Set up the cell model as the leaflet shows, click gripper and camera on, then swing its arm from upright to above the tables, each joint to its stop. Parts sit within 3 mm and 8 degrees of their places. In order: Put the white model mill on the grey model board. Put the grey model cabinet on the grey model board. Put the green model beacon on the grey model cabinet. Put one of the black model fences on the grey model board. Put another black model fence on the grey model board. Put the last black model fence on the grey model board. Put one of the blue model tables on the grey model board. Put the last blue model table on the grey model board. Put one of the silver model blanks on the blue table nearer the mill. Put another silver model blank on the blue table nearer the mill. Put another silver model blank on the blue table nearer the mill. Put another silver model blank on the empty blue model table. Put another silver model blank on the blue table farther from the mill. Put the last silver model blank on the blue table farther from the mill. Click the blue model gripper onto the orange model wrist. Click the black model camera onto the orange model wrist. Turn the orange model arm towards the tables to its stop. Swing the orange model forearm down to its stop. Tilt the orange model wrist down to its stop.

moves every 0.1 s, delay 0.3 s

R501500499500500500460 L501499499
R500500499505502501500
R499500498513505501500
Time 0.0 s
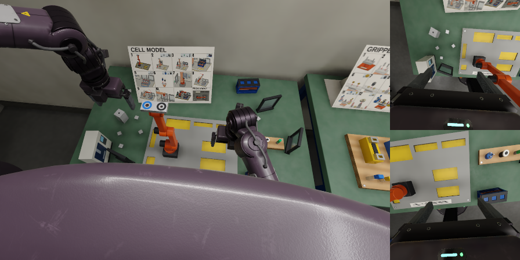C565 R533665311500600500599500487110e560622226 L430635340500600500599500486110e390522294 E508565

R498500497519507502500
R497499497523509503500
R496498498525509505500
R495498498525508506500e564476507 L501499499
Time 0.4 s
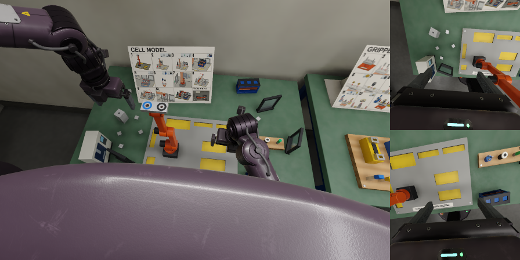C565 R532665311500599513598503482106e565621221 L431635340500600500599500486110e391522294 E508565

R497499497524508507500e549479511
R501500496524508507500
R502500495525508507500
R505500494525508507500
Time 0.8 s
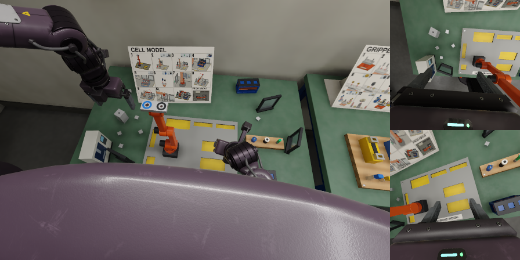C565 R530665311497588548594519473070e590613219 L430635340500600500599500486110e390522294 E508565

R511502494525507508500
R517505494525506509500
R524501491525506509500
R531493487524507510500
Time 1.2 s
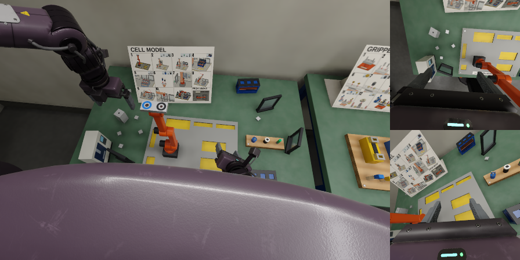C565 R532665309496564577588540472070e598607216 L430635340500600500599500486110e390522294 E508565

R535481483520507511500
R535469481516507512500
R537464484513507510500
R540466490511506507500
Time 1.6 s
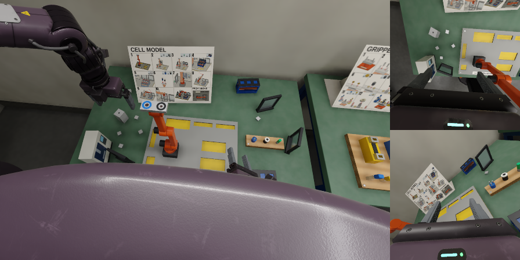C565 R543664304498532595578560482070e600603210 L430635340500600500599500487110e390522294 E508565

R542475502512503502500
R544488516513500496500
R543501525511498490500e507500516
R539510530508497487500e503506519
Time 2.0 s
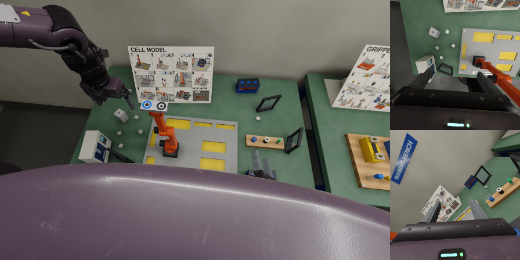C565 R560649299503513599568573488070e608594205 L430635340500600500599500487110e390522295 E508565

R536516529501497484500e506501517
R534518526492498482500e514490516
R530516521484499483500e521479516
R524514515479499485500
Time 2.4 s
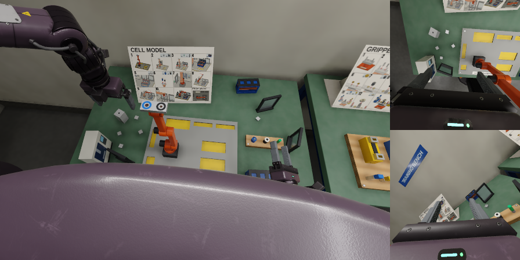C565 R578651310500499600579562501070e611593210 L430635340500600500599500486110e390522294 E508565

R519512509477499487500
R515511506476498488500
R513509504476497489500
R512508502475497489500
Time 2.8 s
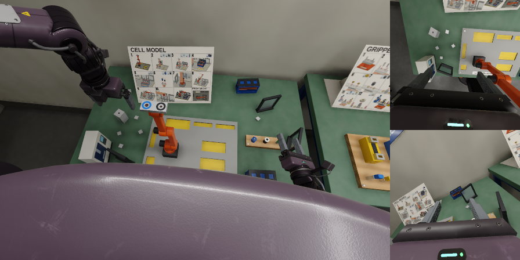C565 R590659319500524597591539490070e619585217 L430635340500600500599500486110e390522294 E508565

R512508501475497490500
R512508500475496491500
R512507500477496492500
R511505499479496493500
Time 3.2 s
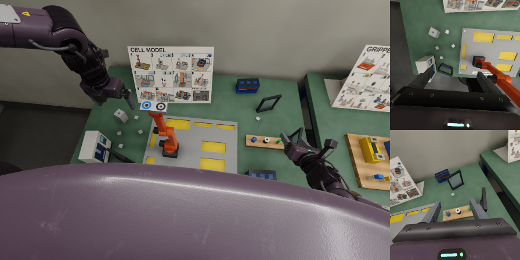C565 R596663321503558582597518483070e627570223 L430635340500600500599500486110e390522294 E508565

R508503498485497495500
hold
hold
hold
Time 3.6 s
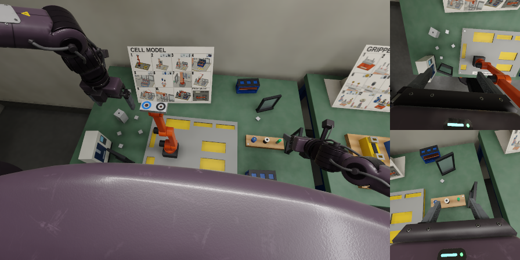C565 R602666322508580559599501486070e629563227 L430635340500600500599500486110e390522294 E508565

hold
R499500499
hold
hold
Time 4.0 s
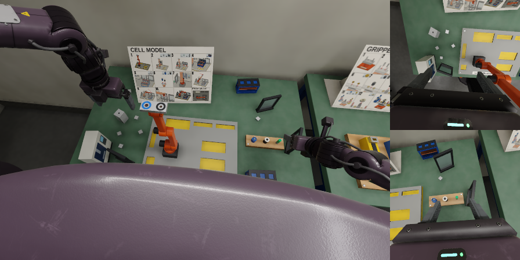C565 R602666321508582557599500486070e629564227 L430635340500600500599500486110e390522294 E508565

R499499498
hold
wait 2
B500501500
B500508501
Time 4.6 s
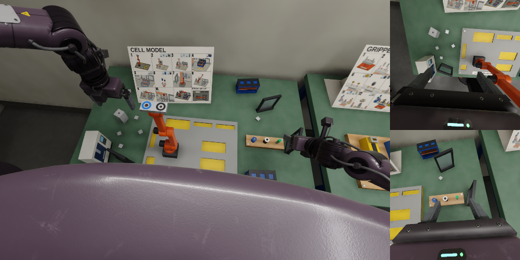C565 R602666321508582557599500486070e629564227 L430635340500600500599500486110e390522294 E508565

B500521502
B501535503
B501544504
B501550505
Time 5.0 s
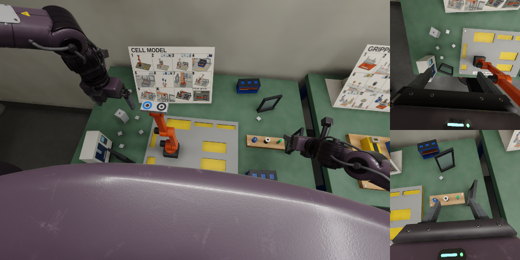C565 R601667321507582557599501486070e628564227 L429635340500600500599500486110e389522294 E508565

B501551505
B501548504
B500540503
B500528502
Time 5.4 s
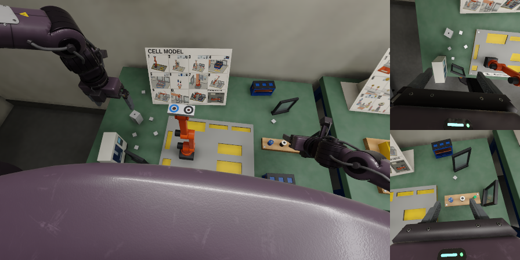C565 R601666321508582557599500486070e632564227 L429635340500600500599500487110e393522293 E508565

B500514501
hold
hold
hold
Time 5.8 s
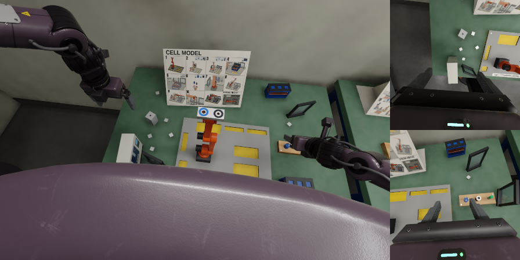C565 R603666321508582557599500486070e632564227 L432635340501600500599499486110e393522294 E508565

hold
hold
hold
hold
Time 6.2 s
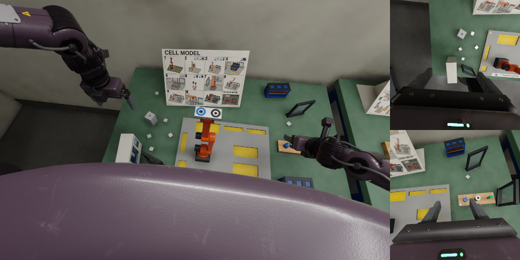C565 R601666321508582557599500486070e628564228 L430635340500600500599500486110e388522294 E508565

hold
hold
E500498
E496486
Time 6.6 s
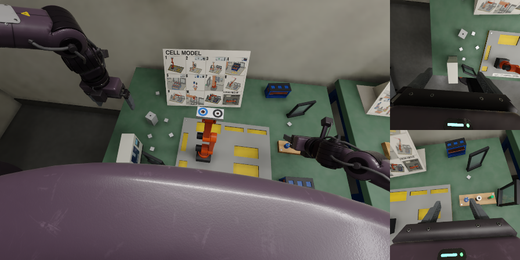C565 R602666321508582557599500486070e630564227 L430635340500600500599500487110e390522294 E508565

E492468
E489458
R499499499 E491466
hold
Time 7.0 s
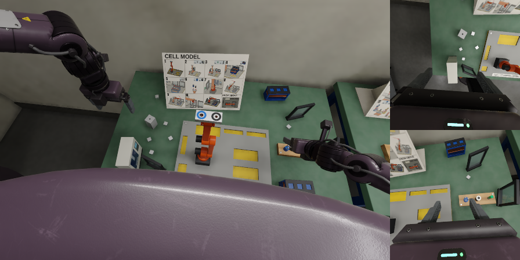C563 R601667321507582557599500487070e629564228 L429635339500600500599500487110e389523292 E507563

hold
hold
hold
hold
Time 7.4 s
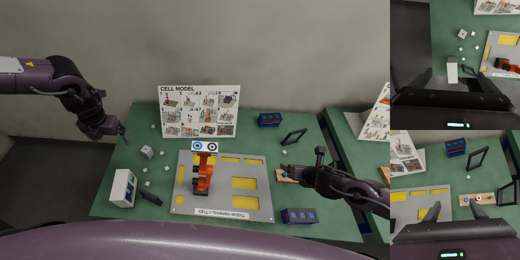C555 R598668323505582557600500491070e629566230 L426637334500600500600500491110e387524286 E505555

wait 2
L497500499
L491501499502499500500
L483503499504498501500
L474506497505497502500e490503487
L467509495506496502500e487503481
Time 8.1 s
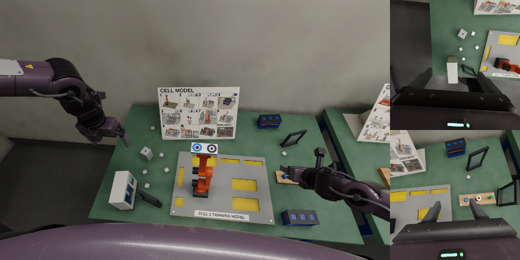C555 R598668323505582557600500491070e629566230 L425638334500600500600500491110e387525286 E505555

L465512491507495502500e484509476
L466517487507495502500e482515473
L470521483507495502500e482520471
L477526479507495502500e483525470
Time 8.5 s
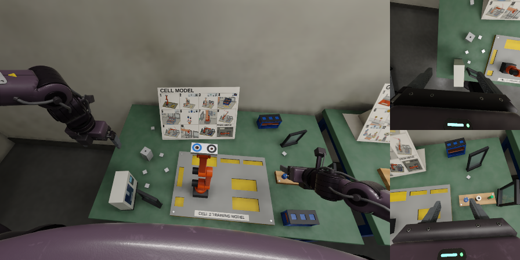C555 R598668323505582557600500491070e629566230 L415640333498600507600502496110e382526279 E505555

L488529476506496501500e486530472
L500531475505497500500e489534474
L512532476504498499500e493537478
L521530478503499499500e496538481
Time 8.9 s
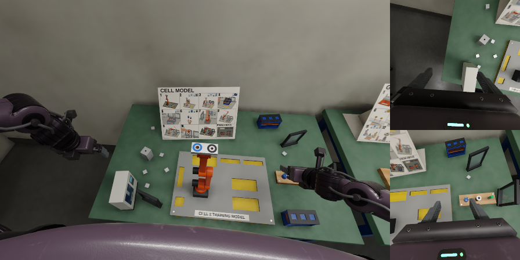C555 R598668323505582557600500491070e630566230 L402650327494598517600505504110e374536265 E505555

L528527481503501498500e499537484
L531523483502502498500e502535489
L531518487502502498500e503530493
L528513490e503525496
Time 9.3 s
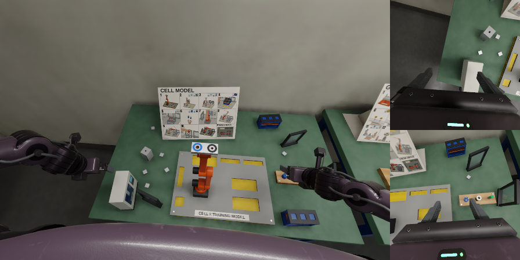C555 R598668323505582557600500491070e630566231 L406664317495597523600504507110e370551255 E505555

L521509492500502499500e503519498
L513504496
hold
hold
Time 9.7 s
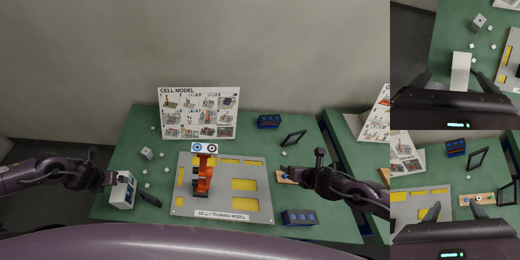C555 R598668323505582557600500491070e630566231 L419673311498597525600501505110e371564252 E505555

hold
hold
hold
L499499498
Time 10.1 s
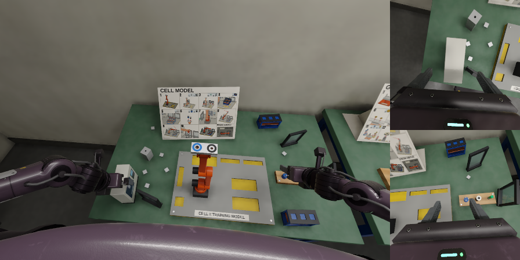C555 R598668323505582557600500491070e629566231 L422674310499597525600500503110e371567251 E505555

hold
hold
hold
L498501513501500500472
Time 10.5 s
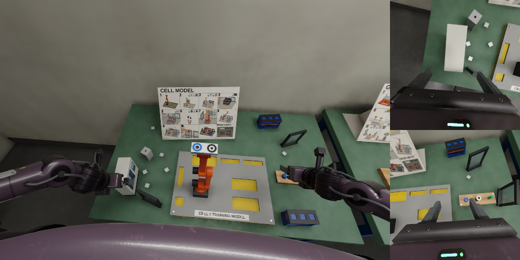C555 R598668323505582557600500491070e629566231 L422674310499597525600500503110e371566251 E505555

L497504527
L497508533
L497513533
L498521522
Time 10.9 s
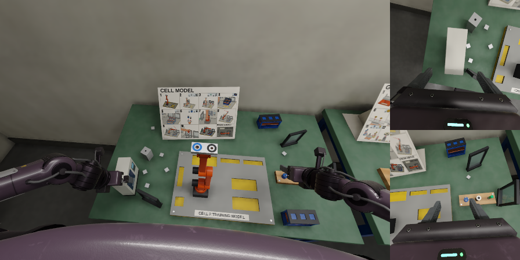C555 R598668323505582557600500491070e629566231 L422675314499597526600500503110e372568252 E505555

L499528508501500500500
L500526501
L500518499
L499509500
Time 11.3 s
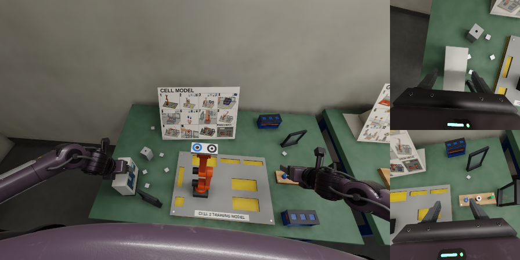C555 R598668323505582557600500491070e629566230 L421683326499597526600500503082e377582253 E505555

hold
hold
hold
L500499498500500500469
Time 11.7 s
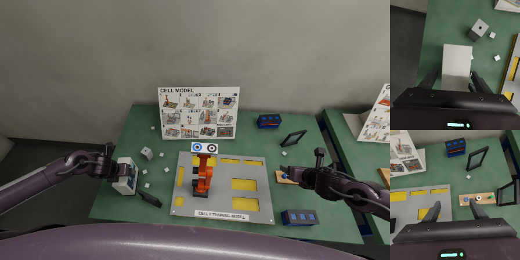C555 R598668323505582557600500491070e629566231 L421690327499596527600500503082e380587253 E505555

hold
hold
hold
hold
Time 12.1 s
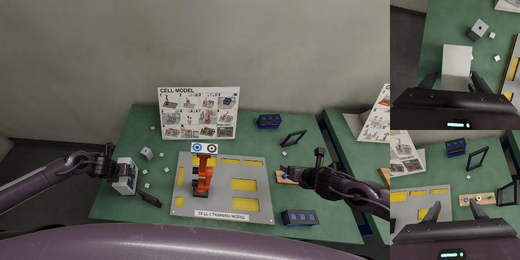C555 R598668323505582557600500491070e629566231 L421690326499596527600500503082e380587253 E505555

hold
hold
hold
L500497500
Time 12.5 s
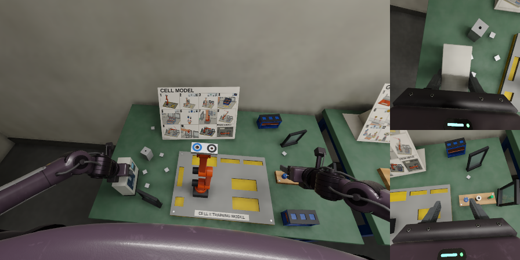C555 R598668323505582557600500491070e629566231 L421690326499596527600500503056e380587253 E505555

L502485501500501500500
L507472503500504501500
L519471507499511504500
L531478511497517507500
L540485515496522507500
L545488515496524505500
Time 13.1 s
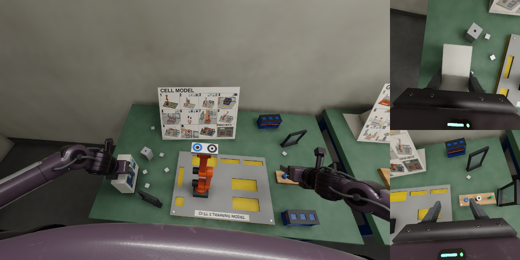C555 R598668323505582557600500491070e630566230 L423682327499597526600502498056e379585254 E505555

L548491513496525503500
L548493512496525502500
L548494510497525500500e531512533
L548494510497525499500e531508532
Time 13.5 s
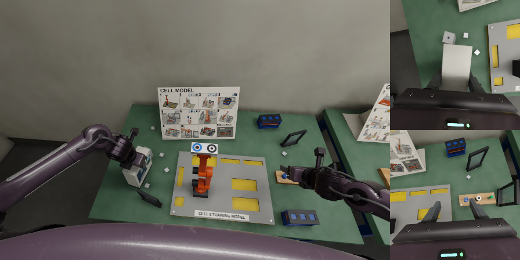C555 R598668323505582557600500491070e629566230 L441676334498598520593509465056e388595264 E505555

L549495510498525499500e533507530
L550496510499525499500
L549498510499525498500
L549498510499525498500
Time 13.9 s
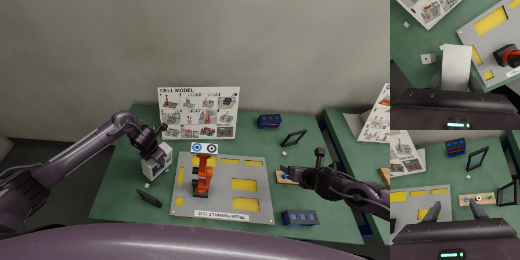C555 R598668323505582557600500491070e629566230 L463674339504599515572507431056e401601278 E505555

L549499510501525498500
L549499511502525497500
L548500511502525497500
L547500511503524497500
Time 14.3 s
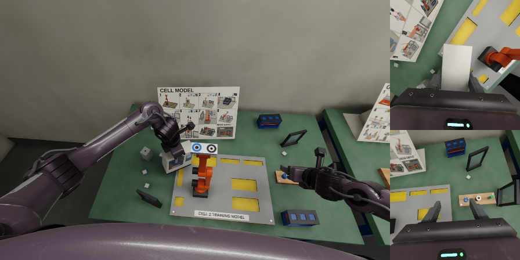C555 R598668323505582557600500491070e629566230 L485674343511599510540504409056e416602289 E505555

L542502509504521496500
L533505507503517496500
L518510503502510498500
L505512500
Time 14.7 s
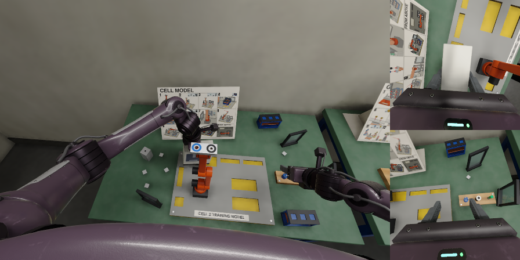C555 R597668323505582557600500491070e629566230 L507675349519598508504507400056e432600298 E505555

L499509498
L498504499
hold
hold
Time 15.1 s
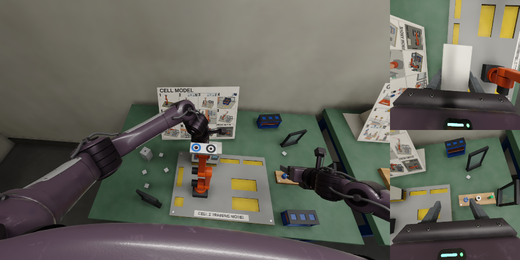C555 R597668322505582557600500491070e629566230 L514680350522597507491509401056e439599300 E505555

hold
L497502499500501500500
L495506499
L496506499
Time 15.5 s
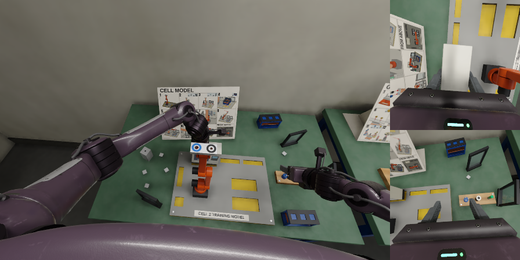C555 R597668323505582557600500491070e629566230 L514681350522597507492509401056e440599300 E505555

L498503498
L501500496
L503500496499500500500
L501502501496500499500
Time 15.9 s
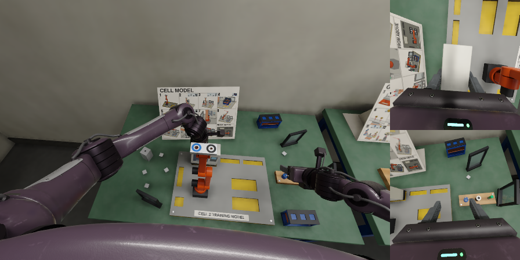C555 R597668323505582557600500491070e629566230 L513684350522597507490509401056e440600299 E505555

L497503504494500497500
L496503505494500497500
L496503503496500498500
L497502501
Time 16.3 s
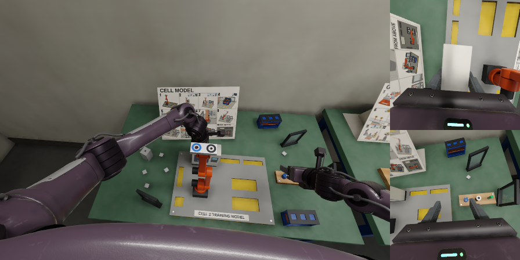C555 R597668323505582557600500491070e629566230 L514685351523597503491505401056e442599300 E505555

hold
hold
hold
L499498499500500500500
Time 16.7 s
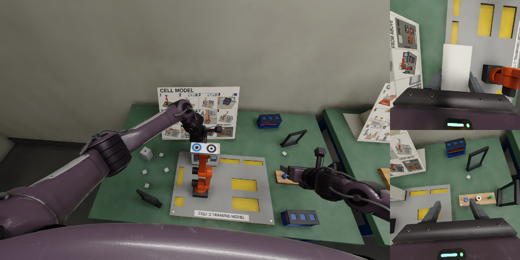C555 R597668323505582557600500491070e629566230 L513686353527596498491500400056e446597302 E505555

hold
hold
hold
L499499499500500500514
hold
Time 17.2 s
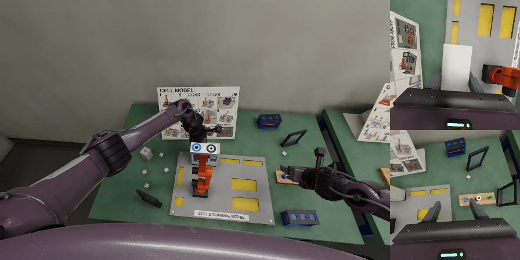C555 R597668323505582557600500491070e629566230 L513686352526596497491500400056e446597301 E505555

hold
hold
hold
L497488498
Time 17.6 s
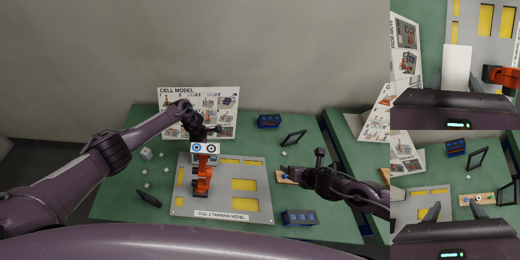C555 R597668323505582557600500491070e629566230 L513686353526596497491500400060e446597302 E505555

L495473498501499501500
L485466501501495501500
L473467502499491501496
L460479503498486502500
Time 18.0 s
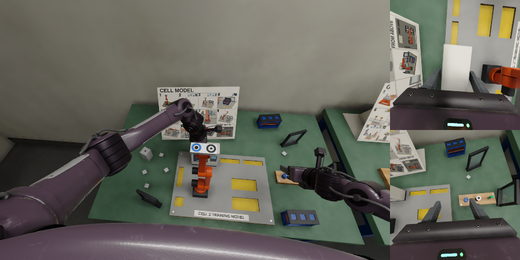C555 R597668323505582557600500491070e629566230 L513684352526596497491500400070e445597302 E505555

L451493504499482502500
L447504503499480501500
L446509503499479501500
L448513503500479501500
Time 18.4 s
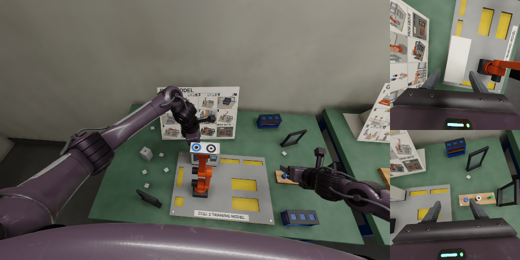C555 R597668323505582557600500491070e629566230 L502672354524597501504500400070e433596301 E505555

L450516503501479501500
L450519503501479500500
L451521504501478500500
L452523504501478500500
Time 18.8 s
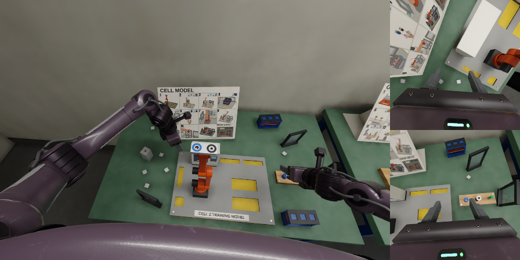C555 R597668323505582557600500491070e629566230 L479675356521597507535499407066e418599294 E505555

L453524505501479499500
L455524505501480499500
L459524504502481499500
L465520503502484499500
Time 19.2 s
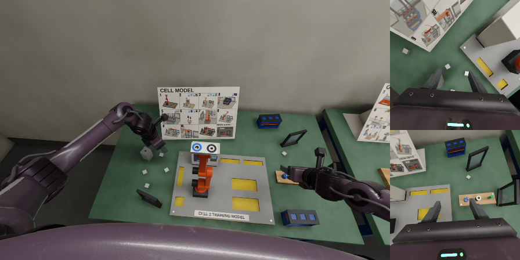C555 R598668323505582557600500491070e629566230 L458685358517597515564500423066e407601285 E505555

L473516502501488499500
L485509501501493500500
L495503499
hold
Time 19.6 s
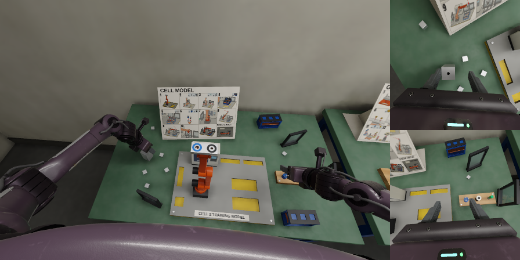C555 R598668323505582557600500491070e629566230 L440695360514597521583500445066e404602279 E505555

hold
hold
hold
L501509500500499500500
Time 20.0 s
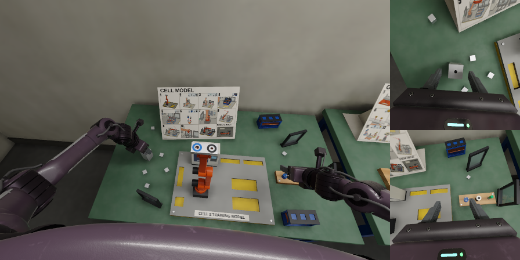C555 R598668323505582557600500491070e629566230 L436698361513597522587500450066e404602279 E505555

L503519500501498499500
L503521501501498499500
L501520501
L500516500
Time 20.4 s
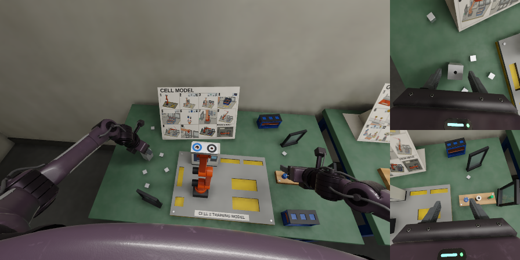C555 R598668323505582557600500491070e629566230 L437701361513597522587500451066e405603279 E505555

L500512499
hold
hold
L499499499
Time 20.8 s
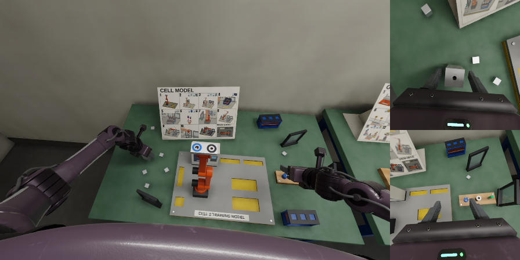C555 R598668323505582557600500491070e629566230 L437709362513596523588500452066e410605281 E505555

hold
L500499499500500500470
hold
hold
hold
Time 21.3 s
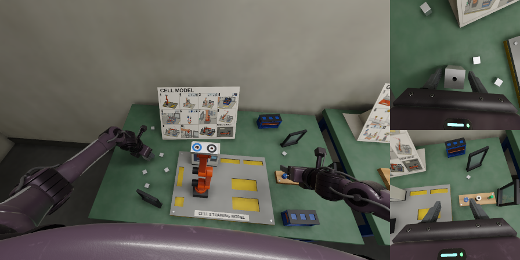C555 R598668323505582557600500491070e629566230 L437710362513596523588500452066e411605281 E505555

L499500499
hold
L499497499
L501486497500499500500
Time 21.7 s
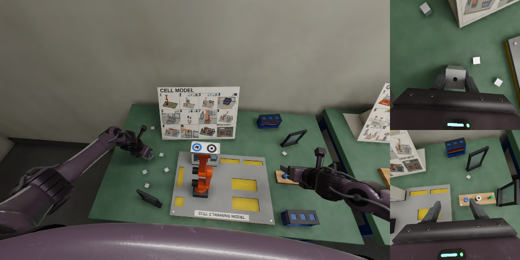C555 R598668323505582557600500491070e629566230 L437710362513596523588500452040e411605281 E505555

L505475492500498500500
L514478478501496499500
L524487465501494498500
L529492460501493498500e488504474
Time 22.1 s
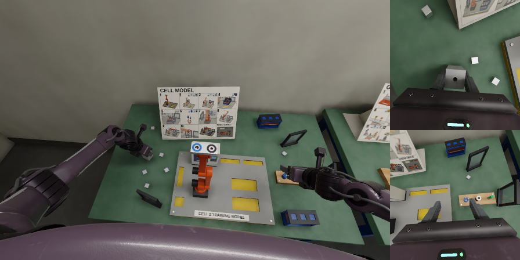C555 R598668323505582557600500491070e629566230 L438706361512596523588500453040e409605280 E505555

L530493461501492498500e491503477
L529495461501492497500
L529496460501492497500
L529496460501492497500
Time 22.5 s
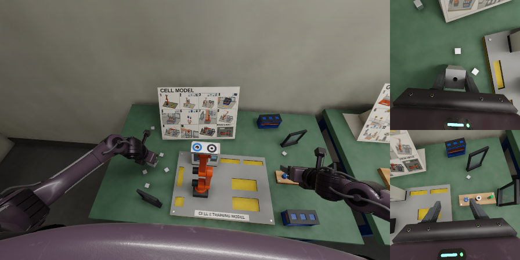C555 R598668323505582557600500491070e629566231 L448700347512596526592499462040e402606269 E505555

L529496460501493497500
L528497460502493497500
L528498460502492497500
L529498461502492497500
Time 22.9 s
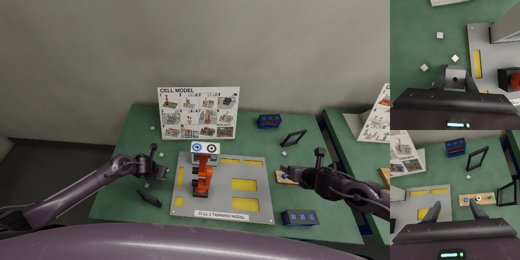C555 R598668323505582557600500491070e629566230 L462698329513595529596495473040e399608258 E505555

L528498462502493497500
L524500466502494497500
L520503472502495497500
L511510484
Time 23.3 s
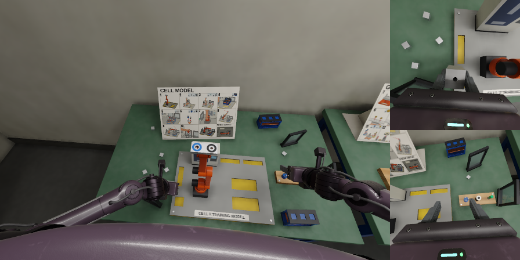C555 R598668323505582557600500491070e629566231 L475698312513594533598491485040e398609250 E505555

L503514494e505504504
L499510499
L499505500
hold
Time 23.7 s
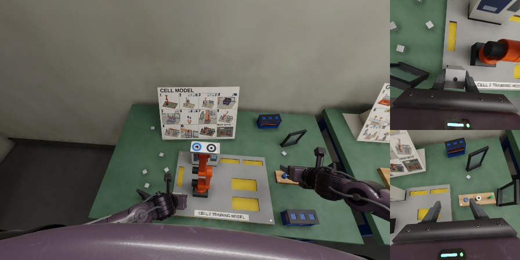C555 R598668323505582557600500491070e629566231 L481701303514593535599489490040e400611247 E505555

hold
hold
L498502499501500500500
L498505500
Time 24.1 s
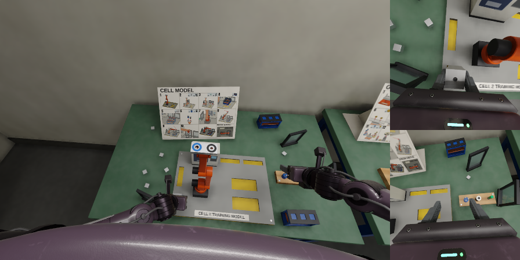C555 R598668323505582557600500491070e629566231 L482703303514593535599489490040e401611248 E505555

L498505500
L498503499
L497502497
L496501495499500501500
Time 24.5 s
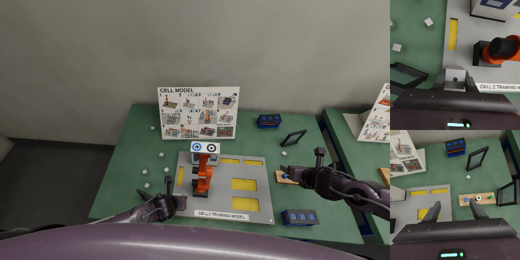C555 R598668323505582557600500491070e629566231 L481704303514592536599489490040e401611248 E505555

L498502498496499505500
L501504501493499509500
L501506501493500509500
L501506501496500505500
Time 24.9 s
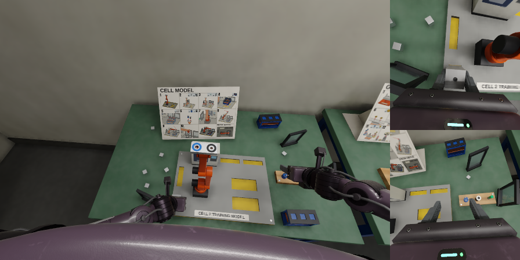C555 R598668323505582557600500491070e629566231 L481705302513593535599490490040e401611248 E505555

L500503501498500502500
hold
L499502499
hold
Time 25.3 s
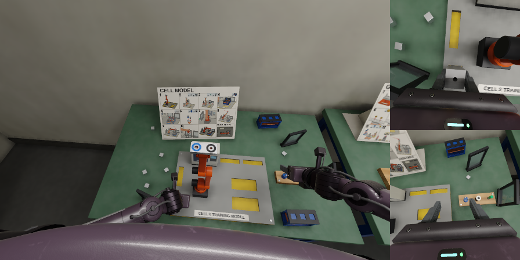C555 R597668323505582557600500491070e629566231 L481707303502596527600500491040e408615249 E505555

L499500500
hold
hold
hold
L499499499
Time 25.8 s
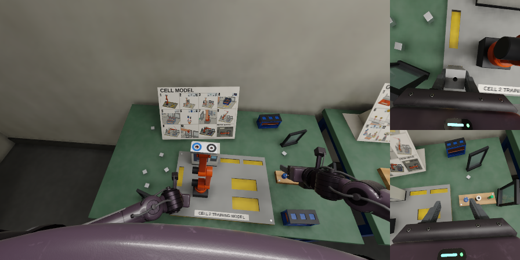C555 R598668323505582557600500491070e629566231 L482707303502596526600500491040e408616249 E505555

L499499499500500500500
hold
hold
hold
L499500499500500500514
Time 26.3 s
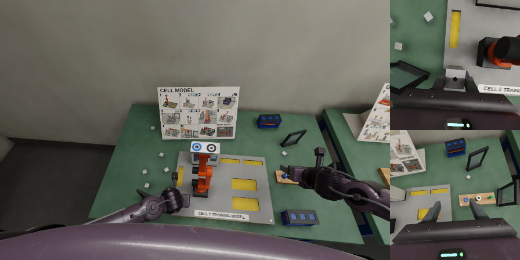C555 R598668323505582557600500491070e629566231 L481707303502596526600500491040e408616249 E505555

hold
hold
hold
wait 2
R501500500500501500464 L500497499
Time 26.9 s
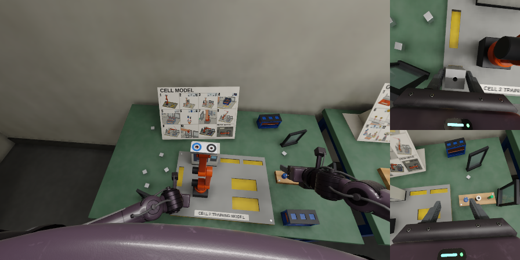C555 R598668323505582557600500491070e629566231 L481707303502596526600500491054e408616249 E505555

R512503503498508501500 L499484498
R525506507496515503500 L498469498501500500500
R533511509495521504500 L492458501502500500500
R538516509495524503500 L484453506503500500500
R539520507495525502500 L476453511505500499500
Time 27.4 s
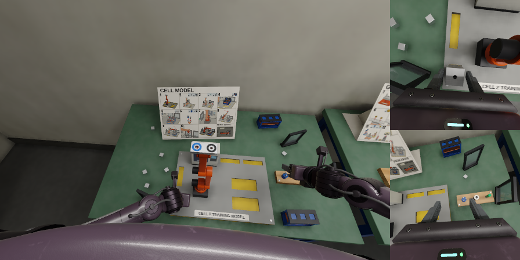C555 R602670324509583555598501482070e629567231 L481702303502596526600500491054e407615248 E505555

R537524504496526501500 L471456515506500499500
R535528503497526500500 L469458517506500500500
R534531501498526499500 L467460518507500500500e487487480
R533531499499525498500 L462469521507500499500e488487481
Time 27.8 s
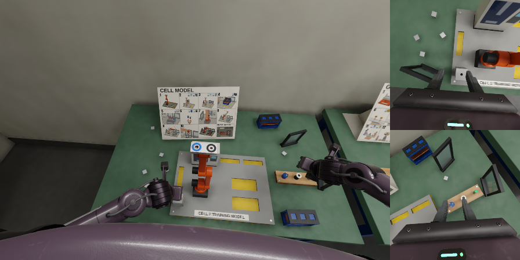C555 R619678328523587543585503448034e626577234 L474682306503595532600500491054e399610243 E505555

R530531498500524497500 L457480524507499499500
R525526498501520497500 L453490525506499500500
R518519498501515497500 L451496526506500500500
R510509499501508498500 L451498527507500500500
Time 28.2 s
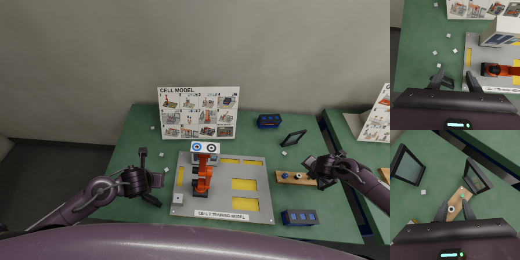C555 R634692329538588528559501419034e618591240 L458666316504591542600500491054e392603234 E505555

L452499526507500499500
R500499499 L453500525506500499500
R500499498 L457501523506500500500
L466506518505500500500
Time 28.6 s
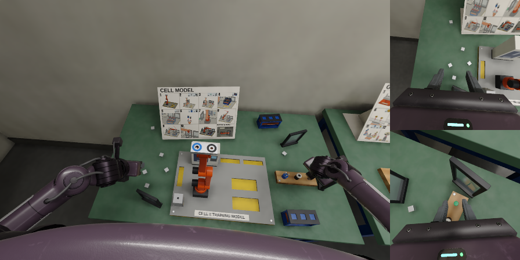C555 R641699328545587521542500409034e612598245 L438665328504586550600500491054e385594231 E505555

L476510513504500500500
L487507507
hold
L500499498
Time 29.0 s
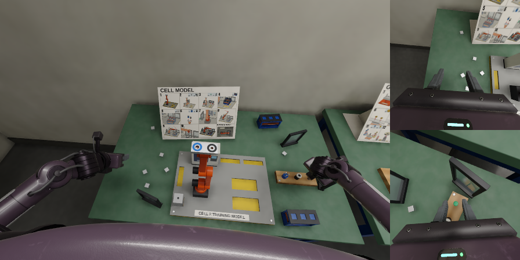C555 R641699328545587521543500410034e612598245 L421667337505582557600500491054e382589231 E505555

hold
hold
hold
hold
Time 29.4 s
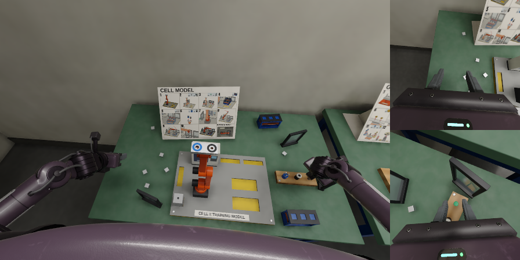C555 R641699328545587521543500410034e612598245 L419668338505582558600500491054e381589231 E505555

L501500500
hold
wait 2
R501508499500501500500
R503517500
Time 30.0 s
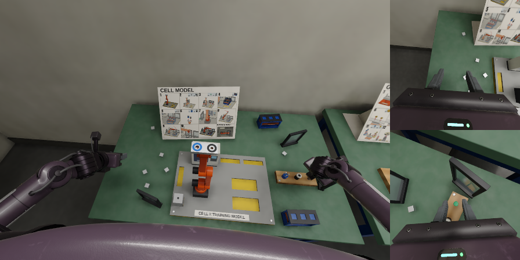C555 R641699328545587521543500410034e612598245 L419668339505582558600500491054e382589231 E505555

R503520501
R502519501
R501516500
R501511499
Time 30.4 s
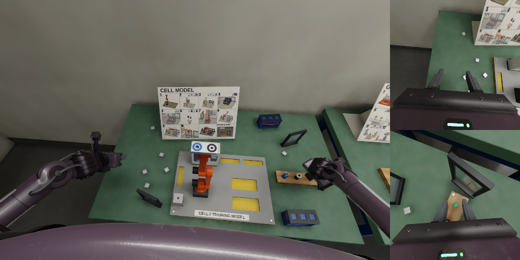C555 R642704329545587521542500409034e610600247 L419668339505582558600500491054e382589232 E505555

R501505499
hold
hold
hold
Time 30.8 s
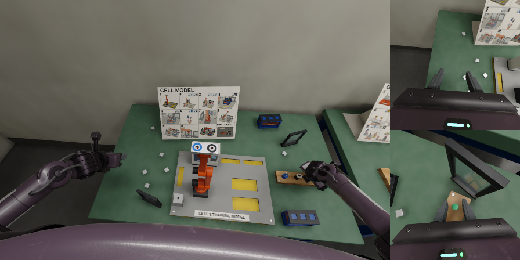C555 R643711329545587521542500409034e606603251 L419668338505582558600500491054e382589231 E505555

R499499499500500499476
hold
R500499499500500500500
hold
hold
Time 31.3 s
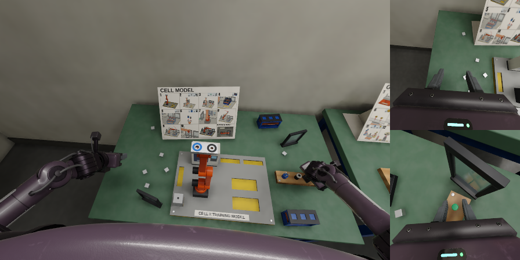C555 R643711329546586521542500409034e606603251 L419668338505582558600500491054e382589231 E505555

hold
R499497499e501497503
R499487499500500500496e508493497
R497476499e514490489
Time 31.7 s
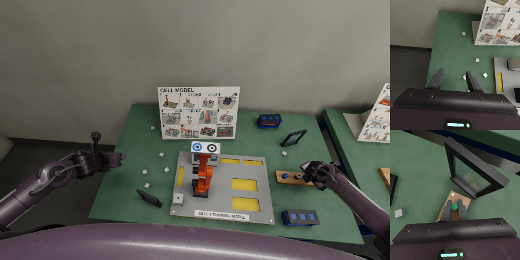C555 R643711329546586521542500409013e606603251 L419668338505582558600500491054e382589231 E505555

R483473493499497501500
R468475487497493501500
R457482483496491500500
R451488482496491500500
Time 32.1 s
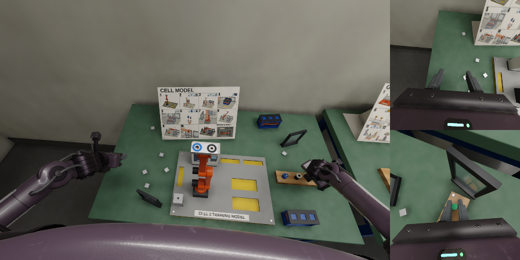C555 R642706329546586521542500409013e609601248 L419668338505582558600500491054e382589231 E505555

R449491481496490501500
R448492482496489501500e503496492
R449492482497490501500e502498495
R448492483497490501500e499501496
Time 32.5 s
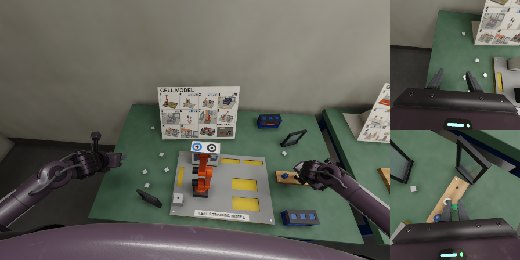C555 R625697323543588522553496415013e614597240 L419668339505582558600500491054e382589232 E505555

R448492484497490501500e497504497
R448492485497490502500e495506499
R448492486498490502500
R447492486498490501500 L500499499
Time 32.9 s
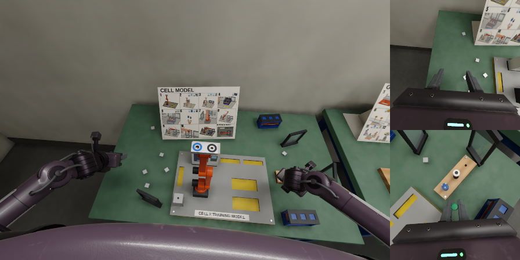C555 R602694315537590524566492425013e616596236 L419668339505582558600500491054e382590232 E505555

R447492487498490501500
R448492488499489502500
R448493488499489502500
R447494489498490501500
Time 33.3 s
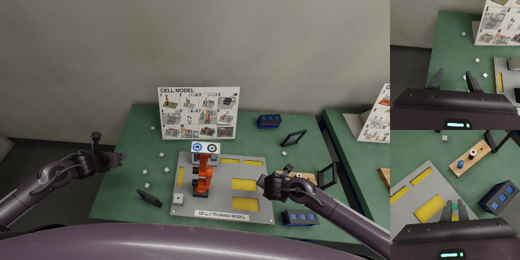C555 R578690309532591526577491437013e613599236 L419668339505582558600500491054e382590232 E505555

R446494490498490501500
R446494490499489502500
R446496491499489502500
R446496494499490502500
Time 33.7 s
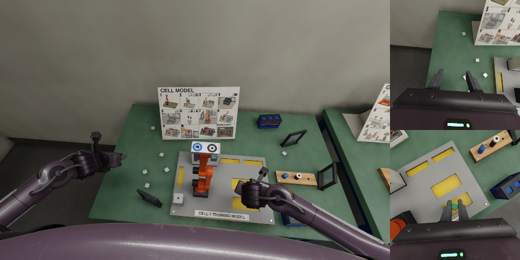C555 R555687304525592528586492450013e607605239 L419668339505582558600500491054e382590232 E505555

R446498497498490502500
R446500499498490502500
R446501502498491503500
R447502506498492503500e458513518
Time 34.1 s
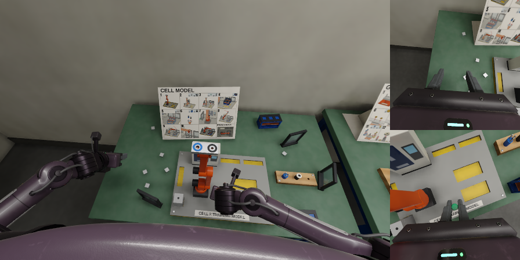C555 R530685301518594530593493465013e598611246 L419668339505582558600500491054e382590232 E505555

R447502507498492503500
R448501507498492503500
R452501506498493504500
R460503505499495504500
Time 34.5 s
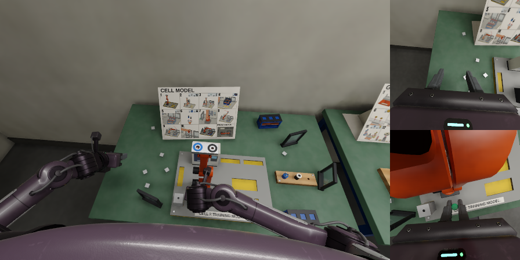C555 R506686302511595529598495479013e581618253 L420668339505582558600500491054e382590232 E505555

R477510502500497502500
R492514500500498501500
R500511500
R502505499
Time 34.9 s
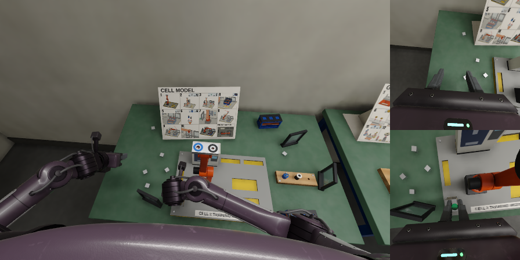C555 R485687306504596527599499489013e565620259 L420668338505582558600500491054e383590231 E505555

hold
R501500499
hold
hold
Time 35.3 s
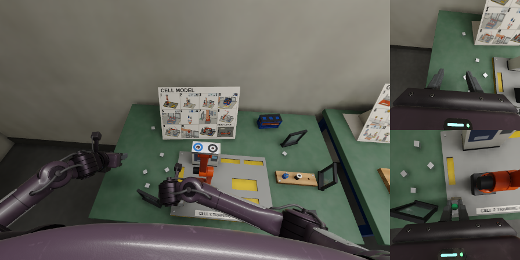C555 R483692306503596527600500491013e563619261 L420668338505582558600500491054e383590231 E505555

hold
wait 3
R502500498
hold
hold
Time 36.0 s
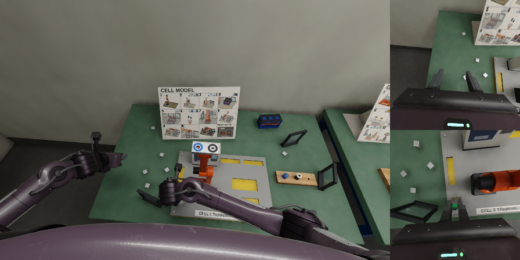C555 R483692306503596527600500491013e563619261 L420668339505582558600500491054e383590231 E505555

hold
R501501497501501500500
R502503495
R502504496
R501503498500501500500
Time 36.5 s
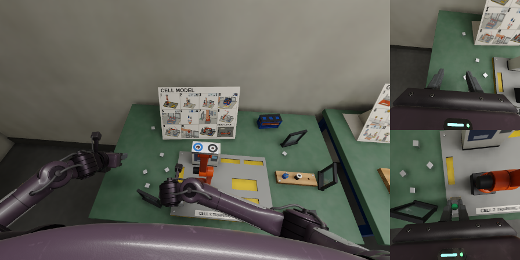C555 R483692306503596527600500491013e563619261 L420668339505582558600500491054e383590232 E505555

R501501500
R501501502501500500500
R501500501504500499500
R501499499508500499500
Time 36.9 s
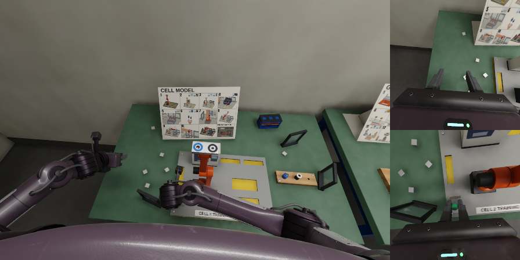C555 R483694305503596528599500489013e564619262 L420668339505582558600500491054e383590232 E505555

R500499497512500499500
R500500496514500499500
R501500496512500499500
R501501496508499499500
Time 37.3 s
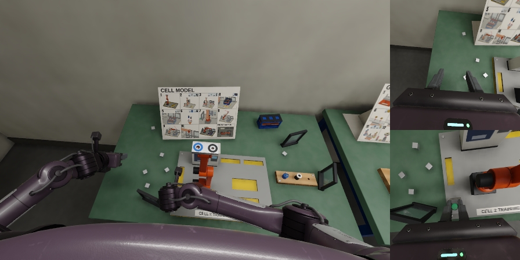C555 R483694305504594534599499489013e565618265 L420668339505582558600500491054e383590231 E505555

R501504497
R501507498501500500500
hold
R501502498
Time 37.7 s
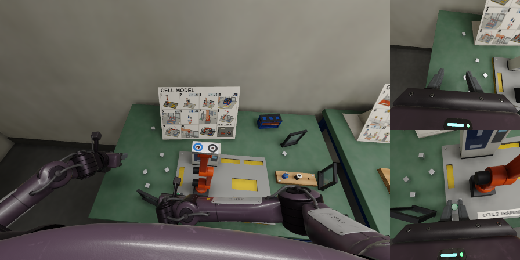C555 R483694304506587550599500489013e564613274 L420668339505582558600500491054e383590231 E505555

hold
hold
R501500499500500500500
hold
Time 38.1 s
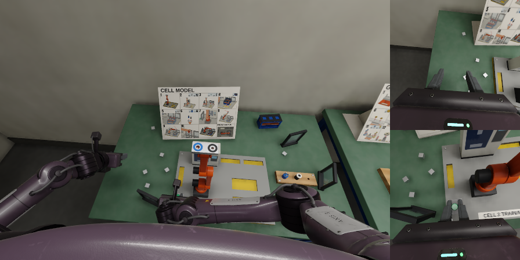C555 R483696304506586551599500489013e563613274 L420668339505582558600500491054e383590232 E505555

hold
hold
R501499499
hold
hold
hold
R501500499500500500510
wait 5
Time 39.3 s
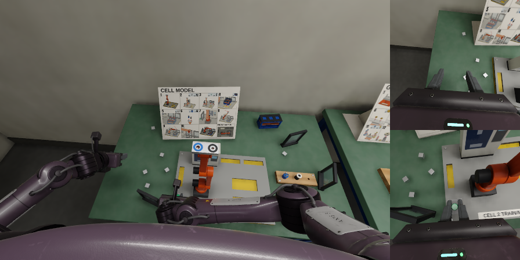C555 R483696304506586550599500489013e563613274 L420668339505582558600500491054e383590232 E505555

R500495498 L502499498500501501484
R500483496 L506501493497508504500
R503470494 L510503489495515508500
R511461494 L513504486494519510500
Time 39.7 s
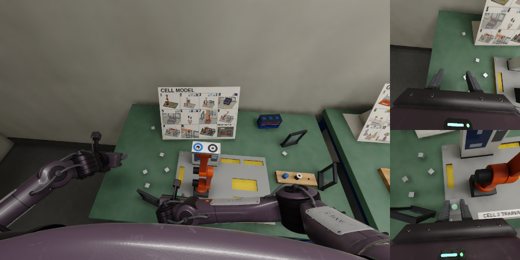C555 R483696304506586550599499489023e563613274 L420668339505582558600500491054e383590231 E505555

R521457494 L515505484492522510500
R531460495 L515505483492524510500
R538465496501500500500 L515505483493525509500
R544472496 L515506483493525508500
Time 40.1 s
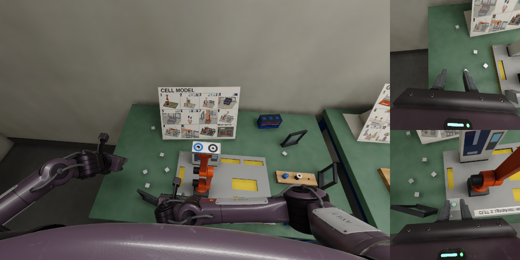C555 R485684302506586550599500489023e569612273 L424670335507586551595509472038e381587235 E505555

R548479496502500500500 L515506483493524507500
R551486496 L515507482493525506500
R553493496501501499500 L516508482494526505500
R553497495501501499500 L516508482494526504500
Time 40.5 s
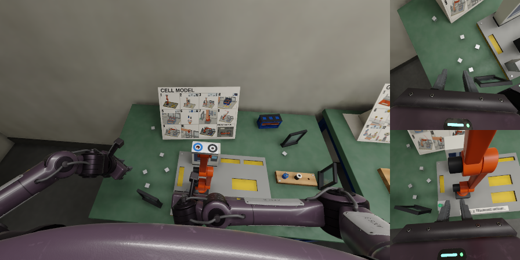C555 R500669300505586551599500490023e587608270 L430673328511592537576516437038e379586242 E505555

R551499495501500500500 L515507482494525503500
R547500496501500500500 L514507483495523502500
R544500496 L513507485496521501500
R537500495e511455514 L511506487497518501500
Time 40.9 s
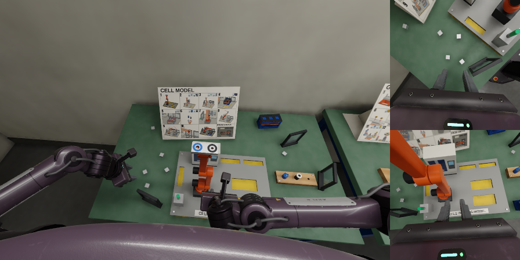C555 R523665298506585553599500489023e606593269 L436676320516596523544514411038e380588247 E505555

R528501495e506467509 L508504490497514500500
R523501496500500500500e508481497 L506503491498511500500
R522500496e517497476 L506503491498511500500
R525500496501500500500e521504464 L508503491498512499500
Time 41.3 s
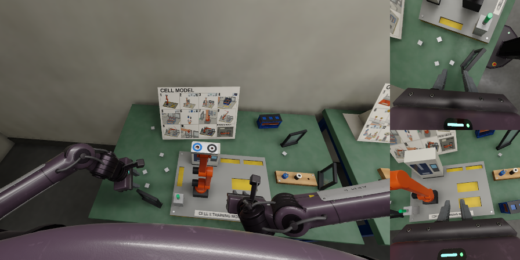C555 R542664297505584554599501489023e615570276 L442680314519598511513509401038e382591251 E505555

R536500495e524497454 L511504488497516499500
R546500496e527488438 L513507483496522498500
R551499496502500500500e524483427 L514508484497523497500
R552499495e515480429 L512507486497520497500
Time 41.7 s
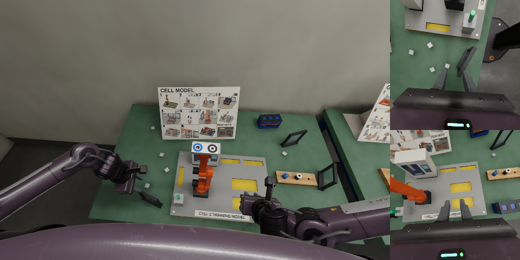C555 R552665296505584553599501489023e621566268 L445681310521598504495505400038e384593253 E505555

R552499495 L507504490498513498500
R552499495501500500500
R552499495e498476462 Le502501501
R552500495501500499500
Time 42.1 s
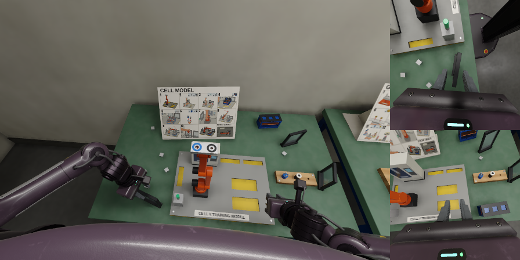C555 R573664294505583555599501489023e630559239 L450685304523597491463501407038e386596257 E505555

R552501495501500499500
R548501497 L500500499
R538506497501500500500
R527510497
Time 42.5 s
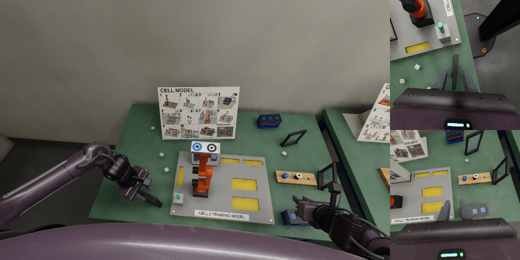C555 R596665292505583556599500490023e630548221 L450685303524597490459500409038e387597257 E505555

R514507498
R504502499
hold
hold
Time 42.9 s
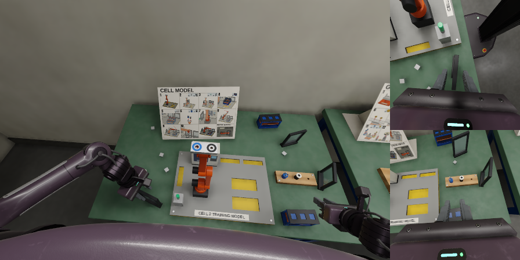C555 R614667292505582557599501490023e629545217 L450685303524597490459501409038e387597257 E505555

hold
hold
R499500499
R498500499
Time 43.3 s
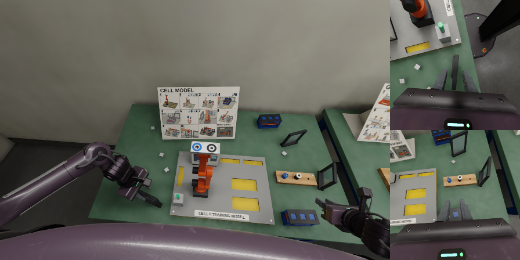C555 R615668291505582557599501490023e629545217 L450685303524597490459500409038e387597257 E505555

R498499499
hold
hold
L499511499
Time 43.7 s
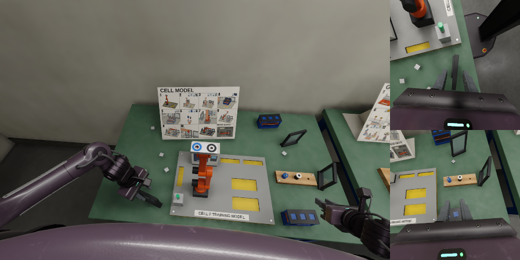C555 R615668291506582557599501490023e629546217 L450685303524597490459500409038e387597257 E505555

L499523498499501500500
L500523497
L500516499
L500509499
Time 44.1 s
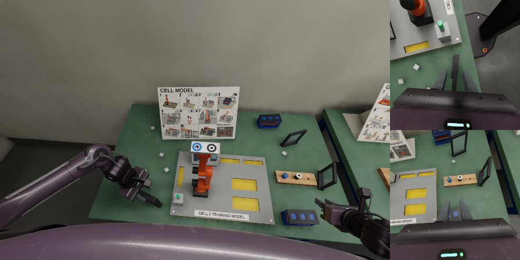C555 R615668291506582557599501490023e629546217 L450689303524597490459500409038e387597257 E505555

hold
hold
hold
hold
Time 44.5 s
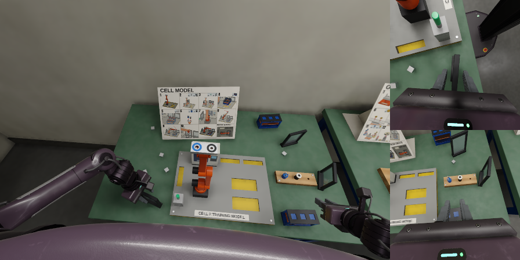C555 R615668291506582557599501490023e629546217 L451695303523597489458499409038e390600257 E505555

hold
hold
hold
L498499499
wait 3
L500500500500500499471
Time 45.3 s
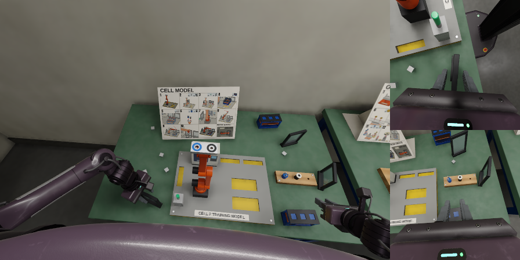C555 R615668291506582557599501490023e629546217 L450695303523597489458500409038e390600257 E505555

hold
hold
hold
hold
hold
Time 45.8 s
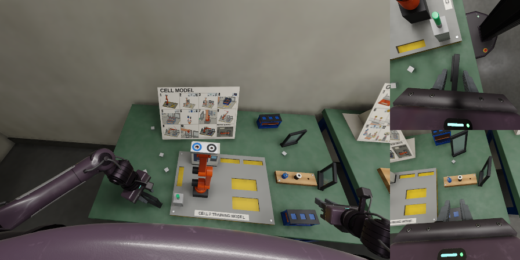C555 R615668291506582557599501490023e629546217 L450695303524596489458500409038e390600257 E505555

hold
hold
L500492500500501501497
L501478502500503501505
L504472509499509501500e501495519
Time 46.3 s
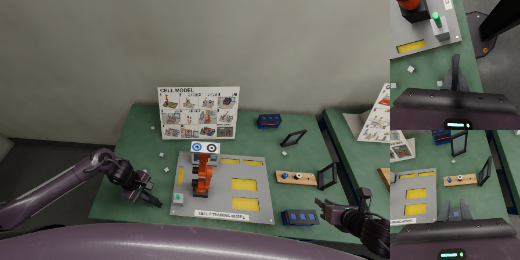C555 R615668291506582557599501490023e629546217 L450695303524596489458500409012e390600257 E505555

L509477517498518501500e510497537
L513482523497524501500e518497550
L515485526496526500500e523493554
L517487525496527499500e526487554
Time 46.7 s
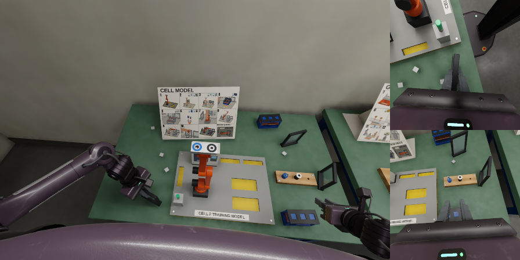C555 R615668291506582557599501490023e629546218 L451688305522597487453499412012e390599261 E505555

L518488524497527497500e527481552
L519491523498526495500e528478547
L521495521499526494500e530479540
L523499519501526493500e531481534
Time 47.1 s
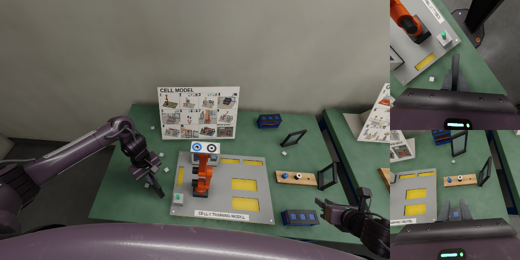C555 R615668291506582557599501490023e629545217 L458681315515596474422495437012e399595283 E505555

L524503518502525491500e531482529
L524506516503524490500e529483523
L522508514503522490500e529486519
L516510510503516493500e525493512
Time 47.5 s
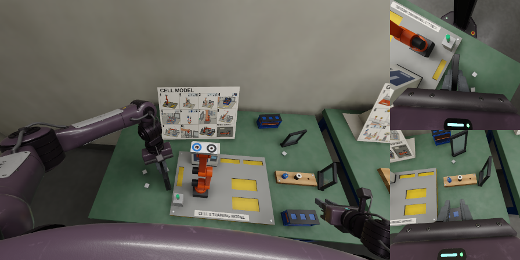C555 R614668291506582557599501490023e629545217 L468679325511594467404502473012e412586301 E505555

L507514505502508496500e519502505
L501514501
L499508499
L500502498
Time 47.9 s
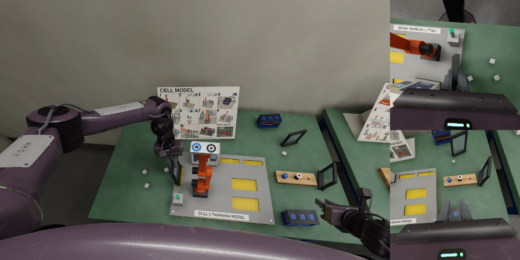C555 R614668291506582557599501490023e629545217 L477683331513593467401515506012e424581309 E505555

L500500498
hold
L499500499
hold
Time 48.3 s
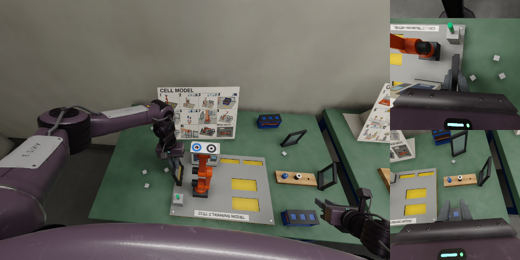C555 R614668291506582557599501490023e629545217 L478687332513594467402517508012e427582309 E505555

hold
hold
hold
L499500498
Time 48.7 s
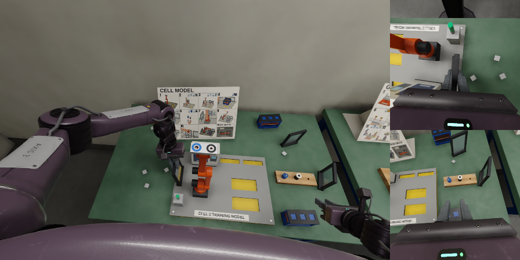C555 R614668291506582557599501490023e629545217 L478688332513594467402517508012e427583309 E505555

L498502498
L498504498500500499500
L499504499
L498502502
L498500503501500502500
L502501500504501506500
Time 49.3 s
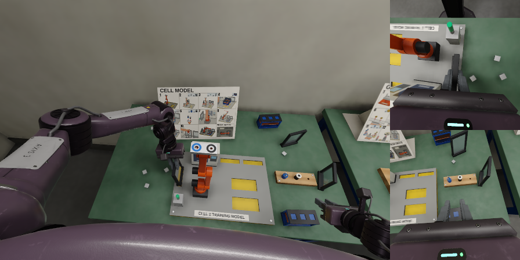C555 R614668291506582557599501490023e629545217 L478689332514593467402517508012e427583309 E505555

L507503496506501511500
L508504495505500510500
L506504496504500507500
L503502497
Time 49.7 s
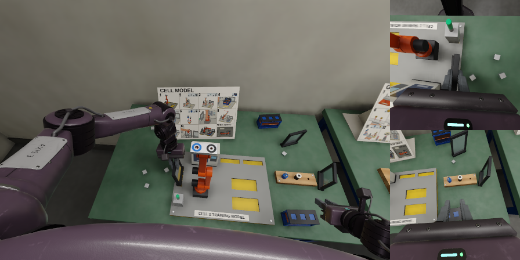C555 R614668291506582557599501490023e629545217 L478690332510595469401513508012e429583309 E505555

hold
hold
L499499499500500500500
hold
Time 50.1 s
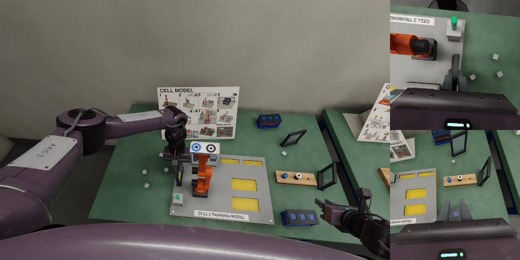C555 R614668291505582557599501490023e628545217 L481692331498597475400501509012e434584310 E505555

L499500499500500500514
hold
hold
hold
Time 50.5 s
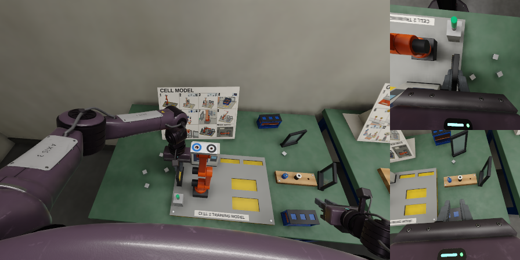C555 R614668291506582557599501490023e629545217 L481692331499597475400501509012e435584310 E505555

hold
hold
L500496498
L499483499
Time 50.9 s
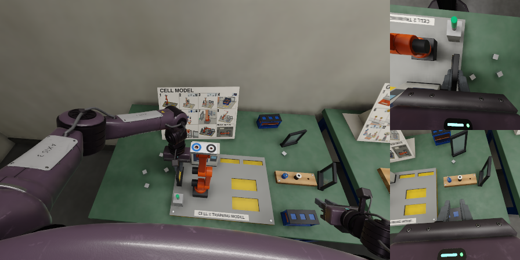C555 R614668291506582557599501490023e629545217 L481692331499597475400501509020e434584310 E505555

L497469501501499500500
L490464502504493501500
L481465503509487502500
R498499499 L473468503512483502500
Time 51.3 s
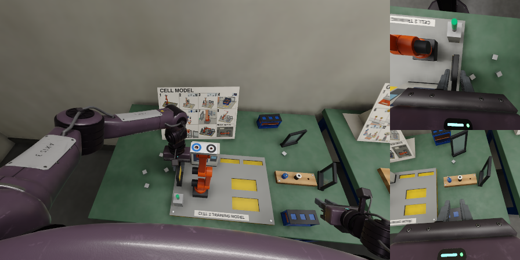C555 R614668291505582557599501490023e629545217 L481689331499597475400501509026e433583310 E505555

L468471503514480501500
L466477504515479500500
L464482504515479499500
L461490504514478498500
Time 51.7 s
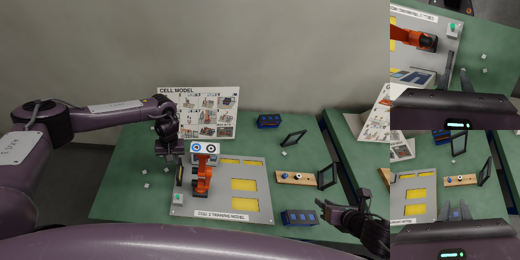C555 R614668291505582557599501490023e629545217 L474674333500599487400499492026e415576308 E505555

L458497503514478497500
L456500503515479495500
L456499504515480494500
L456499504515480492500
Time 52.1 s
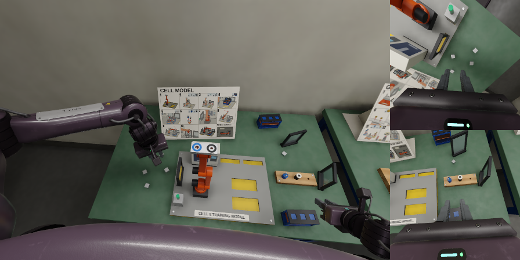C555 R614668291506582557599501490023e629546217 L459666335502599510409506460026e395571297 E505555

L457499504515480491500
L458500503514481490500
L460501503514482490500
L466506503512484490500
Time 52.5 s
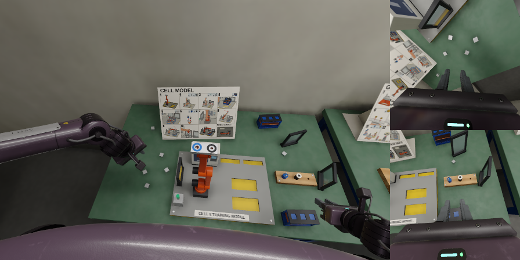C555 R614668291506582557599501490023e629546217 L440666337504594533427525436026e379566277 E505555

L475510502510488491500
L487507501506493495500
hold
hold
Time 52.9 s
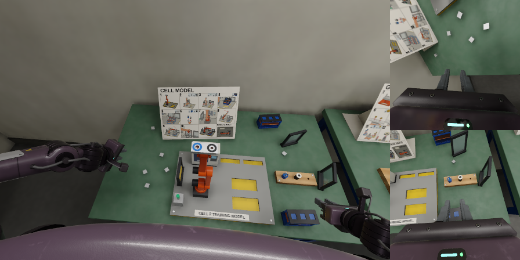C555 R615668291506582557599501490023e630546218 L422667339505585552453548426026e372560263 E505555

hold
hold
hold
hold
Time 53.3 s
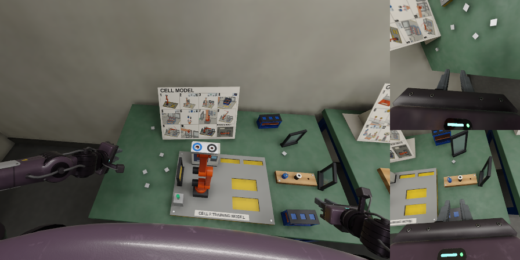C555 R615668291506582557599500490023e630546218 L419669340505582557460554426026e372560261 E505555

L500500498
hold
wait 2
B500498502
B502492508
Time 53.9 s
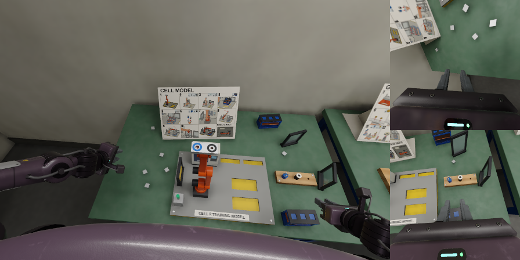C555 R615668291506582557599501490023e629546218 L419669339505582557459554426026e372560261 E505555

B504482516
B506473525
B507465533
B509458539
B511452544
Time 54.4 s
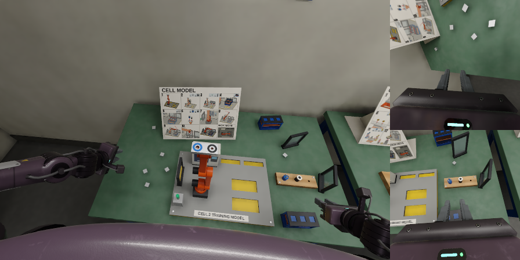C555 R615668291506582557599500490023e632546218 L420669340506582557460554426026e374560262 E505555

B513448549
B513445553
B514443554
B514442554
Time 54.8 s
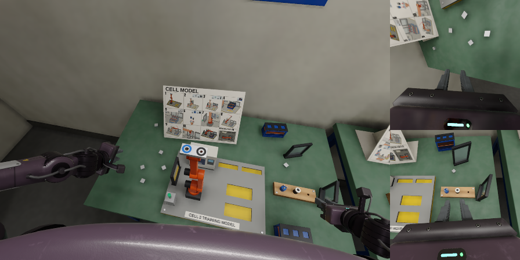C555 R615668292506582557599500490023e630546218 L420669340506582557459554426026e372560262 E505555

B514443553
B513446552
B512450548
B510455542
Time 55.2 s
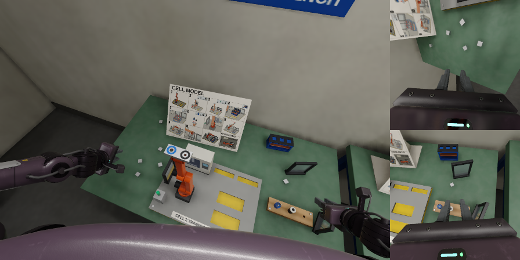C555 R615668292506582557599500490023e630546218 L419669340505582557459554426026e372560262 E505555

B508462536
B507470529
B505478521
B503486513
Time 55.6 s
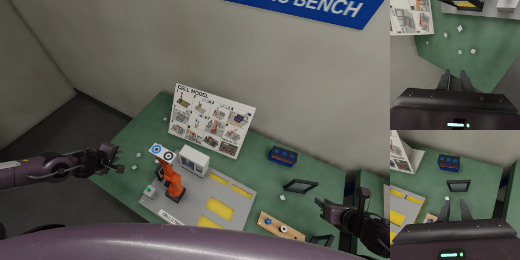C555 R614668292505582557599501490023e628546218 L419668339505582557459554426026e371560261 E505555

L498500499
hold
hold
hold
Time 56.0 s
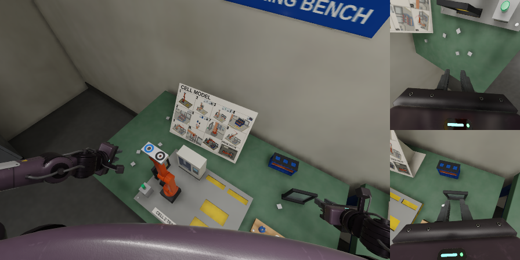C555 R614668291505582557599501490023e628546217 L418669339505582557459554426026e370560261 E505555

hold
hold
hold
hold
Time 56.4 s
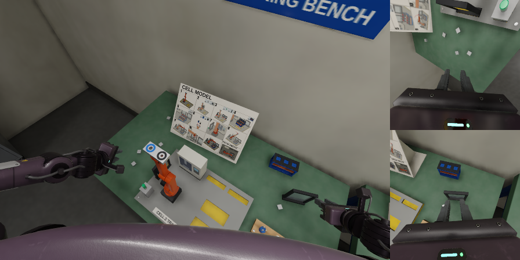C555 R615668291506582557599500490023e630546218 L419669339505582557459554426026e372560261 E505555

hold
R499500497499501500515
R498502487496505504500
R497505476492510507500
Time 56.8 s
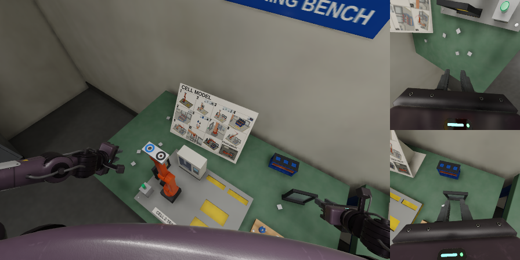C555 R614668291506582557599501490023e629546218 L419669339505582557459554426026e371560261 E505555

R497508467489514509500
R496510463487517510500
R495511461486518509500
R495513461486518508500
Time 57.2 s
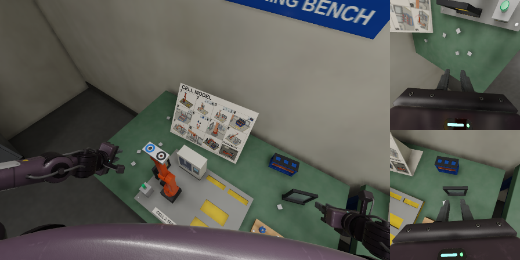C555 R614669286505586551598505481033e629544216 L419669339505582557459554426026e372560261 E505555

R496515461486518507500
R496516461485518506500
R495517461485518505500
R495517462486518504500
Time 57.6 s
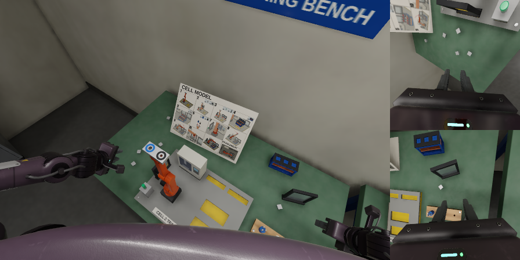C555 R612675270504595532588512454038e628543214 L419669339505582557459554426026e372560261 E505555

R495515468488516503500
R496512475491512502500
R498507486495506501500
R499502495498502500500
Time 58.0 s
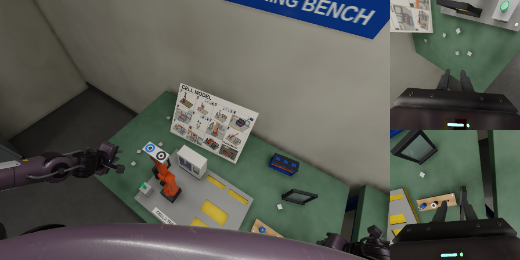C555 R610682253502600509571505430038e630545218 L419669339505582557459554426026e372560261 E505555

hold
hold
hold
R500511498
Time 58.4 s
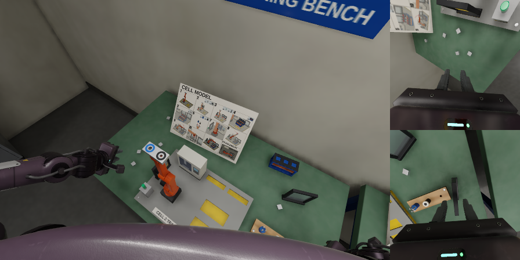C555 R609686246500600500562500422038e630548221 L419669339505582557459554426026e372560261 E505555

R500522497
R499522498500500501500
R500516499
R500509498
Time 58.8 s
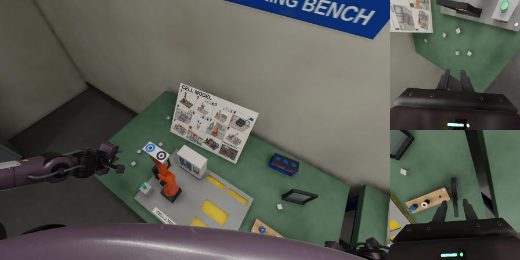C555 R609689246501600500562500422038e631549223 L419669340505582557459554426026e372560261 E505555

hold
hold
hold
R499499500501500500470
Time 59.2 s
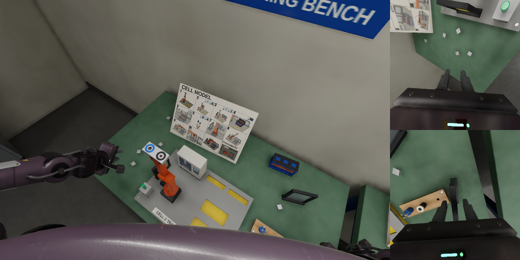C555 R609695245500600500562500422038e631555229 L419669339505582557459554426026e372560261 E505555

hold
R500500499
hold
hold
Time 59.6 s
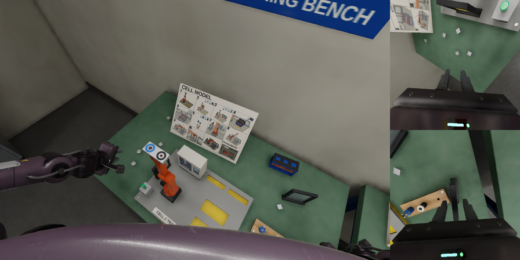C555 R609695245500600501562501421038e631555229 L419669339505582557459554426026e372560261 E505555

hold
hold
hold
R499497499500499500500
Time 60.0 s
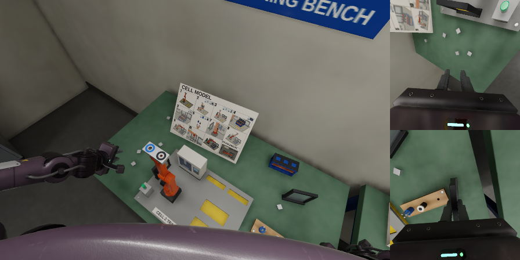C555 R609695245500600501562501421011e631555229 L419669339505582557459554426026e372560261 E505555

R498483501500498500500
R496469504500495499500
R490463509500487498500
R484463516500480498500
R480465521500476498500
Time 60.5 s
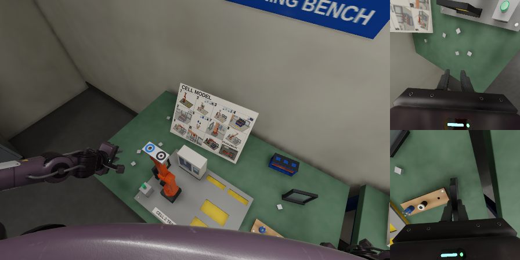C555 R608692246500600501563501422012e631552226 L419669339505582557459554426026e372560261 E505555

R478467524500474498500
R476473526500473498500
R474481527500473498500
R472490527501473497500
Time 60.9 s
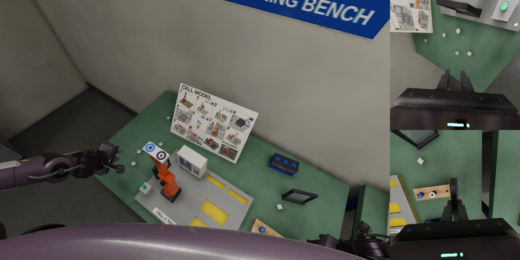C555 R602676253502600501582499443012e630545218 L419669340505582557459554426026e372560262 E505555

R470497529501473497500
R469502530501473498500
R469505529500473498500
R468509529500474497500
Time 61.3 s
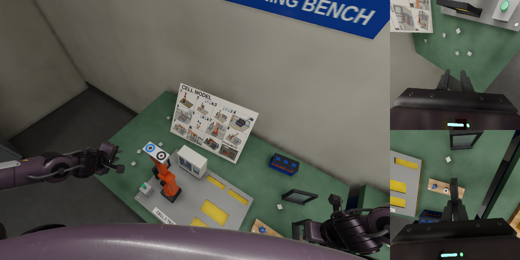C555 R591667265505600503598495481012e631549224 L419669339505582557459554426026e372560261 E505555

R467512530501474497500
R465513531502473498500e484526548
R464514530502473499500e480522546
R464515531502473499500
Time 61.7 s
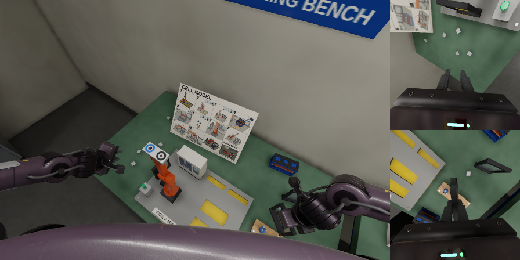C555 R577670278508600506597491523012e630562244 L419669339505582557459554426026e372560261 E505555

R463516531503474498500
R466516529503477498500
R472516523503481499500
R484516513502488500500
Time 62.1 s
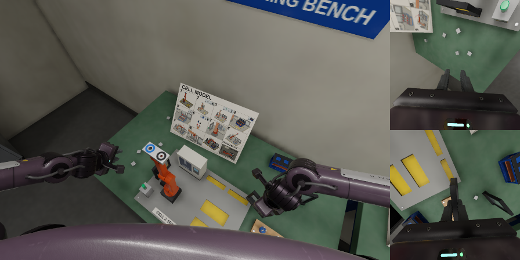C555 R561677292506599511579488560012e621573264 L419669339505582557459554426026e372560261 E505555

R495516503
R501511499
R502504499501500500500
R501501499
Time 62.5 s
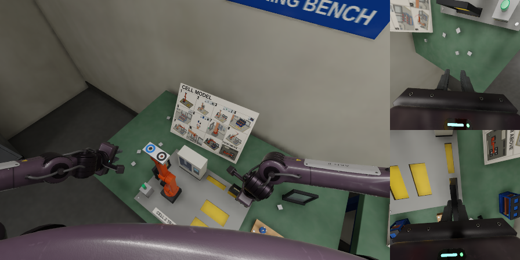C555 R549684303505599516558484580012e612580274 L419669339505582557459554426026e372560260 E505555

hold
hold
hold
hold
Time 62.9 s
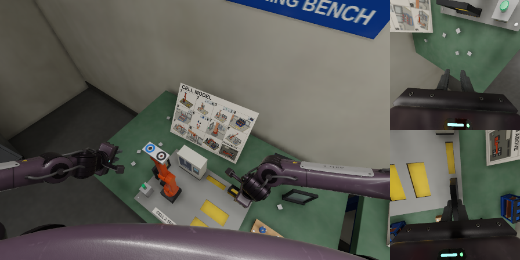C555 R549688303505598517558483580012e611581275 L419669339505582557459554426026e372560261 E505555

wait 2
R502499499
hold
R502500499
L501499499
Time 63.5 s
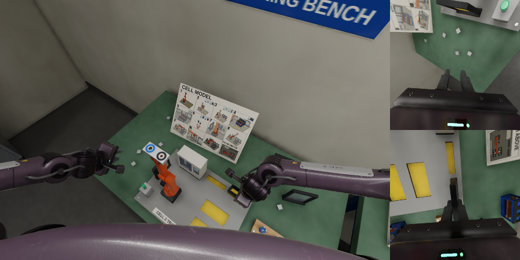C555 R549688303505598517558483580012e611581275 L419669339505582557459554426026e372560261 E505555

hold
R500499499
R500500499
R501503499
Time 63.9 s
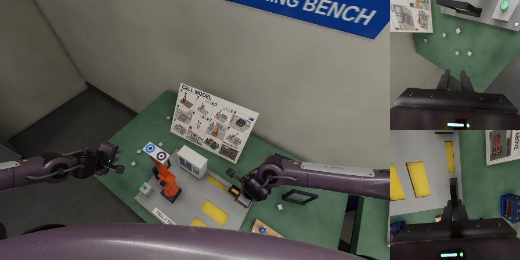C555 R550688303505598517558483580012e611581274 L419669339505582557459554426026e372560261 E505555

R501505498499500500500
R501504498
R501503497
R502502495
R503502498497500502500
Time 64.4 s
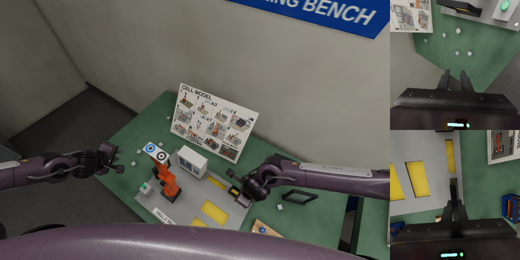C555 R550689303505599516558484580012e611582274 L419669339505582557459554426026e372560261 E505555

R504503505491500503500
R504504508488500503500e491498513
R503504508490500502500
R502503505494500501500
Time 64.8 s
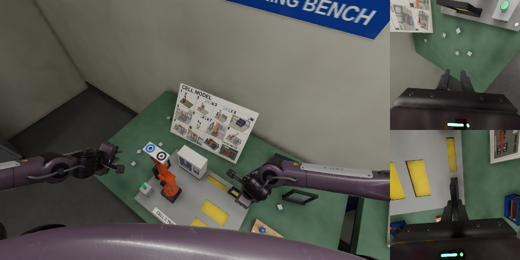C555 R550691303503599512558488581012e611582274 L419669339505582557459554426026e372560261 E505555

hold
R501501499
hold
hold
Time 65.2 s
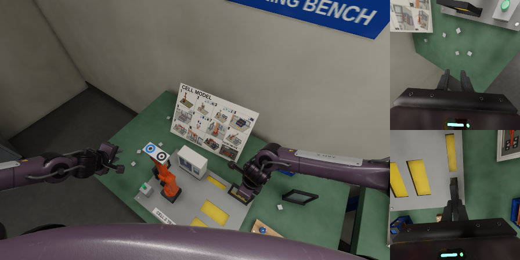C555 R551692306500600499558501581012e608582278 L420669339505582557459554426026e372560260 E505555

R501499499500500500500
hold
hold
hold
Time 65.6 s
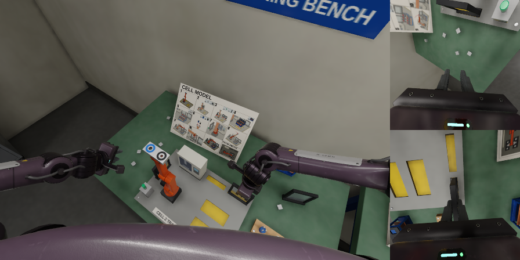C555 R551692306500600499558500581012e608582279 L419669339505582557459554426026e372560261 E505555

R501500499500500500514
hold
hold
hold
hold
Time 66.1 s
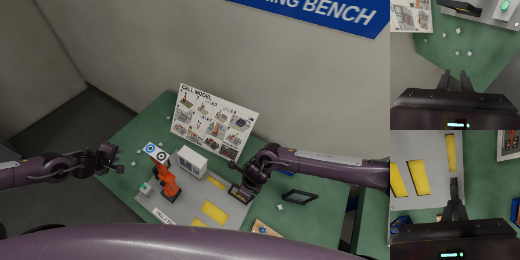C555 R551692306500600499558501581012e608582278 L419668339505582557459554426026e372560260 E505555

hold
R500494499
R500481499501500501500
R507472499501499501500
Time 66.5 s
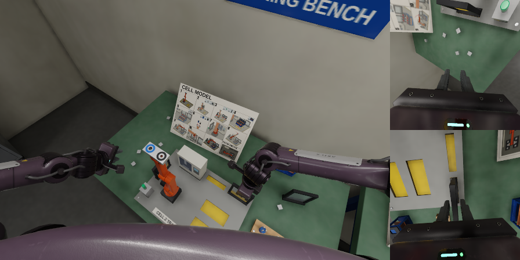C555 R551692306500600499558501581026e607582278 L419669339505582557459554426026e372560260 E505555

R523474499501496503500
R537482498501493504512
R545490497502492505500
R547496497502492506500
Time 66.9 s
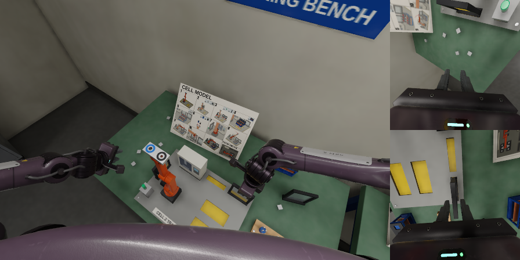C555 R552685306499600500558500582026e611578277 L419669339506582557459554426026e372560260 E505555

R548498498502492506500
R547500498503493506500e515483472
R547502497503493505500
R547504497502493505500
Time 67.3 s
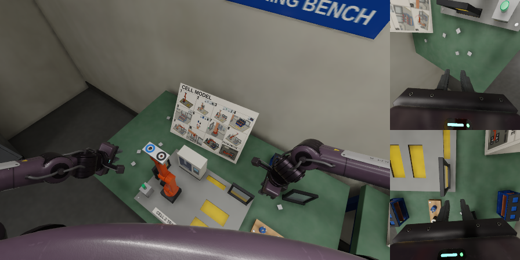C555 R570680305492600502548502588031e623569263 L419668339505582557459554426026e372560261 E505555

R547506497502493505500
R546507498503493504500
R543507498503494504500
R538506498503495503500
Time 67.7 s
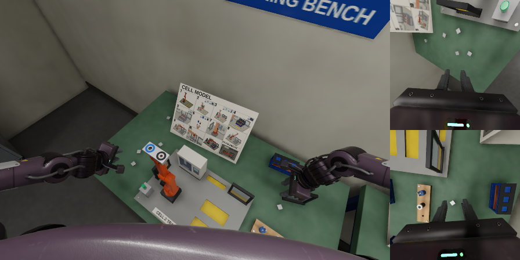C555 R591681305483599504537503593038e628563251 L419668339505582557459554426026e372560261 E505555

R531505497502496502500
R521503498501498502500
R510501499
R502500500
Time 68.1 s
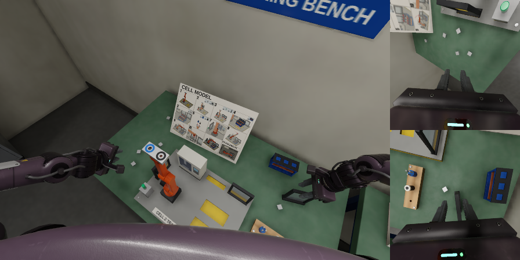C555 R610684304477597506528501596038e629562247 L419668339505582557459554426026e372560261 E505555

hold
hold
hold
hold
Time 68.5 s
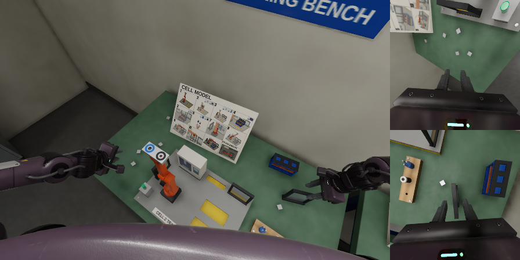C555 R616685304475596506526500596038e629563248 L419668339505582557459554426026e372560261 E505555

hold
R498499499
hold
hold
hold
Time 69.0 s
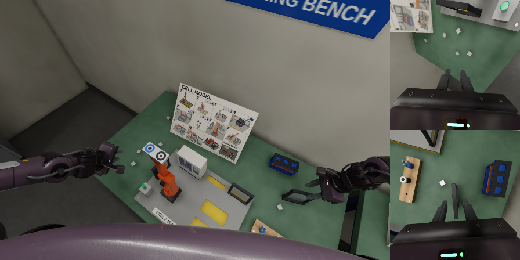C555 R616685304475597506526500596038e629563248 L419668339505582557459554426026e372560261 E505555

R499511499501499500500
R498522499
R497523499
R498517500
R499508499e497503509
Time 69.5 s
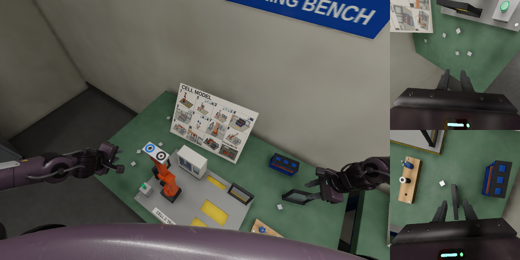C555 R616687304475597507526500597038e629564248 L419668339505582557459554426026e372560261 E505555

Re499499506
hold
hold
R500500499500500499471
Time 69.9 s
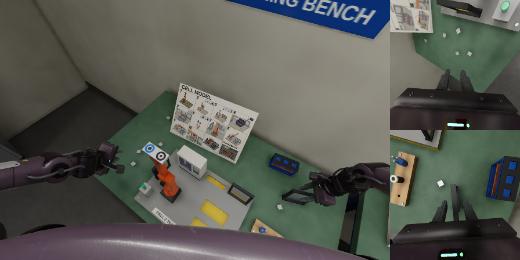C555 R615695304475597507526500597038e626568252 L419668339505582557459554426026e372560261 E505555

hold
hold
hold
hold
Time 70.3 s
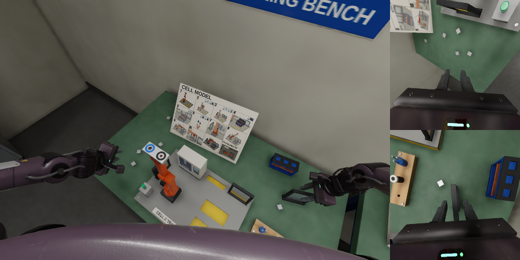C555 R615695304475597507526500597038e627567253 L419668339505582557459554426026e372560261 E505555

hold
R499496499
R496484501
R491471504500500501500
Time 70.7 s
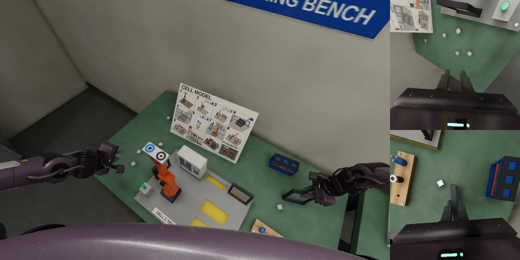C555 R615695304476597507526500597012e627567253 L419668339505582557459554426026e372560261 E505555

R477469511500501502500
R463473517500502503500
R456476520500503503500
R455477521501504503500
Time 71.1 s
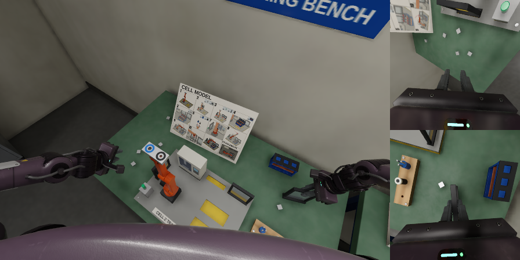C555 R613689305475597507526500597012e628564250 L419668339505582557459554426026e371560261 E505555

R455477519502504503500
R455476517503505502500
R454477515503505502500
R453480514503505503500
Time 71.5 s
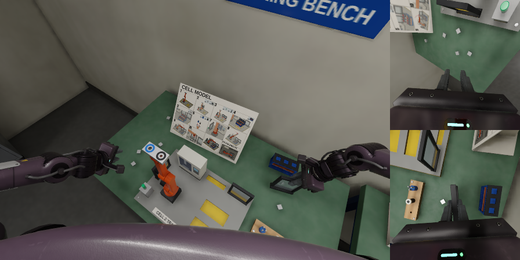C555 R595678313472595509530500595012e628563251 L419669339505582557459554426026e372560261 E505555

R451484513501504504500e493503520
R450488512499504504500e489506527
R449493512498505503500e486510529
R448499510497505503500e482513532
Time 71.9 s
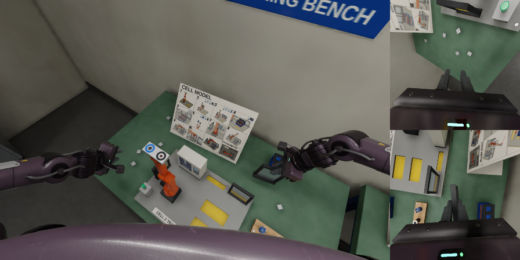C555 R575668321469594515537497593012e627563255 L419668339505582557459554426026e372560261 E505555

R449504509497506503500
R451510507496508502500
R455519502493508499500
R461527499490507496500
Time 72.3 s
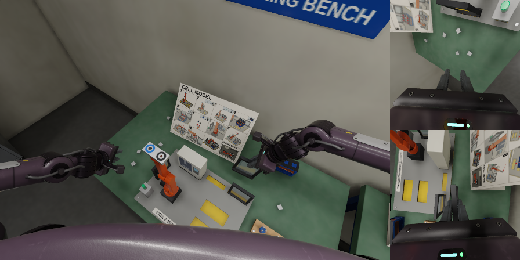C555 R552665327466593514544502590012e621567267 L419669339505582557459554426026e372560261 E505555

R471532496489505495500
R481532493490503494500
R491526494494501496500e474511515
R498519497498500498500
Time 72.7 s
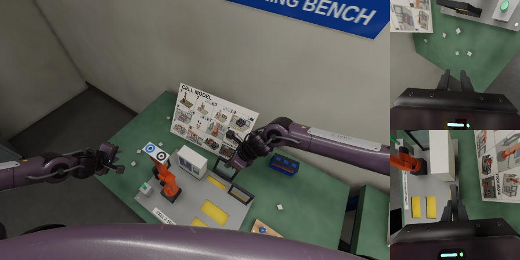C555 R532674329468595508554511583012e608576282 L419668339505582557459554426026e372560260 E505555

R502511498
R502505498
hold
hold
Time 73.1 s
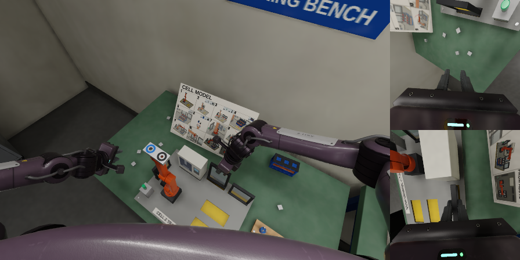C555 R527686327474597499557516580012e597582288 L420669339506582557459554426026e372560260 E505555

hold
R501499499
hold
hold
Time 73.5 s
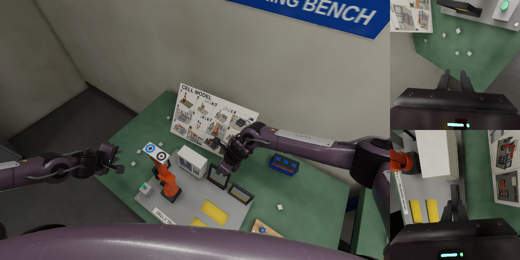C555 R527688327475597499557516580012e596583288 L419669339505582557459554426026e372560260 E505555

hold
hold
R502499499
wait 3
R501501499500501500500
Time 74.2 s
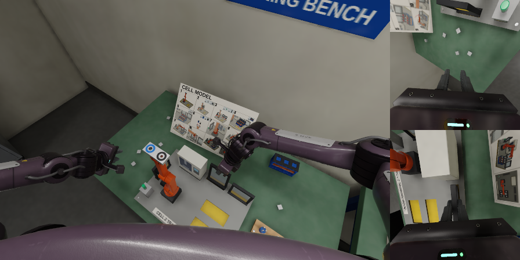C555 R527688327475597499557516580012e596583288 L419669339505582557459554426026e372560260 E505555

R500503500
R500504500
R500503500
R500502502
R499501502502500500500
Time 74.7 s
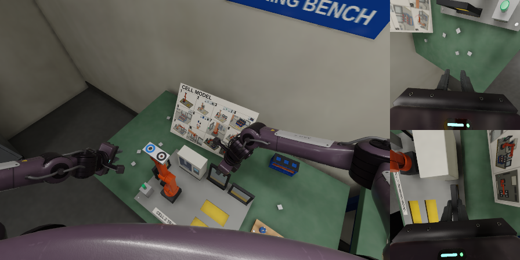C555 R527689327475597499558516580012e596583288 L419669339505582557459554426026e372560260 E505555

R498502497507500498500
R498503491512500497500
R499504489511500497500
R500504491508500498500
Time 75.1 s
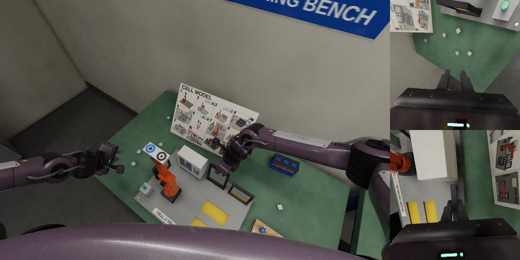C555 R526690328475597501558514580012e595584288 L419669339505582557459554426026e372560260 E505555

R500502494
hold
R501500499
hold
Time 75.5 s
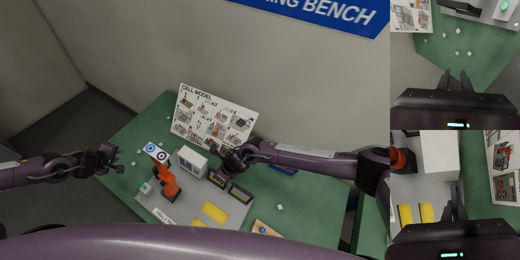C555 R526692325479597515558500581012e598586285 L419668339505582557459554426026e372560261 E505555

R501500499500500500514
hold
hold
hold
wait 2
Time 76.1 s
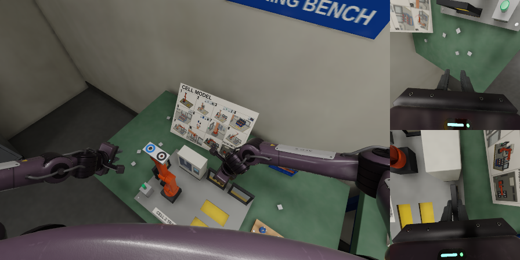C555 R526692324479597515558500582012e598586284 L420669339505582557459554426026e372560261 E505555

R501496499
R502482498
R504470494501500500540e513485499
R507472478501500502540e521486490
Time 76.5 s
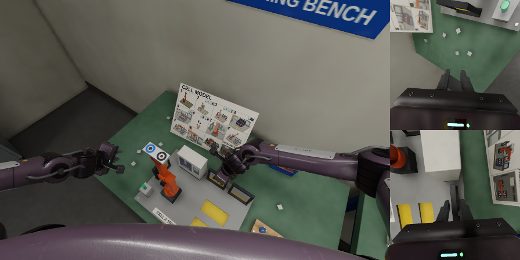C555 R526692324479597515558500581026e598586284 L419669339505582557459554426026e372560260 E505555

R511482461502500503540e529490478
R513492451503499504540e530494470
R513498447503499504533e528495466
R513501447502499505500e526494464
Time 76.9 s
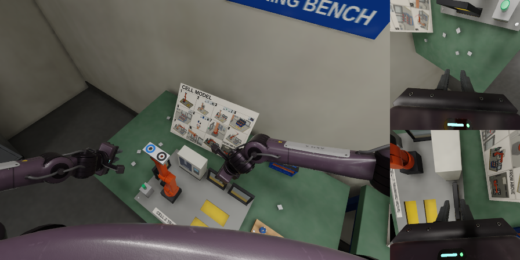C555 R527682320478596516558500581032e605581282 L420669339506582557459554426026e372560260 E505555

R513503448502499505500e523493464
R513505449503499504500
R512506449503499504500
R512508448502499503500
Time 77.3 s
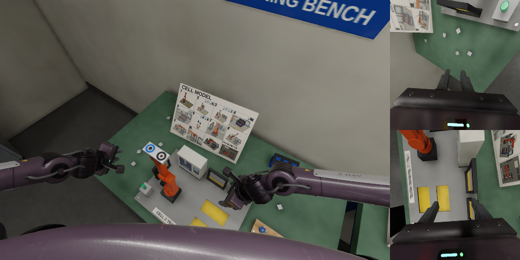C555 R532681298472594519557500582080e617578267 L419668339505582557459554426026e372560261 E505555

R512509449502499503500
R512510449503499504500
R512512450503499504500
R512514450502499503500
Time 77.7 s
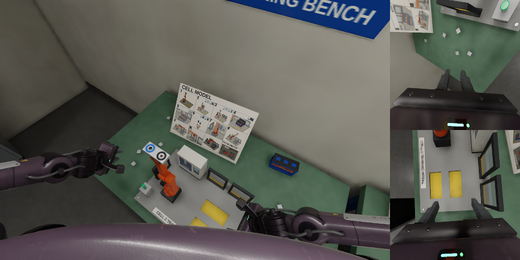C555 R538683276467592522556500583080e625576252 L419669339505582557459554426026e372560261 E505555

R511515451502499503500e499507478
R511516453502499503500e498509480
R511516456502499502500e496512487
R508514464502499502500e496511488
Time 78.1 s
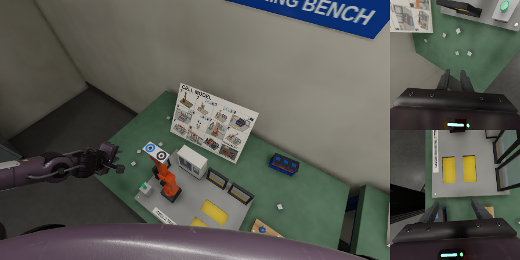C555 R543689254462589524554500584080e626576242 L419669339505582557459554426026e372560261 E505555

R506511473e496508488
R503506485
hold
hold
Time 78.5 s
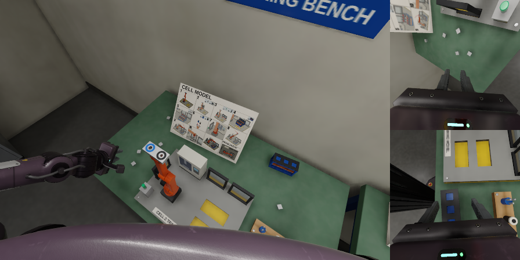C555 R547695235458587526553500585080e625580234 L419668340505582557459554426026e372560261 E505555

hold
hold
hold
R499512500
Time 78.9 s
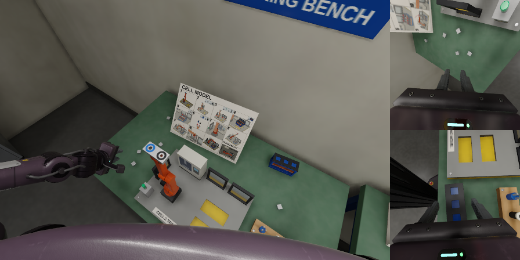C555 R548697232458587526553500585080e624582233 L419669340505582557459554426026e372560262 E505555

R498523501500499501500
R497523502
R498517501
R499509500
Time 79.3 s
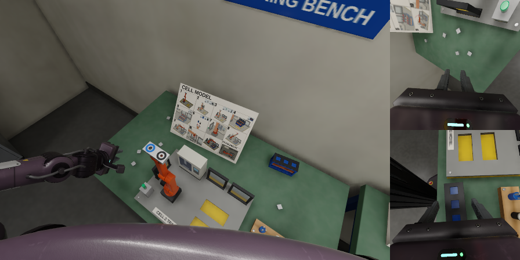C555 R547701232458587526553500585080e623584233 L419669340505582557459554426026e372560262 E505555

hold
R500500498
hold
R500500499
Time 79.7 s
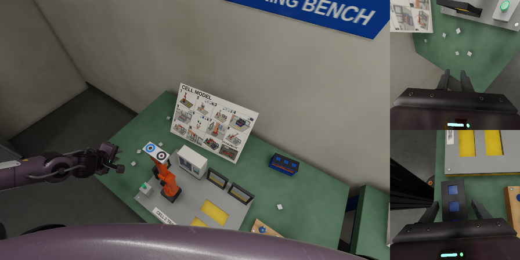C555 R547707233457586526552500585080e620589234 L419669340505582557459554426026e372560261 E505555

hold
hold
R499500500
hold
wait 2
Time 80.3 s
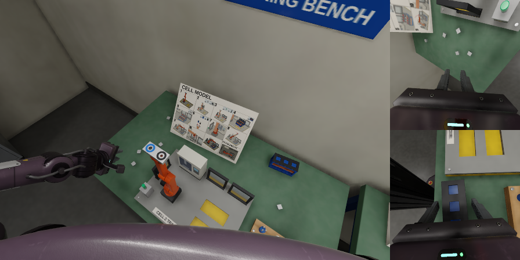C555 R547707232457586526552500585080e620589234 L419669340505582557459554426026e372560261 E505555

R501500499500500500469
hold
R500500499
hold
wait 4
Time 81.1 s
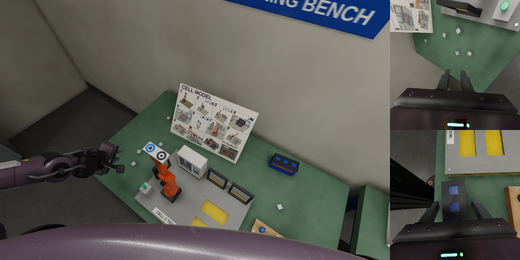C555 R546707233457587526552500585073e620589234 L419669340505582557459554426026e372560261 E505555

R499492500
R497477503
R488470511500501500500
R476474524499502501500
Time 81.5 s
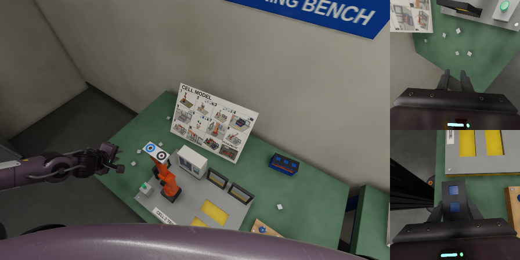C555 R546707233457587526552500585054e620589234 L419669340505582557459554426026e372560261 E505555

R467481533e498503514
R464487536499501500500
R464492537498502500500
R465495537498502500500
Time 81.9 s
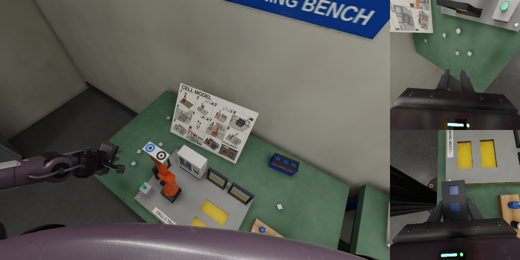C555 R540697238457587526553501585054e623584235 L419669340505582557459554426026e372560262 E505555

R465498537498502500500
R465500537497501500500
R468501535496501501500
R473503531496502501500e480515524
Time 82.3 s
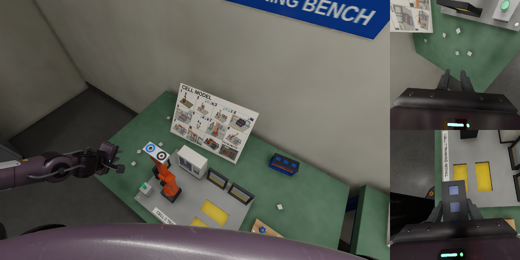C555 R525693255458587525556503583054e619591242 L419669339505582557459554426026e372560261 E505555

R481508521
R491514509499500500500
R498513501
R501507498
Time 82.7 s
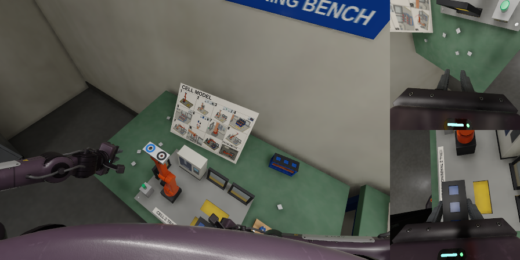C555 R511694271458588521558508581054e611599252 L419669339505582557459554426026e372560261 E505555

hold
R501500499
R500500500
hold
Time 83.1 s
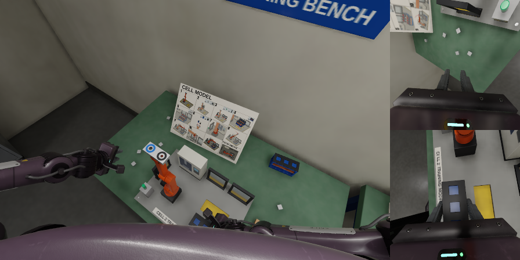C555 R508699273458589520558509581054e607602254 L420669339505582557459554426026e372560261 E505555

hold
hold
hold
hold
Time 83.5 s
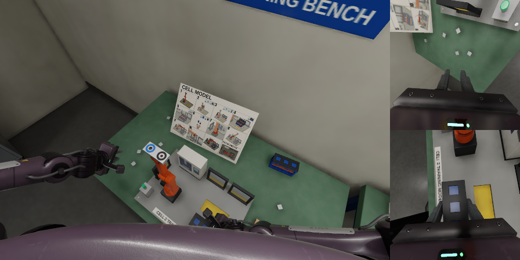C555 R508699273458589520558509581054e607602254 L419669339505582557459554426026e372560261 E505555

hold
R502499499
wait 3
R501502498500501500500
R501504498
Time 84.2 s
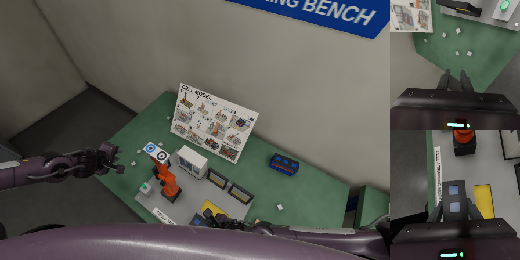C555 R508699273458589520558509581054e607602254 L419669339505582557459554426026e372560261 E505555

R501504498
R501504499
R500503502
R499501504
R499502501504500500500
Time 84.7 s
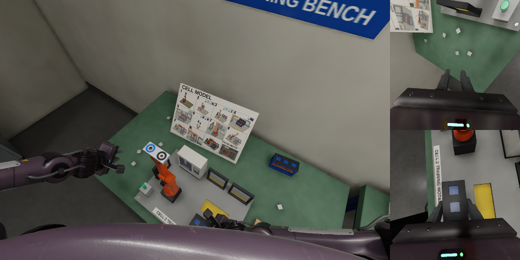C555 R508701273458589520558509581054e606602254 L419669339505582557459554426026e372560261 E505555

R500504497508500499500
R502506496507500499500
R502505496505500499500
hold
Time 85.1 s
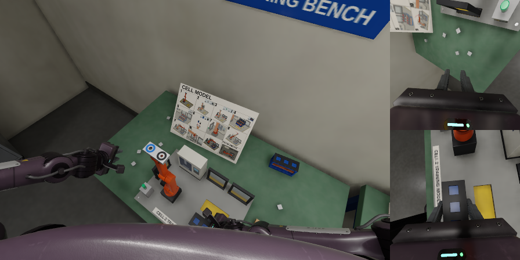C555 R507702274458588522558507581054e605603254 L419669339505582557459554426026e372560261 E505555

hold
hold
R502500498500500500514
hold
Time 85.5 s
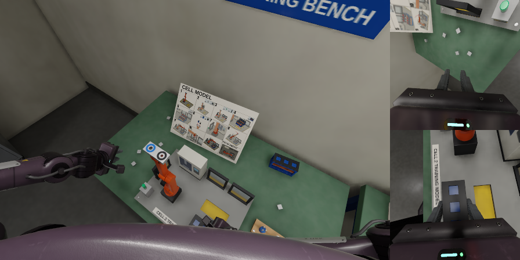C555 R508704273459587529558500581054e604605252 L420669339505582557459554426026e372560261 E505555

hold
hold
hold
hold
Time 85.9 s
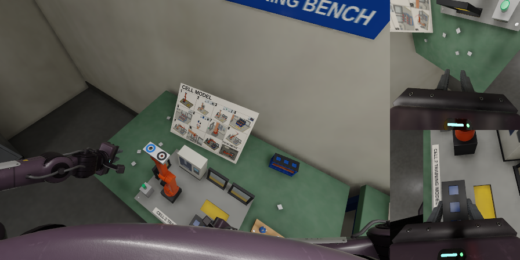C555 R508704273459586529558500582054e604605252 L420669339506582557459554426026e372560261 E505555

R501491499
R503477497
R510466498501501499500e518483500
R521460500502501497500e524476498
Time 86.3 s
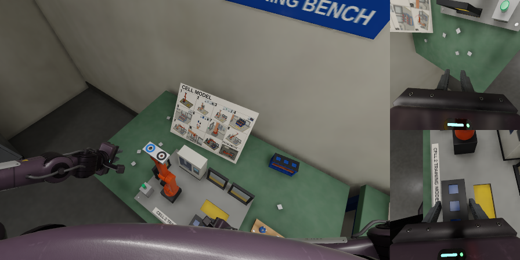C555 R508704273459587529558500581068e604605252 L419669339505582557459554426026e372560261 E505555

R529460503503501496512e527471494
R534463505503501495500
R538465506503502494500
R540466507504502494500
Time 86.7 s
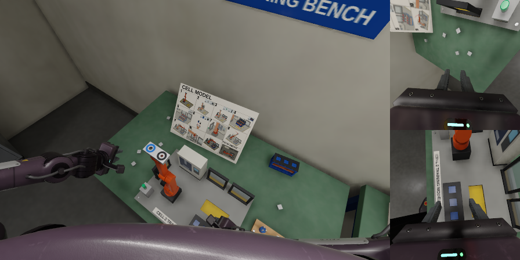C555 R513691273461587530559498581068e612598251 L420669339506582557459554426026e372560261 E505555

R542469507504502494500
R545474507504502494500
R548482508505502494500
R550492508505502494500
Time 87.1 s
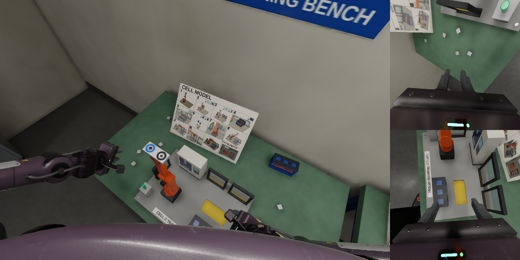C555 R529675275470588535560489579080e623582245 L419669339505582557459554426026e372560261 E505555

R552498508504502494500
R553499509504502494500
R553500509504501494500
R552500508504501494500
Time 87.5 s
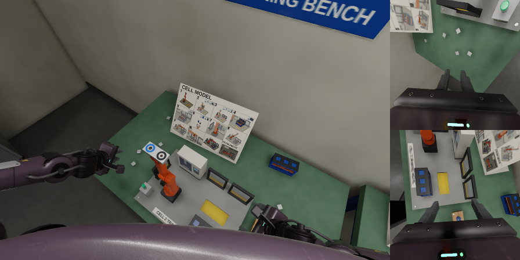C555 R549667279479588542561479576080e630565235 L419669339505582557459554426026e372560261 E505555

R552499508504502494500
R551499508504502494500
R552500508504502494500
R552500509504502494500e498489490
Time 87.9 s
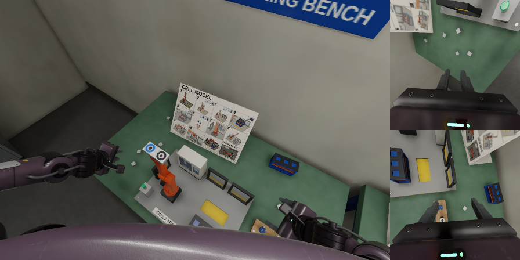C555 R573666283488587547560469574080e631551227 L419669339505582557459554426026e372560261 E505555

R550500508504502494500e498493490
R548501508504502495500e499495495
R541505506503501495500
R530509504502501496500
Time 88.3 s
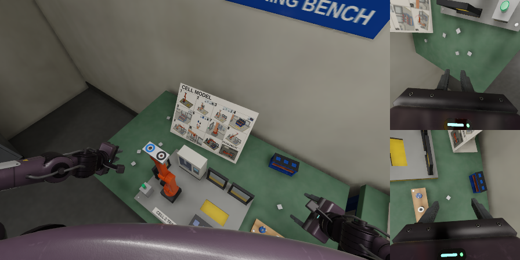C555 R596666287497585552559459570080e630544222 L419669339505582557459554426026e372560261 E505555

R518508502502501497500
R507504500
hold
hold
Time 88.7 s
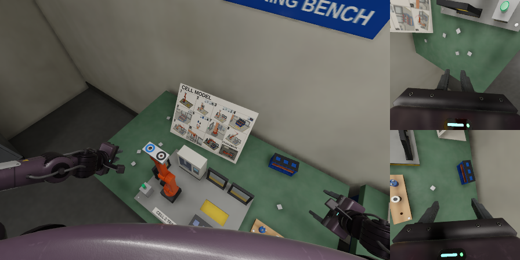C555 R613669290504583556557452567080e630544222 L419669339505582557459554426026e372560261 E505555

hold
R500499499
hold
R499499500
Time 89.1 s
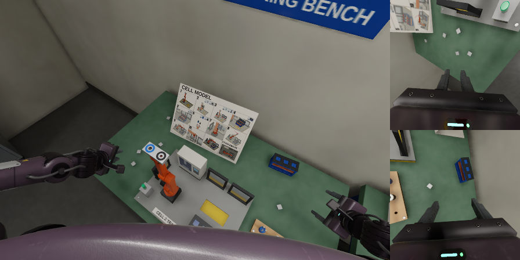C555 R615670291505582557557450566080e630545222 L419669339505582557459554426026e372560261 E505555

hold
hold
hold
R500501499 L500501499
R500506499e500507499 L500506499e500507500
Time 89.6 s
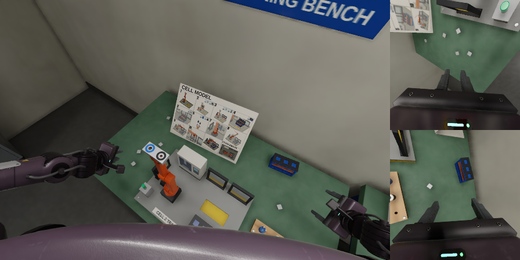C555 R615670291505582557557450566080e630545222 L419669339505582557459554426026e372560261 E505555

R500513498e500514499 L499513499e500514500
R500518499e500519501 L499518499e500519501
R500523499e500523502 L500522500e501522502
R499523499e500523502 L500523499e501522502
R500519500e500520502 L500520499e500520501
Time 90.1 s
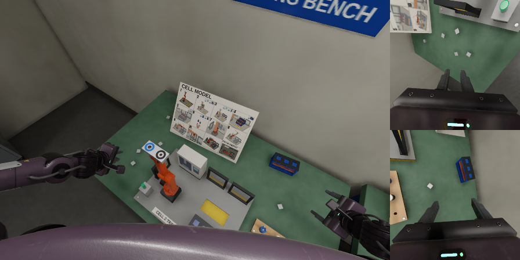C555 R615670291505582557557450566080e630546222 L419669339505582557459554426026e372561261 E505555

R500520499e500520501 L500519500e500521501
R500520499e500521499 L500520499e500522500
R499521499e500522500 L499521499e500522500
R499522499e500522501 L499522499e500522501
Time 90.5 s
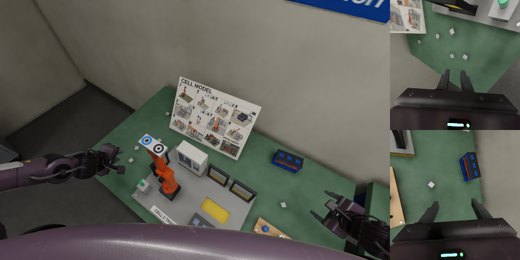C555 R615671291505582557557450566080e631546223 L419670339505582557459554426026e372561262 E505555

R500521499e500522500 L500522499e500523501
R500521499e500522499 L501521499e500523500
R500521499e500522500 L500521499e500522500
R500520499e500521500 L499520499e500521500
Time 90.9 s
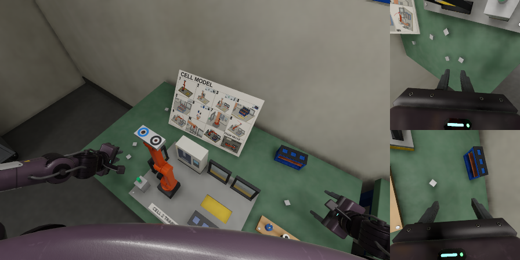C555 R615671291505582557557450566080e631546223 L419670339505582557459554426026e372561262 E505555

R500516499e500518498 L500516499e499519499
R499510499e499512496 L500510499e499514498
hold
hold
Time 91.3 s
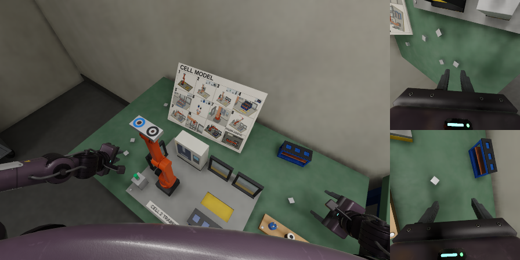C555 R615671291505582557557450566080e630546223 L419670339505582557459554426026e372561262 E505555

hold
R500501499
hold
R500499503499500501500
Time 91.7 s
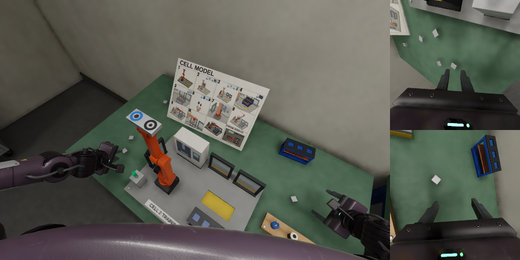C555 R615669291505582557557450566080e630544222 L419668339505582557459554426026e372560261 E505555

R501495516496498502500
R502491530493497502500
R502488540491496503500
R502487545490495505500
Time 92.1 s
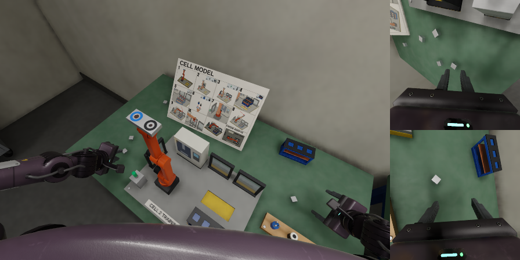C555 R615669291505582556557451566080e630545222 L419668339505582557459554426026e372560261 E505555

R503487547489495505500
R501488546488495505500
R499490547488495505500
R498493547488495506500
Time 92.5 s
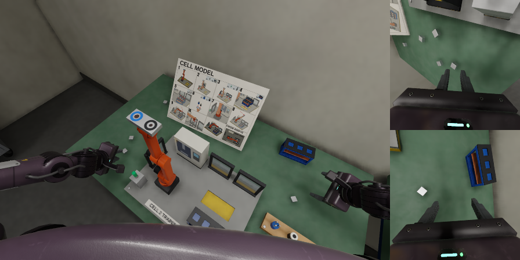C555 R616665308497589546555463575080e631548226 L419668339505582557459554426026e372560261 E505555

R496497545488495506500e487526559
R494501540488495506500e480521563
R493503532490496504500e478514559
R493504523492497503500e477510547
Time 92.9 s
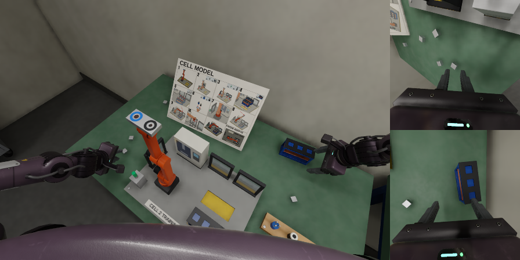C555 R616661330486595529551482584080e630560243 L419668339505582557459554426026e372560261 E505555

R496501511
hold
R501500497500500500500
hold
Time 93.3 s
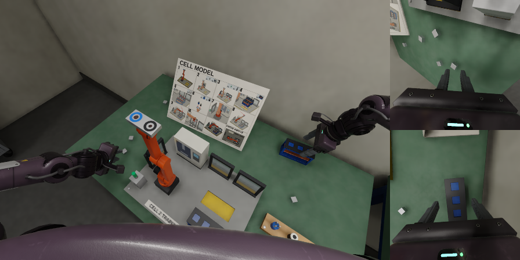C555 R614662344477596513546499589080e621567267 L419668339505582557459554426026e372560260 E505555

hold
hold
hold
R499511499500500499500
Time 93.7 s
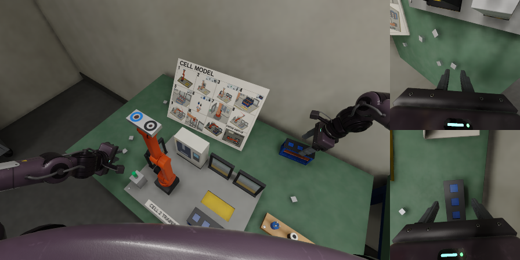C555 R613662345476596512546500589080e620567269 L419668339505582557459554426026e372560261 E505555

R499522499
R499522499
R499516500
R499508499
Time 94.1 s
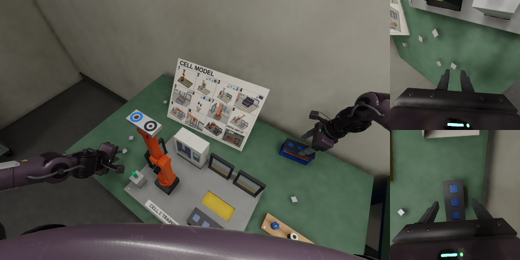C555 R613664345477597512546500589080e620568269 L419668339505582557459554426026e372560261 E505555

hold
hold
R500499499
R500499499500500500469
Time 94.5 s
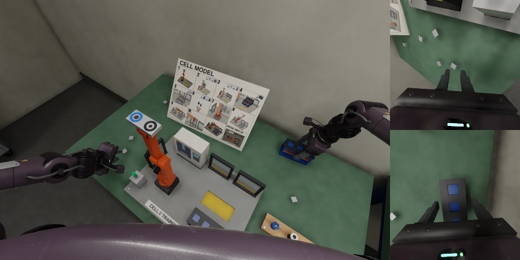C555 R613672345477597511546500589080e617572271 L419668339505582557459554426026e372560260 E505555

hold
hold
hold
hold
hold
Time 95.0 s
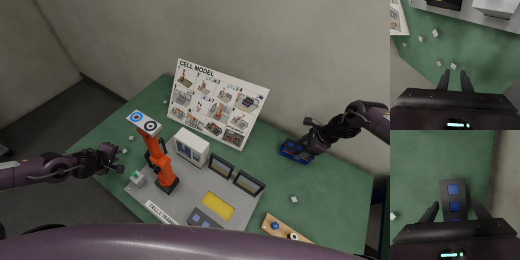C555 R613672345477597511546500589079e617571271 L419668339505582557459554426026e372560261 E505555

R499497499
R497483497
R493468494
R483463485
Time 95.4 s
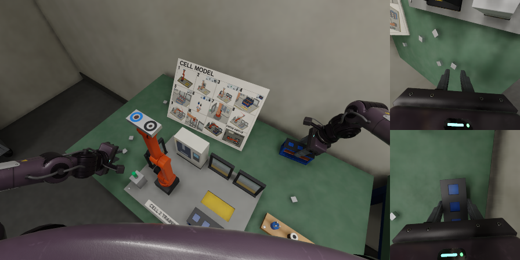C555 R613672345477597511546500589054e617571271 L419668339505582557459554426026e372560261 E505555

R473465476
R468466472499500500500
R466467471
R465468472
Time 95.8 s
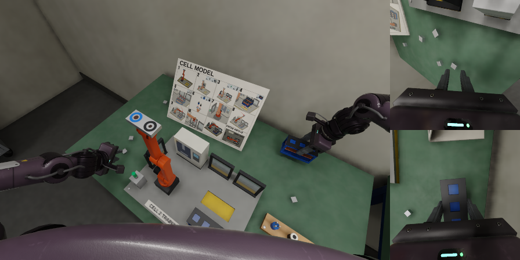C555 R607659341478597512546500589054e622567265 L419668339505582557459554426026e372560260 E505555

R465469472498501501500
R465470472
R464472471498501501500
R461475471498501501500
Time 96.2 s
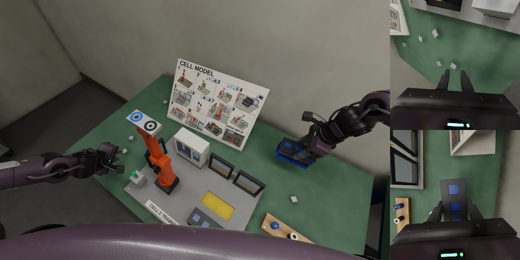C555 R592645329478597511546500589054e628561253 L419669339505582557459554426026e372560261 E505555

R459479471498501501500
R457486470497501502500e499498505
R455492471497501503500e498501509
R454498472498502503500e496505513
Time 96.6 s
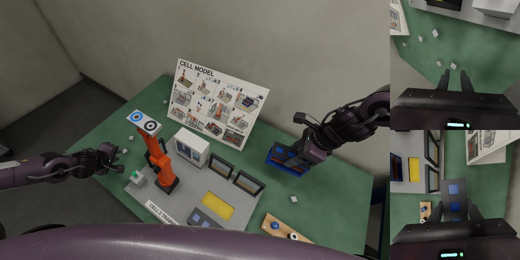C555 R576633317478597509548503588054e630558249 L419668339505582557459554426026e372560261 E505555

R454503472498502502500e495509517
R455508473498502502500e491513523
R456515475497502502500e488518527
R459523481498503501500e484523530
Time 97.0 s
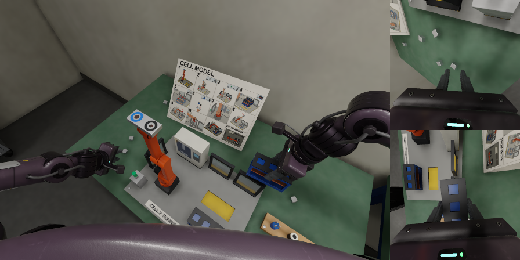C555 R556631304475597507550507586054e629558251 L419669339505582557459554426026e372560261 E505555

R462531485499503499500e479527532
R466537488500503498500
R469539490500503498500
R474537492500503498500
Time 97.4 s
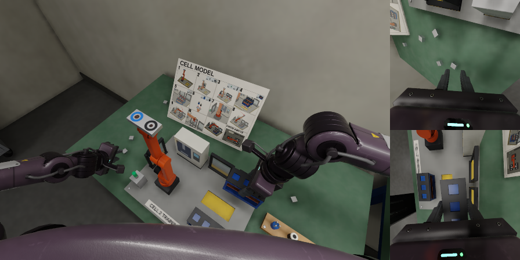C555 R537639295474597504554511584054e624566263 L419669339505582557459554426026e372560261 E505555

R479532494500502498500
R489526496
R497519498
R501511499
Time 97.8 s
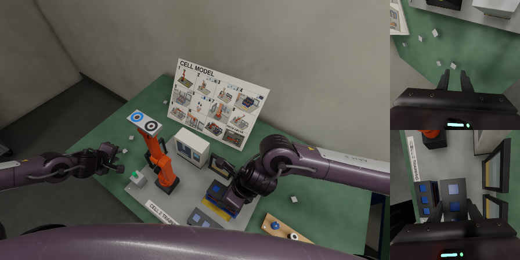C555 R524657291478597505558509581054e613579274 L419669339505582557459554426026e372560261 E505555

R502505499
hold
hold
hold
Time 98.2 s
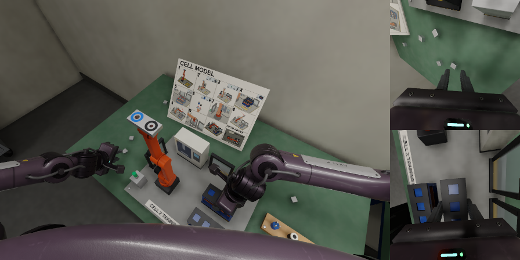C555 R522664291478598505558509581054e609585274 L419669339505582557459554426026e372560261 E505555

R501501499500500501500
R501504498
R501505498
R500504500
R500502502
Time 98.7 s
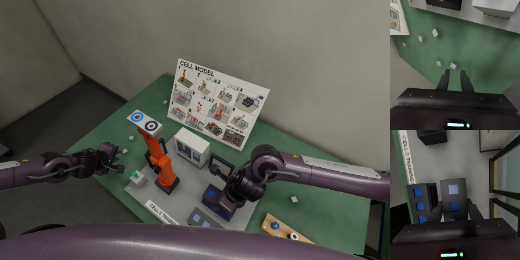C555 R522665291478597505558509581054e610585273 L419669339505582557459554426026e372560261 E505555

R499501503501500500500
R499502501505500500500
R500505498508500500500
R500505497507500500500
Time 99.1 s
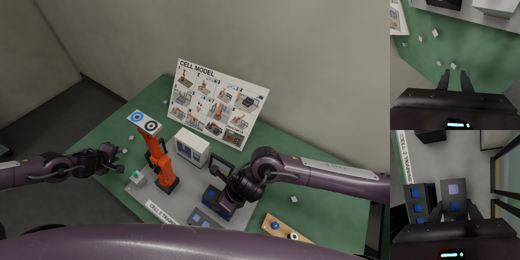C555 R522667291478597505558509581054e610586273 L419669339505582557459554426026e372560261 E505555

R501504497505500499500
R501503498
hold
hold
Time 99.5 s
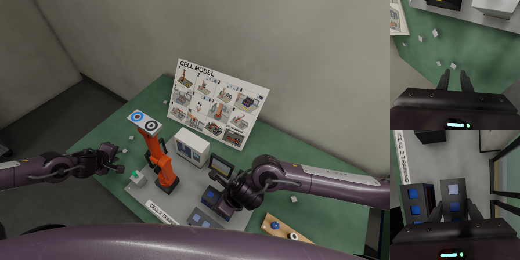C555 R521669291478597513558502582054e610587271 L419669339505582557459554426026e372560261 E505555

hold
R501497499498500500500
R502491499497500501500
R502487500494500502500e500491508
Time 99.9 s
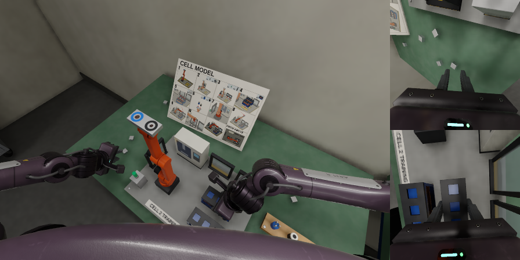C555 R521669291479596515558500582054e611587270 L419669339505582557459554426026e372560261 E505555

R502487499493500502500
R501492499495500501500
R501498499
hold
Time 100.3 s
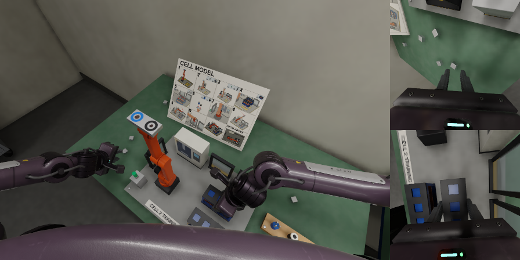C555 R522665291477597509558507581054e611585272 L419669339505582557459554426026e372560261 E505555

hold
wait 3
R501500499
hold
hold
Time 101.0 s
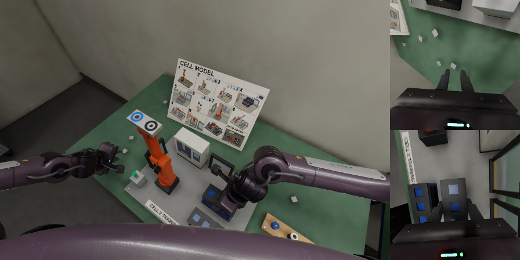C555 R522664291476597506558509581054e611584273 L419669339505582557459554426026e372560261 E505555

hold
R501501499
R501503499
R501504499
R500504500
R500502502
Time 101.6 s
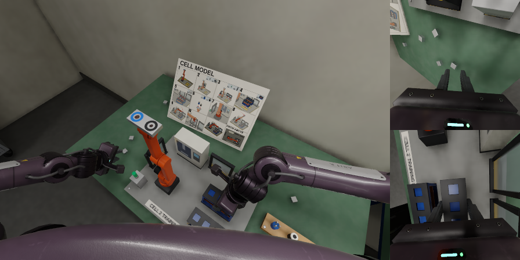C555 R522665291476597506558509581054e611584273 L419669339505582557459554426026e372560261 E505555

R499501503501500499500
R499503501504500499500
R500505498507500499500
R500505497508500500500
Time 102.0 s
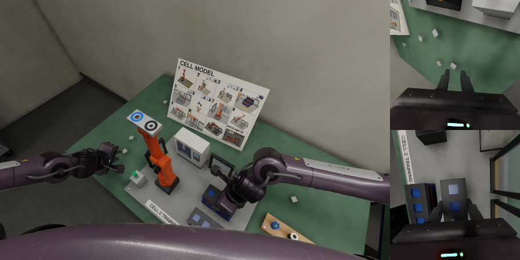C555 R522667291476597506558509581054e611585273 L419669339505582557459554426026e372560261 E505555

R501504497506500500500
hold
R501501499
R501501499
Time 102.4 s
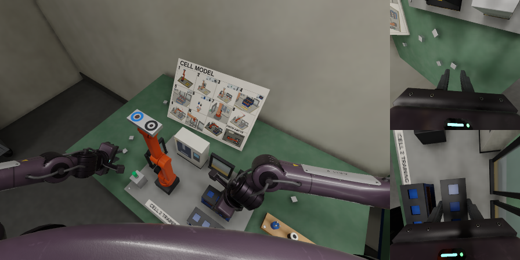C555 R521669291478597514558502582054e611586271 L419669339505582557459554426026e372560261 E505555

hold
R501499499500500500500
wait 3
R500500499500500500514
hold
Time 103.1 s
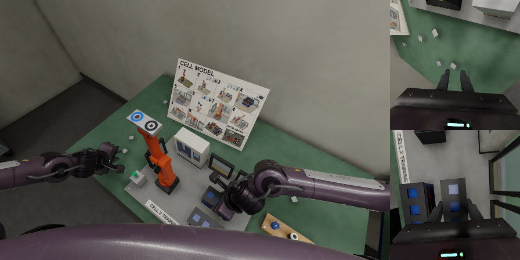C555 R521669291478596516558500582054e612586270 L419669339505582557459554426026e372560261 E505555

R501500499
hold
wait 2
R501498499 L501499500500500500520
R502488498 L503501510494497498500
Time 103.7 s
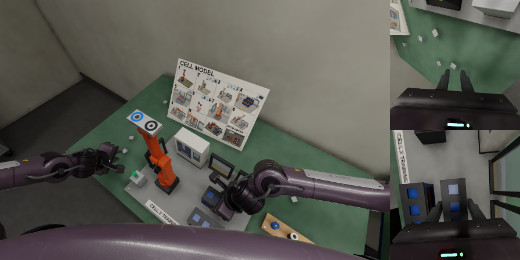C555 R521669291478596516558500582067e612586270 L419669339505582557459554426026e372560261 E505555

R503475498 L505504523487493496500
R511466502 L506506533481489495500
R521462507499501500500 L506507537478487496500
R527465509 L506507535478487498500
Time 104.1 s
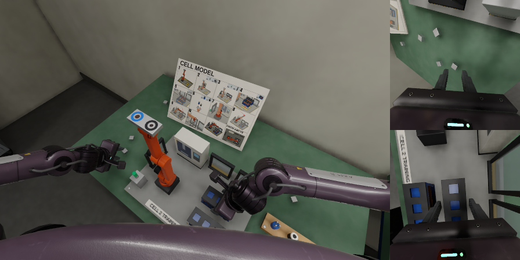C555 R522665291478596516558500582068e612586270 L420669343506585552463550422040e373561263 E505555

R530470509499501499500 L505508530479488499500
R531472509 L505508526481489500500
R532472510499502500500 L504508522483490502500
R535473511499502500500 L503506516487493502500e551504541
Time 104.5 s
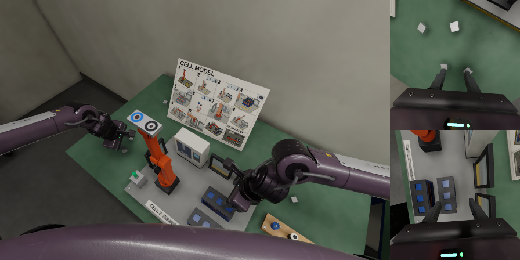C555 R531650293478596515559501581068e618577268 L422673358504597523482523405046e383570282 E505555

R539476511499502499500 L502502508493496502500
R542479512499503498500 L499499502
R543483514501502498500
R544487517505501497500
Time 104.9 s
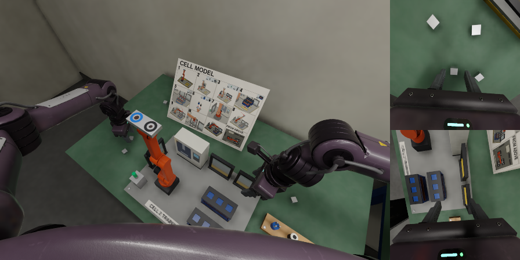C555 R546638298479597514561501579068e625565258 L424677367501600500494500400046e404574301 E505555

R544490522509500496500
R545493525512500495500
R546498525514500493500
R546501523516500492500
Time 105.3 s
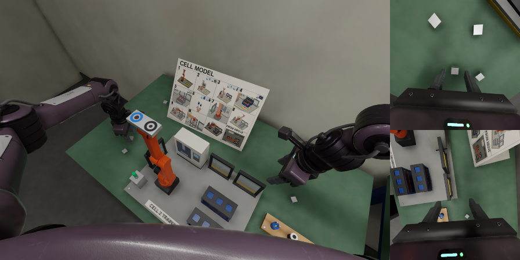C555 R565631306483597519563496578068e630556245 L423677367500600500495500400046e406574304 E505555

R543504521517500491500
R539507517516501490500
R532507513515501490500
R523506508512501492500
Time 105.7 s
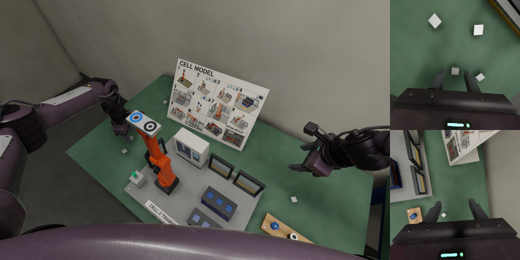C555 R585630317493591540561472575068e631550231 L423677367500600500495500400046e406574303 E505555

R511503503506501496500
R502501500
R499500499501500500500
hold
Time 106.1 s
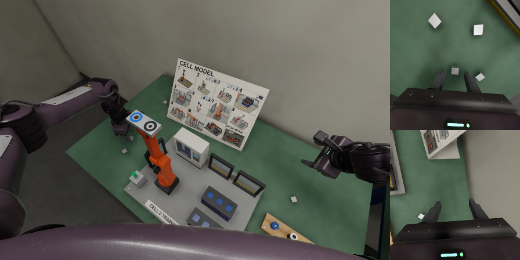C555 R598633322505583556557451567068e630545223 L423677367500600500495500400046e406574304 E505555

hold
hold
hold
R498499499
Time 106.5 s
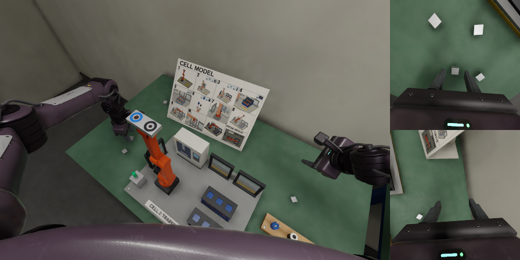C555 R598634323505582557556450566068e630545222 L423677367500600500495500400046e406574304 E505555

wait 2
L499507498
L498513498501499499500
L499514498
R499499499 L500510499500499500500
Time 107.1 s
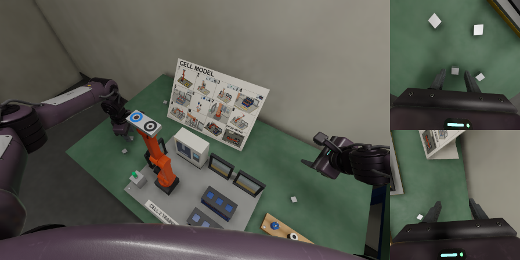C555 R598634323505582557556451566068e630545222 L423677367500600500495500400046e406574304 E505555

L500505499
hold
hold
L500499498500500500469
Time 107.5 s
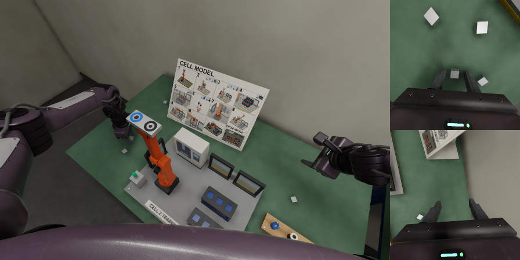C555 R598633323505582557556451566068e630545222 L423683367500600500496500400046e409577304 E505555

hold
hold
hold
hold
hold
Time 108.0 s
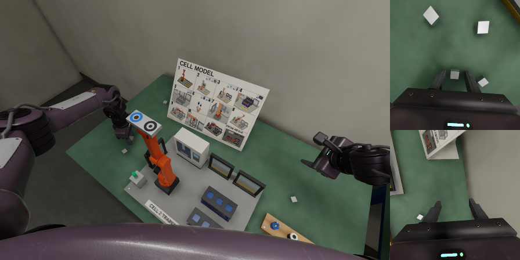C555 R598633323505582557556451566068e630545222 L423683367500600500496500400046e409577304 E505555

hold
hold
L499496499
L499482499501500500495
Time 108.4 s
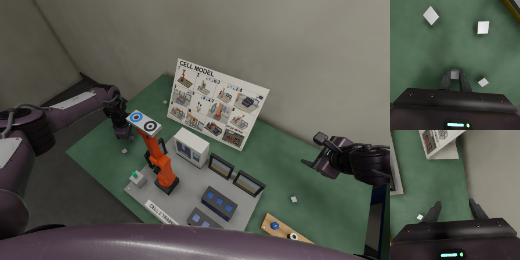C555 R598633323505582557556451566068e630545222 L423683367500600500496500400019e409577304 E505555

L499467497503500500500
L499456494507500499500
L498449491511500498500e458484471
L498446491513500498500
L498447490513500499500
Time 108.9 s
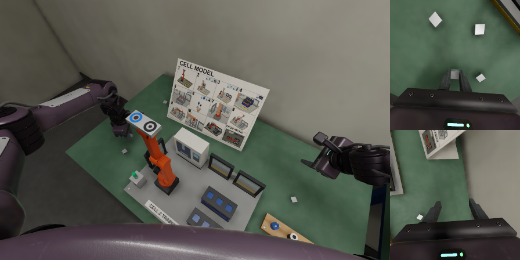C555 R598634322505582557556451566068e630545222 L423676367500600502496502400019e403574301 E505555

L499447490514500499500
L499449489514500498500
L497458480514500498500
L495469470514500498500
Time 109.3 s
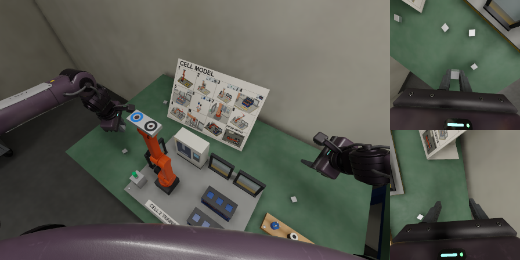C555 R598633323505582557556450566068e631545223 L422653363502598521497521402019e385565287 E505555

L494483461514501499500
L495496457513501499500
L497506464511500498500
L498510476508500498500
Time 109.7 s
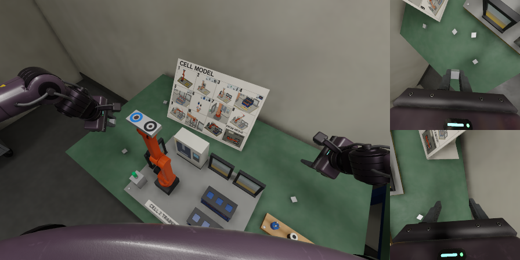C555 R598634323505582557556451566068e630545223 L421634355504591542498542409019e373556268 E505555

L498508488
L499503496501500500500
hold
hold
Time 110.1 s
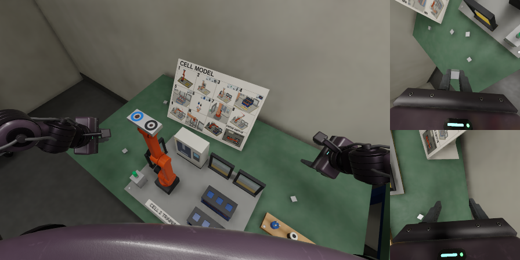C555 R598633323505582557556450566068e631545224 L419635341505582556498557418019e369547249 E505555

hold
B500502496
B499506490
B498510482
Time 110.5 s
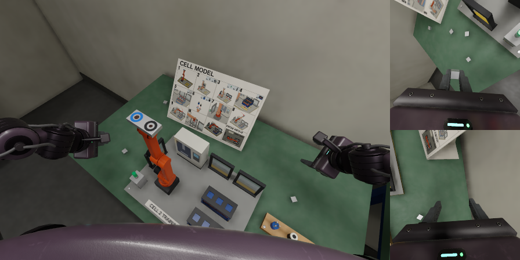C555 R598634323505582557556451566068e631545223 L419636339505582557498557418019e369546247 E505555

B497514475
B497518468
B496522461
B496526455
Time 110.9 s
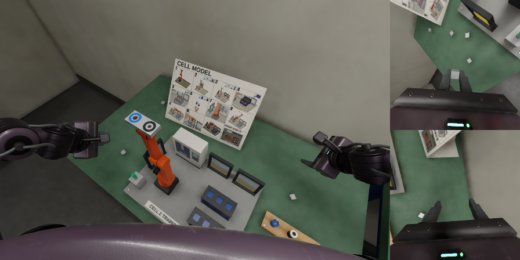C555 R598634323505582557557451566068e630545223 L419636339505582557498557418019e369546247 E505555

B495529449
B495532443
B495535438
B495538434
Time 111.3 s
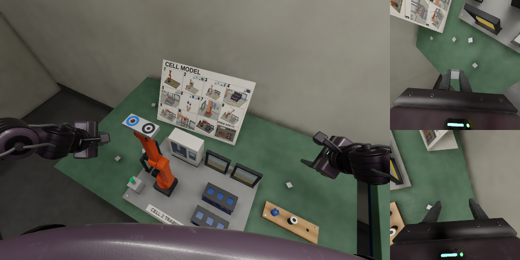C555 R598634323505582557557451566068e630545223 L419636339505582557498557418019e369546248 E505555

B495540430
B495542426
B494544423
B494545421
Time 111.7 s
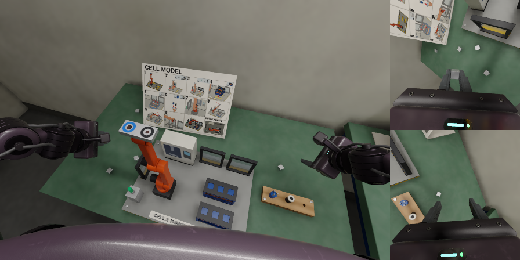C555 R598634323505582557557451566068e630545223 L419636339505582557498557418019e369546248 E505555

B494545419
B494546418
B494546419
B495546419
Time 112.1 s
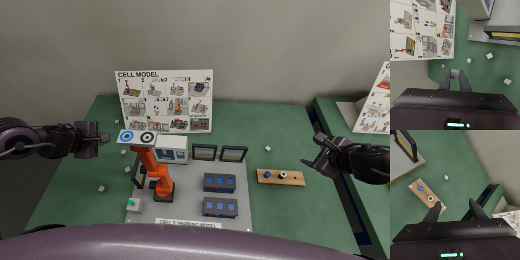C555 R598634323505582557556451566068e630545224 L419636340505582557498557418019e369547248 E505555

B495546420
B494545421
B494543423
B494541427
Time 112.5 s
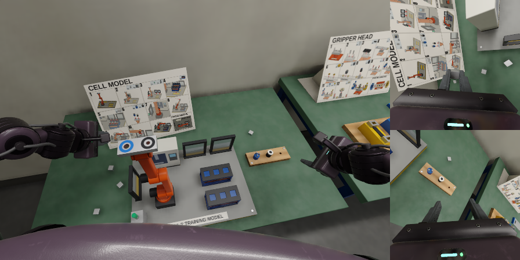C555 R598634323505582557556450566068e631546224 L419636340505582557498557418019e369547248 E505555

B495539431
B495537435
B495534440
B495531445
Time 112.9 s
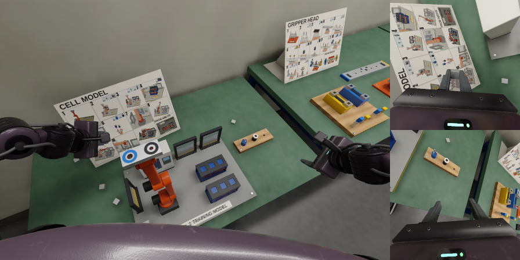C555 R598633323505582557556450566068e631545224 L419636340505582557498557418019e370547248 E505555

B496528450
B496525456
B496521463
B497517470
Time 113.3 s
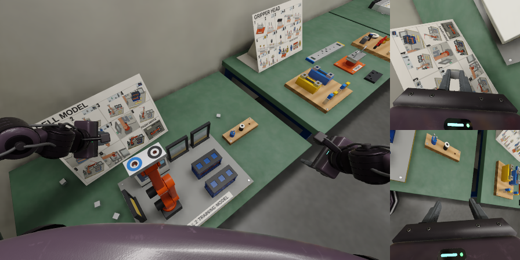C555 R598633323505582557556450566068e631545223 L419636340505582557498557418019e370547248 E505555

B498513477
B499509484
B499504491
hold
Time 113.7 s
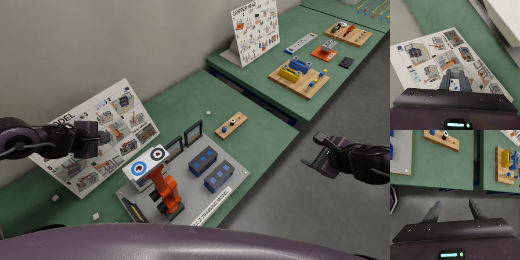C555 R598633323505582557556450566068e631545223 L419636340505582557498557418019e370546248 E505555

hold
hold
hold
hold
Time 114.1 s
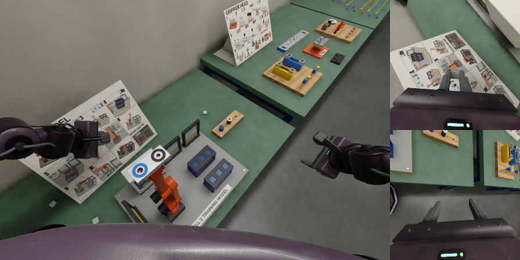C555 R598633323505582557556450566068e631545223 L419636339505582557498557418019e370546247 E505555

L516498498497497495500
L534495497494493491500
L545494497492490489500
L552494496491489487500
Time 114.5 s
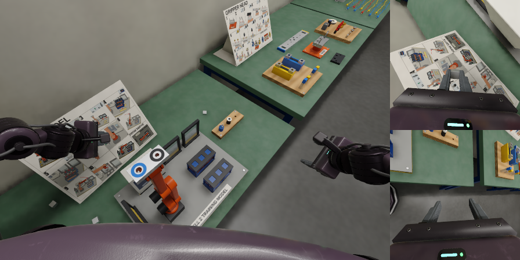C555 R598634323505582557556451566068e631545223 L419636339505582557498557418019e369546247 E505555

L554495495491489487500
L553498494490488488500
L552501493488488489500
L552505493487488491500e528520552
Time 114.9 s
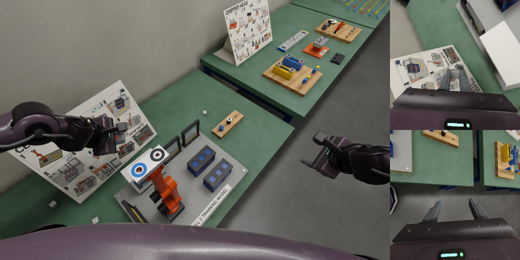C555 R598634323505582557556451566068e631545223 L438634338513586549519546413019e371554260 E505555

L550512492486488493500e534520550
L549517490486488494500
L547522488485488495500
L545524487485489497500e541513536
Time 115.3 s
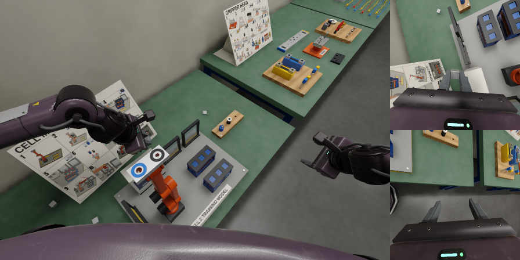C555 R598633323505582557556451566068e631545223 L461635336520591536541526412019e380564281 E505555

L544525487485490497500e543509532
L543524487485490497500e540509526
L538524488487491498500e536508520
L529522491490493498500e530509512
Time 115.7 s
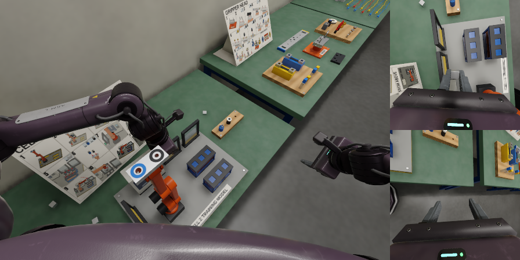C555 R598634323505582557556451566068e630545223 L482644331521596518557503418019e397572298 E505555

L516520494494496499500e517510504
L504517497e507508500
L499511498
L499504499
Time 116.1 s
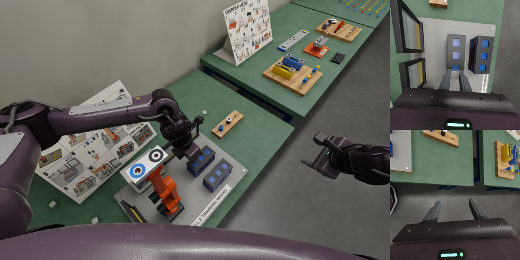C555 R598634323505582557557451566068e630545223 L499655326522597501567485428019e413576307 E505555

hold
L500500500
hold
hold
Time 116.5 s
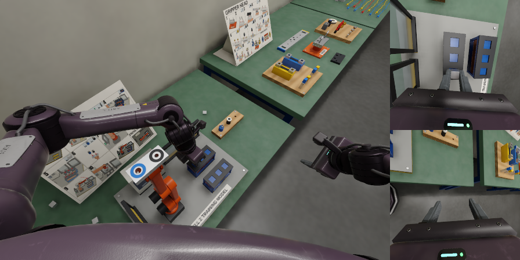C555 R598634323505582557556451566068e630545223 L501660325523597500568484429019e415579307 E505555

hold
hold
hold
L498499499
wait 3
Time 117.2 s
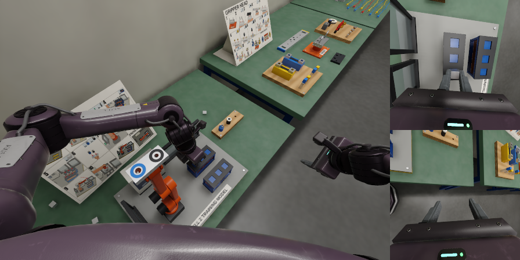C555 R598634323505582557557451566068e630545223 L501661326522597500568484429019e415579307 E505555

L498501500500499499500
L497503499
L497503499
L498502499
L496501499
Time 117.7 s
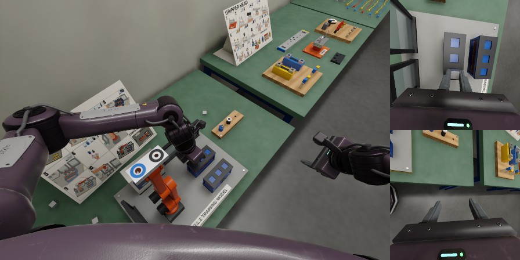C555 R598634323505582557557451566068e630545223 L500661326523597500569484429019e415579306 E505555

L494501499500500501500
L496501499500499506500
L497502499500499512500e527492515
L500502499500499515500e537485520
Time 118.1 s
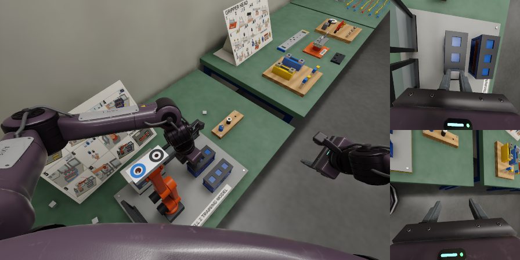C555 R598634323505582557557451566068e630545223 L500662326523597500569484429019e414579306 E505555

L500502499500499515500e539484518
L500501499500500509500
L500501500e512493505
hold
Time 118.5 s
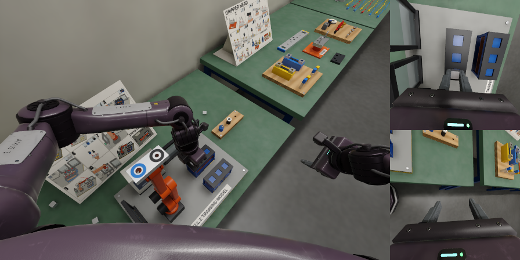C555 R598634323505582557557451566068e630545223 L499663326509600500571494430019e423576311 E505555

hold
hold
hold
L499500499500500500510
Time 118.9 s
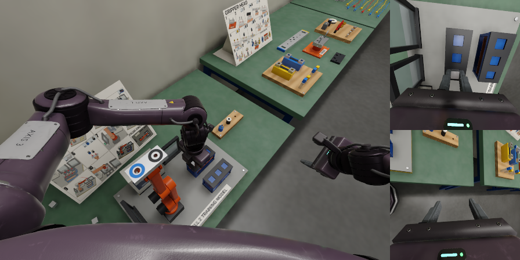C555 R597634323505582557557451566068e630545223 L499664326501600500571500430019e430572314 E505555

L498500499500500500508
hold
hold
L499498499
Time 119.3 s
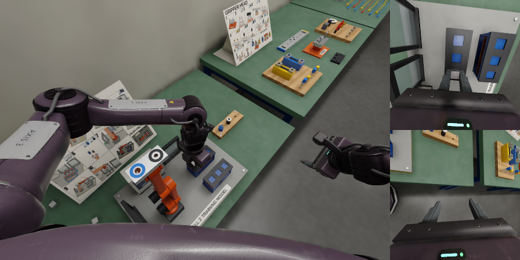C555 R597634323505582557557451566068e630545223 L499664326501600500571499430019e430572314 E505555

L498484498501500499500e497485504
L493470496501499497519e488468506
L481466489500497492500e460470496
L469468482500496487500e436480481
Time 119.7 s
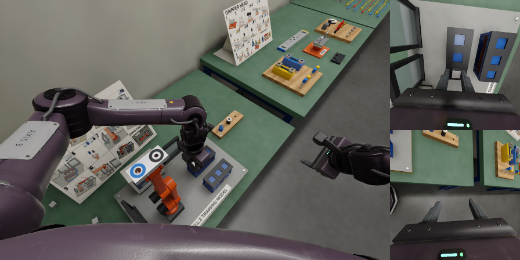C555 R598634323505582557556451566068e630545223 L499663326500600500571499430027e430572314 E505555

L463470479500496484500
L461472479500496485500
L460476479499497487500
L460479478498498489500
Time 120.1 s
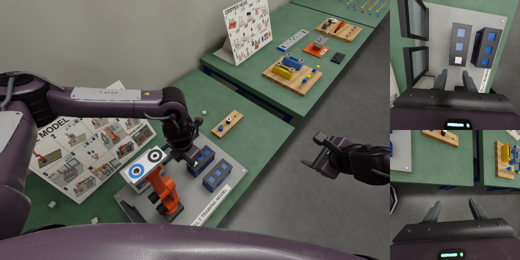C555 R597634323505582557557451566068e629545222 L491650321512599501574492433044e412561311 E505555

L458483477498499492500
L455487476497499495500
L454491475497500497500
L453494475497501499500
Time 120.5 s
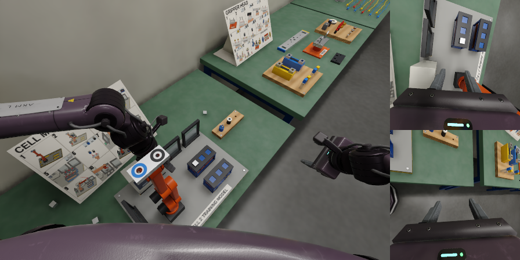C555 R598633323505582557556450566068e631545223 L475639312532595501574476437046e384557288 E505555

L453495475496501500500
L453495475496500500500
L452497476496500500500
L451498477497500500500e502494451
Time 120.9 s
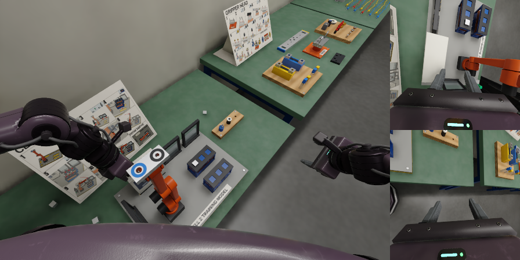C555 R598634323505582557556451566068e631545223 L454634302537593498572470438046e371552261 E505555

L451501479497500501500e504497459
L451504481498499502500
L450508484498498504500
L449512487499497505500
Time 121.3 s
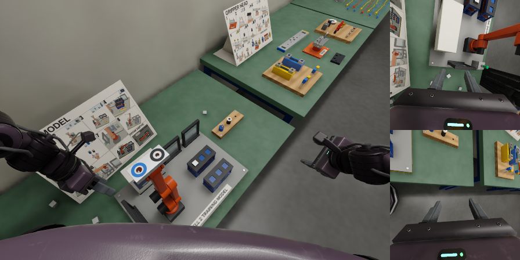C555 R598634323505582557556451566068e631545223 L433633292537593493572466439046e369548236 E505555

L449515491500496505500
L449517493500496505500
L450519495500496506500
L452523498501496507500
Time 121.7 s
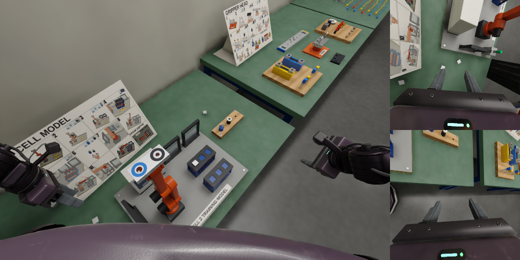C555 R598633323505582557556451566068e631545224 L411636285533594492575468442046e372544224 E505555

L456529502501496508500
L460535506501496509500
L465539510502497509500
L469541511502497510500
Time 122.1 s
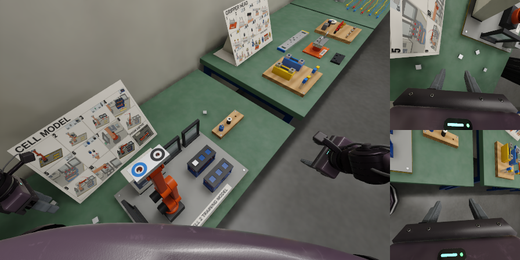C555 R598633323505582557556451566068e631545224 L389645283526596494581475447046e373542223 E505555

L473541512502497510500
L476539512503497510500
L480532510503498508500
L486524508502499506500
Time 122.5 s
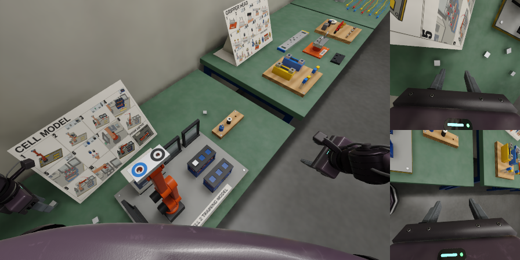C555 R598633323505582557556451566068e631545224 L372662287513599497586487451046e370545233 E505555

L493513504501499504500
hold
hold
hold
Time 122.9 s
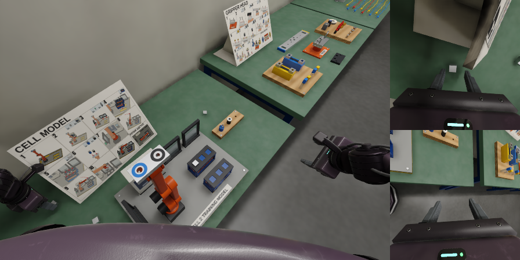C555 R598633323505582557556450566068e631545223 L363677292502600500588498453046e369549245 E505555

hold
hold
hold
hold
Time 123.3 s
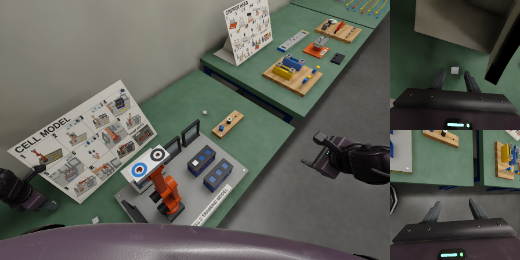C555 R598633323505582557556450566068e631545223 L362678292500600500589500454046e369550246 E505555

L503500500
hold
L501499499
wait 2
L500505500
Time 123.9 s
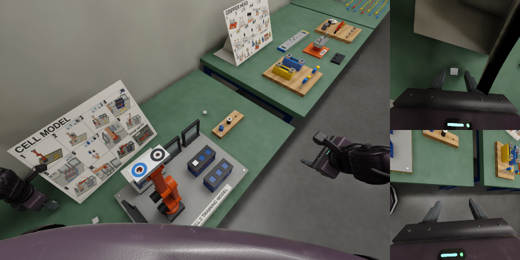C555 R598633323505582557556451566068e631545223 L363678292500600500589500454046e369550246 E505555

L499511500500499500500
L499511500
L500508499
L500504499
L501501499
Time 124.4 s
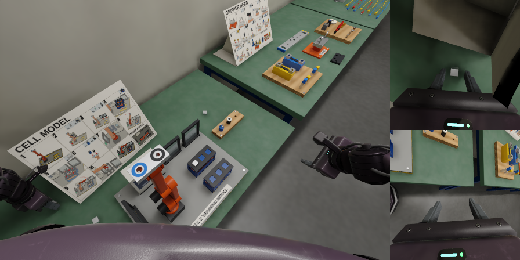C555 R598633323505582557556450566068e631545223 L362681292501600500589500454046e369551248 E505555

hold
hold
L500499499500500500468
hold
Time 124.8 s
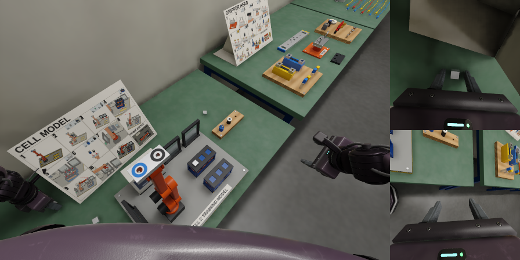C555 R598633323505582557556450566068e631545223 L363683292501600500589499454046e370552250 E505555

hold
hold
hold
hold
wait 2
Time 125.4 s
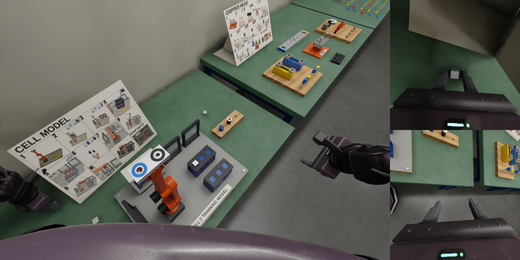C555 R598633323505582557556450566068e631545223 L362683292501600500589499454028e370552250 E505555

L501497499
L502483498
L505468496501502498500e498490473
L514460489502505494500e501486460
L524457483502508490500e504485456
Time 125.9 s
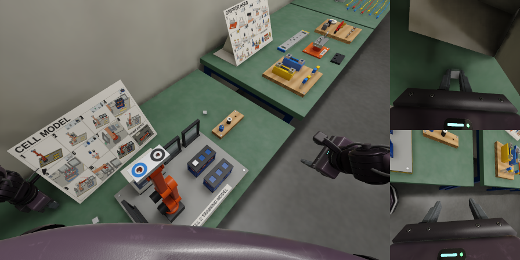C555 R598633323505582557556451566068e631545223 L363683292501600500589499454019e370551250 E505555

L529457482502509489500e507487461
L533459484501509489500e508489465
L538463488500507490500e508491474
L543467494499506491500
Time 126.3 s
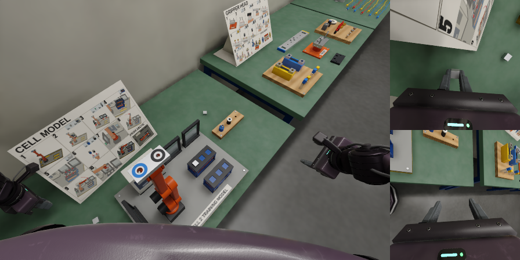C555 R598634323505582557556450566068e631545223 L368667288509600502585494448019e370546233 E505555

L547472499498505493500
L549477503497504495500
L550481506496503496500
L551483508495503497500
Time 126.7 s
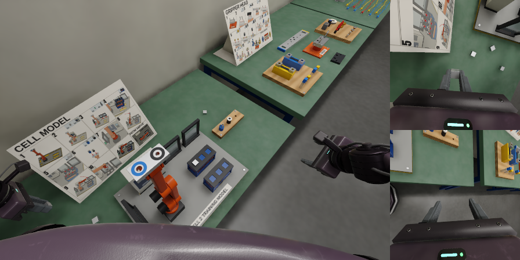C555 R598633323505582557556451566068e631545224 L384649284523597501577483439019e374540221 E505555

L550485509495503497500
L550486510496502497500
L550488512497502497500
L551491513497503497500
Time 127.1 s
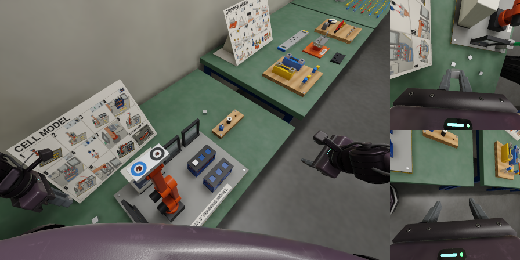C555 R598633323505582557556450566068e631545224 L406640286528596494573475436019e372541225 E505555

L550493515498503497500
L550495516499503497500
L549497517499503498500e506513555
L548499518499503498500e511510556
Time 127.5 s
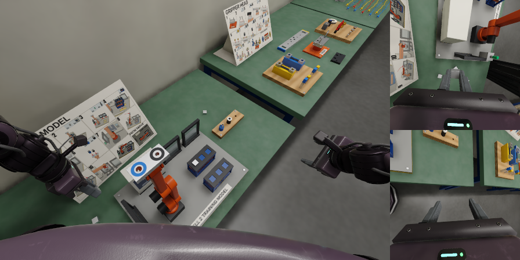C555 R598633323505582557556451566068e631545223 L429635292531594488569469435019e369546241 E505555

L548502520500502499500e517508556
L547505522502501500500e522511554
L546508523503501500500e527513551
L545510524503501501500e531513548
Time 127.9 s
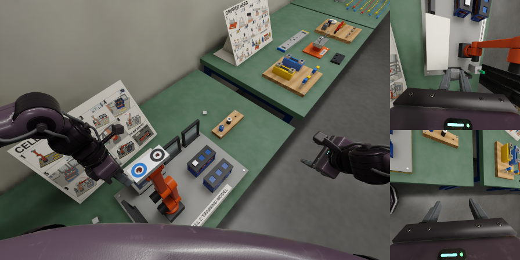C555 R598634323505582557556450566068e631545223 L451635299534593484565465433019e372553265 E505555

L543512525504500502500e535512545
L542515525505500502500e538510541
L541516525505499502500
L541517525505499503500
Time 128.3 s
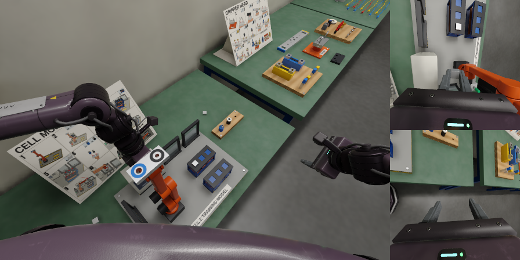C555 R598634323505582557556450566068e630545223 L472639310533594486564467431019e384558288 E505555

L540518525505499504500
L539519525505499504500
L534519522505499503500
L527519518504499502500
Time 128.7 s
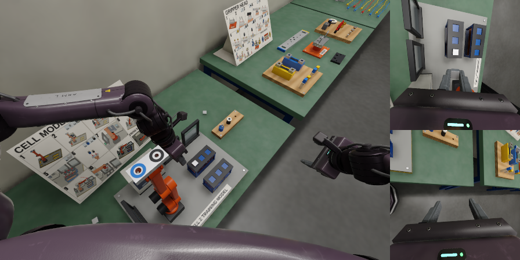C555 R598634323505582557557451566068e630545223 L490646321529596492566475429019e402563305 E505555

L514518510503499501500
L504516503
L499511500
L498505499
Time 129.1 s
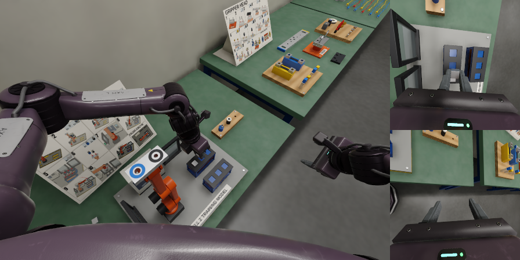C555 R598634323505582557557451566068e630545222 L506655331524597499568483429019e421568313 E505555

L498501499
L499500499
hold
hold
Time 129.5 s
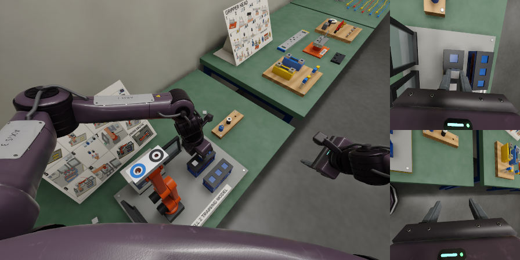C555 R598633323505582557556451566068e630545223 L508660332523597500568484429019e423570313 E505555

hold
hold
hold
L497499499
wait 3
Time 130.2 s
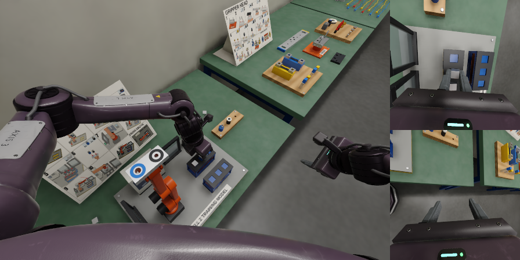C555 R598634323505582557557451566068e630545223 L507660332523597500568484429019e423570313 E505555

L498502498
L497504498500500501500
L497504498
L498503499
L496502499
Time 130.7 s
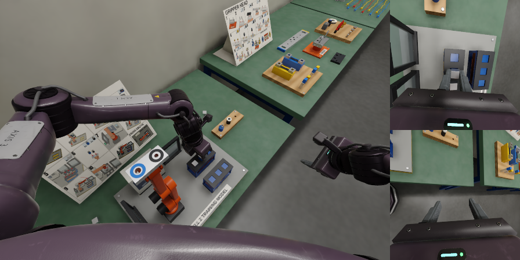C555 R598634323505582557557451566068e630545223 L507660332523597500568484429019e422571313 E505555

L494500499500499501500e502496502
L495500498500499507500
L497502498499499512500
L499503499499499515500
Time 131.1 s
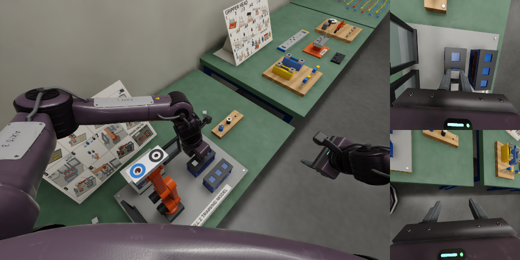C555 R598634323505582557557451566068e630545223 L506662332523597500569484429019e422571312 E505555

L499503499500500515500
L500502499501500509500
L499501499
L498500499
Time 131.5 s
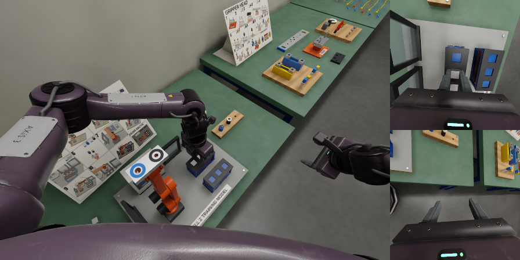C555 R598633323505582557557451566068e630545223 L505663332508600499571494430019e433569315 E505555

hold
hold
hold
L499499499500500500500
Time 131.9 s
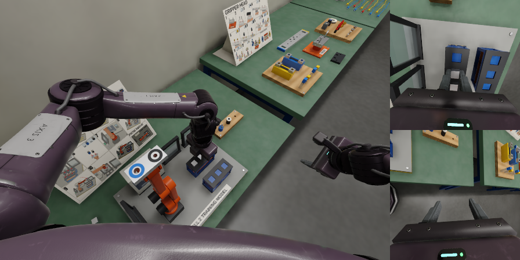C555 R597633323505582557557451566068e630545223 L506663332500600500571500430019e438569316 E505555

hold
hold
hold
hold
hold
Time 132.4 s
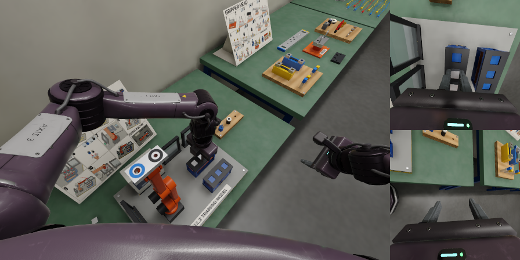C555 R597633323505582557557451566068e630545223 L506663332500600500571500430019e438569316 E505555

hold
hold
L499499499500500500510
L499499499500500500508
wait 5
L497490498e499492502
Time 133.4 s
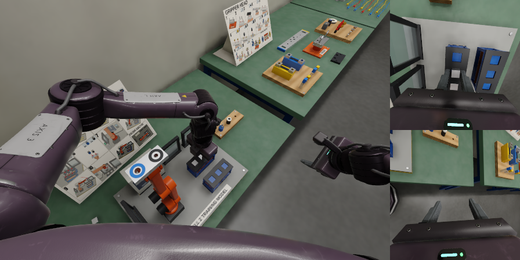C555 R597633323505582557557451566068e630545223 L506663332500600500571500430027e439569316 E505555

L494475497500502500519e495475505
L484468492500508498500e482469504
L470469485499514496500e462474498
L460472481499518495500
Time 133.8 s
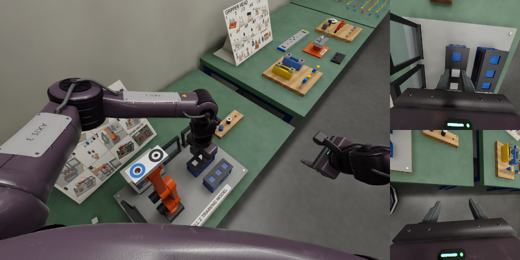C555 R597633323505582557557451566068e630545222 L506661332500600500571500430027e438567316 E505555

L457473480499520495500
L457475479500521495500
L458477478500521495500
L458478477500521496500
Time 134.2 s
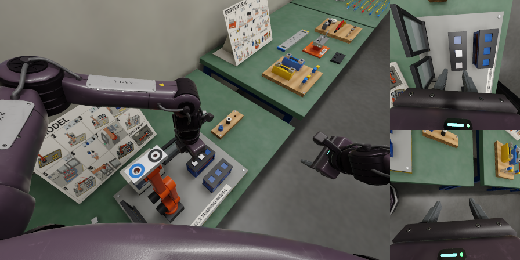C555 R597633323505582557557451566068e630545223 L494648327505600499557497418042e422555315 E505555

L457481476500521496500
L455485475500520495500
L454488474501520494500
L454493472501520495500
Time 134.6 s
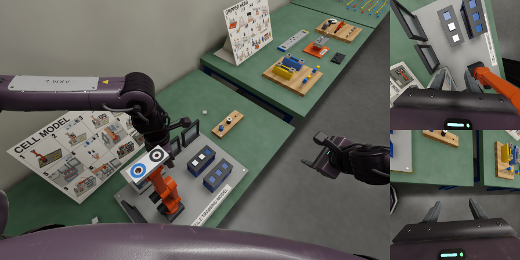C555 R598633323505582557557451566068e630545223 L476637317512599497527494404046e399550304 E505555

L455498472501520496500
L456506473501520497500
L457514473501521498500
L459522474502521499500
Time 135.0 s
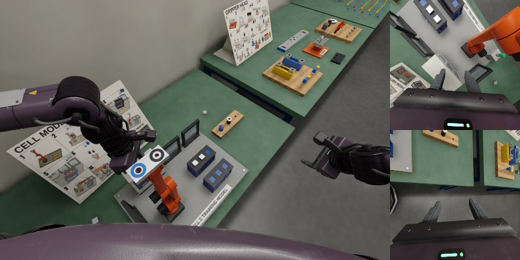C555 R598633323505582557556451566068e630545223 L456632306519598494496495400046e378549280 E505555

L462529477502520500500
L466535479500520500500
L469538480500520499500
L470540481500520499500
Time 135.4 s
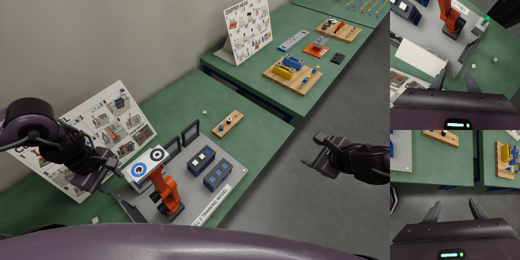C555 R598633323505582557556451566068e631545223 L437638295520598490465498406046e370551256 E505555

L471541481500520499500
L472539482500519499500
L473537483500518499500
L477533485500515499500
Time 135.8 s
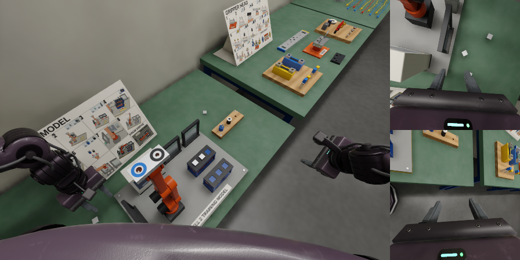C555 R598633323505582557556451566068e631545223 L423655286517597485438498421046e369551248 E505555

L482526488500512499500
L488516492500508499500
hold
L500500499
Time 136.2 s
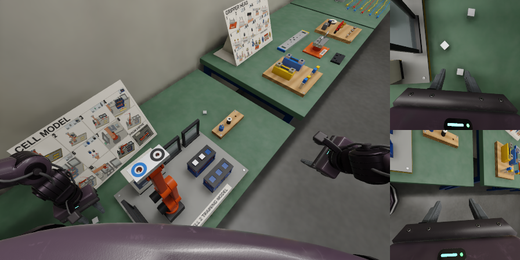C555 R598633323505582557556451566068e631545223 L411672279514597479420499441046e370552251 E505555

hold
hold
hold
hold
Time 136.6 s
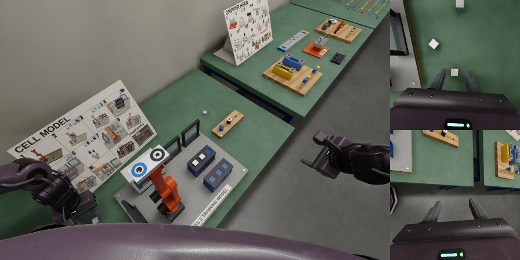C555 R598633323505582557556451566068e631545223 L408676277514597478416500446046e370553253 E505555

hold
L501500499
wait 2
L500501499
L500507499500499500500
L499513499500498500500
L499513499
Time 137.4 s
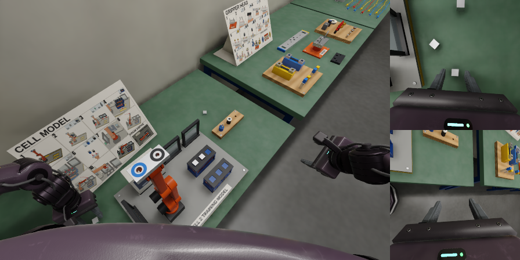C555 R598633323505582557556451566068e631545223 L409676277514597478416500446046e370553253 E505555

L500510499
L501506499
hold
hold
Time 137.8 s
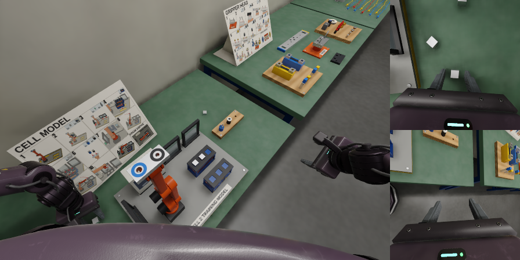C555 R598633323505582557556451566068e631545223 L409681277514597478417500445046e370555256 E505555

hold
L500499499500500500468
hold
hold
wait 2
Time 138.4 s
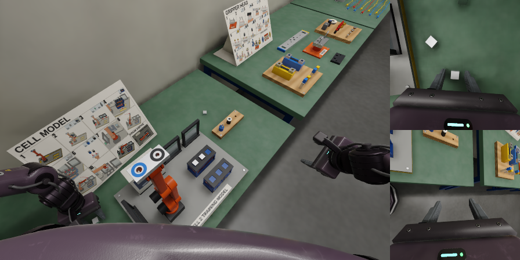C555 R598633323505582557556451566068e631545223 L409682277514597478417500445046e371555258 E505555

hold
hold
hold
L501491500
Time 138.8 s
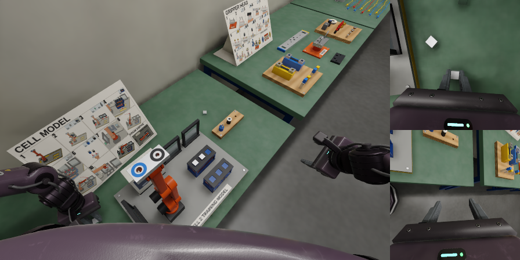C555 R598633323505582557556451566068e631545223 L409682277514597478417500445019e371555257 E505555

L503475501500499500500
L510463505500498499500
L520459510499497498500
L528458514499496497500
L530458517499495497500
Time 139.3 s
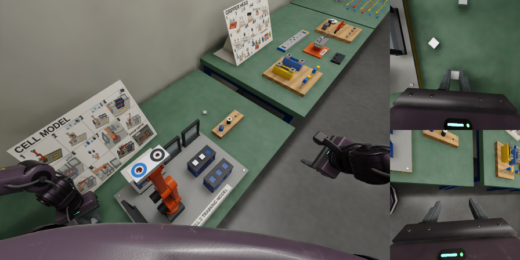C555 R598633323505582557556451566068e631545223 L409677277514597479417500444019e370553254 E505555

L531458517499496497500
L533459517499496497500
L535461517499497496500
L537464518499498496500
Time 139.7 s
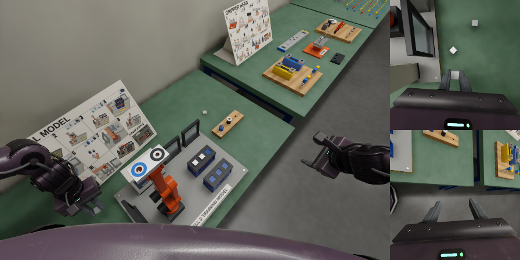C555 R598633323505582557556451566068e631545223 L420659284519596479421503439019e369551250 E505555

L539468519499498497500
L542473521499498497500
L545482523500499496500e512499544
L546492524500499496500
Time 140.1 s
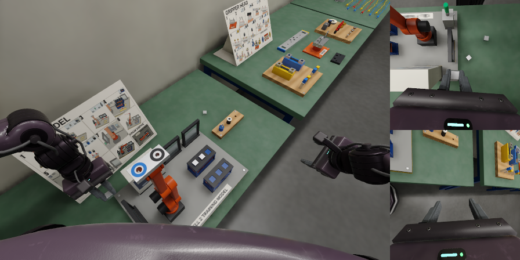C555 R598633323505582557556450566068e631545223 L435642291525595479424506436019e370551256 E505555

L546500525501498497500
L546507525501498497500
L545511526501498498500
L543514527501497498500
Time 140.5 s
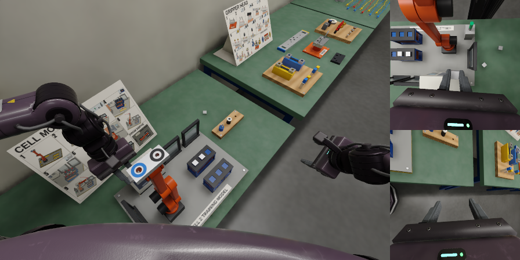C555 R598633323505582557556451566068e630545223 L454634302530593479425509434019e376552275 E505555

L542515527501497498500
L542516527501498498500e537509534
L542517528501498498500
L541517527501498498500
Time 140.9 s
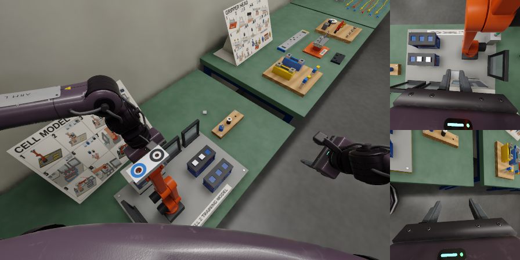C555 R598633323505582557556451566068e630545223 L475639313533592480428511432019e388556294 E505555

L541516526501498498500
L541516527501498497500
L539516525
L533516522500499498500
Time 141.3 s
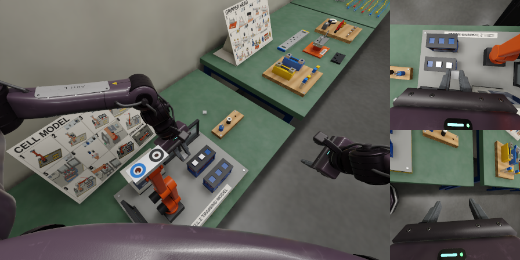C555 R598633323505582557557451566068e630545223 L494646326536591481430513429019e405560307 E505555

L523517515500499498500
L509518506
L501514501
L498508500
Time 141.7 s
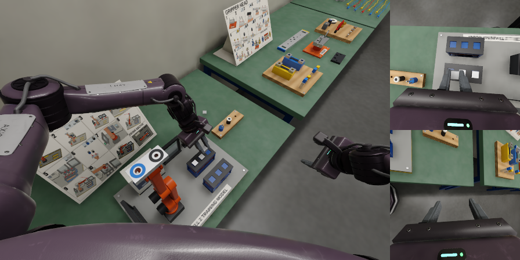C555 R598633323505582557557451566068e630545222 L512653337539590481432515428019e423566314 E505555

hold
L499500499
hold
hold
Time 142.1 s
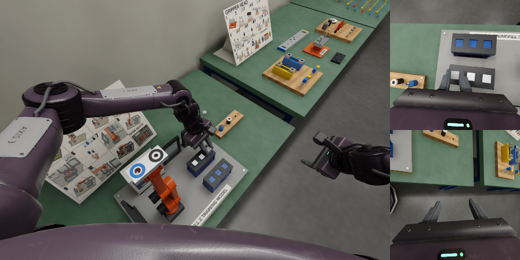C555 R598633322505582557556451566068e630545222 L514660339540590482433516428019e427569314 E505555

hold
hold
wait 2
L498499499
hold
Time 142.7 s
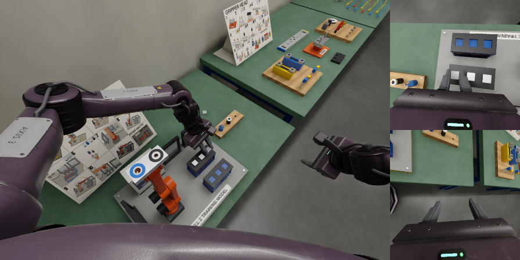C555 R598633323505582557557451566068e630545222 L514660339540590482433516428019e427569314 E505555

L498499499
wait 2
L499501499
L499502498501500500500
L499503498
L498502499
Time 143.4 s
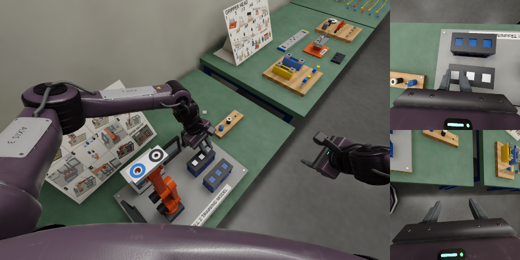C555 R598633323505582557557451566068e630545222 L514660339540590482433516428019e427569314 E505555

L496501499
L494500499500500501500
L495501499500500506500
L497502499500501512500e527491508
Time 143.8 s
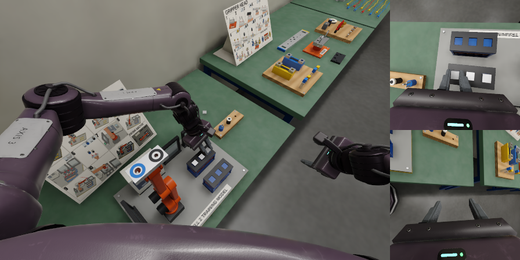C555 R598633323505582557557451566068e630545222 L514661339540590483433516428019e427570314 E505555

L498503498500501515500
L499503498500500515500
L499502498500500509500
L500502498500500503500
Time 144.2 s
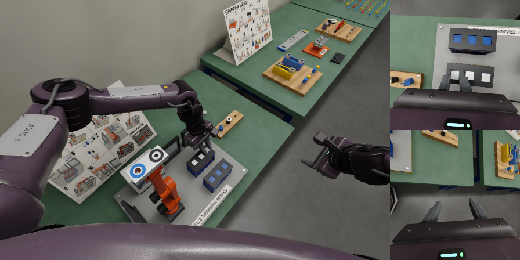C555 R598633323505582557557451566068e630545222 L513662339529594482430508429019e431568315 E505555

L499501499
hold
hold
hold
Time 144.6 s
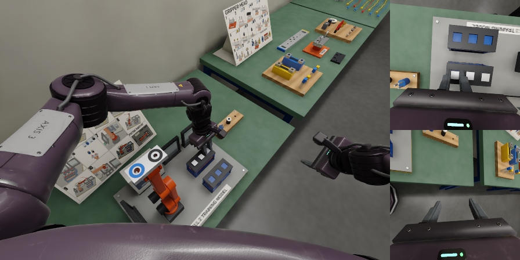C555 R597633323505582557557451566068e630545223 L513663339519597482430500429019e440566317 E505555

L499499499
hold
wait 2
L499499499500500500510
L499499499500500500508
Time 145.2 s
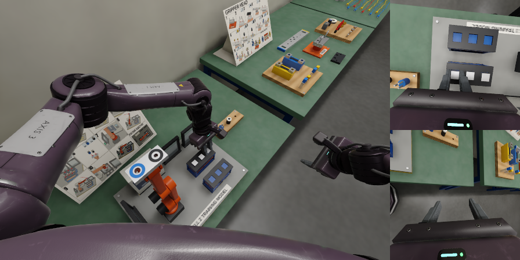C555 R597633323505582557557451566068e630545222 L513663338519597482430500429019e441566317 E505555

hold
hold
hold
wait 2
L496488498
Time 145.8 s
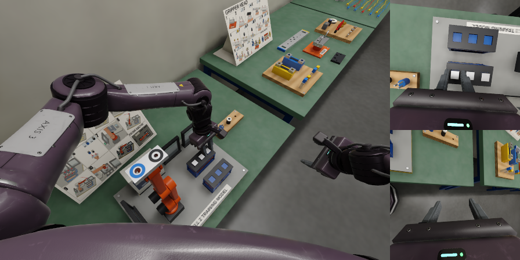C555 R597633323505582557557451566068e630545222 L513663338519597482430500429027e441566317 E505555

L492475495501499499519
L480474486501497498500
L467481475501495496500
L460487470501494495500
L459489468501493495500
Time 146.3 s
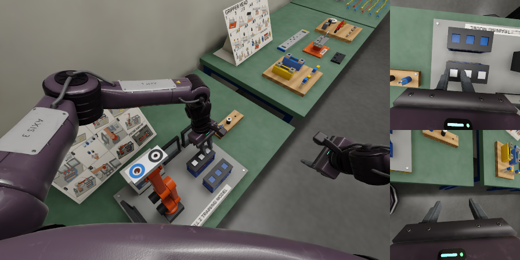C555 R597633322505582557557451566068e630545222 L512657338519597483430501428027e437564317 E505555

L461490467501493495500
L462491467501493495500
L462491467500493494500e449495461
L462492467499493494500e450491455
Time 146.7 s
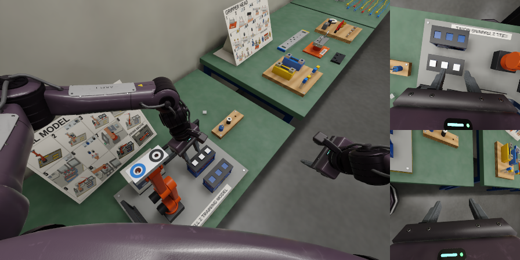C555 R598633323505582557556450566068e630545222 L496651326527595487438507422046e411563310 E505555

L461493466499493493500
L461494465498493493500
L461494465498493493500
L462495466498493493500
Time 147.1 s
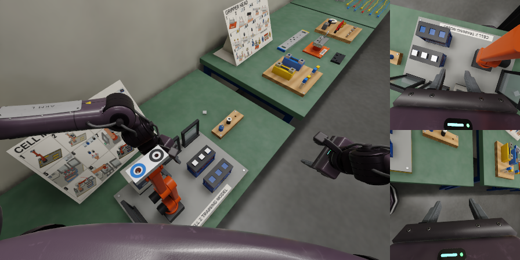C555 R598633323505582557557451566068e630545223 L480647312536593492448513416046e388561293 E505555

L462497466497493493500
L462498466496493493500
L461500467496493492500
L460503467496493492500e503478443
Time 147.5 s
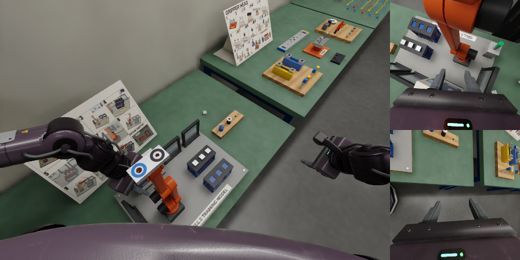C555 R598633323505582557556451566068e631545223 L463644297547588494459516410046e372555264 E505555

L461509468496493492500e506483454
L464516471495493492500
L472528477494493494500
L480540483493492495500
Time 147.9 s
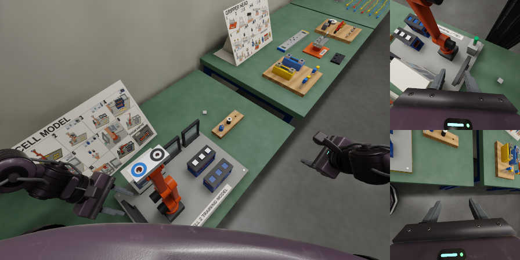C555 R598633323505582557556451566068e631545223 L445644283557582495471515405046e370544236 E505555

L488546490493492497500
L493545495494493499500
L497539497495495499500
L498530497497496500500
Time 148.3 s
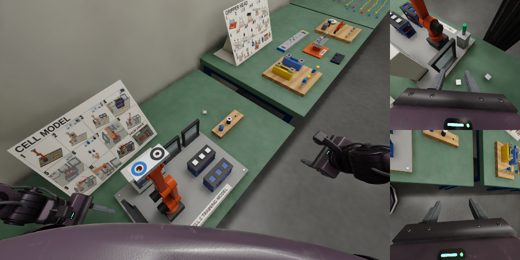C555 R598633323505582557556451566068e631546224 L433656273566575495483509402046e370543233 E505555

L500517498498497500500
L500506498
L500501499
hold
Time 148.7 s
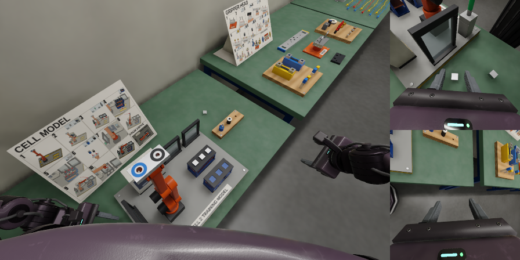C555 R598633323505582557556451566068e631545223 L431674271568573495492501400046e369551248 E505555

hold
hold
hold
L501500500
hold
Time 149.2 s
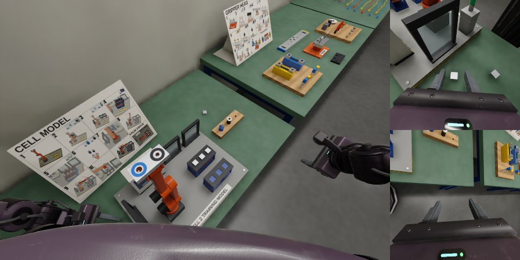C555 R598633323505582557556451566068e631545223 L431676271568573495493500400046e369552250 E505555

hold
L501506499500501500500
L503512499500502501500
L503512499
L502509499500501500500
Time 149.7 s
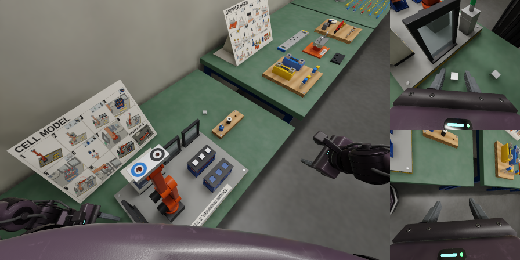C555 R598633323505582557556451566068e631545223 L431676271568573495493500400046e369553250 E505555

L501505499
hold
hold
hold
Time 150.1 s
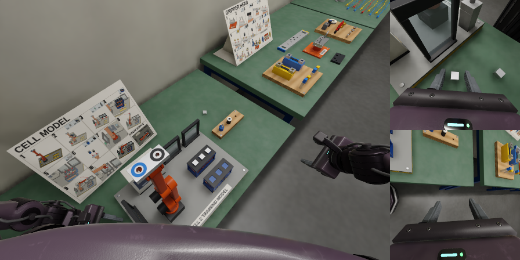C555 R598633323505582557556451566068e631545223 L432681271568573494491500400046e370556255 E505555

L500500500500500500468
hold
hold
L500499499
hold
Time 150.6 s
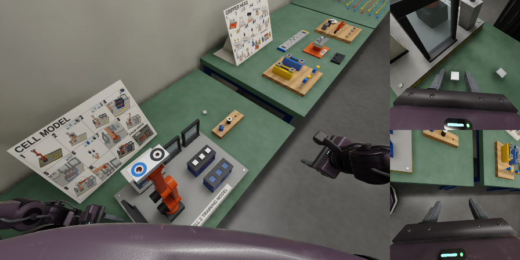C555 R598633323505582557556451566068e631545223 L432681271568573493490500400046e370557256 E505555

hold
hold
hold
L501491499
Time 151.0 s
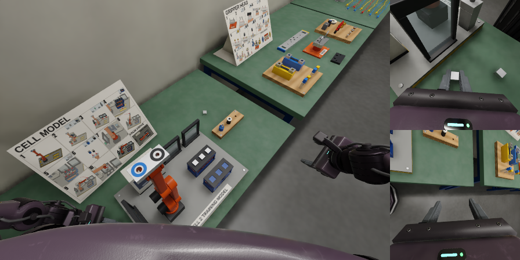C555 R598633323505582557556451566068e631545223 L432681271568573493490500400019e370556256 E505555

L501475499
L501460500500501501500
L502451501500503501500
L503448504499505501500
L506448506499506501500
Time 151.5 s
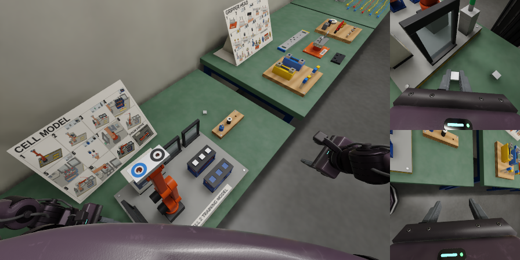C555 R598633323505582557556451566068e631545223 L433674271567574493490500400019e370553251 E505555

L513453512500507501500
L522461519500508501500
L530472526501509501500
L536484531502510501500
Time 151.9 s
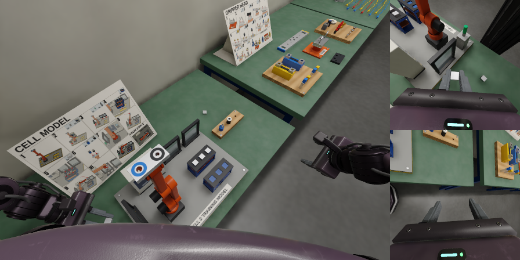C555 R598633323505582557556450566068e631545224 L434651274565575489483499401019e370543235 E505555

L540493533502509500500
L540497533503509500500
L541498532503509500500
L541498531503508500500
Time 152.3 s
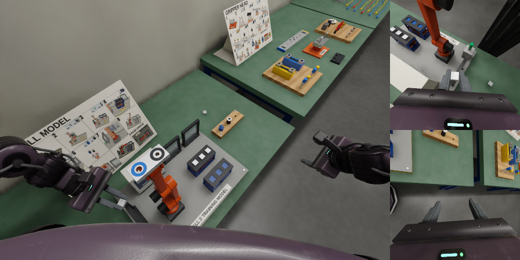C555 R598633323505582557556451566068e631545224 L448641286561577481470501405019e369547243 E505555

L542499529503509500500
L544499527504509500500
L546500524504509500500
L548502521504509499500e534512547
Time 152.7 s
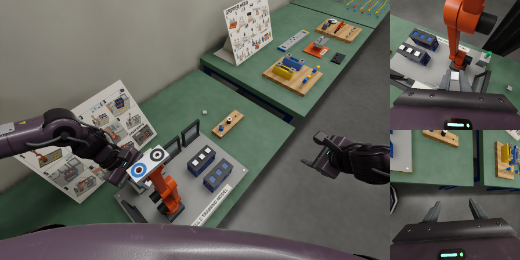C555 R598633323505582557556451566068e631545223 L467640300558578476457504410019e373556267 E505555

L549504517505508499500e537510543
L549507512505508500500e541511539
L548512505505508500500e543512534
L547517498505508500500
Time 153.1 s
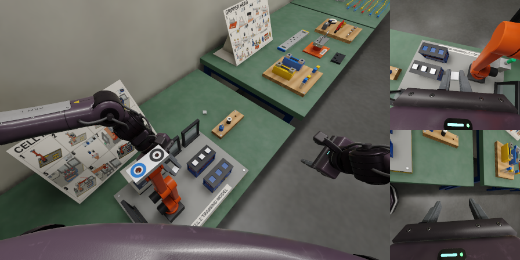C555 R598633323505582557556451566068e630545223 L488641311555579472444509417019e386563290 E505555

L542521493505507500500
L534523489504505501500
L522522490503503501500
L509520494
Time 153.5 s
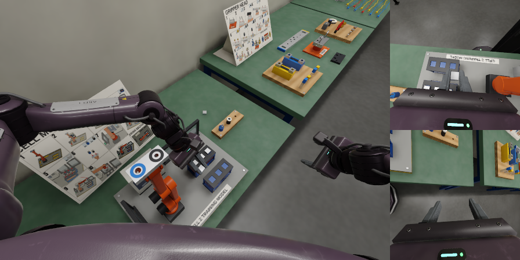C555 R598633323505582557557451566068e630545223 L509648312551581471434515426019e405569305 E505555

L500515498
L498508499
hold
L499500499
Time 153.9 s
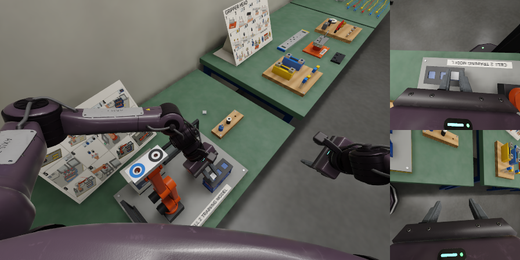C555 R598633323505582557557451566068e630545223 L518657309549583471431516429019e416575309 E505555

hold
L499500499
hold
hold
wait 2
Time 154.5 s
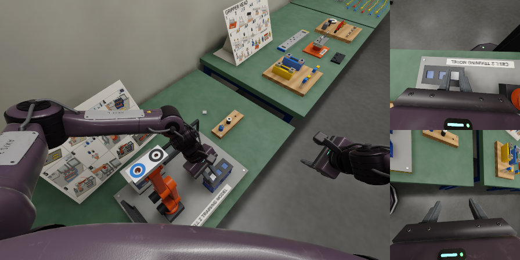C555 R598633323505582557557451566068e630545223 L518659309549582471431516429019e416576309 E505555

hold
L498499499
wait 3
L499501499
L498503499500501499500
L498503499
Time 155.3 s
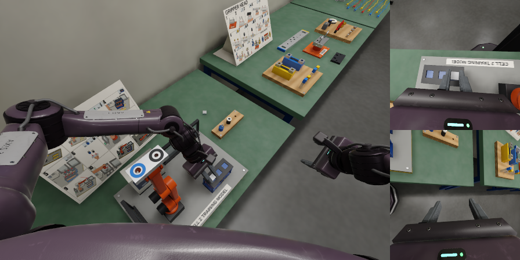C555 R598633323505582557557451566068e630545223 L517659309549582471431516429019e416576308 E505555

L499502499
L499501496
L499501494499500500500
L499500496494501500500
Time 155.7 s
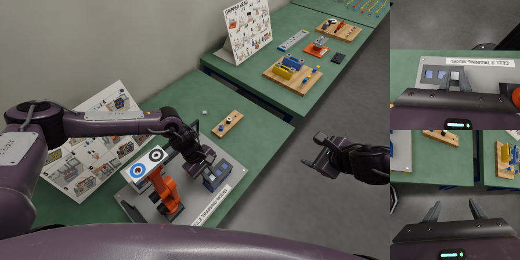C555 R598633323505582557557451566068e630545223 L517660309549582471431517430019e416576308 E505555

L499501498488501500500
L499502500485501500500
L500502501486501500500
L499501501492500500500
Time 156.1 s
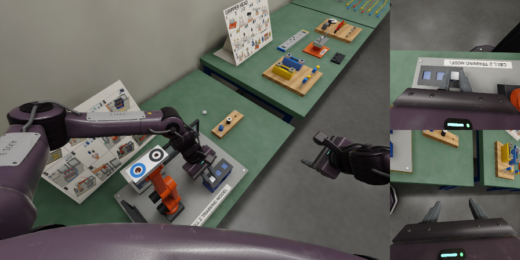C555 R598633323505582557557451566068e630545223 L517661308549580465430512429019e417577308 E505555

L499501501
L499501501500500500500
hold
hold
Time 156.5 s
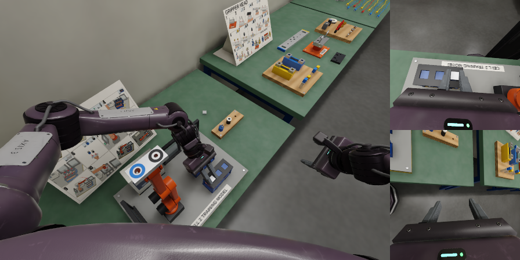C555 R598633323505582557557451566068e630545222 L517662308549573452430500429019e422578310 E505555

L499500500500500500500
hold
hold
hold
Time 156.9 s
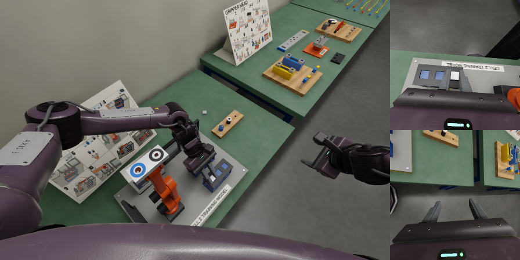C555 R598633323505582557557451566068e630545223 L517662309549573451429500429019e423578310 E505555

L499499499500500500500
hold
hold
hold
L499499499500500500510
L499499499500500500508
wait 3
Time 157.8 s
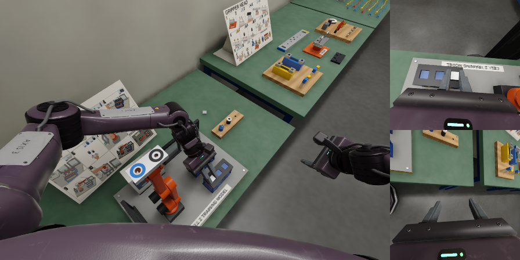C555 R598633323505582557557451566068e630545223 L517661308549572451429499429019e423578310 E505555

L497491501502500500500
L493478504503499501519
L483468507505498503500
L472465508508496506500
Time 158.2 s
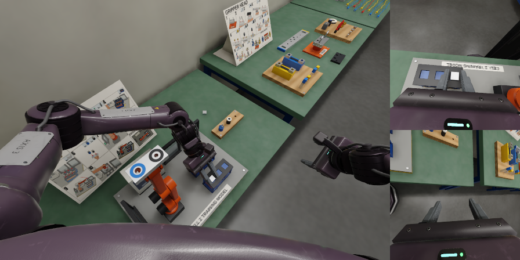C555 R598633323505582557557451566068e630545223 L517661308548573451429500429027e423578310 E505555

L465465509511495507500
L463466510512494508500
L462467511513494508500
L460469511513494508500
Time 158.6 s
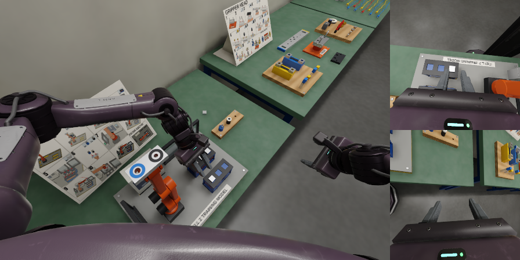C555 R598633323505582557557451566068e630545222 L508647312545580462433503426032e413571309 E505555

L457476512513493508500
L453484513514493508500e471480478
L450492513514494507500
L449497514513494506500
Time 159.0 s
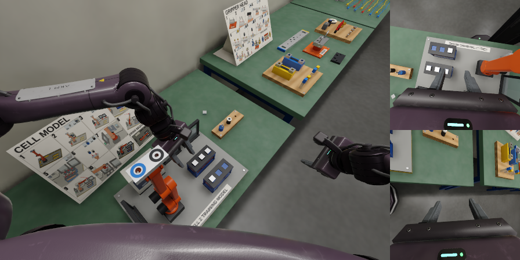C555 R598633323505582557557451566068e630545223 L491633318538591483440511421046e399560303 E505555

L448500514513493506500
L448500514514493507500
L448500514514493506500
L449499514514493505500
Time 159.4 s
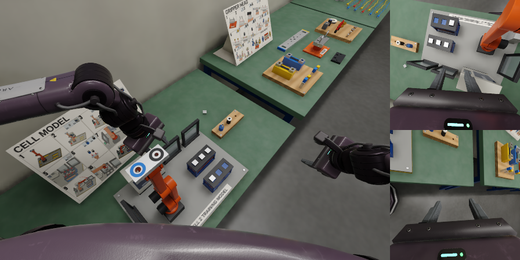C555 R598633323505582557557451566068e630545223 L469630324529596507446522418046e385554290 E505555

L449499514514493505500
L448499514515494505500
L450500513514494505500
L453501512514494504500
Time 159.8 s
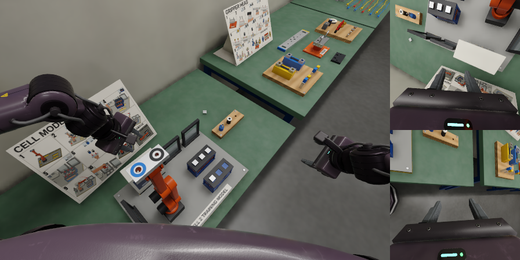C555 R598633323505582557556451566068e630545223 L447630331519594530453535419046e374552272 E505555

L461504511513495503500
L471508508510496503500
L483508505506497502500
L493503501
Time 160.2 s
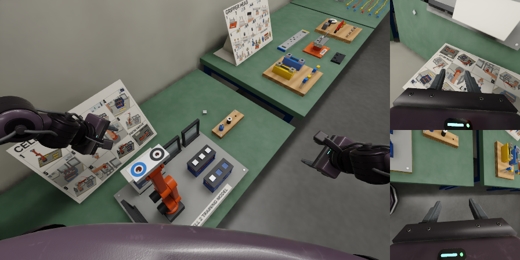C555 R598633323505582557556451566068e631545223 L425630338509586551457549424046e370550252 E505555

L499500499
L501499499
hold
hold
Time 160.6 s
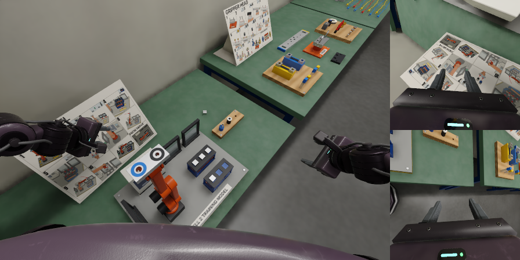C555 R598633323505582557556451566068e631545223 L419633339505582557459554426046e369549245 E505555

hold
L501499499
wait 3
L500500499 B500499502
B499496507
B499491515
B499486523
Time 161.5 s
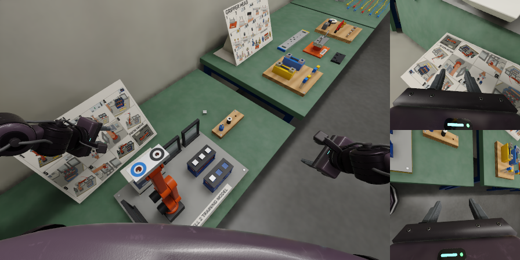C555 R598633323505582557556451566068e631545223 L419633339505582557459554426046e369549245 E505555

B499482529
B498478536
B498474543
B498470549
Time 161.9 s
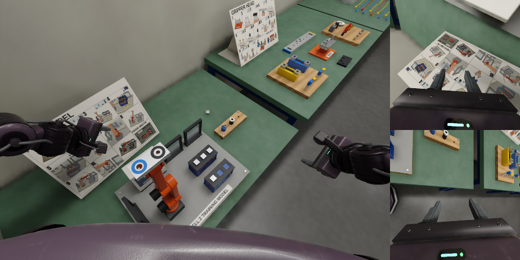C555 R598633323505582557556450566068e631545223 L420633339506582557459554426046e370549245 E505555

B498467554
B498464560
B498461565
B498458569
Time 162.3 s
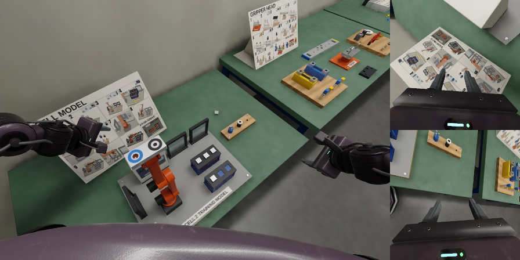C555 R598633323505582557556450566068e631545223 L420633339506582557459554426046e370549246 E505555

B498456572
B498454576
B498453578
B498452580
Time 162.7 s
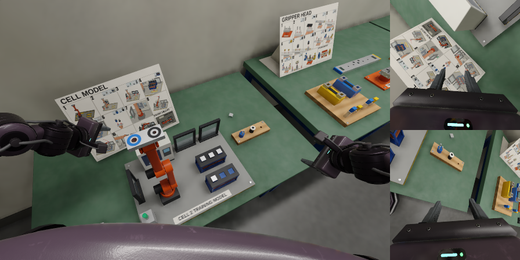C555 R598633323505582557556450566068e631545223 L420633340506582557459554426046e369549246 E505555

B498451581
B498451582
B498451582
B498451581
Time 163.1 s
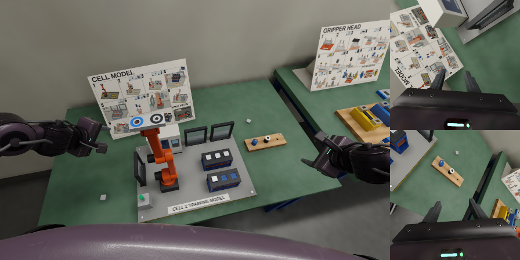C555 R598633323505582557556451566068e631545223 L419633340506582557459554426046e369549246 E505555

B498452579
B498454576
B498455574
B498457571
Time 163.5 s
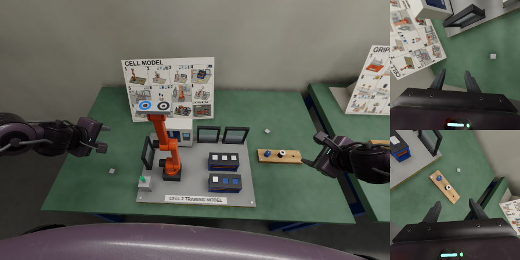C555 R598633323505582557556451566068e631545224 L419633340506582557459554426046e369549246 E505555

B498460567
B498463562
B498465557
B498469551
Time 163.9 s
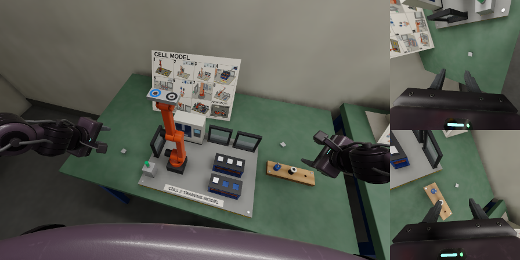C555 R598633323505582557556451566068e630545223 L419633340505582557459554426046e369549246 E505555

B498473545
B498477539
B498480533
B498485526
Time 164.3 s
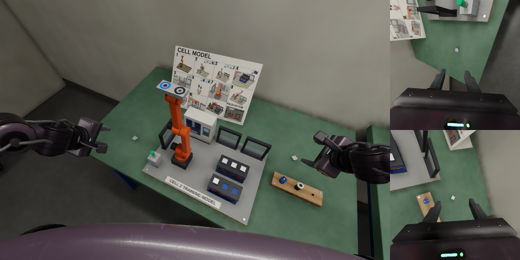C555 R598633323505582557557451566068e630545223 L419633340505582557459554426046e369549246 E505555

B499489518
B500493511
hold
hold
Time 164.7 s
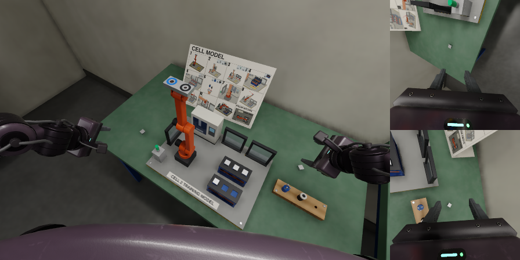C555 R598633323505582557557451566068e630545223 L419633340505582557459554426046e369549246 E505555

hold
hold
hold
hold
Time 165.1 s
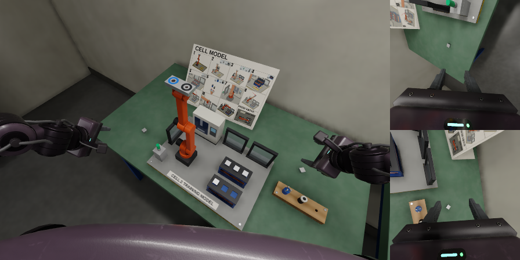C555 R598633323505582557557451566068e630545223 L419633339505582557459554426046e369549245 E505555

L504505509496494495500
L507512520492487490500
L510518528490483487500
L512521531489481486500
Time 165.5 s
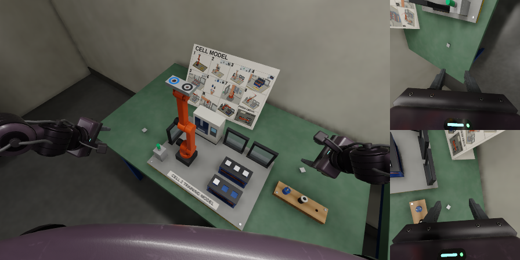C555 R598633323505582557556451566068e631545223 L419633339505582557459554426046e369549246 E505555

L513524530489480486500
L513527528489479487500
L512529526489479488500
L511530526489479489500
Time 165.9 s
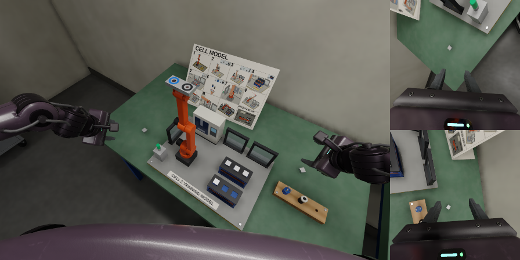C555 R598633323505582557556451566068e631545223 L424640351509588546488547413046e372554264 E505555

L511533525488478490500
L512534525488477490500e532518538
L513534523489478491500
L512533522490479493500
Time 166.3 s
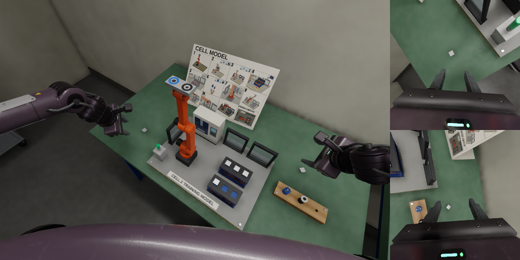C555 R598633323505582557556451566068e630545223 L429654364513593534525530408046e381561283 E505555

L511529518492481494500
L508521514494485496500
L504511507497492498500
L501503501
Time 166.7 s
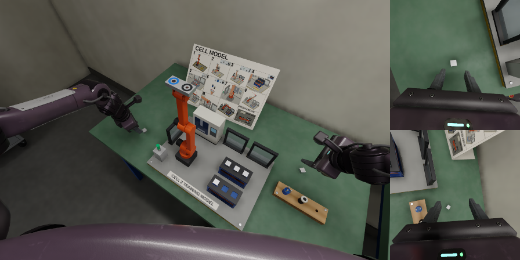C555 R598633323505582557556451566068e630545222 L435670374517596521558508419046e396570297 E505555

L498500499500500500500
hold
hold
hold
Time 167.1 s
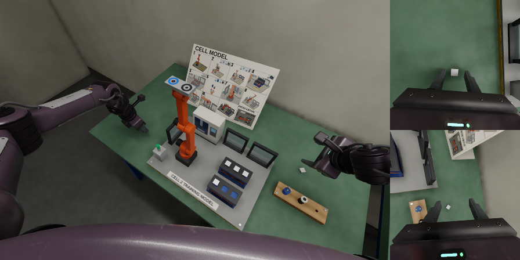C555 R598633322505582557557451566068e630545222 L437676378519597518569500427046e404574302 E505555

L500506499501498500500
L500513499501495500500
L500513499
L500509500
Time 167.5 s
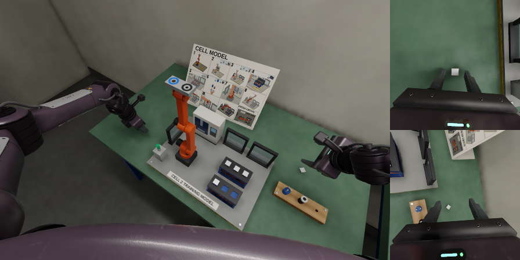C555 R598633322505582557556451566068e630545222 L437676378519597518569500427046e405575302 E505555

L499505499
hold
L500499499
hold
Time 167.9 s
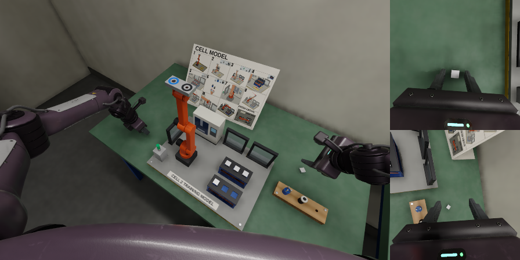C555 R598633323505582557556451566068e630545222 L437681379518597519572500431046e407578302 E505555

L500499499500500500468
hold
hold
hold
hold
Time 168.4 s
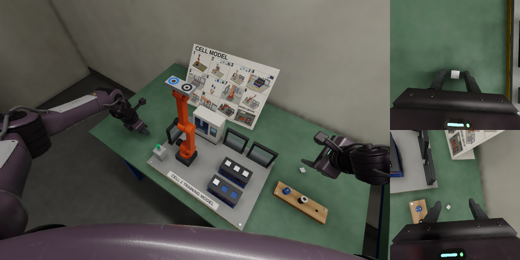C555 R598633323505582557556451566068e630545222 L437682379518597519572500430046e407578302 E505555

hold
L500497498
L500485496
L501471491500500499500
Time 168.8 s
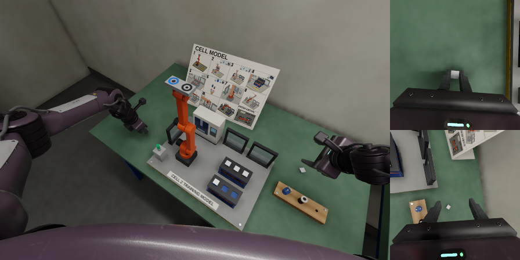C555 R598633323505582557556451566068e630545222 L437682379518597519572500430019e407578302 E505555

L505469476499500499500
L509473461498500498500e470486481
L512476454498500498500e472487479
L513477454497500498500e477489480
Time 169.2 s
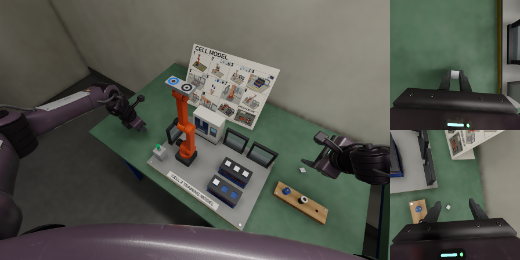C555 R598633322505582557556451566068e630545222 L438673376518596519572500431019e402575300 E505555

L515478454497500498500
L518479456497500498500
L520480456497500499500
L522481457497500499500
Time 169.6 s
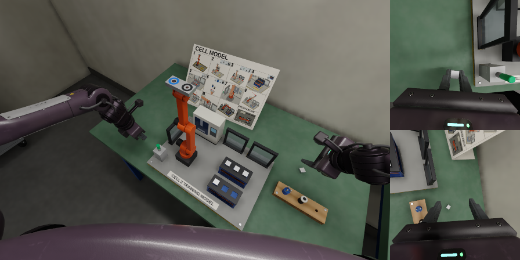C555 R598633323505582557556451566068e630545222 L444663357520597516572496431019e389569291 E505555

L526482457497500499500
L529485459497499500500
L532488462496499500500
L536490465495499500500e514504518
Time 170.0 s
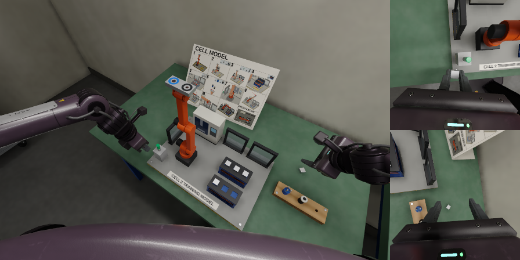C555 R598633323505582557556451566068e630545223 L453654337522597513572493431019e383566284 E505555

L539493467495498501500e521507525
L542495470496498501500e527511528
L544498472496498500500e532512529
L545499474496498500500e537503533
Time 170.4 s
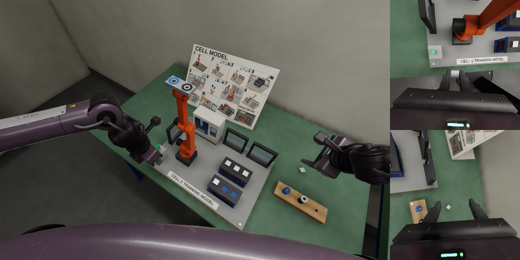C555 R598633323505582557556451566068e630545223 L468649321521597507574489433019e385567287 E505555

L545501477497498500500e543494535
L546503480498497500500e546500530
L547504484499497500500e550507524
L548505486499498500500e553502522
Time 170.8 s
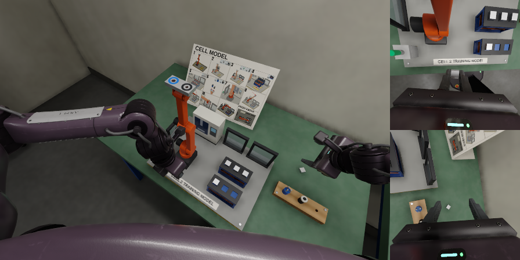C555 R598633323505582557556451566068e630545223 L488648309520598502576486437019e399570300 E505555

L548506490498498500500e554499518
L548507493498497500500e552504511
L542507495e545506505
L534509496499498500500
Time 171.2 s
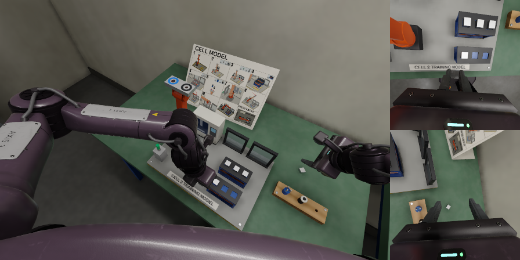C555 R598633323505582557557451566068e630545223 L509651303519598501579485440019e421571312 E505555

L519513497
L506515498
L499510500
L498504500
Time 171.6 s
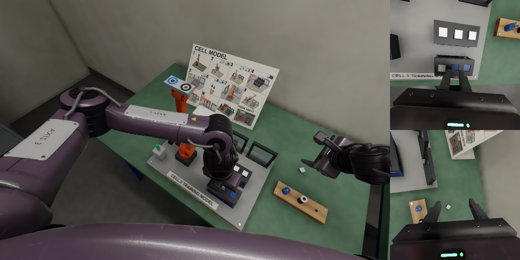C555 R597633323505582557557451566068e630545223 L526655301518598499581484443019e441573315 E505555

L499502499
hold
hold
hold
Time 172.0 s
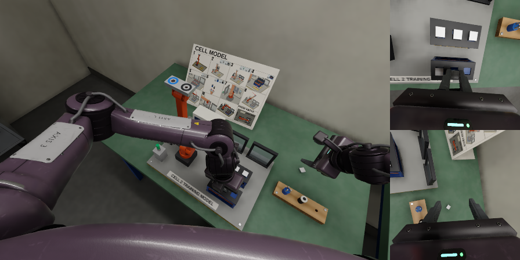C555 R597633323505582557556451566068e630545223 L527659301519598499581484443019e443575314 E505555

hold
hold
hold
L498499500
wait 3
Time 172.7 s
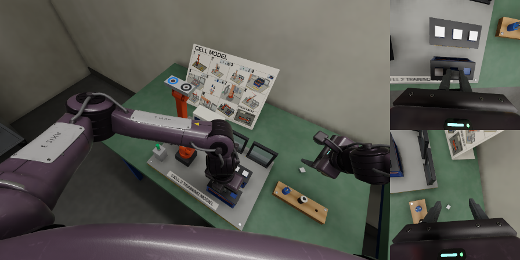C555 R597633323505582557557451566068e630545223 L527659301519598499581484443019e443576314 E505555

L499501499
L499502499499500499500
L499502499
L499502500500500500500
L498501502
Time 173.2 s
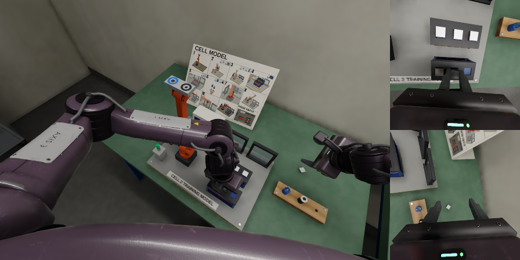C555 R597633323505582557557451566068e630545223 L527660301519598499581484443019e443576314 E505555

L498500504502500500500
L499500503507499501500
L499501501512499502500
L499502499514499503500
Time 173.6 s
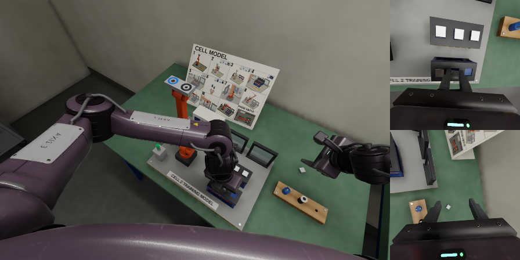C555 R597633323505582557557451566068e630545223 L527661301519598498581483443019e442576314 E505555

L498502498514499503500
L499502497509500501500
L499502497503500500500
hold
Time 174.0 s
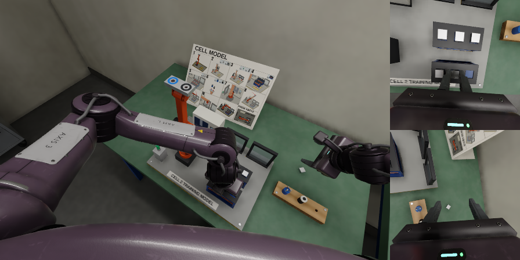C555 R597633323505582557557451566068e630545223 L527661302516598513582494443019e447576314 E505555

hold
hold
hold
L499500499500500500510
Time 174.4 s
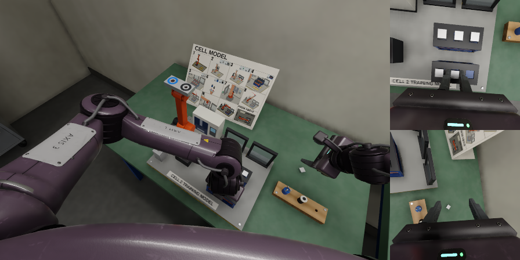C555 R597633323505582557557451566068e630545223 L527662302515597521582500443019e449576314 E505555

L499500499500500500508
hold
hold
hold
hold
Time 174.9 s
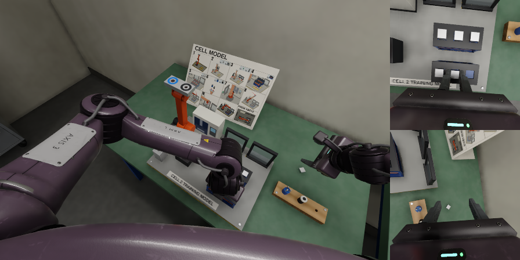C555 R597633323505582557557451566068e630545223 L527662302515597521582500443025e449576314 E505555

R501503500498503502478 L498492499
R506509501494508507500 L495476499e499483506
R510517503490512510500 L487465503502500500500e497465511
R513525504488516510500 L475462508504499501500e491450513
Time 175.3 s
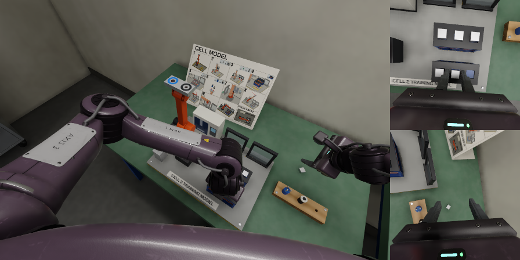C555 R598633323505582557557451566068e630545223 L527662302515597521582500443027e450576314 E505555

R514531504486518510500 L466462511504499501500e483444509
R513535503485518509500 L463463512504500501500e472458504
R513538502484518507500 L461466512504500502500e465477500
R513540501484519505500 L458469513505499502500e460481496
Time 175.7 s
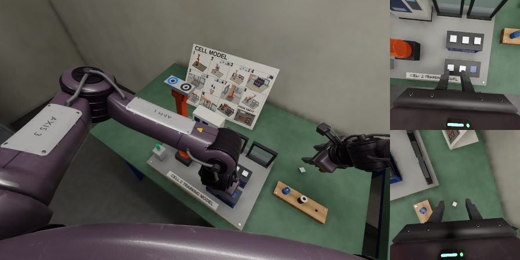C555 R603643325502590542576471558046e630550230 L519647304514596525582502443027e447562318 E505555

R513541500485519504500e490525536 L455475515505499501500
R514541499486518503500 L452485515505499501500e450487487
R513535499487516502500 L450492515505499502500
R511526500490513500500 L450495517505500502500
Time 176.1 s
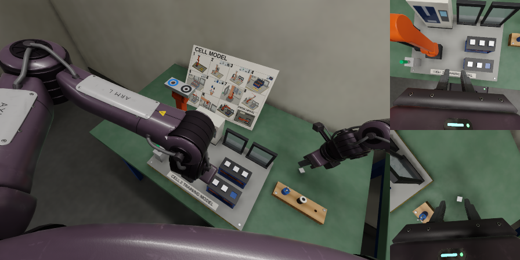C555 R609662326501598519592492538046e629562245 L502634310513594532583508444027e432550318 E505555

R506518498494509500500 L449499516505500501500
R502507498 L449500516505499501500
L449500515505499501500
R500499499500500499500 L450499515505500501500
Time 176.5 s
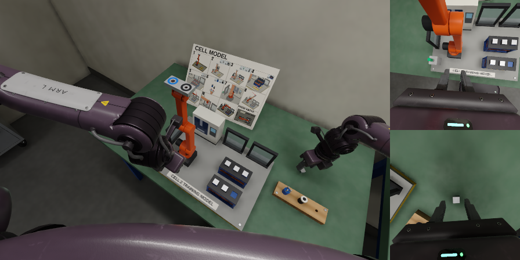C555 R615675325500600501599500517046e623570258 L480629317511592539583514445027e408545309 E505555

L449499517505499501500
L449499517505499501500
L449499517505500502500
L449500516505500502500
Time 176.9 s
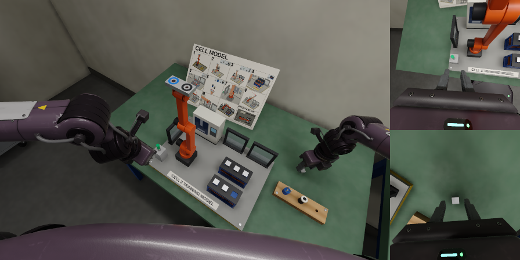C555 R615676326500600500599500515046e623572260 L458629325509589545583519447027e383548287 E505555

L451500516505500501500
L453501515505499501500
L460505513504499501500
L471509510503500501500e499504483
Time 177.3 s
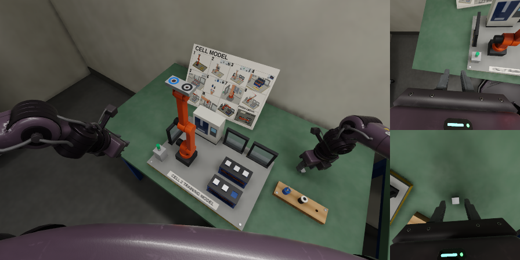C555 R616676326500600500599500515046e623572261 L436629333507585552583524450027e371551259 E505555

L482509505502500501500
L492503502502500500500
hold
hold
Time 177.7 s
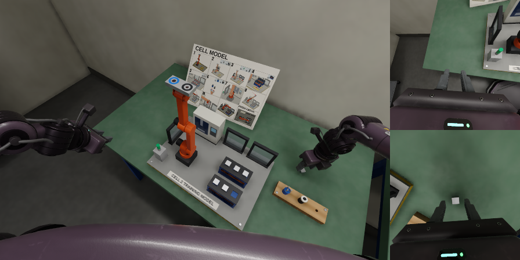C555 R616676326501600500599499515046e623572261 L420632339505583556583528451027e369552245 E505555

hold
hold
hold
R501499499 L501500499
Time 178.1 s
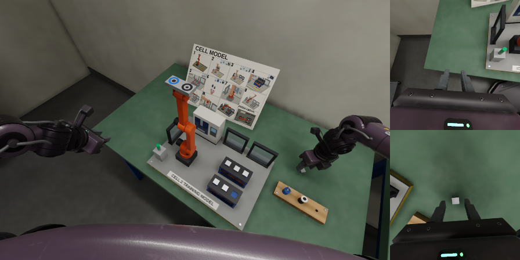C555 R616676326500600500599499515046e623572261 L419633339506582557583528452027e369552243 E505555

hold
L501499499
hold
L500499499
R500501499
R500507499
R500513498499501501500
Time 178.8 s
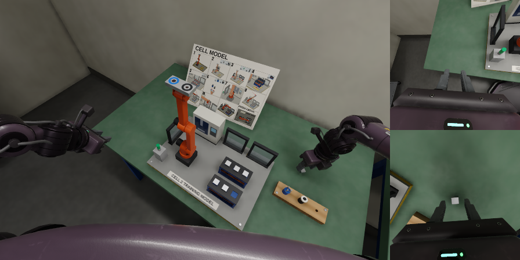C555 R616676326500600500599499515046e623572261 L420633339506582557583528452027e369552243 E505555

R500513498
R500510499500501500500
R500505499
hold
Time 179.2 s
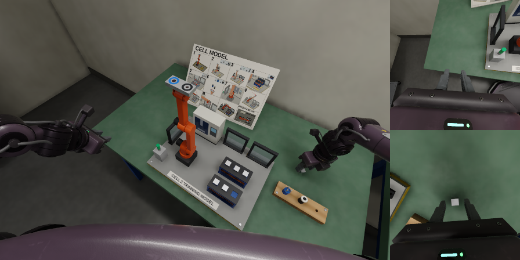C555 R616679326500600500599500514046e622573262 L420633339506582557583528452027e369552243 E505555

hold
R500499499500500500469
hold
hold
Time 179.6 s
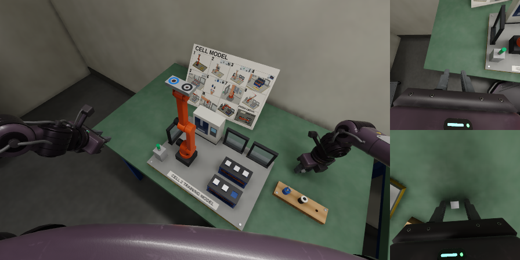C555 R616682326500600499599500514046e621575262 L420633339506582557583528452027e369552243 E505555

hold
hold
hold
R499497499
R497485498500499500495
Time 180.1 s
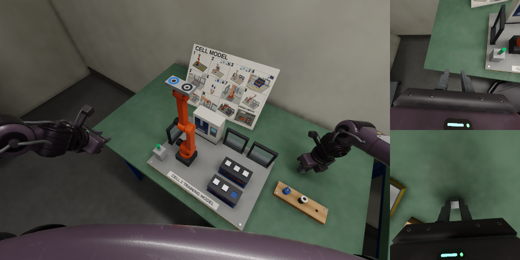C555 R616682326500600499599500514020e621575262 L420633339506582557583528452027e369552243 E505555

R492471497500498500500
R478469491499494500500
R463473486498490500500
R456477484498489499500
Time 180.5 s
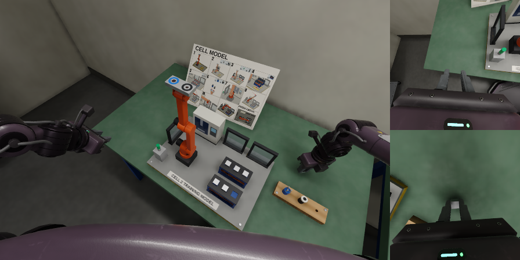C555 R615680325500600499599500514019e622574261 L420633339506582557583528452027e369552243 E505555

R456479484499489499500
R456480484500488500500
R455481483500488500500e499497506
R454483483501488501500e497497509
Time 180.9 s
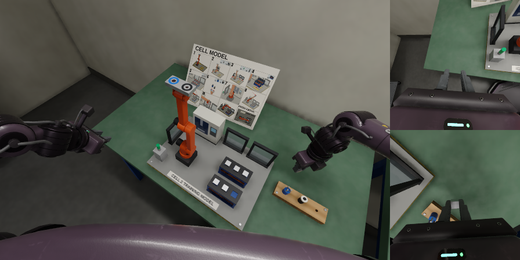C555 R602667321501600498596500527019e624570259 L420633339506582557583528452027e369552243 E505555

R454485483502487501500e496495512
R453488482503487501500e495493516
R453490482504487501500e494494518
R453492481506486501500e490498519
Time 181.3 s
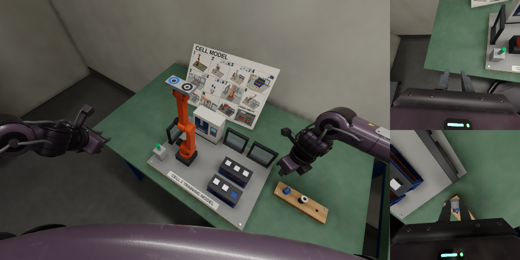C555 R582659314502600499590499544019e624568260 L420633339506582557583528452027e369552243 E505555

R453494481507486501500e488503520
R453497481508485501500e485509521
R454498481509485501500e481506526
R460500482509486500500e479506527
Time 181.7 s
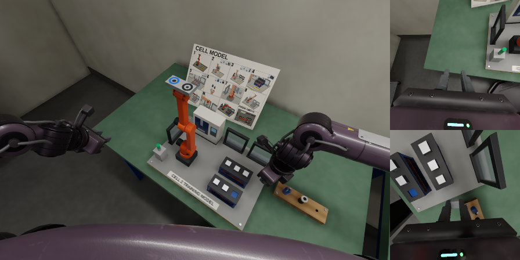C555 R561655306500600506579496562019e622566267 L420633339506582557583528452027e369552243 E505555

R467503485507489500500
R481510491504493501500
R494514496
R501511498
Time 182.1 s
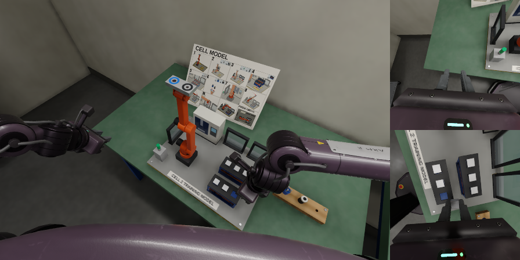C555 R541654298497598519563487576019e614569278 L420633339506582557583528452027e369552243 E505555

R501505499
hold
R500500499
R501500499
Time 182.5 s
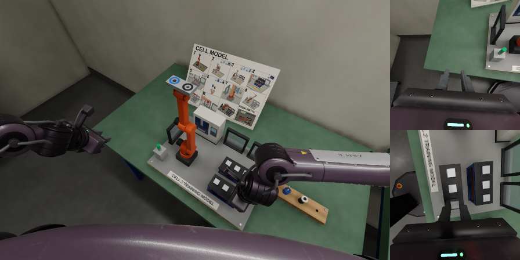C555 R535659296495597522558485580019e611573280 L420633339506582557583528452027e369552243 E505555

hold
hold
hold
hold
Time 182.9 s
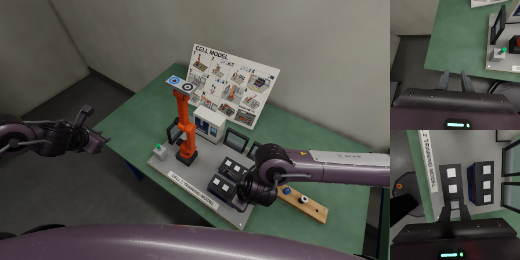C555 R535659296495597522558485580019e611573280 L420633339506582557583528452027e370552243 E505555

R501502499501500499500
R502505500
R502505499501501499500
R502503498
R501501496500500500500
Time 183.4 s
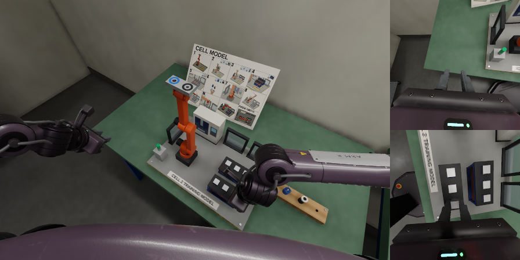C555 R535660296496597523558484580019e611574280 L420633339506582557583528452027e369552243 E505555

R501501494498499500500
R501501495493499499500
R501501498489499498500
R501502499486499497500e487492518
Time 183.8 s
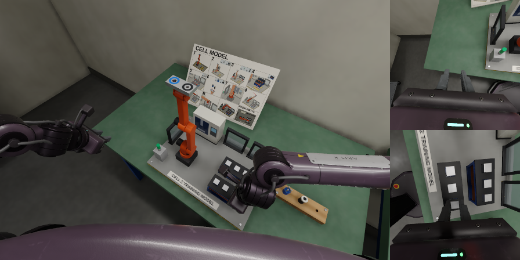C555 R536661296497597523559483579019e611575279 L420633339506582557583528452027e369552243 E505555

R500503500486500497500e486487521
R500502501491500498500
R501501501e496493507
R501501500e499496503
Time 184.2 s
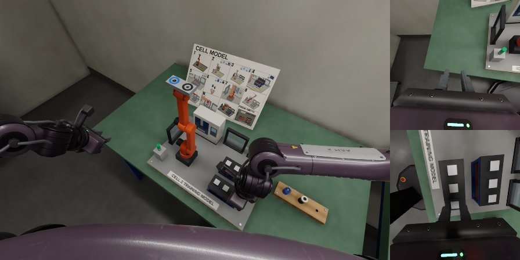C555 R536662295499600508557494582019e607573284 L420633339506582557583528452027e369552243 E505555

Re499498502
hold
hold
R501500499
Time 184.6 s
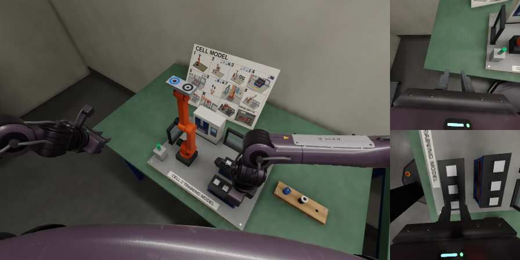C555 R536663296501600500557499582019e604570288 L420633339506582557583528452027e370552243 E505555

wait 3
R501500499500500500510
R501500499500500500508
hold
hold
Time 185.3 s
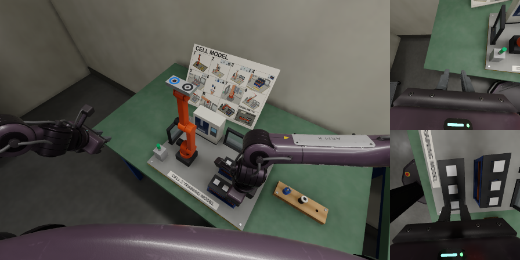C555 R536663295501600500557499582019e604570288 L420633339506582557583528452027e370552243 E505555

hold
hold
R500498499
R502489500501500501500e503487502
R507477501502500503517e510476497
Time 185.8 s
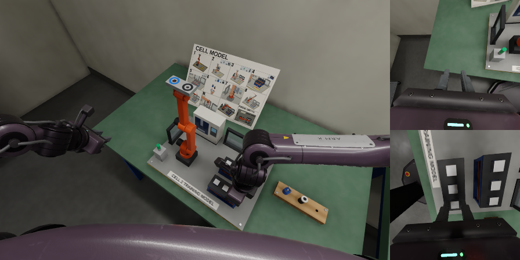C555 R536663295501600500557499582027e604570288 L420633339506582557583528452027e370552243 E505555

R520479502504501507500e531474475
R533488503507501511500e550480446
R541495504508500513500
R542499504508500514500
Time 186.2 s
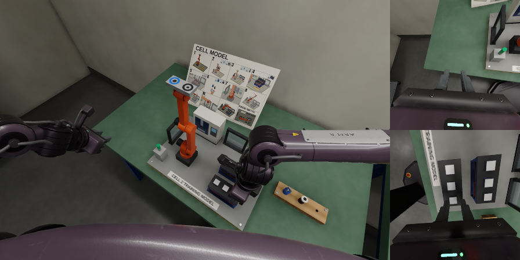C555 R538657296498600502557499582027e607564288 L420633339506582557583528452027e370552243 E505555

R542502504509500514500
R543504504510500514500
R545506504510500515500
R546508504510500514500
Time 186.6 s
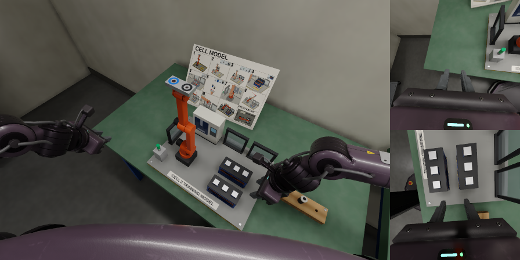C555 R555655298478597514558501582044e627557258 L420633339506582557583528452027e369552243 E505555

R545509504511500513500
R542511503511500512500
R536511502509500510500
R528509502507500508500
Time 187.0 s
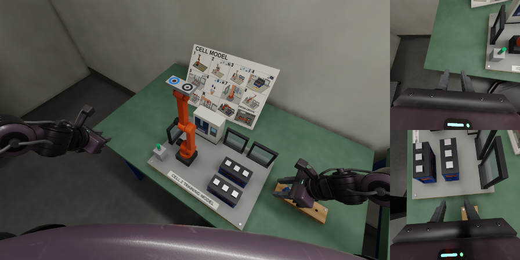C555 R575658301458587528558501582044e631552230 L420633339506582557583528452027e369552244 E505555

R518506501504500506500
R508502500
R501500499501500500500
hold
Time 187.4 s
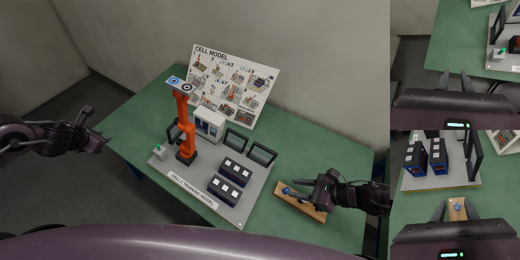C555 R589663302447576538557500582044e631551225 L420633339506582557583528451027e369552244 E505555

R499500499500500500500
hold
hold
R497509500
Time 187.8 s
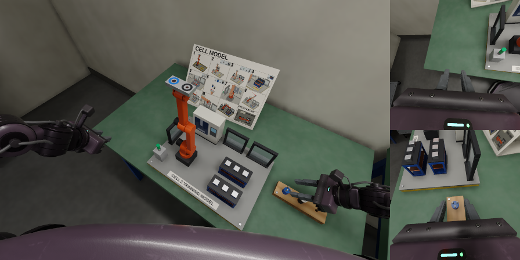C555 R591663302446574539557499582044e631551226 L420633339506582557583528452027e369552244 E505555

R495519501
R495524501
R496522502
R496518501
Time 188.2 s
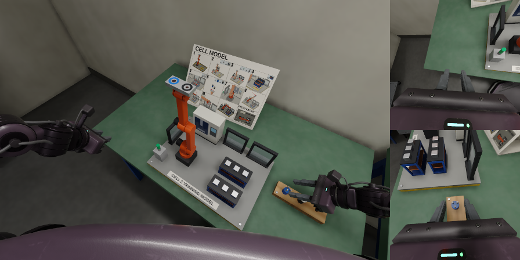C555 R590666302445574538557500582044e631552228 L420633339506582557583528452027e369552244 E505555

R497513500
R499506500500500500500
hold
hold
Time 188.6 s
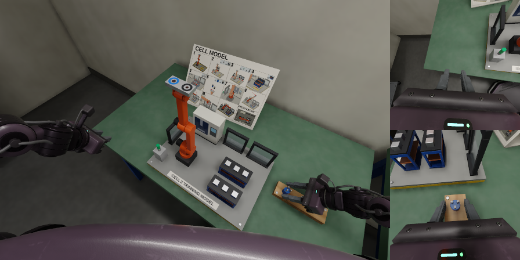C555 R588675303445574538557499582044e631557236 L420633339506582557583528452027e369552244 E505555

R500500499500500500472
hold
hold
hold
hold
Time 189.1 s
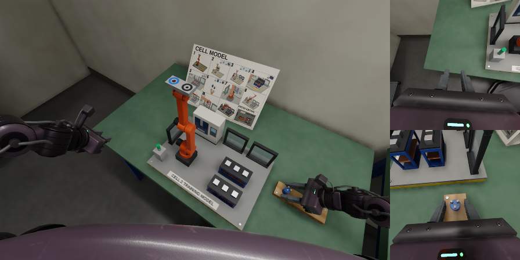C555 R588677303445574538557500582044e631558237 L420633339506582557583528452027e369552244 E505555

hold
R500497500
R500487500
R498475500
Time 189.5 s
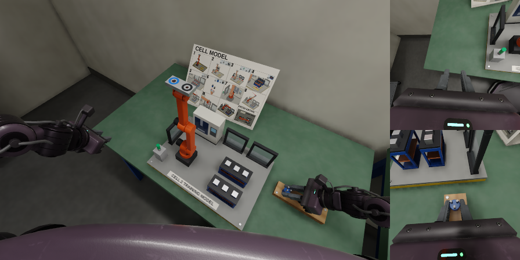C555 R588677303445574538557500582023e631558237 L420633339506582557583528452027e369552244 E505555

R491464502500500499500
R483456506
R477455510499500498500
R474456511499500497500
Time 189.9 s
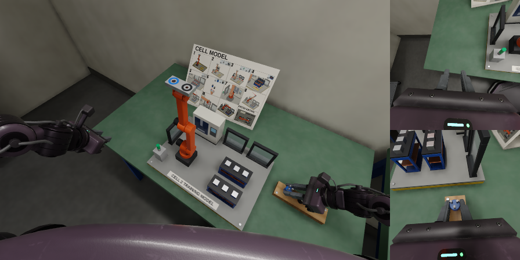C555 R588671303445574538557500582023e631555233 L420633339506582557583528452027e369552244 E505555

R473456512499500497500
R473457512500500497500
R473457511500500498500
R472457511500500498500
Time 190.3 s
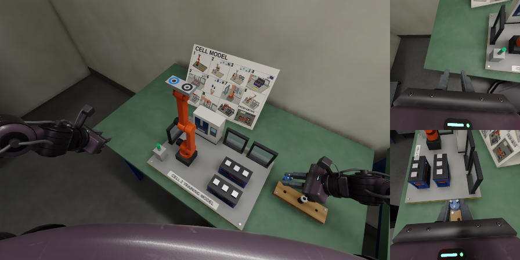C555 R579652308448577538557498582023e631550224 L420633339506582557583528452027e369552244 E505555

R471457512499500498500
R471458512499500498500
R471458513500499498500
R471458513500499498500
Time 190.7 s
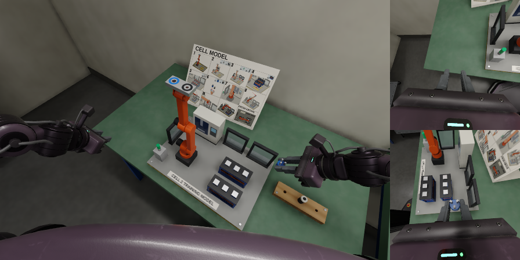C555 R567632313452579538558496582023e631549224 L420633339506582557583528452027e369552244 E505555

R471458513499500498500
R470459512499500498500e496492545 Le500500502
R469459513500500498500e492487547
R468460514500500498500e488483549
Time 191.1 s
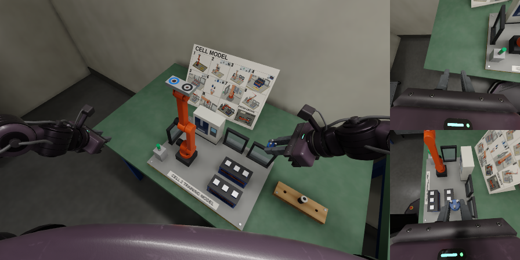C555 R554614319454581537557495582023e632550235 L420633339506582557583528452027e369552244 E505555

R468461513499500499500
R467462513499499499500
R465463514499499499500
R464465514499500499500
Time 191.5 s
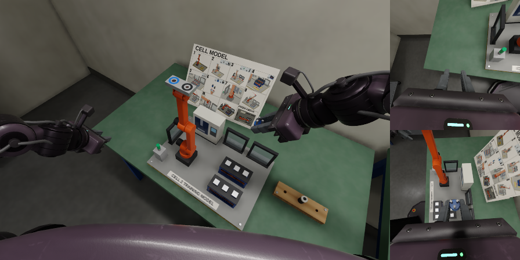C555 R540596325457583536557494582023e628545255 L420633339506582557583528452027e369552243 E505555

R462467514499500499500e467472538
R461468514499500499500e464465531
R459472514498500500500e461468527
R457476513497501500500e458469524
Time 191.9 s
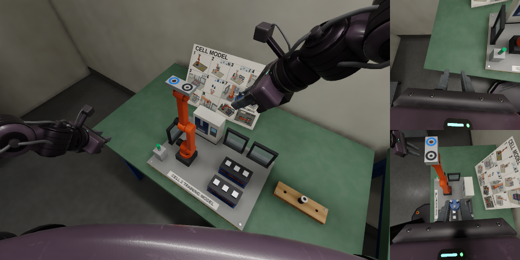C555 R525579332458584534557495582023e618535275 L420633339506582557583528452027e369552243 E505555

R455481514497501500500e454470521
R454486514497500499500e452477519
R458494511497500499500e454487518
R465501509498501499500
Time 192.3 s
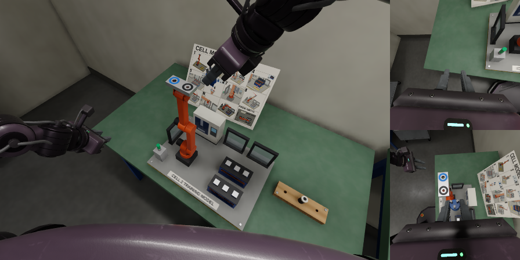C555 R506567339460586531557497582023e601521287 L420633339506582557583528452027e370552243 E505555

R480508505
R494514500500500500500
R502511498
R503505499
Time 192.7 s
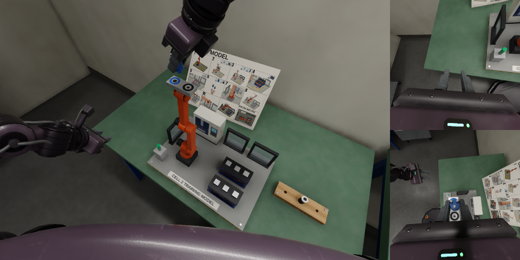C555 R487564344462588527558500582023e581513295 L420633339506582557583528452027e370552243 E505555

R501501499
hold
hold
hold
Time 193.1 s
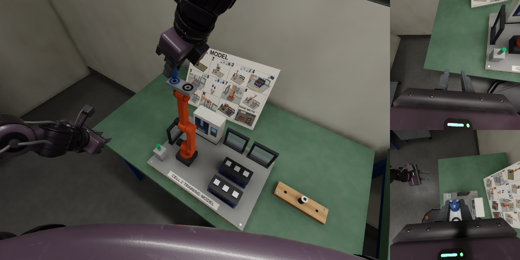C555 R485569345462588527558500582023e580515296 L420633339506582557583528451027e370552243 E505555

hold
hold
hold
R502500498
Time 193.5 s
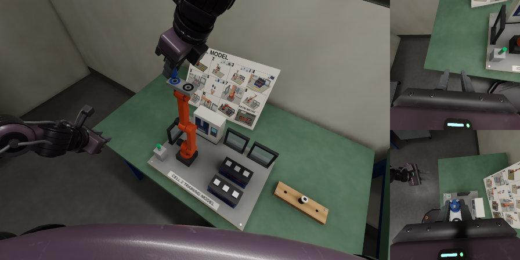C555 R485569345462588527558500582023e580515296 L420633339506582557583528452027e370552243 E505555

R503499498
R502499498
hold
hold
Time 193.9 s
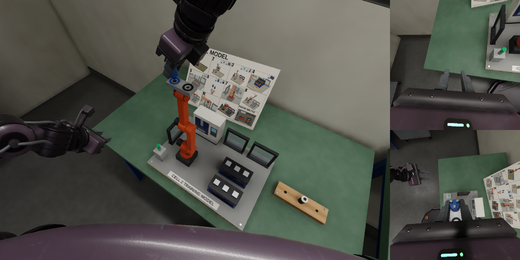C555 R486569345462588527558500582023e580515296 L420633339506582557583528451027e370552243 E505555

hold
R502501497
R502503496
R501503496
R501502498
R500501500
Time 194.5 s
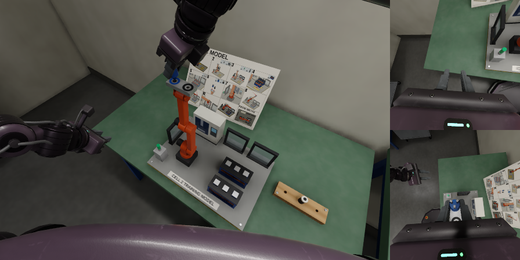C555 R486569344462588527557500582023e580516296 L420633339506582557583528452027e370552243 E505555

R499500501501500501500
R499500500502499504500
R500500499504500507500
R502500498507500510500
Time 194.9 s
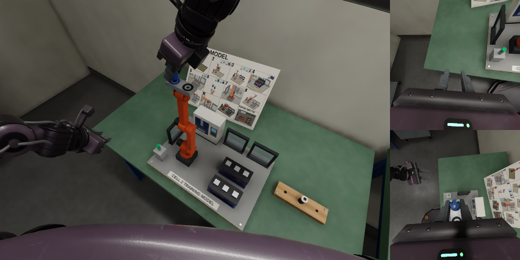C555 R486571344462588527557500582023e580516297 L420633339506582557583528452027e370552243 E505555

R502500498508500512500
R502500497507500510500
R503501497505500507500
R503502497
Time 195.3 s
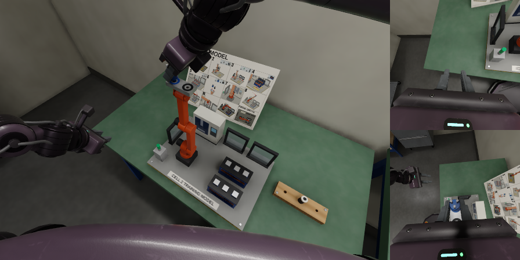C555 R485571345454582532557500582023e587520296 L420633339506582557583528452027e370552243 E505555

hold
hold
R502500497500500500500
hold
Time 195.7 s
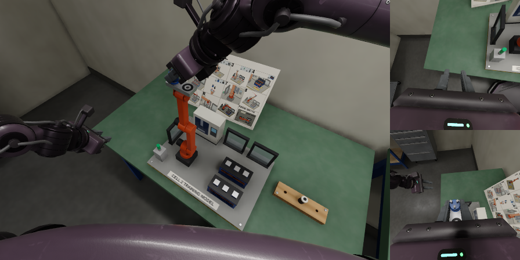C555 R486571344445574538557500582023e595526294 L420633339506582557583528452027e370552243 E505555

hold
R502504497
R502509497e500500500
R502510497e499501501
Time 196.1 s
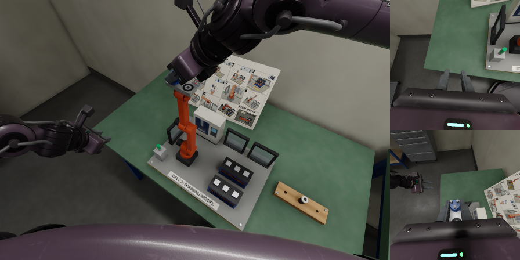C555 R486572344445574539557500582023e595526294 L420633339506582557583528452027e370552243 E505555

R502512497
R502512497
R502511497
R502507497
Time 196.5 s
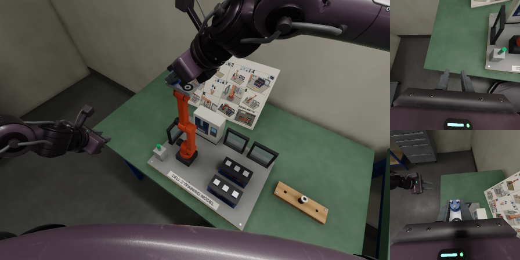C555 R486572344444572540558499582023e596526294 L420633339506582557583528452027e370552243 E505555

R502503497
R502500497
R502497497
hold
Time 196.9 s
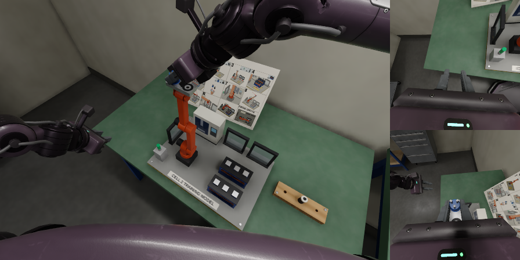C555 R486573344444573540558500582023e596527294 L420633339506582557583528452027e370552244 E505555

R502496497
hold
hold
R501499498
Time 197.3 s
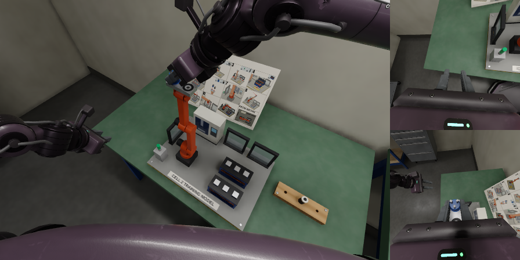C555 R486572344445574539557500582023e595526293 L420633339506582557583528452027e370552243 E505555

hold
hold
hold
R501499499
hold
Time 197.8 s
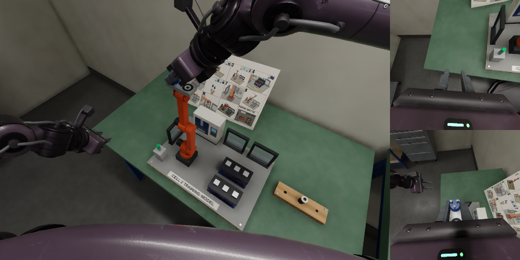C555 R486573344445574539557500582023e595526294 L420633339506582557583528452027e370552243 E505555

hold
hold
R501499499500500500510
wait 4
R501500498
R502496497
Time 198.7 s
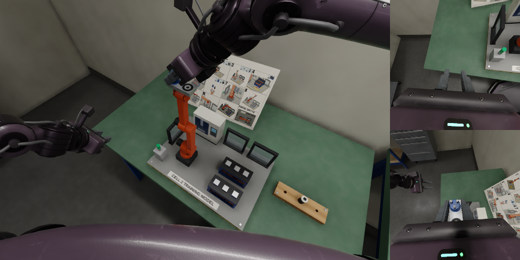C555 R486572344445574538557500582033e595526294 L420633339506582557583528452027e370552243 E505555

R505481495
R510468493
R519472489499501500500
R528487486498502499511
R536508485498504499500e525505482
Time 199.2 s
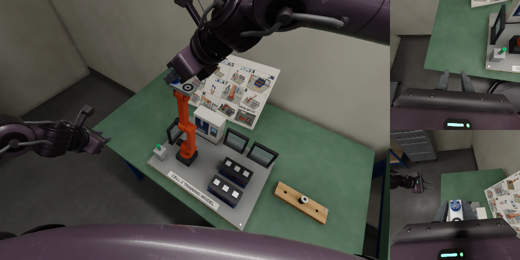C555 R487569343445574538557500582033e595525293 L420633339506582557583528451027e370552243 E505555

R539525485497505499500
R540531484497505499500
R540532484497504499500
R539533484497504499500
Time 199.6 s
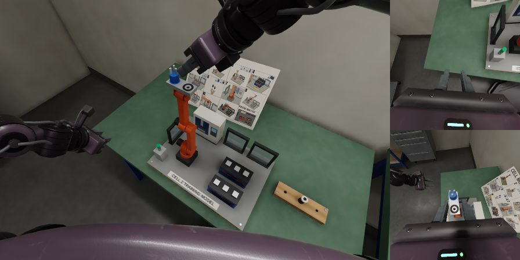C555 R498564339447575539560501580033e604523286 L420633339506582557583528452027e370552243 E505555

R539533484497505499500
R538532484498505498500e523516469
R538533484498504498500
R538533484498504499500
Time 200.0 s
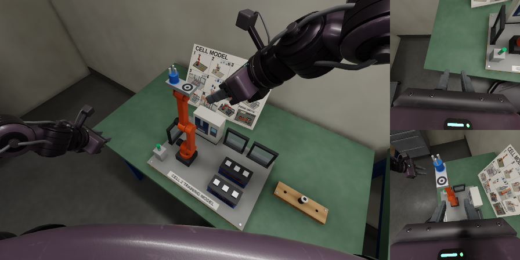C555 R515578332451578539566504575044e617533276 L420633339506582557583528451027e369552243 E505555

R538534483498505499500
R537534483498505498500
R536535484498505498500
R536535484498504498500
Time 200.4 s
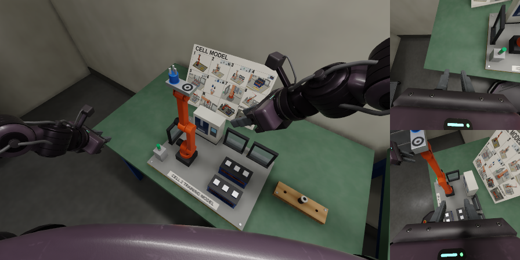C555 R532593325455580540571505570044e627541260 L420633339506582557583528452027e369552243 E505555

R536534484499504498500
R535535483499505498500
R535535483499505498500
R535535484499505499500
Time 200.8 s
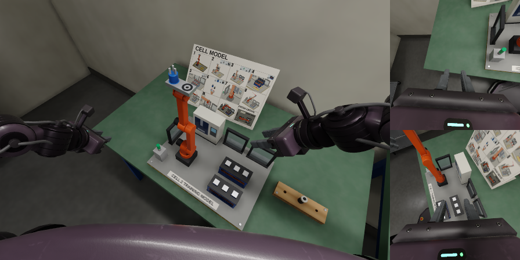C555 R548609318460582540576505565044e631548241 L420633339506582557583528452027e369552243 E505555

R535535484499505499500
R536535483499505498500e495501472 Le500500501
R535535483499505498500
R534535484500505498500
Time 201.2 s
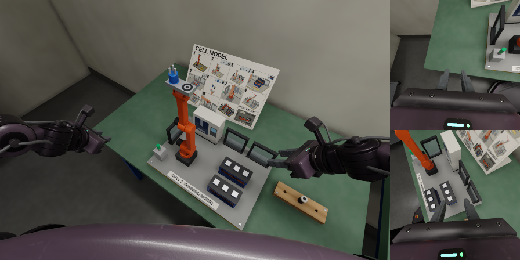C555 R563625312465584542581504559044e631550224 L420633339506582557583528452027e369552244 E505555

R534537483500505498500
R534536484500505498500
R534535484499505499500
R533534485499505499500
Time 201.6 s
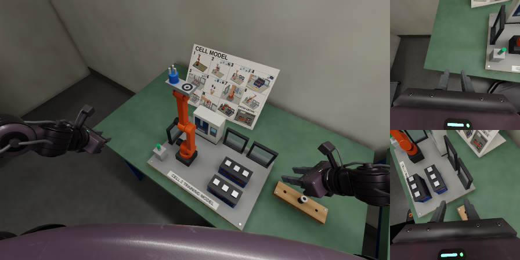C555 R579641305470585543585503553044e628550213 L420633339506582557583528452027e369552244 E505555

R530531486500504498500
R525525488500503498500
R518518490500503499500
R509509495
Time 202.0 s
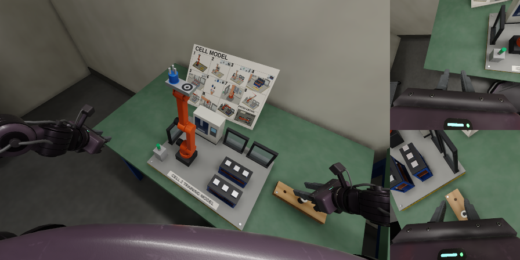C555 R594657298475586544589502546044e628548212 L420633339506582557583528452027e369552244 E505555

R502503498
hold
hold
hold
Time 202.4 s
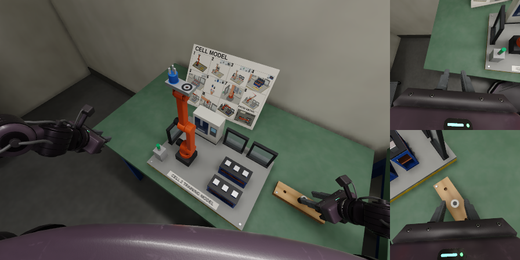C555 R602666294478587545590500543044e629548214 L420633339506582557583528452027e369552244 E505555

hold
hold
R498499500
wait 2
R500502499
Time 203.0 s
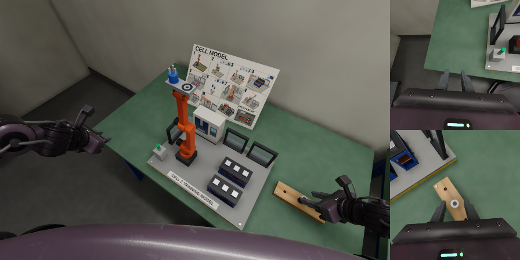C555 R602666294479587545590500543044e629549214 L420633339506582557583528452027e369552244 E505555

R499513501
R497523503
R497524503
R498519501
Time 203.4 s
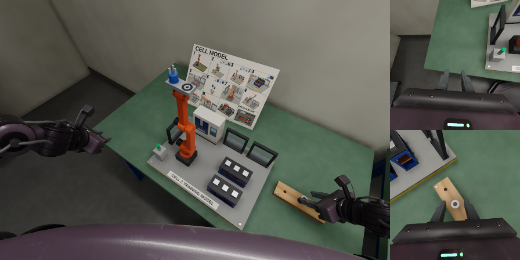C555 R602667294479587545590500543044e629549215 L420633339506582557583528452027e369552244 E505555

R499510500
hold
hold
hold
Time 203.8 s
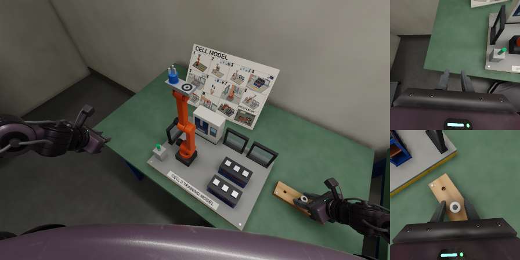C555 R600677295478587545590500543044e631552225 L420633339506582557583528451027e369552244 E505555

R500500499500500500473
hold
hold
hold
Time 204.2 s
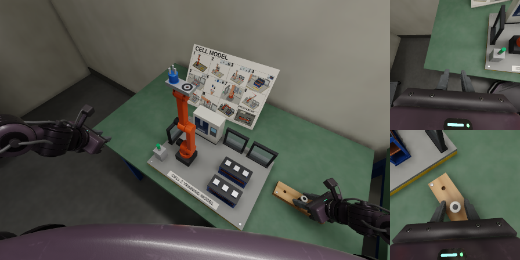C555 R601677296479587545590500543044e631553226 L420633339506582557583528452027e369552244 E505555

R499499499
hold
R499497499
R499487499500500500493
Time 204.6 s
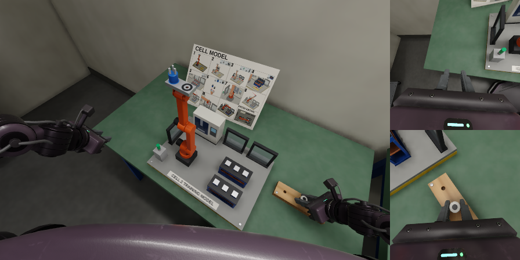C555 R601677296479587545590500543023e631553226 L420633339506582557583528452027e369552244 E505555

R498474500500500500504
R490463504500498500500
R480456510501497500500
R473455514501496501500
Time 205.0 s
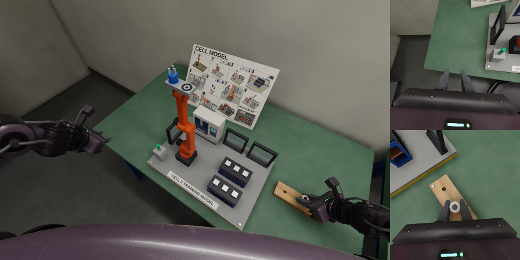C555 R600673295479587545590500543023e630552224 L419633339506582557583528452027e369552244 E505555

R470456516500495501500
R469458517500494501500
R469458516500494501500
R468458515501494501500
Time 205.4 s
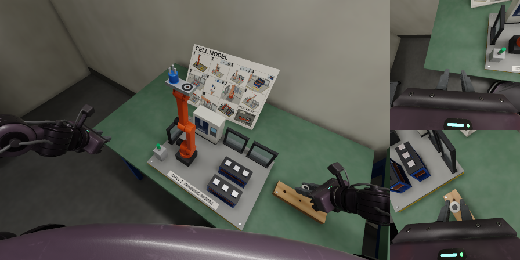C555 R591654301476586545588500547023e629548214 L420633340506582557583528452027e369552244 E505555

R467458516501494501500
R467458516501494501500
R467459516501495501500
R466460516501495501500
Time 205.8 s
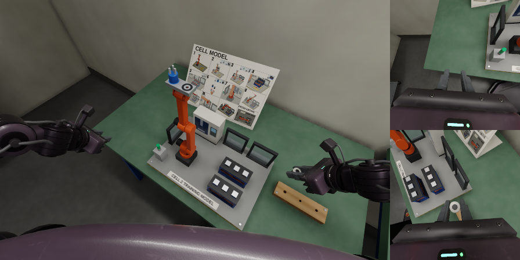C555 R577635308471586543584501555023e629548215 L420633339506582557583528452027e369552244 E505555

R465460515501494500500
R464461514501494501500
R464461515501495501500
R463462515502495501500
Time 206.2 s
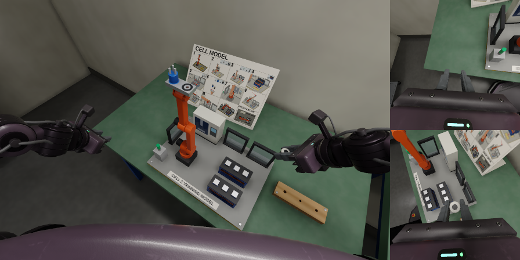C555 R562617316467585542579501562023e631550226 L420633339506582557583528452027e369552244 E505555

R461463514502494502500e491488546
R460463513502494503500
R460463513502495502500
R459465513502495503500
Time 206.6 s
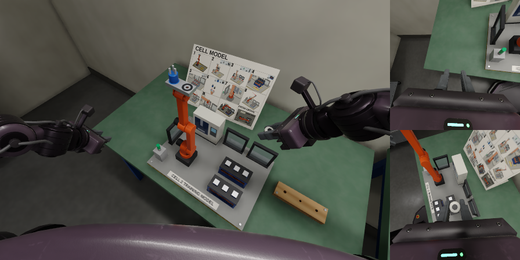C555 R546600322462583541573500568023e631548246 L420633339506582557583528452027e369552244 E505555

R458466512503494503500
R457467512504494504500
R456468512503495504500e476483533
R455470511503495504500e473482531
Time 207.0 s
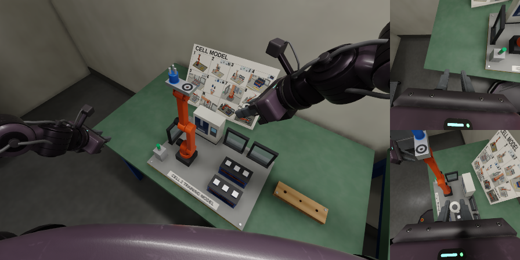C555 R528584329456581539567501574023e624541266 L420633339506582557583528452027e369552243 E505555

R455471511504495504500e472486529
R459474510504496504500e474488524
R465481508504496504500
R479495504
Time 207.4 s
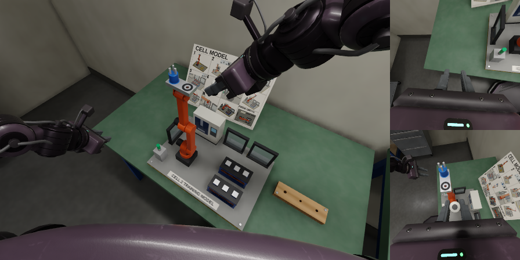C555 R508571334448576539561501579023e613534281 L420633339506582557583528452027e369552243 E505555

R493509501
R500510499501500501500
R501505498
R501502499
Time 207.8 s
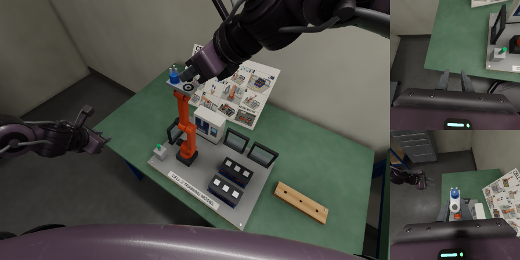C555 R495566338444573540557500582023e604530289 L420633339506582557583528452027e370552243 E505555

hold
hold
hold
hold
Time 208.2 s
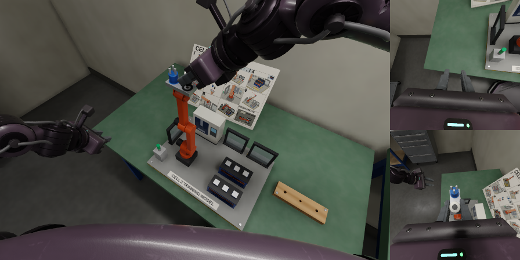C555 R494569338443572540557500582023e604532290 L420633339506582557583528452027e369552243 E505555

R502499498
hold
R502499498
R502499498
R502499498
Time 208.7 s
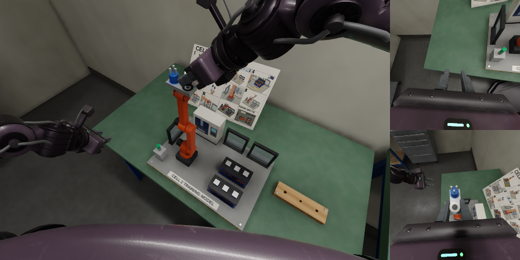C555 R494569338443572540557500582023e604532290 L420633339506582557583528452027e370552243 E505555

hold
hold
R501502499500499500500
R501504499
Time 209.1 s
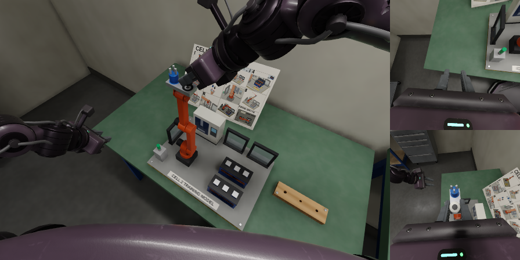C555 R495568338443572540557500582023e604532289 L420633339506582557583528452027e370552243 E505555

R501504499500499501500
R501503498
R503501497
R504500497499500499500
R503500498497500496500
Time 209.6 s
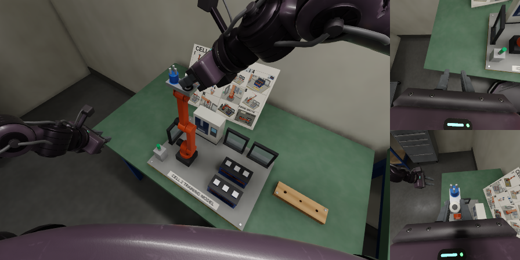C555 R495570338442572539556500583023e605533289 L420633339506582557583528452027e370552243 E505555

R501500499496500493500
R499501499494500490500
R499502500492500489500
R499502500493500490500e477481508
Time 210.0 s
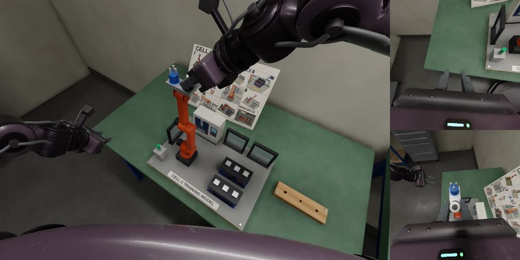C555 R495571337444574538556500583023e604533290 L420633339506582557583528452027e369552243 E505555

R499502499496500493500
R500501499e491488500
R500501499e497491498
R501501499500500500500
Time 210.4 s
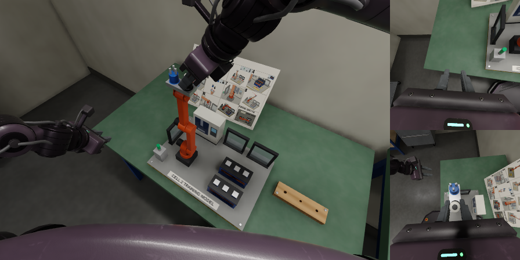C555 R495572338456585529556501583023e594525294 L420633339506582557583528452027e370552243 E505555

hold
hold
hold
hold
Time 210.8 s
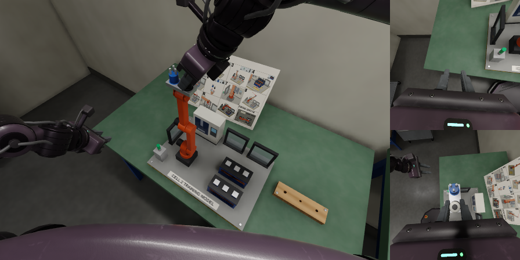C555 R494572338458587528556500583023e592521294 L420633339506582557583528452027e370552243 E505555

hold
hold
R500500499
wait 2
R501504499
R501508499
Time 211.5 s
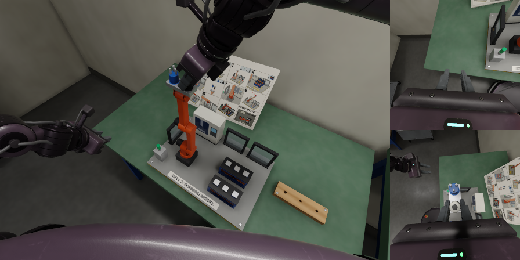C555 R494572338459587528556500583023e592521294 L420633339506582557583528452027e370552243 E505555

R501511499
R501513499
hold
R502510498
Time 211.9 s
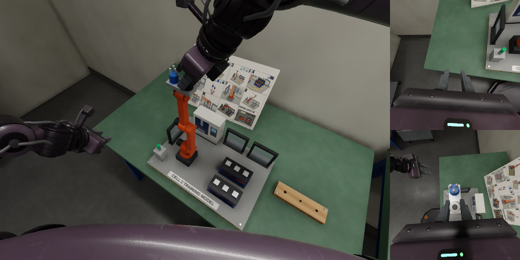C555 R494573339458586529556500583023e592522294 L420633339506582557583528452027e370552244 E505555

R502506498
R502502498
R502499498
R502496498
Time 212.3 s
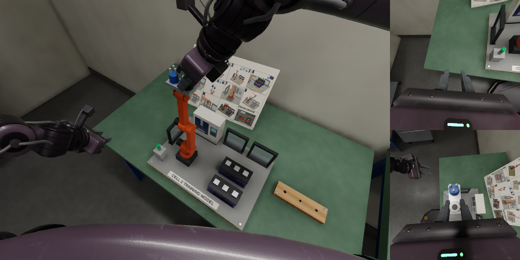C555 R494573339457586529556500583023e593523295 L420633339506582557583528452027e370552244 E505555

hold
hold
R501499498
hold
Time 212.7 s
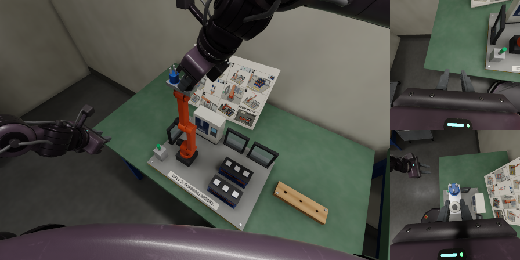C555 R494573338459587528556500583023e592522294 L420633339506582557583528451027e370552243 E505555

hold
hold
R501499498500500500510
hold
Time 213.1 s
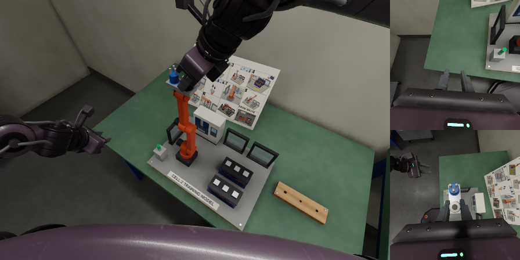C555 R494573338459587528556500583023e592522294 L420633339506582557583528452027e370552243 E505555

hold
hold
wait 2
R503494498
R504479497
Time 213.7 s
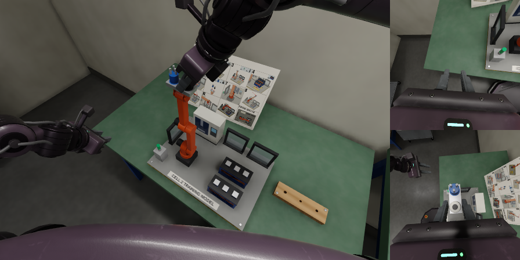C555 R494573338459587528556500583033e592522294 L420633339506582557583528452027e370552243 E505555

R505468497e499480490
R505469496e499476487
R504476496
R502488498
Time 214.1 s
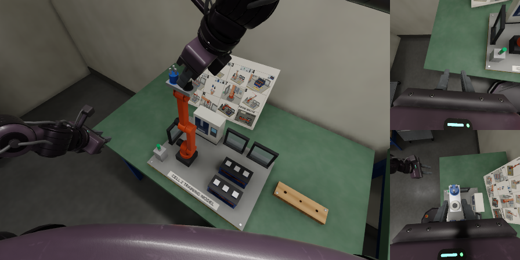C555 R495567338459587528556500583033e592520293 L420633339506582557583528451027e370552243 E505555

hold
hold
hold
B499501499
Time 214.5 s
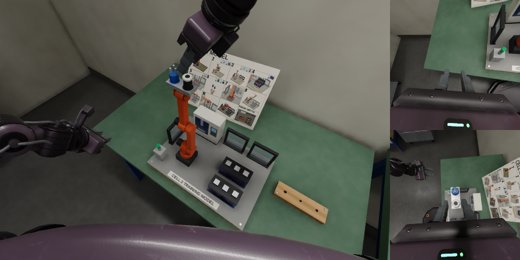C555 R496559337459587528556500583033e592513290 L420633339506582557583528452027e370552243 E505555

B495506493
B488514484
B482522475
B476530468
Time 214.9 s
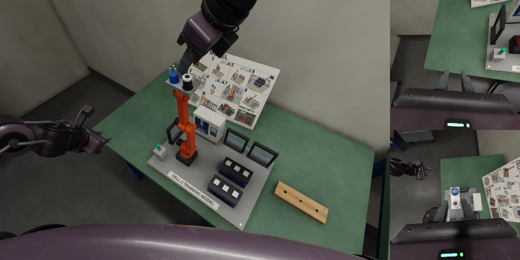C555 R496559337459587528556500583033e592513289 L420633339506582557583528452027e370552243 E505555

B471537461
B466542454
B463546449
B461549446
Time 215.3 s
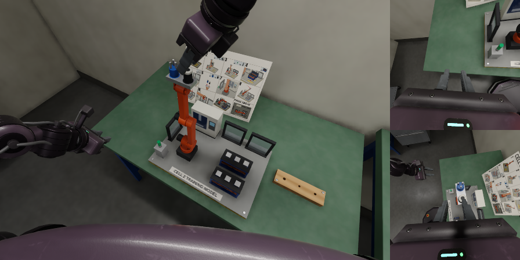C555 R495559337459587528556500583033e592513292 L419633338505582557583528452027e370552241 E505555

R501500499 B461552444
B460552443
B461551444
B462548447
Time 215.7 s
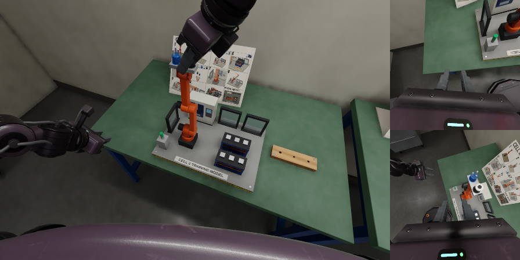C555 R496559337459587528556500583033e593513294 L420633339506582557583528452027e372552242 E505555

B465544452
B469539457
B474533463
B479526471
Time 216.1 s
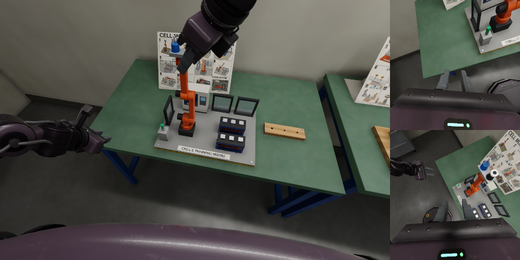C555 R496559337459587528556500583033e593513294 L420633339506582557583528452027e372552243 E505555

B485518479
B491510488
hold
hold
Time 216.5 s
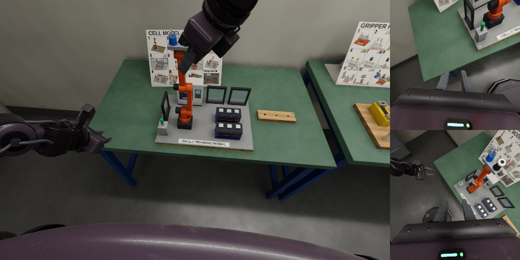C555 R496559338459587528556500583033e594513291 L421633340506582557583528451027e371552244 E505555

hold
hold
hold
hold
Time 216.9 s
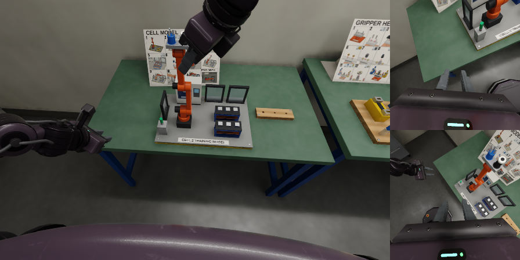C555 R496559337459587528556500583033e592513289 L420633339506582557583528451027e370552244 E505555

hold
hold
hold
hold
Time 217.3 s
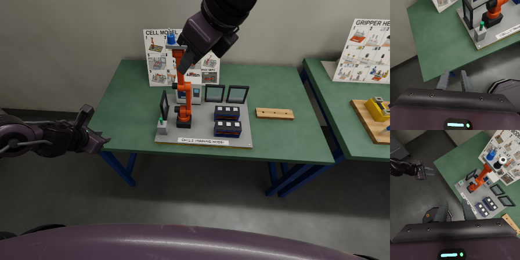C555 R496559337459587528556500583033e592513289 L420633339506582557583528452027e370552243 E505555

R503500504504492501523
R505501510508483502500
R507502514510479503500
R508503516512477503500
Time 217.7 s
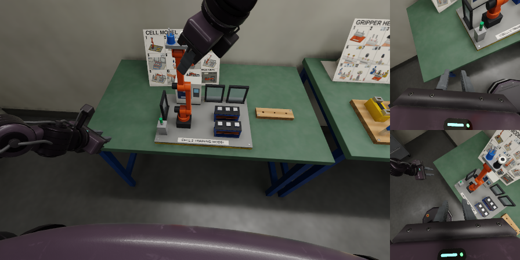C555 R496559337458586528555500584033e592513289 L420633339506582557583528452027e370552243 E505555

R508503516513476503500
R507502515514476503500
R506502515516477503500e509509497
R505502515517478503500e508507497
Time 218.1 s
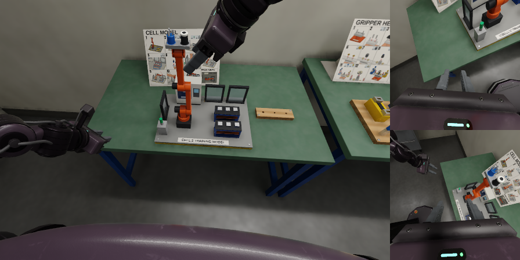C555 R499561344446580525525486596056e598519288 L420633339506582557583528451027e370552243 E505555

R505502515517479503500
R506502515518479503500
R506502514519480503500
R505502514519481503500
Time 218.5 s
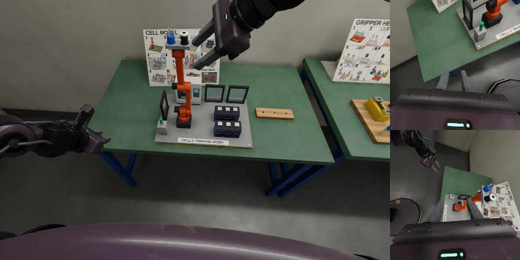C555 R501562352434572522492464593056e603523287 L420633339506582557583528452027e370552243 E505555

R504502514520481503500
R503503513521482503500
R503503513521483503500
R503503513521483503500
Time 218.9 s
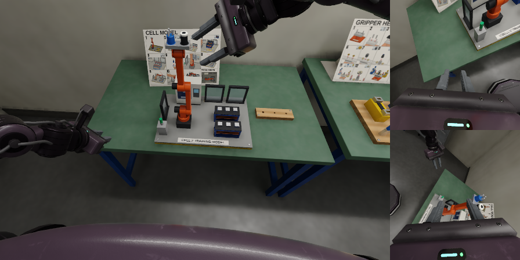C555 R503563359425563520468439572056e605527286 L420633339506582557583528452027e369552243 E505555

R503504512522484502500
R503504512523484503500
R502505511523485503500e495503505
R502505511523486503500e495503505
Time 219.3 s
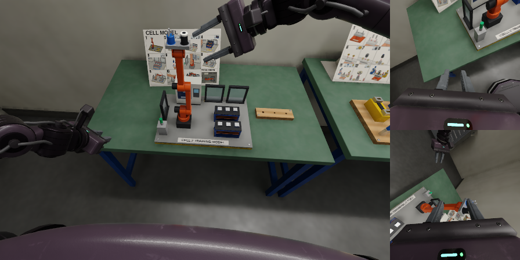C555 R503565365417554518455419538056e606531287 L420633339506582557583528452027e369552243 E505555

R502504511524487503500e495507506
R502505510524487502500
R501505510525487502500
R501505510525488503500
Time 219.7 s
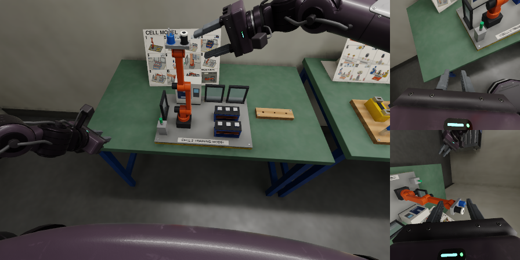C555 R504567371412544515455411496056e604532289 L420633339506582557583528452027e369552243 E505555

R501505509524489503500
R500505509525490503500
R499504509526490504500
R499504508526490504500
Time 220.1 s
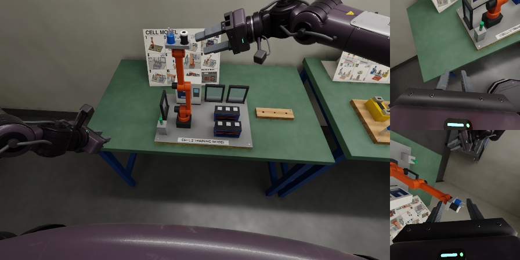C555 R504570376408536513462419455056e602535292 L420633339506582557583528452027e369552243 E505555

R499503508525491503500
R499503508525492503500
R499503508526493504500
R498504507527494504500
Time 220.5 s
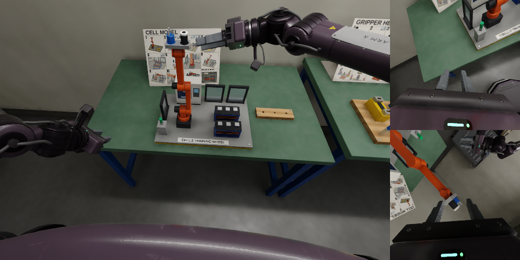C555 R503572381404527510475442422056e598540295 L420633339506582557583528452027e369552242 E505555

R497504507526494504500
R493504507524495504500
R484503506517497503500
R476503504510498502500
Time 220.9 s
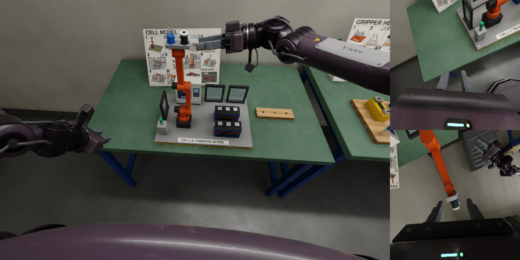C555 R502574385402518509487477403056e594545298 L420633339506582557583528452027e369552242 E505555

R475503502505499501500
R479502500
R489500499
hold
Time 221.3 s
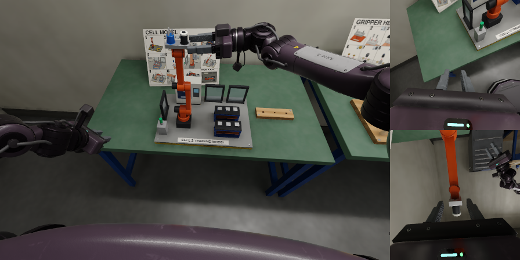C555 R494576388401512507493500400056e586551302 L420633339506582557583528452027e369552242 E505555

R502499498
hold
hold
hold
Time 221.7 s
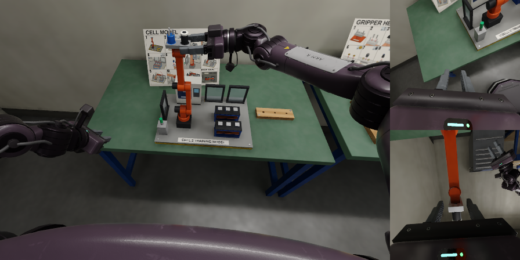C555 R490576388401512507493500400056e582552304 L420633339506582557583528452027e370552242 E505555

R500499498
R500498498
hold
hold
hold
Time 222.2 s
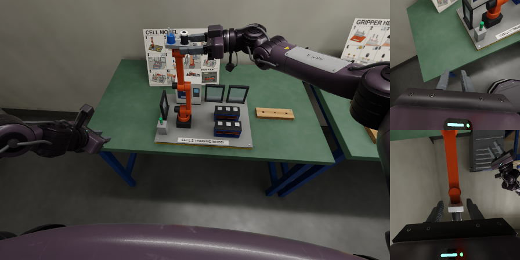C555 R489576388401512507492500400056e582552304 L420633339506582557583528452027e370552242 E505555

R501499498500500500469
hold
hold
hold
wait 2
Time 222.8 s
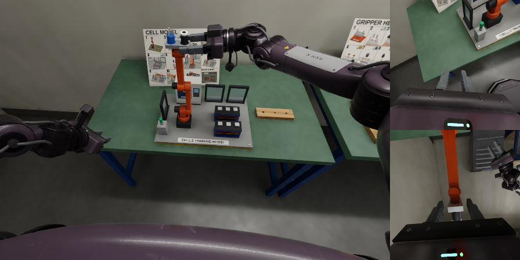C555 R489576388401512507493500400052e582551304 L420633339506582557583528452027e370552242 E505555

R501499498500502500500
R501499497501507500492
R501499497501512500500
R501499497500515500500
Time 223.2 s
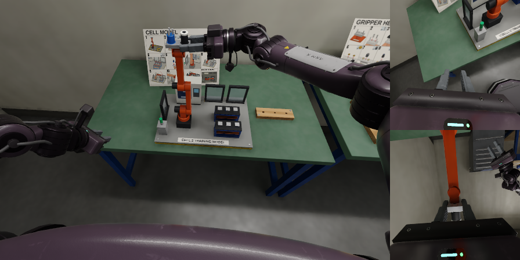C555 R489576388401512507492500400032e582551304 L420633339506582557583528452027e370552242 E505555

R501499497500517500500
R501499497500517500500e514487492
R501499497500517500500
R500499497500517500500
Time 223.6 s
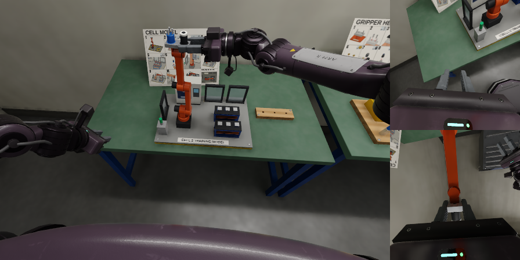C555 R489576388404512524476500403032e589547301 L420633339506582557583528452027e369552242 E505555

R500499497500516500500
R500499497500516500500
R500499498500517500500
R500499498500517500500
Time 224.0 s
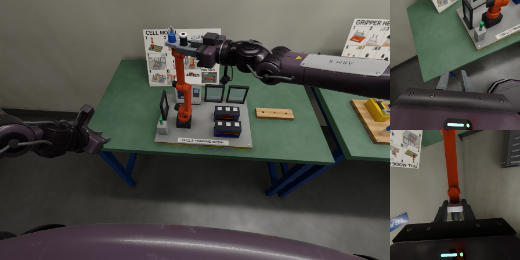C555 R489576387414512549451500413032e595542298 L420633339506582557583528452027e369552243 E505555

R500499498500517500500
R500499498500517500500e492500505
R500500498500517500500
R500500498500517500500
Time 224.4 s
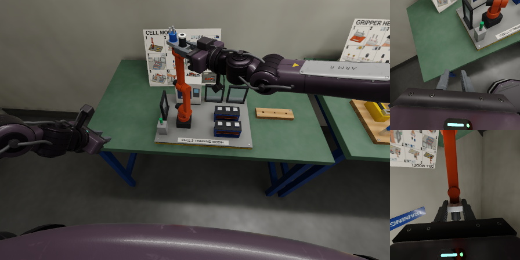C555 R489576387429512570430500429032e596541297 L420633339506582557583528452027e370552243 E505555

R500500498500517500500
R500500499500517500500e481504510
R500500499500517500500
R499500499500517500500
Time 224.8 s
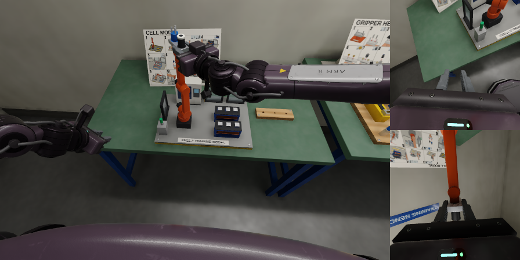C555 R488577386450512586413501450032e593542299 L420633339506582557583528452027e370552243 E505555

R499500499500517500500
R500500499500517501500
R500500499500517501500
R500500499500517500500
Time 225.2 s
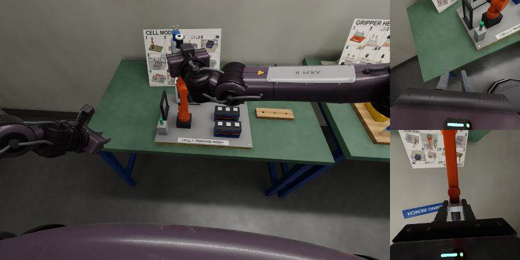C555 R488577386475512596403501474032e584545303 L420633339506582557583528452027e370552243 E505555

R500500499500514500500
R500500499500511500500
R501500499500507500500
hold
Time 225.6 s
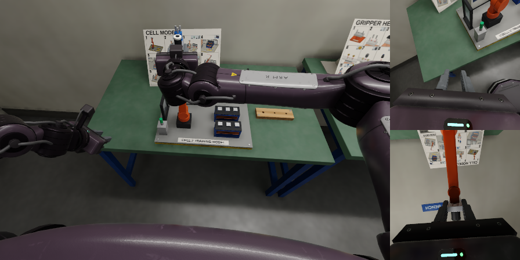C555 R488577386501512599400500501032e573554307 L420633339506582557583528452027e370552243 E505555

hold
hold
R510500498501503504500
R519500497501503507500
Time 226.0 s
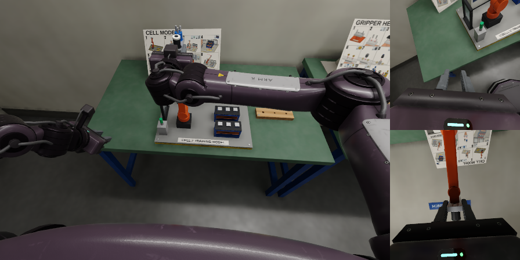C555 R487577386509512599400500509032e568556307 L420633339506582557583528452027e370552243 E505555

R528502496501502509500
R533503495501502510500
R534504495501502511500
R532506495501502511500
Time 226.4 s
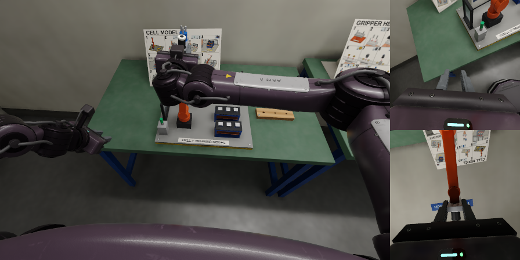C555 R492577385508512599401493509032e573556306 L420633339506582557583528452027e370552243 E505555

R531507495501502510500
R531508495501501510500
R531510495501501510500
R530511495501501511500
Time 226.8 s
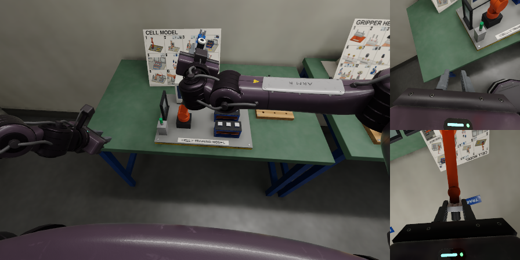C555 R505579384506511599403475508032e585552303 L420633339506582557583528451027e370552242 E505555

R530512495500501511500
R528513495500501510500
R522510496500501508500
R516508496500501506500
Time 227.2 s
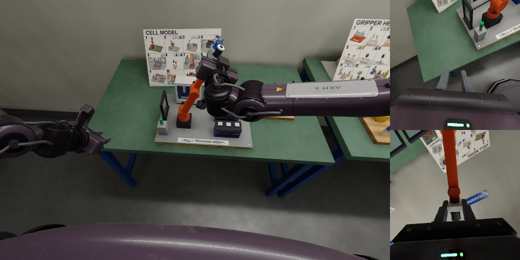C555 R518583383503510599409459507032e595546298 L420633339506582557583528452027e370552242 E505555

R514508496500501507500
R515509496500501509500
R518512496500501512500e507507496
R520515496500501515500e507510496
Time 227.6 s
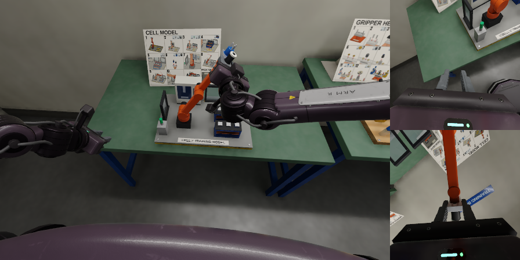C555 R527587383502509600415447506032e598541295 L420633339506582557583528452027e370552242 E505555

R520518496500501516500e507515497
R520519496500501516500e509522495
R519520496501501516500e509528495
R517521496501501516500e509531493
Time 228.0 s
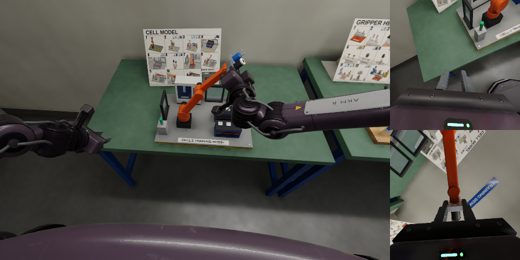C555 R534593382500508600428431505032e601541294 L420633339506582557583528452027e370553242 E505555

R515521496501500516500e509531492 Le500499503
R514522496501500516500e507532491
R512522496501500516500e505530490
R511524496501500516500e503531490
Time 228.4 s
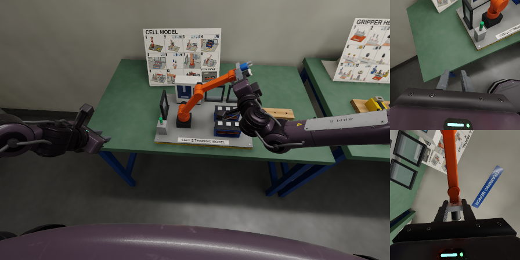C555 R541601382498505600449414503032e604551292 L420632339506582557583528452027e370552242 E505555

R510524496501500516500e501531490
R508524496501500516500e500528490
R507524497501500516500e496525493
R505524497501500515500
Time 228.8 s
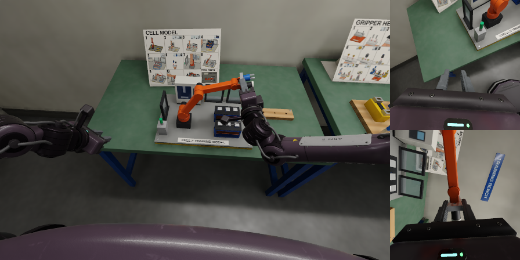C555 R545612381496503600473404502032e606565288 L420633339506582557583528452027e370552243 E505555

R504519497501500512500
R503514497501500508500
R503508497501500508500
R503507497501500510500
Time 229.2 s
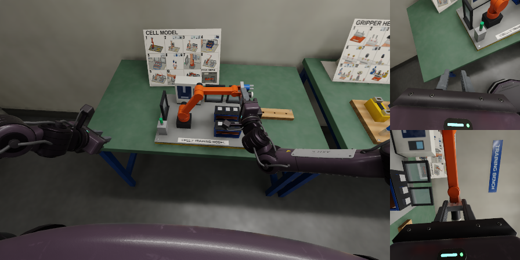C555 R547622381496500600497400500032e605576285 L420633339506582557583528452027e370552243 E505555

R502508497501501513500
R502508497501501515500
R502508497501500516500e494510500
R502508497501500516500
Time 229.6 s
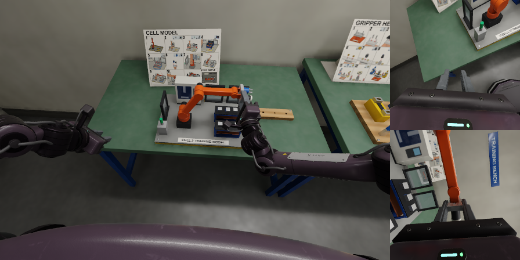C555 R547624382496498600513401499032e603580284 L420633339506582557583528452027e370552243 E505555

R501508497502501516500
R501508497502501516500
R501508497502501516500
R501508497502501516500
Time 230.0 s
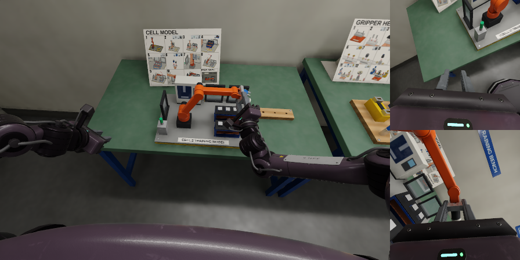C555 R546626382497495600538408497032e602584283 L420633339506582557583528452027e370552243 E505555

R500508497502501517500
R500508497502501517500e490511499
R500507497502501516500
R500507497502501516500
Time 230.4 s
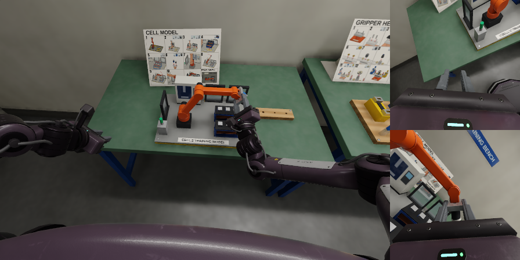C555 R545628382498493600561421495032e599588282 L420633339506582557583528452027e370552243 E505555

R500507497502501517500
R499507497502501517500
R499507497501501517500
R499507497501501517500
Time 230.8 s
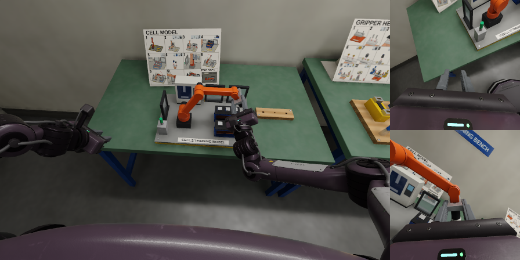C555 R544629382500490600580440494032e596592282 L420633339506582557583528452027e370552243 E505555

R499506497501502517500e488509499
R499506498501502517500
R499506498501502517500
R499505498501502517500
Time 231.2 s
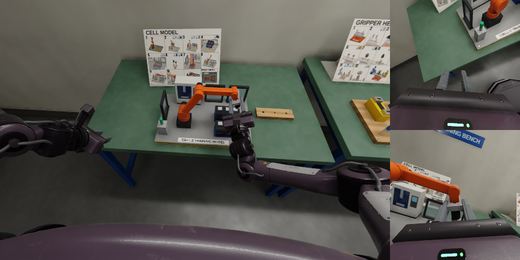C555 R542630382503488599593463493032e593596280 L420633339506582557583528452027e370552244 E505555

R499505498501502517500
R499505498501502517500
R500505498501502513500
R501505497500501509500
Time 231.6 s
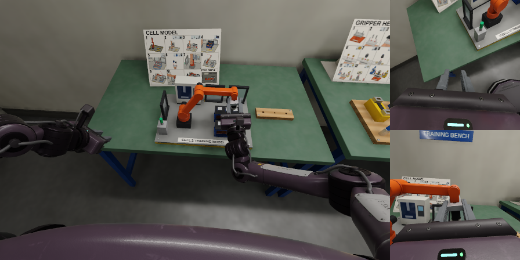C555 R540630382506487599599488493032e589599280 L420633339506582557583528452027e370552244 E505555

R501504497500501506500e495502501
hold
hold
hold
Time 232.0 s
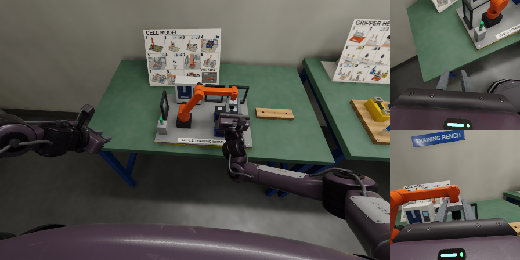C555 R540631382508487599600504492032e587602279 L420633339506582557583528452027e370552244 E505555

R501499499500500500500
hold
hold
hold
R501499499500500500524
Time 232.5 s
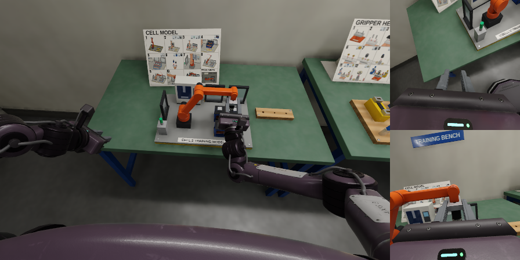C555 R539631382508487599600505492032e587601279 L420633339506582557583528452027e370552243 E505555

hold
hold
hold
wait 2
R500501493500501501500
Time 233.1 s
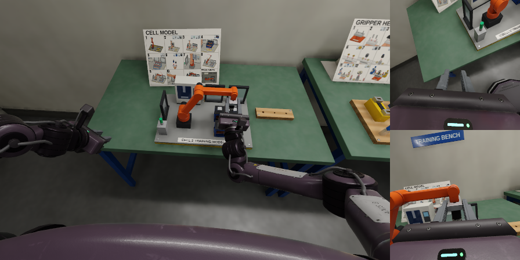C555 R539631382508487599600505492042e587601279 L420633339506582557583528452027e370552243 E505555

R499505478499501502500
R497508463e504515478
R497507454e505521466
R497506451e504521462
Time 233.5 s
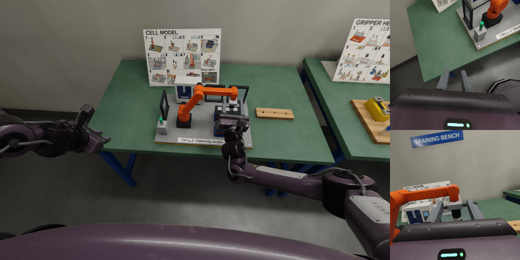C555 R539631380509487599599506492056e586602278 L420633339506582557583528452027e370552243 E505555

R498505453e502519461
R497504458e500517463
R498503466e499512470
R499502476e498508479
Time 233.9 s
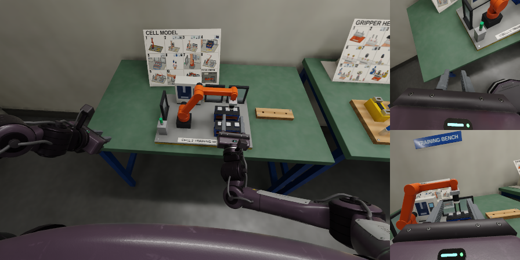C555 R537635360509488599599506492056e589609266 L420633339506582557583528452027e370552243 E505555

R500501489
R501501497
hold
hold
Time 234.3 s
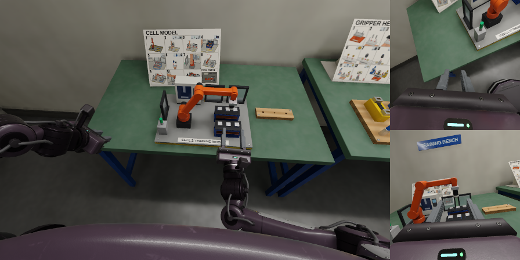C555 R536636347509488599599506492056e590614252 L420633339506582557583528452027e370552244 E505555

hold
hold
hold
hold
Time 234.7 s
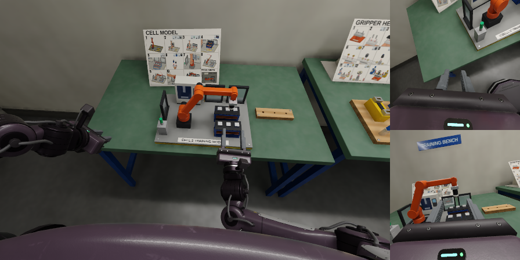C555 R536636347509488599599506492056e590615251 L420633339506582557583528452027e370552244 E505555

hold
hold
hold
hold
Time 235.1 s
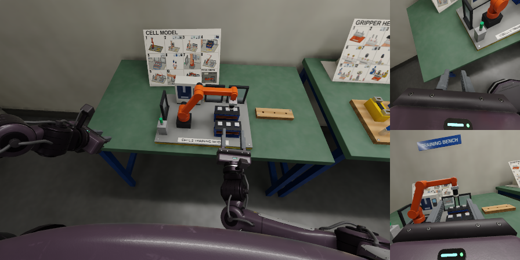C555 R536636347509488599599506492056e590615251 L420633339506582557583528452027e370552244 E505555

hold
hold
hold
hold
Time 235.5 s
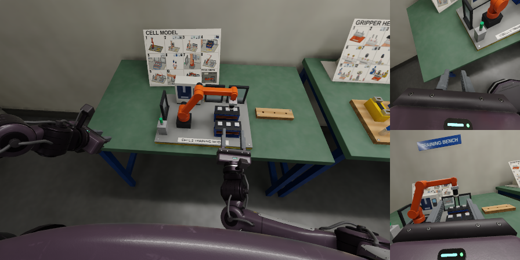C555 R536636347509488599599506492056e590615251 L420633339506582557583528452027e370552244 E505555

done
